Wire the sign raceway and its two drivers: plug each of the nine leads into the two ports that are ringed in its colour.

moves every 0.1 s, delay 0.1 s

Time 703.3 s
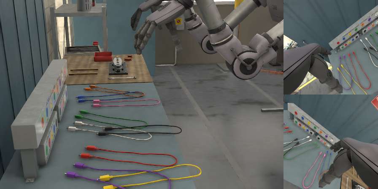C520 R508554626500600500400500490096t515488623i526605624m505606625r484606622l460602603e578570624 L515548488500600500600500509096t515512623i526395624m505394625r484394622l460398603e582564507

hold
B502498499
B508494497
B516488494
B524482492
B532477489
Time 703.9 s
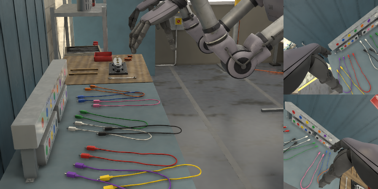C520 R504554631500600500400500492096t515488623i526605624m505606625r484606622l460602603e576570627 L509548492500600500600500508096t515512623i526395624m505394625r484394622l460398603e578564510

B539472487
B545467484
B549463482
B553460481
B555459481
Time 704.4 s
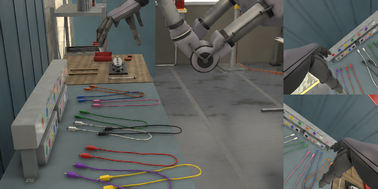C520 R484554654500600500400500497096t515488623i526605624m505606625r484606622l460602603e557570644 L481548515500600500600500503096t515512623i526395624m505394625r484394622l460398603e554564527

B556458480
B557457480
B556458480
B553460481
B549463482
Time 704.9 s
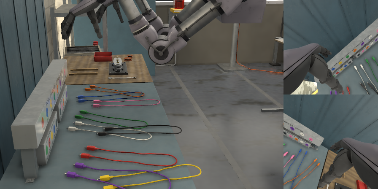C520 R462554682500600500400500504096t515488623i526605624m505606625r484606622l460602603e532570671 L450548544500600500600500496096t515512623i526395624m505394625r484394622l460398603e520564554

B545466484
B539471486
B534475488
B526481491
B518487494
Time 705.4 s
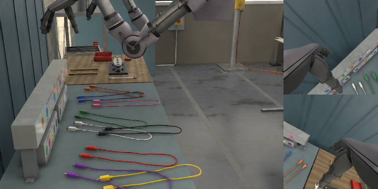C520 R444554710500600500400500510096t515488623i526605624m505606625r484606622l460602603e514570693 L424548572500600500600500490096t515512623i526395624m505394625r484394622l460398603e496564577

B509493497
hold
hold
hold
hold
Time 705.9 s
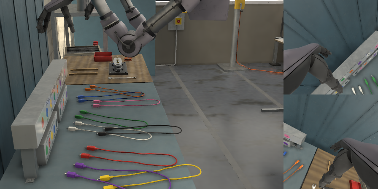C520 R442554713500600500401500510096t515488623i526605624m505606625r484606622l460602603e510570697 L421548576500600500599500489096t515512623i526395624m505394625r484394622l460398603e491564582

hold
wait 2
Lr500502500
Lr502520501l502508504
Lr504551487l508536505
Lr505561457l512560485
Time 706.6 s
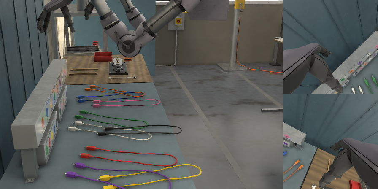C520 R441554713500600500401500510096t515488623i526605624m505606625r484606622l460602603e510570697 L421548576500600500599500489096t515512623i526395624m505394625r485408623l461403606e491564582

Lr503540447l510552457
Ll504525455
Lr500502487l500504475
Lr500500495l500499491
L500501500t500499501i500501501m500502500l500499496
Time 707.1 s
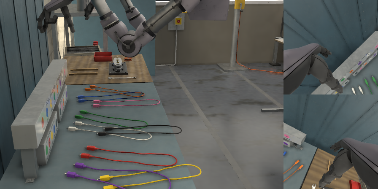C520 R441554713500600500401500510096t515488623i526605624m505606625r484606622l460602603e510570697 L421548576500600500599500489096t515512623i526395624m505394625r489460569l473463563e491564582

R502501502 L500507497501497499500t500495501i500505501m500505500
R504502505500501500500 L501514494502493498500t500492501i499508501m500508500l500500499
R507503507 L502522491503488496500t500490501i499509500m500510500
R508503509500502500500 L502529488503485496500t500490500i500505498m500511500
R509504510 L503532486503484496500t500490500i500503498m500511500
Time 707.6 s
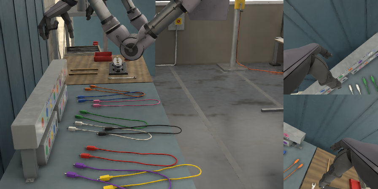C520 R444555716500600500401500512096t515488623i526605624m505606625r484606622l460602603e512571700 L421555573504600504600496502082t515502624i525407627m505404625r489460566l473462560e493566580

R509504510500502501500 L504533486503483496500t500490500i500504499m500511500
R510504510 L505533485502483496500t500489500i499507500m500511500
R510503509501501500500 L506533484502483496500t500489500i499510500m500511500
R511503508501501500500 L507533483502483497500t500489500i499510500m500511500
R511503508 L508534482501482497500t500490500i499510500m500511500
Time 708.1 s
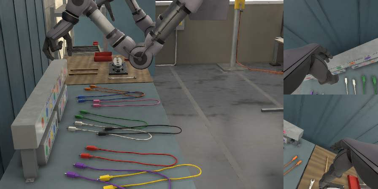C520 R449557721499600501401499514096t515488623i526605624m505606625r484606622l460602603e519573708 L424573566509599511594488532052t515486624i524417625m505422625r489460566l473462560e501574575

R512503508500501500500 L509534482500483498500t500491500i499511500m500505500
R512502508500501499500 L510534482500482498500t500492500i499511500m500505500
R512503507501501499500 L511533481500482498500t500498500i500505500m500504500
R512503506 L513533480499482499500t500497500i500504500
R512503505 L515532479499483500500t500492498i500505499m500504499r500500499l500500499
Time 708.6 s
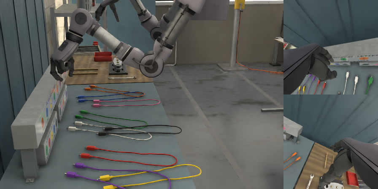C520 R455558725500600502401499516096t515488623i526605624m505606625r484606622l460602603e527574717 L429590556509599515578484560029t515475624i522431625m505432625r489460566l473462560e512581570

R513502505501500499500 L516534478498483500500t499500500i500502500m500501500r500501500l500500499
R513502504 L517533477498483500500t500497499i500502499m500502499r500501500
R513502503501500499500 L518532477497483501500t500503501i500499500m500499500l500500501
R513502503501500498500 L520532477496483501500r500499500l500500501
R513501502501499498500 L522532476496483502500
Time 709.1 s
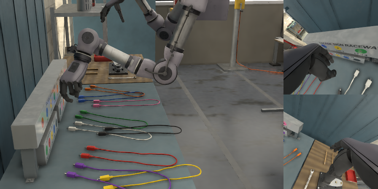C520 R461559727501600503401500516096t515488623i526605624m505606625r484606622l460602603e535574726 L437606545504599514558487580022t515471624i522434625m505435625r489461566l473462559e525587563

R513501502501499498500 L524531474496483503500
R514502501501499498500 L526531473495483503500
R514503500500499498500 L528530472494483503500
R514502499500499497500 L529529472494484504500
R514502499501499497500 L531527472493485505500
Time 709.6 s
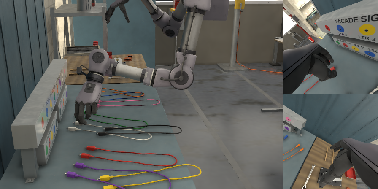C520 R469561728505600505401504514096t515488623i526605624m505606625r484606622l460602603e544571734 L451624530495600504528497596025t515474624i522433625m505434625r489460566l473462560e539590557

R513502497501498497500 L532526472493486506500
R511501498 L527520477494489505500
R507501499500499498500 L519513484496492503500
R503500500 L509507491498495502500
hold
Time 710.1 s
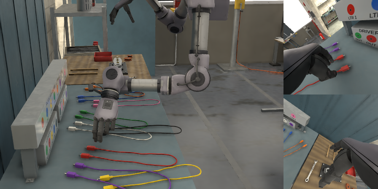C520 R475561727509599507401508512096t515488623i526605624m505606625r484606622l460602603e551567741 L464635518488599493508508599025t515474624i522433625m505434625r489460566l473462560e554590550

R500500500 L501500500
hold
L499501501m500499501
L493506502499501500500
L487512505
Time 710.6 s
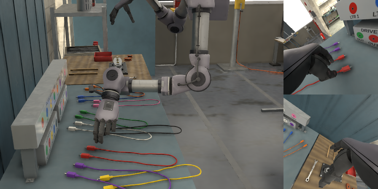C520 R475561727509599506401508512096t515488623i526605624m505606625r484606622l460602603e551566742 L464635518487599493507508599026t515474624i522433625m505433625r489460566l473462560e554590550

L487515505500501500500
L490516504
L495515502
L498514501
L500510500
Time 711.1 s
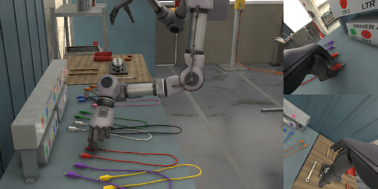C520 R475561727509599507401508512096t515488623i526605624m505606625r484606622l460602603e551567742 L459643519487599492509509599026t515474625i522433625m505432626r489460566l473462560e549591554

L500507500
L500505500
Lt501498500m500503499
Lt501495500i500504500m500506499
hold
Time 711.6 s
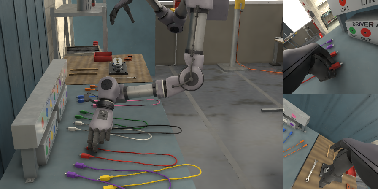C520 R475561727509599506401508512096t515488623i526605624m505606625r484606622l460602603e551566742 L459645519487599493509508599025t514474624i522433625m505434625r489460566l473462560e549591555

Li500504500m500505500
Lt502494500i500504500m500504500
Li500504500m500504500
Lt502493499i500504500m500505500
Lt502493499i500504500m500504500
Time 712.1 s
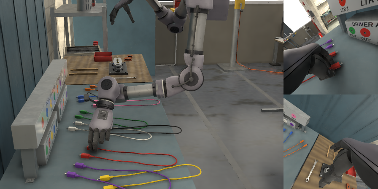C520 R475561727509599506401508512096t515488623i526605624m505606625r484606622l460602603e551567742 L458644520487599493509508599015t514471625i522440625m505442625r489460566l473462560e549591555

Li500504500m500505500
Lt501494500i500504500m500505500
Lt501492498i500503499m500502499l500500499
Lt503479492i499508496m500507495r500500497l500500498
Lt505465485i499517493m500516491l500500497
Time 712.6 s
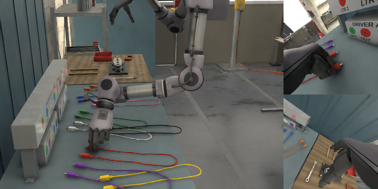C520 R475561727509599506401508512096t515488623i526605624m505606625r484606622l460602603e551566742 L458645519487599493509508599009t514468625i521443625m505446625r489460566l473462559e549591555

Lt505463483i498519492m500517491r500500497
Lr500500497l500500498
Ll500500498
Lr500500497l500500498
Lr500500497l500500498
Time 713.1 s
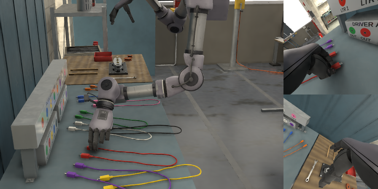C520 R475561727509599506401508512096t515488623i526605624m505606625r484606622l460602603e551566742 L458645519487599493509509599006t514466624i521444625m505447625r489459561l473462555e549591555

hold
L502502500r500499497l500499498
L504493500
L509481500
L520472499t505467485i499517493r500499499l500499498
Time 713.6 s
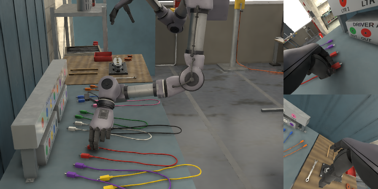C520 R475561727509599506401508512096t515488623i526605624m505606625r484606622l460602603e551567742 L460643520487599493509509599006t514466624i521444625m505447625r488459557l473462553e549591555

L534470500500501500500t504473490i499514495m500513494
L546476500t504470488i499516494m500514493r500499499
L552481501500501499500t505467485i499518492m500516491l500499499
L555489501500501499500t505463482i498521491m500518489
L556495500500501500500
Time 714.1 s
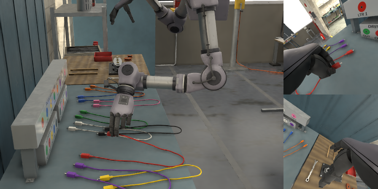C520 R475561727509599506401508512096t515488623i526605624m505606625r484606622l460602603e551566742 L480630520487599493510509599006t514466625i521443626m505447626r488457555l472460551e568589548

L556500500500501500500
L557503501t505466485i498519492m500517491
L556509501500501500500t504472489i499515494m500514493
L552515501500501500500
L543523503500501500500i499516494
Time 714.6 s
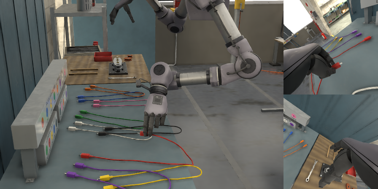C520 R475561727509599506401508512096t515488623i526605624m505606625r484606622l460602603e551566742 L510632520487599493512509599006t514466625i521443626m505447626r488457555l472460550e598576544

L529528505500501499500
L500524508
L476518509
L470513508t504470488i499517493m500515492
L479510505t504472489i499515494m500514493
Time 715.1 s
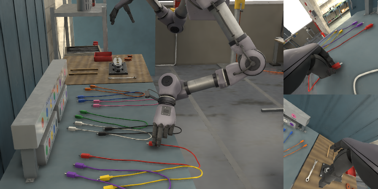C520 R475561727509599507401508512096t515488623i526605624m505606625r484606622l460602603e551567742 L513643524487599493513509599006t514467625i521444626m505447626r488457555l472460550e603575551

L490506502t503479493i499509496m500507496r500501502l500501502
L496503501t502494498i500497499m500495499r500501505l500501504
Lt501505499i501490499m500487499r501504507l501503506
Lt501507499i501490499m500487499r500503507l501502506
Lt501509500i501492499m500490500r500501506l500501505
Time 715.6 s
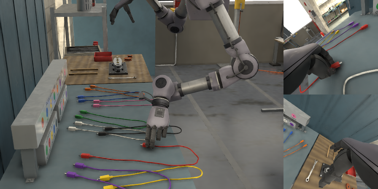C520 R475561727509599506401508512096t515488623i526605624m505606625r484606622l460602603e551567742 L509645525488599493513509599011t514466624i522439626m505441625r489459560l473462554e598579554

Lt501510501i500497500m500497500
Lm500500501
Lt500508502
Lt500508502i500501500
Lt500508502
hold
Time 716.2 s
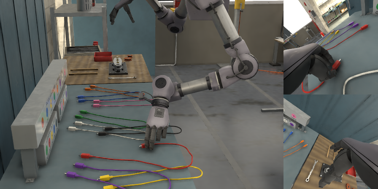C520 R475561727509599506401508512096t515488623i526605624m505606625r484606622l460602603e551566742 L509645524488599493513509599025t515472624i522433625m505433626r489460566l473463559e598579554

hold
L500492501
L497483499
L485479494t499500500
L472483489500499501500t500496499
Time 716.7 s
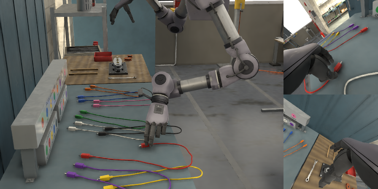C520 R475561727509599506401508512096t515488623i526605624m505606625r484606622l460602603e551567742 L508640524488599493513509599031t515479625i522433625m505433626r489460566l473463559e598579553

L460487486t500495499
L454491484500499500500
L453494483500498500500t500498500
L451494482
L452493482500499500500
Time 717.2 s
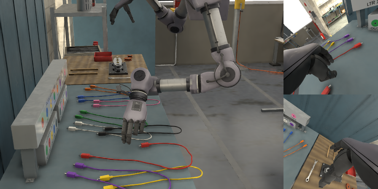C520 R475561727509599507401508512096t515488623i526605624m505606625r484606622l460602603e551566742 L486635516487599493511509599026t515474624i522433625m505433626r489460566l473463559e580584544

L453493483500499500500
L455496484
L460499486500499500500
L470504491
L482508496499499501500
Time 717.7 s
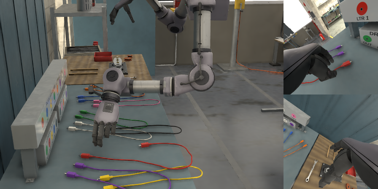C520 R475561727509599507401508512096t515488623i526605624m505606625r484606622l460602603e551567742 L463633508487599493509508599026t515473624i522433625m505433626r489460566l473463559e556587540

L493508499
hold
hold
hold
hold
hold
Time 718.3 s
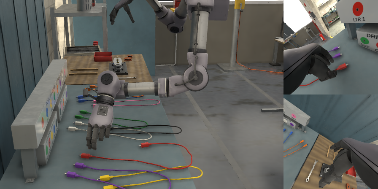C520 R475561727509599506401508512096t515488623i526605624m505606625r484606622l460602603e551566742 L460635507487599492508509599026t515473624i522433625m505433626r489460566l473463559e551588542

L494506498501499500500t500497500i500502500m500503499
L489512496501498499500t500496499i500501500
L489515496500498499500t501486496i500506498m500508497r500499498l500500498
L493515498t500499500i500501500m500501500r500499500l500500501
L498515499t500496499i500502500m500502500r500500499l500500499
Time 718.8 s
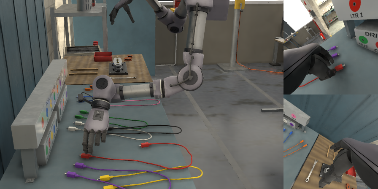C520 R475561727509599507401508512096t515488623i526605624m505606625r484606622l460602603e551566742 L456640506488599493506508599012t516465622i522437624m505439624r489460565l473463558e546588543

L499512500t499506502i500497501m500497501r500500501l500500501
L500509500i500499501m500498501
L500506500r500500501
hold
hold
Lt501499501i500502500m500502500
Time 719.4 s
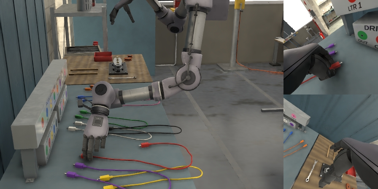C520 R475561727509599506401508512096t515488623i526605624m505606625r484606622l460602603e551566742 L456645506487599492506508599019t515469624i522435626m505436625r489460566l473463559e544588545

Lt501496501i499506500m500505500
Lm500505500
Lt501494500i499506500m500505500
Lt501492499i499506500m500505500
Lt501497499i500502499m500505500
Li500501499m500505500
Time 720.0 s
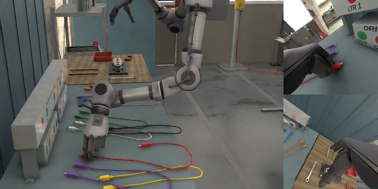C520 R475561727509599506401508512096t515488623i526605624m505606625r484606622l460602603e551567742 L456644506487599493506508599011t514467625i521441626m505442625r489460566l473463559e544588545

Lt501488497i499507498m500503498r500500499
Lt503475491i499514496m500508495r500500497l500500498
Lt505464484i498520492m500514491
Lt505462482i498521491m500515491r500500497l500500497
Lr500500497
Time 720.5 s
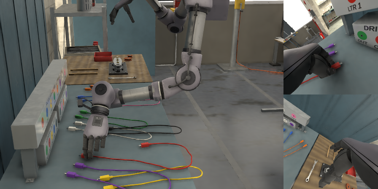C520 R475561727509599506401508512096t515488623i526605624m505606625r484606622l460602603e551567742 L456645506487599493506508599006t514465625i521443626m505445625r489460563l473463558e544588545

Ll500500498
Lt506463482m500515492r500500497l500500498
Ll500500498
L501501500i498521491r500499497l500499498
L501492500501499500500
L499482500502498500500r500499498l500499498
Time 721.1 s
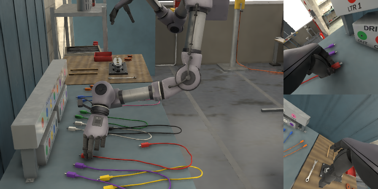C520 R475561727509599506401508512096t515488623i526605624m505606625r484606622l460602603e551566742 L456644506487599493506508599006t514465625i521443626m505445625r488459558l473462554e544588545

L494478501506496499500
L488482504510494498500
L485488507512493498500m500516491r500499499l500499499
L485495508511493498500
L485500508511493499500
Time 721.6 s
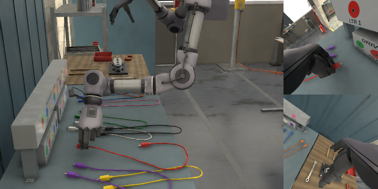C520 R475561727509599506401508512096t515488623i526605624m505606625r484606622l460602603e551566742 L451636508489599506497494600006t514465625i521443626m505445625r488458556l472461552e539586542

L485501508510494500500
L485501507510494500500
L485501507510494499500
L484501507510494500500
L485501508510494501500
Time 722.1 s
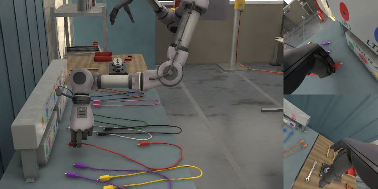C520 R475561727509599506401508512096t515488623i526605624m505606625r484606622l460602603e551567742 L443637513489597523485476596006t514465625i521443626m505445625r488458556l472460551e527583543

L488502507508495500500
L491501505506496500500
L495500503504498500500
L499500500
hold
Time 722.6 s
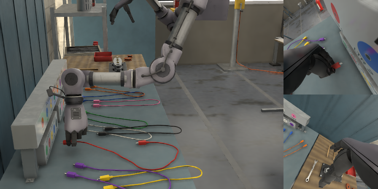C520 R475561727509599506401508512096t515488623i526605624m505606625r484606622l460602603e551567742 L438637516486593533479464591006t514465625i521443626m505445625r488458556l472460551e520581543

hold
hold
hold
hold
hold
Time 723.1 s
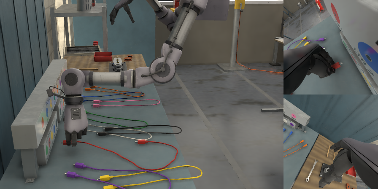C520 R475561727509599506401508512096t515488623i526605624m505606625r484606622l460602603e551566742 L438637516486593533479464591006t514465625i521443626m505445625r488458556l472460551e520581543

hold
hold
hold
hold
hold
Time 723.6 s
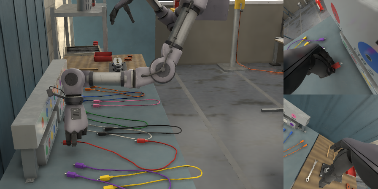C520 R475561727509599506401508512096t515488623i526605624m505606625r484606622l460602603e551566742 L438637516486593533479464591006t514465625i521443626m505445625r488458556l472460551e520581543

hold
hold
hold
hold
hold
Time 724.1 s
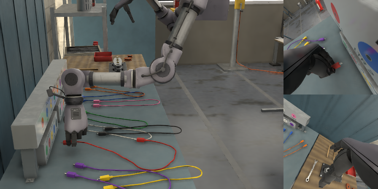C520 R475561727509599506401508512096t515488623i526605624m505606625r484606622l460602603e551566742 L438637516486593533479464591006t514465625i521443626m505445625r488458556l472460551e520581543

hold
L492499500500501500500
L484498499500502500500
L479497499500503500500
L481498498500503499500
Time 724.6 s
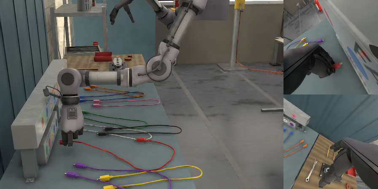C520 R475561727509599507401508512096t515488623i526605624m505606625r484606622l460602603e551567742 L434636516487593534481464591006t514465625i521443626m505445625r488458556l472460551e517579544

L486499498
L489499499
L491499500500500501500
L492498501
L490497501500500502500
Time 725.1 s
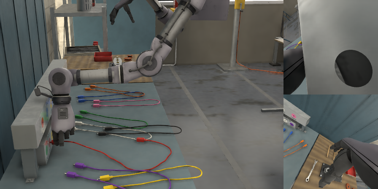C520 R475561727509599506401508512096t515488623i526605624m505606625r484606622l460602603e551567742 L428636515488593534482464592006t513465625i521442626m505445625r488458556l472460551e508575546

L488497501
L487496501500500503500
L486495501
L487495501
hold
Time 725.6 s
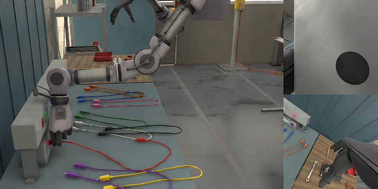C520 R476562727510599506401509512096t515488623i526605624m505606625r484606622l460602603e551567742 L426636515488593534482464592006t512464624i521442626m505445625r488458556l472460551e505573547

hold
L492495501
L495496501500500502500
L499497500500500501500
L501498500500500500500
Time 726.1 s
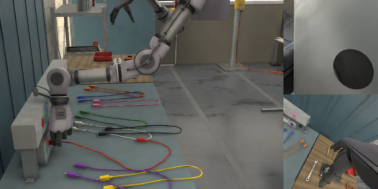C520 R475562727509599506401509512096t515488623i526605624m505606625r484606622l460602603e551566742 L426636515488593534482464592006t512464624i521442627m505445625r488458556l472460551e506574547

L501499500
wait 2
Lt506467484i498520491m500514492
Lt504483493i499509496m500504497r500501504l500501503
L500499500t502502499i501494499m500492500r500500507l500501504
Lt502509500i501490500m500489501r500502509l500501505
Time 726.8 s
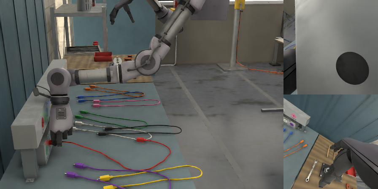C520 R475561727509599506401508512096t515488623i526605624m505606625r484606622l460602603e551566742 L426636515488593534482464592007t514464624i521441626m505444625r488458558l473461553e507574547

Lt501510500i501492499m500489501l500501505
Lm500494500l500501504
Lt500503500i500499500
Lm500501500
Lt500499500i500501500m500501500
L499500500
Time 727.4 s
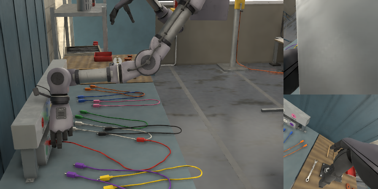C520 R475561727509599506401508512096t515488623i526605624m505606625r484606622l460602603e551566742 L426636515488593534482464592027t515474624i522432626m505433625r489460566l473462559e507574547

L501495500
L505487501499500500500
L513481501497502499500
L520479503493504499500
L526481504490505500500
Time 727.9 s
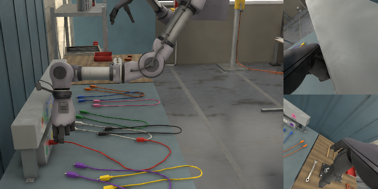C520 R475561727509599506401508512096t515488623i526605624m505606625r484606622l460602603e551566742 L430630515489594531484468593025t515473624i522433625m505433625r489460566l473462559e510576545

L531486505487507500500
L535494506486508500500
L537503507485508501500
L536510506486508501500
L534513505487508501500
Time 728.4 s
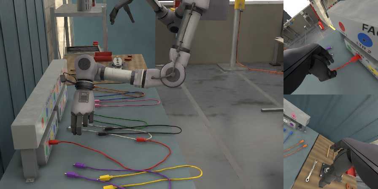C520 R475561727509599506401508512096t515488623i526605624m505606625r484606622l460602603e551566742 L447626517490599508496491600025t515473624i522433625m505433625r489460566l473462559e530586547

L529511504488506502500
L522509503491504502500
L512505502495503501500
L504502501
hold
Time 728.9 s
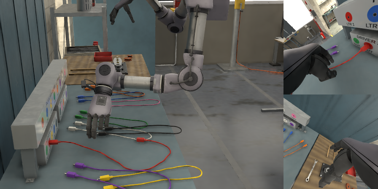C520 R475561727509599506401508512096t515488623i526605624m505606625r484606622l460602603e551566742 L458631518488599494505507600025t515473624i522433625m505433625r489460566l473462559e547590551

L500500500
hold
B500497498
B500487492
B500473483
B501459474
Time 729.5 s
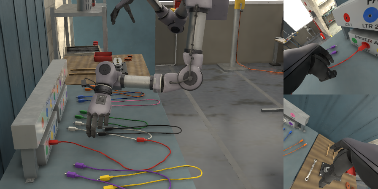C520 R477562731509599506401508513096t515488623i526605624m505606625r484606622l460602603e552567743 L457630522488599493507508599025t515473624i522433625m505433625r489460566l473462559e547590553

B501448467
B501440463
B500436460
B500436460
B501442463
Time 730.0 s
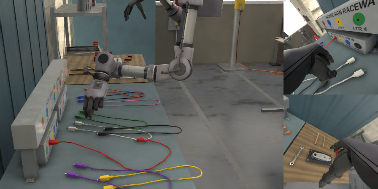C520 R495561772510599505404508526096t515488623i526605624m505606625r484606622l460602603e570566772 L449631568487599495520507598025t515473624i522433625m505433625r489460566l473462559e542590584

B501448467
B500458473
B500472482
B500486491
hold
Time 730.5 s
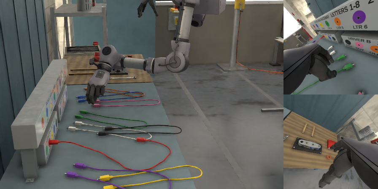C520 R512561801510599504407508535096t515488623i526605624m505606625r484606622l460602603e589566796 L447631603487599496529507595025t515473624i522433625m505433625r489460566l473462559e541590612

hold
hold
hold
hold
hold
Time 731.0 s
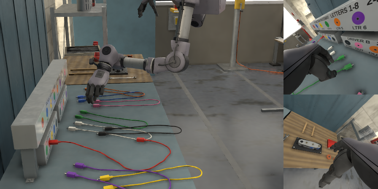C520 R512561800510599504407508535096t515488623i526605624m505606625r484606622l460602603e590566796 L446631602487599497529507595025t515473624i522433625m505433625r489460566l473462559e541590612

L496500491
L491501482
L485502473499500501500
L484504471
L487508479
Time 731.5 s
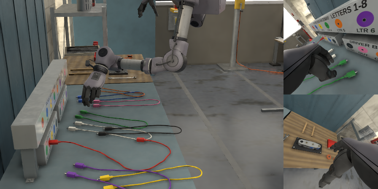C520 R512561800510599504407508535096t515488623i526605624m505606625r484606622l460602603e590566797 L442631594486599496529508595025t515473624i522433625m505433625r489460566l473462559e538589607

L491510489499500500500
L496508497
hold
hold
hold
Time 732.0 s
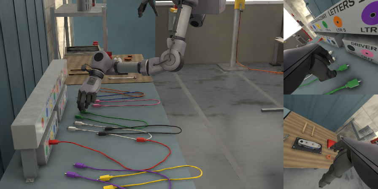C520 R512561800510599504407508535096t515488623i526605624m505606625r484606622l460602603e590566797 L439635589486599495529509595025t515473624i522433625m505433625r489460566l473462559e535587605

L494507501500499500500t500499500i500502500m500501500
L489513502500498500500t500497500
L489516502t501487497i499506498m500506498r500500498l500500499
L493516501500499500500t500499500i500501500m500502500r500500501l500500501
L497515500500499500500t501494498i500504499m500503499r500500499l500500499
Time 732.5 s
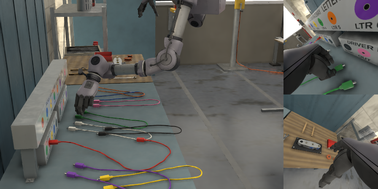C520 R512561801510599504407508535096t515488623i526605624m505606625r484606622l460602603e590567797 L435640590486599495527509596014t515466623i522438624m505437624r489460565l473462559e531587608

L499513500t500505501i500498501m500498501r500500501l500500501
L499509500t500504501
L500505500
L500502500
hold
Lt500500501i500501500m500501500
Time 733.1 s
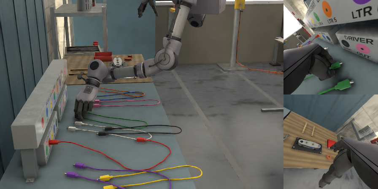C520 R512561800510599504407508535096t515488623i526605624m505606625r484606622l460602603e590566797 L434645590486599495527509596019t515469624i522436625m505435625r489460566l473463560e529587610

Lt500497501i500505500m500504500
hold
Lt500496500i500505500m500505500
Lt500494500i500505500m500505500
Li499505500m500505500
Lt501499499i500500499m500505500
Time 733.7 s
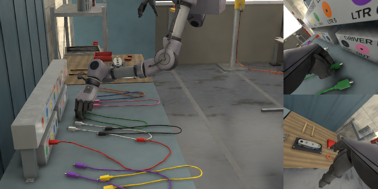C520 R512561800510599504407508535096t515488623i526605624m505606625r484606622l460602603e590566797 L434645590486599495527508596011t514467625i521441626m505441625r489460566l473463560e529587610

L501503499500500500500t501491497i500505498m500502499l500500499
Lt503477492i499511496m500507496r500500498l500500498
Lt504466486i499517494m500512493r500500497l500500497
Lt505463482i498519492m500515491r500500497
Lm500515492r500500497l500500498
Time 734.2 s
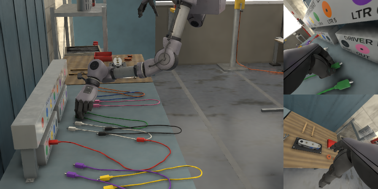C520 R512561800510599504407508535096t515488623i526605624m505606625r484606622l460602603e590567797 L434645590486599495527508596007t514465624i521442626m505444625r489460564l473462558e529587610

Lr500500497l500500498
Lr500500497l500500498
Li498520492r500500497l500500498
L501500499
L503491499r500499497l500499498
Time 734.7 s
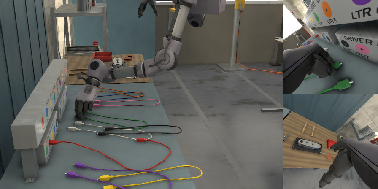C520 R512561800510599504407508535096t515488623i526605624m505606625r484606622l460602603e590566797 L434645590486599495527508596006t514464624i521442626m505444625r489460559l473462554e529587610

L507480499
L518472499500502500500
L530469499500503500500t506464483i498521491m500516492r500499499l500499498
L542471497500504500500
L548474497500504500500
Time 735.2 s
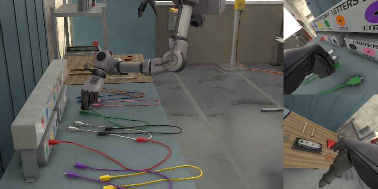C520 R512561800510599504407508535096t515488623i526605624m505606625r484606622l460602603e590566797 L443633590485599495529509595006t514464624i521442626m505444625r488458556l473461552e537587604

L552482497500504499500
L553490498500504499500
L555496498500504499500
L556500497500504500500
L555504497500505500500
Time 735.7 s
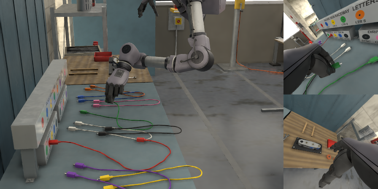C520 R512561800511599504407508535096t515488623i526605624m505606625r484606622l460602603e590566797 L471626588485599496536509593006t514464625i521442626m505444625r488458556l472461551e563581588

L555508497500505499500
L553516497500504499500t505466484i498520492m500515492r500499500l500499499
L547522499500504500500t505470487i498519493m500514493r500499499
L537528503500504500500t504473489i499517494m500512494
L522530509501503500500
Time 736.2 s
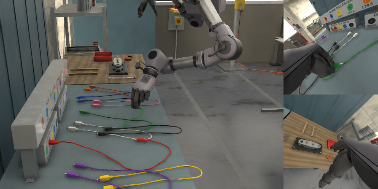C520 R512561800511599504407508535096t515488623i526605624m505606625r484606622l460602603e590566797 L498633587485599497544509589006t514464625i521442627m505444625r488457555l472460550e589569584

L498525515501502500500
L480517519
L476512517t505470487i499518492m500513493
L483510512i499517493r500500501l500500501
L492506505t503479492i499511495m500507496r500501503l500501502
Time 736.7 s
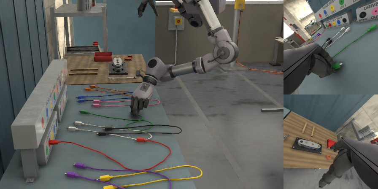C520 R512561801510599504407508535096t515488623i526605624m505606625r484606622l460602603e590567797 L494644595485599498546509588006t514464625i521442626m505444625r488457555l472460550e591577598

L497502502t502496497i500500498m500497499r500503506l501502505
Lt501507499i501491499m500490500r500502506l500501505
Lt501509500m500490501r500501506l500501505
Lt501510501i501492500m500492501r500500505l500501505
Lt501508501i500497500m500497500
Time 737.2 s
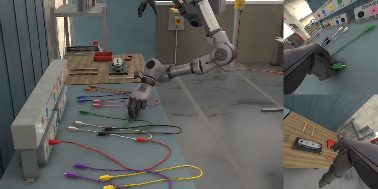C520 R512561800510599504407508535096t515488623i526605624m505606625r484606622l460602603e590567797 L493645596485599498546509588021t515470624i522434625m505434625r489460563l473462557e589579600

L500500500t500507500
Li500501500
hold
Lt500502501
Lt500500501
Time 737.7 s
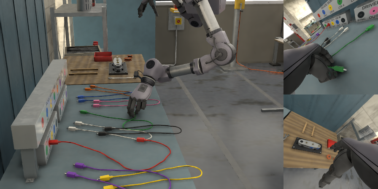C520 R512561800510599504407508535096t515488623i526605624m505606625r484606622l460602603e590566797 L493645596485599498546509588029t515476624i522433625m505433625r489460566l473463560e589579600

hold
Lt500499500
L500499500t500499500
L500490498500499500500
L498479495500497500500t500498500
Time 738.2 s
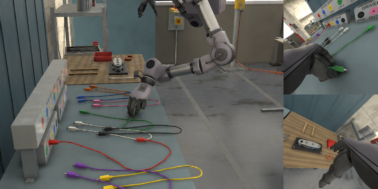C520 R512561800510599504407508535096t515488623i526605624m505606625r484606622l460602603e590566797 L493644596485599498546508588028t515475625i522433625m505433625r489460566l473463560e589579600

L491477483499492500500
L484483471499487500500
L479488463500483500500t500499500
L478491461500481500500
L478492459499480500500
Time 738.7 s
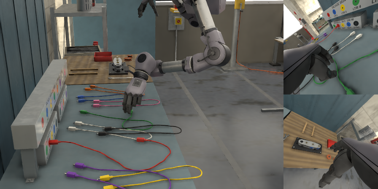C520 R512561800510599504407508535096t515488623i526605624m505606625r484606622l460602603e590566797 L486635583486599495527508596026t515474625i522433625m505433625r489460566l473463560e579576587

L478493460499480500500
L479495462500480500500
L481498468500482500500
L486504479499486500500
L491508489499490499500
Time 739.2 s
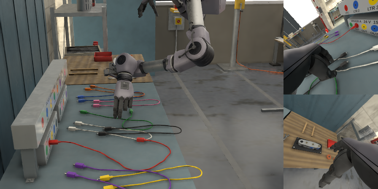C520 R512561800510599504407508535096t515488623i526605624m505606625r484606622l460602603e590566797 L477633565488599491495508600026t515473625i522433625m505433625r489460566l473463560e559571573

L496507497500495499500
hold
hold
hold
L496507498500497501500t500498500i500501500m500501500
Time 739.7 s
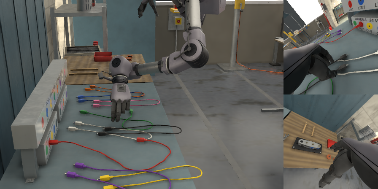C520 R512561800510599504407508535096t515488623i526605624m505606625r484606622l460602603e590566797 L474635562489599490486509599026t515473625i522433625m505433625r489460566l473463560e554573575

L492514495500495501500t500497499
L491516496500496500500t501487497i500506499m500506499r500500499l500500498
L494515497500497500500t500499500i500502500m500502500r500500501l500500499
L497515498t500494499i500503499m500503499r500500499
L499513499t499505502i500499501m500499501r500500501l500500501
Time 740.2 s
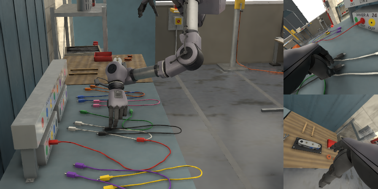C520 R512561800510599504407508535096t515488623i526605624m505606625r484606622l460602603e590567797 L471642561490599489480509598015t516467623i522437625m505437625r489460566l473463558e551577580

L500509500t499504501
L500505500
L500503500t500503500
hold
Lt501500501i500503500m500502500
Lt501498501i499506500m500506500
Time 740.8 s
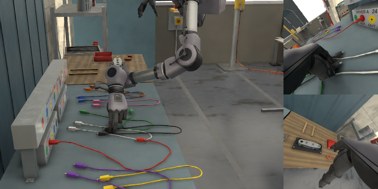C520 R512561800510599504407508535096t515488623i526605624m505606625r484606622l460602603e590566797 L471645560489599489480509598018t514468624i522436626m505436626r489460566l473463559e550579583

Lt501497501i499506500
Lt501496500i499507499m500506499
Lt501500500i500502499m500506500
Lm500505500
Lt501493499i500505499m500502499
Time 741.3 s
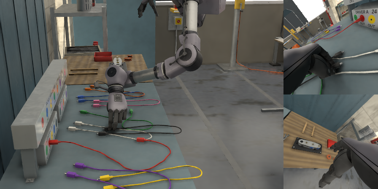C520 R512561800510599504407508535096t515488623i526605624m505606625r484606622l460602603e590567797 L470645561489599489480508598010t514467625i521441626m505443625r489460566l473463559e550579583

Lt502480493i499512496m500507495r500500498l500500498
Lt504468486i499518493m500513492r500500497
Lt505464482i498520491m500515491r500500497l500500497
Lr500500497
Lt505466484r500500497l500500498
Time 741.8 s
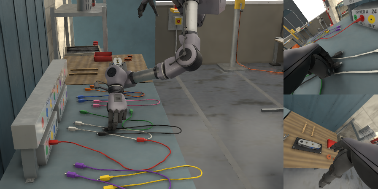C520 R512561800510599504407508535096t515488623i526605624m505606625r484606622l460602603e590567797 L470645561489599489480508598006t514465624i521442626m505445625r489460563l473462557e550579583

Lr500500497l500500498
Lm500515492r500500497l500500498
hold
L502500500t506465483r500499497l500499498
L502491500
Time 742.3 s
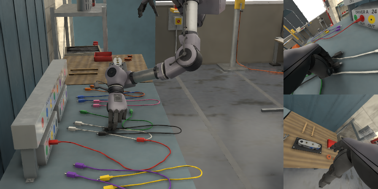C520 R512561800510599504407508535096t515488623i526605624m505606625r484606622l460602603e590566797 L470645561489599489480509598006t514465624i521442626m505445625r489459559l473463554e550579583

L500480500501500500500
L493468504504499500500r500499499l500499498
L485465510508499500500
L474470520511500500500
L465479527512500501500
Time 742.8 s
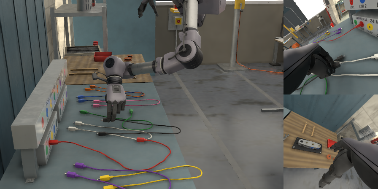C520 R512561800510599504407508535096t515488623i526605624m505606625r484606622l460602603e590566797 L468634563489599494479503598006t514464624i521442626m505445625r488458556l472461551e548573575

L460490533513500501500
L460497533512500500500
L460503533512500500500
L460508532512499501500
L462515525511499502500
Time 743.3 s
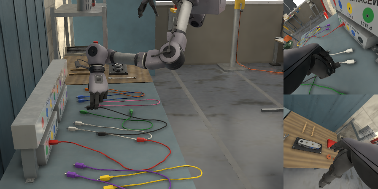C520 R512561800510599504407508535096t515488623i526605624m505606625r484606622l460602603e590567796 L448629579488598516479481596006t514464624i521442626m505445625r488458556l472461551e531578586

L467518517510500502500
L475517507508500501500
L481513501505500501500
L490507499502500501500
hold
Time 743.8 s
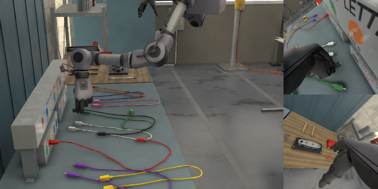C520 R512561800510599504407508535096t515488623i526605624m505606625r484606622l460602603e590567797 L433636588487594532479466592006t514464624i521442626m505445625r488458556l472461551e516578598

L500501500500500500500
hold
hold
hold
hold
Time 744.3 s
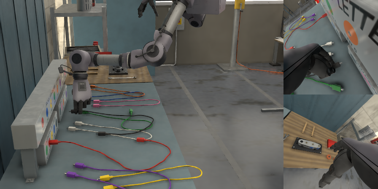C520 R512561800510599504407508535096t515488623i526605624m505606625r484606622l460602603e590566797 L431637588486593533479465591006t514464624i521442626m505445625r488458556l472461551e515578599

L501500499
hold
hold
hold
L492499500500501501500
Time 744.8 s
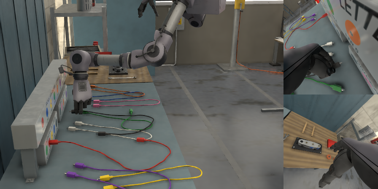C520 R512561800510599504407508535096t515488623i526605624m505606625r484606622l460602603e590566797 L432637588486593533479465591006t514464624i521442626m505445625r488458556l472461551e516578598

L484498499500503502500
L480497499500503502500
L482497500500503502500
L486498500
L490499499
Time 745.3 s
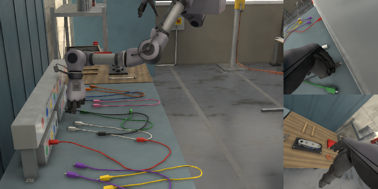C520 R512561800510599504407508535096t515488623i526605624m505606625r484606622l460602603e590567797 L424636587485593534484464592006t514464624i521442626m505445625r488458556l472461551e510576601

L491499499500500501500
L491498500
L489497500500500502500
L487495500
L486494500500500503500
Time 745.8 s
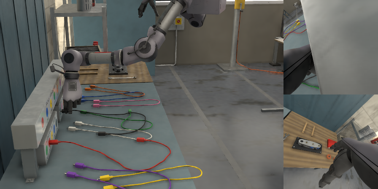C520 R513561800511599504407509535096t515488623i526605624m505606625r484606622l460602603e590567797 L421636587485593534484464592006t513464624i521442626m505445625r488458556l472461551e506574604

L484494501
L484494501
L487494501500500503500
hold
hold
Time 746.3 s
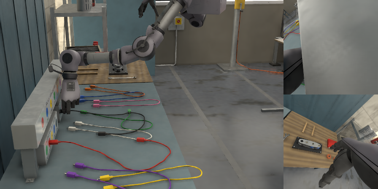C520 R513562800511599504407509535096t515488623i526605624m505606625r484606622l460602603e590566797 L419636587485593533484464592006t512464624i521442626m505444625r488458556l472461551e504573605

L492495501
L495496501500501502500
L498497501500501500500
L501499501
L501499501500500500500
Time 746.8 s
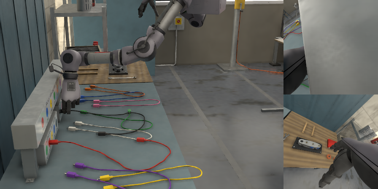C520 R512561800511599504407508535096t515488623i526605624m505606625r484606622l460602603e590566797 L420636587485593533484464592006t513464624i521442626m505444625r488458556l472461551e505574604

hold
hold
L500500500
hold
hold
hold
L500500500
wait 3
Lt506467484i498521492r500499500l500499500
Lt504477490i499513495m500509495r500500502l500500502
L500499499t502496498i500500498m500497499r500502506l500501504
Lt502508500i501492499m500489500r500501507l501503506
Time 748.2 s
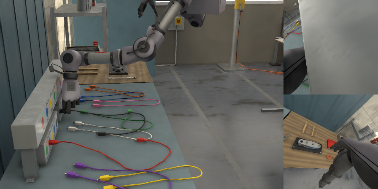C520 R512561800510599504407508535096t515488623i526605624m505606625r484606622l460602603e590566797 L420636587485593533484464592006t513464624i521442626m505444625r488457557l472460551e505574604

Lt502509501i501491500m500489501r500501506l501502506
Lt501510501i501492500m500491501r500501505l500500505
Lt500504500i500497500m500497500r500501503
Li500501500
Lt500499500i500501500m500501500
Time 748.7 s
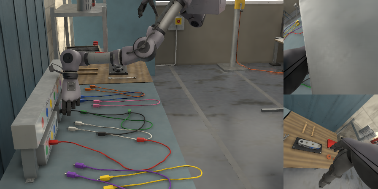C520 R512561800510599504407508535096t515488623i526605624m505606625r484606622l460602603e590566797 L420636587485593533484464592027t515474624i522432625m505432625r489460566l473462560e505574604

Li500501500
L501498501
L505489501499501500500
L511480501498502500500
L520476502494506500500
L526479506490509499500
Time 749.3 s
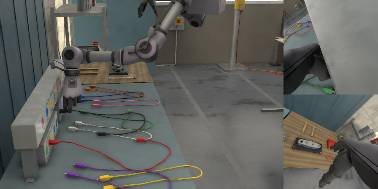C520 R512561800510599504407508535096t515488623i526605624m505606625r484606622l460602603e590566797 L422631587485594532486466593025t515473624i522433625m505433625r489460566l473462560e509575601

L528487512487512499500
L527495519487513500500
L526505526486514501500
L524512530486514501500
L520516529486513502500
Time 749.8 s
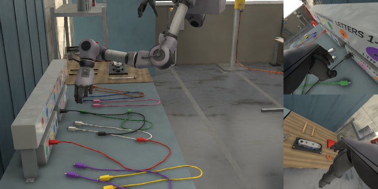C520 R512561800511599504407508535096t515488623i526605624m505606625r484606622l460602603e590567797 L436626593489599513506488599025t515473624i522433625m505433625r489460566l473462560e524584603

L515517525487512503500
L509516516490509502500
L502513509494506502500
L498507503
L500503501499501500500
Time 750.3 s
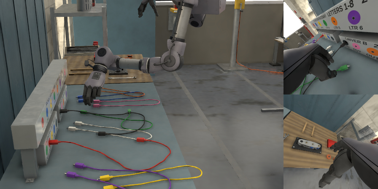C520 R512561801510599504407508535096t515488623i526605624m505606625r484606622l460602603e590567797 L442634604486599495524508597025t515473624i522433625m505433625r489460566l473462560e536590617

L500501500
hold
L498501500t500498500i500502500m500502500
L494507499500501501500t500496499l500500499
L489513498t501486496i499507498m500506498r500500498l500500498
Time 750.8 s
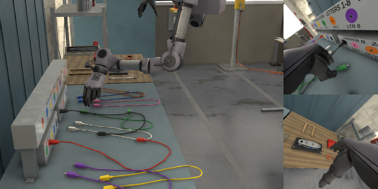C520 R512561800510599504407508535096t515488623i526605624m505606625r484606622l460602603e590566797 L442635604486599495525509596024t515473624i522434625m505434625r489460566l473462560e536590618

L490517499501501500500t500499500i500501500m500501500r500501500l500501500
L492516500501501500500t500493498i500504499m500504499r500500499l500500499
L497515500500501500500t499506502i500498501m500498501r500500501l500500501
L499513500
L500509500i500497501
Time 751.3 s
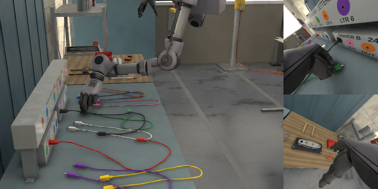C520 R512561800510599504407508535096t515488623i526605624m505606625r484606622l460602603e590566797 L438643603486599495527508596012t515465623i522438625m505438624r489460565l473462559e533590619

L500506500
hold
Lt501501500
Lt501498500i500503500m500502500
Lt501496500i499505500m500504500
Li499506499m500505500
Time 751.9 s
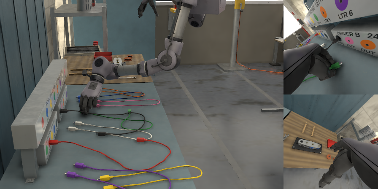C520 R512561800510599504407508535096t515488623i526605624m505606625r484606622l460602603e590566797 L437645603486599495527508596019t514470624i522436626m505436625r489460566l473462560e532590619

Lt501496500i499506500m500505500
Lt501496500i500505500m500505500
Lt501500500i500499500m500505500
Lm500505500
Lt501492498i500506499m500503499
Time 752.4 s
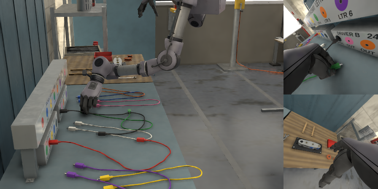C520 R512561800510599504407508535096t515488623i526605624m505606625r484606622l460602603e590567797 L437645603486599496527508596011t514468625i521442626m505443625r489460566l473462560e532590619

Lt502478492i499513496m500507495r500500497l500500498
Lt504467486i498518493m500512492
Lt505465483i498519491m500515491r500500497l500500497
Lt505466484m500514492r500500497
Lr500500497l500500498
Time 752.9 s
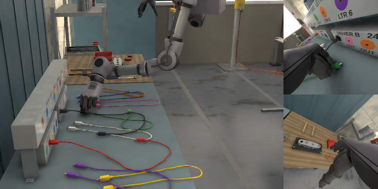C520 R512561800510599504407508535096t515488623i526605624m505606625r484606622l460602603e590567797 L437645603485599495527508596006t514465624i521443626m505445624r489460563l473462557e532590619

Lr500500497l500500498
Lt505466484i498520492m500515492r500499497l500500498
L501500499
L501491499r500499497l500499498
L501480498502499499500
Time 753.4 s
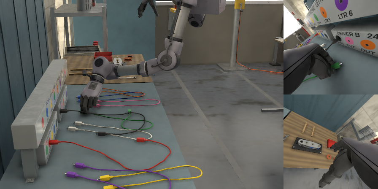C520 R512561800510599504407508535096t515488623i526605624m505606625r484606622l460602603e590566797 L438644603486599495527508596006t514465624i521443626m505445624r488459558l473462554e532590619

L501470494505496498500t504473489i499517493m500512494r500499498l500499498
L502467486509494497500t504475490i499516494m500511495l500499498
L504469474512493495500t504473489i499517493m500512494r500498499
L507473464514492495500t504469487i498519492m500514493l500499499
L509475459515491495500t505466485i498520491m500515492
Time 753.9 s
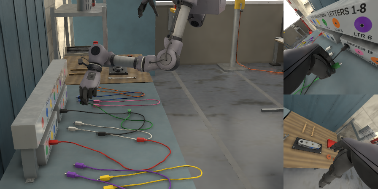C520 R512561801510599504407508535096t515488623i526605624m505606625r484606622l460602603e590566797 L439630596490599508519493598006t514465624i521443626m505445625r488457556l472461551e531587608

L509475459515491495500t505465483i498521490m500516491
L509476461514492496500i498522491
L508479466513493497500t506465483
L507484474510495497500
L504489483507496498500
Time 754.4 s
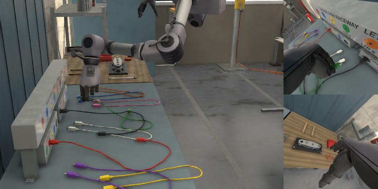C520 R512561800510599504407508535096t515488623i526605624m505606625r484606622l460602603e590566797 L444618577494595531503469595006t514465624i521443627m505445625r488457555l472460551e530566572

L502495492t505468485i498520491m500515492
Lt505466484i498521491m500516492
L500500500t505468485i498520491m500515492
Lt504473489i499517493m500512494
hold
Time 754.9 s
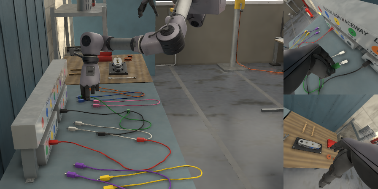C520 R512561801510599504407508535096t515488623i526605624m505606625r484606622l460602603e590566797 L445616575494593535500464593006t514465624i521443627m505446625r488457555l472460551e529556563

hold
hold
L499500501
hold
hold
hold
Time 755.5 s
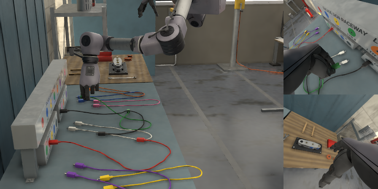C520 R512561800510599504407508535096t515488623i526605624m505606625r484606622l460602603e590566797 L445616575494593535500465594006t514466624i521443627m505446625r488457555l472460551e529557563

B500501501
B503508506
B507521514
B511535524
B514547533
B516555539
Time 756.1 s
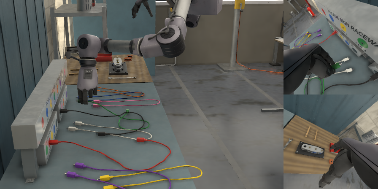C520 R500561789510599505405508531096t515488623i526605624m505606625r484606622l460602603e580566791 L444616560492593535496465593006t514466624i521443627m505446625r488457555l472460551e529557555

B517558541
B517559541
B516554538
B514547533
B511535525
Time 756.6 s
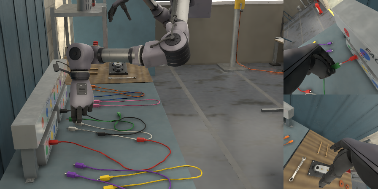C520 R467561749510599506402508517096t515488623i526605624m505606625r484606622l460602603e547567763 L445615515487593533482465592006t514466624i521443627m505446625r488457555l472460551e530556523

B508523516
B503509507
hold
hold
hold
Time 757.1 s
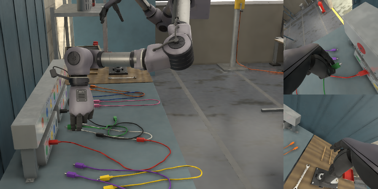C520 R459561739509599507401508513096t515488623i526605624m505606625r484606622l460602603e535567753 L447616503486593533479464591006t514466624i521443627m505446625r488457555l472460551e531556512

hold
hold
L500502500
L499509500
L499518499
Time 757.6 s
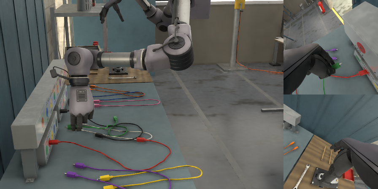C520 R459561739509599506401508513096t515488623i526605624m505606625r484606622l460602603e536566753 L446616503486593533479465591006t514466624i521443627m505446625r488457555l472460551e531557512

L498528499
L496535498
L491534499t504471488i499518493m500513493
L487529499t505468486i498520492m500515492
L485521499t506465484i498521491m500516491
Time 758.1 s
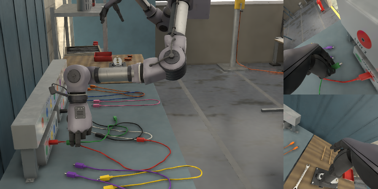C520 R459561739509599507401508513096t515488623i526605624m505606625r484606622l460602603e536567753 L444632502486593533479464591006t514466624i521443627m505446625r488457555l472460551e528569523

L487513499t506463483i498522490m500517491
L493506499
Lt505470487i498519492m500514493
Lt504472489i499518493m500513493
hold
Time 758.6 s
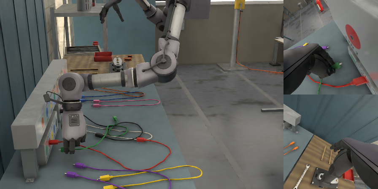C520 R459561738509599506401508513096t515488623i526605624m505606625r484606622l460602603e536567753 L439637502486593533479465591006t514465625i521443627m505446626r488457555l472460551e521574531

hold
L500500500500501500500
L495499500
L487499498500502498500
L481498498501502496500
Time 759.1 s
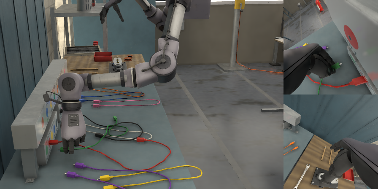C520 R459561738509599506401508513096t515488623i526605624m505606625r484606622l460602603e536566753 L438636502486593533480465591006t514466625i521443627m505446626r488457555l472460551e520574531

L480498498501502496500
L483499499500502497500
L488500499
L491499500
L492498499500500501500
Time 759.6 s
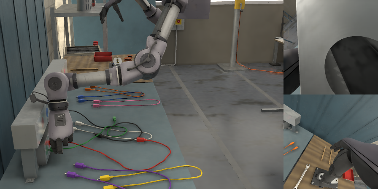C520 R459561739509599506401508513096t515488623i526605624m505606625r484606622l460602603e536567753 L430636501492594534481465592006t514466625i521443627m505446626r488457555l472460551e507573537

L491498500t504470487i498519492
L489497500499500502500t505467485i498521491m500515491
L486496500499500503500t506464483i498522490m500517490
L484496500t507462482i498523490m500518490
L484495501
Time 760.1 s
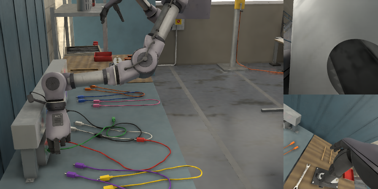C520 R460562738510599506401509512096t515488623i526605624m505606625r484606622l460602603e536567753 L428636500492594534480465592006t512465625i521444627m505446625r488457555l472460551e503572539

hold
hold
L488495501
hold
hold
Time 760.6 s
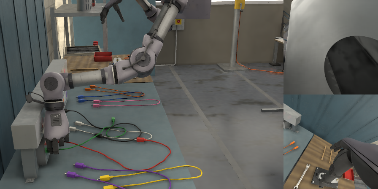C520 R460562738510599506401509513096t515488623i526605624m505606625r484606622l460602603e536566753 L427636501492594534480465592006t512465625i521443627m505445626r488457555l472460551e501572540

L492496501
L495497500500501502500
L499498500
L501498500500500500500
L501499500
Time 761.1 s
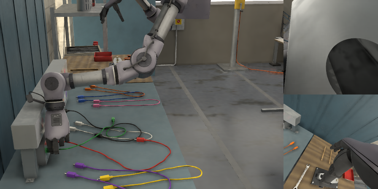C520 R459561739509599506401508513096t515488623i526605624m505606625r484606622l460602603e536566753 L427636501492594534481465592006t513465625i521443627m505445626r488457555l472460551e503572539

L501499500
hold
hold
L500500500
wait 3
Li498524490
Lt505470486i498519492m500513492r500501502l500500501
L501499499t503488495i500502498m500501497r500501505l500501504
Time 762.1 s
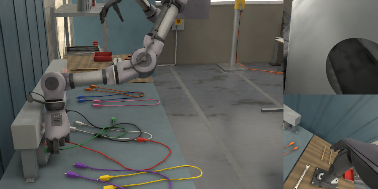C520 R459561738509599506401508513096t515488623i526605624m505606625r484606622l460602603e536566753 L427636501492594534481465592006t513465625i521443627m505446626r488457555l472460551e503573539

L501499499501500500500t502505499i501490499m500490499r500503508l501502506
Lt501508500i501490499m500488500r500501507l500501505
Lt501510500i501491498m500489500r500501505l500501504
Lt500506500i500497499m500495500r500501503l500501503
L500500501t500502500m500499500
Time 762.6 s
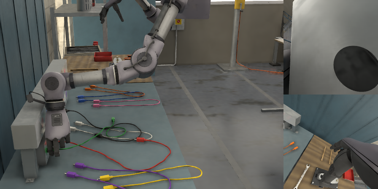C520 R459561738509599506401508513096t515488623i526605624m505606625r484606622l460602603e536566753 L428636500492594534481465592026t515473624i522432625m505433625r489459565l473462558e503572538

hold
Lt500499500
L500499500
L504492500499500500500
L509482501
L521476503496499500500
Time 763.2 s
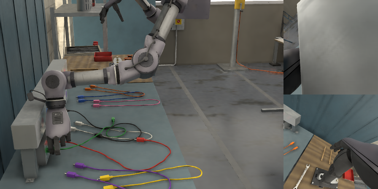C520 R459561739509599506401508513096t515488623i526605624m505606625r484606622l460602603e536566753 L429633501492594534481466592026t515473624i522433625m505433625r489460566l473463559e505573537

L532474508491498500500
L537483523488498500500
L535495539486498500500
L531506550486498500500
L529510554486497500500
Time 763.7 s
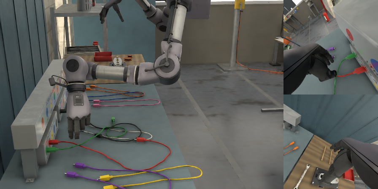C520 R459561738509599506401508513096t515488623i526605624m505606625r484606622l460602603e536566753 L445625511491598514478484596026t515473624i522433625m505433625r489460566l473463559e524577534

L527511553486497500500
L525511550487498500500
L520509541489499499500
L514507530492499499500
L507504516
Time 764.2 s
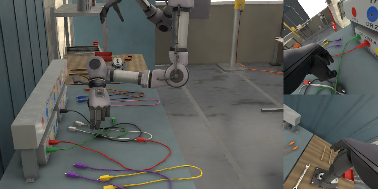C520 R459561739509599507401508513096t515488623i526605624m505606625r484606622l460602603e536567753 L457630535491599492474506596026t515473624i522433625m505433625r489460566l473463559e536591565

L503502506498500500500
hold
hold
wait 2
B500499500
B501492499
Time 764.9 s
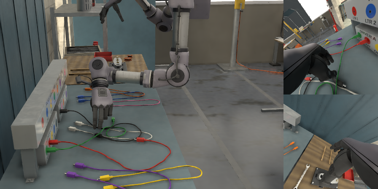C520 R459561738509599506401508513096t515488623i526605624m505606625r484606622l460602603e536566753 L458631537491599489474509596026t515473624i522433625m505433625r489460566l473463559e538592571

B501482499
B501471500
B502461500
B502452500
B502445499
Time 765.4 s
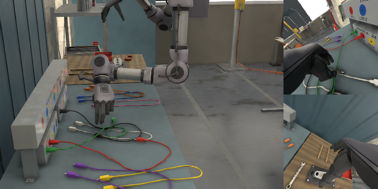C520 R460561752509599506401508513096t515488623i526605624m505606625r484606622l460602603e537567764 L459631551491599489474508596026t515473624i522433625m505433625r489460566l473463559e538592582

B502438499
B503435499
B503432499
B503431499
L500500500 B503432500
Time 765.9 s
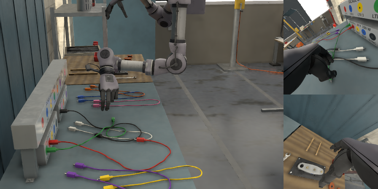C520 R463561786509599506401508513096t515488623i526605624m505606625r484606622l460602603e539567796 L461631585491599489475508596026t515473624i522433625m505433625r489460566l473463559e540592615

B503433500
B503438499
B502444499
B502451499
B502460500
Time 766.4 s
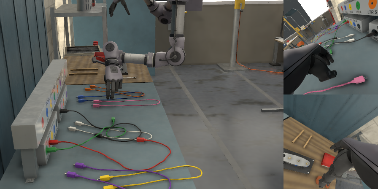C520 R466561819509599506401508513096t515488623i526605624m505606625r484606622l460602603e542566831 L463631618491599489475508596026t515473624i522433625m505433625r489460566l473463559e543592649

B502468500
B501479500
B500490500
hold
hold
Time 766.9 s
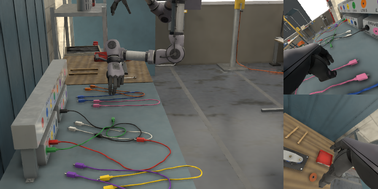C520 R467561832509599506401508513096t515488623i526605624m505606625r484606622l460602603e543566845 L464631631491599489475508596026t515473624i522433625m505433625r489460566l473463559e544592664

hold
hold
hold
L492500498
L484501496
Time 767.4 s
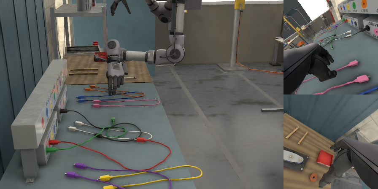C520 R467561831509599506401508513096t515488623i526605624m505606625r484606622l460602603e543566845 L464631630491599489475509596026t515473624i522433625m505433625r489460566l473463559e544592663

L477503494
L475506493
L481509495
L489509497
L496507499
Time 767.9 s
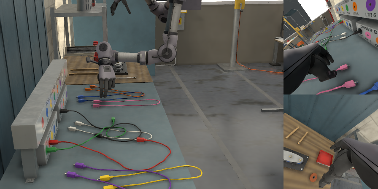C520 R467561831509599506401508513096t515488623i526605624m505606625r484606622l460602603e543567845 L454633627491599489475508596026t515473624i522433625m505433625r489460566l473463559e534591662

hold
hold
hold
L497506496500501500500t500499500m500501500
L493513492500502500500t500501500i500499500m500499500
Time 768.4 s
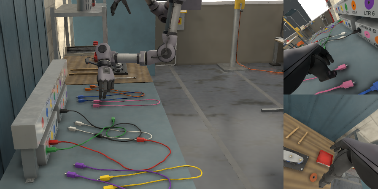C520 R467561831509599506401508513096t515488623i526605624m505606625r484606622l460602603e543567845 L453635627491599489475508596026t515473624i522433625m505433625r489460566l473463559e533591663

L492516492500503501500t501492498i500503499m500503499r500500499l500500499
L495516495t500500501i500500501m500501500r500499500l500499500
L498515498500501500500t500501500i500501500r500500501
L499513499t501490497i500505499m500505499r500500499l500500499
L499509501t500499500i500501500m500500501r500501500l500501500
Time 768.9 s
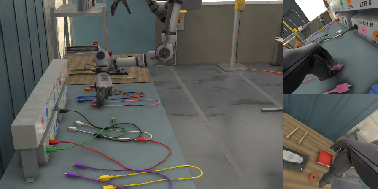C520 R467561831509599506401508513096t515488623i526605624m505606625r484606622l460602603e543566845 L450643624490599489478509597023t515471624i522434625m505434625r489460566l473462559e531591661

L500506501t500497500i500501500m500501500
Lt501489497i500506499m500506498r500500498l500500499
Lt500503501i500499500m500501500r500499500l500500501
Lt499507502i500499501m500498501l500500501
Lt500502501i500500501m500499501l500500501
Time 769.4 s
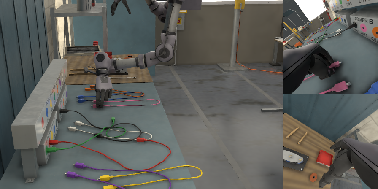C520 R467561831509599506401508513096t515488623i526605624m505606625r484606622l460602603e543566845 L450645624490599489478509597012t516464623i522436625m505438624r489460565l473463559e530591662

Lt501487496i499508498m500507497r500500498l500499498
Lt503473489i499515495m500514494r500500497l500500497
Lt503471486i499516493m500515493
Li499516494r500500497l500500498
Lr500500497l500500498
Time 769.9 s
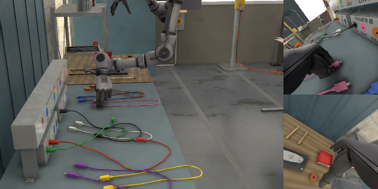C520 R467561831509599506401508513096t515488623i526605624m505606625r484606622l460602603e543567845 L450645624490599489478508597007t515461622i522438625m505441623r489460563l473463557e530591662

Lt504473487i499516494m500514494l500500498
Li499517494r500499497l500500498
hold
L500498500t504472486i499518493m500515493r500499497l500499498
L500488500
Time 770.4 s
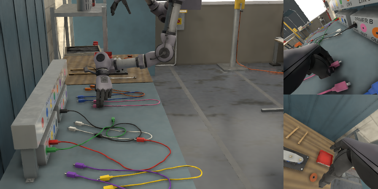C520 R467561831509599506401508513096t515488623i526605624m505606625r484606622l460602603e543566845 L450645624490599489478509597006t515461622i522438625m505441624r488459558l473462554e530591662

L499478497502500500500
L493473487508500501500t504471486r500499499l500499498
L486474476513500501500
L477481462517500502500
L471491454519500502500
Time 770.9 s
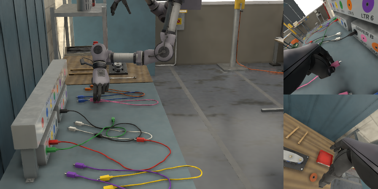C520 R467561831509599506401508513096t515488623i526605624m505606625r484606622l460602603e543566845 L446634618488599502478495597006t515461623i522438625m505441624r488457556l472461551e529589653

L470499458518500501500
L471504467516500501500
L475508481513501502500
L482510491509501502500
L490508497505500501500
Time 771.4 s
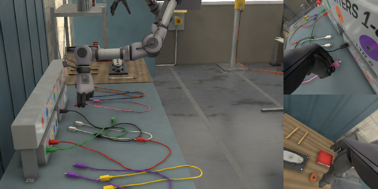C520 R467561831509599506401508513096t515488623i526605624m505606625r484606622l460602603e543566845 L431635602486594530479467592006t515461623i522438625m505441624r488457556l472461551e514577635

hold
hold
hold
hold
L492500501500502499500
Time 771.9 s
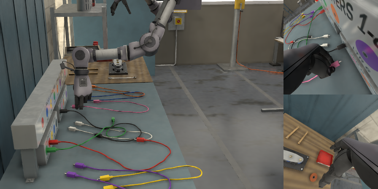C520 R467561831509599506401508513096t515488623i526605624m505606625r484606622l460602603e543566845 L430637602485593533479465591006t515461623i522438625m505441624r488457556l472461551e510576635

L484500502500505498500
L479499502500505498500
L482499501500504498500
L487499500500503499500
L490499500
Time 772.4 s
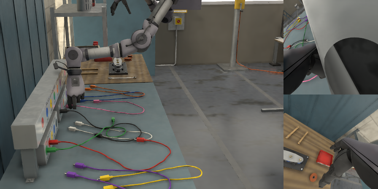C520 R467561831509599506401508513096t515488623i526605624m505606625r484606622l460602603e543567845 L422636602491594534484465592006t515461623i522438625m505441624r488457556l472461551e500572639

L491499501
L491499501500500501500
L490498500500500502500
L488497500
L486495501500500503500
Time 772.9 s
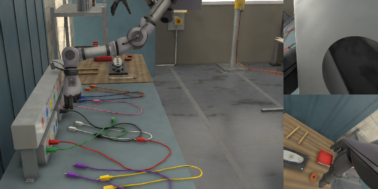C520 R467562831509599506401509513096t515488623i526605624m505606625r484606622l460602603e543567845 L419637602491593534485465592006t515461623i522438625m505441624r488457556l472461551e495569641

L484494502
L487495501
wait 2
L489495502
hold
L492496502
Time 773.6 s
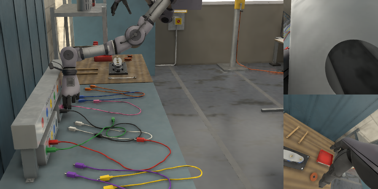C520 R467562831510599506401509513096t515488623i526605624m505606625r484606622l460602603e543566845 L418636602490594534485465592006t513461623i522438625m505441624r488457556l472461551e492568642

L496497501500500502500
L499498501500500501500
L501499500500501500500
L501499500
L500499500500500500500
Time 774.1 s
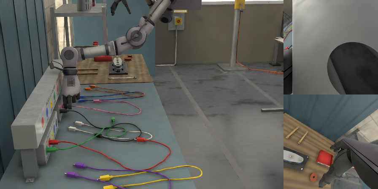C520 R467561831509599506401508513096t515488623i526605624m505606625r484606622l460602603e543566845 L418636602490594534485465593006t515461623i522438625m505441624r488457556l472461551e494569642

L500499500
hold
Lm500515493l500499500
Lt503480491i499513495m500510495r500501502l500500502
Lt501498498i500503498m500499499r500502506l500501504
Lt500511501i500496500m500492501r500501507l501502507
Lt500513502i500495500m500492501r500501506
Lt499512502m500493501r500501505l500501504
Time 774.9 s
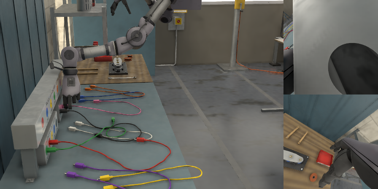C520 R467561831509599506401508513096t515488623i526605624m505606625r484606622l460602603e543566845 L418636602490594534485465592011t515463623i522436625m505439624r489459561l473462555e495569641

Lt500505501m500498501l500500502
hold
Lt500499500
L499500500
L500499500
L504491500
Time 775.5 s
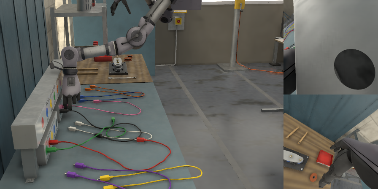C520 R467561831509599506401508513096t515488623i526605624m505606625r484606622l460602603e543566845 L418636602490594534485465593026t515474625i522433625m505433626r489460566l473462559e495569641

L511482501499499500500
L521476502495496500500
L531477505491494499500
L543484507488492499500
L550494508486491499500
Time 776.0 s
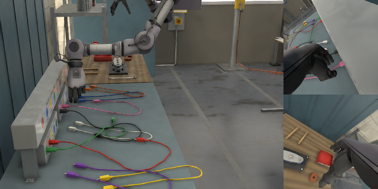C520 R467561831509599506401508513096t515488623i526605624m505606625r484606622l460602603e543566845 L426627602489596526481472594026t515473625i522433625m505433626r489460566l473462559e506575637

L554504509485490498500
L554510509485490497500
L550511508486491497500
L547511507487492497500
L537509506490493498500
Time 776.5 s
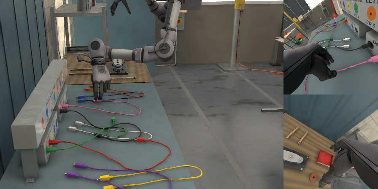C520 R467561831509599506401508513096t515488623i526605624m505606625r484606622l460602603e543566845 L450628605489599501466495594026t515473625i522433625m505433626r489460566l473462559e531584639

L526507504493495498500
L512503502
hold
hold
hold
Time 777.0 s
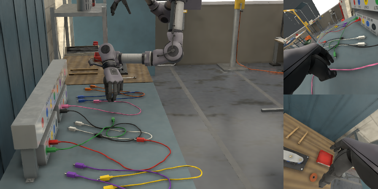C520 R467561831509599506401508513096t515488623i526605624m505606625r484606622l460602603e543566845 L465631607492599487458509590026t515473625i522433625m505433626r489460566l473462559e539587642

B498499495
B494493482
B487486463
B482480448
B479478441
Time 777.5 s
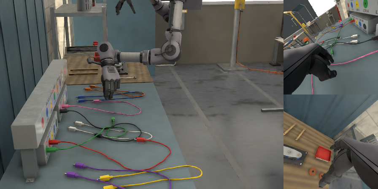C520 R478561841510599506402508520096t515488623i526605624m505606625r484606622l460602603e552567848 L460631617492599488465509593026t515473625i522433625m505433626r489460566l473462559e538587646

B480479445
B484483455
B491490473
hold
hold
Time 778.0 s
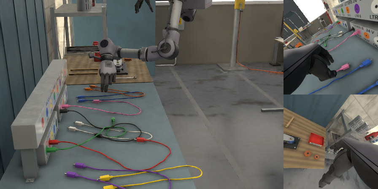C520 R506561860510599504407508535096t515488623i526605624m505606625r484606622l460602603e584566856 L454631642490599489480509598026t515473625i522433625m505433626r489460566l473462559e534587659

hold
hold
hold
hold
L488500501
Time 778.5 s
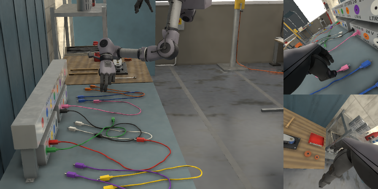C520 R505561859510599504407508535096t515488623i526605624m505606625r484606622l460602603e583566856 L453631641490599489479509597026t515473625i522433625m505433626r489460566l473462559e534587659

L474501503
L460501506
L456503506
L464507504
L478511501
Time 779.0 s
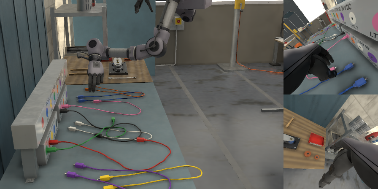C520 R505561859510599504407508535096t515488623i526605624m505606625r484606622l460602603e583567856 L437632643490599489479508597026t515473625i522433625m505433626r489460566l473462559e520586667

L491509500
hold
L500500500
hold
L499501499t500498500i500501500m500502499
L496506497499498503500t500497499
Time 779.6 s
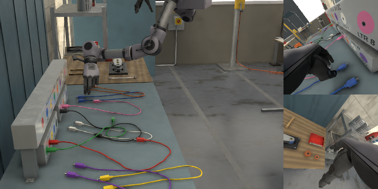C520 R505561859510599504407508535096t515488623i526605624m505606625r484606622l460602603e583566856 L433635644490599489479509597026t515473625i522433625m505433626r489460566l473462559e514585670

L493512494499496505500t501491498i500504499m500505498r500500498l500500499
L492516494499496505500t500499500i500502500m500501500r500499500l500500501
L493516495499498504500t500497500m500501500r500500499l500500499
L497515498499499502500t499504501i500499501m500498501r500500501l500500501
L500514500
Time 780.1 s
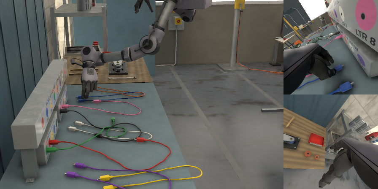C520 R505561859510599504407508535096t515488623i526605624m505606625r484606622l460602603e583566856 L430640641485598487474509596017t515468624i522435625m505437625r489460565l473462560e512584672

L500510501
L500506500t500501500
Li500501500
hold
Lt501498501i500504500m500503500
Lt501497501i499506500m500505500
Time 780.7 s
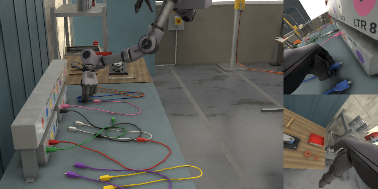C520 R505561859510599504407508535096t515488623i526605624m505606625r484606622l460602603e583566856 L429645641484598487474509596020t514470624i522435626m505435625r489460566l473462560e511584673

Lt501496501i499506500m500505500
Lt501495500i499506500m500505500
Lt501494500i499507500m500505500
Lt501498499i500502499m500505500
Lm500505500
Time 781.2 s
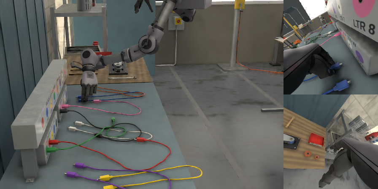C520 R505561859510599504407508535096t515488623i526605624m505606625r484606622l460602603e583567856 L429644641483598487474508596011t513468625i521442627m505442625r489460566l473462560e511584673

Li500500499m500505500
Lt503483495i499510497m500505497r500500499l500500498
Lt504470489i499516495m500509494r500500497
Lt505461482i498521492m500514491l500500497
Lr500500497
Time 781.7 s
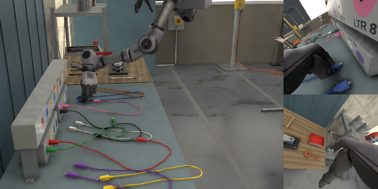C520 R505561859510599504407508535096t515488623i526605624m505606625r484606622l460602603e583567856 L429645641484598487474509596007t514467624i521443626m505446625r489460565l473462559e511584673

Lt506464483i498521491r500500497l500500498
Ll500500498
Lt506463482m500515491r500500497l500500498
hold
Lr500499497l500499498
L503498499
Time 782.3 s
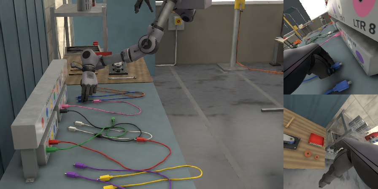C520 R505561859510599504407508535096t515488623i526605624m505606625r484606622l460602603e583566856 L429645641483598486474509596006t513466624i521443626m505446625r489460559l473462555e511584674

L504488499
L511479496t506466485i498520492m500514493r500499498l500499498
L521475492500499500500t505472489i499517493m500511494
L534478488500498500500t505471488m500512494r500499499l500499498
L540478486500498500500t506467486i498520492m500514493r500499499l500499499
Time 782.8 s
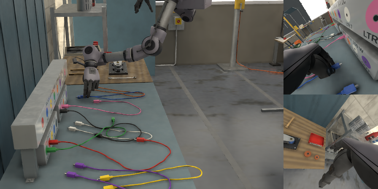C520 R505561859510599504407508535096t515488623i526605624m505606625r484606622l460602603e583566856 L434637639484598486473509596006t513465624i521443627m505446625r488458556l472461552e517585668

L543479485500498499500t506464483i498521490m500516491
L543479485500498499500t507463482i498522490
L543480485500498499500t507463482
L544480485501498499500
L542480485501498500500
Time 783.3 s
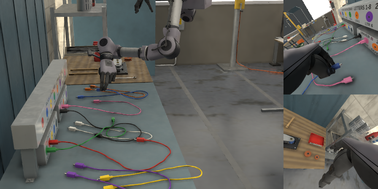C520 R505561859510599504407508535096t515488623i526605624m505606625r484606622l460602603e583566856 L456626632484598486470509595006t513465625i521444626m505446625r488457555l472460551e536582648

L540480485500498500500
L533484488500498499500
L525488492
L515493495
L507497498
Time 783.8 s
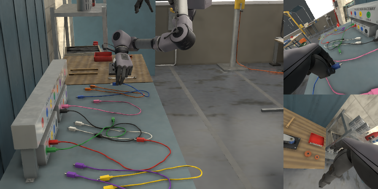C520 R505561859510599504407508535096t515488623i526605624m505606625r484606622l460602603e583566856 L475617626485598486468509594006t513465625i521444626m505446625r488457555l472460551e548564624

Lt506465484i498521491
Lt505472489i499517493m500512494
hold
L500500500500499500500 B498501505
L500500500 B490503519
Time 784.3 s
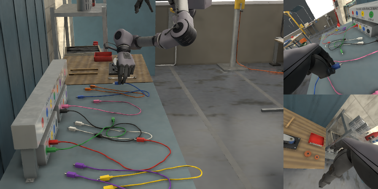C520 R505561859510599504407508535096t515488623i526605624m505606625r484606622l460602603e583566856 L476616625485598486467509594006t513466625i521443626m505446625r488457555l472460551e548560621

B480505537
B472506552
B468506558
B468506558
B475505547
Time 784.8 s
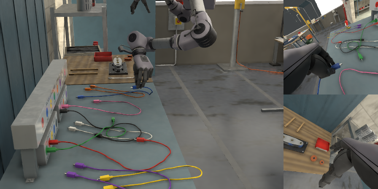C520 R498561843510599506403508522096t515488623i526605624m505606625r484606622l460602603e576567850 L502616607487598484454509588006t513466625i521443626m505446625r488457555l472460551e574560613

B484504530
hold
hold
hold
hold
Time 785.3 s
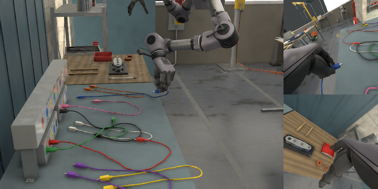C520 R496561831509599507401508513096t515488623i526605624m505606625r484606622l460602603e572567846 L521616597489598483446508584006t513466625i521443626m505446625r488457555l472460551e592560610

hold
hold
L499511500
L499524500
L499537502t505470488i499518493m500513493
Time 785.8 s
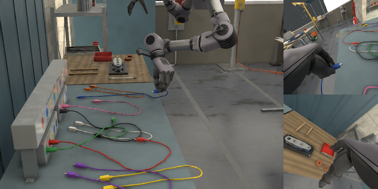C520 R495561831509599506401508513096t515488623i526605624m505606625r484606622l460602603e572566846 L521618597489598483446509584006t513466625i521443626m505446625r488457555l472460551e592562612

L497544500t506467485i498520492m500515492
L489543496t507464483i498522491m500516491
L480534492499501501500t507462482i498523490m500517491
L473524488
L471516486
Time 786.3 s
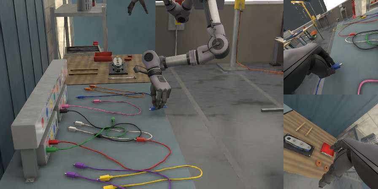C520 R496561832509599507401508513096t515488623i526605624m505606625r484606622l460602603e572567846 L516638595489598483446509584006t513466625i521444627m505446625r488457555l472460551e588578629

L475511488
L482509492500500500500m500517490r500500501
L491506496t505472488i499515493m500510493r500501503l500501502
Lt503492496i500500498m500497498r500503506l500501504
Lt503506499i501490499m500488500r500501506l501502507
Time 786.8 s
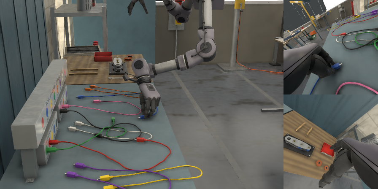C520 R495561832509599506401508513096t515488623i526605624m505606625r484606622l460602603e572567846 L505644591489598483446509584006t513466625i521444627m505446625r488457556l472460551e576582634

Lt502509500i501490499m500488501r500501506l501502506
Lt501510501i501492499m500490501r500501505l500501504
Lt500505500i500497499m500497500l500500502
Lt500501500r500500502
Li500501500m500501500
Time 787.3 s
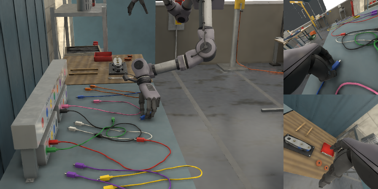C520 R496561832509599506401508513096t515488623i526605624m505606625r484606622l460602603e572566846 L505644590489598483446509584027t515474624i522432625m505432625r489460565l473462559e576582634

hold
hold
L500488498500501500500
L500478493500502500500
L498479476500506499500
L496487460501511498500
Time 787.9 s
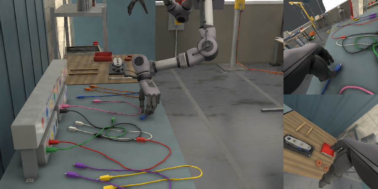C520 R495561832509599506401508513096t515488623i526605624m505606625r484606622l460602603e572566846 L505639588488598483449509585026t515474624i522433625m505433625r489460566l473462560e578580630

L495494449501515498500
L495497443501517498500
L495498443501517498500
L494497443501516499500
L495498444500516499500
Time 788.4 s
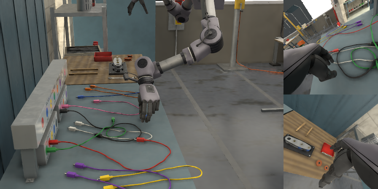C520 R495561832509599506401508513096t515488623i526605624m505606625r484606622l460602603e572566846 L503636561488599488474509596026t515474624i522433625m505433625r489460566l473462560e578566613

L496498448500515498500
L497499460500512499500
L497499472500508500500
L499500485499504500500
hold
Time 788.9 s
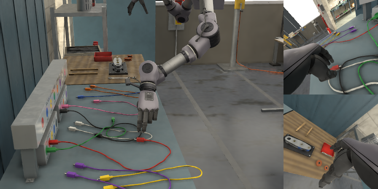C520 R496561832509599506401508513096t515488623i526605624m505606625r484606622l460602603e572566846 L501635539488599491495508600026t515474624i522433625m505433625r489460566l473462560e573559607

hold
L500501501500500500500
hold
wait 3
B503499495
B510497481
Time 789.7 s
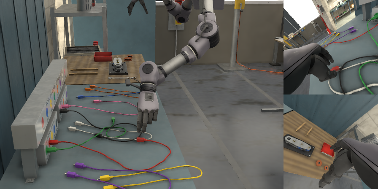C520 R496561832509599506401508513096t515488623i526605624m505606625r484606622l460602603e572566846 L501635539488599491496509600026t515474624i522433625m505433625r489460566l473462560e572560607

B520494462
B528491448
B532489442
B532489442
B525492455
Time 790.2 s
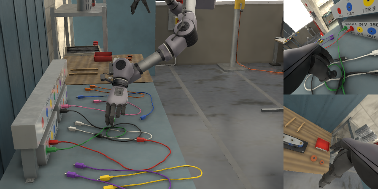C520 R501561849510599505404508526096t515488623i526605624m505606625r484606622l460602603e578566852 L465635558487599493510509599026t515474624i522433625m505433625r489460566l473462560e545560616

B514496473
hold
hold
hold
hold
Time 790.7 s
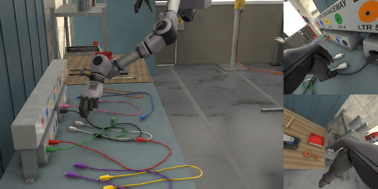C520 R505561859510599504407508535096t515488623i526605624m505606625r484606622l460602603e583566856 L443635573486599494519509598026t515474624i522433625m505433625r489460566l473462560e528560623

hold
hold
L498499500
L496498501
hold
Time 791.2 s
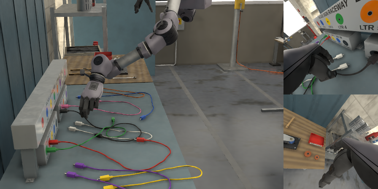C520 R505561859510599504407508535096t515488623i526605624m505606625r484606622l460602603e583566856 L443635573486599494519509598026t515474624i522433625m505433625r489460566l473462560e528560623

L499500500
hold
hold
L493506499500502500500t500499500m500502500
L488512497500503500500i500499500m500501500
L488516498500503500500t501491498i500503499m500504498r500500499l500500499
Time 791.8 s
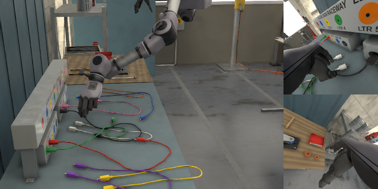C520 R505561859510599504407508535096t515488623i526605624m505606625r484606622l460602603e583566856 L441636573486599494520509598026t515474624i522433625m505433625r489460566l473462560e527561625

L493516499t500499500i500500501m500501500r500500499l500501500
L497516500r500501500l500501500
L498513500t500490498i500504499m500505499r500500499l500500499
L500509500t500501500i500502499m500501500r500500501l500499500
L500506500500501500500t500496499i500504499m500503499r500499500
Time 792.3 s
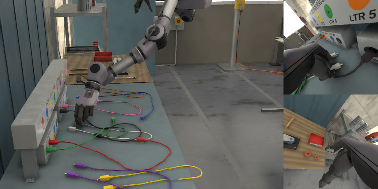C520 R505561859510599504407508535096t515488623i526605624m505606625r484606622l460602603e583567856 L438644572486599495522508597019t515469624i522434625m505436625r489460566l473463559e518567634

Lt500506501i500499501m500497501r500500501l500500501
hold
Lt500505502
Lt500501501i500502500m500503500
Lt500499501i500505500m500505500
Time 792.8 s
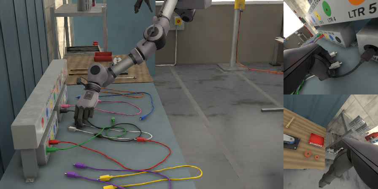C520 R505561859510599504407508535096t515488623i526605624m505606625r484606622l460602603e583567856 L438645572486599495523508597017t515468623i522436625m505436625r489460566l473462560e517567635

Lt500497501m500505500
Li500505500m500505500
Lt500496500i499505500m500505500
Lt501500500i500501500m500505500
Lt501491497i500504498m500503498
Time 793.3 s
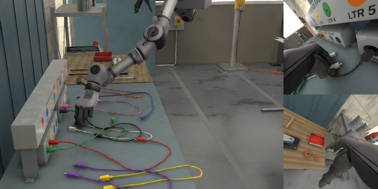C520 R505561859510599504407508535096t515488623i526605624m505606625r484606622l460602603e583566856 L437645572486599495523508597010t514467625i521441626m505442626r489460566l473462560e517567635

Lt503478492i499511496m500508495r500500497l500500498
Lt504466485i499517493m500514492
Lt505464483i498518492m500515491r500500497l500500497
Lm500515492r500500497
Lt505466483r500500497l500500498
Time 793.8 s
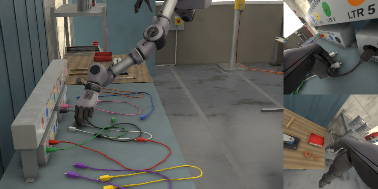C520 R505561859510599504407508535096t515488623i526605624m505606625r484606622l460602603e583567856 L437645572486599495523508597006t514464624i521442625m505444624r489460563l473462557e517567635

Lr500500497l500500498
Lr500500497l500500498
hold
L501495500r500499498l500499498
L501484499500499500500
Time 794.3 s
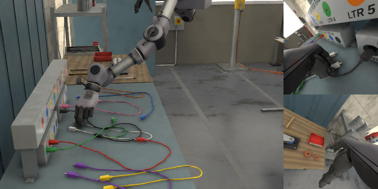C520 R505561859510599504407508535096t515488623i526605624m505606625r484606622l460602603e583566856 L437645573486599495523508597006t514464624i521442625m505444625r489460558l473462554e517567635

L500470502501498499500t505469485i499517493r500499498l500499498
L499459508504495499500t504475490i499514495m500511495r500499498l500499498
L498455518507493498500t504474489i499515495m500512494r500499499
L497455527508492497500t504470487i499517494m500514493r500498499l500499499
L496459538509492497500t505467484i498519492m500516491l500499499
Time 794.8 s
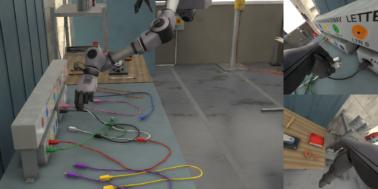C520 R505561859510599504407508535096t515488623i526605624m505606625r484606622l460602603e583566856 L438629576487599498517504599007t514464624i521441626m505444625r488458556l472461551e524557623

L497467545509492497500t505465483i498520491m500517491
L497477550510491497500
L497488554510491498500
L496500555509491498500
L496510556510491498500
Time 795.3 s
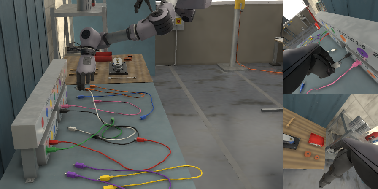C520 R505561859510599504407508535096t515488623i526605624m505606625r484606622l460602603e583567856 L436614602490599513500487599006t513464624i521442626m505444625r488457555l472460551e523547616

L496521552510492499500
L497531543509492500500t505468485i499518492m500515492
L496537535508492500500t504474489i499515494m500512494
L491539528508492500500
L486533518507493500500
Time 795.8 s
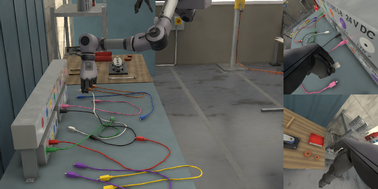C520 R505561859511599504407508535096t515488623i526605624m505606625r484606622l460602603e583567856 L434626625489596526486472595006t513464624i521442626m505444625r488457555l472460551e519568635

L484524507505495500500t505472489m500513494
L487513501503497500500t505469486i499517493m500515492
Lt506466484i498519492m500516491
Lt505467485i498518493m500516492
L501500499499500501500t504474489i499515494m500512494
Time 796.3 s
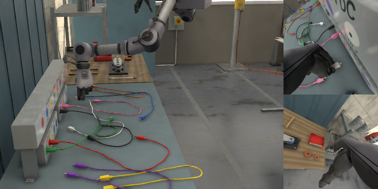C520 R505561859510599504407508535096t515488623i526605624m505606625r484606622l460602603e583567856 L427637630487593533478464591006t514464624i521442626m505444625r488457555l472460551e511573647

hold
Lm500513494
hold
hold
hold
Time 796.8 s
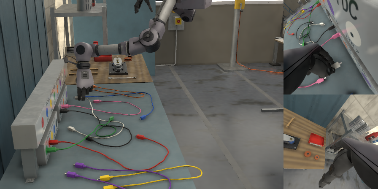C520 R505561859510599504407508535096t515488623i526605624m505606625r484606622l460602603e583566856 L428637629486593533479465591006t514464624i521441626m505444626r488457555l472460551e511573646

hold
hold
hold
L491499500500501498500
L482499499500501497500
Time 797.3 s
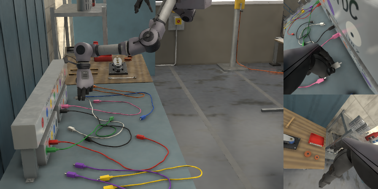C520 R505561859510599504407508535096t515488623i526605624m505606625r484606622l460602603e583566856 L428637629486594533479465591006t514464624i521441626m505444626r488457555l472460551e511573646

L477498500500501497500t505472488i499516494m500514493
L481499500500501497500t505469486i499518493m500515492
L486499500t506466484i498520492m500517491
L489499500500500499500t505468484i498519492m500516491
L491499500t505471487i499517493m500515492
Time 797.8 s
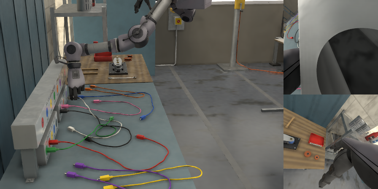C520 R505561859510599504407508535096t515488623i526605624m505606625r484606622l460602603e583567856 L418636629491594533479466591006t514464624i521442626m505444625r488457555l472460551e498570655

L491499500t504474489i499516494m500513494
L491498500500500501500t505472488m500514493
L489496500500500502500t505469486i499518493m500515492
L487495500500500503500t506466484i498520492m500517491
L486495501500500504500t507465482i498521491m500518490
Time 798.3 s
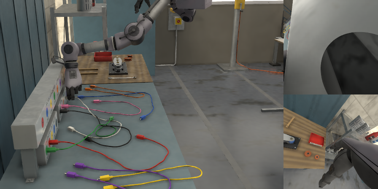C520 R505561859511599504407509535096t515488623i526605624m505606625r484606622l460602603e583567856 L415636629491594533479466591006t512463624i521441626m505443626r488457555l472460551e492567658

L488495501
hold
hold
hold
L492495501500500502500
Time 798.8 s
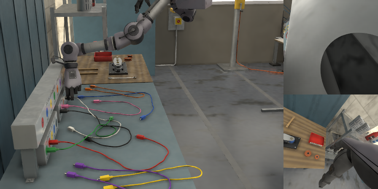C520 R506562859511599504407509535096t515488623i526605624m505606625r484606622l460602603e583566856 L415636629491594533479465591006t512463624i521442626m505443626r488457555l472460551e491566659

L496496501500500501500
L499497500
L502499500500501500500
hold
hold
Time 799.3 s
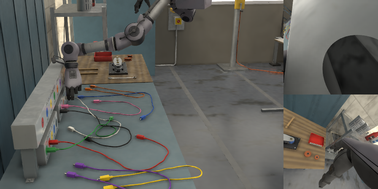C520 R505561859510599504407508535096t515488623i526605624m505606625r484606622l460602603e583566856 L415636629491594533479466592006t513463624i521441626m505444626r488457555l472460551e493568658

hold
Lt506465483
Lt505475489i499514494m500511494r500501503l500501502
Lt503494497i500502498m500499498r500501505l500501504
Lt502508500i501492499m500491500r500502508l501503506
Lt501510500i501492499m500490500l501502506
Lt501511500i501493499m500491500r500501505l500501505
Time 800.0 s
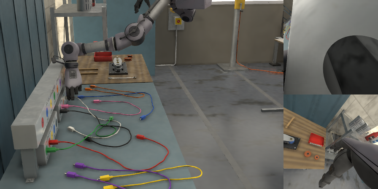C520 R505561859510599504407508535096t515488623i526605624m505606625r484606622l460602603e583566856 L415636629491594533479466592011t514465624i522439626m505440625r488458561l473462555e493568658

Lt500505500i500497500m500496500r500501503
Lm500499500
Li500501500m500501500
Lt500499500i500501500
L500498500
L503491500
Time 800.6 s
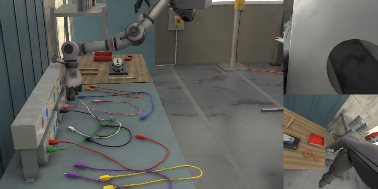C520 R505561859510599504407508535096t515488623i526605624m505606625r484606622l460602603e583567856 L415636629491594533479466592026t515474624i522433625m505433625r489460566l473463559e494568658

L509482501499500500500
L520477502497501500500
L528477507494503500500
L529483522492505500500
L524492540491507500500
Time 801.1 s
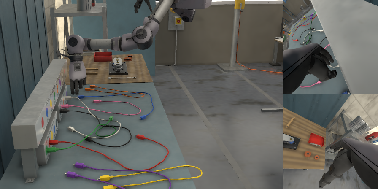C520 R505561859510599504407508535096t515488623i526605624m505606625r484606622l460602603e583566856 L421628629491595530480469593026t515473624i522433625m505433625r489460566l473463559e505571649

L517500552490507501500
L511505555490506501500
L508508556490506501500
L507508556491506501500
L508508556491506502500
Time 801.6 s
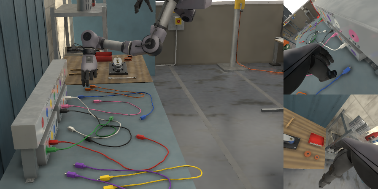C520 R505561859511599504407508535096t515488623i526605624m505606625r484606622l460602603e583567856 L431626651492599514491486599025t515473624i522433625m505433625r489460566l473463559e515584666

L508508555491506502500
L507509553491506502500
L505510547491506502500
L502513534493505502500
L499514519495504502500
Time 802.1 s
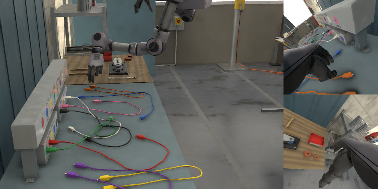C520 R505561859511599504407508535096t515488623i526605624m505606625r484606622l460602603e583567856 L435631680489599496503504600025t515473624i522433625m505433625r489460566l473463559e522589694

L498509506
hold
hold
hold
hold
hold
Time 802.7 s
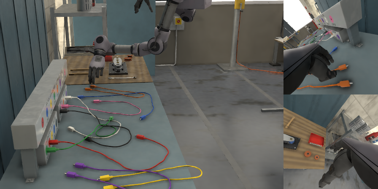C520 R505561859510599504407508535096t515488623i526605624m505606625r484606622l460602603e583566856 L434635685487599492506508599025t515473624i522433625m505433625r489460566l473463559e523589699

L495506497500503500500t500498500i500502500m500503500
L491513495500506500500t500497500i500501500m500501500
L490517495500506500500t501487497i500506499m500506498r500500498l500500498
L493517497500505500500t500500501i500501500m500501500r500500501l500500501
L496516499t500496499i500503499m500503499r500500499l500499500
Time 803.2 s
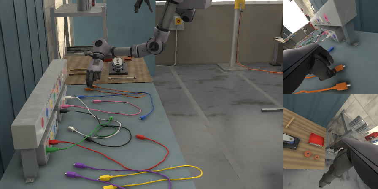C520 R505561859510599504407508535096t515488623i526605624m505606625r484606622l460602603e583566856 L431640684487599493513508599014t516466623i522437625m505437624r489460565l473463559e522589697

L499514499t501487496i499507498m500507498r500500498l500499498
L500509500t500503501i500499501m500499501r500500501l500500501
L500506500m500496502r500500501l500501501
Lt500509502i500497501m500494502
hold
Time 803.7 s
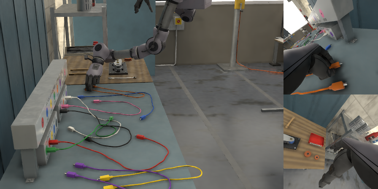C520 R505561859510599504407508535096t515488623i526605624m505606625r484606622l460602603e583566856 L430645683486599494515508599016t515467624i522436625m505437625r489460566l473463560e521588697

Lt500506501m500499500
Lt500499501i500504500m500504500
Lt500498501i500505500m500505500
Li499505500m500505500
Lt501497501i499506500m500505500
Lt501501500i500501500m500505500
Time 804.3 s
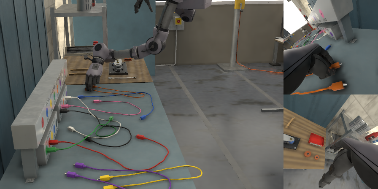C520 R505561859510599504407508535096t515488623i526605624m505606625r484606622l460602603e583567856 L430645683486599494515508599012t514466624i522439626m505439625r489460566l473463560e521588697

Lm500503500
Lt502487496i499508497m500505497r500500499l500500499
Lt503474490i499515495m500510494r500500497l500500497
Lt505464483i498519492m500515491
Lt505466484r500500497l500500497
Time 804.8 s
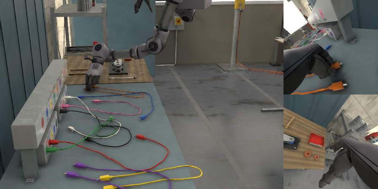C520 R505561859510599504407508535096t515488623i526605624m505606625r484606622l460602603e583567856 L430645684486599494515508599008t515465624i521442626m505443625r489460564l473463558e521588697

Lr500500497l500500498
Li498519492m500515492l500500498
Lr500500497l500500498
hold
Lt505466483r500499497l500499498
L502496499
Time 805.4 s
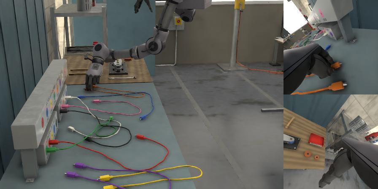C520 R505561859510599504407508535096t515488623i526605624m505606625r484606622l460602603e583566856 L430645684486599494515508599006t514464624i521442626m505444624r489460559l473463554e521588697

L502486499
L500472496501499499500t505469486i499518493m500514493r500499499l500499499
L500462490503497499500t504476490i499515494m500511495r500499499
L500457480505495498500t504474489i499516494m500512494r500499499l500499499
L502457470507494498500t504471487i499518493m500514493r500499499l500499499
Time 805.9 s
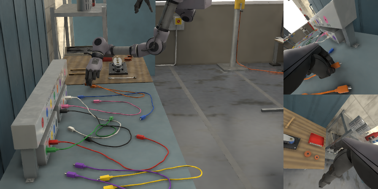C520 R505561859510599504407508535096t515488623i526605624m505606625r484606622l460602603e583566856 L431635682487599495513506599007t514464624i521441626m505443625r488458556l473461552e521589695

L501460462507494498500t505467485i498520492m500515492
L502466457507494498500t505466483m500516491
L503475452508493498500t505469485i498519492m500515492
L504485448508493498500t504475490i499516494m500512495
L504493445507494499500
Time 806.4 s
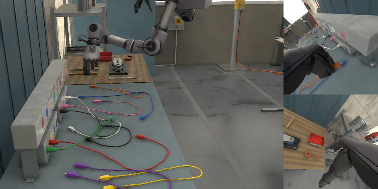C520 R505561859510599504407508535096t515488623i526605624m505606625r484606622l460602603e583566856 L432616662490599508502493600006t514463624i521441626m505443625r488457556l472460551e516586672

L504499443507494499500t504473489i499517494m500513494
L504506444508494499500t504469486i498519492m500514492
L503514447508494499500t505466484i498521491m500516491
L503523451508494500500t505465483m500517491
L503531457508494500500
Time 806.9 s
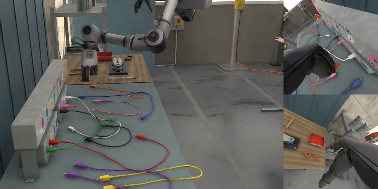C520 R505561859510599504407508535096t515488623i526605624m505606625r484606622l460602603e583566856 L434617634490598520490479597006t514464624i521442626m505444625r488457556l472460551e518571639

L501536463507494500500
L495536471506495500500
L489530480505496501500
L485522489504497501500
L487513497502498500500
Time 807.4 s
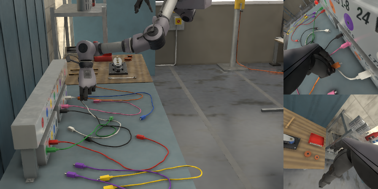C520 R505561859510599504407508535096t515488623i526605624m505606625r484606622l460602603e583566856 L432634616487594531481467592006t514464624i521442626m505444625r488457556l472460551e515567636

L493506501501499500500
Lt505467485i498520492m500515492
Lt504474489i499516494m500512494
hold
Li499517493
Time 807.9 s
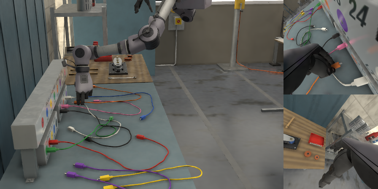C520 R505561859510599504407508535096t515488623i526605624m505606625r484606622l460602603e583567856 L429637615487593533479465591006t514464624i521442626m505444625r488457556l472460551e510568640

L496499501
L487498500500501498500
L481497500500501497500
L479497501500501497500t504472488i499518493m500513493
L483498500500500497500t504473489i499517494m500513494
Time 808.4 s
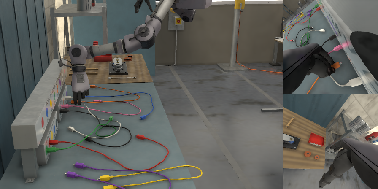C520 R505561859510599504407508535096t515488623i526605624m505606625r484606622l460602603e583567856 L424636615489594534479465591006t514464624i521442626m505444625r488457556l472460551e504568645

L487499500t504472488i499518493m500513493
L490498500499500500500t504473489i499517493m500513494
L492499500
L491498500t504471488i499518493m500513493
L488496500500500502500t505468486i498519492m500515492
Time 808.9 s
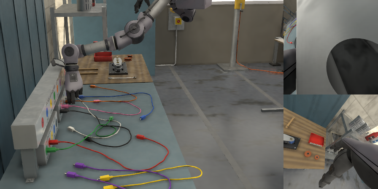C520 R505561859511599504407508535096t515488623i526605624m505606625r484606622l460602603e583567856 L419636615492594533478466591006t514464625i521442626m505444625r488457556l472460551e492564652

L486495500500500503500t506465483i498521491m500516491
L485495501t506464482i498522491m500517491
L484494502500501503500
hold
hold
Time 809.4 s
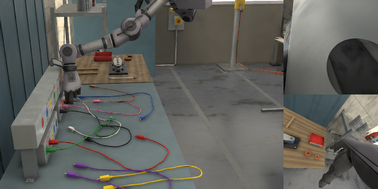C520 R506562859511599504407509535096t515488623i526605624m505606625r484606622l460602603e583567856 L417636615492594533478466591006t512464624i521442627m505444625r488457556l472460551e488560655

L488494502500500503500
hold
L488494502
L490495502
L493496501500500502500
L497496501
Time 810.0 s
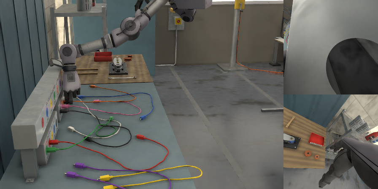C520 R506562859511599504407509535096t515488623i526605624m505606625r484606622l460602603e583566856 L416636615491594533479466592006t512463624i521441627m505444626r488457556l472460551e488561655

L500497500500500501500
L501498500500501500500
hold
hold
hold
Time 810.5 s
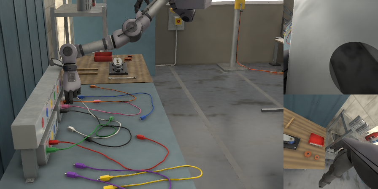C520 R505561859510599504407508535096t515488623i526605624m505606625r484606622l460602603e583566856 L417636615491594533479466592006t513463624i521441627m505444626r488457556l472460551e490562654

L500500500
hold
hold
hold
L500500500
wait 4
L500499499t504476490i499514494m500510494r500501503l500501502
L500498499t502496497i500499498m500498498r500503506l500501504
Lt502508500i501490500m500490500r500502506l500500506
Lt501510500i501492499m500489500r500501506l500501505
Lt501511501i501494499r500500505l500501504
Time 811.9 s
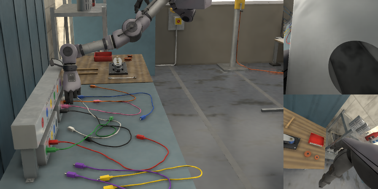C520 R505561859510599504407508535096t515488623i526605624m505606625r484606622l460602603e583567856 L417636615492594533479466592011t515465624i522438626m505440625r489460561l473461555e490562654

Lt500505500i500499499m500497500
Lt500501500
Lm500501500
hold
L501498500
L504491500
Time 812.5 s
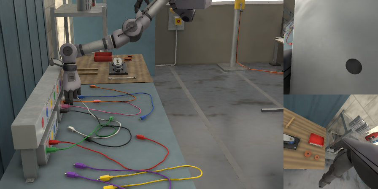C520 R505561859510599504407508535096t515488623i526605624m505606625r484606622l460602603e583566856 L417635615491594533479466592026t515474624i522433625m505433625r489460566l473462559e490562654

L510482500499499500500
L519477501497499500500
L526478507494500500500
L527484523490501500500
L521493539488501500500
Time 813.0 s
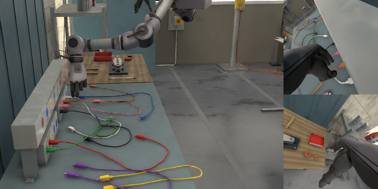C520 R505561859510599504407508535096t515488623i526605624m505606625r484606622l460602603e583566856 L424627615491596528478471593026t515474624i522433625m505433625r489460566l473462559e504566643

L512502549488500500500
L506507552489500501500
L503510553489500501500
L502511553489500500500
L501512550489501500500
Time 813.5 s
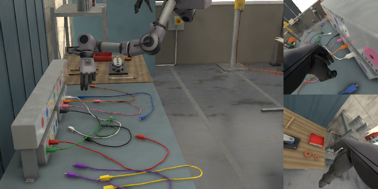C520 R505561859511599504407508535096t515488623i526605624m505606625r484606622l460602603e583567856 L430628641490599505479493598026t515474624i522433625m505433625r489460566l473462559e512580658

L500513544490501500500
L499514529492501501500
L497513515494501501500
L498508505
L499503501499500500500
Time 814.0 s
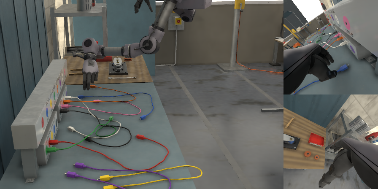C520 R505561859510599504407508535096t515488623i526605624m505606625r484606622l460602603e583567856 L430634656489599490481508598026t515474624i522433625m505433625r489460566l473462559e512585680

hold
hold
L496507498500499500500t500498500i500501500m500502500
L491515495500498500500t500496500
L490518495500498500500t501487497i500506499m500506498r500500498l500500499
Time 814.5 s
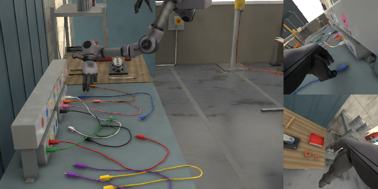C520 R505561859510599504407508535096t515488623i526605624m505606625r484606622l460602603e583566856 L429635656489599489480508598025t515473624i522433625m505434625r489460566l473462559e511585681

L493517496t499500500i500499500m500501500r500500501l500501501
L497515499500499500500t500503501i500500501m500499501r500500501
L499513500l500500501
L499509500i500501500
L500506500
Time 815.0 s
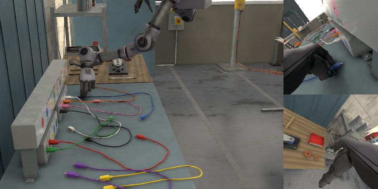C520 R505561859510599504407508535096t515488623i526605624m505606625r484606622l460602603e583567856 L426644655490599489478509597021t515471625i522435626m505435626r489460566l473463560e506583683

hold
hold
Lt501497500i500504500m500504500
Lt501495500i500505500m500506500
Li500505500m500506500
Lt501495500i500505500m500506500
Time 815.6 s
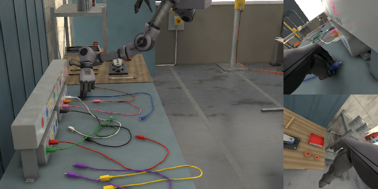C520 R505561859510599504407508535096t515488623i526605624m505606625r484606622l460602603e583567856 L426645655489599490478508597014t514469624i522439625m505440626r489460566l473462560e505582684

Lt501495500i500505500m500506500
Lt501497500i500501500m500506500
Lt502492498i500504499m500503498
Lt503478492i499510496m500508495r500500497l500500498
Lt504466484i499516493m500513491
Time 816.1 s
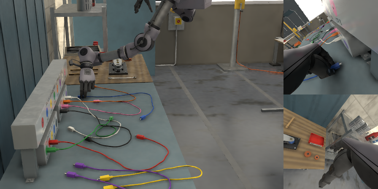C520 R505561859510599504407508535096t515488623i526605624m505606625r484606622l460602603e583567856 L425645655489599489478508597009t514467625i521442626m505445626r489460566l473462560e505582683

Lt505464483i498519492m500517491r500500497l500500497
Lm500517491r500500497
Lr500500497l500500498
Lr500500497l500500498
Lt505465483r500500497l500500498
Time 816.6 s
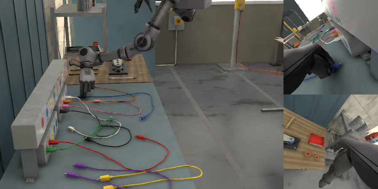C520 R505561859510599504407508535096t515488623i526605624m505606625r484606622l460602603e583566856 L425645655489599489478508597006t514465624i521443626m505445625r489460561l473462556e505582684

hold
L503498499m500517491r500499497l500499498
L503488499
L502477498503502500500t505467485m500516491l500499498
L502470496508504500500t504474489i499515494m500513493r500499499l500499498
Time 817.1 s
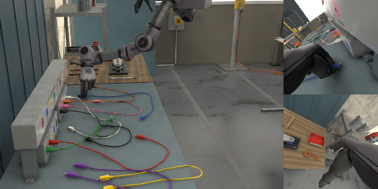C520 R505561859511599504407508535096t515488623i526605624m505606625r484606622l460602603e583567856 L426642655490599490478508597006t514465624i521443626m505445626r488459557l473461553e506583683

L507469492512506500500
L513472488514507500500t504470487i499516493m500515492r500498499l500499499
L518474485515508500500t505467485i499518493m500516491
L520475484515508499500t505464483i498520492m500518490
L519476484515508499500
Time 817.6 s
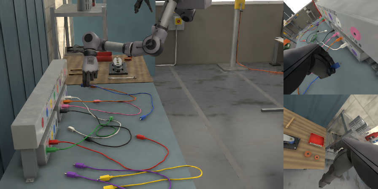C520 R505561859510599504407508535096t515488623i526605624m505606625r484606622l460602603e583566856 L432627650489598514490485598006t514465624i521443626m505445626r488457555l472460551e516583664

L517477486514507499500
L515480488512506498500
L511486491509505498500
L507492495506503499500
L503496498t505467485i498519492m500517491
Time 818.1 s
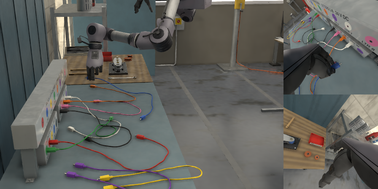C520 R505561859510599504407508535096t515488623i526605624m505606625r484606622l460602603e583566856 L440617645494594534500466594006t514465624i521443626m505445626r488457555l472460551e524569634

Lt505470487i499517493m500515492
Lt504473489i499515494m500514493
hold
hold
B500503501
B501511504
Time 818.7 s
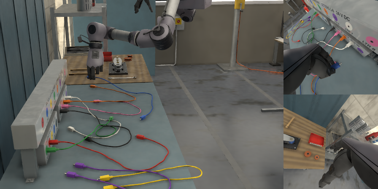C520 R505561859510599504407508535096t515488623i526605624m505606625r484606622l460602603e583566856 L441616645494593535501465594007t514465624i521443626m505445626r488457555l472460551e524566630

B502522510
B502535515
B503546520
B503554523
B503561526
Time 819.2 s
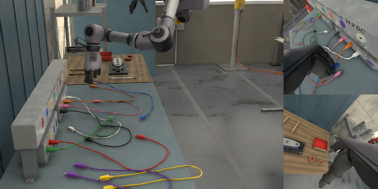C520 R495561844510599505405508531096t515488623i526605624m505606625r484606622l460602603e573566844 L439616627493593535497465594007t514465624i521443626m505445626r488457555l472460551e523566616

L500500499 B503566528
B504568528
B504568528
B503564527
B503559526
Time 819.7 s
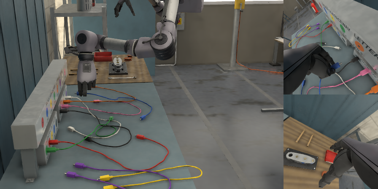C520 R472561803510599506403508521096t515488623i526605624m505606625r484606622l460602603e550567811 L438616582489593534487465593007t514465624i521443626m505445626r488457555l472460551e523566580

B503552523
B503542518
B502532514
B501522509
hold
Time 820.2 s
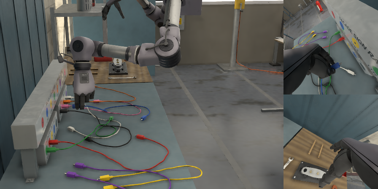C520 R458561771509599506401508514096t515488623i526605624m505606625r484606622l460602603e534567785 L441616548486593533480465591007t514465624i521443626m505445626r488457555l472460551e526566552

hold
hold
hold
hold
hold
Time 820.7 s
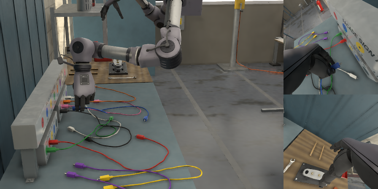C520 R457561769509599506401508513096t515488623i526605624m505606625r484606622l460602603e534566783 L442616545486593533480465591007t514465624i521443626m505445626r488457555l472460551e527566550

hold
hold
hold
L500509500
L500519499
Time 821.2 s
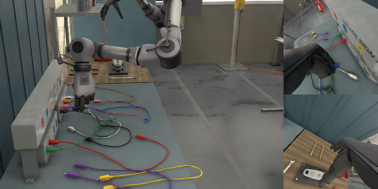C520 R457561769509599506401508513096t515488623i526605624m505606625r484606622l460602603e533566783 L442616545486593533480465591007t514465624i521443626m505445626r488457555l472460551e527566550

L499529499
L496534498
L491534499t504471488i499516493
L488529499t505468486i499518492m500516491
L486520498500499501500t506465483i498519491m500518490
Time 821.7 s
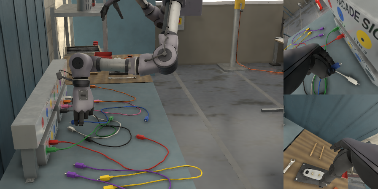C520 R457561769509599506401508513096t515488623i526605624m505606625r484606622l460602603e533567783 L439632544487593534480464591007t514466624i521443626m505445626r488457555l472460551e524575560

L488512498t506463482i498520491
L492506499t505466485i499518493m500517491
Lt505469487i499516493m500515492
Lt504473489i499515494m500513493
Lt504472489m500514493
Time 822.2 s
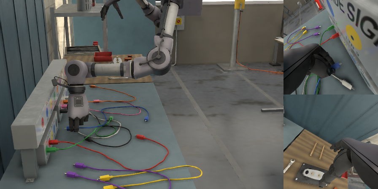C520 R457561769509599506401508513096t515488623i526605624m505606625r484606622l460602603e533567783 L435637544486593533479464591006t514465625i521443626m505445626r488457555l472460551e519578566

L499499500t504472489
L492499499500502499500
L484499498500503498500
L480498498500503498500
L482498498500503499500
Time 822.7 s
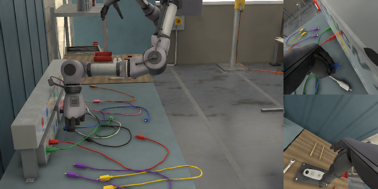C520 R457561769509599506401508513096t515488623i526605624m505606625r484606622l460602603e533566783 L431636543488593534481464591007t514466625i521443626m505446626r488457555l472460551e515578568

L486499498
L490500499500501500500
L491499500
L491499500500500501500
L490497500t504470488i499516494m500515492
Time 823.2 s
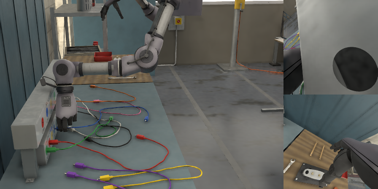C520 R457561769509599506401508513096t515488623i526605624m505606625r484606622l460602603e533567783 L425636543490593534483464592007t514466625i521443626m505446626r488457555l472460551e506577571

L488496500499500502500t505467486i499518493m500516491
L485495500499500503500t506464483i498520492m500518490
L484495501t507463482i498521491m500519489
L484494501t507463482m500520489
hold
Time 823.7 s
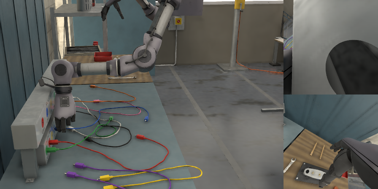C520 R458562769510599506401509513096t515488623i526605624m505606625r484606622l460602603e533567783 L423636542490594534483465592006t512465625i521443626m505445626r488457555l472460551e503577573

hold
hold
L492496501
L495497501501501502500
L498498501501501501500
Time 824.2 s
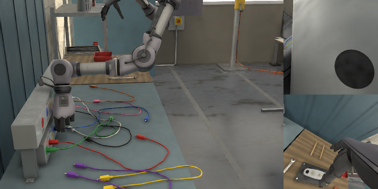C520 R458562769509599506401509513096t515488623i526605624m505606625r484606622l460602603e533566783 L423636542489594534483465592006t512465625i521443626m505445626r488457555l472460551e503577573

L501499500500500500500
hold
hold
hold
Lt506466484i498519492m500517490r500501501
Lt504482493i499508496m500506495r500502504l500501503
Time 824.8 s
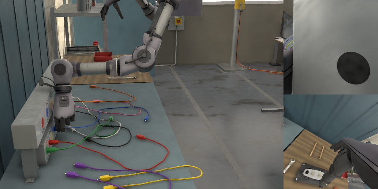C520 R457561769509599506401508513096t515488623i526605624m505606625r484606622l460602603e533566783 L423636543490594534483465592006t513465625i521443626m505445626r488457555l472460551e504577572

Lt502501498i501493499m500493498r500501507l500501504
Lt502508500i501489500m500488500r500502509l501503506
Lt501509500i501491499m500488500l500502506
Lt501508501m500493501
Lt500503500i500500499m500499500
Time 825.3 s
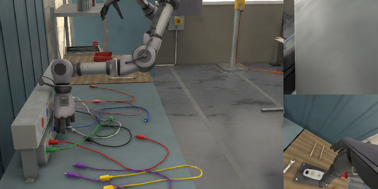C520 R457561769509599506401508513096t515488623i526605624m505606625r484606622l460602603e533566783 L423636542489594534483465592025t515472624i522433625m505433625r489460565l473463558e504577572

Li500501500
Lt500499500
hold
L502495501
L506486501500501500500
L515478500498502500500
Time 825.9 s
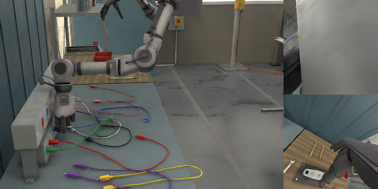C520 R457561769509599506401508513096t515488623i526605624m505606625r484606622l460602603e533567783 L424634543489594534483465592025t515473624i522433625m505433625r489460566l473463559e505577572

L526475501496503500500
L532479492494505500500
L530488474493506500500
L524496458492507500500
L519501451491507500500
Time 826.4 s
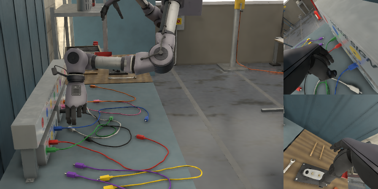C520 R457561769509599506401508513096t515488623i526605624m505606625r484606622l460602603e534566783 L437625536491596525491474596025t515473624i522433625m505433625r489460566l473463559e520574559

L516505449492507501500
L515506449492506502500
L515505448492506502500
L515506448491506502500
L515506449491506502500
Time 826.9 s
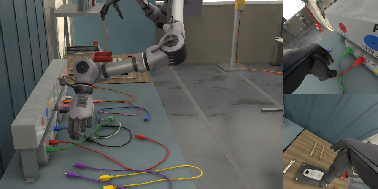C520 R457561769509599506401508513096t515488623i526605624m505606625r484606622l460602603e534566783 L446627508492599511503489599025t515473624i522433625m505433625r489460566l473463559e530561545

L515506450492507502500
L515506449492507502500
L514507452492506503500
L510510461493505503500
L505514476494504502500
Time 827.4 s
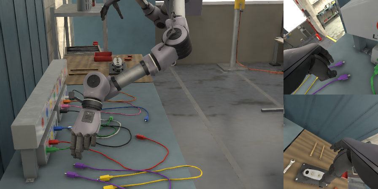C520 R457561769509599506401508513096t515488623i526605624m505606625r484606622l460602603e534566783 L453631481488599498515503599025t515473624i522433625m505433625r489460566l473463559e533555540

L500513490496503502500
hold
hold
hold
L500501501
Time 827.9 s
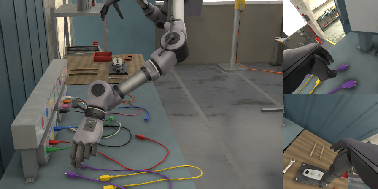C520 R457561769509599506401508513096t515488623i526605624m505606625r484606622l460602603e533566783 L453634477486599495519508598025t515473624i522433625m505433625r489460566l473463559e531559543

hold
hold
L500501501
hold
hold
hold
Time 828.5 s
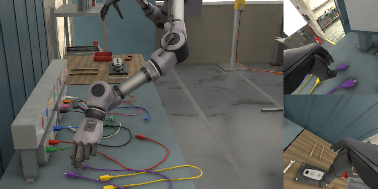C520 R457561769509599506401508513096t515488623i526605624m505606625r484606622l460602603e533566783 L454635477486599495519508598025t515473624i522433625m505433625r489460566l473463559e531559543

L494506498499500500500t500498500i500501500m500502500
L489512497t500497499i500501500
L488516499t501488497i500505499m500506498r500500499l500499499
L492516498t500499500i500502500m500501500r500500501l500499500
L497515499t500495499i500502500m500503499r500500499
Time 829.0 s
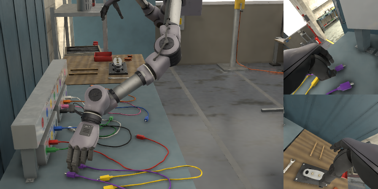C520 R457561769509599506401508513096t515488623i526605624m505606625r484606622l460602603e533567783 L450639477486599494519509598018t516469623i522435625m505436625r489460566l473463559e524564548

L499514500t499505502i500498501m500498501r500500501l500500501
L500510500499500499500t499504501i500499500
L500506500
hold
hold
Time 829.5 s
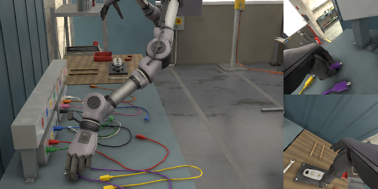C520 R457561769509599506401508513096t515488623i526605624m505606625r484606622l460602603e533566783 L449645476487599493519509598019t514470624i522435625m505436625r489460566l473462560e518567553

Lt501499500m500502500
Lt501496500i500503500m500505500
Lm500505500
Li500503500m500505500
Lt500496500i500503500m500505500
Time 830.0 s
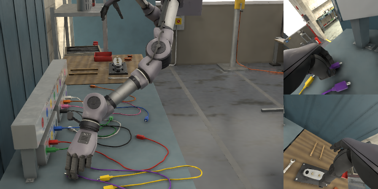C520 R457561769509599506401508513096t515488623i526605624m505606625r484606622l460602603e534566783 L449645476487599493519509598015t515468624i522438625m505440625r489460566l473462560e518567553

Lt500496500i500503500m500505500
Lt500495500i500504500m500506499
Lt501500499i500504500m500500499
Lt501492498i500502499m500504498r500500499
Lt502479492i499507497m500510495r500500497l500500498
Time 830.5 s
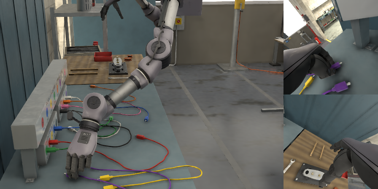C520 R457561769509599506401508513096t515488623i526605624m505606625r484606622l460602603e533566783 L449645476487599493519509598010t515468625i521441625m505444625r489460566l473462560e518567553

Lt504467486i499513494m500515492
Lt505465483i499516493m500517490r500500497l500500497
Lm500517491r500500497
Lr500500497l500500498
Lr500500497l500500498
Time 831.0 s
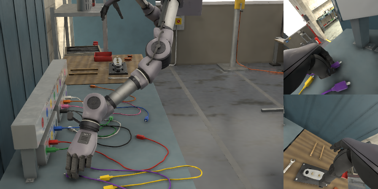C520 R457561769509599506401508513096t515488623i526605624m505606625r484606622l460602603e533566783 L449645476487599493519509598006t515464624i521441625m505445625r489460562l473462557e517568553

Lr500499497l500500498
hold
L501500500r500499497l500499498
L501491500500499500500
L501479501
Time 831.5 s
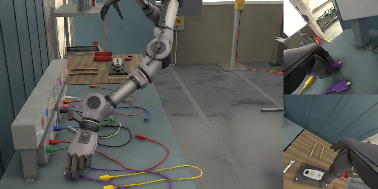C520 R457561769509599506401508513096t515488623i526605624m505606625r484606622l460602603e533566783 L449645476487599493519509598006t515464624i521441625m505445625r488458557l473461554e518568553

L499469508501496500500r500499499l500499498
L498468520503492500500
L495472536504490500500
L494478546504490499500
L494482550504490499500
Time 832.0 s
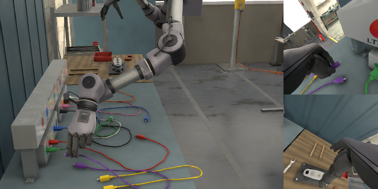C520 R457561769509599506401508513096t515488623i526605624m505606625r484606622l460602603e533566783 L448630487487599495507506600006t515464624i521441625m505445625r488457556l472460551e529561545

L494482552504489499500
L494482552504489499500
L494482551504489500500
L494483549504490500500
L494484545504491500500
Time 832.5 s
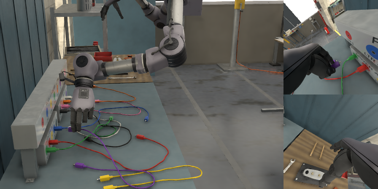C520 R457561769509599506401508513096t515488623i526605624m505606625r484606622l460602603e533567783 L445621511489599498490501599006t515464624i521441625m505445625r488457556l472460551e530564547

L495487536503493500500
L496491525502495500500
L498496512
L499499504501499500500
hold
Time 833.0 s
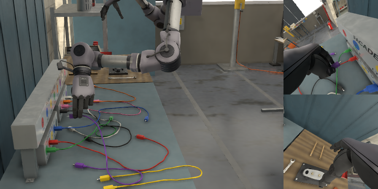C520 R457561769509599506401508513096t515488623i526605624m505606625r484606622l460602603e533567783 L443616527488599500479497598006t515464624i521441625m505445625r488457556l472460551e526571555

hold
B500499500
B501494500
B503484500
B506473500
B508463500
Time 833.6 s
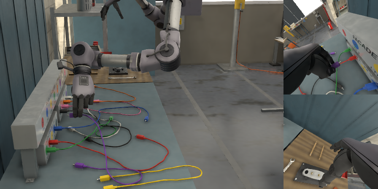C520 R457562771509599506401508513096t515488623i526605624m505606625r484606622l460602603e533567785 L443615529488599501479497598006t515464624i521441625m505445625r488457556l472460551e526571557

B510453500
B511445500
B512439500
B513436500
B514432500
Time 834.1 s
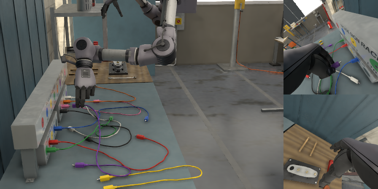C520 R455561794509599506401508513096t515488623i526605624m505606625r484606622l460602603e531567811 L441616552488599501479496598006t515464624i521441625m505445625r488457556l472460551e524571583

B514433500
B513436500
B513439501
B512445501
B510452500
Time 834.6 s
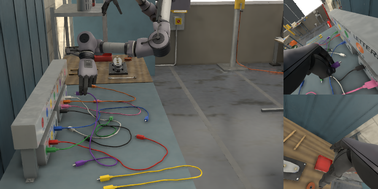C520 R452561832509599506401508513096t515488623i526605624m505606625r484606622l460602603e528566846 L438616590488599501478497598006t515464624i521441625m505445625r488457556l472460551e521571618

B507462500
B505472500
B504483500
hold
hold
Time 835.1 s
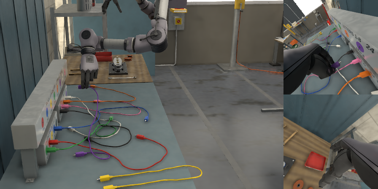C520 R450561850509599506401508513096t515488623i526605624m505606625r484606622l460602603e526566865 L437616609488599501478496598006t515464624i521441625m505445625r488457556l472460551e519571637

hold
hold
hold
hold
L499493497
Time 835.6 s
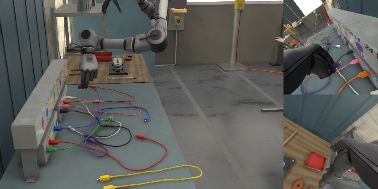C520 R450561851509599506401508513096t515488623i526605624m505606625r484606622l460602603e526566865 L436616609488599501478497598006t515464624i521441625m505445625r488457556l472460551e519571637

L497487494
L492483491
L487485492
L485490494500500499500
L487496497
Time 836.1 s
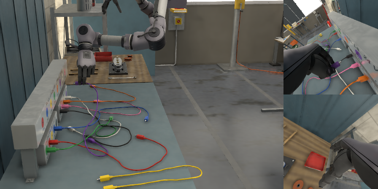C520 R450561851509599506401508513096t515488623i526605624m505606625r484606622l460602603e526566865 L433610606488599501478496598006t515464624i521441625m505445625r488457556l472460551e516568634

L492499499
hold
hold
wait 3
L500500499
hold
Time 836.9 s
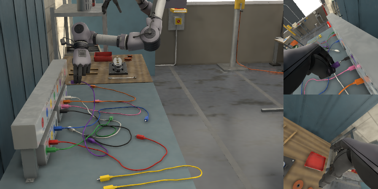C520 R450561851509599506401508513096t515488623i526605624m505606625r484606622l460602603e526566865 L430609605489599501478497598006t515464624i521441625m505445625r488457556l472460551e512569636

hold
hold
L494500500500503499500
L488499500500506498500
L484499500500507498500
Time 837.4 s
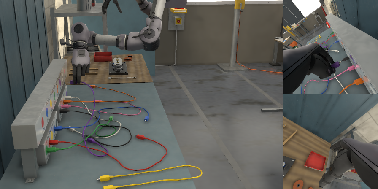C520 R450561851509599506401508513096t515488623i526605624m505606625r484606622l460602603e526566865 L428609605490599501481497598006t515464624i521441625m505445625r488457556l472460551e511569637

L485500500500507498500
L486501500500506498500
L487500500500504499500
L489499500500502500500
L491499500
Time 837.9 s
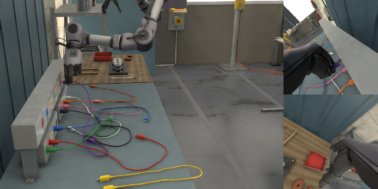C520 R450561851509599506401508513096t515488623i526605624m505606625r484606622l460602603e526567865 L421609605493600502491497600006t515464624i521441625m505445625r488457556l472460551e503571642

L491499499500500501500
L489498500500500502500
L487497500500501503500
L486496501
L487496501
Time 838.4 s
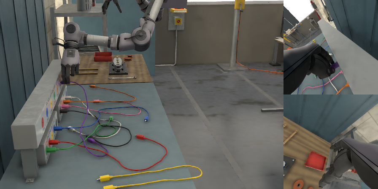C520 R450562851510599506401509513096t515488623i526605624m505606625r484606622l460602603e526567865 L418609604493600503492497600006t513464624i521441625m505445625r488457556l472460551e500571644

L489497501500500502500
hold
hold
L494496501
L497497501500501501500
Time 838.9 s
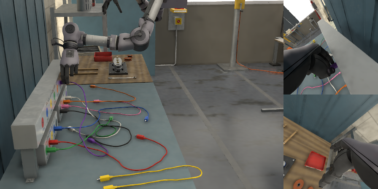C520 R450562851510599506401509513096t515488623i526605624m505606625r484606622l460602603e526566865 L417609604493600502491497600006t513464624i522441625m505445626r488457556l472460551e498571645

L499498500500500500500
L502499500
L502499501500500500500
hold
hold
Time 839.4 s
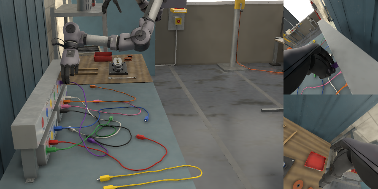C520 R450561851509599506401508513096t515488623i526605624m505606625r484606622l460602603e526566865 L418609605493600502492497600006t515464624i522441625m505445626r488457556l472460551e500571644

hold
L500500500
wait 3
Lt504468485i499516494m500516491
L501499499t502481492i499508497m500507495r500501503l500501502
Lt501499499i500498500m500494499r500501506l501502505
L501499499t500509501i501493501m500488500r500502509l500502507
Lt500510501i501492501m500488501r500502507
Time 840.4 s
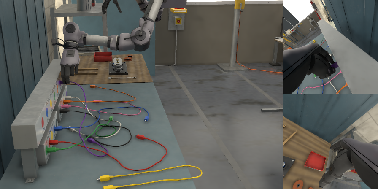C520 R450561851509599506401508513096t515488623i526605624m505606625r484606622l460602603e526566865 L418609604493600502491497600007t515464624i522440625m505444625r488458558l473461553e500571644

Lt499510501i501494500m500493501r500501504l500500503
Lt500503500i500498500
Ll500500501
Li500501500m500501500
Lt500499500
L501497500
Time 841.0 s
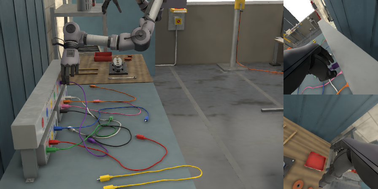C520 R450561851509599506401508513096t515488623i526605624m505606625r484606622l460602603e526566865 L418608604493600502491497600026t515474624i522433626m505433626r489460566l473462560e500571644

L505489501
L511481501
L520477500500501500500
L525478504500503500500
L523481510500506500500
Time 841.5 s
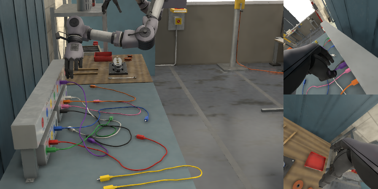C520 R450561851509599506401508513096t515488623i526605624m505606625r484606622l460602603e526566865 L424600605492600502492497600025t515473624i522433626m505433626r489460566l473462560e506568637

L516489518500510500500
L506498526500514500500
L500506531501516499500
L497508532500516500500
L497507526500514500500
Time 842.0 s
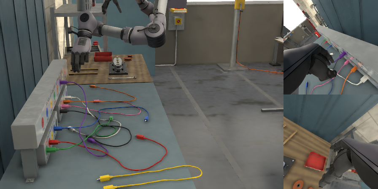C520 R450561851509599506401508513096t515488623i526605624m505606625r484606622l460602603e526567865 L429598617493600503514498599025t515473624i522433626m505433626r489460566l473462560e517563630

L498506519500510500500
L499503512500506500500
hold
L500501501500501500500
hold
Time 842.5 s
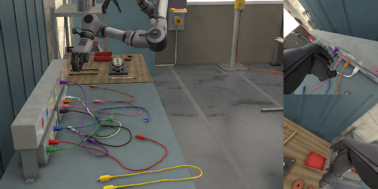C520 R450561851509599506401508513096t515488623i526605624m505606625r484606622l460602603e526567865 L429600624493600503527499596025t515473624i522433626m505433626r489460566l473462560e519569635

hold
hold
hold
L499500501
hold
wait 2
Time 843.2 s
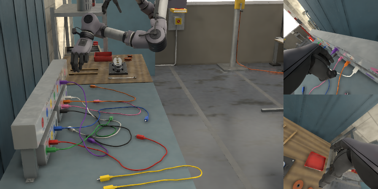C520 R450561851509599506401508513096t515488623i526605624m505606625r484606622l460602603e526566865 L428600624493600503527498596025t515473624i522433626m505433626r489460566l473462560e519570636

hold
B500503500
B499511502
B498521505
B497530509
B496538511
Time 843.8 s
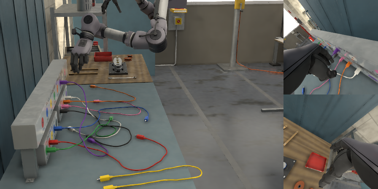C520 R449561846509599507401508513096t515488623i526605624m505606625r484606622l460602603e525566861 L429600620493600503527498596025t515473624i522433626m505433626r489460566l473462560e519570632

B495546512
B494553514
B493559516
B493563517
B492566518
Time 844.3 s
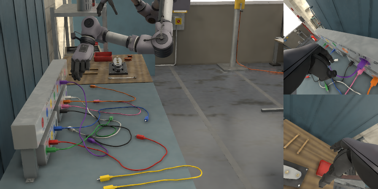C520 R444561816509599507401508508096t515488623i526605624m505606625r484606622l460602603e520566834 L435600589493600503522499598025t515473624i522433626m505433626r489460566l473462560e525570605

B492569519
B492572520
B492571519
B492569518
B492566518
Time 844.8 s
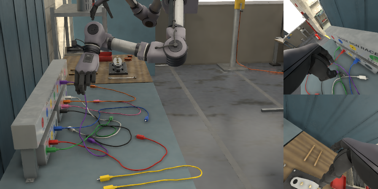C520 R441561776509599507400508501096t515488623i526605624m505606625r484606622l460602603e514567795 L446600548493600502516499599025t515473624i522433626m505433626r489460566l473462560e535570567

B493562517
B493559516
B494554515
B495546513
B496538510
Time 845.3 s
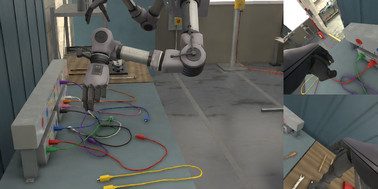C520 R440562732508599508401508495096t515488623i526605624m505606625r484606622l460602603e512567760 L460600505493600502509499600025t515473624i522433626m505433626r489460566l473462560e547570534

B497529508
B498521506
B499512503
hold
hold
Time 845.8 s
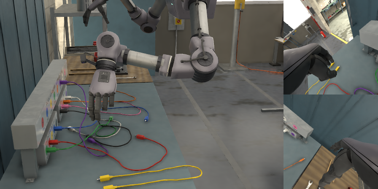C520 R440561715508599508401508492096t515488623i526605624m505606625r484606622l460602603e512567745 L467600489493600502506499600025t515473624i522433626m505433626r489460566l473462560e553570520

hold
hold
hold
hold
L500502501500504500500
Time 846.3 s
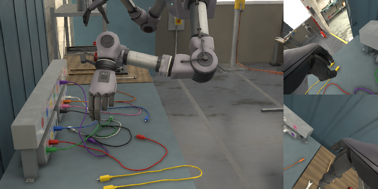C520 R440561716508599508401508492096t515488623i526605624m505606625r484606622l460602603e512566745 L467600490493600502507499600025t515473624i522433626m505433626r489460566l473462560e553570520

L499503501500509500500
L499505502499513500500
L498506503499516501500
L498507504500519501500
L498507503500519501500
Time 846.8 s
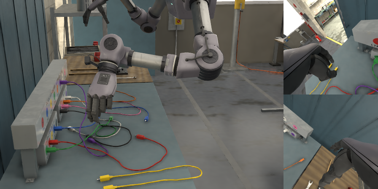C520 R440561716508599508401508492096t515488623i526605624m505606625r484606622l460602603e512566745 L466602490493600502524500597025t515473624i522433626m505433626r489460566l473462560e558566517

L497506503500519501500
L497507504500519501500
L498507504500519501500
L498507503500519501500
L498507503500519501500
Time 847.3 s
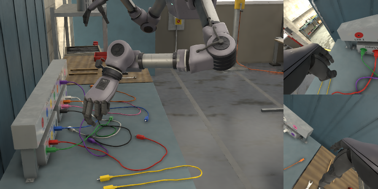C520 R440561715508599508401508492096t515488623i526605624m505606625r484606622l460602603e512566745 L465606492493600504556501583025t515473624i522433626m505433626r489460566l473462560e566555509

L498507503500520501500
L498507503500519501500
L497507503500519501500
L497507503500519501500
L498507503500519501500
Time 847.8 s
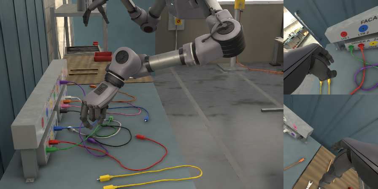C520 R440561715508599508401508492096t515488623i526605624m505606625r484606622l460602603e512566745 L464610494494600506581502558025t515473624i522433626m505433626r489460566l473462560e568544503

L498507503500519501500
L497507503501519502500
L497507503501519501500
L498507503500519501500
L498507503500519501500
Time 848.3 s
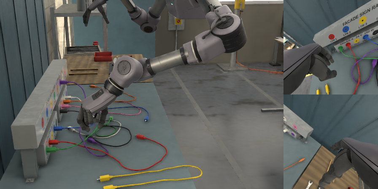C520 R440561715508599508401508492096t515488623i526605624m505606625r484606622l460602603e512566745 L463613496494599509596503526025t515473624i522433626m505433626r489460566l473462560e567540501

L498507503500519501500
L497507503500519501500
L497507503500519500500
L498507503501520500500
L498507504501520500500
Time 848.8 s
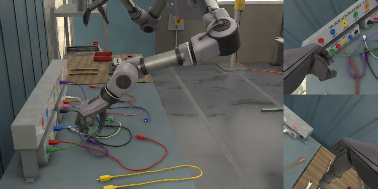C520 R440561716508599508401508492096t515488623i526605624m505606625r484606622l460602603e512567745 L461617497496599510600505492025t515473624i522433626m505433626r489460566l473462560e563543502

L498507504500520501500
L498507504500519501500
L498507503501519500500
L497507503501520500500
L497508503501520500500
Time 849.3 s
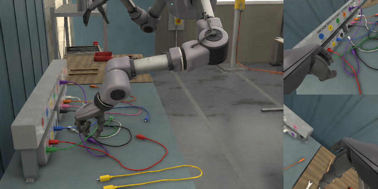C520 R440561715508599508401508492096t515488623i526605624m505606625r484606622l460602603e512567745 L460621499499599513591506458025t515473624i522433626m505433626r489460566l473462560e556552505

L498508503501519500500
L499509503500519500500
L500510503500519500500
L503515502501519500500
L505519501501517500500
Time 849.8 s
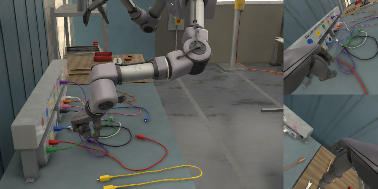C520 R440561716508599508401508492096t515488623i526605624m505606625r484606622l460602603e512567745 L460626501503599514570508429025t515473624i522433626m505433626r489460566l473462560e542561512

L505520500500514500500
L503517500500509500500
L501510500500505500500
hold
hold
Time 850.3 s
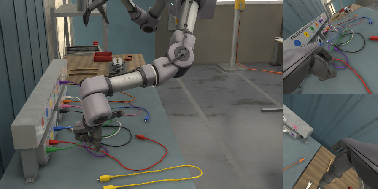C520 R440561716508599508401508492096t515488623i526605624m505606625r484606622l460602603e512567745 L462634501505599514553509416025t515473624i522433626m505433626r489460566l473462560e531565517

hold
hold
L504508506t500497500i500503500m500503500
L509516512t500495499i500503499m500503499
L510520513t500499500i500502500m500502500
L507518509t500498500i500502500m500501500
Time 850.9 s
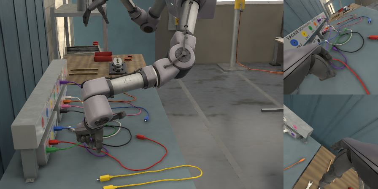C520 R440561715508599508401508492096t515488623i526605624m505606625r484606622l460602603e512566745 L463637504506599514553509416020t515471624i522435625m505436625r489460566l473462560e533566518

L503516504t501491498i500505499m500505499r500500498l500500498
L501515502t500499500i500501500m500501500r500500501l500500499
Lm500499500r500500501l500500501
L500502500r500500501l500500501
Lt499504501i500499500
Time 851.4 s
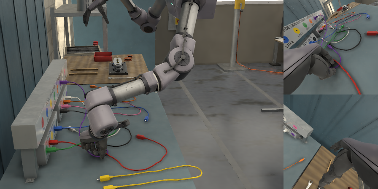C520 R440561716508599508401508492096t515488623i526605624m505606625r484606622l460602603e512566745 L465645506505599514553509416014t516467624i522438625m505438625r489460566l473462559e532569521

Lt499502501i500502500m500502500
Lt500498501i500505500m500505500
hold
Lt500497500i500505500m500505500
L500502501t500496500i500505500m500505500
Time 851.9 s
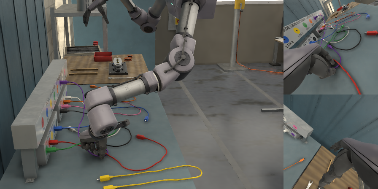C520 R440561715508599508401508492096t515488623i526605624m505606625r484606622l460602603e512566745 L465645506505599514553509416010t515465624i521441625m505441625r489460566l473462559e532569521

Lt500495500i500505500m500505500
Li499506500m500505500
Lt499494500i499506500m500506500
Lt499494500i499506499m500506500
Lt499492499m500506499
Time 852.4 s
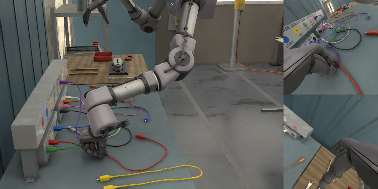C520 R440561715508599508401508492096t515488623i526605624m505606625r484606622l460602603e512566745 L465645506505599513553509416001t516463625i521447626m505446626r489460566l473462559e532569521

L501503500500499499500t499490499m500506499
Lt500487496i500506498m500506497r500500499l500500499
L502503500t502479492i499510496m500510495r500500497l500500497
Lt503473488i499513494m500513493
Li499512495r500500497l500500497
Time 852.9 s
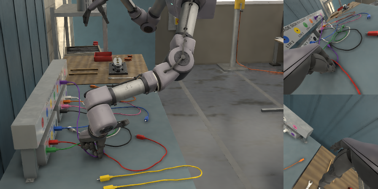C520 R440561716508599508401508492096t515488623i526605624m505606625r484606622l460602603e512567745 L465644506506599514554509416000t514460626i520452625m505450626r489460565l473462558e532569521

Lr500500497l500500498
Lr500500497l500500498
Lr500500497l500500498
Lr500499497l500499498
L501501499l500499498
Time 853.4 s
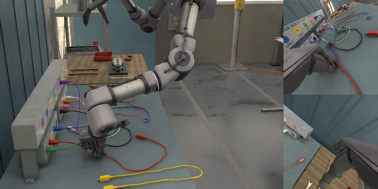C520 R440561715508599508401508492096t515488623i526605624m505606625r484606622l460602603e512566745 L465645506506599514554509416000t513459625i520452625m505450626r489460560l473462554e532569521

L500491496r500499498l500499498
L498479493r500499498
L495466490500501500500l500499499
L494459491t505478491i499510496m500510495r500499499l500499499
L495455494t504484495i499506498m500507497r500499499
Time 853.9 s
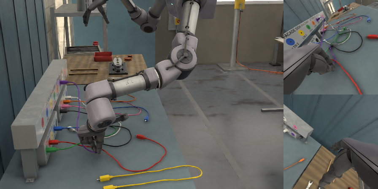C520 R440561715508599508401508492096t515488623i526605624m505606625r484606622l460602603e512566745 L464637504506599513554508416000t513458625i520453625m505451625r488458557l473461552e534566518

L498455496t504482494i499507497m500508496l500499499
L499455498t504479492i499509496m500509495
L498454499t504477491m500510495
L499456500t505475490i499511495m500511494
L499455500t505474489i499512495
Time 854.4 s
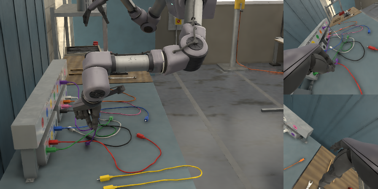C520 R440561715508599508401508492096t515488623i526605624m505606625r484606622l460602603e512566745 L462613502506599513553508416000t513459625i520453625m505451626r488457556l472460550e541555508

L499455500
L498457500
L499465500
L499476500
L500488500
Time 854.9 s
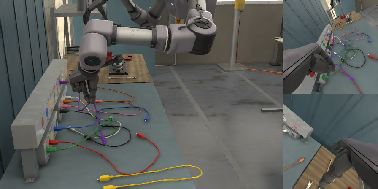C520 R440561715508599508401508492096t515488623i526605624m505606625r484606622l460602603e512566745 L462590502506599513553508416000t512459625i520453624m505451626r488457556l472460550e545541499

L500496500t504481493i499508497m500508496
Lt504486496i500505498m500506497
hold
hold
hold
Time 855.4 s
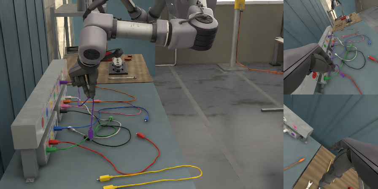C520 R440561716508599508401508492096t515488623i526605624m505606625r484606622l460602603e512566745 L462587502506599514553508416000t513459626i520453625m505452626r488457556l472460550e545538498

hold
hold
hold
hold
hold
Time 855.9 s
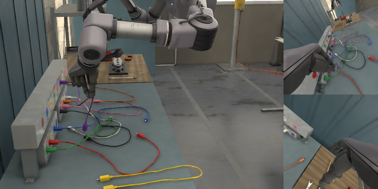C520 R440561715508599508401508492096t515488623i526605624m505606625r484606622l460602603e512566745 L462587502506599514553508416000t513459626i520453625m505451626r488457556l472460550e545538498

hold
hold
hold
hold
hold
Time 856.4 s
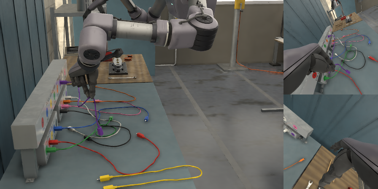C520 R440561715508599508401508492096t515488623i526605624m505606625r484606622l460602603e512566745 L462587502506599514553508416000t513459626i520453625m505451626r488457556l472460550e545538498

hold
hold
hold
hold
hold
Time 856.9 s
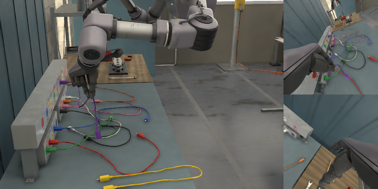C520 R440561715508599508401508492096t515488623i526605624m505606625r484606622l460602603e512566745 L462587502506599514553508416000t513459626i520453625m505451626r488457556l472460550e545538498

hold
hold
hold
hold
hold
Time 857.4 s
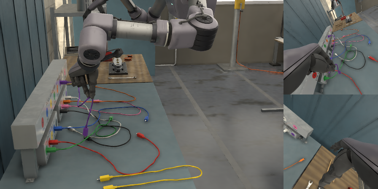C520 R440561716508599508401508492096t515488623i526605624m505606625r484606622l460602603e512566745 L462587502506599514553508416000t513459626i520453625m505451626r488457556l472460550e545538498

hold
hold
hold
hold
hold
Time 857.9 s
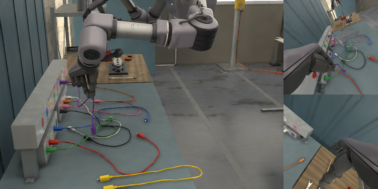C520 R440561716508599508401508492096t515488623i526605624m505606625r484606622l460602603e512566745 L462587502506599514553508416000t513459626i520453625m505451626r488457556l472460550e545538498

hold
L499500510500496500500
L497501523500491500500
L497503536500486500500
L496504544500484501500t504483494i499507497m500507496
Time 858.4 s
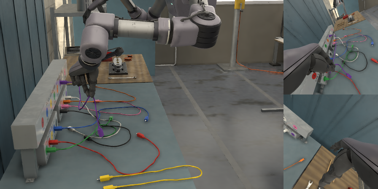C520 R440561715508599508401508492096t515488623i526605624m505606625r484606622l460602603e512566745 L461588506505599514558508419000t513459626i520453625m505451626r488457556l472460550e548535497

L495504550500482501500t504481493i499508497m500508496
L495505553501481501500t504479492i499509496m500509495
L495504552501482501500t505477491i499509496m500510494
L495503549501483501500t505475490i499511495m500511494
L495502538501486501500t505474489m500512493
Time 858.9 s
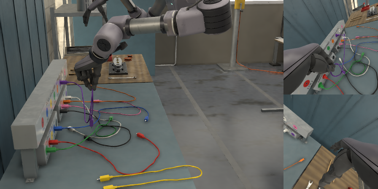C520 R440561715508599508401508492096t515488623i526605624m505606625r484606622l460602603e512567745 L459590531501599514580508441000t513459625i520453625m505451626r488457556l472460550e555528495

L496501526500490501500
L498500512500495501500
L499500504t504481493i499508497m500509496
Lt504486496i500505498m500506497
L500500500500500500500
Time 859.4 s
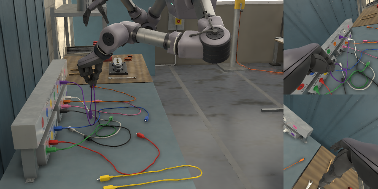C520 R440561715508599508401508492096t515488623i526605624m505606625r484606622l460602603e512566745 L457590543498599515588509454000t513458625i520452625m505451626r488457556l472460550e558549504

hold
Lt503486495
hold
hold
L501500500
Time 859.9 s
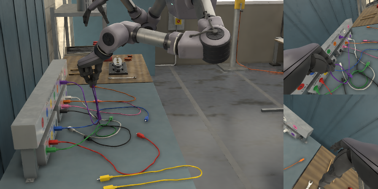C520 R440561715508599508401508492096t515488623i526605624m505606625r484606622l460602603e512566745 L457590543498599515588509454000t513459625i521452625m505452626r488457556l472460550e558549504

hold
hold
hold
hold
hold
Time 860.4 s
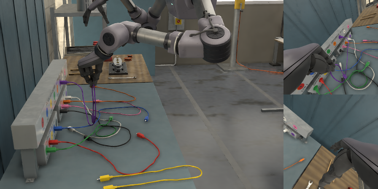C520 R440561716508599508401508492096t515488623i526605624m505606625r484606622l460602603e512566745 L457590543498599515588509454000t513459625i520452625m505452626r488457556l472460550e559549504

B500499500
B500494499
B500486496
B499476493
B498467491
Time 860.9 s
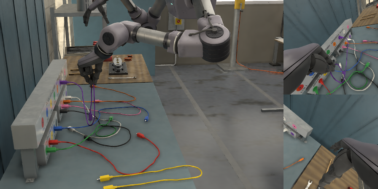C520 R440562718508599508401508492096t515488623i526605624m505606625r484606622l460602603e512567748 L457590546498599515588509454000t513459625i520452625m505452626r488457556l472460550e558549506

B498459489
B498452487
B498444484
B497439483
B497435482
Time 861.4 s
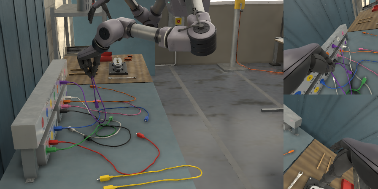C520 R443561746508599508400508497096t515488623i526605624m505606625r484606622l460602603e516567772 L452590573498599515586509450000t513459625i520452625m505452626r488457556l472460550e551549529

B496430481
B496429480
B496429480
B497430481
B497431481
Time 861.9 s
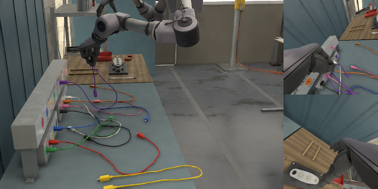C520 R449561786509599507400508503096t515488623i526605624m505606625r484606622l460602603e525566811 L447590612499599515583509444000t513459625i520452625m505452626r488457556l472460550e543549565

B497433481
B497439483
B497445485
B497451486
B498459488
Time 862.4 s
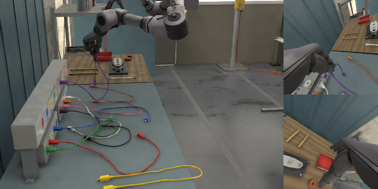C520 R458561827509599507401508510096t515488623i526605624m505606625r484606622l460602603e535566847 L445590654500599515579509439000t513459625i520452625m505452626r488457556l472460550e537549600

B499467491
B499476494
B499485496
hold
hold
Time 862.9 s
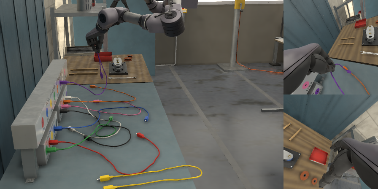C520 R465561850509599506401508513096t515488623i526605624m505606625r484606622l460602603e541566863 L445591677501599515576509436000t513459625i520452625m505452626r488457556l472460550e535549617

hold
hold
hold
hold
hold
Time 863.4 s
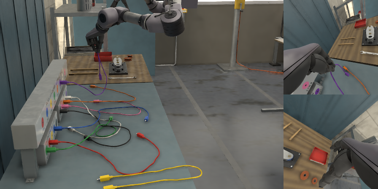C520 R465561849509599506401508513096t515488623i526605624m505606625r484606622l460602603e541566863 L445590677501599515576509436000t513459625i520452625m505452626r488457556l472460550e535549617

hold
hold
L500500498500496500500
L500501496500491500500
L500502494500486500500
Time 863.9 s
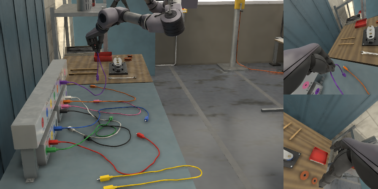C520 R465561849509599506401508513096t515488623i526605624m505606625r484606622l460602603e541566863 L445590677500599515578509438000t513459625i520452625m505452626r488457556l472460550e536548617

L500502492500483500500
L500502491500482500500
L500502491500481500500
L500502492500481500500
L500502492500481500500t503485495i499507497
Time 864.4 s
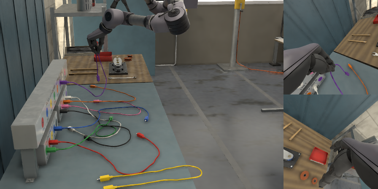C520 R465561849509599506401508513096t515488623i526605624m505606625r484606622l460602603e541566863 L445591673497599515591509460000t513459625i520452625m505452626r488457556l472460550e541547616

L500502491500481500500
L500502491500480500500
L500502491499481500500t504482494i499508497m500507496
L500502492499481500500t503485495i499507497
L499502492499482500500t504482494i499508497
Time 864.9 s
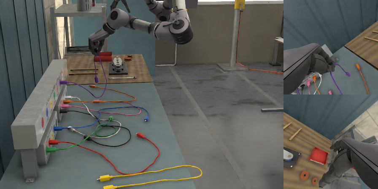C520 R465561849509599506401508513096t515488623i526605624m505606625r484606622l460602603e541567863 L444592668491599513600509498000t513459625i520452625m505452626r488457556l472460550e546560625

L499503491500481500500t504480493i499508497m500508496
L499504492500481500500t504478491i499509496m500509494
L500505492500481500500t505476491i499510496m500510494
L500505493499482500500t505474489i499512495m500512493
L500506493499482499500
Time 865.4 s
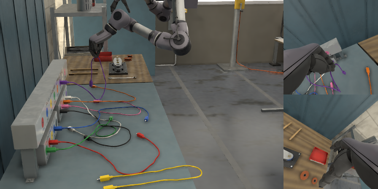C520 R465561849509599506401508513096t515488623i526605624m505606625r484606622l460602603e541567863 L444594664487599510594509532000t513458625i520452625m505451626r488457556l472460550e547577642

L501507495500484499500
L501508496500485500500
L501510496499486500500t505477491i499509496m500510494
L500513498499487500500t504484494i500506497m500507496
L502517499500487500500t504486496i500505498m500506497
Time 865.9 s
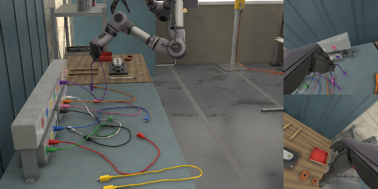C520 R465561849509599506401508513096t515488623i526605624m505606625r484606622l460602603e541567863 L444598661486599505581508558000t512458625i520453624m505451626r488457556l472460550e545587660

L505520500500487500500
L509523500499486500500
L512524501499486500500
L516525500500487500500
L520526500500487500500
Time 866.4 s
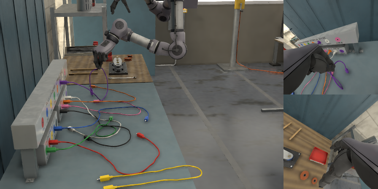C520 R465561849509599506401508513096t515488623i526605624m505606625r484606622l460602603e541567863 L448609660485599501564509576000t513459626i520453624m505451626r488457556l472460550e548591675

L524526500500487500500
L525527500500487500500
L526528499500486500500
L527527500500486500500
L527526501500487500500
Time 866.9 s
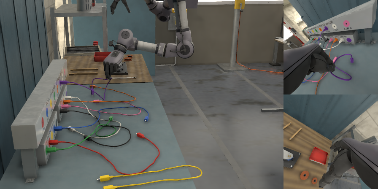C520 R465561849509599506401508513096t515488623i526605624m505606625r484606622l460602603e541567863 L460623660485599498544509589000t513459626i520453624m505451626r488457556l472460550e559591684

L527527500500487499500
L526526499500486499500
L523524499500487500500
L520520500500489500500
L515515500500491500500
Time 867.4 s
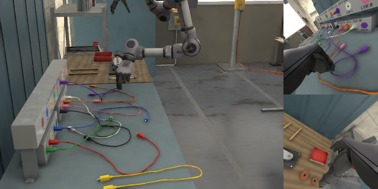C520 R465561849509599506401508513096t515488623i526605624m505606625r484606622l460602603e541566863 L474636660486599495521508597000t513459626i520453625m505451626r488457556l472460550e568589690

L508508499t503493497i500499500m500500498r500501502l500501502
Lt502505499i501489502m500489500r500501505l501503505
Lt502514499i501486500m500483499r500502509l500501506
L500500500t502515499i502483501m500483500r500502508l500501507
Li501486500r500501505
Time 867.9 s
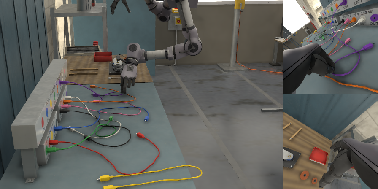C520 R465561849509599506401508513096t515488623i526605624m505606625r484606622l460602603e541566863 L478640660487599493513508599005t514463625i521446627m505442625r488459561l473462555e569588691

Lt500504500i501492500m500497500
hold
L499498501i500500499
L497489501500499500500
L491480502
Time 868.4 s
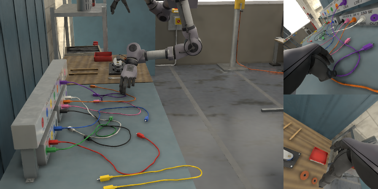C520 R465561849509599506401508513096t515488623i526605624m505606625r484606622l460602603e541566863 L478640660487599493513508599026t515473624i522433626m505433625r489460566l473462560e569588691

L475482504500496500500
L458489507500494500500
L450495509500493500500
L452499508500493500500
L462501506500494500500
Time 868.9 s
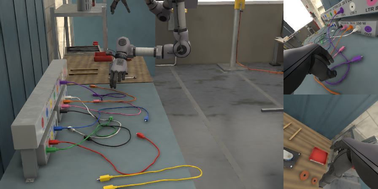C520 R465561849509599506401508513096t515488623i526605624m505606625r484606622l460602603e541567863 L463633662487599492506508599026t515473624i522433625m505433625r489460566l473462560e552592694

L473500504500496500500
L487500502
L496500501
hold
hold
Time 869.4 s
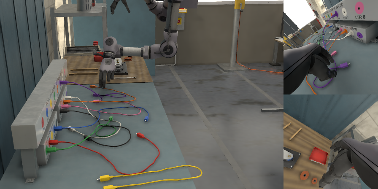C520 R465561849509599506401508513096t515488623i526605624m505606625r484606622l460602603e541567863 L450633664488599492499508600026t515473624i522433625m505433625r489460566l473462560e538592696

hold
hold
hold
L500500499
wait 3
L493507495500504500500t500498500i500501500m500501500
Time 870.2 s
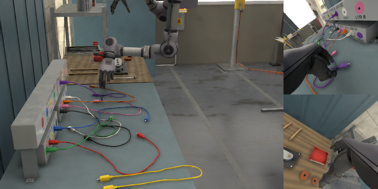C520 R465561849509599506401508513096t515488623i526605624m505606625r484606622l460602603e541566863 L451634664488599492500508600026t515473624i522433625m505433625r489460566l473462560e538593696

L485514491499508500500t500497500
L484517490499508500500t501488497i500506499m500505499r500500499l500500498
L489518494500506500500t500499500i500502500m500502500r500500501l500501500
L495518497t500494498i500503499m500503499r500500499l500500499
L498516499t500505502i500498501m500499501r500500501l500500501
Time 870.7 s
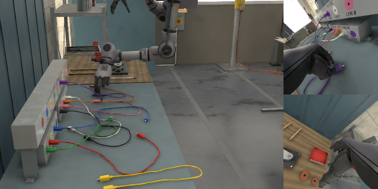C520 R465561849509599506401508513096t515488623i526605624m505606625r484606622l460602603e541566863 L445641660487599492510509599016t515467623i522437625m505436625r489460566l473463559e535592692

L500511500t500504501
L500507500
hold
L501503501
Lt500498501i500505500m500504500
Lt500497501i499507500m500505500
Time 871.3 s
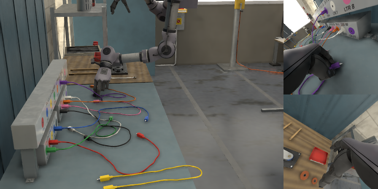C520 R465561849509599506401508513096t515488623i526605624m505606625r484606622l460602603e541566863 L444645660487599493510509599019t515469624i522435626m505436625r489460566l473462559e535592692

Lt500496501i499507500m500505500
Lt501495500i499507499m500505500
Lt501499500i500502499m500505500
Lt501499499m500506500
Lt501490497i500506498m500503498r500500499
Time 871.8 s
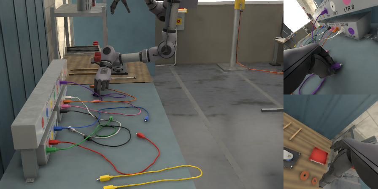C520 R465561849509599506401508513096t515488623i526605624m505606625r484606622l460602603e541567863 L444644661487599493510509599010t514467625i521442626m505443626r489460566l473462559e535592692

Lt503477492i499513496m500507495r500500497l500500498
Lt504465485i498518493m500513492
Lt505463483i498519492m500515492r500500497l500500497
Lr500500497
Lr500500497l500500498
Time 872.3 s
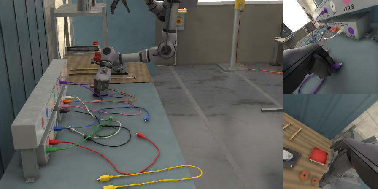C520 R465561849509599506401508513096t515488623i526605624m505606625r484606622l460602603e541567863 L444645661487599493510508599007t514465624i521443626m505444625r489460564l473462558e535592692

Lt506464482i498520491m500515492r500500497l500500498
Lr500499497l500500498
hold
L502497499r500499497l500499498
L502486499
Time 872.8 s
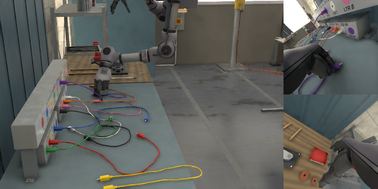C520 R465561849509599506401508513096t515488623i526605624m505606625r484606622l460602603e541566863 L444645661487599493510509599006t514465624i521443626m505445625r488459558l473462554e535592692

L498476496503497499500t505467485i498519492m500514493r500499498l500499498
L493474491509493498500t504473489i499515494m500511495r500499499l500499498
L487479483513491498500t504472488i499517494m500512494r500499499
L483487475514490498500t505468486i498518493m500514493l500499499
L479495470515490498500t505465484i498520492m500515492
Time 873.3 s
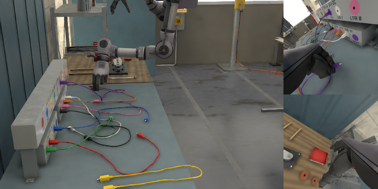C520 R465561849509599506401508513096t515488623i526605624m505606625r484606622l460602603e541566863 L442635657489599503502498600007t514465624i521442626m505444625r488458556l472461551e530592686

L477498469515490498500t506464482i498522490m500516491
L478501474514490499500t506464482
L480505482512491500500
L482508490510493501500
L485509495508495501500
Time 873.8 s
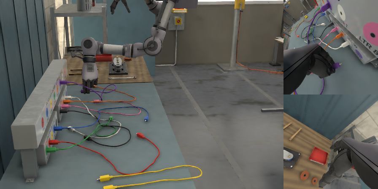C520 R465561849509599506401508513096t515488623i526605624m505606625r484606622l460602603e541566863 L432634645489596524485474595006t514464624i521442626m505444625r488457555l472460551e514585669

L490508497505496500500
hold
Lt505467484i498520491m500515492
Lt504473489i499517493m500512494
L500500501
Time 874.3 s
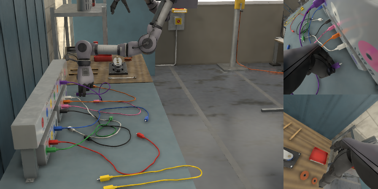C520 R465561849509599506401508513096t515488623i526605624m505606625r484606622l460602603e541566863 L426637643486594533479465591006t513464624i521442626m505444625r488457555l472460551e509582667

hold
hold
hold
L499500501
hold
hold
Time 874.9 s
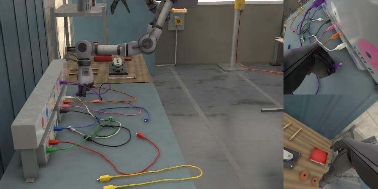C520 R465561849509599506401508513096t515488623i526605624m505606625r484606622l460602603e541566863 L426637643486594533479465591007t513465625i521443626m505444625r488457555l472460551e509582667

hold
hold
L492499499501500499500
L484498498501499498500
L479496498500498497500
L481497499
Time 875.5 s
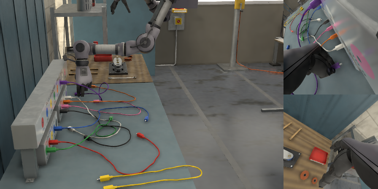C520 R465561849509599506401508513096t515488623i526605624m505606625r484606622l460602603e541566863 L423637643487593533478465591007t513465625i521443626m505444625r488457555l472460551e504580668

L485498500500499498500
L490500500
L491499499
L491499499
L490497500500500501500
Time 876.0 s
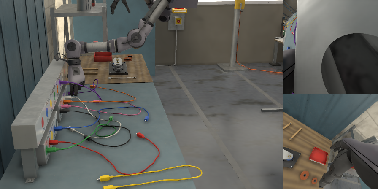C520 R465561849509599506401508513096t515488623i526605624m505606625r484606622l460602603e541567863 L416636643490594533475465590007t513465625i521443626m505444625r488457555l472460551e494575671

L489496500500500503500t506469487i499518493m500514493
L487495500t506466485i498520492m500515492
L485495501500500504500t507463482i498521491m500517491
L487494501i498522490
L489494501
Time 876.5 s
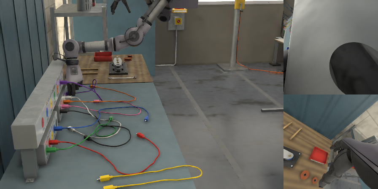C520 R465562849509599506401509513096t515488623i526605624m505606625r484606622l460602603e541566863 L413636642489594533475465590006t511464624i521442627m505443625r488457555l472460551e491573672

hold
hold
L492495500500501502500
L496496500
L499497500500500501500
L501498500500500500500
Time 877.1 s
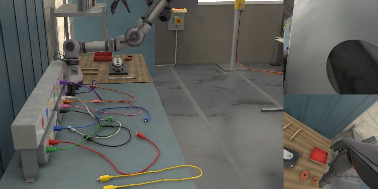C520 R465561849509599506401508513096t515488623i526605624m505606625r484606622l460602603e541566863 L414636642488594533476465591006t512463624i521442627m505444625r488457555l472460551e492574672

L501499500
L501499500
hold
hold
L500500500
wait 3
L500500500
hold
hold
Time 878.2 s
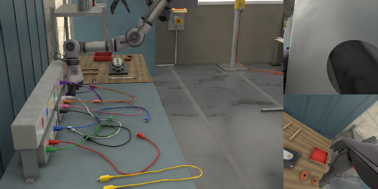C520 R465561849509599506401508513096t515488623i526605624m505606625r484606622l460602603e541566863 L414636642489594533476465591006t512464625i521442626m505444625r488457555l472460551e493574672

hold
Li498522491
L500499499t505475489i499514494m500510494r500501503l500501502
Lt503495497i500500497m500497498r500502507l500501504
Lt503508500i501491499m500490500r500501507l501502508
Lt502510500i501491499m500489501r500501506
Lt502510500i501492500r500501505
Lt500504500i500497500m500497500r500501503
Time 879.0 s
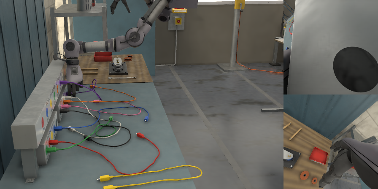C520 R465561849509599506401508513096t515488623i526605624m505606625r484606622l460602603e541566863 L414636642489594533476465591023t515472624i522434625m505434625r489459564l473462559e493574672

hold
Li500501500m500501500
Lt500499500
L501498500
L505489501499500500500
L512480501497500500500
L523476503493499499500
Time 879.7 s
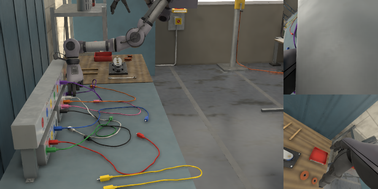C520 R465561849509599506401508513096t515488623i526605624m505606625r484606622l460602603e541566863 L415634642489594533476466591025t515473624i522433625m505433625r489460566l473462559e494575671

L532478507488498499500
L539488512484498499500
L544499516481499499500
L545509518481499498500
L542514518483499498500
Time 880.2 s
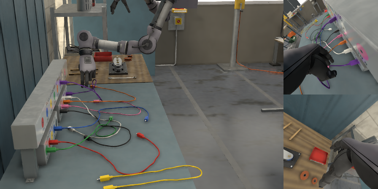C520 R465561849509599506401508513096t515488623i526605624m505606625r484606622l460602603e541567863 L432626646489599510474488596025t515473624i522433625m505433625r489460566l473462559e511585675

L532513514486499499500
L522509510490499499500
L510504505
L503502502499500500500
hold
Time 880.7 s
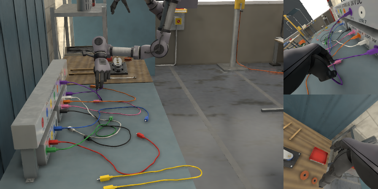C520 R465561849509599506401508513096t515488623i526605624m505606625r484606622l460602603e541567863 L446631651491599489472508596025t515473624i522433625m505433625r489460566l473462559e525591686

hold
hold
hold
B495502500
B483507500
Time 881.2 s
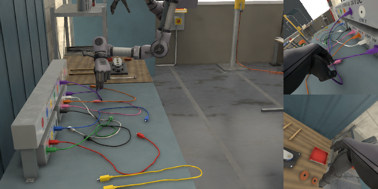C520 R465561849509599506401508513096t515488623i526605624m505606625r484606622l460602603e541566863 L446631651491599488472509596025t515473624i522433625m505433625r489460566l473462559e525591686

B469512501
B462514501
B464514501
B476509500
hold
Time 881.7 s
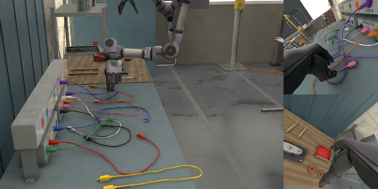C520 R480562841509599506401509513096t515488623i526605624m505606625r484606622l460602603e555566856 L462631643491599488472509596025t515473624i522433625m505433625r489460566l473462559e539591679

hold
hold
hold
L501500499
hold
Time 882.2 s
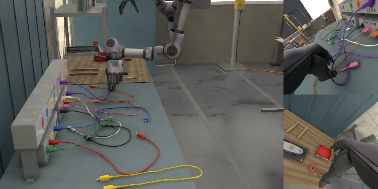C520 R480561841509599506401508513096t515488623i526605624m505606625r484606622l460602603e557566855 L462631643491599488472509596025t515473624i522433625m505433625r489460566l473462559e541591678

hold
hold
L493500499
L485501498
L477503497
L476506497
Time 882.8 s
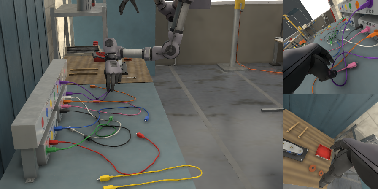C520 R480561841509599506401508513096t515488623i526605624m505606625r484606622l460602603e557566855 L459631642491599488472509596025t515473624i522433625m505433625r489460566l473462559e538590678

L482509497
L490509498
L497506499
L499502500
hold
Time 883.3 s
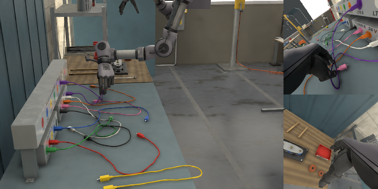C520 R480561841509599506401508513096t515488623i526605624m505606625r484606622l460602603e557567855 L452635641491599488472509596025t515473624i522433625m505433625r489460566l473462559e530588678

hold
L494495499m500501500
L487490497500499500500t501491498i500504499m500505498r500500499l500500499
L480491493t501482495i499508498m500509497r500500497l500500497
L476496491t502478493i499511497m500511496
L478499492t499507502i500497501m500497501r500500501l500500502
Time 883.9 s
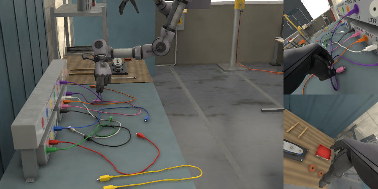C520 R480561841509599506401508513096t515488623i526605624m505606625r484606622l460602603e557566855 L447632640491599488471509595013t516465622i522437624m505438624r489460565l473462558e525586678

L482500494t499506502i500498501m500499501r500500501l500500502
L490501496t500501501i500500501m500501501r500499498l500499499
Lt500497500i500502500m500503500r500500497l500500497
L500500500t500499500m500501500r500500497
Lt499502501r500500497l500500498
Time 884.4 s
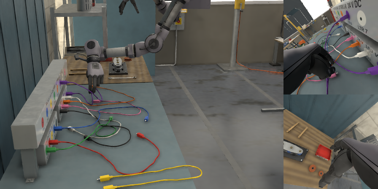C520 R480561841509599506401508513096t515488623i526605624m505606625r484606622l460602603e557566855 L439632637491599488471509595006t516461622i522440624m505441624r489460562l473462557e517582677

Lt499502501m500500501r500499498l500499498
Lt499503501i500499501m500499501
Lr500500501l500500501
L500497500t500503501i500499501r500500502
L499489500t500505501i500497500m500496501r500500503l500501502
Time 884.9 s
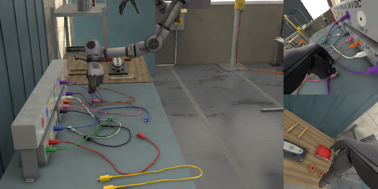C520 R480561841509599506401508513096t515488623i526605624m505606625r484606622l460602603e557566855 L439632637491599488471509595010t515464623i522439625m505441625r489459560l473462555e517582677

L499483500499501500500t500508501i501494500m500493501r500501504l500501503
L498481500t500508500i501493500m500492500r500501504l500500504
L499486500m500494500l500500503
L499492499t500503500i500498500
Lr500500501
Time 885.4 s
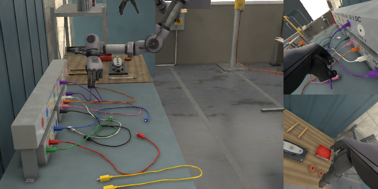C520 R480561841509599506401508513096t515488623i526605624m505606625r484606622l460602603e557566855 L439624637491599488472509596027t515474624i522432625m505432625r489460565l473462560e517582677

hold
hold
L501488500
L504476501t500499500i500501500m500502500
L513468503501500500500t500496500
L526469506t500490498i500504499m500504499r500499498l500500498
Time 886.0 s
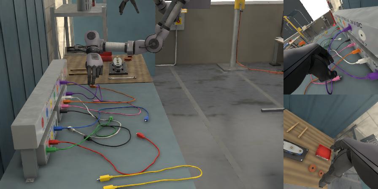C520 R480561841509599506401508513096t515488623i526605624m505606625r484606622l460602603e557566855 L439621637491599488472509596028t515475624i522432625m505432625r489460566l473462560e518582676

L540485509t500499500i500501500m500501500r500499500l500500499
L547505512500499500500t500503500m500499500r500500501l500500501
L544522512t500505501r500501501l500500501
L534533509
L520540505
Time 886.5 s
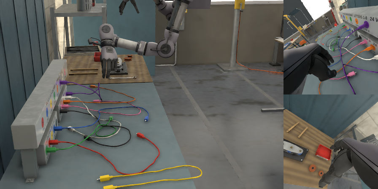C520 R480561841509599506401508513096t515488623i526605624m505606625r484606622l460602603e557566855 L458615642490599488471508595024t515472624i522433625m505433625r489460566l473462560e535589676

L509542502
L503535501
L502527500
L501514500
hold
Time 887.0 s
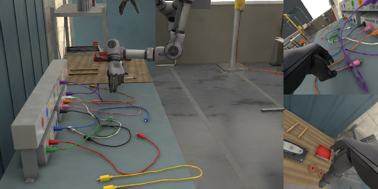C520 R480561841509599506401508513096t515488623i526605624m505606625r484606622l460602603e557566855 L464634643490599488471509595025t515473624i522433625m505433625r489460566l473462560e543591679

hold
hold
L495506496500501500500t500498500i500501500m500501500
L491512493t500494500i500504500m500505500
L490515492
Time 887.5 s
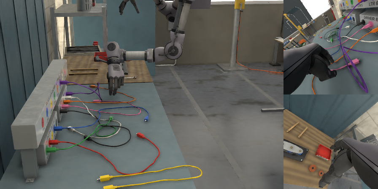C520 R480561841509599506401508513096t515488623i526605624m505606625r484606622l460602603e557566855 L463636643490599488472508596025t515473624i522434625m505433625r489460566l473462560e542591678

L492516494500500499500t500495500i500504500m500505500
L496516497t500499500i500501500m500501500
L498513499t500495498i500502499m500502499r500500499l500500499
L500510500t500499500i500501500m500501500r500499500l500500501
L500505500i500499500m500500501l500500501
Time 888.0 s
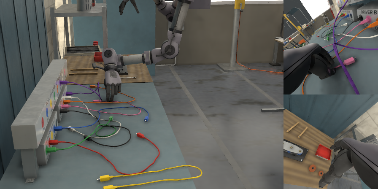C520 R480561841509599506401508513096t515488623i526605624m505606625r484606622l460602603e557566855 L460644640491599488472509596011t515465623i522439625m505439625r489460566l473462559e538590677

L500502500t500497500i500501500m500501500r500500499l500500499
Lt501494498i500503499m500503498r500500497l500500497
Lt501491497i500505499m500505498
Li500504499r500500497l500500497
Lr500500497
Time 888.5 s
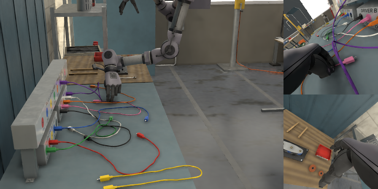C520 R480561841509599506401508513096t515488623i526605624m505606625r484606622l460602603e557567855 L460645640491599488472509596001t516458622i521442624m505443624r489460563l473462557e538590677

Li500502500l500500498
Lt500498500m500502500r500500497l500500498
Ll500500498
Lt500497499i500502499m500503499r500499497l500499498
Lt500496499m500503499l500499498
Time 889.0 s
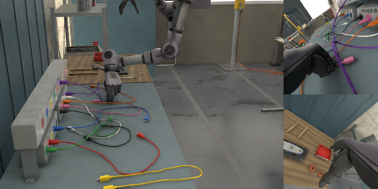C520 R480561841509599506401508513096t515488623i526605624m505606625r484606622l460602603e557566855 L460645640491599488472509596000t516457622i521444624m505444624r489460559l473462554e538590677

L501500501r500499498l500499498
L508499505500499500500i500502500r500499498
L516498509500497501500r500499499l500499499
L523498513500495501500m500503499r500499499
L526498514500494500500t501496499i500503499l500499499
L526498515500494500500
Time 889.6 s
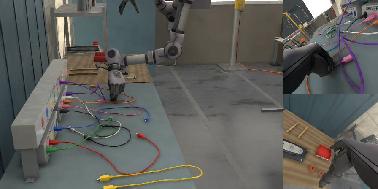C520 R480561841509599506401508513096t515488623i526605624m505606625r484606622l460602603e557566855 L466644643491599488468508594000t515456622i521445624m505445624r488458556l472461551e543591679

L525499515500494500500
L522500512500495500500
L516501508500496500500
L508501505t500501500i500499500m500498500r500501502l500501502
L503500502t500511502i501493501m500491502r500501505l500501504
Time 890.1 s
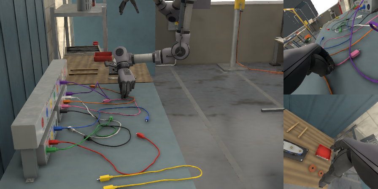C520 R480561841509599506401508513096t515488623i526605624m505606625r484606622l460602603e557566855 L478644650491599487459508591000t516455622i521445624m505447623r488457556l472460550e553593684

Lt500517502i501489501m500487502r500500507l501503506
Lt500515502r500500507l501502506
Lr500501505l500501505
Lm500498500r500502503
Li500499500
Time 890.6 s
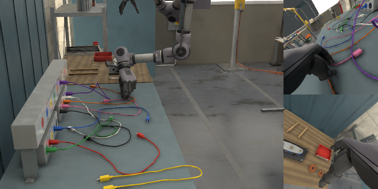C520 R480561841509599506401508513096t515488623i526605624m505606625r484606622l460602603e557566855 L479644650492599487459508591022t515471624i522434625m505434625r488458564l473463558e553593685

L499499500
L499492500
L497484500
L489481500
L481482499
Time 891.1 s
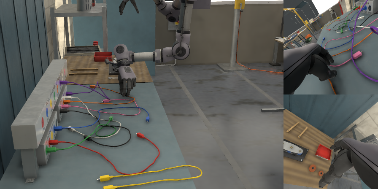C520 R480561841509599506401508513096t515488623i526605624m505606625r484606622l460602603e557566855 L478641651492599487459508591025t515473625i522433625m505433625r489460566l473463559e553593685

L479487499
L485493499
L492497500
hold
hold
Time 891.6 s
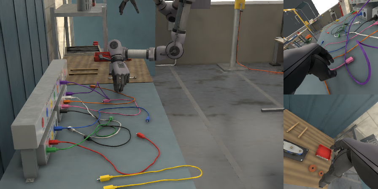C520 R480561841509599506401508513096t515488623i526605624m505606625r484606622l460602603e557566855 L470635650492599487459508591025t515473625i522433625m505433625r489460566l473463559e545592685

hold
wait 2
L496498495500503500500
L491495489500506499500
L487494484500509499500
L486497484500510500500
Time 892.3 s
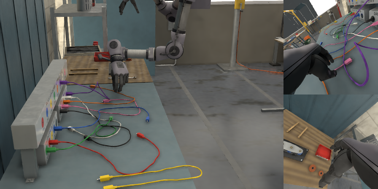C520 R480561841509599506401508513096t515488623i526605624m505606625r484606622l460602603e557566855 L468634648492599488463509592025t515473625i522433625m505433625r489460566l473463559e544592683

L489503489500509500500
L493507495500506500500
L497505498500503500500
hold
L500500500
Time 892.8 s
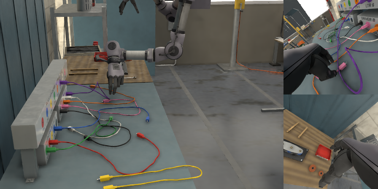C520 R480561841509599506401508513096t515488623i526605624m505606625r484606622l460602603e557566855 L463635643491599489475509597025t515473625i522433625m505433625r489460566l473463559e543591679

hold
L499500500t500501500
L492497495
L483494490
L476491487
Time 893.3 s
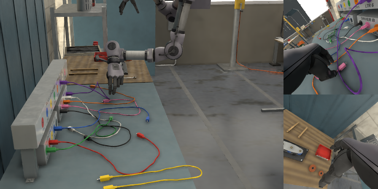C520 R480561841509599506401508513096t515488623i526605624m505606625r484606622l460602603e557566855 L462635643491599489475509597026t515473625i522433625m505433625r489460566l473463559e542591678

L477493487500501501500
L481502489
L487513493
L494522497
L499527499
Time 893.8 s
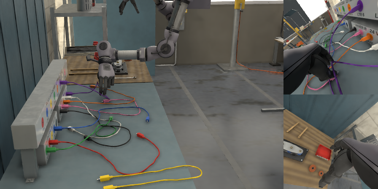C520 R480561841509599506401508513096t515488623i526605624m505606625r484606622l460602603e557566855 L452635637490599489476509597026t515474625i522433625m505433625r489460566l473463559e532588675

L505522502
L509514505
L513508507
L515503508m500499500
L515501507
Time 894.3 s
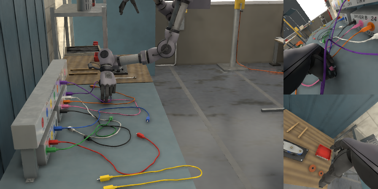C520 R480561841509599506401508513096t515488623i526605624m505606625r484606622l460602603e557566855 L454644638490599489476509597026t515474625i522433625m505433625r489460566l473463559e534589676

L513501506
L508503504
L503504502
hold
Lt499499500i500501500m500502500
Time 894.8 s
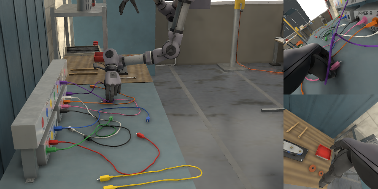C520 R480561841509599506401508513096t515488623i526605624m505606625r484606622l460602603e557566855 L459645641489599489476509597026t516473624i522433625m505432625r489460566l473463559e540590678

Lt500496500i500504500m500505500
Lm500505500
Lt500496500i500504500m500505500
Lt500495500i500504500m500505500
Li500504500m500505500
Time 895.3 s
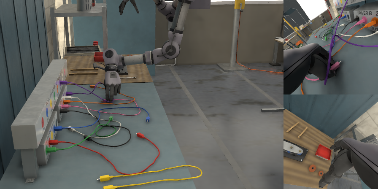C520 R480561841509599506401508513096t515488623i526605624m505606625r484606622l460602603e557567855 L459645641489599489476508597019t515471625i522437625m505437625r489460566l473463559e539590678

Lt500494500i500505500m500505500
Lt500494500i500505500m500505500
Lt500498499i500501500m500506500
Lm500506500
Lm500506500
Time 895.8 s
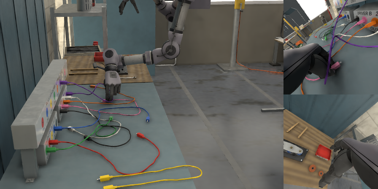C520 R480561841509599506401508513096t515488623i526605624m505606625r484606622l460602603e557567855 L459644641489599489476508597011t515469625i521441626m505445626r489460566l473463559e539590678

Lt500497499i500501499m500501499
Lt501484496i499507498m500506497r500500499l500500499
Lt503471490i499513495m500511493r500500497l500500497
Lt504463484i499517493m500516490
Li499518493r500500497l500500497
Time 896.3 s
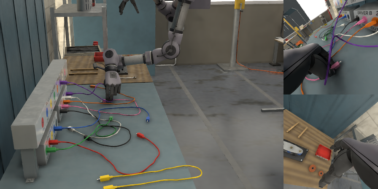C520 R480561841509599506401508513096t515488623i526605624m505606625r484606622l460602603e557566855 L459645641490599489476508597007t515468624i521443625m505448625r489460564l473463558e539590678

Lt504465483m500516490r500500497l500500498
Lm500517490l500500498
Lt504464483i498519492r500500497l500500498
L501501500
L501493500r500499497l500499498
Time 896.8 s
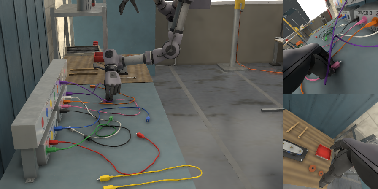C520 R480561841509599506401508513096t515488623i526605624m505606625r484606622l460602603e557566855 L459645641490599489476509597006t515466624i521443625m505449625r489460559l473463554e539590678

L501483500
L500475499
L500473500m500518490r500499499l500499499
L500473500
L500472500
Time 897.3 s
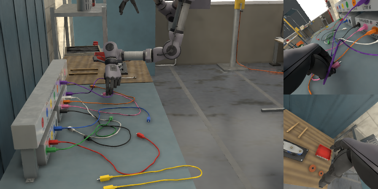C520 R480561841509599506401508513096t515488623i526605624m505606625r484606622l460602603e557566855 L460634641490599489476508597006t515466624i521443626m505448626r488458557l473461552e540591677

L499469499i498520492r500499499l500499499
L496467500
L482468504502500500500
L467471509504501500500
L455477511505501500500t505463483i498520491m500519489
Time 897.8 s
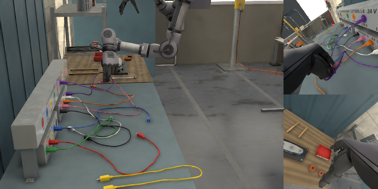C520 R480561841509599506401508513096t515488623i526605624m505606625r484606622l460602603e557566855 L455618642489599491476506597006t515466624i521443626m505448626r488457556l472460551e536589676

L451482512505501500500
L451486511504501500500
L455489509504501500500
L465494504503501500500
L476497500502501501500
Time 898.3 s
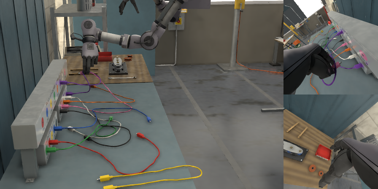C520 R480561841509599506401508513096t515488623i526605624m505606625r484606622l460602603e557567855 L431610648490599499478499598006t515466625i521443626m505448626r488457556l472460551e512579681

L488500499501500501500
L496500500
hold
hold
L495499500500503499500
L490499499501506498500
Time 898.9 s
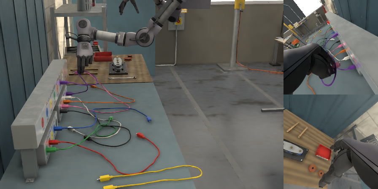C520 R480561841509599506401508513096t515488623i526605624m505606625r484606622l460602603e557566855 L426610647489599500478497598006t515466625i521443626m505448626r488457556l472460551e506575681

L488498499501507497500
L489498498500506496500
L488498499500506497500
L488498499500507497500
L489499499500506498500
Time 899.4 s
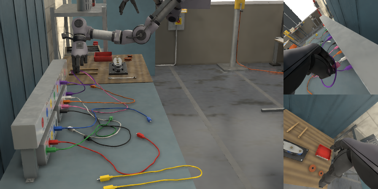C520 R480561841509599506401508513096t515488623i526605624m505606625r484606622l460602603e557566855 L420609647495600502489498599006t515466625i521443626m505448626r488457556l472460551e501571681

L490499499500504499500
L490499499
L491499500
L491498500500500501500
L490497501500500502500
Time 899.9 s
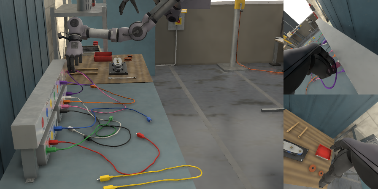C520 R480561841509599506401508513096t515488623i526605624m505606625r484606622l460602603e557566855 L415608647497600502495498600006t514466625i521443626m505448626r488457556l472460551e496567681

L488497501
L486496501501501503500
L489496501
hold
L490495502500500502500
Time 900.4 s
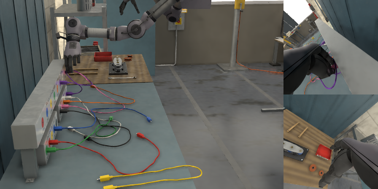C520 R481562841510599506401509513096t515488623i526605624m505606625r484606622l460602603e557567855 L413609646497600503495497600006t513466624i521443626m505448626r488457556l472460551e494565681

hold
hold
L494496502
L497497502500500501500
L500498501500500500500
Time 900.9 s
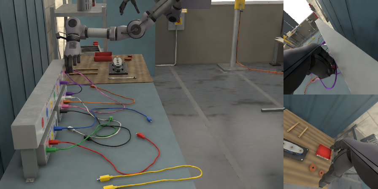C520 R481562841509599506401509513096t515488623i526605624m505606625r484606622l460602603e557566855 L413609646496600502495498600006t513466624i521443626m505448627r488457556l472460551e495565681

L502499501
L502500501500500500500
hold
hold
Lt505466485i498518492m500517490r500500501
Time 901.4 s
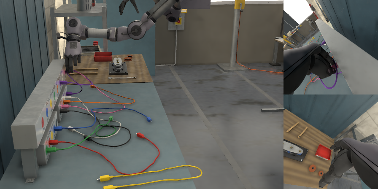C520 R480561841509599506401508513096t515488623i526605624m505606625r484606622l460602603e557566855 L414608646497600502495498600006t514466625i521443626m505448627r488457556l472460551e495566681

Lt503482493i499507496m500505495r500501504l500501503
L501500500500500499500t501500499i501494499m500489499r500503507l500501506
Lt501507500i501491500m500485500r500501506l500501506
Lt500509500i501491499m500486499r500501506l500501505
Li501495500m500493500r500500504l500501503
Lt500503500m500499500
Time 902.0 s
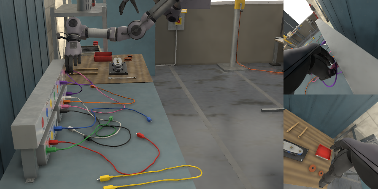C520 R480561841509599506401508513096t515488623i526605624m505606625r484606622l460602603e557566855 L414608646497600502495498600022t515471624i522434625m505434626r489459563l473462558e495566681

hold
L499500500t500499500i500501500
hold
L500493500
L503483501
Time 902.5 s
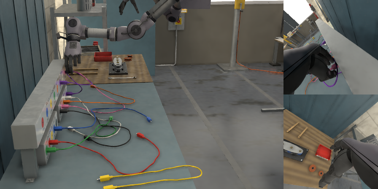C520 R480561841509599506401508513096t515488623i526605624m505606625r484606622l460602603e557566855 L414608646498600502495498600025t515473624i522433625m505433626r489460566l473462559e495565681

L505473501500501500500
L509468501500502500500
L517468499499505501500
L531471496498511501500
L536483484498515501500
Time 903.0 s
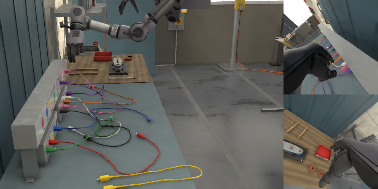C520 R480561841509599506401508513096t515488623i526605624m505606625r484606622l460602603e557566855 L420593646496600501500499600025t515473624i522433625m505433626r489460566l473462559e498568680

L531498466498516502500
L523509452498516503500
L520513448498516503500
L518514448498516503500
L517514448498516503500
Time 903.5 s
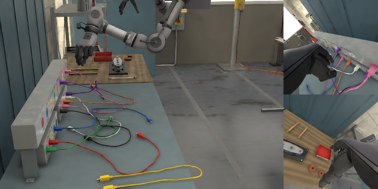C520 R480561841509599506401508513096t515488623i526605624m505606625r484606622l460602603e557566855 L433594628492600499526503596025t515473624i522434625m505433626r489460566l473462559e519579659

L517514449498515503500
L518514450499515503500
L515512458499513503500
L511508469500509502500
L506505481500505502500
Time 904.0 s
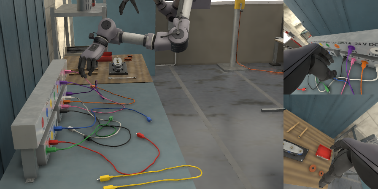C520 R480561841509599506401508513096t515488623i526605624m505606625r484606622l460602603e557566855 L442601601487599499553508585025t515473624i522434625m505433626r489460566l473462559e542568625

L502502491500502501500
hold
hold
hold
B499504500
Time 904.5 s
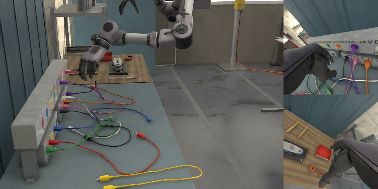C520 R480561841509599506401508513096t515488623i526605624m505606625r484606622l460602603e557566855 L443602598486599499555508583025t515473624i522434625m505433626r489460566l473462559e546563619

B497514500
B494530501
B491544501
B489553501
B488556501
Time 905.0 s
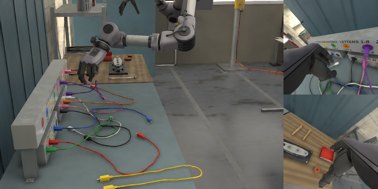C520 R481561827509599506401508513096t515488623i526605624m505606625r484606622l460602603e558566844 L444602584486599499555509583025t515473624i522434625m505433626r489460566l473462559e548563608

B488555501
B490547501
B493535501
B496521501
hold
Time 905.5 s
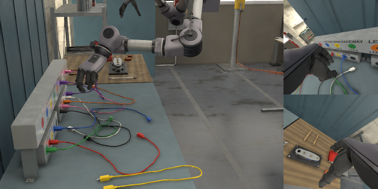C520 R483562801509599506401508513096t515488623i526605624m505606625r484606622l460602603e560567817 L447602558486599499555508583025t515473624i522434625m505433626r489460566l473462559e550563581

hold
hold
hold
hold
hold
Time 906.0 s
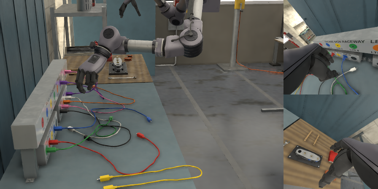C520 R483561801509599506401508513096t515488623i526605624m505606625r484606622l460602603e560566815 L447602558486599499555508583025t515473624i522434625m505433626r489460566l473462559e551563580

L496512500
L491525499
L486540499
L483547498500500501500
L482552498
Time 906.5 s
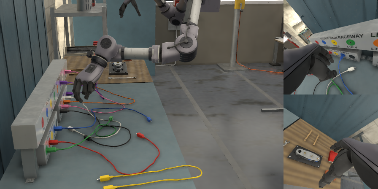C520 R483561801509599506401508513096t515488623i526605624m505606625r484606622l460602603e560567815 L443614557486599500555508583025t515473624i522434625m505433626r489460566l473462559e547570587

L483549499
L487540501
L491528502
L496514501
hold
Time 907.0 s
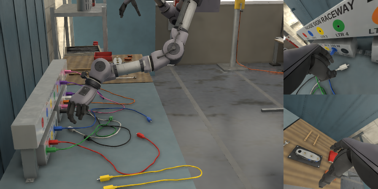C520 R483561801509599507401508513096t515488623i526605624m505606625r484606622l460602603e560567815 L436635557486599500555508583025t515473624i522434625m505433626r489460566l473462559e535577602

L500500500
hold
L499501501t500499500i500501500m500502500
L494506501t500498500m500502499
L489512502t501487497i500506499m500507498r500500498l500500499
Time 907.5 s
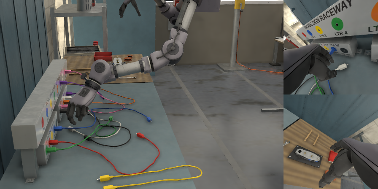C520 R483561801509599506401508513096t515488623i526605624m505606625r484606622l460602603e560566815 L436635557485599500555509583024t515472624i522434625m505434626r489460566l473462559e534577603

L489516503500500501500t500499500i500501500m500501500r500501500l500500501
L492516503t501493498i500504499m500504499r500500499l500500499
L497516501t500505502i500498501m500498501r500500501l500500501
L499513500
L500509500
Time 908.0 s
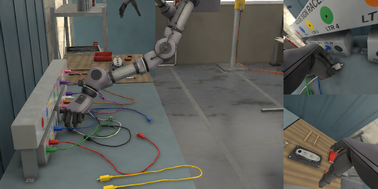C520 R483561801509599506401508513096t515488623i526605624m505606625r484606622l460602603e560567815 L432643558485599500555509583016t516467624i522437625m505437625r489460565l473462559e526577609

L500505500
Lt500501500
hold
Lt500495500i500504500m500503500
Li499506500m500505500
Lt500494500i499506500m500505500
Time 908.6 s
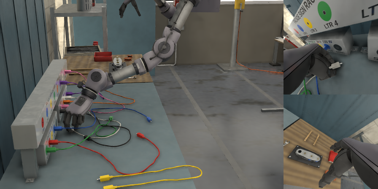C520 R483561801509599506401508513096t515488623i526605624m505606625r484606622l460602603e560567815 L431644558484599500555509583019t515470625i522436626m505437625r489460566l473462560e525576610

Lt501493500i499506500m500505500
Lt501493500i499506500m500505500
L502504500t501498499i500501499m500505500
Lt501490497i500506498m500503499
Lt503475491i499514495m500510495r500500498l500500498
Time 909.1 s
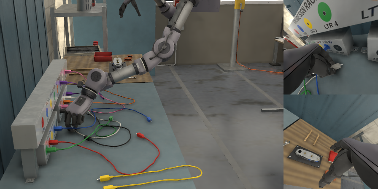C520 R483561801509599506401508513096t515488623i526605624m505606625r484606622l460602603e560566815 L431644558484599500555509583010t514467626i521442627m505443626r489460566l473462560e525576610

Lt504463484i498520492m500515491r500500497
Lt505461481i498521491m500517490l500500497
Lm500516491r500500497
Lr500500497l500500498
Ll500500498
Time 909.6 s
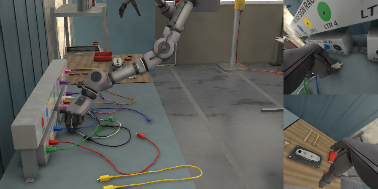C520 R483561801509599506401508513096t515488623i526605624m505606625r484606622l460602603e560566815 L431645558484599500555509583006t514465625i521443626m505445625r489460562l473462557e525576610

Lr500500497l500500498
hold
L502497499r500499497l500499498
L502487499
L501473503500497499500t505465484i498520492m500515492l500499498
L500461510501493499500t504472488i499516493m500511494r500499499l500499498
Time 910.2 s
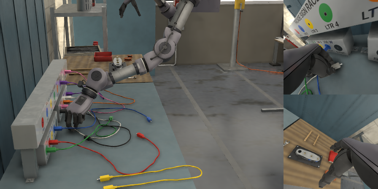C520 R483561801509599506401508513096t515488623i526605624m505606625r484606622l460602603e560567815 L432643558484599500554509583006t514465625i521443626m505445625r488459557l473461553e526577609

L500457519501490499500t505470487i499517493m500512493
L501458528501488499500t505467485i498519492m500514492r500499499l500499499
L501459535502487498500t506464482i498521491m500516491r500499499
L501459538502487498500t506462481m500517491
L500461538502487498500i498522490
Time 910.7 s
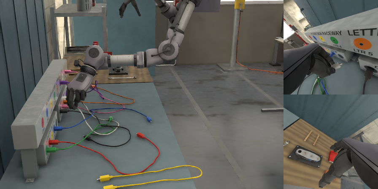C520 R483561801509599506401508513096t515488623i526605624m505606625r484606622l460602603e560567815 L432622569486599499539507592006t513465625i521443626m505444625r488458556l472460551e529579610

L501463540502487499500
L501465544502487499500
L502472547503487498500
L501480550503486498500
L501489552502486499500
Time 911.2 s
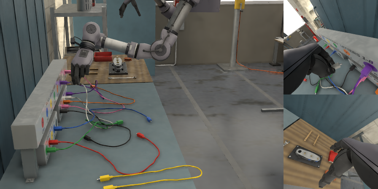C520 R483561801509599507401508513096t515488623i526605624m505606625r484606622l460602603e560567815 L433603591488599499516503599006t513464625i521443626m505444625r488457555l472460551e521580625

L502499555502487499500
L502508553502487499500
L500515549503487499500t506465484i498520492m500515492
L496521542503487499500t505468487i498518493m500514493
L491521529502488500500t505472489i499517494m500512494
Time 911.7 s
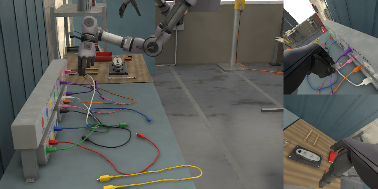C520 R483561801509599507401508513096t515488623i526605624m505606625r484606622l460602603e560567815 L434603616489599500494499600006t513464625i521443626m505444625r488457555l472460551e515579649

L484512514501491500500t505470487i499518493m500513493
L485504504501495500500t505466485i498520492m500515492
L492500500t506463482i498522490m500517491
Lt506465484i498521491m500516492
Lt505471488i499518493m500513494
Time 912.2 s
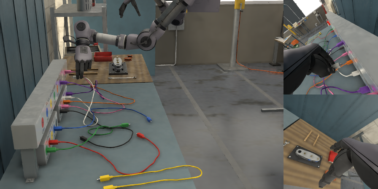C520 R483561801509599506401508513096t515488623i526605624m505606625r484606622l460602603e560567815 L428610626489599501478497598006t513464625i521443627m505444625r488457555l472460551e508573654

hold
hold
L491500500500498498500m500513493
L483499499500497496500
L478496499501496496500t505469487m500514493
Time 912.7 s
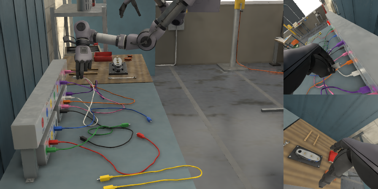C520 R483561801509599506401508513096t515488623i526605624m505606625r484606622l460602603e560566815 L427610626491600501478497597006t514465625i521443627m505444626r488457555l472460551e507572654

L481497499501496496500t504471488m500513493
L485498499t505469487m500514493
L489499499500499499500t504471488m500513493
L492499500
L492498500500500501500
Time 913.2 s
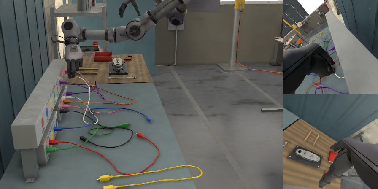C520 R483561801509599506401508513096t515488623i526605624m505606625r484606622l460602603e560567815 L418609626496600502472497596006t514465625i521443627m505444626r488457555l472460551e495560654

L491498500
L490498500500501502500t505469487m500514493
L488496501t506466485i498520492m500516492
L487496501500500503500t508463482i498522490m500517490
L487495501t508462482i498523490m500519490
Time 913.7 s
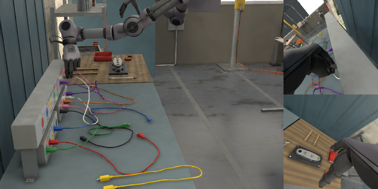C520 R484562801509599506401509513096t515488623i526605624m505606625r484606622l460602603e560566815 L416609625496600501472498596006t511464625i521443627m505444626r488457555l472460551e492556654

hold
hold
hold
L494497500500501501500
L497498500
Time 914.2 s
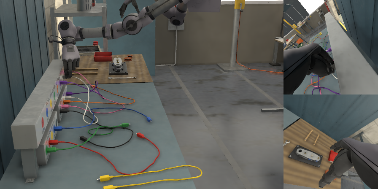C520 R484562801509599506401509513096t515488623i526605624m505606625r484606622l460602603e560566815 L415608626495600501472498596006t510463625i521442627m505443626r488457555l472460551e491554654

L500499500500501500500
L503500500
hold
Lt507465483i498522491m500517491
Lt507463482i498523490m500518490
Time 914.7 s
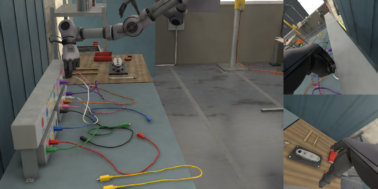C520 R483561801509599506401508513096t515488623i526605624m505606625r484606622l460602603e560566815 L415608625496600501472498596006t512464625i521442627m505444626r488457555l472460551e492557654

Lt508462481
hold
Lt506472488i499516493m500512493r500501502l500501501
Lt504493496i500501497m500499497r500501505l501502505
Lt503507499i501489500m500490499r500502509l501502507
L501500499t502510499i501491499m500489500r500502508l500500506
Lt502510500i501492499m500491501r500501505l500500504
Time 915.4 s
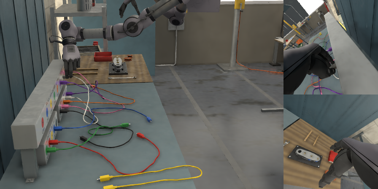C520 R483561801509599506401508513096t515488623i526605624m505606625r484606622l460602603e560566815 L416609626496600501473498596015t515467624i522437626m505438624r489459562l473462557e492557654

Lt500505500i500498499m500497500
Lr500500501
Lt500499500m500501500
hold
L500499500
L503492501
L509483501500501500500
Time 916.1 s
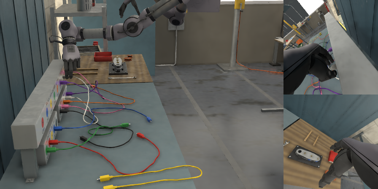C520 R483561801509599506401508513096t515488623i526605624m505606625r484606622l460602603e560566815 L416608625496600501473498596026t515473624i522433625m505433625r489460566l473462560e492557654

L517478502498504500500
L526479502497507501500
L536487501496511502500
L542498497495514503500
L543509493494515503500
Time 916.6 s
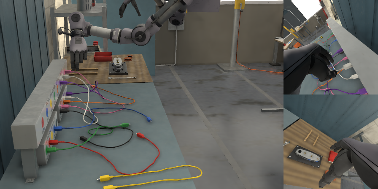C520 R483561801509599506401508513096t515488623i526605624m505606625r484606622l460602603e560566815 L426599626493600498482501598026t515473624i522433625m505433625r489460566l473462560e504570655

L538516491495513502500
L528516492496510502500
L519511494497506501500
L510506497499503501500
hold
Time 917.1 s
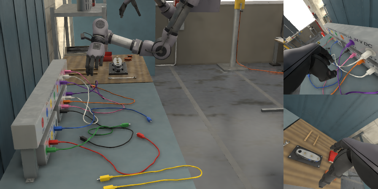C520 R483561801509599506401508513096t515488623i526605624m505606625r484606622l460602603e560566815 L443605622488599492503508600026t515473624i522433625m505433625r489460566l473462560e527585654

hold
hold
B500496497
B499485489
B498470479
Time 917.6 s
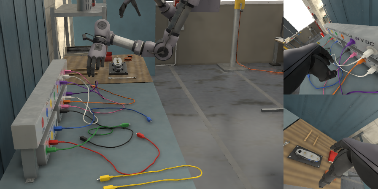C520 R483561801509599506401508513096t515488623i526605624m505606625r484606622l460602603e560567816 L444605622488599492504508600026t515473624i522433625m505433625r489460566l473462560e528585654

B497456468
B496446461
B496441456
B496442457
L500499498499500500500 B496446461
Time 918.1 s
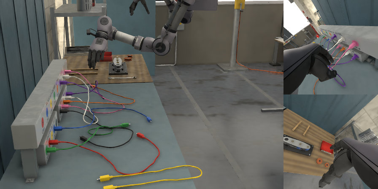C520 R498561830510599505403508523096t515488623i526605624m505606625r484606622l460602603e579566840 L441605656487599494514508599025t515473624i522433625m505433625r489460566l473462560e528585683

B496455467
B498469477
L499499496 B499485488
hold
hold
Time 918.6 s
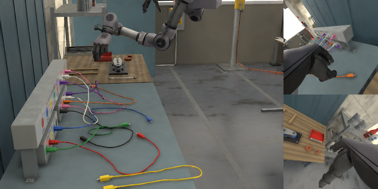C520 R520561863510599504406508534096t515488623i526605624m505606625r484606622l460602603e598566859 L442605697486599495526509596025t515473624i522433625m505433625r489460566l473462560e531585709

hold
hold
hold
hold
L500511500
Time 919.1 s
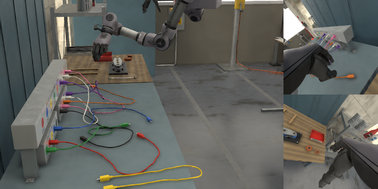C520 R519561861510599504406508534096t515488623i526605624m505606625r484606622l460602603e597566858 L442605695486599494525509596025t515473624i522433625m505433625r489460566l473462560e531585708

L500523500
L500537500
L499544500500501500500
L498546500
L498545500
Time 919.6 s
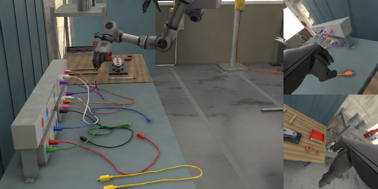C520 R520561861510599504406508534096t515488623i526605624m505606625r484606622l460602603e597567859 L441619695487599494526509596025t515473624i522433625m505433625r489460566l473462560e534587707

L497535500
L497523501501501501500
L497511501
hold
L500500500
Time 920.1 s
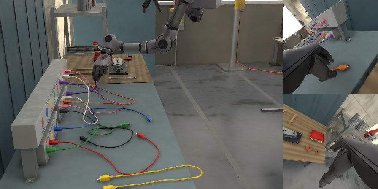C520 R520561861510599504406508534096t515488623i526605624m505606625r484606622l460602603e597567859 L440635696486599495527508596025t515473624i522433625m505433625r489460566l473462560e534587706

hold
hold
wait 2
L500500499
hold
hold
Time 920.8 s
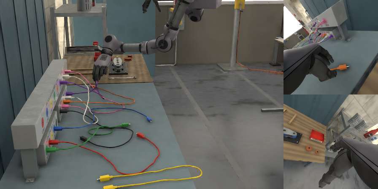C520 R520561861510599504406508534096t515488623i526605624m505606625r484606622l460602603e597566859 L440635695486599495527508596025t515473624i522433625m505433625r489460566l473462560e534587705

hold
L497502499499503500500t500498500i500502500m500502500
L494505499499507500500t500497500i500501500
L492508499500510500500t501486497i499507499m500507498r500500498l500500498
L492509499500511500500t500499500i500502500m500501500r500501500l500501500
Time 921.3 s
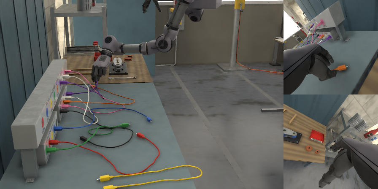C520 R519561861510599504406508534096t515488623i526605624m505606625r484606622l460602603e597566859 L438636695486599495533509594021t515471624i522434625m505435625r489460566l473462560e534587705

L493511498500509500500t500494498i500503499m500503499r500500499l500500499
L495513499500507500500t499506502i500498501m500498502r500500501l500500501
L497514500500504500500m500498501
L499514500500502500500
L500510500
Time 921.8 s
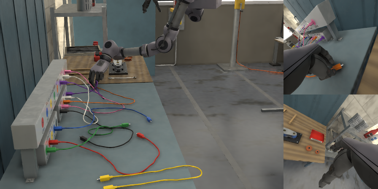C520 R520561861510599504406508534096t515488623i526605624m505606625r484606622l460602603e597566859 L436643695486599497545509589019t515470624i522436625m505436625r489460566l473462559e534587702

L500506500
L500503500
hold
Lt501497500i500503500m500502500
Lt501494500i499506500m500505500
Lm500505500
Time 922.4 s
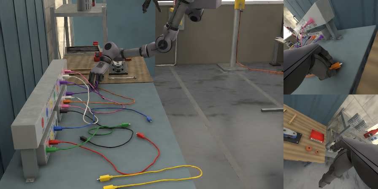C520 R519561861510599504406508534096t515488623i526605624m505606625r484606622l460602603e597566859 L435645695485599498545509589018t514470625i522437626m505437625r489460566l473462560e533587702

Lt501494500i499506500m500505500
Lt501494500i499506500m500505500
Lt501498499i500501499m500505500
Lm500506500
Lt502483495i499510497m500505497r500500499l500500499
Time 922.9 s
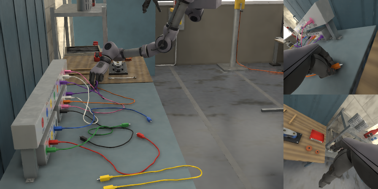C520 R519561861510599504406508534096t515488623i526605624m505606625r484606622l460602603e597567859 L435644695485599498545509589010t514468625i521442626m505444626r489460566l473462560e533587702

Lt504470489i499517495m500510494r500500497l500500497
Lt505461482i498521492m500515490
Li498521491r500500497l500500497
Lr500500497l500500498
Ll500500498
Lr500500497l500500498
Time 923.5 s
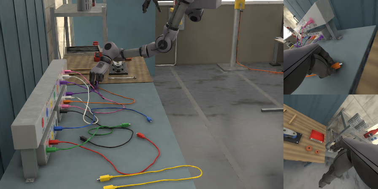C520 R519561861510599504406508534096t515488623i526605624m505606625r484606622l460602603e597566859 L435645695485599498545509589006t514465625i521443626m505445624r489460562l473462556e533587702

hold
L502501499i498521491r500499497l500499498
L502491499
L501479498500499500500
L499467492501495500500t505469487i499518493m500512494r500499498l500499498
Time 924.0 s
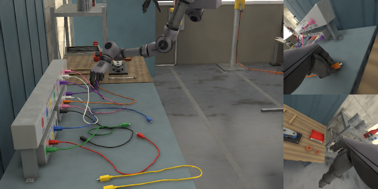C520 R520561861510599504406508534096t515488623i526605624m505606625r484606622l460602603e597567859 L436642695485599497545509589006t513465625i521443626m505445625r488459557l473461553e534587702

L500460483502491499500t505472489i499517494m500511495
L500458472503489498500t505470488i499518493m500512494r500499499l500499499
L501461464503488498500t505467485i498520491m500514492r500499500
L500461460503488498500t506463482i498522490m500516491l500499500
L500462460503488498500t506462481i498523490r500499500
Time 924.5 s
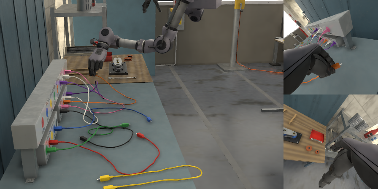C520 R519561861510599504406508534096t515488623i526605624m505606625r484606622l460602603e597566859 L436622682487599500529504596006t513465625i521443627m505445625r488458556l472460551e531587695

L500462459503487498500
L501463458503487499500
L501469458502488499500
L501477459502489499500t506465484i498521491m500515492
L501488466502492499500t505472489i499517493m500512494
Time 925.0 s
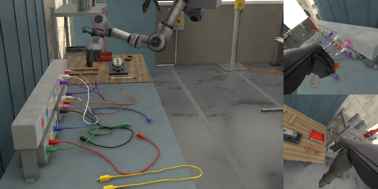C520 R519561861510599504406508534096t515488623i526605624m505606625r484606622l460602603e597566859 L436605662489599502510499600006t513465625i521443627m505445625r488457556l472460551e522582677

L501496475502494499500
L501501487t505471488
hold
L500500500499500500500
hold
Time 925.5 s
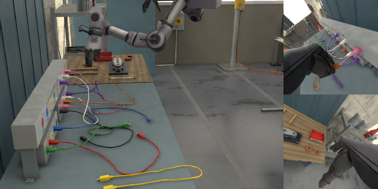C520 R519561861510599504406508534096t515488623i526605624m505606625r484606622l460602603e597566859 L437602651490599504500496600006t513465625i521443627m505445625r488457556l472460551e520578667

hold
B500502501
B501509508
B502523520
B504539533
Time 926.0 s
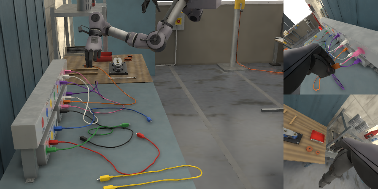C520 R517561859510599505406508533096t515488623i526605624m505606625r484606622l460602603e596566857 L437602648490599503499497600006t513465625i521443627m505445625r488457556l472460551e520578666

B504551543
B505557548
B504554546
B504547540
B503535530
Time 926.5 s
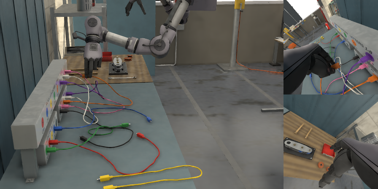C520 R489561821510599506402508518096t515488623i526605624m505606625r484606622l460602603e569567834 L443602599489599501483497599006t513465625i521443627m505445625r488457556l472460551e522578633

B502519517
hold
hold
hold
hold
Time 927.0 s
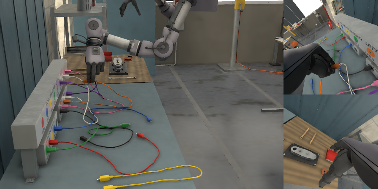C520 R483561811509599507401508514096t515488623i526605624m505606625r484606622l460602603e560567824 L447602588489599501479497598006t513465625i521443627m505445625r488457556l472460551e525578621

hold
hold
hold
hold
L492506498
L483512495
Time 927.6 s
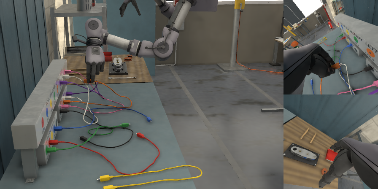C520 R483561810509599506401508514096t515488623i526605624m505606625r484606622l460602603e560566824 L447602587489599501479497598006t513465625i521443627m505445625r488457556l472460551e525578621

L474515493
L470514493t506468486i498519492m500514493
L472510495500499501500t506465484i498521491m500515492
L479504497t507462481i498523490m500517491
L489501498
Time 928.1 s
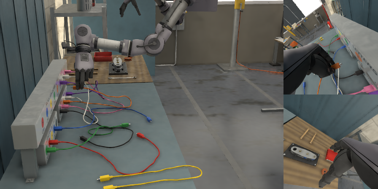C520 R483561810509599506401508514096t515488623i526605624m505606625r484606622l460602603e560567824 L434608584489599501478497598006t513465625i521443627m505445625r488457556l472460551e514574626

Lt506465484i498521491m500515492
Lt505471488i499517493m500512494
hold
Li499518493
hold
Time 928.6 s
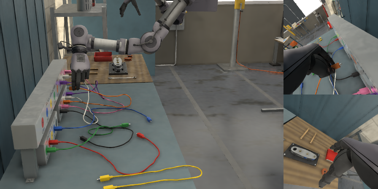C520 R483561810509599506401508514096t515488623i526605624m505606625r484606622l460602603e560566824 L432609584489599501478497598006t513465625i521443627m505445625r488457556l472460551e511572627

L500501501
hold
hold
hold
hold
L492499500500499498500
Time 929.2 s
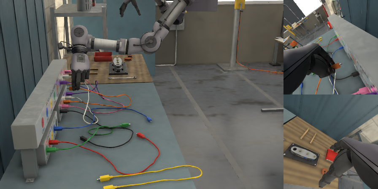C520 R483561810509599506401508514096t515488623i526605624m505606625r484606622l460602603e560566824 L432609584489599501478497598006t513465625i521443627m505445626r488457556l472460551e511572627

L484499499501499496500
L479497499501498495500
L482498498500498496500
L486499499500499498500t505468486i498520492m500514492
L490500500t505471488i499518493m500512493
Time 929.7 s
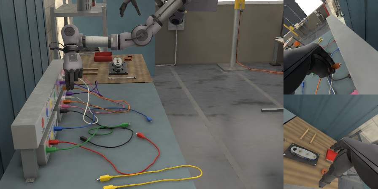C520 R483561810509599506401508514096t515488623i526605624m505606625r484606622l460602603e560567824 L425608583495600502475497597006t513465625i521443627m505445626r488457556l472460551e500564631

L491499500
L492499500m500512494
L491498501500500501500t505469487i498519492m500513494
L489497502500501502500t506466485i498521491m500514493
L488497502t507463482i498522490m500516491
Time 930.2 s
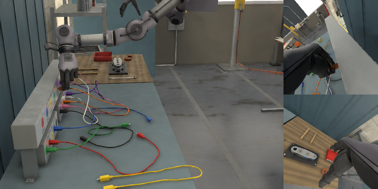C520 R484561810509599506401508513096t515488623i526605624m505606625r484606622l460602603e560567824 L421608583496600502475497597006t512465625i521443627m505445625r488457556l472460551e494558633

L486496502500501503500t507462482i498523490m500517491
hold
hold
L491496503
hold
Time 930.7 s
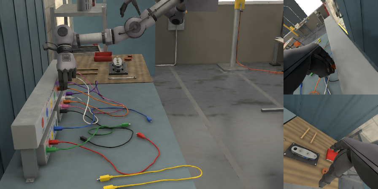C520 R484562810510599506401509513096t515488623i526605624m505606625r484606622l460602603e560567824 L419608583495600501475497597005t511464625i521442627m505444625r488457556l472460551e492556633

hold
L494497502
L497497501500500501500
L499498501
L501499500500500500500
L501499500
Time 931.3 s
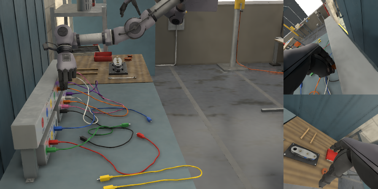C520 R483561810509599506401508514096t515488623i526605624m505606625r484606622l460602603e560566824 L419608583495600501475498597005t512464625i521442627m505444625r488457556l472460551e493557633

L501499500
hold
hold
L500500500
hold
hold
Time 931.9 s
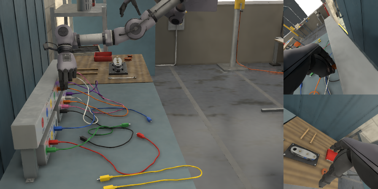C520 R483561810509599506401508514096t515488623i526605624m505606625r484606622l460602603e560566824 L419608583495600501475498597005t512464625i521442627m505445625r488457556l472460551e494557633

hold
L500500500
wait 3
Lt507462481
Lt506467484i498520491m500514492r500500501l500500501
L501499500t504484493i500506497m500503496r500502504l500502504
Lt503503499i501494499m500492500r500503509l501503507
Lt502509500i501488500m500489501
Lt502510500i501491498m500489501r500501506l500501505
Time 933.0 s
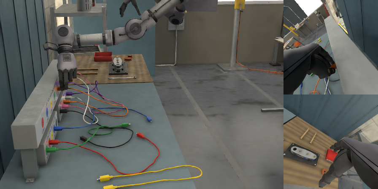C520 R483561810509599506401508514096t515488623i526605624m505606625r484606622l460602603e560567824 L420608583495600501475498597011t514466624i522439626m505440624r489460562l473462556e494558633

Li500495499m500494500
Lt500502500i500500499m500498500
Lm500501500
Lm500501500
L499500500
L502494501
L506485501500501500500
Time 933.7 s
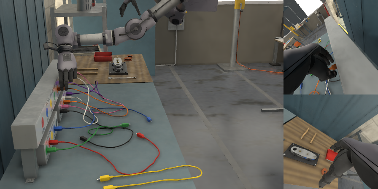C520 R483561810509599506401508514096t515488623i526605624m505606625r484606622l460602603e560566824 L420608583495600501475498597026t515473624i522433625m505433625r489460566l473463560e494558633

L513480501500504500500
L519480501499509500500
L524484503499513500500
L526489504498516501500
L527495505498518501500
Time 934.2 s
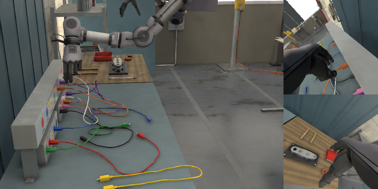C520 R483561810509599506401508514096t515488623i526605624m505606625r484606622l460602603e560566824 L427599584495600500486499599026t515473624i522433625m505433625r489460566l473463560e504567628

L527503507498518501500
L527510509498517502500
L527515510499517502500
L527517510499518502500
L526517509499517502500
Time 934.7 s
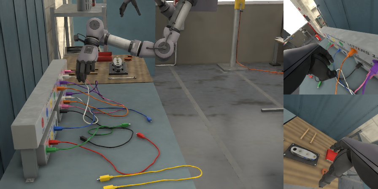C520 R483561810509599506401508514096t515488623i526605624m505606625r484606622l460602603e560566824 L441602588491600499519503598026t515473624i522433625m505433625r489460566l473463560e529579619

L526517509499517502500
L526517510499518502500
L525516509499517502500
L524516508500516502500
L520513506500513502500
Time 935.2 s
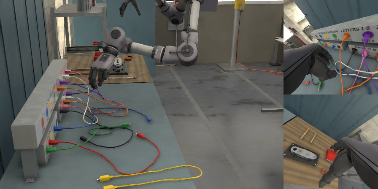C520 R483561810509599506401508514096t515488623i526605624m505606625r484606622l460602603e560566824 L455611593488599499549507587026t515473624i522433625m505433625r489460566l473463560e554581610

L515510505500510501500
L508505503500505501500
hold
hold
hold
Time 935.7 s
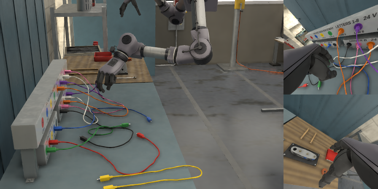C520 R483561810509599506401508514096t515488623i526605624m505606625r484606622l460602603e560566824 L462615595485599501561509579026t515473624i522433625m505433625r489460566l473463560e566577604

hold
hold
B500504500
B500513500
L500500499 B501527500
B502540500
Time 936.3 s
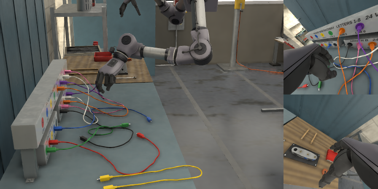C520 R483561807509599506401508514096t515488623i526605624m505606625r484606622l460602603e560566822 L461615592485599501561508579026t515473624i522433625m505433625r489460566l473463560e565577602

B502551501
B502558501
B502564500
B502565500
B502563501
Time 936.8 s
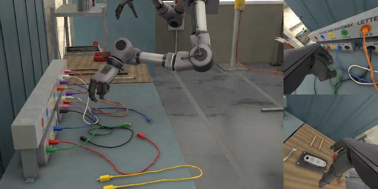C520 R478561778509599506401508513096t515488623i526605624m505606625r484606622l460602603e555566795 L457615563485599501561508579026t515473624i522433625m505433625r489460566l473463560e561578576

B502558501
B501551500
B501541500
B501528500
B501514500
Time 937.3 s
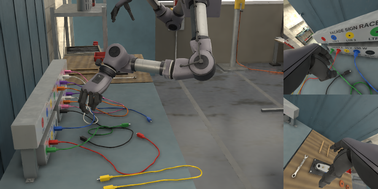C520 R474562751509599506401508513096t515488623i526605624m505606625r484606622l460602603e551567766 L453615535485599500560508579026t515473624i522433625m505433625r489460566l473463560e557577547

hold
hold
hold
hold
hold
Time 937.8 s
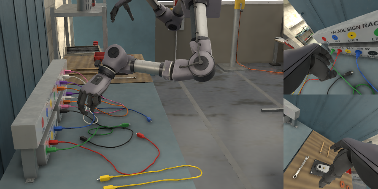C520 R474561749509599506401508513096t515488623i526605624m505606625r484606622l460602603e550566763 L453615534485599501560508579026t515473624i522433625m505433625r489460566l473463560e556577543

hold
L500502500
L501511500
L501523500
L501535501
L500541502
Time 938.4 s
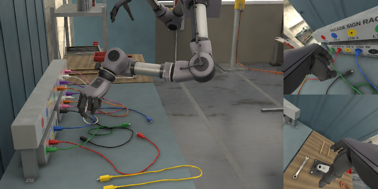C520 R474561749509599506401508513096t515488623i526605624m505606625r484606622l460602603e550566763 L453620534486599501560508579026t515473624i522433625m505433625r489460566l473463560e557579546

L499535503
L498526502
L498513501
hold
hold
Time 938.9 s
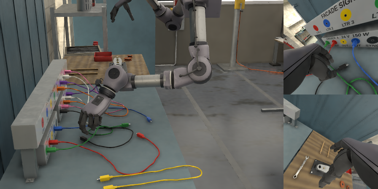C520 R474561749509599506401508513096t515488623i526605624m505606625r484606622l460602603e550567763 L452635535486599501561508579026t515473624i522433625m505433625r489460566l473463560e556584555

hold
L495506502500499500500t500497500i500502500m500502500
L490513503500498501500t500496499i500501500l500500499
L490517504500498501500t501485496i500506499m500507498r500500498l500500498
L493516502500498500500t500499500i500501500m500501500r500500499l500499500
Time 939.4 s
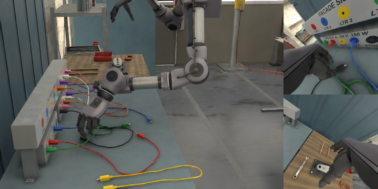C520 R474561749509599506401508513096t515488623i526605624m505606625r484606622l460602603e550567763 L449638536485599500559509580021t515470624i522434625m505435625r489460566l473463559e554586558

L497515501t500496499i500502499m500503499l500499500
L498513500t500507502i500499501m500498501r500500501l500500501
L500509500m500498501
L500505500
L500502500
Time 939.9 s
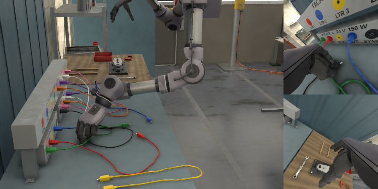C520 R474561749509599506401508513096t515488623i526605624m505606625r484606622l460602603e550567763 L448645536485599500558509581018t515469624i522436625m505436625r489460566l473462560e551587562

hold
Lt500500501i500502500m500502500
Lt500496501i499506500m500505500
Lt500496500m500505500
Lt500494500i499506500m500505500
Lt500493500i499506500m500505500
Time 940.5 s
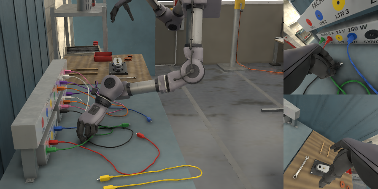C520 R474561749509599506401508513096t515488623i526605624m505606625r484606622l460602603e550566763 L448645536485599500558508581013t515468625i522441626m505440625r489460566l473462560e551587562

Lt501498500i500501500m500505500
Lt501499499m500506500
Lt501489497i499507498m500503498
Lt502476492i499514496m500508495r500500498l500500498
Lt504464484i498519492m500513491r500500497
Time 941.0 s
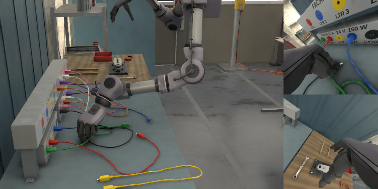C520 R474561749509599506401508513096t515488623i526605624m505606625r484606622l460602603e550567763 L448644536485599500558508581009t515468625i521442626m505445626r489460566l473462560e551587562

Lt505461481i498521490m500516491r500500497l500500497
Lr500500497
Li498521491r500500497l500500498
Lr500500497l500500498
hold
L501501500r500499497l500500498
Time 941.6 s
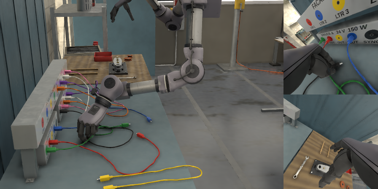C520 R474561749509599506401508513096t515488623i526605624m505606625r484606622l460602603e550566763 L448645536485599500558509581006t514465625i521443626m505445625r489460560l473462555e551587562

L501492500
L501480500500498499500r500499498l500499498
L499470503502494498500
L496467508505489496500r500499499l500499498
L493467516507485495500
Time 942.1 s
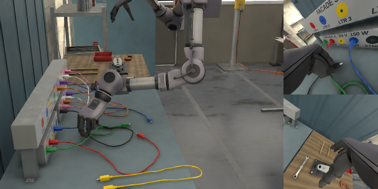C520 R474561749509599506401508513096t515488623i526605624m505606625r484606622l460602603e550566763 L448638537486599501555507583006t513465625i521443626m505445625r488459557l473462553e551587561

L491471522507484495500
L490473526507484495500r500499499l500499499
L490474527508483495500
L490479527508483496500
L491486526509483497500
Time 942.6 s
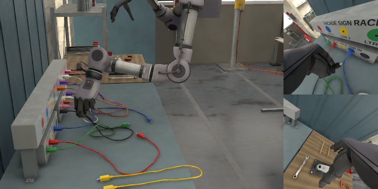C520 R474561749509599506401508513096t515488623i526605624m505606625r484606622l460602603e550567763 L444622548492599511529492595006t513465625i521443626m505445625r488457556l472460551e536588570

L493502519509484497500
L495516513509484497500
L496528507508484498500
L495533504508484499500
L492531501508486499500
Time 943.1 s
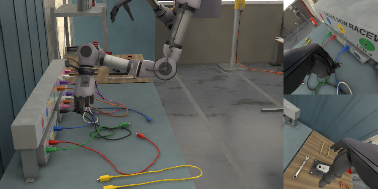C520 R474561749509599506401508513096t515488623i526605624m505606625r484606622l460602603e550567763 L441625558492597524499476597006t513465625i521443626m505445625r488457556l472460551e525588578

L489523499507489500500
L488516498505491500500
L489510498503493500500
L493505499
L497501499501499501500
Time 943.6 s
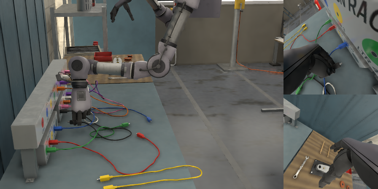C520 R474561749509599506401508513096t515488623i526605624m505606625r484606622l460602603e550566763 L435637558487594532480466592006t513465625i521443626m505445625r488457556l472460551e518585578

L500500500
hold
L499500500
L492499500500500498500
L484498500500500497500
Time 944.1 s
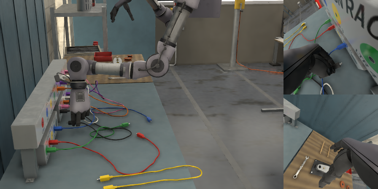C520 R474561749509599506401508513096t515488623i526605624m505606625r484606622l460602603e550566763 L434637558486593533479464591006t513465625i521443626m505445625r488457556l472460551e518585577

L479496500500501497500
L481497499500501498500
L486499498
L490499499
L492499500
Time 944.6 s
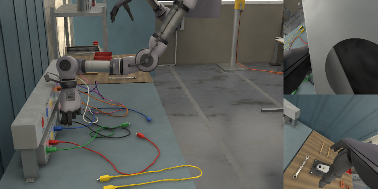C520 R474561749509599506401508513096t515488623i526605624m505606625r484606622l460602603e550567763 L426636557490594533478465591006t513465625i521443626m505445625r488457556l472460551e506579580

L491498500
L490497500500500501500
L489496500500500502500
L487496501500500503500
L485495501500500503500
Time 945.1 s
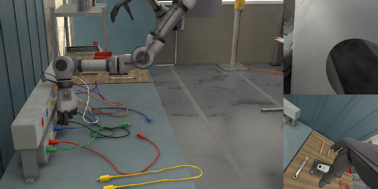C520 R474562749509599506401509513096t515488623i526605624m505606625r484606622l460602603e550567763 L423636557490594533478465591006t512464624i521443626m505445625r488457556l472460551e503577580

L487495501
hold
hold
hold
L492495501
L496496501500500502500
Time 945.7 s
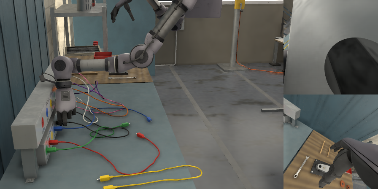C520 R474562749510599506401509513096t515488623i526605624m505606625r484606622l460602603e550566763 L422636557490594533478465591006t511464624i521442627m505444625r488457556l472460551e501576581

L499498501500500501500
L501499500500500500500
L501499500
hold
hold
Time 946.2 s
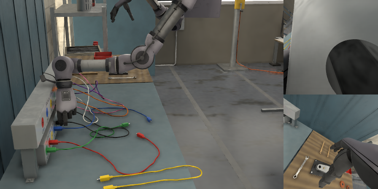C520 R474561749509599506401508513096t515488623i526605624m505606625r484606622l460602603e550566763 L422636557490594533478466591006t512464624i521442627m505445625r488457556l472460551e503577581

Lt507467484i498520491m500514492r500500501l500500501
Lt505483493i499508496m500504496r500502504l500501504
L500499500t503502499i500496499m500493500r500502508l500501506
Lt502509500i501491499m500489501r500500507l500500506
Lt502510500i501491499m500489501r500501506l500501505
Lm500494500
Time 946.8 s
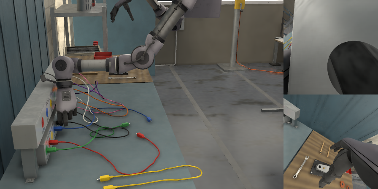C520 R474561749509599506401508513096t515488623i526605624m505606625r484606622l460602603e550566763 L422636557489594533478465591014t514467624i522438626m505438625r489459563l473461556e503577580

Lt500503500i500498500m500499500
Li500501500
Lt500499500
hold
L502495500
L507485501
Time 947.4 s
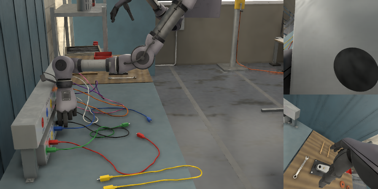C520 R474561749509599506401508513096t515488623i526605624m505606625r484606622l460602603e550567763 L422636557489594533478465591025t515473624i522433625m505433625r489460566l473462559e503577580

L516477501499500499500
L528473502497499499500
L534473494495497499500
L534474481494497499500
L531480466493497499500
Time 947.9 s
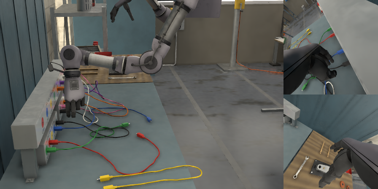C520 R474561749509599506401508513096t515488623i526605624m505606625r484606622l460602603e550566763 L432625557489595529476469592025t515473624i522433625m505433625r489460566l473462559e513582578

L529491456493497499500
L529502452494496499500
L527506452494496499500
L526508453494497500500
L527508452493497500500
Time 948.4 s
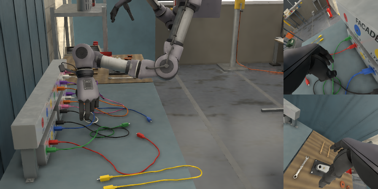C520 R474561749509599506401508513096t515488623i526605624m505606625r484606622l460602603e550566763 L448621534489598517470481593025t515473624i522433625m505433625r489460566l473462559e526582559

L528509451493497499500
L527508452493497499500
L527508452493497499500
L528508452494497499500
L527508452494497499500
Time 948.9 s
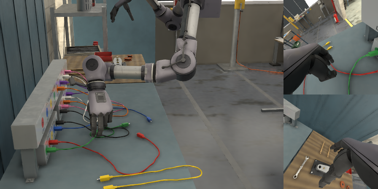C520 R474561749509599506401508513096t515488623i526605624m505606625r484606622l460602603e550566763 L462625509489599504465493593025t515473624i522433625m505433625r489460566l473462559e541575541

L527508451493497499500
L527509453493497499500
L525510455493497499500
L519512463494497499500
L509514477496498499500
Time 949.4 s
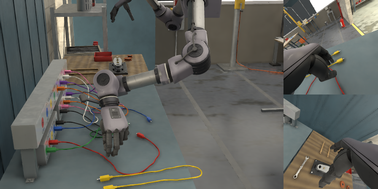C520 R474561749509599506401508513096t515488623i526605624m505606625r484606622l460602603e550566763 L476630483491599492460504592025t515473624i522433625m505433625r489460566l473462559e549565528

L502512489497499499500
L500507497
hold
hold
hold
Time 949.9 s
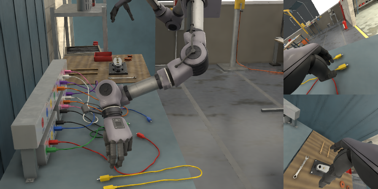C520 R474561749509599506401508513096t515488623i526605624m505606625r484606622l460602603e550566763 L479635476493599488459508591025t515473624i522433625m505433625r489460566l473462559e547567531

L497507496t500498500i500502500m500503500
L494513491t500497499m500502499
L493517492t501486496i499507498m500507497r500500498l500500498
L495516495499501501500t500499500i500501500m500501500r500500501l500501500
L498515498t500496499i500502499m500503499r500500499l500500499
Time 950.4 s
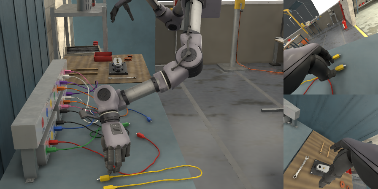C520 R474561749509599506401508513096t515488623i526605624m505606625r484606622l460602603e550567763 L477639474493599488458508591017t515468623i522436625m505437624r489460565l473462559e542570534

L499513499t499507502i500497501m500497501r500500501l500500501
L499509500t500499500i500501500m500501500
L500505500t501490498i500505499m500505499r500499498l500500498
Lt500502501i500499501m500499501r500500501l500500501
L500501500t500506502r500500501l500500501
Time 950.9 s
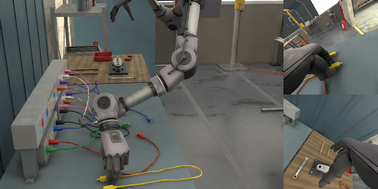C520 R474561749509599506401508513096t515488623i526605624m505606625r484606622l460602603e550567763 L476645473492599487459509591015t515467623i522437625m505438624r489460566l473462559e539573538

Lt500501500i500499500m500500501
Lt501486495i499508497m500509497r500500498l500500498
Lt503473489i499515495m500515494r500500497
Lt504472487i499515495m500514493r500500497l500500497
Lt504473487r500500497l500500498
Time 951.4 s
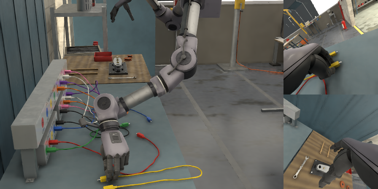C520 R474561749509599506401508513096t515488623i526605624m505606625r484606622l460602603e550567763 L476645473492599487459509591008t515463622i522439624m505441624r489460565l473462558e539573538

Li499516494m500514493r500500497l500500498
Lt504473487r500500497l500500498
Lr500500497l500500498
hold
L501499500t504472486i499517494m500515493r500499497l500499498
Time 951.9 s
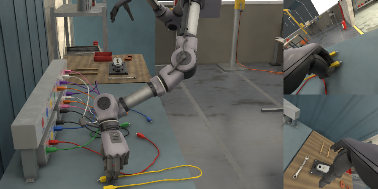C520 R474561749509599506401508513096t515488623i526605624m505606625r484606622l460602603e550566763 L476645473492599487459509591006t515461622i522439625m505441624r489460560l473462554e539573538

L501489500
L500477500501500500500
L496465504503501501500r500499499l500499498
L492459510505502501500
L488457520507503501500
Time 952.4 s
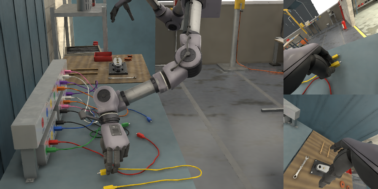C520 R474561749509599506401508513096t515488623i526605624m505606625r484606622l460602603e550566763 L476637474491599488460507591006t515461622i522439625m505442624r488459557l473461552e544569532

L484458527508503501500
L480463534508503502500
L477470538508503502500
L475481542508504501500
L473490545509504501500
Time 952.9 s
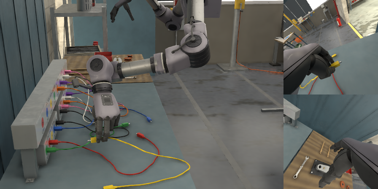C520 R474561749509599506401508513096t515488623i526605624m505606625r484606622l460602603e550567763 L467617489488599501464495593006t515461622i522439625m505442624r488458556l472461551e546557522

L472497547509503501500
L473502546508503502500
L473511545508504502500
L475520542508504501500
L477529538508504501500
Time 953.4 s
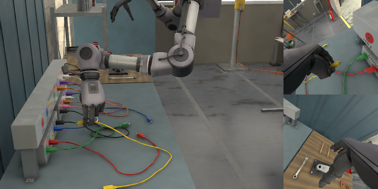C520 R474561749509599506401508513096t515488623i526605624m505606625r484606622l460602603e550567763 L453616513486598516471480594006t515461622i522439625m505442624r488458556l472461551e535571537

L479535533507503501500
L480536525506503501500
L478532518506503501500
L479524508505502501500
L483515501503501501500
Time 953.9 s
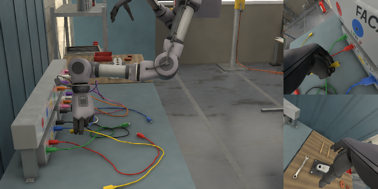C520 R474561749509599507401508513096t515488623i526605624m505606625r484606622l460602603e550567763 L441633529487594530477468592006t515461622i522439625m505442624r488458556l472461551e523580556

L491508499502501501500
hold
hold
hold
L492499500499501500500
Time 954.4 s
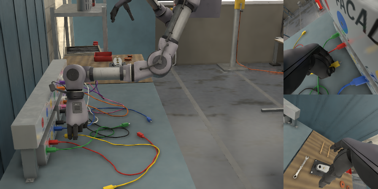C520 R474561749509599506401508513096t515488623i526605624m505606625r484606622l460602603e550566763 L437637530486593534479464591006t515461622i522439625m505442624r488458556l472461551e518579558

L484498500500503499500
L480498501500504499500
L481498500500503499500
L486499500
L490499500
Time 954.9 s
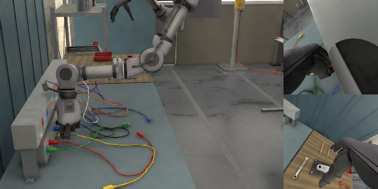C520 R474561749509599506401508513096t515488623i526605624m505606625r484606622l460602603e550567763 L430637530489593534482464592006t515461622i522439625m505442624r488458556l472461551e510576562

L492499500
L491499500500500501500
L490498500500500502500
L488497501500500503500
L486496501
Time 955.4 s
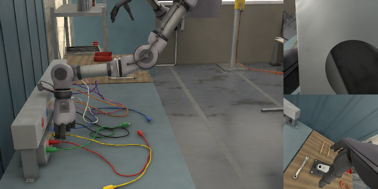C520 R474561749509599506401508513096t515488623i526605624m505606625r484606622l460602603e550567763 L426636530489593534483464592006t514461622i522439625m505441625r488458556l472461551e505573563

L484495501500500503500
L485494501
hold
hold
hold
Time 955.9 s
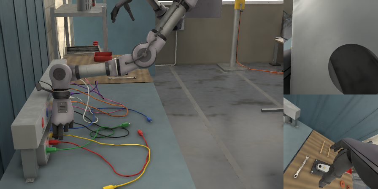C520 R474562749510599506401509513096t515488623i526605624m505606625r484606622l460602603e550567763 L424636530488593534482464592006t513461622i522439625m505441625r488458556l472461551e503572564

L492495501500501502500
L496497500500501501500
L499498500
L501499500500500500500
L501499500
hold
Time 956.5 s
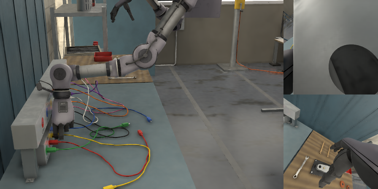C520 R474561749509599506401508513096t515488623i526605624m505606625r484606622l460602603e550566763 L425636530488593534483464592006t514461622i522439625m505441625r488458556l472461551e504573564

hold
Li499518493m500516492r500499500l500499500
Lt503480492i499513496m500510495r500500502l500500502
Lt502498499i500502499m500500499r500501505l500501504
Lt501510502i500495500m500493501r500502509l501503506
Lt501512502i501495500m500492501r500502507l501502506
Lt500513502i500495500m500493501r500501505l500500505
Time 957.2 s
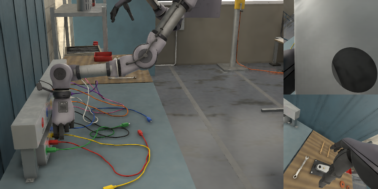C520 R474561749509599506401508513096t515488623i526605624m505606625r484606622l460602603e550566763 L425636530488593534483464592011t515464623i522437625m505439625r489459561l473462555e504573564

Lt500505501i500498500m500497500
Ll500500501
hold
hold
L500498500
L504490500
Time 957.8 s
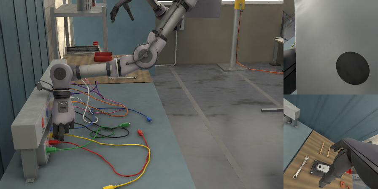C520 R474561749509599506401508513096t515488623i526605624m505606625r484606622l460602603e550567763 L425636530488593534483464592026t515474625i522433625m505433625r489460566l473463560e504573564

L510482500499499500500
L522476501497497499500
L531476500496496499500
L537482487494494499500
L538491473493492499500
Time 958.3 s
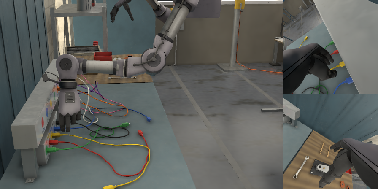C520 R474561749509599506401508513096t515488623i526605624m505606625r484606622l460602603e550566763 L433627530487595530480468593026t515474625i522433625m505433625r489460566l473463560e514577559

L537498461492492499500
L534503457493493498500
L531505456493493498500
L530505456493493499500
L531505455493493498500
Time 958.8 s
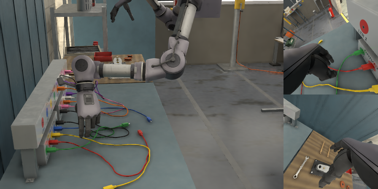C520 R474561749509599506401508513096t515488623i526605624m505606625r484606622l460602603e550566763 L451626511486598515467481592026t515474625i522433625m505433625r489460566l473463560e531575543

L532505455493493498500
L530505457493493498500
L531505457492493498500
L531505457492493498500
L531505456493493497500
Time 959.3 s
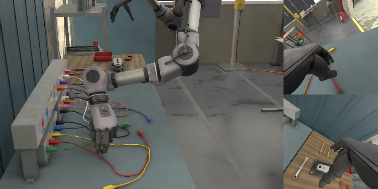C520 R474561749509599506401508513096t515488623i526605624m505606625r484606622l460602603e550566763 L468629487489599501454494589026t515474625i522433625m505433625r489460566l473463560e541567531

L529506457493493497500
L525507462493493497500
L516511473495494498500
L507513484496496498500
L500510494
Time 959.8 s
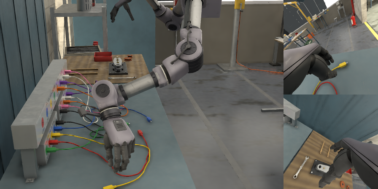C520 R474561749509599506401508513096t515488623i526605624m505606625r484606622l460602603e550566763 L482633465494599488444506582026t515474625i522433625m505433625r489460566l473463560e542564528

hold
L500500500
hold
L499501500t500497500i500502500m500502500
L497507495t500496499i500501500
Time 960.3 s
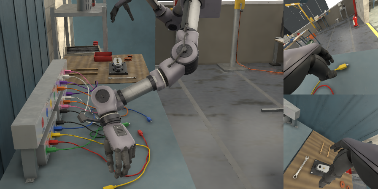C520 R474561749509599506401508513096t515488623i526605624m505606625r484606622l460602603e550567763 L482635464495599486443509582026t515474625i522433625m505433625r489460566l473463560e539566531

L495513490500501500500t500489497i500505499m500505498r500500498l500499499
L495515490t500499500i500501500m500501500r500500499l500499500
L497516494499501500500t500495499i500503499m500503499r500500499l500500499
L499515497t500504501i500499501m500499501r500500501l500500501
L500514500
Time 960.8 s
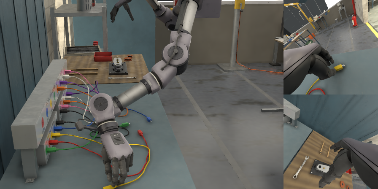C520 R474561749509599506401508513096t515488623i526605624m505606625r484606622l460602603e550567763 L480641460495599486444509582016t515467624i522436625m505436625r489460565l473462559e530568536

L500509500t500504501
L500506500
hold
Lt501499500i500503499m500502500
L501504501500500500500t501496500i499507499m500505500
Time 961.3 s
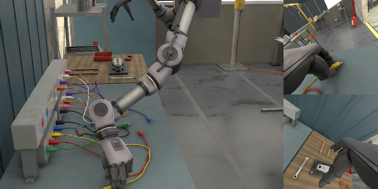C520 R474561749509599506401508513096t515488623i526605624m505606625r484606622l460602603e550566763 L480645460495599486444509582020t514470624i522435626m505436625r489460566l473462560e526569538

Lm500505500
Lt501496500m500505500
Lt502496500i500502500m500505500
Lt502501500i500499500m500505500
Lm500505500
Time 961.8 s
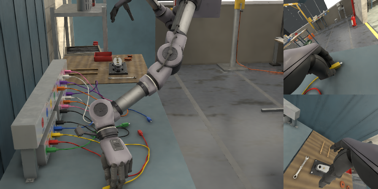C520 R473561749509599506401508513096t515488623i526605624m505606625r484606622l460602603e550567763 L479645460495599486444509583011t513468624i522441625m505443626r489460566l473462560e526569538

Lt501499500i500501500m500501500
Lt502485496i499507498m500505497r500500499l500500499
Lt504472490i499513496m500510494r500500497l500500497
Lt505465484i499516493m500515491
Li499517493m500515491r500500497l500500498
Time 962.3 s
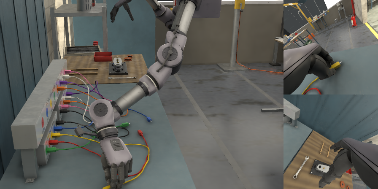C520 R473561749509599506401508513096t515488623i526605624m505606625r484606622l460602603e550567763 L479645460495599486444509583007t514466624i521442625m505446625r489460565l473462559e526569538

Lr500500497l500500498
Lt505467484m500516491l500500498
Li499517493r500500497l500500498
L503501501
L503491500t505466484i499518493r500499497l500499498
L502479501500500500500
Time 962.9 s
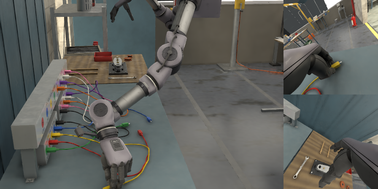C520 R473561749509599506401508513096t515488623i526605624m505606625r484606622l460602603e550567763 L479645460495599486444509582006t514465624i521442625m505446625r489460560l473462555e526569538

L497466506500502501500t505469486i499517493m500515492r500499498l500499498
L492460515501504501500t505468485i499518492m500517491r500499498l500499498
L488461526502505500500t506466484i498519492r500499499
L484462535503506500500r500498499l500499498
L482466540503506500500
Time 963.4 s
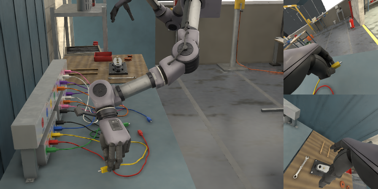C520 R474561749509599506401508513096t515488623i526605624m505606625r484606622l460602603e550566763 L478631464493599486447508584006t514465624i521442625m505446625r488458556l472460552e540564528

L481470542503506500500
L479476546503506500500
L478483549502506501500
L477490550502505501500
L477494551503505500500
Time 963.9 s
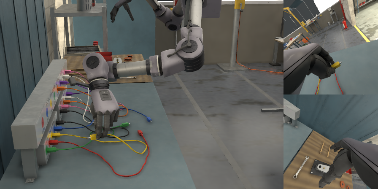C520 R474561749509599506401508513096t515488623i526605624m505606625r484606622l460602603e550567763 L467614488491599491457505590006t514465624i521442626m505446626r488457556l472460550e542563528

L476496551502506500500
L477497551502506500500
L478497550502505500500
L477496550502505500500t505469486i499518493
L477497549502505501500t505467485
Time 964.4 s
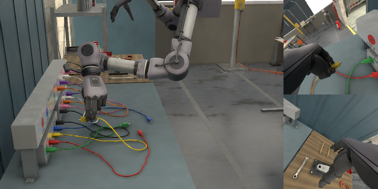C520 R474561749509599507401508513096t515488623i526605624m505606625r484606622l460602603e550567763 L455612515490599495466501594006t514465624i521442626m505446626r488457556l472460550e532578548

L477497548502506501500t506466484i498519492m500518490
L476497544502506500500t504472488i499516493m500515492
L474497537502505500500t504475490i499515494m500514493
L475498523501504500500
L478499509501503500500t504474490
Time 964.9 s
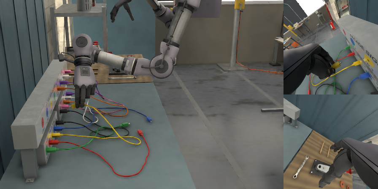C520 R474561749509599507401508513096t515488623i526605624m505606625r484606622l460602603e550567763 L442610539489599500476498597006t514465624i521442626m505446626r488457556l472460550e520584571

L488500501
L495500500
hold
hold
L495500499500501499500
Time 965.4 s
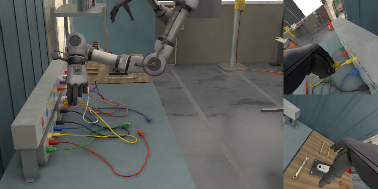C520 R474561749509599506401508513096t515488623i526605624m505606625r484606622l460602603e550567763 L436610542490599501478497598006t514465624i521442626m505446626r488457556l472460550e514583575

L490499498501503496500
L486498498501503495500
L486499498500503495500
L487500498500503495500
L487499499500503495500
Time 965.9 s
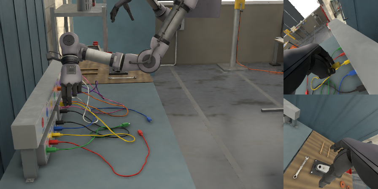C520 R474561749509599506401508513096t515488623i526605624m505606625r484606622l460602603e550566763 L431609541496600502482497598006t514465624i521442626m505446626r488457556l472460550e508579576

L488498498500503496500
L490499499
L492499499
L493499500
L494499500t505472488i499515494m500514492
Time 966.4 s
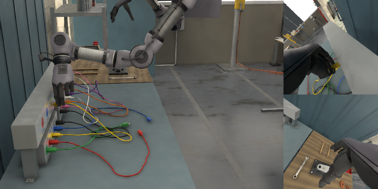C520 R474561749509599506401508513096t515488623i526605624m505606625r484606622l460602603e550567763 L426609541502600502486498599007t513466624i521442626m505446626r488457556l472460550e501575577

Lt506469486i499517493m500516491
Lt506466484i498519492m500518490
Lt507464483
hold
L493498501
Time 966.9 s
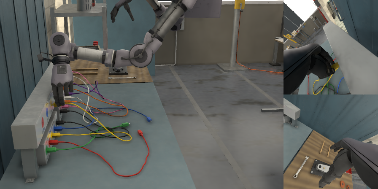C520 R474561749509599506401508513096t515488623i526605624m505606625r484606622l460602603e550566763 L426609540502600502485498599006t512465624i521443626m505446626r488457556l472460550e500575578

L489497502500500502500
L487497502
L485497502501501503500
hold
L487495501i498519492m500520489
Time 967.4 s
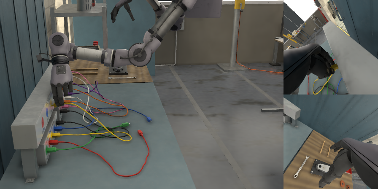C520 R474562749510599506401509513096t515488623i526605624m505606625r484606622l460602603e550567763 L425610541503600502485498599006t509465624i521443625m505445626r488457556l472460550e499574578

hold
hold
L487498504500501504500
L484498505
L486498506
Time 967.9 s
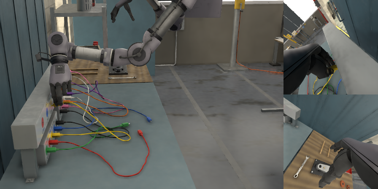C520 R474562749510599506401509513096t515488623i526605624m505606625r484606622l460602603e550566763 L424609540502600502486499599005t507464624i521444626m505444626r488457556l472460550e498573578

L495499502501500502500t509470485m500523487
Lt508476488i499508496m500522487
Lt508474486i499509495m500524486
hold
hold
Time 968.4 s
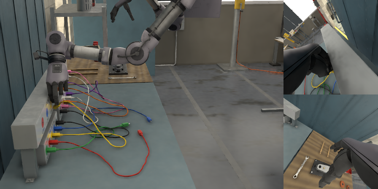C520 R474561749509599506401508513096t515488623i526605624m505606625r484606622l460602603e550566763 L420608542499600503486497599000t510456622i520453622m505443628r488457556l472460550e497573579

hold
hold
L502500500
L510500501500500499500
L520501502
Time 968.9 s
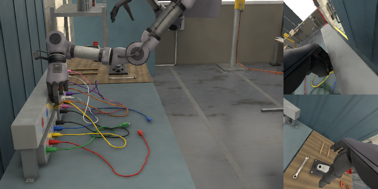C520 R474561749509599506401508513096t515488623i526605624m505606625r484606622l460602603e550566763 L421608542498600503486497599000t510456622i520454622m505443628r488457556l472460550e498573579

L526501503t507480491i500505498m500520489
L527501502t506488496i500501500m500516492r500500499
L525500502t506491497i500500501m500514492
L521500502t506488496i500502499m500514492
L513500501t506487495r500500501
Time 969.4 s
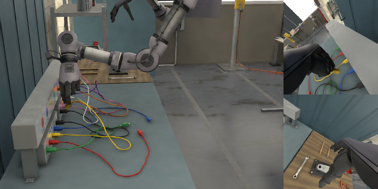C520 R474561749509599506401508513096t515488623i526605624m505606625r484606622l460602603e550566763 L433608543499600503486497599000t511457623i521452623m505445628r488457555l472460550e508580577

Lt506485494m500514492
hold
hold
L504504491499498501500
L508509480498496501500
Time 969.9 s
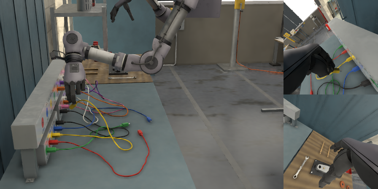C520 R474561749509599506401508513096t515488623i526605624m505606625r484606622l460602603e550566763 L436608543499600503486497599000t511458623i521452623m505445628r488457556l472460550e511581576

L513516468498494501500
L515519461497492502500
L518521456496491503500t505488495i500501499m500513493
L519522456496491503500t505484494i500503499m500514492
L519522455496491502500t506481492i500505498m500516491
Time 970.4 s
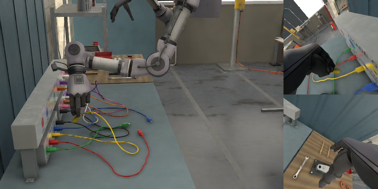C520 R474561749509599506401508513096t515488623i526605624m505606625r484606622l460602603e550566763 L442616526496600498475501597000t511458623i521452623m505445628r488457556l472460550e518581564

L518522455496491502500t505484494i500503499m500514492
L517521456496491502500t506481492i500504498m500516491
L518522457496492502500t507478490i500506497m500518490
L515521463496493501500t507475488i499508496m500519489
L513522471497494501500t508472485i499509495m500521487
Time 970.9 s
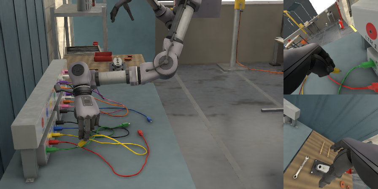C520 R474561749509599506401508513096t515488623i526605624m505606625r484606622l460602603e550566763 L452628503493599490459506591000t511458623i520453623m505445628r488457556l472460550e524578552

L508522484t508471484i499509495
L505522494499499500500m500522486
L504519500t509473485
L504516501t508480491i500505498m500520489
L506514499t507488496i500501500m500516491r500500499
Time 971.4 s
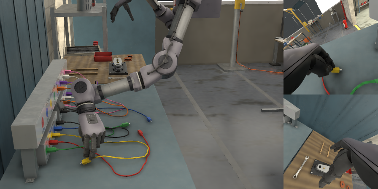C520 R474561749509599506401508513096t515488623i526605624m505606625r484606622l460602603e550566763 L456639494494599487454509588000t510455622i520454622m505443629r488457556l472460550e523578552

L505513499t506492497i500499500m500514492
L506513501t506497499i500495501m500508494r500501502l500501502
L506513500t505506501i501487503m500496498r500503506l500501504
L505511501t505511501i502482503m500487500r500501507l501503506
Lt505513502i501486502m500486501r500502508l501502506
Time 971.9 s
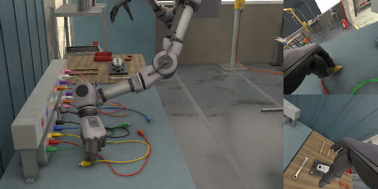C520 R473561749509599506401508513096t515488623i526605624m505606625r484606622l460602603e550566763 L457642494493599487454509589000t510461623i521448624m505446625r488458558l472461552e524578553

Lt505514502l500501505
Lt505514502i500497500m500497500
Lt506514503r500500501
Lt505515503
Lt502515504
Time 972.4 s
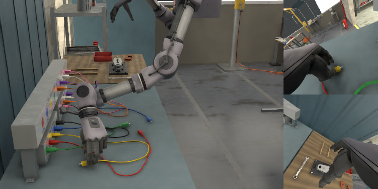C520 R473561749509599506401508513096t515488623i526605624m505606625r484606622l460602603e550567763 L457642493493599487454509589019t516467622i522433625m505433625r489460566l473462559e524578552

Lt501515503
Lt500516503
Lt500513503
Lt498498500
Lt497496500
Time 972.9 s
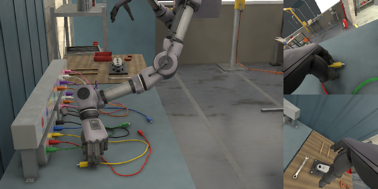C520 R474561749509599506401508513096t515488623i526605624m505606625r484606622l460602603e550567763 L458644494493599487454509589033t518481625i522433625m505433625r489460566l473462559e524578553

Lt498493499
Lt498493499
Lt498493499
Lt499494499
L501501500500500500500t499495499
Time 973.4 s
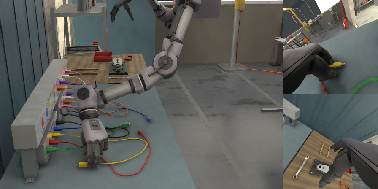C520 R474561749509599506401508513096t515488623i526605624m505606625r484606622l460602603e550566763 L458644494493599487454509589028t515475625i522433625m505433625r489460566l473462559e523578553

L500500500500501500500t500498500i500498500m500499500
L500498499500504500500
L499496498500508500500t500502500m500499500
L499495497500509500500t501503500
L498495497500510500500
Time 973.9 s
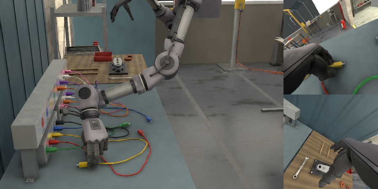C520 R474561749509599506401508513096t515488623i526605624m505606625r484606622l460602603e550566763 L458644494493599487459509591025t514472624i522431625m505432625r489460566l473462559e526579552

L498496498499510500500
L499497498499510500500
L499500498500509500500
L499503498500507501500
L499508499500504501500
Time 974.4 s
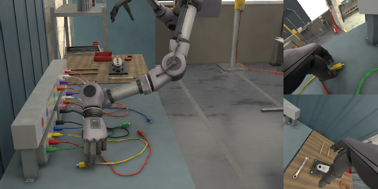C520 R474561749509599506401508513096t515488623i526605624m505606625r484606622l460602603e550566763 L457642493491599488475509596028t515475624i522431625m505432625r489460566l473462559e531579549

L500511500500502500500
L499509500
L500506500t501499500i500501500m500501500
Lt502495500i500505500m500504500
L502506501t502496500m500505500
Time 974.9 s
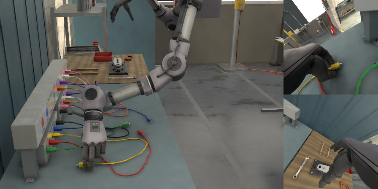C520 R474561749509599506401508513096t515488623i526605624m505606625r484606622l460602603e550566763 L456645492490599489480509598028t513475624i522432625m505432625r489460566l473462559e531579550

Lt502496500i499505500m500505500
Lt502496500i499505500m500505500
Li499505500m500505500
Li499506500m500505500
Lt502495500i499506500m500505500
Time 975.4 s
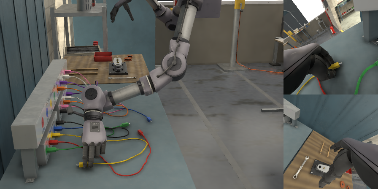C520 R473561749509599506401508513096t515488623i526605624m505606625r484606622l460602603e550567763 L456645492489599489480508598019t513473624i522440626m505440625r489460566l473462559e532579549

Lt502494500i499506500m500505500
Li499506499m500505500
Lt502493500m500505500
Lt503494499m500501499
Lt504480494i499508497m500506496r500500498l500500499
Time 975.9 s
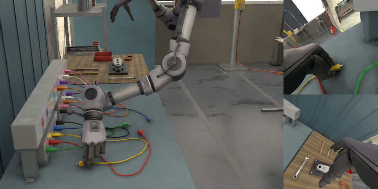C520 R473561749509599506401508513096t515488623i526605624m505606625r484606622l460602603e550566763 L456644492489599489480508598011t512473625i521447626m505447626r489460566l473462559e532579549

L503507500t506468488i499515494m500511493r500500497l500500497
Lt506464484i499518491m500514491r500500497
Lt506464484i498520491m500515491r500500497l500500498
Lr500500497l500500498
Lm500516491r500500497l500500498
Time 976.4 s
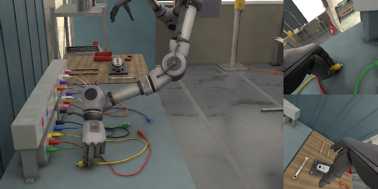C520 R473561749509599506401508513096t515488623i526605624m505606625r484606622l460602603e550567763 L456645492489599489480508598006t513469624i521447626m505448624r489460562l473462556e531579550

Lt506464484i498521490r500500497l500500498
L503505500
L503497500i498521491m500517491r500499498l500499498
L503485501
L500470504501500500500t506465485r500499498l500499498
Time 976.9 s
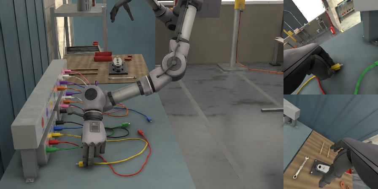C520 R473561749509599506401508513096t515488623i526605624m505606625r484606622l460602603e550567763 L456644492490599489480509598006t513469624i521447626m505448625r489460558l473462554e532579549

L497459509t505472490i499518493m500513493r500499498l500499498
L495456518502500500500t506469488i498519492m500515492
L492457528503499500500t506465486i498521491m500516491r500498499l500499499
L489463536503499500500t507461483i498522490m500518490
L487468543503500500500l500499500
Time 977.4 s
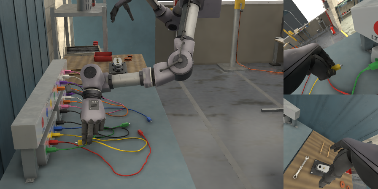C520 R474561749509599506401508513096t515488623i526605624m505606625r484606622l460602603e550566763 L455625499489599491479506598006t513470624i521448626m505450625r488458556l472461551e536576543

L487478548503500499500
L486485550504499499500t507460482i498522489
L485489552504499500500
L485491552503500500500
L483493548502500500500
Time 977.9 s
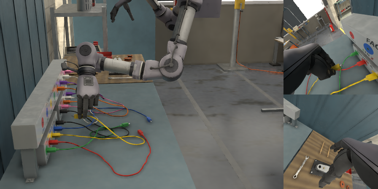C520 R474561749509599506401508513096t515488623i526605624m505606625r484606622l460602603e550567763 L448613524489599497479501598006t513470625i521448626m505450626r488457555l472460551e528582557

L480493541503500500500
L479495526t506465486i498520491m500515491
L480498511502500500500t505470489i499518493m500513492
L486500502
L494500500
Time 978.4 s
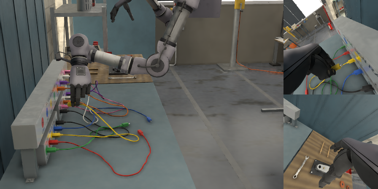C520 R474561749509599506401508513096t515488623i526605624m505606625r484606622l460602603e550567763 L438611542489599500479497598006t513470625i521448626m505450626r488457555l472460551e516583574

hold
hold
L493498498500499499500
L485497497
L480495496500499498500
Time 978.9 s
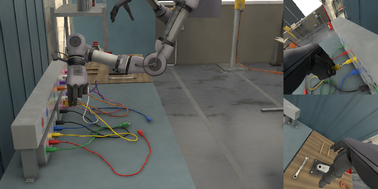C520 R474561749509599506401508513096t515488623i526605624m505606625r484606622l460602603e550566763 L436611541490599501478497598007t513471625i521448626m505450626r488457555l472460551e514582575

L482496497500499498500
L485497497500499499500
L489499498
L491499499
L491499500
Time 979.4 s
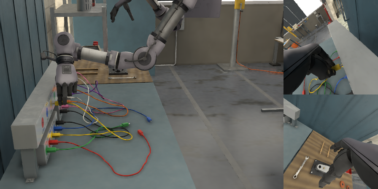C520 R474561749509599506401508513096t515488623i526605624m505606625r484606622l460602603e550566763 L427609540492600501476497597007t513471625i521448626m505450626r488457555l472460551e504577576

L491498500500500501500
L490498500500500502500t506467488i499518492m500514492
L489497501t506464486i498520491m500515491
L487497501500501503500t507461483i498522490m500517490
L490497501t507460482i498523489m500518489
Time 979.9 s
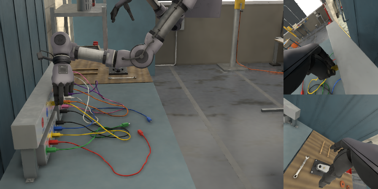C520 R474562749509599506401509513096t515488623i526605624m505606625r484606622l460602603e550567763 L424608540492600501476497597006t512470625i521448626m505450626r488457555l472460551e501575577

L491496501
hold
hold
L494497501500500501500
L497497500
L500498500500500500500
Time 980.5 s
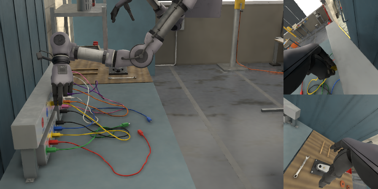C520 R474562749509599506401509513096t515488623i526605624m505606625r484606622l460602603e550566763 L423609540492600501476497597006t511469625i521448626m505449626r488457555l472460551e501575577

L502499500
hold
hold
hold
Lt507463484i498520491m500516490r500501501
Lt505479493i500507497m500503496r500502504l500502503
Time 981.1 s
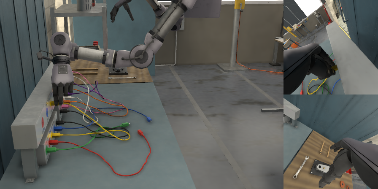C520 R474561749509599506401508513096t515488623i526605624m505606625r484606622l460602603e550566763 L424609540492600501476497597006t512469625i521448626m505449626r488457555l472460551e502575577

Lt503497498i501491500m500489499r500502507l500501504
Lt503504499i501486500m500485499r500500507l501503506
Li501485500m500485500r500501506l500502506
Lt502505500i501491499m500492501r500501504
Lt501502500i500498499
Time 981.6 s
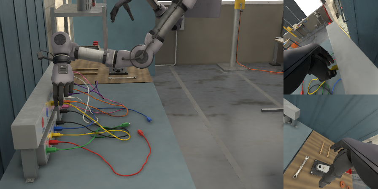C520 R474561749509599506401508513096t515488623i526605624m505606625r484606622l460602603e550566763 L424608539492600501476497597025t515473624i522433626m505433625r489459565l473463558e502575577

L500501500m500501500
Lt499499501
L499500500
L502495500
L507486501500501500500
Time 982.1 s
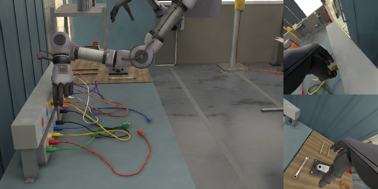C520 R474561749509599506401508513096t515488623i526605624m505606625r484606622l460602603e550566763 L424608539492600501476497597026t515473625i522433625m505433625r489460566l473463559e502575577

L515479501500505500500
L522477502499510500500
L528482503499515500500
L531491505499518500500
L532501506498519500500
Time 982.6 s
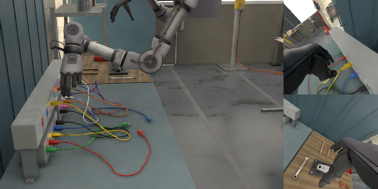C520 R474561749509599506401508513096t515488623i526605624m505606625r484606622l460602603e550566763 L434599541491600501493499600025t515473625i522433625m505433625r489460566l473463559e510580573

L533511507498519500500
L533518507499518500500
L533521507499519501500
L533522507499519501500
L532522507499519501500
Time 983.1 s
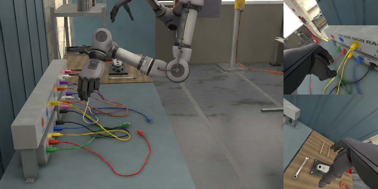C520 R474561749509599506401508513096t515488623i526605624m505606625r484606622l460602603e550566763 L451606544490600501528502596025t515473625i522433625m505433625r489460566l473463559e537587566

L531522507499519501500
L532522507499519501500
L533522508499519502500
L533521508500519502500
L532522507500519502500
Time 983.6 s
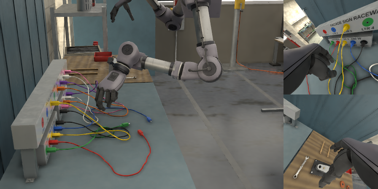C520 R474561749509599506401508513096t515488623i526605624m505606625r484606622l460602603e550566763 L468617548489599502559505581025t515473625i522433625m505433625r489460566l473463559e567584558

L533522507500519501500
L532522507500518501500
L530521507500518502500
L525517505500515502500
L519513504500512501500
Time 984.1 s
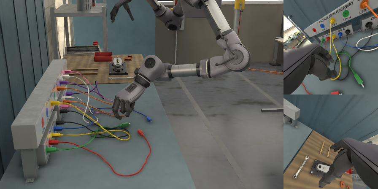C520 R474561749509599506401508513096t515488623i526605624m505606625r484606622l460602603e550566763 L485629552487599505582508557025t515473625i522433625m505433625r489460566l473463559e590571550

L511508503500507501500
L505503501
hold
hold
hold
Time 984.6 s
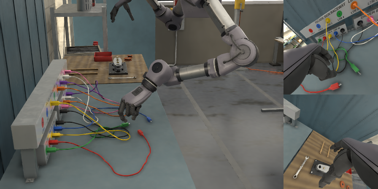C520 R474561749509599506401508513096t515488623i526605624m505606625r484606622l460602603e550566763 L489631553487599506586509550025t515473625i522433625m505433625r489460566l473463559e595566548

B496501500
B484505500
B470510501
L504501498 B461514501
B463513501
B475509500
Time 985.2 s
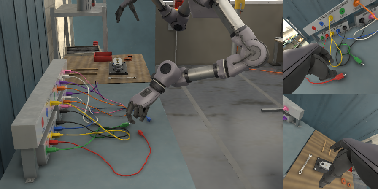C520 R481561745509599506401509513096t515488623i526605624m505606625r484606622l460602603e560566758 L497631549487599506586509550025t515473625i522433625m505433625r489460566l473463559e605566543

hold
hold
hold
hold
hold
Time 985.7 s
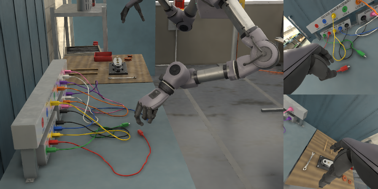C520 R489561741509599506401508513096t515488623i526605624m505606625r484606622l460602603e566566755 L505631545486599506586509550025t515473625i522433625m505433625r489460566l473463559e611566540

hold
L499507502
L499514503
L499511503
hold
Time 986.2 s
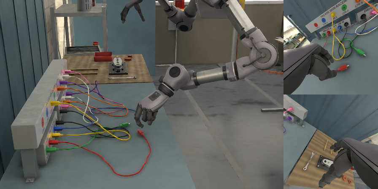C520 R489561741509599506401508513096t515488623i526605624m505606625r484606622l460602603e566567755 L505634546487599506586509550025t515473625i522433625m505433625r489460566l473463559e611569543

L500500499
hold
L499501501t500498499i500502500m500501500
L495507503501500500500t500496499i500501500
L492513506t501489497i500504499m500504499r500500498l500499499
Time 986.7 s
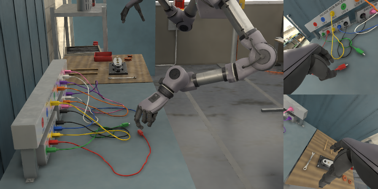C520 R489561741509599506401508513096t515488623i526605624m505606625r484606622l460602603e566566755 L505635546487599506586509550024t515472625i522433625m505433625r489460566l473463559e611570545

L492516506t500501500i500501500m500500501r500501500l500499500
L494516504t501495499i500504499m500503499r500500499l500500499
L497515501t500505501i500499500m500500501r500500501l500500501
L499513500i500499500
L500509500i500499501m500499500
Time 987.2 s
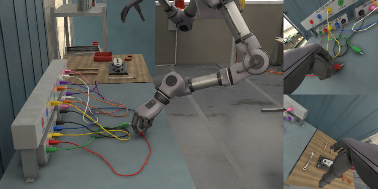C520 R489561741509599506401508513096t515488623i526605624m505606625r484606622l460602603e566567755 L501643548487599507586508550015t515467623i522437625m505436625r489460565l473462559e608576552

L500505500
L500504500t500501501
Lt500500501i500502500m500502500
Lt500497501i500505500m500504501
Lt500496500i499506500m500504500
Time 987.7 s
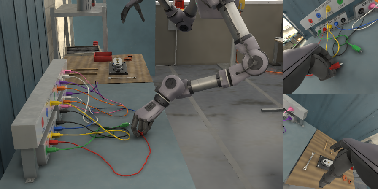C520 R489561741509599506401508513096t515488623i526605624m505606625r484606622l460602603e566566755 L501645548487599507586508550019t515470624i522436625m505436625r489460566l473462560e607576553

L501505500t500495500i499506500m500505500
Lt500494500i499506500m500506500
Li499506500
Lt501499500i500501500m500505500
Lt501499499i500500499
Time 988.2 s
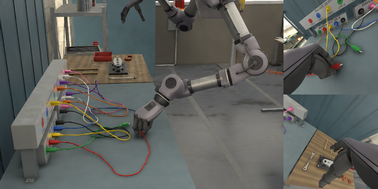C520 R489561741509599506401508513096t515488623i526605624m505606625r484606622l460602603e566567755 L501644548487599507586508550011t514469625i521443626m505444626r489460566l473462560e607576553

Lt502483495i499510497m500506497r500500499l500500499
Lt503470489i499517494m500511494r500500497l500500497
Lt505461482i498521491m500515491
Lm500515491r500500497l500500498
Lr500500497l500500498
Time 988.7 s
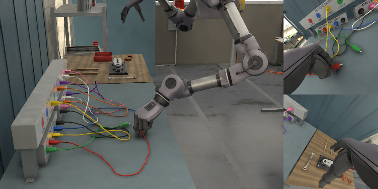C520 R489561741509599506401508513096t515488623i526605624m505606625r484606622l460602603e566567755 L501645549487599507586508550007t514467625i521445626m505446625r489460564l473462558e607576553

Ll500500498
Lt505462482i498521490m500515491r500500497l500500498
L501503499
L501493499500499500500r500499497l500499498
L500481499500498500500
L495470495500493500500t505465484i498520491m500514492r500499498l500499498
L489466490500487499500t504472489i499516493m500511494r500499498l500499498
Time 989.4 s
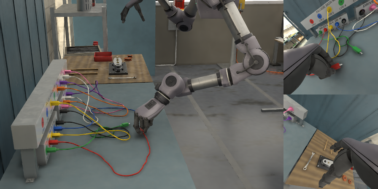C520 R489561741509599506401508513096t515488623i526605624m505606625r484606622l460602603e566567755 L501641548487599507586508551006t513467624i521445626m505447625r488459557l473461553e608575551

L480467484501483499500t505470488i499517493m500512494r500499499
L474471479501481499500t505467486i498519492m500513493r500498499l500499499
L470476475500481498500t506463484i498521491m500515492
L469478473500481498500t505467486i498520492m500514493
L468482472501481498500t506464483i498522490m500516491
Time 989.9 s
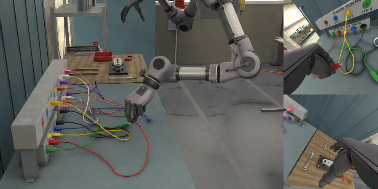C520 R489561741509599506401508513096t515488623i526605624m505606625r484606622l460602603e566566755 L491626539487599504567506574006t514466625i521444627m505446625r488457555l472460551e596577543

L467485471501481499500t506462482i498523490m500517490
L466488471501481499500
L465489470501481499500
L465490470501481499500
L465490470501481499500
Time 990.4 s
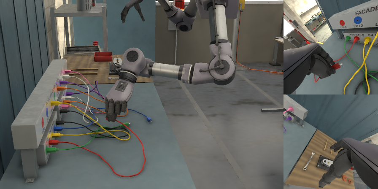C520 R489561741509599506401508513096t515488623i526605624m505606625r484606622l460602603e566566755 L473618524488599503538502593006t514466625i521444627m505446625r488457555l472460551e571579538

L466490471501482499500
L465490470501481499500
L465491470500481499500
L465491471500481500500
L467493476501483500500
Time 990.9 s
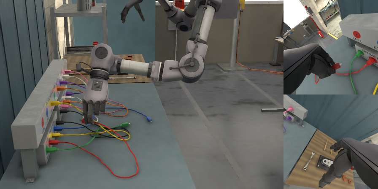C520 R489561741509599506401508513096t515488623i526605624m505606625r484606622l460602603e566567755 L455613508489599502504499600006t514466625i521444627m505446625r488457555l472460551e543578542

L470495482501485500500
L475498490500489500500
L481500495499492500500
L490501499
Lt505465484i498522490m500516491
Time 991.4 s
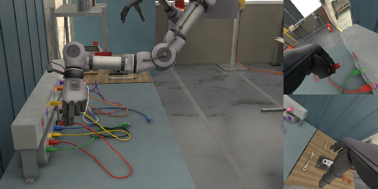C520 R489561741509599506401508513096t515488623i526605624m505606625r484606622l460602603e566567755 L441610499489599501479497598006t514466625i521444627m505446625r488457555l472460551e519569549

Lt504471489i498518493m500513494
L500501500
hold
Li498519493m500513493
L499500500
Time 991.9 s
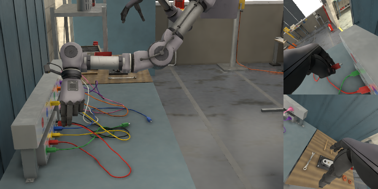C520 R489561741509599506401508513096t515488623i526605624m505606625r484606622l460602603e566566755 L440610499489599500479498598006t513466625i521444627m505446626r488457555l472460551e518568550

L492498499501499499500
L485496499501498497500
L480495499500498496500
L481496499500498496500
L485497499t505468487i498520492m500514492
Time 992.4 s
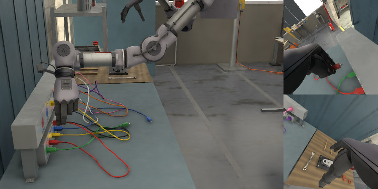C520 R489561741509599506401508513096t515488623i526605624m505606625r484606622l460602603e566567755 L435609499492600501477497597006t513467625i521445627m505446626r488457555l472460551e509562553

L489498499t506464484i498522491m500516491
L492500500t505466485i498521491
L492499501t505469488i498519492m500513493
L491498501500500501500
L489497502500501502500t506466486i498521492m500514493
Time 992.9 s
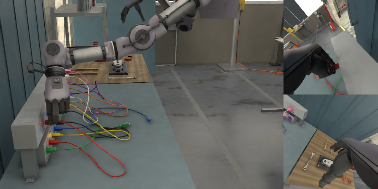C520 R490561741509599506401508513096t515488623i526605624m505606625r484606622l460602603e566567755 L429609498495600501475498597006t513467625i521445627m505448625r488457555l472460551e500553557

L487497502t506463483i498523490m500515491
L485496502500501503500t507460481i498525489m500517490
L486496503
hold
hold
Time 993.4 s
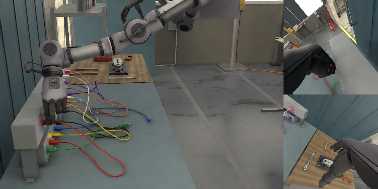C520 R490562741509599506401509513096t515488623i526605624m505606625r484606622l460602603e566566755 L427608498495600501475498597005t511466625i521445627m505447625r488457555l472460551e496548558

hold
L494498502
L497498501500500501500
L500499500
L503500499500500500500
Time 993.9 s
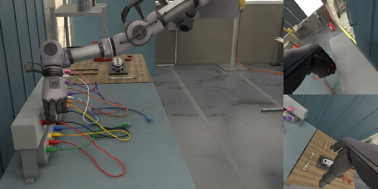C520 R490562741509599506401509513096t515488623i526605624m505606625r484606622l460602603e566567755 L427608498495600501475498597005t512466625i521445627m505447625r488457555l472460551e497549558

hold
L502500500
hold
hold
L501500500
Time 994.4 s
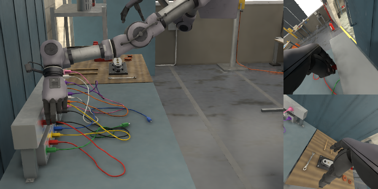C520 R489561741509599506401508513096t515488623i526605624m505606625r484606622l460602603e566566755 L428608498494600501475498597005t513466625i521445627m505448625r488457555l472460551e498551557

hold
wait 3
L502500499t506467485i498519492m500512493r500501502l500500501
Lt504486494i500504497m500499498r500501505l500501504
L503500498t502503498i501491499m500488500r500503508l501502507
Lt502507499i501488499m500486501r500501507l500501505
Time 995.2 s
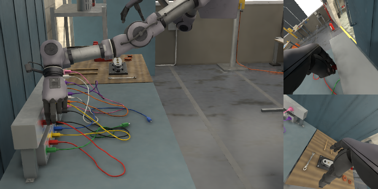C520 R489561741509599506401508513096t515488623i526605624m505606625r484606622l460602603e566566755 L428608498494600501475498597006t513467625i521444627m505447624r488457558l472460553e498551557

L502499498500499500500t501508500i501487499m500487502r500501505l500501504
Lt501506500i501494499m500495501r500501503
Lt500502500i500500499l500501502
Lt500499500i500502500
hold
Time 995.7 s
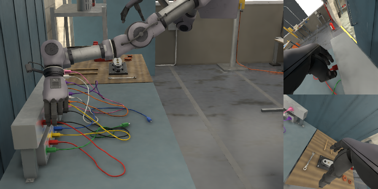C520 R489561741509599506401508513096t515488623i526605624m505606625r484606622l460602603e566566755 L428608498495600501475498597027t515475624i522432625m505433626r489460566l473462559e499551557

L499500500
L503493500500501500500
L508483500500503500500
L514480500500507500500
L517482501500512500500
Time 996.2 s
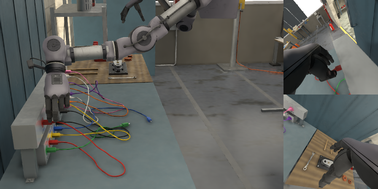C520 R489561741509599506401508513096t515488623i526605624m505606625r484606622l460602603e566566755 L430604498494600501477498597026t515473624i522433625m505433626r489460566l473463560e502555555

L519486503499516500500
L520489504499519500500
L517493507500520500500
L515496510500520501500
L514501513500519501500
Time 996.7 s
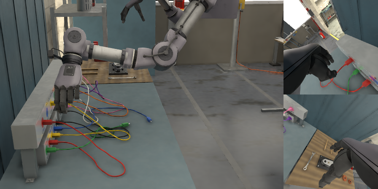C520 R489561741509599506401508513096t515488623i526605624m505606625r484606622l460602603e566566755 L440598500494600501509499600026t515473624i522433625m505433626r489460566l473463560e521568545

L513506515500519500500
L512509517500519500500
L511510518500519501500
L511510519500519501500
L512510519500519501500
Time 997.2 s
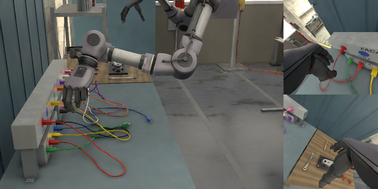C520 R489561741509599506401508513096t515488623i526605624m505606625r484606622l460602603e566566755 L446601509494600502543501591026t515473624i522433625m505433626r489460566l473463560e538573538

L511510518500519501500
L511511518500519501500
L511511518501519501500
L512511519501519501500
L511510518500519501500
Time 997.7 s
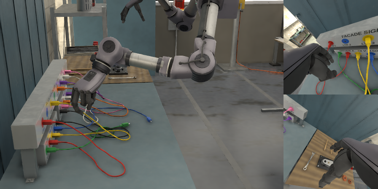C520 R489561741509599506401508513096t515488623i526605624m505606625r484606622l460602603e566566755 L452607519493600504571502570026t515473624i522433625m505433626r489460566l473463560e554573532

L511510519500520501500
L511510519501519501500
L511511518501519501500
L511511518501519501500
L511510518501519501500
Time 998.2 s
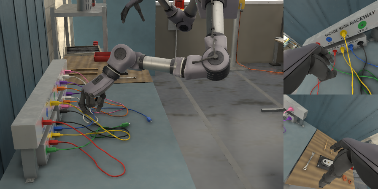C520 R489561741509599506401508513096t515488623i526605624m505606625r484606622l460602603e566566755 L458613529494600506591503541026t515473624i522433625m505433626r489460566l473463560e565570526

L511510518501519501500
L511511518501519501500
L511511519501519501500
L511510518501519501500
L511510518501519500500
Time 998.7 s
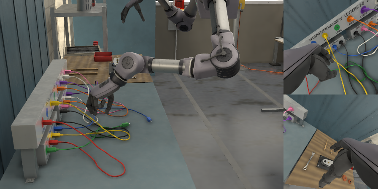C520 R489561741509599506401508513096t515488623i526605624m505606625r484606622l460602603e566566755 L464618538494599509599505511026t515473624i522433625m505433626r489460566l473463560e572567523

L511510518501519500500
L511511519501519501500
L511511519501519501500
L511510519501519500500
L510510519501520500500
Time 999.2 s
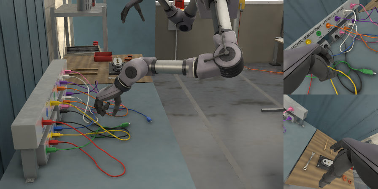C520 R489561741509599506401508513096t515488623i526605624m505606625r484606622l460602603e566567755 L470624549497599512596506473026t515473624i522433625m505433626r489460566l473463560e575566522

L510510518501520500500
L511510518501519500500
L511510518501519500500
L511511518501519500500
L510512516501519500500
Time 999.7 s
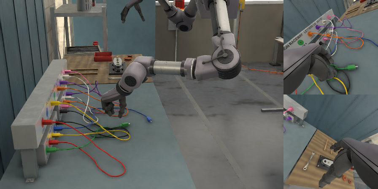C520 R489561741509599506401508513096t515488623i526605624m505606625r484606622l460602603e566567755 L476629559501599513581507441026t515473624i522433625m505433626r489460566l473463560e574569525

L508513513501518500500
L506512509501514500500
L504510505501511500500
L502506501
L500502500500502500500
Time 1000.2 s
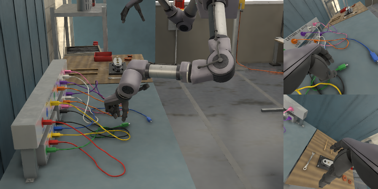C520 R489561741509599506401508513096t515488623i526605624m505606625r484606622l460602603e566567755 L480635564504599514563509423026t515473624i522433625m505433626r489460566l473463560e570573530

hold
hold
L503506505500498500500t500498500i500502500m500503500
L505512511500497500500t500497499m500503499
L506516512500497500500t501486496i499507498m500507497r500500498l500500498
L504516507500498500500t500499500i500501500m500501500r500499500l500499500
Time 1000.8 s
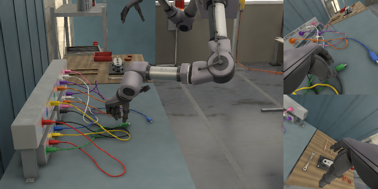C520 R489561741509599506401508513096t515488623i526605624m505606625r484606622l460602603e566567755 L481638566504599514564509424022t515472624i522434625m505435625r489460566l473463560e571576533

L502515503t500495499i500503499m500503499r500500499l500500499
L500513501t499507502i500498501m500498501r500500501l500500501
L500509501m500498501
L500506500t500504502
Lt500502501
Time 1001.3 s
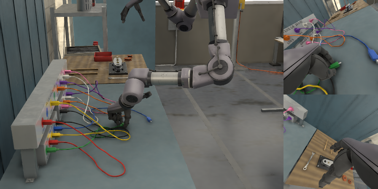C520 R489561741509599506401508513096t515488623i526605624m505606625r484606622l460602603e566566755 L482645568503599515565509425017t515469623i522436625m505437625r489460566l473462559e572580539

Lt499501501i500501500m500502500
Lt499498501i500505500m500505500
Lt499497501m500505500
Lt499497500i500505500m500505500
Li500501500m500505500
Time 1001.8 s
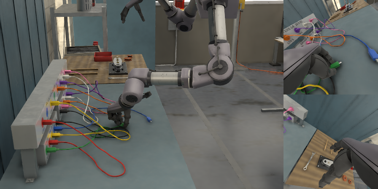C520 R489561741509599506401508513096t515488623i526605624m505606625r484606622l460602603e566567755 L481645568504599514565508425014t516467624i522439625m505439625r489460566l473462560e572580539

Lt499500500m500505500
Lm500506500
Lt499492498i500505499m500503498
Lt501478492i499511496m500508495r500500498l500500498
Lt503466485i499516494m500513492r500500497
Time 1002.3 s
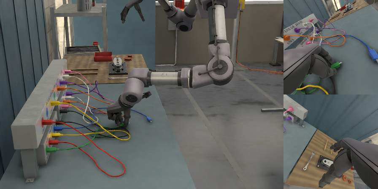C520 R489561741509599506401508513096t515488623i526605624m505606625r484606622l460602603e566567755 L481645568503599514565508425010t516468625i521441625m505445626r489460566l473462560e572580539

Lt503465483i499517493m500514492r500500497l500500497
Lm500515492r500500497
Li499518492m500515491r500500497l500500498
Lm500516491r500500497l500500498
Lr500500497l500500498
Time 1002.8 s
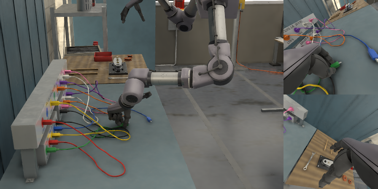C520 R489561741509599506401508513096t515488623i526605624m505606625r484606622l460602603e566566755 L482645568504599514565508425006t516465624i521442625m505445625r489460561l473462556e572580539

L500501501501499500500
L500492501501498500500r500499498l500499498
L500482500500496500500
L500477499499490500500t503473489i499515495m500513494r500499498l500499498
L499479500500485500500t502476490i499514495m500512494r500499498l500499498
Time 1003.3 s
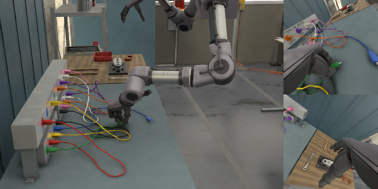C520 R489561741509599506401508513096t515488623i526605624m505606625r484606622l460602603e566566755 L482642568503599514568508427006t515465624i521442625m505445625r488459558l473462553e573578537

L497485501500482499500t503474489r500499499
L493488500500481499500t502475490r500498499l500499499
L490490499499481500500t503473489i499515494m500513493
L490491499499481500500t503475490m500513494
L489492499499481499500t503473489m500513493
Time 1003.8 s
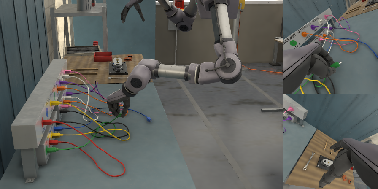C520 R489561741509599506401508513096t515488623i526605624m505606625r484606622l460602603e566566755 L479633568500599514587507451007t515465624i521442626m505445625r488457555l472460551e579578538

L488492499500480499500t503475490m500513494
L487493499500480500500t503473489m500513493
L487493499499481500500t503470486i499517493m500515492
L487493499499481499500t502474490i499514495m500512494
L487492499499481499500t503471488i499516494m500514493
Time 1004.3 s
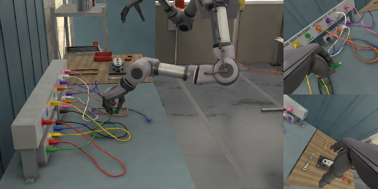C520 R489561741509599506401508513096t515488623i526605624m505606625r484606622l460602603e566567755 L473629567496599513598506481007t515465624i521442626m505445625r488457555l472460551e579584549

L487492499500481499500t503473489i499515494m500513493
L487492499500480499500i499516494m500514493
L487493499499481499500t503469486i499518493m500516492
L487493499499481499500t504466484i498519492m500517491
L487492499500481499500t504465483i498520492m500518490
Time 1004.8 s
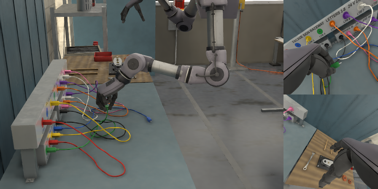C520 R489561741509599506401508513096t515488623i526605624m505606625r484606622l460602603e566567755 L465625566494599511598504520007t515465624i521442626m505445626r488457555l472460551e573590563

L487492499500481499500t504468485i498519492m500516491
L487493499500481499500t503469486i499518493
L487493499500481499500t503474489i499515494m500513493
L486492499499481500500t503472488i499516493m500514492
L487492499499481500500t503473489i499515494m500513493
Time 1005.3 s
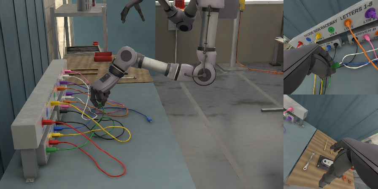C520 R489561741509599506401508513096t515488623i526605624m505606625r484606622l460602603e566567755 L459621565492599510585502553007t515465624i521442626m505445626r488457555l472460551e563592576

L487492500500481499500
L487492499501480499500
L487492498500481499500
L487493499500481499500
L487493499500481499500
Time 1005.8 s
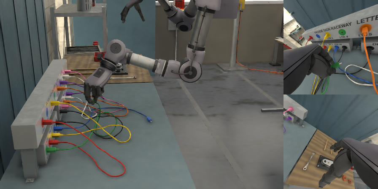C520 R489561741509599506401508513096t515488623i526605624m505606625r484606622l460602603e566567755 L452617565490599507561501579007t515465625i521442626m505445626r488457555l472460551e550591585

L487492499500481500500
L486492499500481500500
L486492499501480499500
L487493499501481499500
L487494499501481500500t503471488i499516494m500514493
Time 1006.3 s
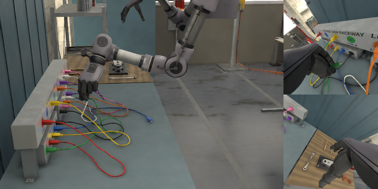C520 R489561741509599506401508513096t515488623i526605624m505606625r484606622l460602603e566567755 L445613564489599504530499595007t515465625i521442626m505445626r488457555l472460551e536587590

L488495499500483500500t504468486i499518493m500516492
L489496499500485500500t503471488i499516494m500514493
L490497499501486500500t503473489
L490498499501487499500
L490498499500487499500
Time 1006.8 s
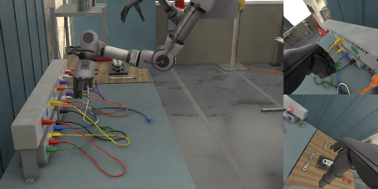C520 R489561741509599506401508513096t515488623i526605624m505606625r484606622l460602603e566567755 L438610564488599502499498600007t515465625i521442626m505445626r488457555l472460551e524580592

L490499499500488500500
L492500499501490500500
L494500499501492500500
L497499500500495500500
hold
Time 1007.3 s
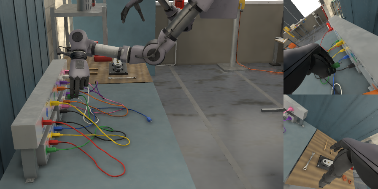C520 R489561741509599506401508513096t515488623i526605624m505606625r484606622l460602603e566567755 L434610563489599501479497598007t515465625i521442626m505445626r488457555l472460551e515574592

L500500500
hold
L499500500
L494500500500503502500
L488499499500505503500
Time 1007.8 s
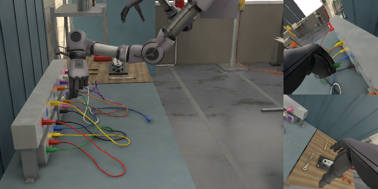C520 R489561741509599506401508513096t515488623i526605624m505606625r484606622l460602603e566566755 L433610563489599500478497597007t515465625i521442626m505445626r488457555l472460551e514574592

L484499498500506504500
L484498498500506504500
L487499499500504503500
L489500499500503502500
L490499499
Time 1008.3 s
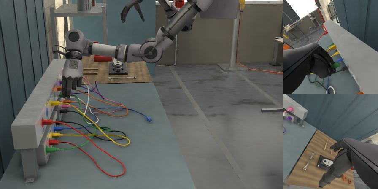C520 R489561741509599506401508513096t515488623i526605624m505606625r484606622l460602603e566566755 L426609562483599502487496599007t515465625i521442626m505445626r488457555l472460551e512572591

L491498499
L491498500500500502500
L489497501t503471488
L487496501500500503500t504468486i499518493m500516491
L485495501t505465484i498520492m500518490
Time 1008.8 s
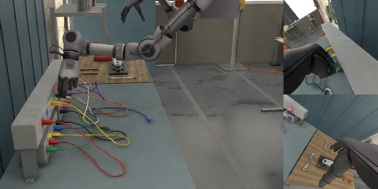C520 R490561741509599506401508513096t515488623i526605624m505606625r484606622l460602603e566566755 L423609562482598502488496599007t514465625i521442626m505445626r488457555l472460551e509570591

Lt505464482i498521491m500519489
hold
hold
L493497501500501502500
L496498501500501501500
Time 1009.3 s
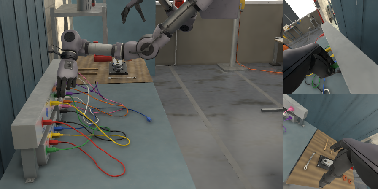C520 R490562741510599506401509513096t515488623i526605624m505606625r484606622l460602603e566566755 L421609562482598501488496599006t514465624i521442626m505445626r488457555l472460551e508568591

L499499500500501500500
L501500500
L502501500500500500500
hold
hold
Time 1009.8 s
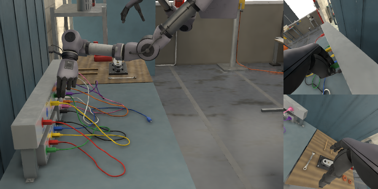C520 R489561741509599506401508513096t515488623i526605624m505606625r484606622l460602603e566566755 L422609562482598501489496599006t515465624i521442626m505445626r488457555l472460551e509570591

Lt504467485i499518492m500516491r500501501
Lt502482493i499507496m500505495r500502504l500501503
L500501500t501501499i501494499m500492499r500502506l500501506
Lt500508500i501491500m500488500r500503507l501502508
Lt500510500i501491500m500488500r500502507
Lt500509500i500495500m500494500
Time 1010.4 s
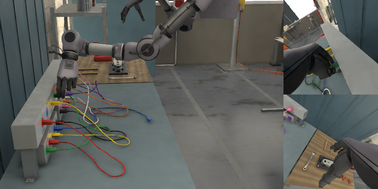C520 R489561741509599506401508513096t515488623i526605624m505606625r484606622l460602603e566566755 L422610562482598501488496599014t515467624i522437625m505439625r489459561l473462557e509570591

Lt500503500i500499500
Lm500501500r500499501
Lt500498500
hold
L502495501t500499500
L506486501
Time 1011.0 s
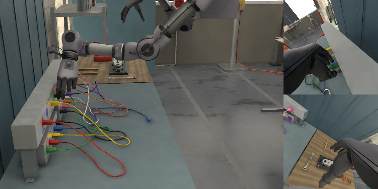C520 R489561741509599506401508513096t515488623i526605624m505606625r484606622l460602603e566566755 L422609562482598501488497599026t515473624i522433626m505433625r489460566l473463560e509570591

L514479502500498499500
L524476502499495499500
L534482501498491499500
L543493498498489498500
L546506495498488497500
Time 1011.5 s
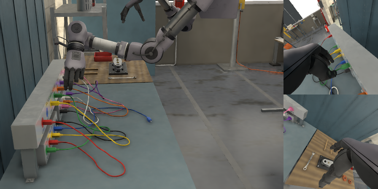C520 R489561741509599506401508513096t515488623i526605624m505606625r484606622l460602603e566566755 L431600562482598499482498598025t515473624i522433626m505433625r489460566l473463560e514574592

L545519492497488497500
L542530491497488497500
L540536491498488497500
L537537491498488497500
L536537491498488497500
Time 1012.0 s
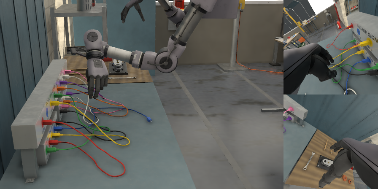C520 R489561741509599506401508513096t515488623i526605624m505606625r484606622l460602603e566566755 L454610559487599492461503592025t515473624i522433626m505433625r489460566l473463560e529584591

L535536492498488497500
L533534492499489497500
L527528493499491498500
L520522494499493498500
L511512497
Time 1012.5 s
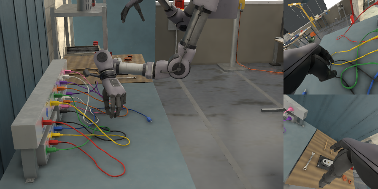C520 R489561741509599506401508513096t515488623i526605624m505606625r484606622l460602603e566566755 L472628554494599487444508582025t515473624i522433626m505433625r489460566l473463560e541589587

L505505499
hold
hold
L499499501500499500500
hold
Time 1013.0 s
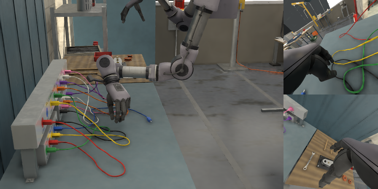C520 R489561741509599506401508513096t515488623i526605624m505606625r484606622l460602603e566566755 L475632553495599486441509581025t515473624i522433626m505433625r489460566l473463560e543589587

L500500500
B500498502
B501491508
B501481517
B502470527
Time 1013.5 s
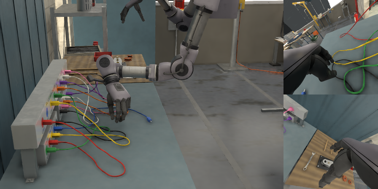C520 R489562741509599506401508512096t515488623i526605624m505606625r484606622l460602603e565567756 L476632553496599486440509579025t515473624i522433626m505433625r489460566l473463560e544589588

B503461535
B504453543
L499500501 B504445551
B505440556
B506435560
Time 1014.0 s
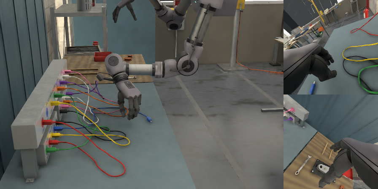C520 R478561748508599508400508501096t515488623i526605624m505606625r484606622l460602603e549567774 L487632560497599486431509572025t515473624i522433626m505433625r489460566l473463560e551589604

B507431563
B507431564
B507430566
B506430565
B506434561
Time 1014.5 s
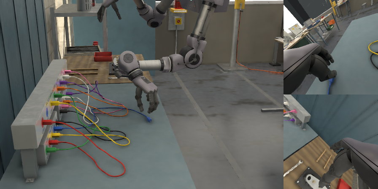C520 R455561757507599509403509478096t515488623i526605624m505606625r484606622l460602603e518567798 L506632575500599485417508555025t515473624i522433626m505433625r489460566l473463560e559589633

B506438557
B505445551
B504451546
B503460537
B502469529
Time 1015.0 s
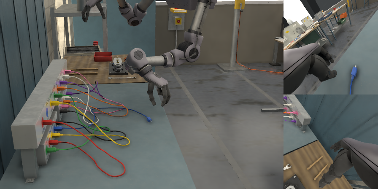C520 R430561760504599511410509457096t515488623i526605624m505606625r484606622l460602603e486567813 L521632595504599486406508534025t515473624i522433626m505433625r489460566l473463560e559589660

B501478520
B500488511
hold
hold
hold
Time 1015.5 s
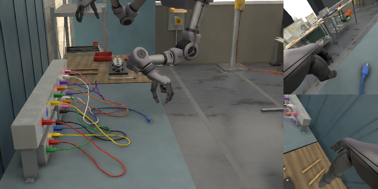C520 R422561760504599511413508451096t515488623i526605624m505606625r484606622l460602603e475566817 L524632601505599486404509528025t515473624i522433626m505433625r489460566l473463560e558589669

hold
hold
hold
L490500492
L480500484
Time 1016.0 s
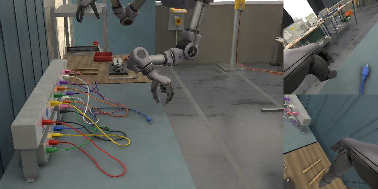C520 R423561760504599511413508451096t515488623i526605624m505606625r484606622l460602603e475566817 L524632601505599486404509528025t515473624i522433626m505433625r489460566l473463560e558589668

L469500476
L466502473
L474507477
L485510485
L495508494
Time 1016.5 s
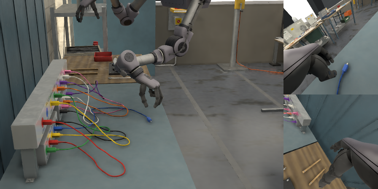C520 R423561760503599511413508451096t515488623i526605624m505606625r484606622l460602603e475567817 L510633590505599486404509528025t515473624i522433626m505433625r489460566l473463560e544582658

hold
hold
hold
L500501500
hold
L501504497t500504500i500496500m500496500
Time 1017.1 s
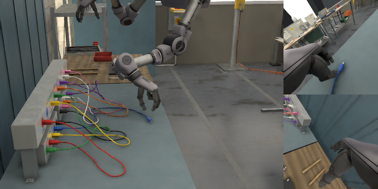C520 R423561760504599511413508451096t515488623i526605624m505606625r484606622l460602603e475566817 L509635588505599486404509528025t515473624i522433626m505433625r489460566l473463560e542580657

L502509491t500507500i501493500m500493500
L502514488
L502516489
L502516494
L501514497
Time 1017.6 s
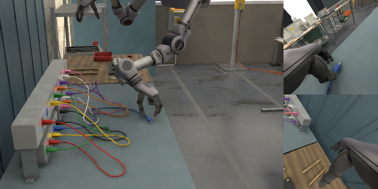C520 R423561760504599511413508451096t515488623i526605624m505606625r484606622l460602603e475566817 L510641584505599486404509528038t515480624i523426626m505427625r489460566l473463560e540578653

L500512499
L500508500
L500506501t501499501i500503500m500501501
Lt501496501i499506500m500504500
Lm500505500
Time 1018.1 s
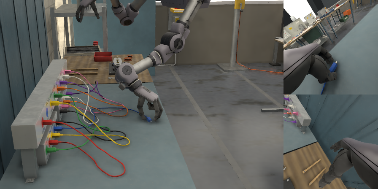C520 R423561760504599511413508451096t515488623i526605624m505606625r484606622l460602603e476566817 L510645583504599486404508528037t513478624i523427626m505426625r489460566l473463560e539577652

Lt502497501i499506500m500506500
Lt502496500i499506500m500505500
Lt502495500i499506500m500505500
Lt502495500i499506500m500505500
Lt502495500i499507500m500505500
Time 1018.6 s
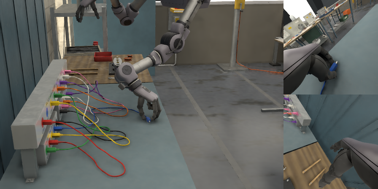C520 R423561760504599511413508451096t515488623i526605624m505606625r484606622l460602603e476567817 L509645583503599486404507528025t513475624i522436626m505435625r489460566l473463560e539577652

Lt502494500i499507500m500505500
Lt502493500i499507499m500505500
Lt502497500i500502499m500505500
Lm500505500
Lm500506500
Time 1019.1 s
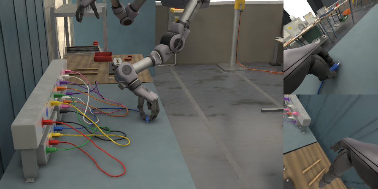C520 R423561760503599511413508451096t515488623i526605624m505606625r484606622l460602603e475567817 L509644583503599486404507528016t513474625i521444626m505442626r489460566l473463560e539577652

Lm500506500
Lt503483496i499507498m500505497r500500498l500500499
Lt505470490i499513495m500509493r500500497l500500497
Lt506461484i499517493m500512491r500500497
Lt505464485r500500497l500500497
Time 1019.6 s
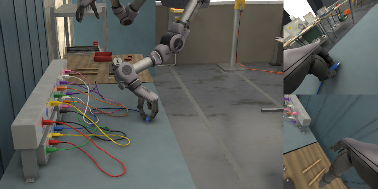C520 R423561760503599511413508451096t515488623i526605624m505606625r484606622l460602603e475567817 L509645583503599486404507528010t513471624i521445625m505448624r489460565l473462558e539577652

Li499518492m500515491r500500497l500500498
Lr500500497l500500498
Lr500500497l500500498
Lt504473490i499513494m500511493
L504504502t501491498i500504498m500504498r500500501l500500501
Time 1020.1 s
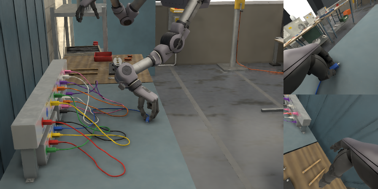C520 R423561760503599511413508451096t515488623i526605624m505606625r484606622l460602603e475566817 L509645583504599486404508528008t513470624i521445625m505448624r489460559l473462554e539577652

L504501503t500501500i500499500m500499500
L503491505
L501480507
L499477510t500500499i500499500m500499500
L499481513t500502500i500497500m500497500
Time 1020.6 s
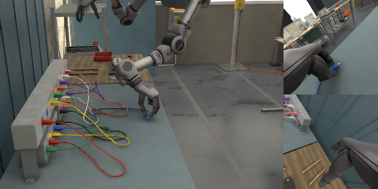C520 R423561760504599511413508451096t515488623i526605624m505606625r484606622l460602603e475566817 L510639585504599486404508528013t513472624i521444625m505446625r489460561l473462555e541578654

L500490510t501505500i501491500m500490500r500500502l500500501
L500497504t502505500i501490500m500489500r500500503l500500503
Lt502502500i501493500r500500504l500500503
Lt501499500
Lt500497500r500500502l500500501
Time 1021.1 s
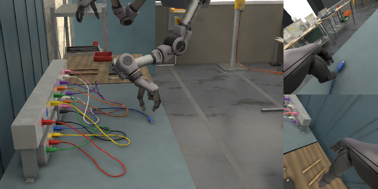C520 R423561760504599511413508451096t515488623i526605624m505606625r484606622l460602603e475566817 L510636588505599486404509528028t515477624i522433625m505434625r489460564l473463558e543581657

Lt500497500l500500501
hold
L500500499
hold
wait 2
L502506494t500502500i500497500m500497500
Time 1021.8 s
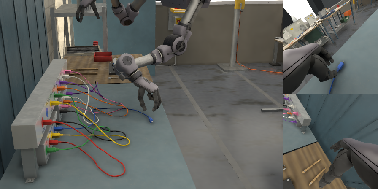C520 R423561760504599511413508451096t515488623i526605624m505606625r484606622l460602603e475566817 L510636588505599486404509528025t515474624i522433625m505434625r489460566l473462559e542580657

L504512488t500505500i500495500m500494500
L505515487499500500500
L504515490
L503515495
L501513498
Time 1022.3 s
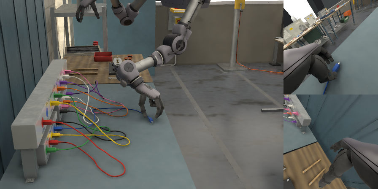C520 R423561760504599511413508451096t515488623i526605624m505606625r484606622l460602603e475566817 L512642583505599485404509528035t515478624i523428625m505428625r489460566l473462559e542579653

L499509500
L499506500
hold
Lt502501501i500501500m500501500
Lt502498501i500505500m500504500
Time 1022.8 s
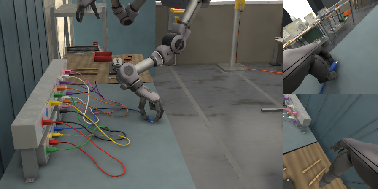C520 R423561760504599511413508451096t515488623i526605624m505606625r484606622l460602603e476566817 L511645583504599485404508528033t513476623i523428625m505428625r489460566l473462559e540578652

hold
Lt502498501i500505500m500504501
Lt502497501i500505500m500504501
Li500505500m500505500
L503505501500500499500t502496500i500505500m500506500
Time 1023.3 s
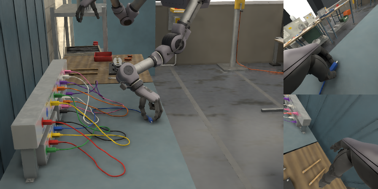C520 R423561760504599511413508451096t515488623i526605624m505606625r484606622l460602603e476567817 L511645583504599485404508528026t513474624i522434625m505433626r489460566l473462559e540578652

Lt502494500i500505500m500506500
Li500505500m500505500
Lt502494500i499506500m500506500
Lt502498500i500501500m500506500
Lm500506499
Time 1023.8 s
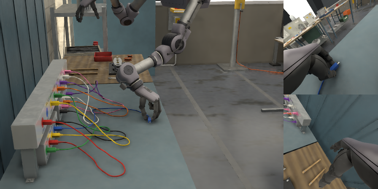C520 R423561760503599511413508451096t515488623i526605624m505606625r484606622l460602603e475567817 L511644583503599486404507529016t513473625i521442626m505443626r489460566l473462559e540578652

Lt502496499i500501499
Lt503483496i499509497m500505497r500500499l500500499
Lt505470490i499516495m500510494r500500497l500500497
Lt506462484i498519493m500514492
Lm500514492r500500497l500500498
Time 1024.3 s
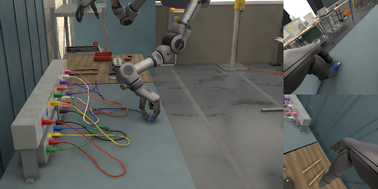C520 R423561760503599511413508451096t515488623i526605624m505606625r484606622l460602603e475567817 L511645582504599486404508528009t513470624i521444625m505447624r489460564l473462557e540578652

Lt506464484i499518492m500515491r500500497l500500498
Ll500500498
Lr500500497l500500498
hold
Lt505473490i499514495m500512494l500500498
L503503502t501490497i500505498m500504498r500500501l500499500
L503501503t500501500i500499500m500499500l500500501
L503491505
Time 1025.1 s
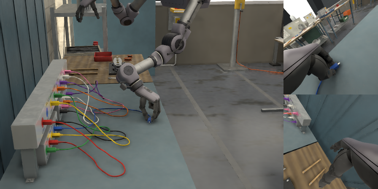C520 R423561760503599511413508451096t515488623i526605624m505606625r484606622l460602603e475566817 L511645582504599485404508528009t513470624i521444626m505447625r489460559l473462553e540578652

L501480507i500499500
L499476510t500500499m500499500
L499481513t500502500i500497500m500497500
L500490511t501505500i501491500m500490500r500500502l500500502
Lt502505500i501491499m500489500r500500504l500500503
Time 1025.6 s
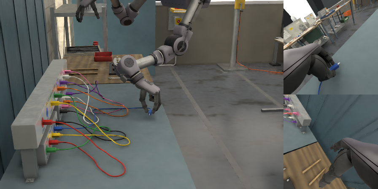C520 R423561760504599511413508451096t515488623i526605624m505606625r484606622l460602603e475566817 L511636587504599485404508528015t512472624i521442626m505444625r489460560l473462555e544581656

Lt502502500r500500505l500500504
Lt501499500i500498500
Lt501497500
L501501499t501500500i500497500m500497500r500500501l500500501
L505505494t501505500i501494500m500494500
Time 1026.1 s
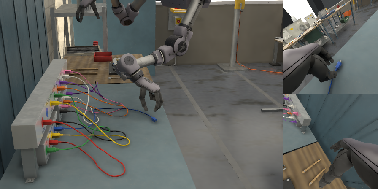C520 R423561760504599511413508451096t515488623i526605624m505606625r484606622l460602603e475566817 L512636588505599485405509528027t515474624i522433625m505433625r489460565l473462559e544581657

L510510489t500506500i501493500m500493500
L511514488t500505500
L508515491
L503516496
L501514499
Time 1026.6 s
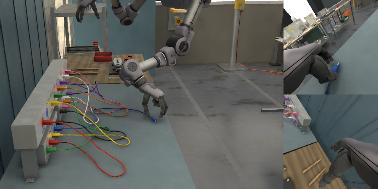C520 R423561760504599511413508451096t515488623i526605624m505606625r484606622l460602603e475566817 L515641583505599486405509528040t515480624i523426625m505426625r489460566l473463560e546581654

L500510500
L500506500
hold
Lt501499501i500502500m500501500
Lt501496501i500505500m500505500
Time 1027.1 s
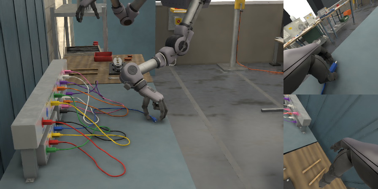C520 R423561760504599511413508451096t515488623i526605624m505606625r484606622l460602603e475566817 L515645583504599486404508529039t514479624i523425625m505426625r489460566l473463560e545580653

hold
Lt502496500i500505500m500505500
Lt502495500i500505500m500505500
Li500505500m500505500
Li500505500m500505500
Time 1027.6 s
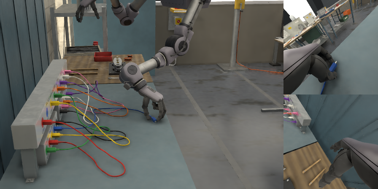C520 R423561760504599511413508451096t515488623i526605624m505606625r484606622l460602603e476567817 L515644583504599486404508529029t513477624i522433625m505433625r489460566l473463560e545580653

Lt502494500i499505500m500505500
Li499505500m500505500
Lt502493500i499506500m500505500
Lt501492500i499506500m500505500
Li499506500m500505500
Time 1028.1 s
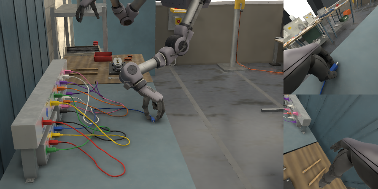C520 R423561760503599511413508451096t515488623i526605624m505606625r484606622l460602603e475566817 L515644583503599486404507529020t514475625i522441626m505441625r489460566l473463560e545580653

Lt501496499i500501499m500505500
Lm500505500
Lt502493499i500504499m500500499
Lt502480495i499510497m500504497r500500499l500500499
Lt504468489i499516494m500510494r500500497l500500497
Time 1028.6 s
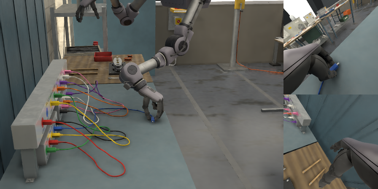C520 R423561760503599511413508451096t515488623i526605624m505606625r484606622l460602603e475566817 L515644583503599486404508528013t514473625i521443626m505447625r489460566l473463559e545580653

Lt505462484i498519492m500515492
Lr500500497l500500497
L503504502t505465485r500500497l500500498
Li498519491m500515491l500500498
Lr500500497l500500498
hold
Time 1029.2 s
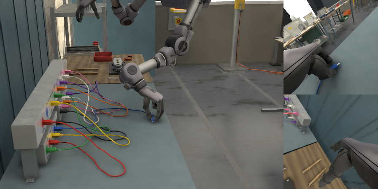C520 R423561760503599511413508451096t515488623i526605624m505606625r484606622l460602603e475566817 L515645583504599485404508528008t514469624i521445625m505447624r489460560l473462554e545580653

L503504501501501499500r500499497l500499498
L502503495501504499500
L500502489500507498500
L498500483500510498500r500499499l500499499
L496499481500512499500
L495499481500512499500
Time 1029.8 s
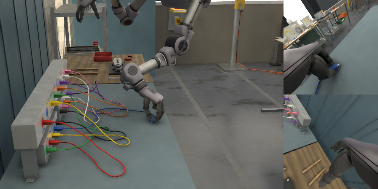C520 R423561760504599511413508451096t515488623i526605624m505606625r484606622l460602603e475567817 L514645579504599486407509537008t512469624i521446625m505446625r488458557l473461552e544579651

L493499484500511499500t506472489i499515494m500512493r500499499l500499499
L491499485500510500500t506475491i499513495m500511494
L490499485500510500500
L490500486500510500500i499514494
L489501487500509500500
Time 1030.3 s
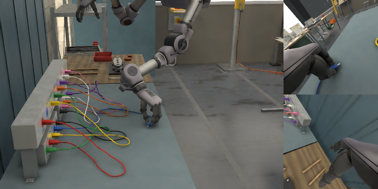C520 R423561760504599511413508451096t515488623i526605624m505606625r484606622l460602603e475566817 L510644570502599486417510555009t513469624i521445626m505447625r488457556l472460551e543577648

L489502488500508501500
L489502489499507501500
L489503490499506500500
L490504491500505500500t504479493i499511495m500509495
L493504495t502493499i500504499m500503499
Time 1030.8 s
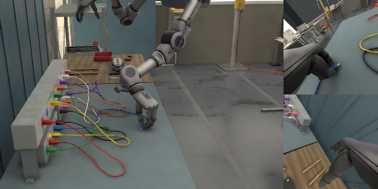C520 R423561760504599511413508451096t515488623i526605624m505606625r484606622l460602603e475566817 L505645564500599485425510566008t513469624i521445626m505446625r488457556l472460551e538572644

Lt501501500i500499500m500501500
Lm500500499
Lt501502500m500500499
Li500500499m500500499
Lt501504500i500498499m500498499
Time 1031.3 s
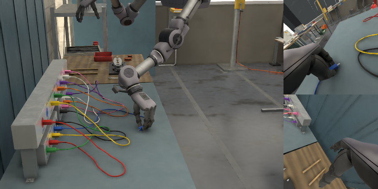C520 R423561760504599511413508451096t515488623i526605624m505606625r484606622l460602603e475567817 L503645562499599485427509568012t512470624i521443626m505444625r488457556l472460551e536570643

Lt502508501i501492500m500491500r500501503l500501502
Lt503510500i501487499m500487500r500501505l501502505
Lt503511501i501491500m500491501r500501505l501502506
Lt503510501i500497500r500501505l500501505
Lt502510502m500500501r500501505l500500503
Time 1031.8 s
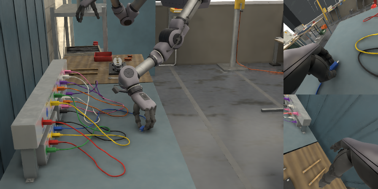C520 R423561760504599511413508451096t515488623i526605624m505606625r484606622l460602603e475566817 L503645562499599485427509568027t515473623i522431625m505432625r488458560l473462556e536570643

Lm500501500r500501504l500500502
hold
Lt501508502r500501501
hold
hold
hold
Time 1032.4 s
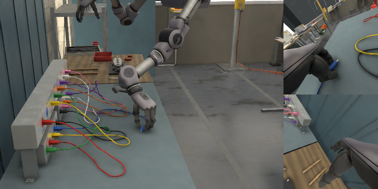C520 R423561760504599511413508451096t515488623i526605624m505606625r484606622l460602603e475566817 L503644561499599485427509568030t515477624i522432625m505433625r489460566l473462559e536570643

Lt501507501
hold
hold
Lt501505501
L503504503500499499500t500504500
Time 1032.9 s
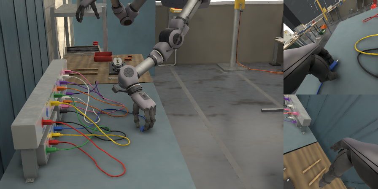C520 R423561760504599511413508451096t515488623i526605624m505606625r484606622l460602603e475566817 L502644561499599485427509568032t516479625i522432625m505433625r489460566l473462559e536570643

L504503503500497499500t500503500
L505503503500495499500t500502500
L505504503500495499500t499500500
L505506503500496499500t498499500
L505508503t498498500
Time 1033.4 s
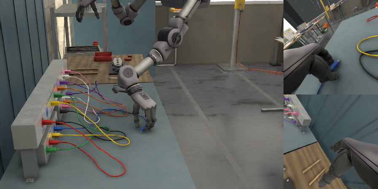C520 R423561760504599511413508451096t515488623i526605624m505606625r484606622l460602603e475566817 L503644562500599485423509564034t517481625i522432625m505433625r489460566l473462559e535569642

L504509503t498497500i500501500m500502500
Lt499493500i500504500m500505500
L506509504i500504500m500505500
Lt501493500i500505500m500505500
Lt501493500i500505500m500505500
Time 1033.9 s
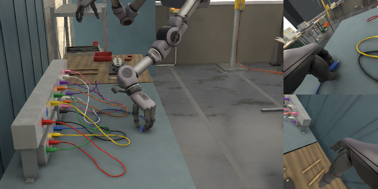C520 R422561760503599511413508451096t515488623i526605624m505606625r484606622l460602603e476566817 L503644561499599486423508563028t514479625i522436625m505437625r489460566l473462559e533567641

Lt501492500i500505500m500505500
Lt501491499i500505500m500505500
Lt501490499i500505500m500505500
Lt501490499i499505500m500505500
Lt501490499i499506500m500505500
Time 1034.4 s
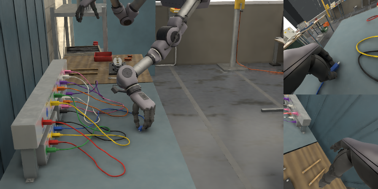C520 R422561760503599511413508451096t515488623i526605624m505606625r484606622l460602603e476567817 L502644561499599486423508563019t514478625i521443626m505445625r489460566l473462559e534567641

Lt501489499i499506500
hold
Lt501488499i500502499
Lt502486497i500506498m500503498
Lt503473492i499512495m500509495r500499498l500500498
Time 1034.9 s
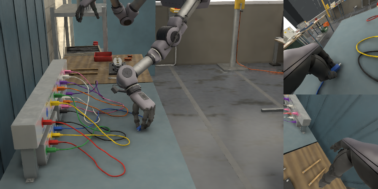C520 R422561760503599511413508451096t515488623i526605624m505606625r484606622l460602603e475566817 L502644561498599486423508563014t513477626i521448626m505449625r489460566l473462559e534567641

Lt505462485i499518492m500514491r500500497
Lt505460484i498519491m500515491r500500497l500500497
Li498520491r500500497
Lr500500497l500500498
Lr500500497l500500498
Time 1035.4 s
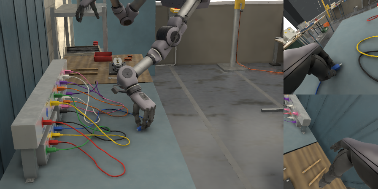C520 R422561760503599511413508451096t515488623i526605624m505606625r484606622l460602603e475566817 L503645561499599486423508563007t514472624i521449626m505452624r489460562l473462556e533567641

Lr500499497l500500498
L507506504
L507497504r500499497l500499498
L507484504500501499500
L508470501501503501500t507466486i499518491m500514491r500499498l500499498
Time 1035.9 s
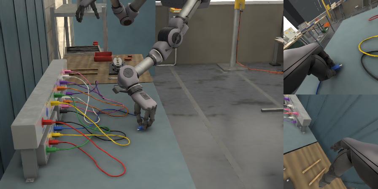C520 R423561760504599511413508451096t515488623i526605624m505606625r484606622l460602603e475567817 L505644562500599486423509563007t512472624i521450626m505451625r488459557l473462553e535569642

L511461500502505502500t507471490i499515493m500512493
L520458501503507502500t508468488i499517492m500514492r500499499l500499499
L529456503503509503500t508465485i498519491m500515490
L533455502504510503500t507463485m500516490l500499499
L533457502504510502500
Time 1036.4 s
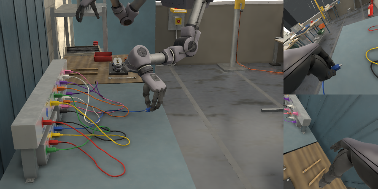C520 R423561760504599511413508451096t515488623i526605624m505606625r484606622l460602603e475566817 L514622563494599490431503572007t513472624i521449626m505451625r488457555l472460551e554580645

L526464502504508502500
L519474502503506501500i498520490m500516489
L511485501
L505494500501501500500t507468487i499518491m500515490
Lt507473491i499515494m500512493
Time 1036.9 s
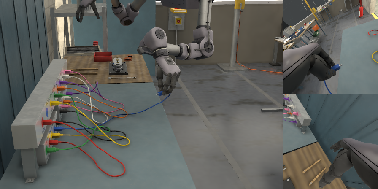C520 R423561760504599511413508451096t515488623i526605624m505606625r484606622l460602603e475566817 L524608564491599495439498579007t513471624i521449626m505451625r488457555l472460550e572582640

hold
Li499516493
hold
B501503497
B505511491
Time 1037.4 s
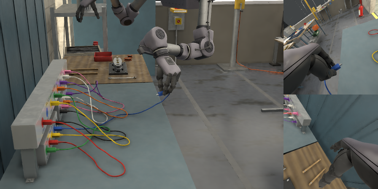C520 R423561760504599511413508451096t515488623i526605624m505606625r484606622l460602603e475566817 L524608564491599496439498579007t515472625i521449626m505451625r488457555l472460550e572582640

L500499499 B510522482
B516532474
B520540466
B524548459
B527554454
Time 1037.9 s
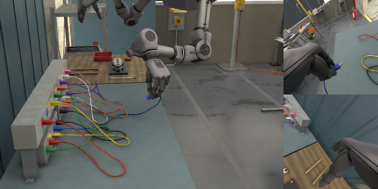C520 R427561755504599510409508459096t515488623i526605624m505606625r484606622l460602603e483566809 L510608552491599497446498584007t515472625i521449626m505451625r488457555l472460550e566582625

B530557451
B532560448
B531561448
B530559450
Lt504473491 B528555453
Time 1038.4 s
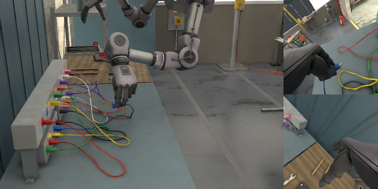C520 R433561744506599509403508476096t515488623i526605624m505606625r484606622l460602603e498566788 L478608529490600498463498593007t515472625i521449626m505451625r488457555l472460550e547582592

B526550457
B521542464
B517533471
B511523480
B506513488
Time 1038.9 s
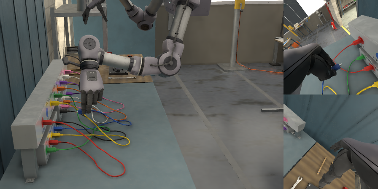C520 R436561736507599508401508490096t515488623i526605624m505606625r484606622l460602603e507566769 L452608516490600500475498597007t514472625i521449626m505451625r488457555l472460550e526582568

hold
hold
hold
hold
hold
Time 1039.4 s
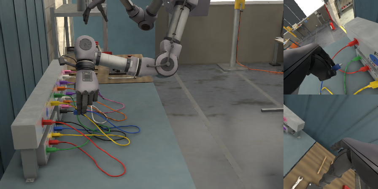C520 R437561736508599508401508491096t515488623i526605624m505606625r484606622l460602603e508566766 L449608516490599500477498597007t514472625i521449626m505451625r488457555l472460550e524582565

hold
L494501506
L488502510
L480503513501501501500
L477503511
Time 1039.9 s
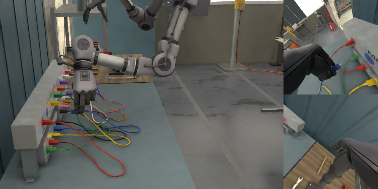C520 R437561736508599508401508491096t515488623i526605624m505606625r484606622l460602603e508567766 L446609518490599500477498597007t514472625i521449626m505451625r488457555l472460550e521582567

L479502506500501501500
L484501502
L491500499500501500500
hold
hold
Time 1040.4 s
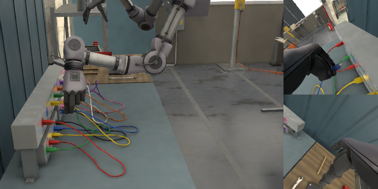C520 R437561736508599508401508491096t515488623i526605624m505606625r484606622l460602603e508567766 L437609520489599501479497598007t514472625i521449626m505451625r488457555l472460550e513580572

hold
hold
hold
L501500501
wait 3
L493500498500503500500
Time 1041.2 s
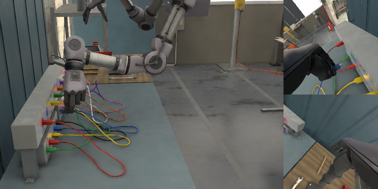C520 R437561736508599508401508491096t515488623i526605624m505606625r484606622l460602603e508566766 L438609521489599501479497598007t514472625i521449626m505451625r488457555l472460550e513581572

L486500496500506500500
L482499495500507500500
L483499495500507499500
L485499496500505500500
L488499497500503500500
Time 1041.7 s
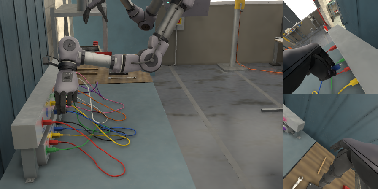C520 R437561736508599508401508491096t515488623i526605624m505606625r484606622l460602603e508566766 L432609519490599502488497599007t514472625i521449626m505451625r488457555l472460550e508578572

L490500499
L490499500500501501500
L490499500
L489498501500500502500t504471490m500513492
L487497502t505468488i499518492m500514491
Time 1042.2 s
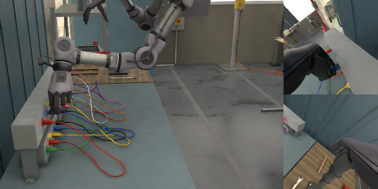C520 R437562735508599508401509491096t515488623i526605624m505606625r484606622l460602603e508567766 L426609518490599502491497600007t513472625i521449626m505451625r488457555l472460550e504576572

L486497502500501503500t506465486i498520491m500516490
L489497502t507464485i498521490m500517489
Lt506463484i498520490m500515490
hold
hold
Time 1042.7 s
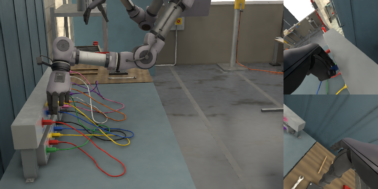C520 R437562735508599508401509491096t515488623i526605624m505606625r484606622l460602603e508567766 L425609518489599502491497600007t512471624i521449626m505451625r488457555l472460550e503575572

L493497501500500501500
L497498500
L500499499500500500500
L503500499
hold
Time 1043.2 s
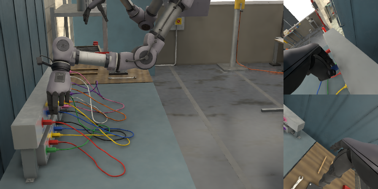C520 R437561736508599508401508491096t515488623i526605624m505606625r484606622l460602603e508566766 L425609518490599502491497600007t513471624i521448626m505451625r488457555l472460550e503575572

L502500499
hold
hold
L502500499500499499500t502481494i499511496m500508496
Lt500499500i500499500m500501500
Lt500501500m500499500
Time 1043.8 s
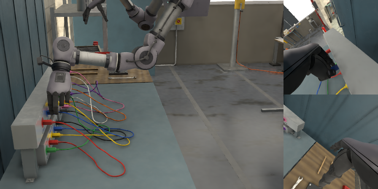C520 R436561736508599508401508491096t515488623i526605624m505606625r484606622l460602603e508566766 L425609518489599502491497600007t513471624i521448626m505451625r488457555l472460550e504575572

hold
L501500500t500500499i500499500m500499500
Lm500498500
Lt500503500i500495500m500494500r500500501
Lt501505500i501489499m500487500r500502505l500501504
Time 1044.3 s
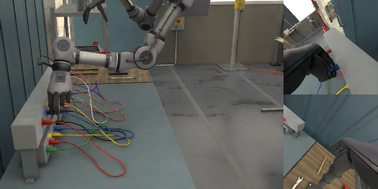C520 R437561736508599508401508491096t515488623i526605624m505606625r484606622l460602603e508566766 L426609518490599502490497599012t514474624i521446626m505448625r488457555l472460550e504575572

Lt501506500i501487499m500486500r500503506l501503505
Lt501502500r500502507l501502506
Lt501498500r500500505l500501505
Lt500496500i500499500r500500504
Lt500496500l500500502
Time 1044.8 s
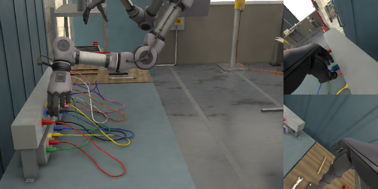C520 R437561736508599508401508491096t515488623i526605624m505606625r484606622l460602603e508566766 L426609518490599502490497599030t515478624i522433625m505433625r489460564l473463558e504575572

L499500500t500497500
L502495500t500497500l500500501
L506486501
L515479501t500499500
L523477502
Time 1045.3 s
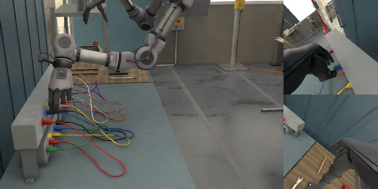C520 R437561736508599508401508491096t515488623i526605624m505606625r484606622l460602603e508566766 L428605518490599502490497599025t515473624i522433625m505433625r489460566l473462559e504576571

L526480502
L523483502
L519488503499501500500t500504500i500496500m500495500
L519492506497502500500t500508500i501492500m500492500
L526493510495502500500t500509500i501491500m500491500
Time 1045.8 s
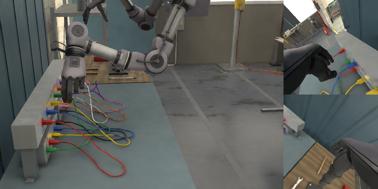C520 R436561736508599508401508491096t515488623i526605624m505606625r484606622l460602603e508566766 L440596519489599501491498600030t515475624i522431625m505431625r489460566l473462560e514579567

L534490515493503501500
L541487517492503502500
L542486518492503502500
L541484517493502502500
L540483517494502502500
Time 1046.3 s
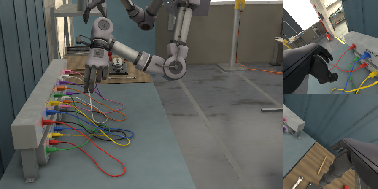C520 R437561736508599508401508491096t515488623i526605624m505606625r484606622l460602603e508566766 L459590527486598488496512599045t515483624i523423625m505423625r489460566l473462560e532586569

L537485514495502501500
L528488511496501501500
L517492507
hold
hold
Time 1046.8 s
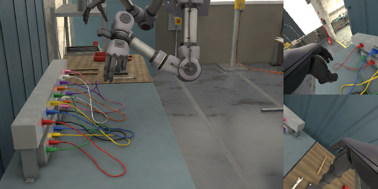C520 R437561736508599508401508491096t515488623i526605624m505606625r484606622l460602603e508566766 L473583533483597481498519598045t515483624i523423625m505423625r489460566l473462560e547588571

L500500499
hold
hold
hold
hold
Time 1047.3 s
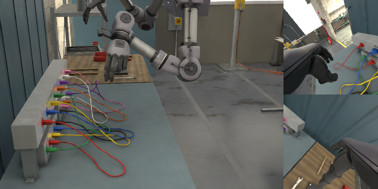C520 R437561736508599508401508491096t515488623i526605624m505606625r484606622l460602603e508566766 L473583532484597481498519598045t515483624i523423625m505423625r489460566l473462560e548588571

hold
hold
hold
hold
hold
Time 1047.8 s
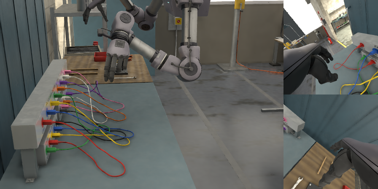C520 R437561736508599508401508491096t515488623i526605624m505606625r484606622l460602603e508566766 L473583532484597481498519598045t515483624i523423625m505423625r489460566l473462560e548588571

done
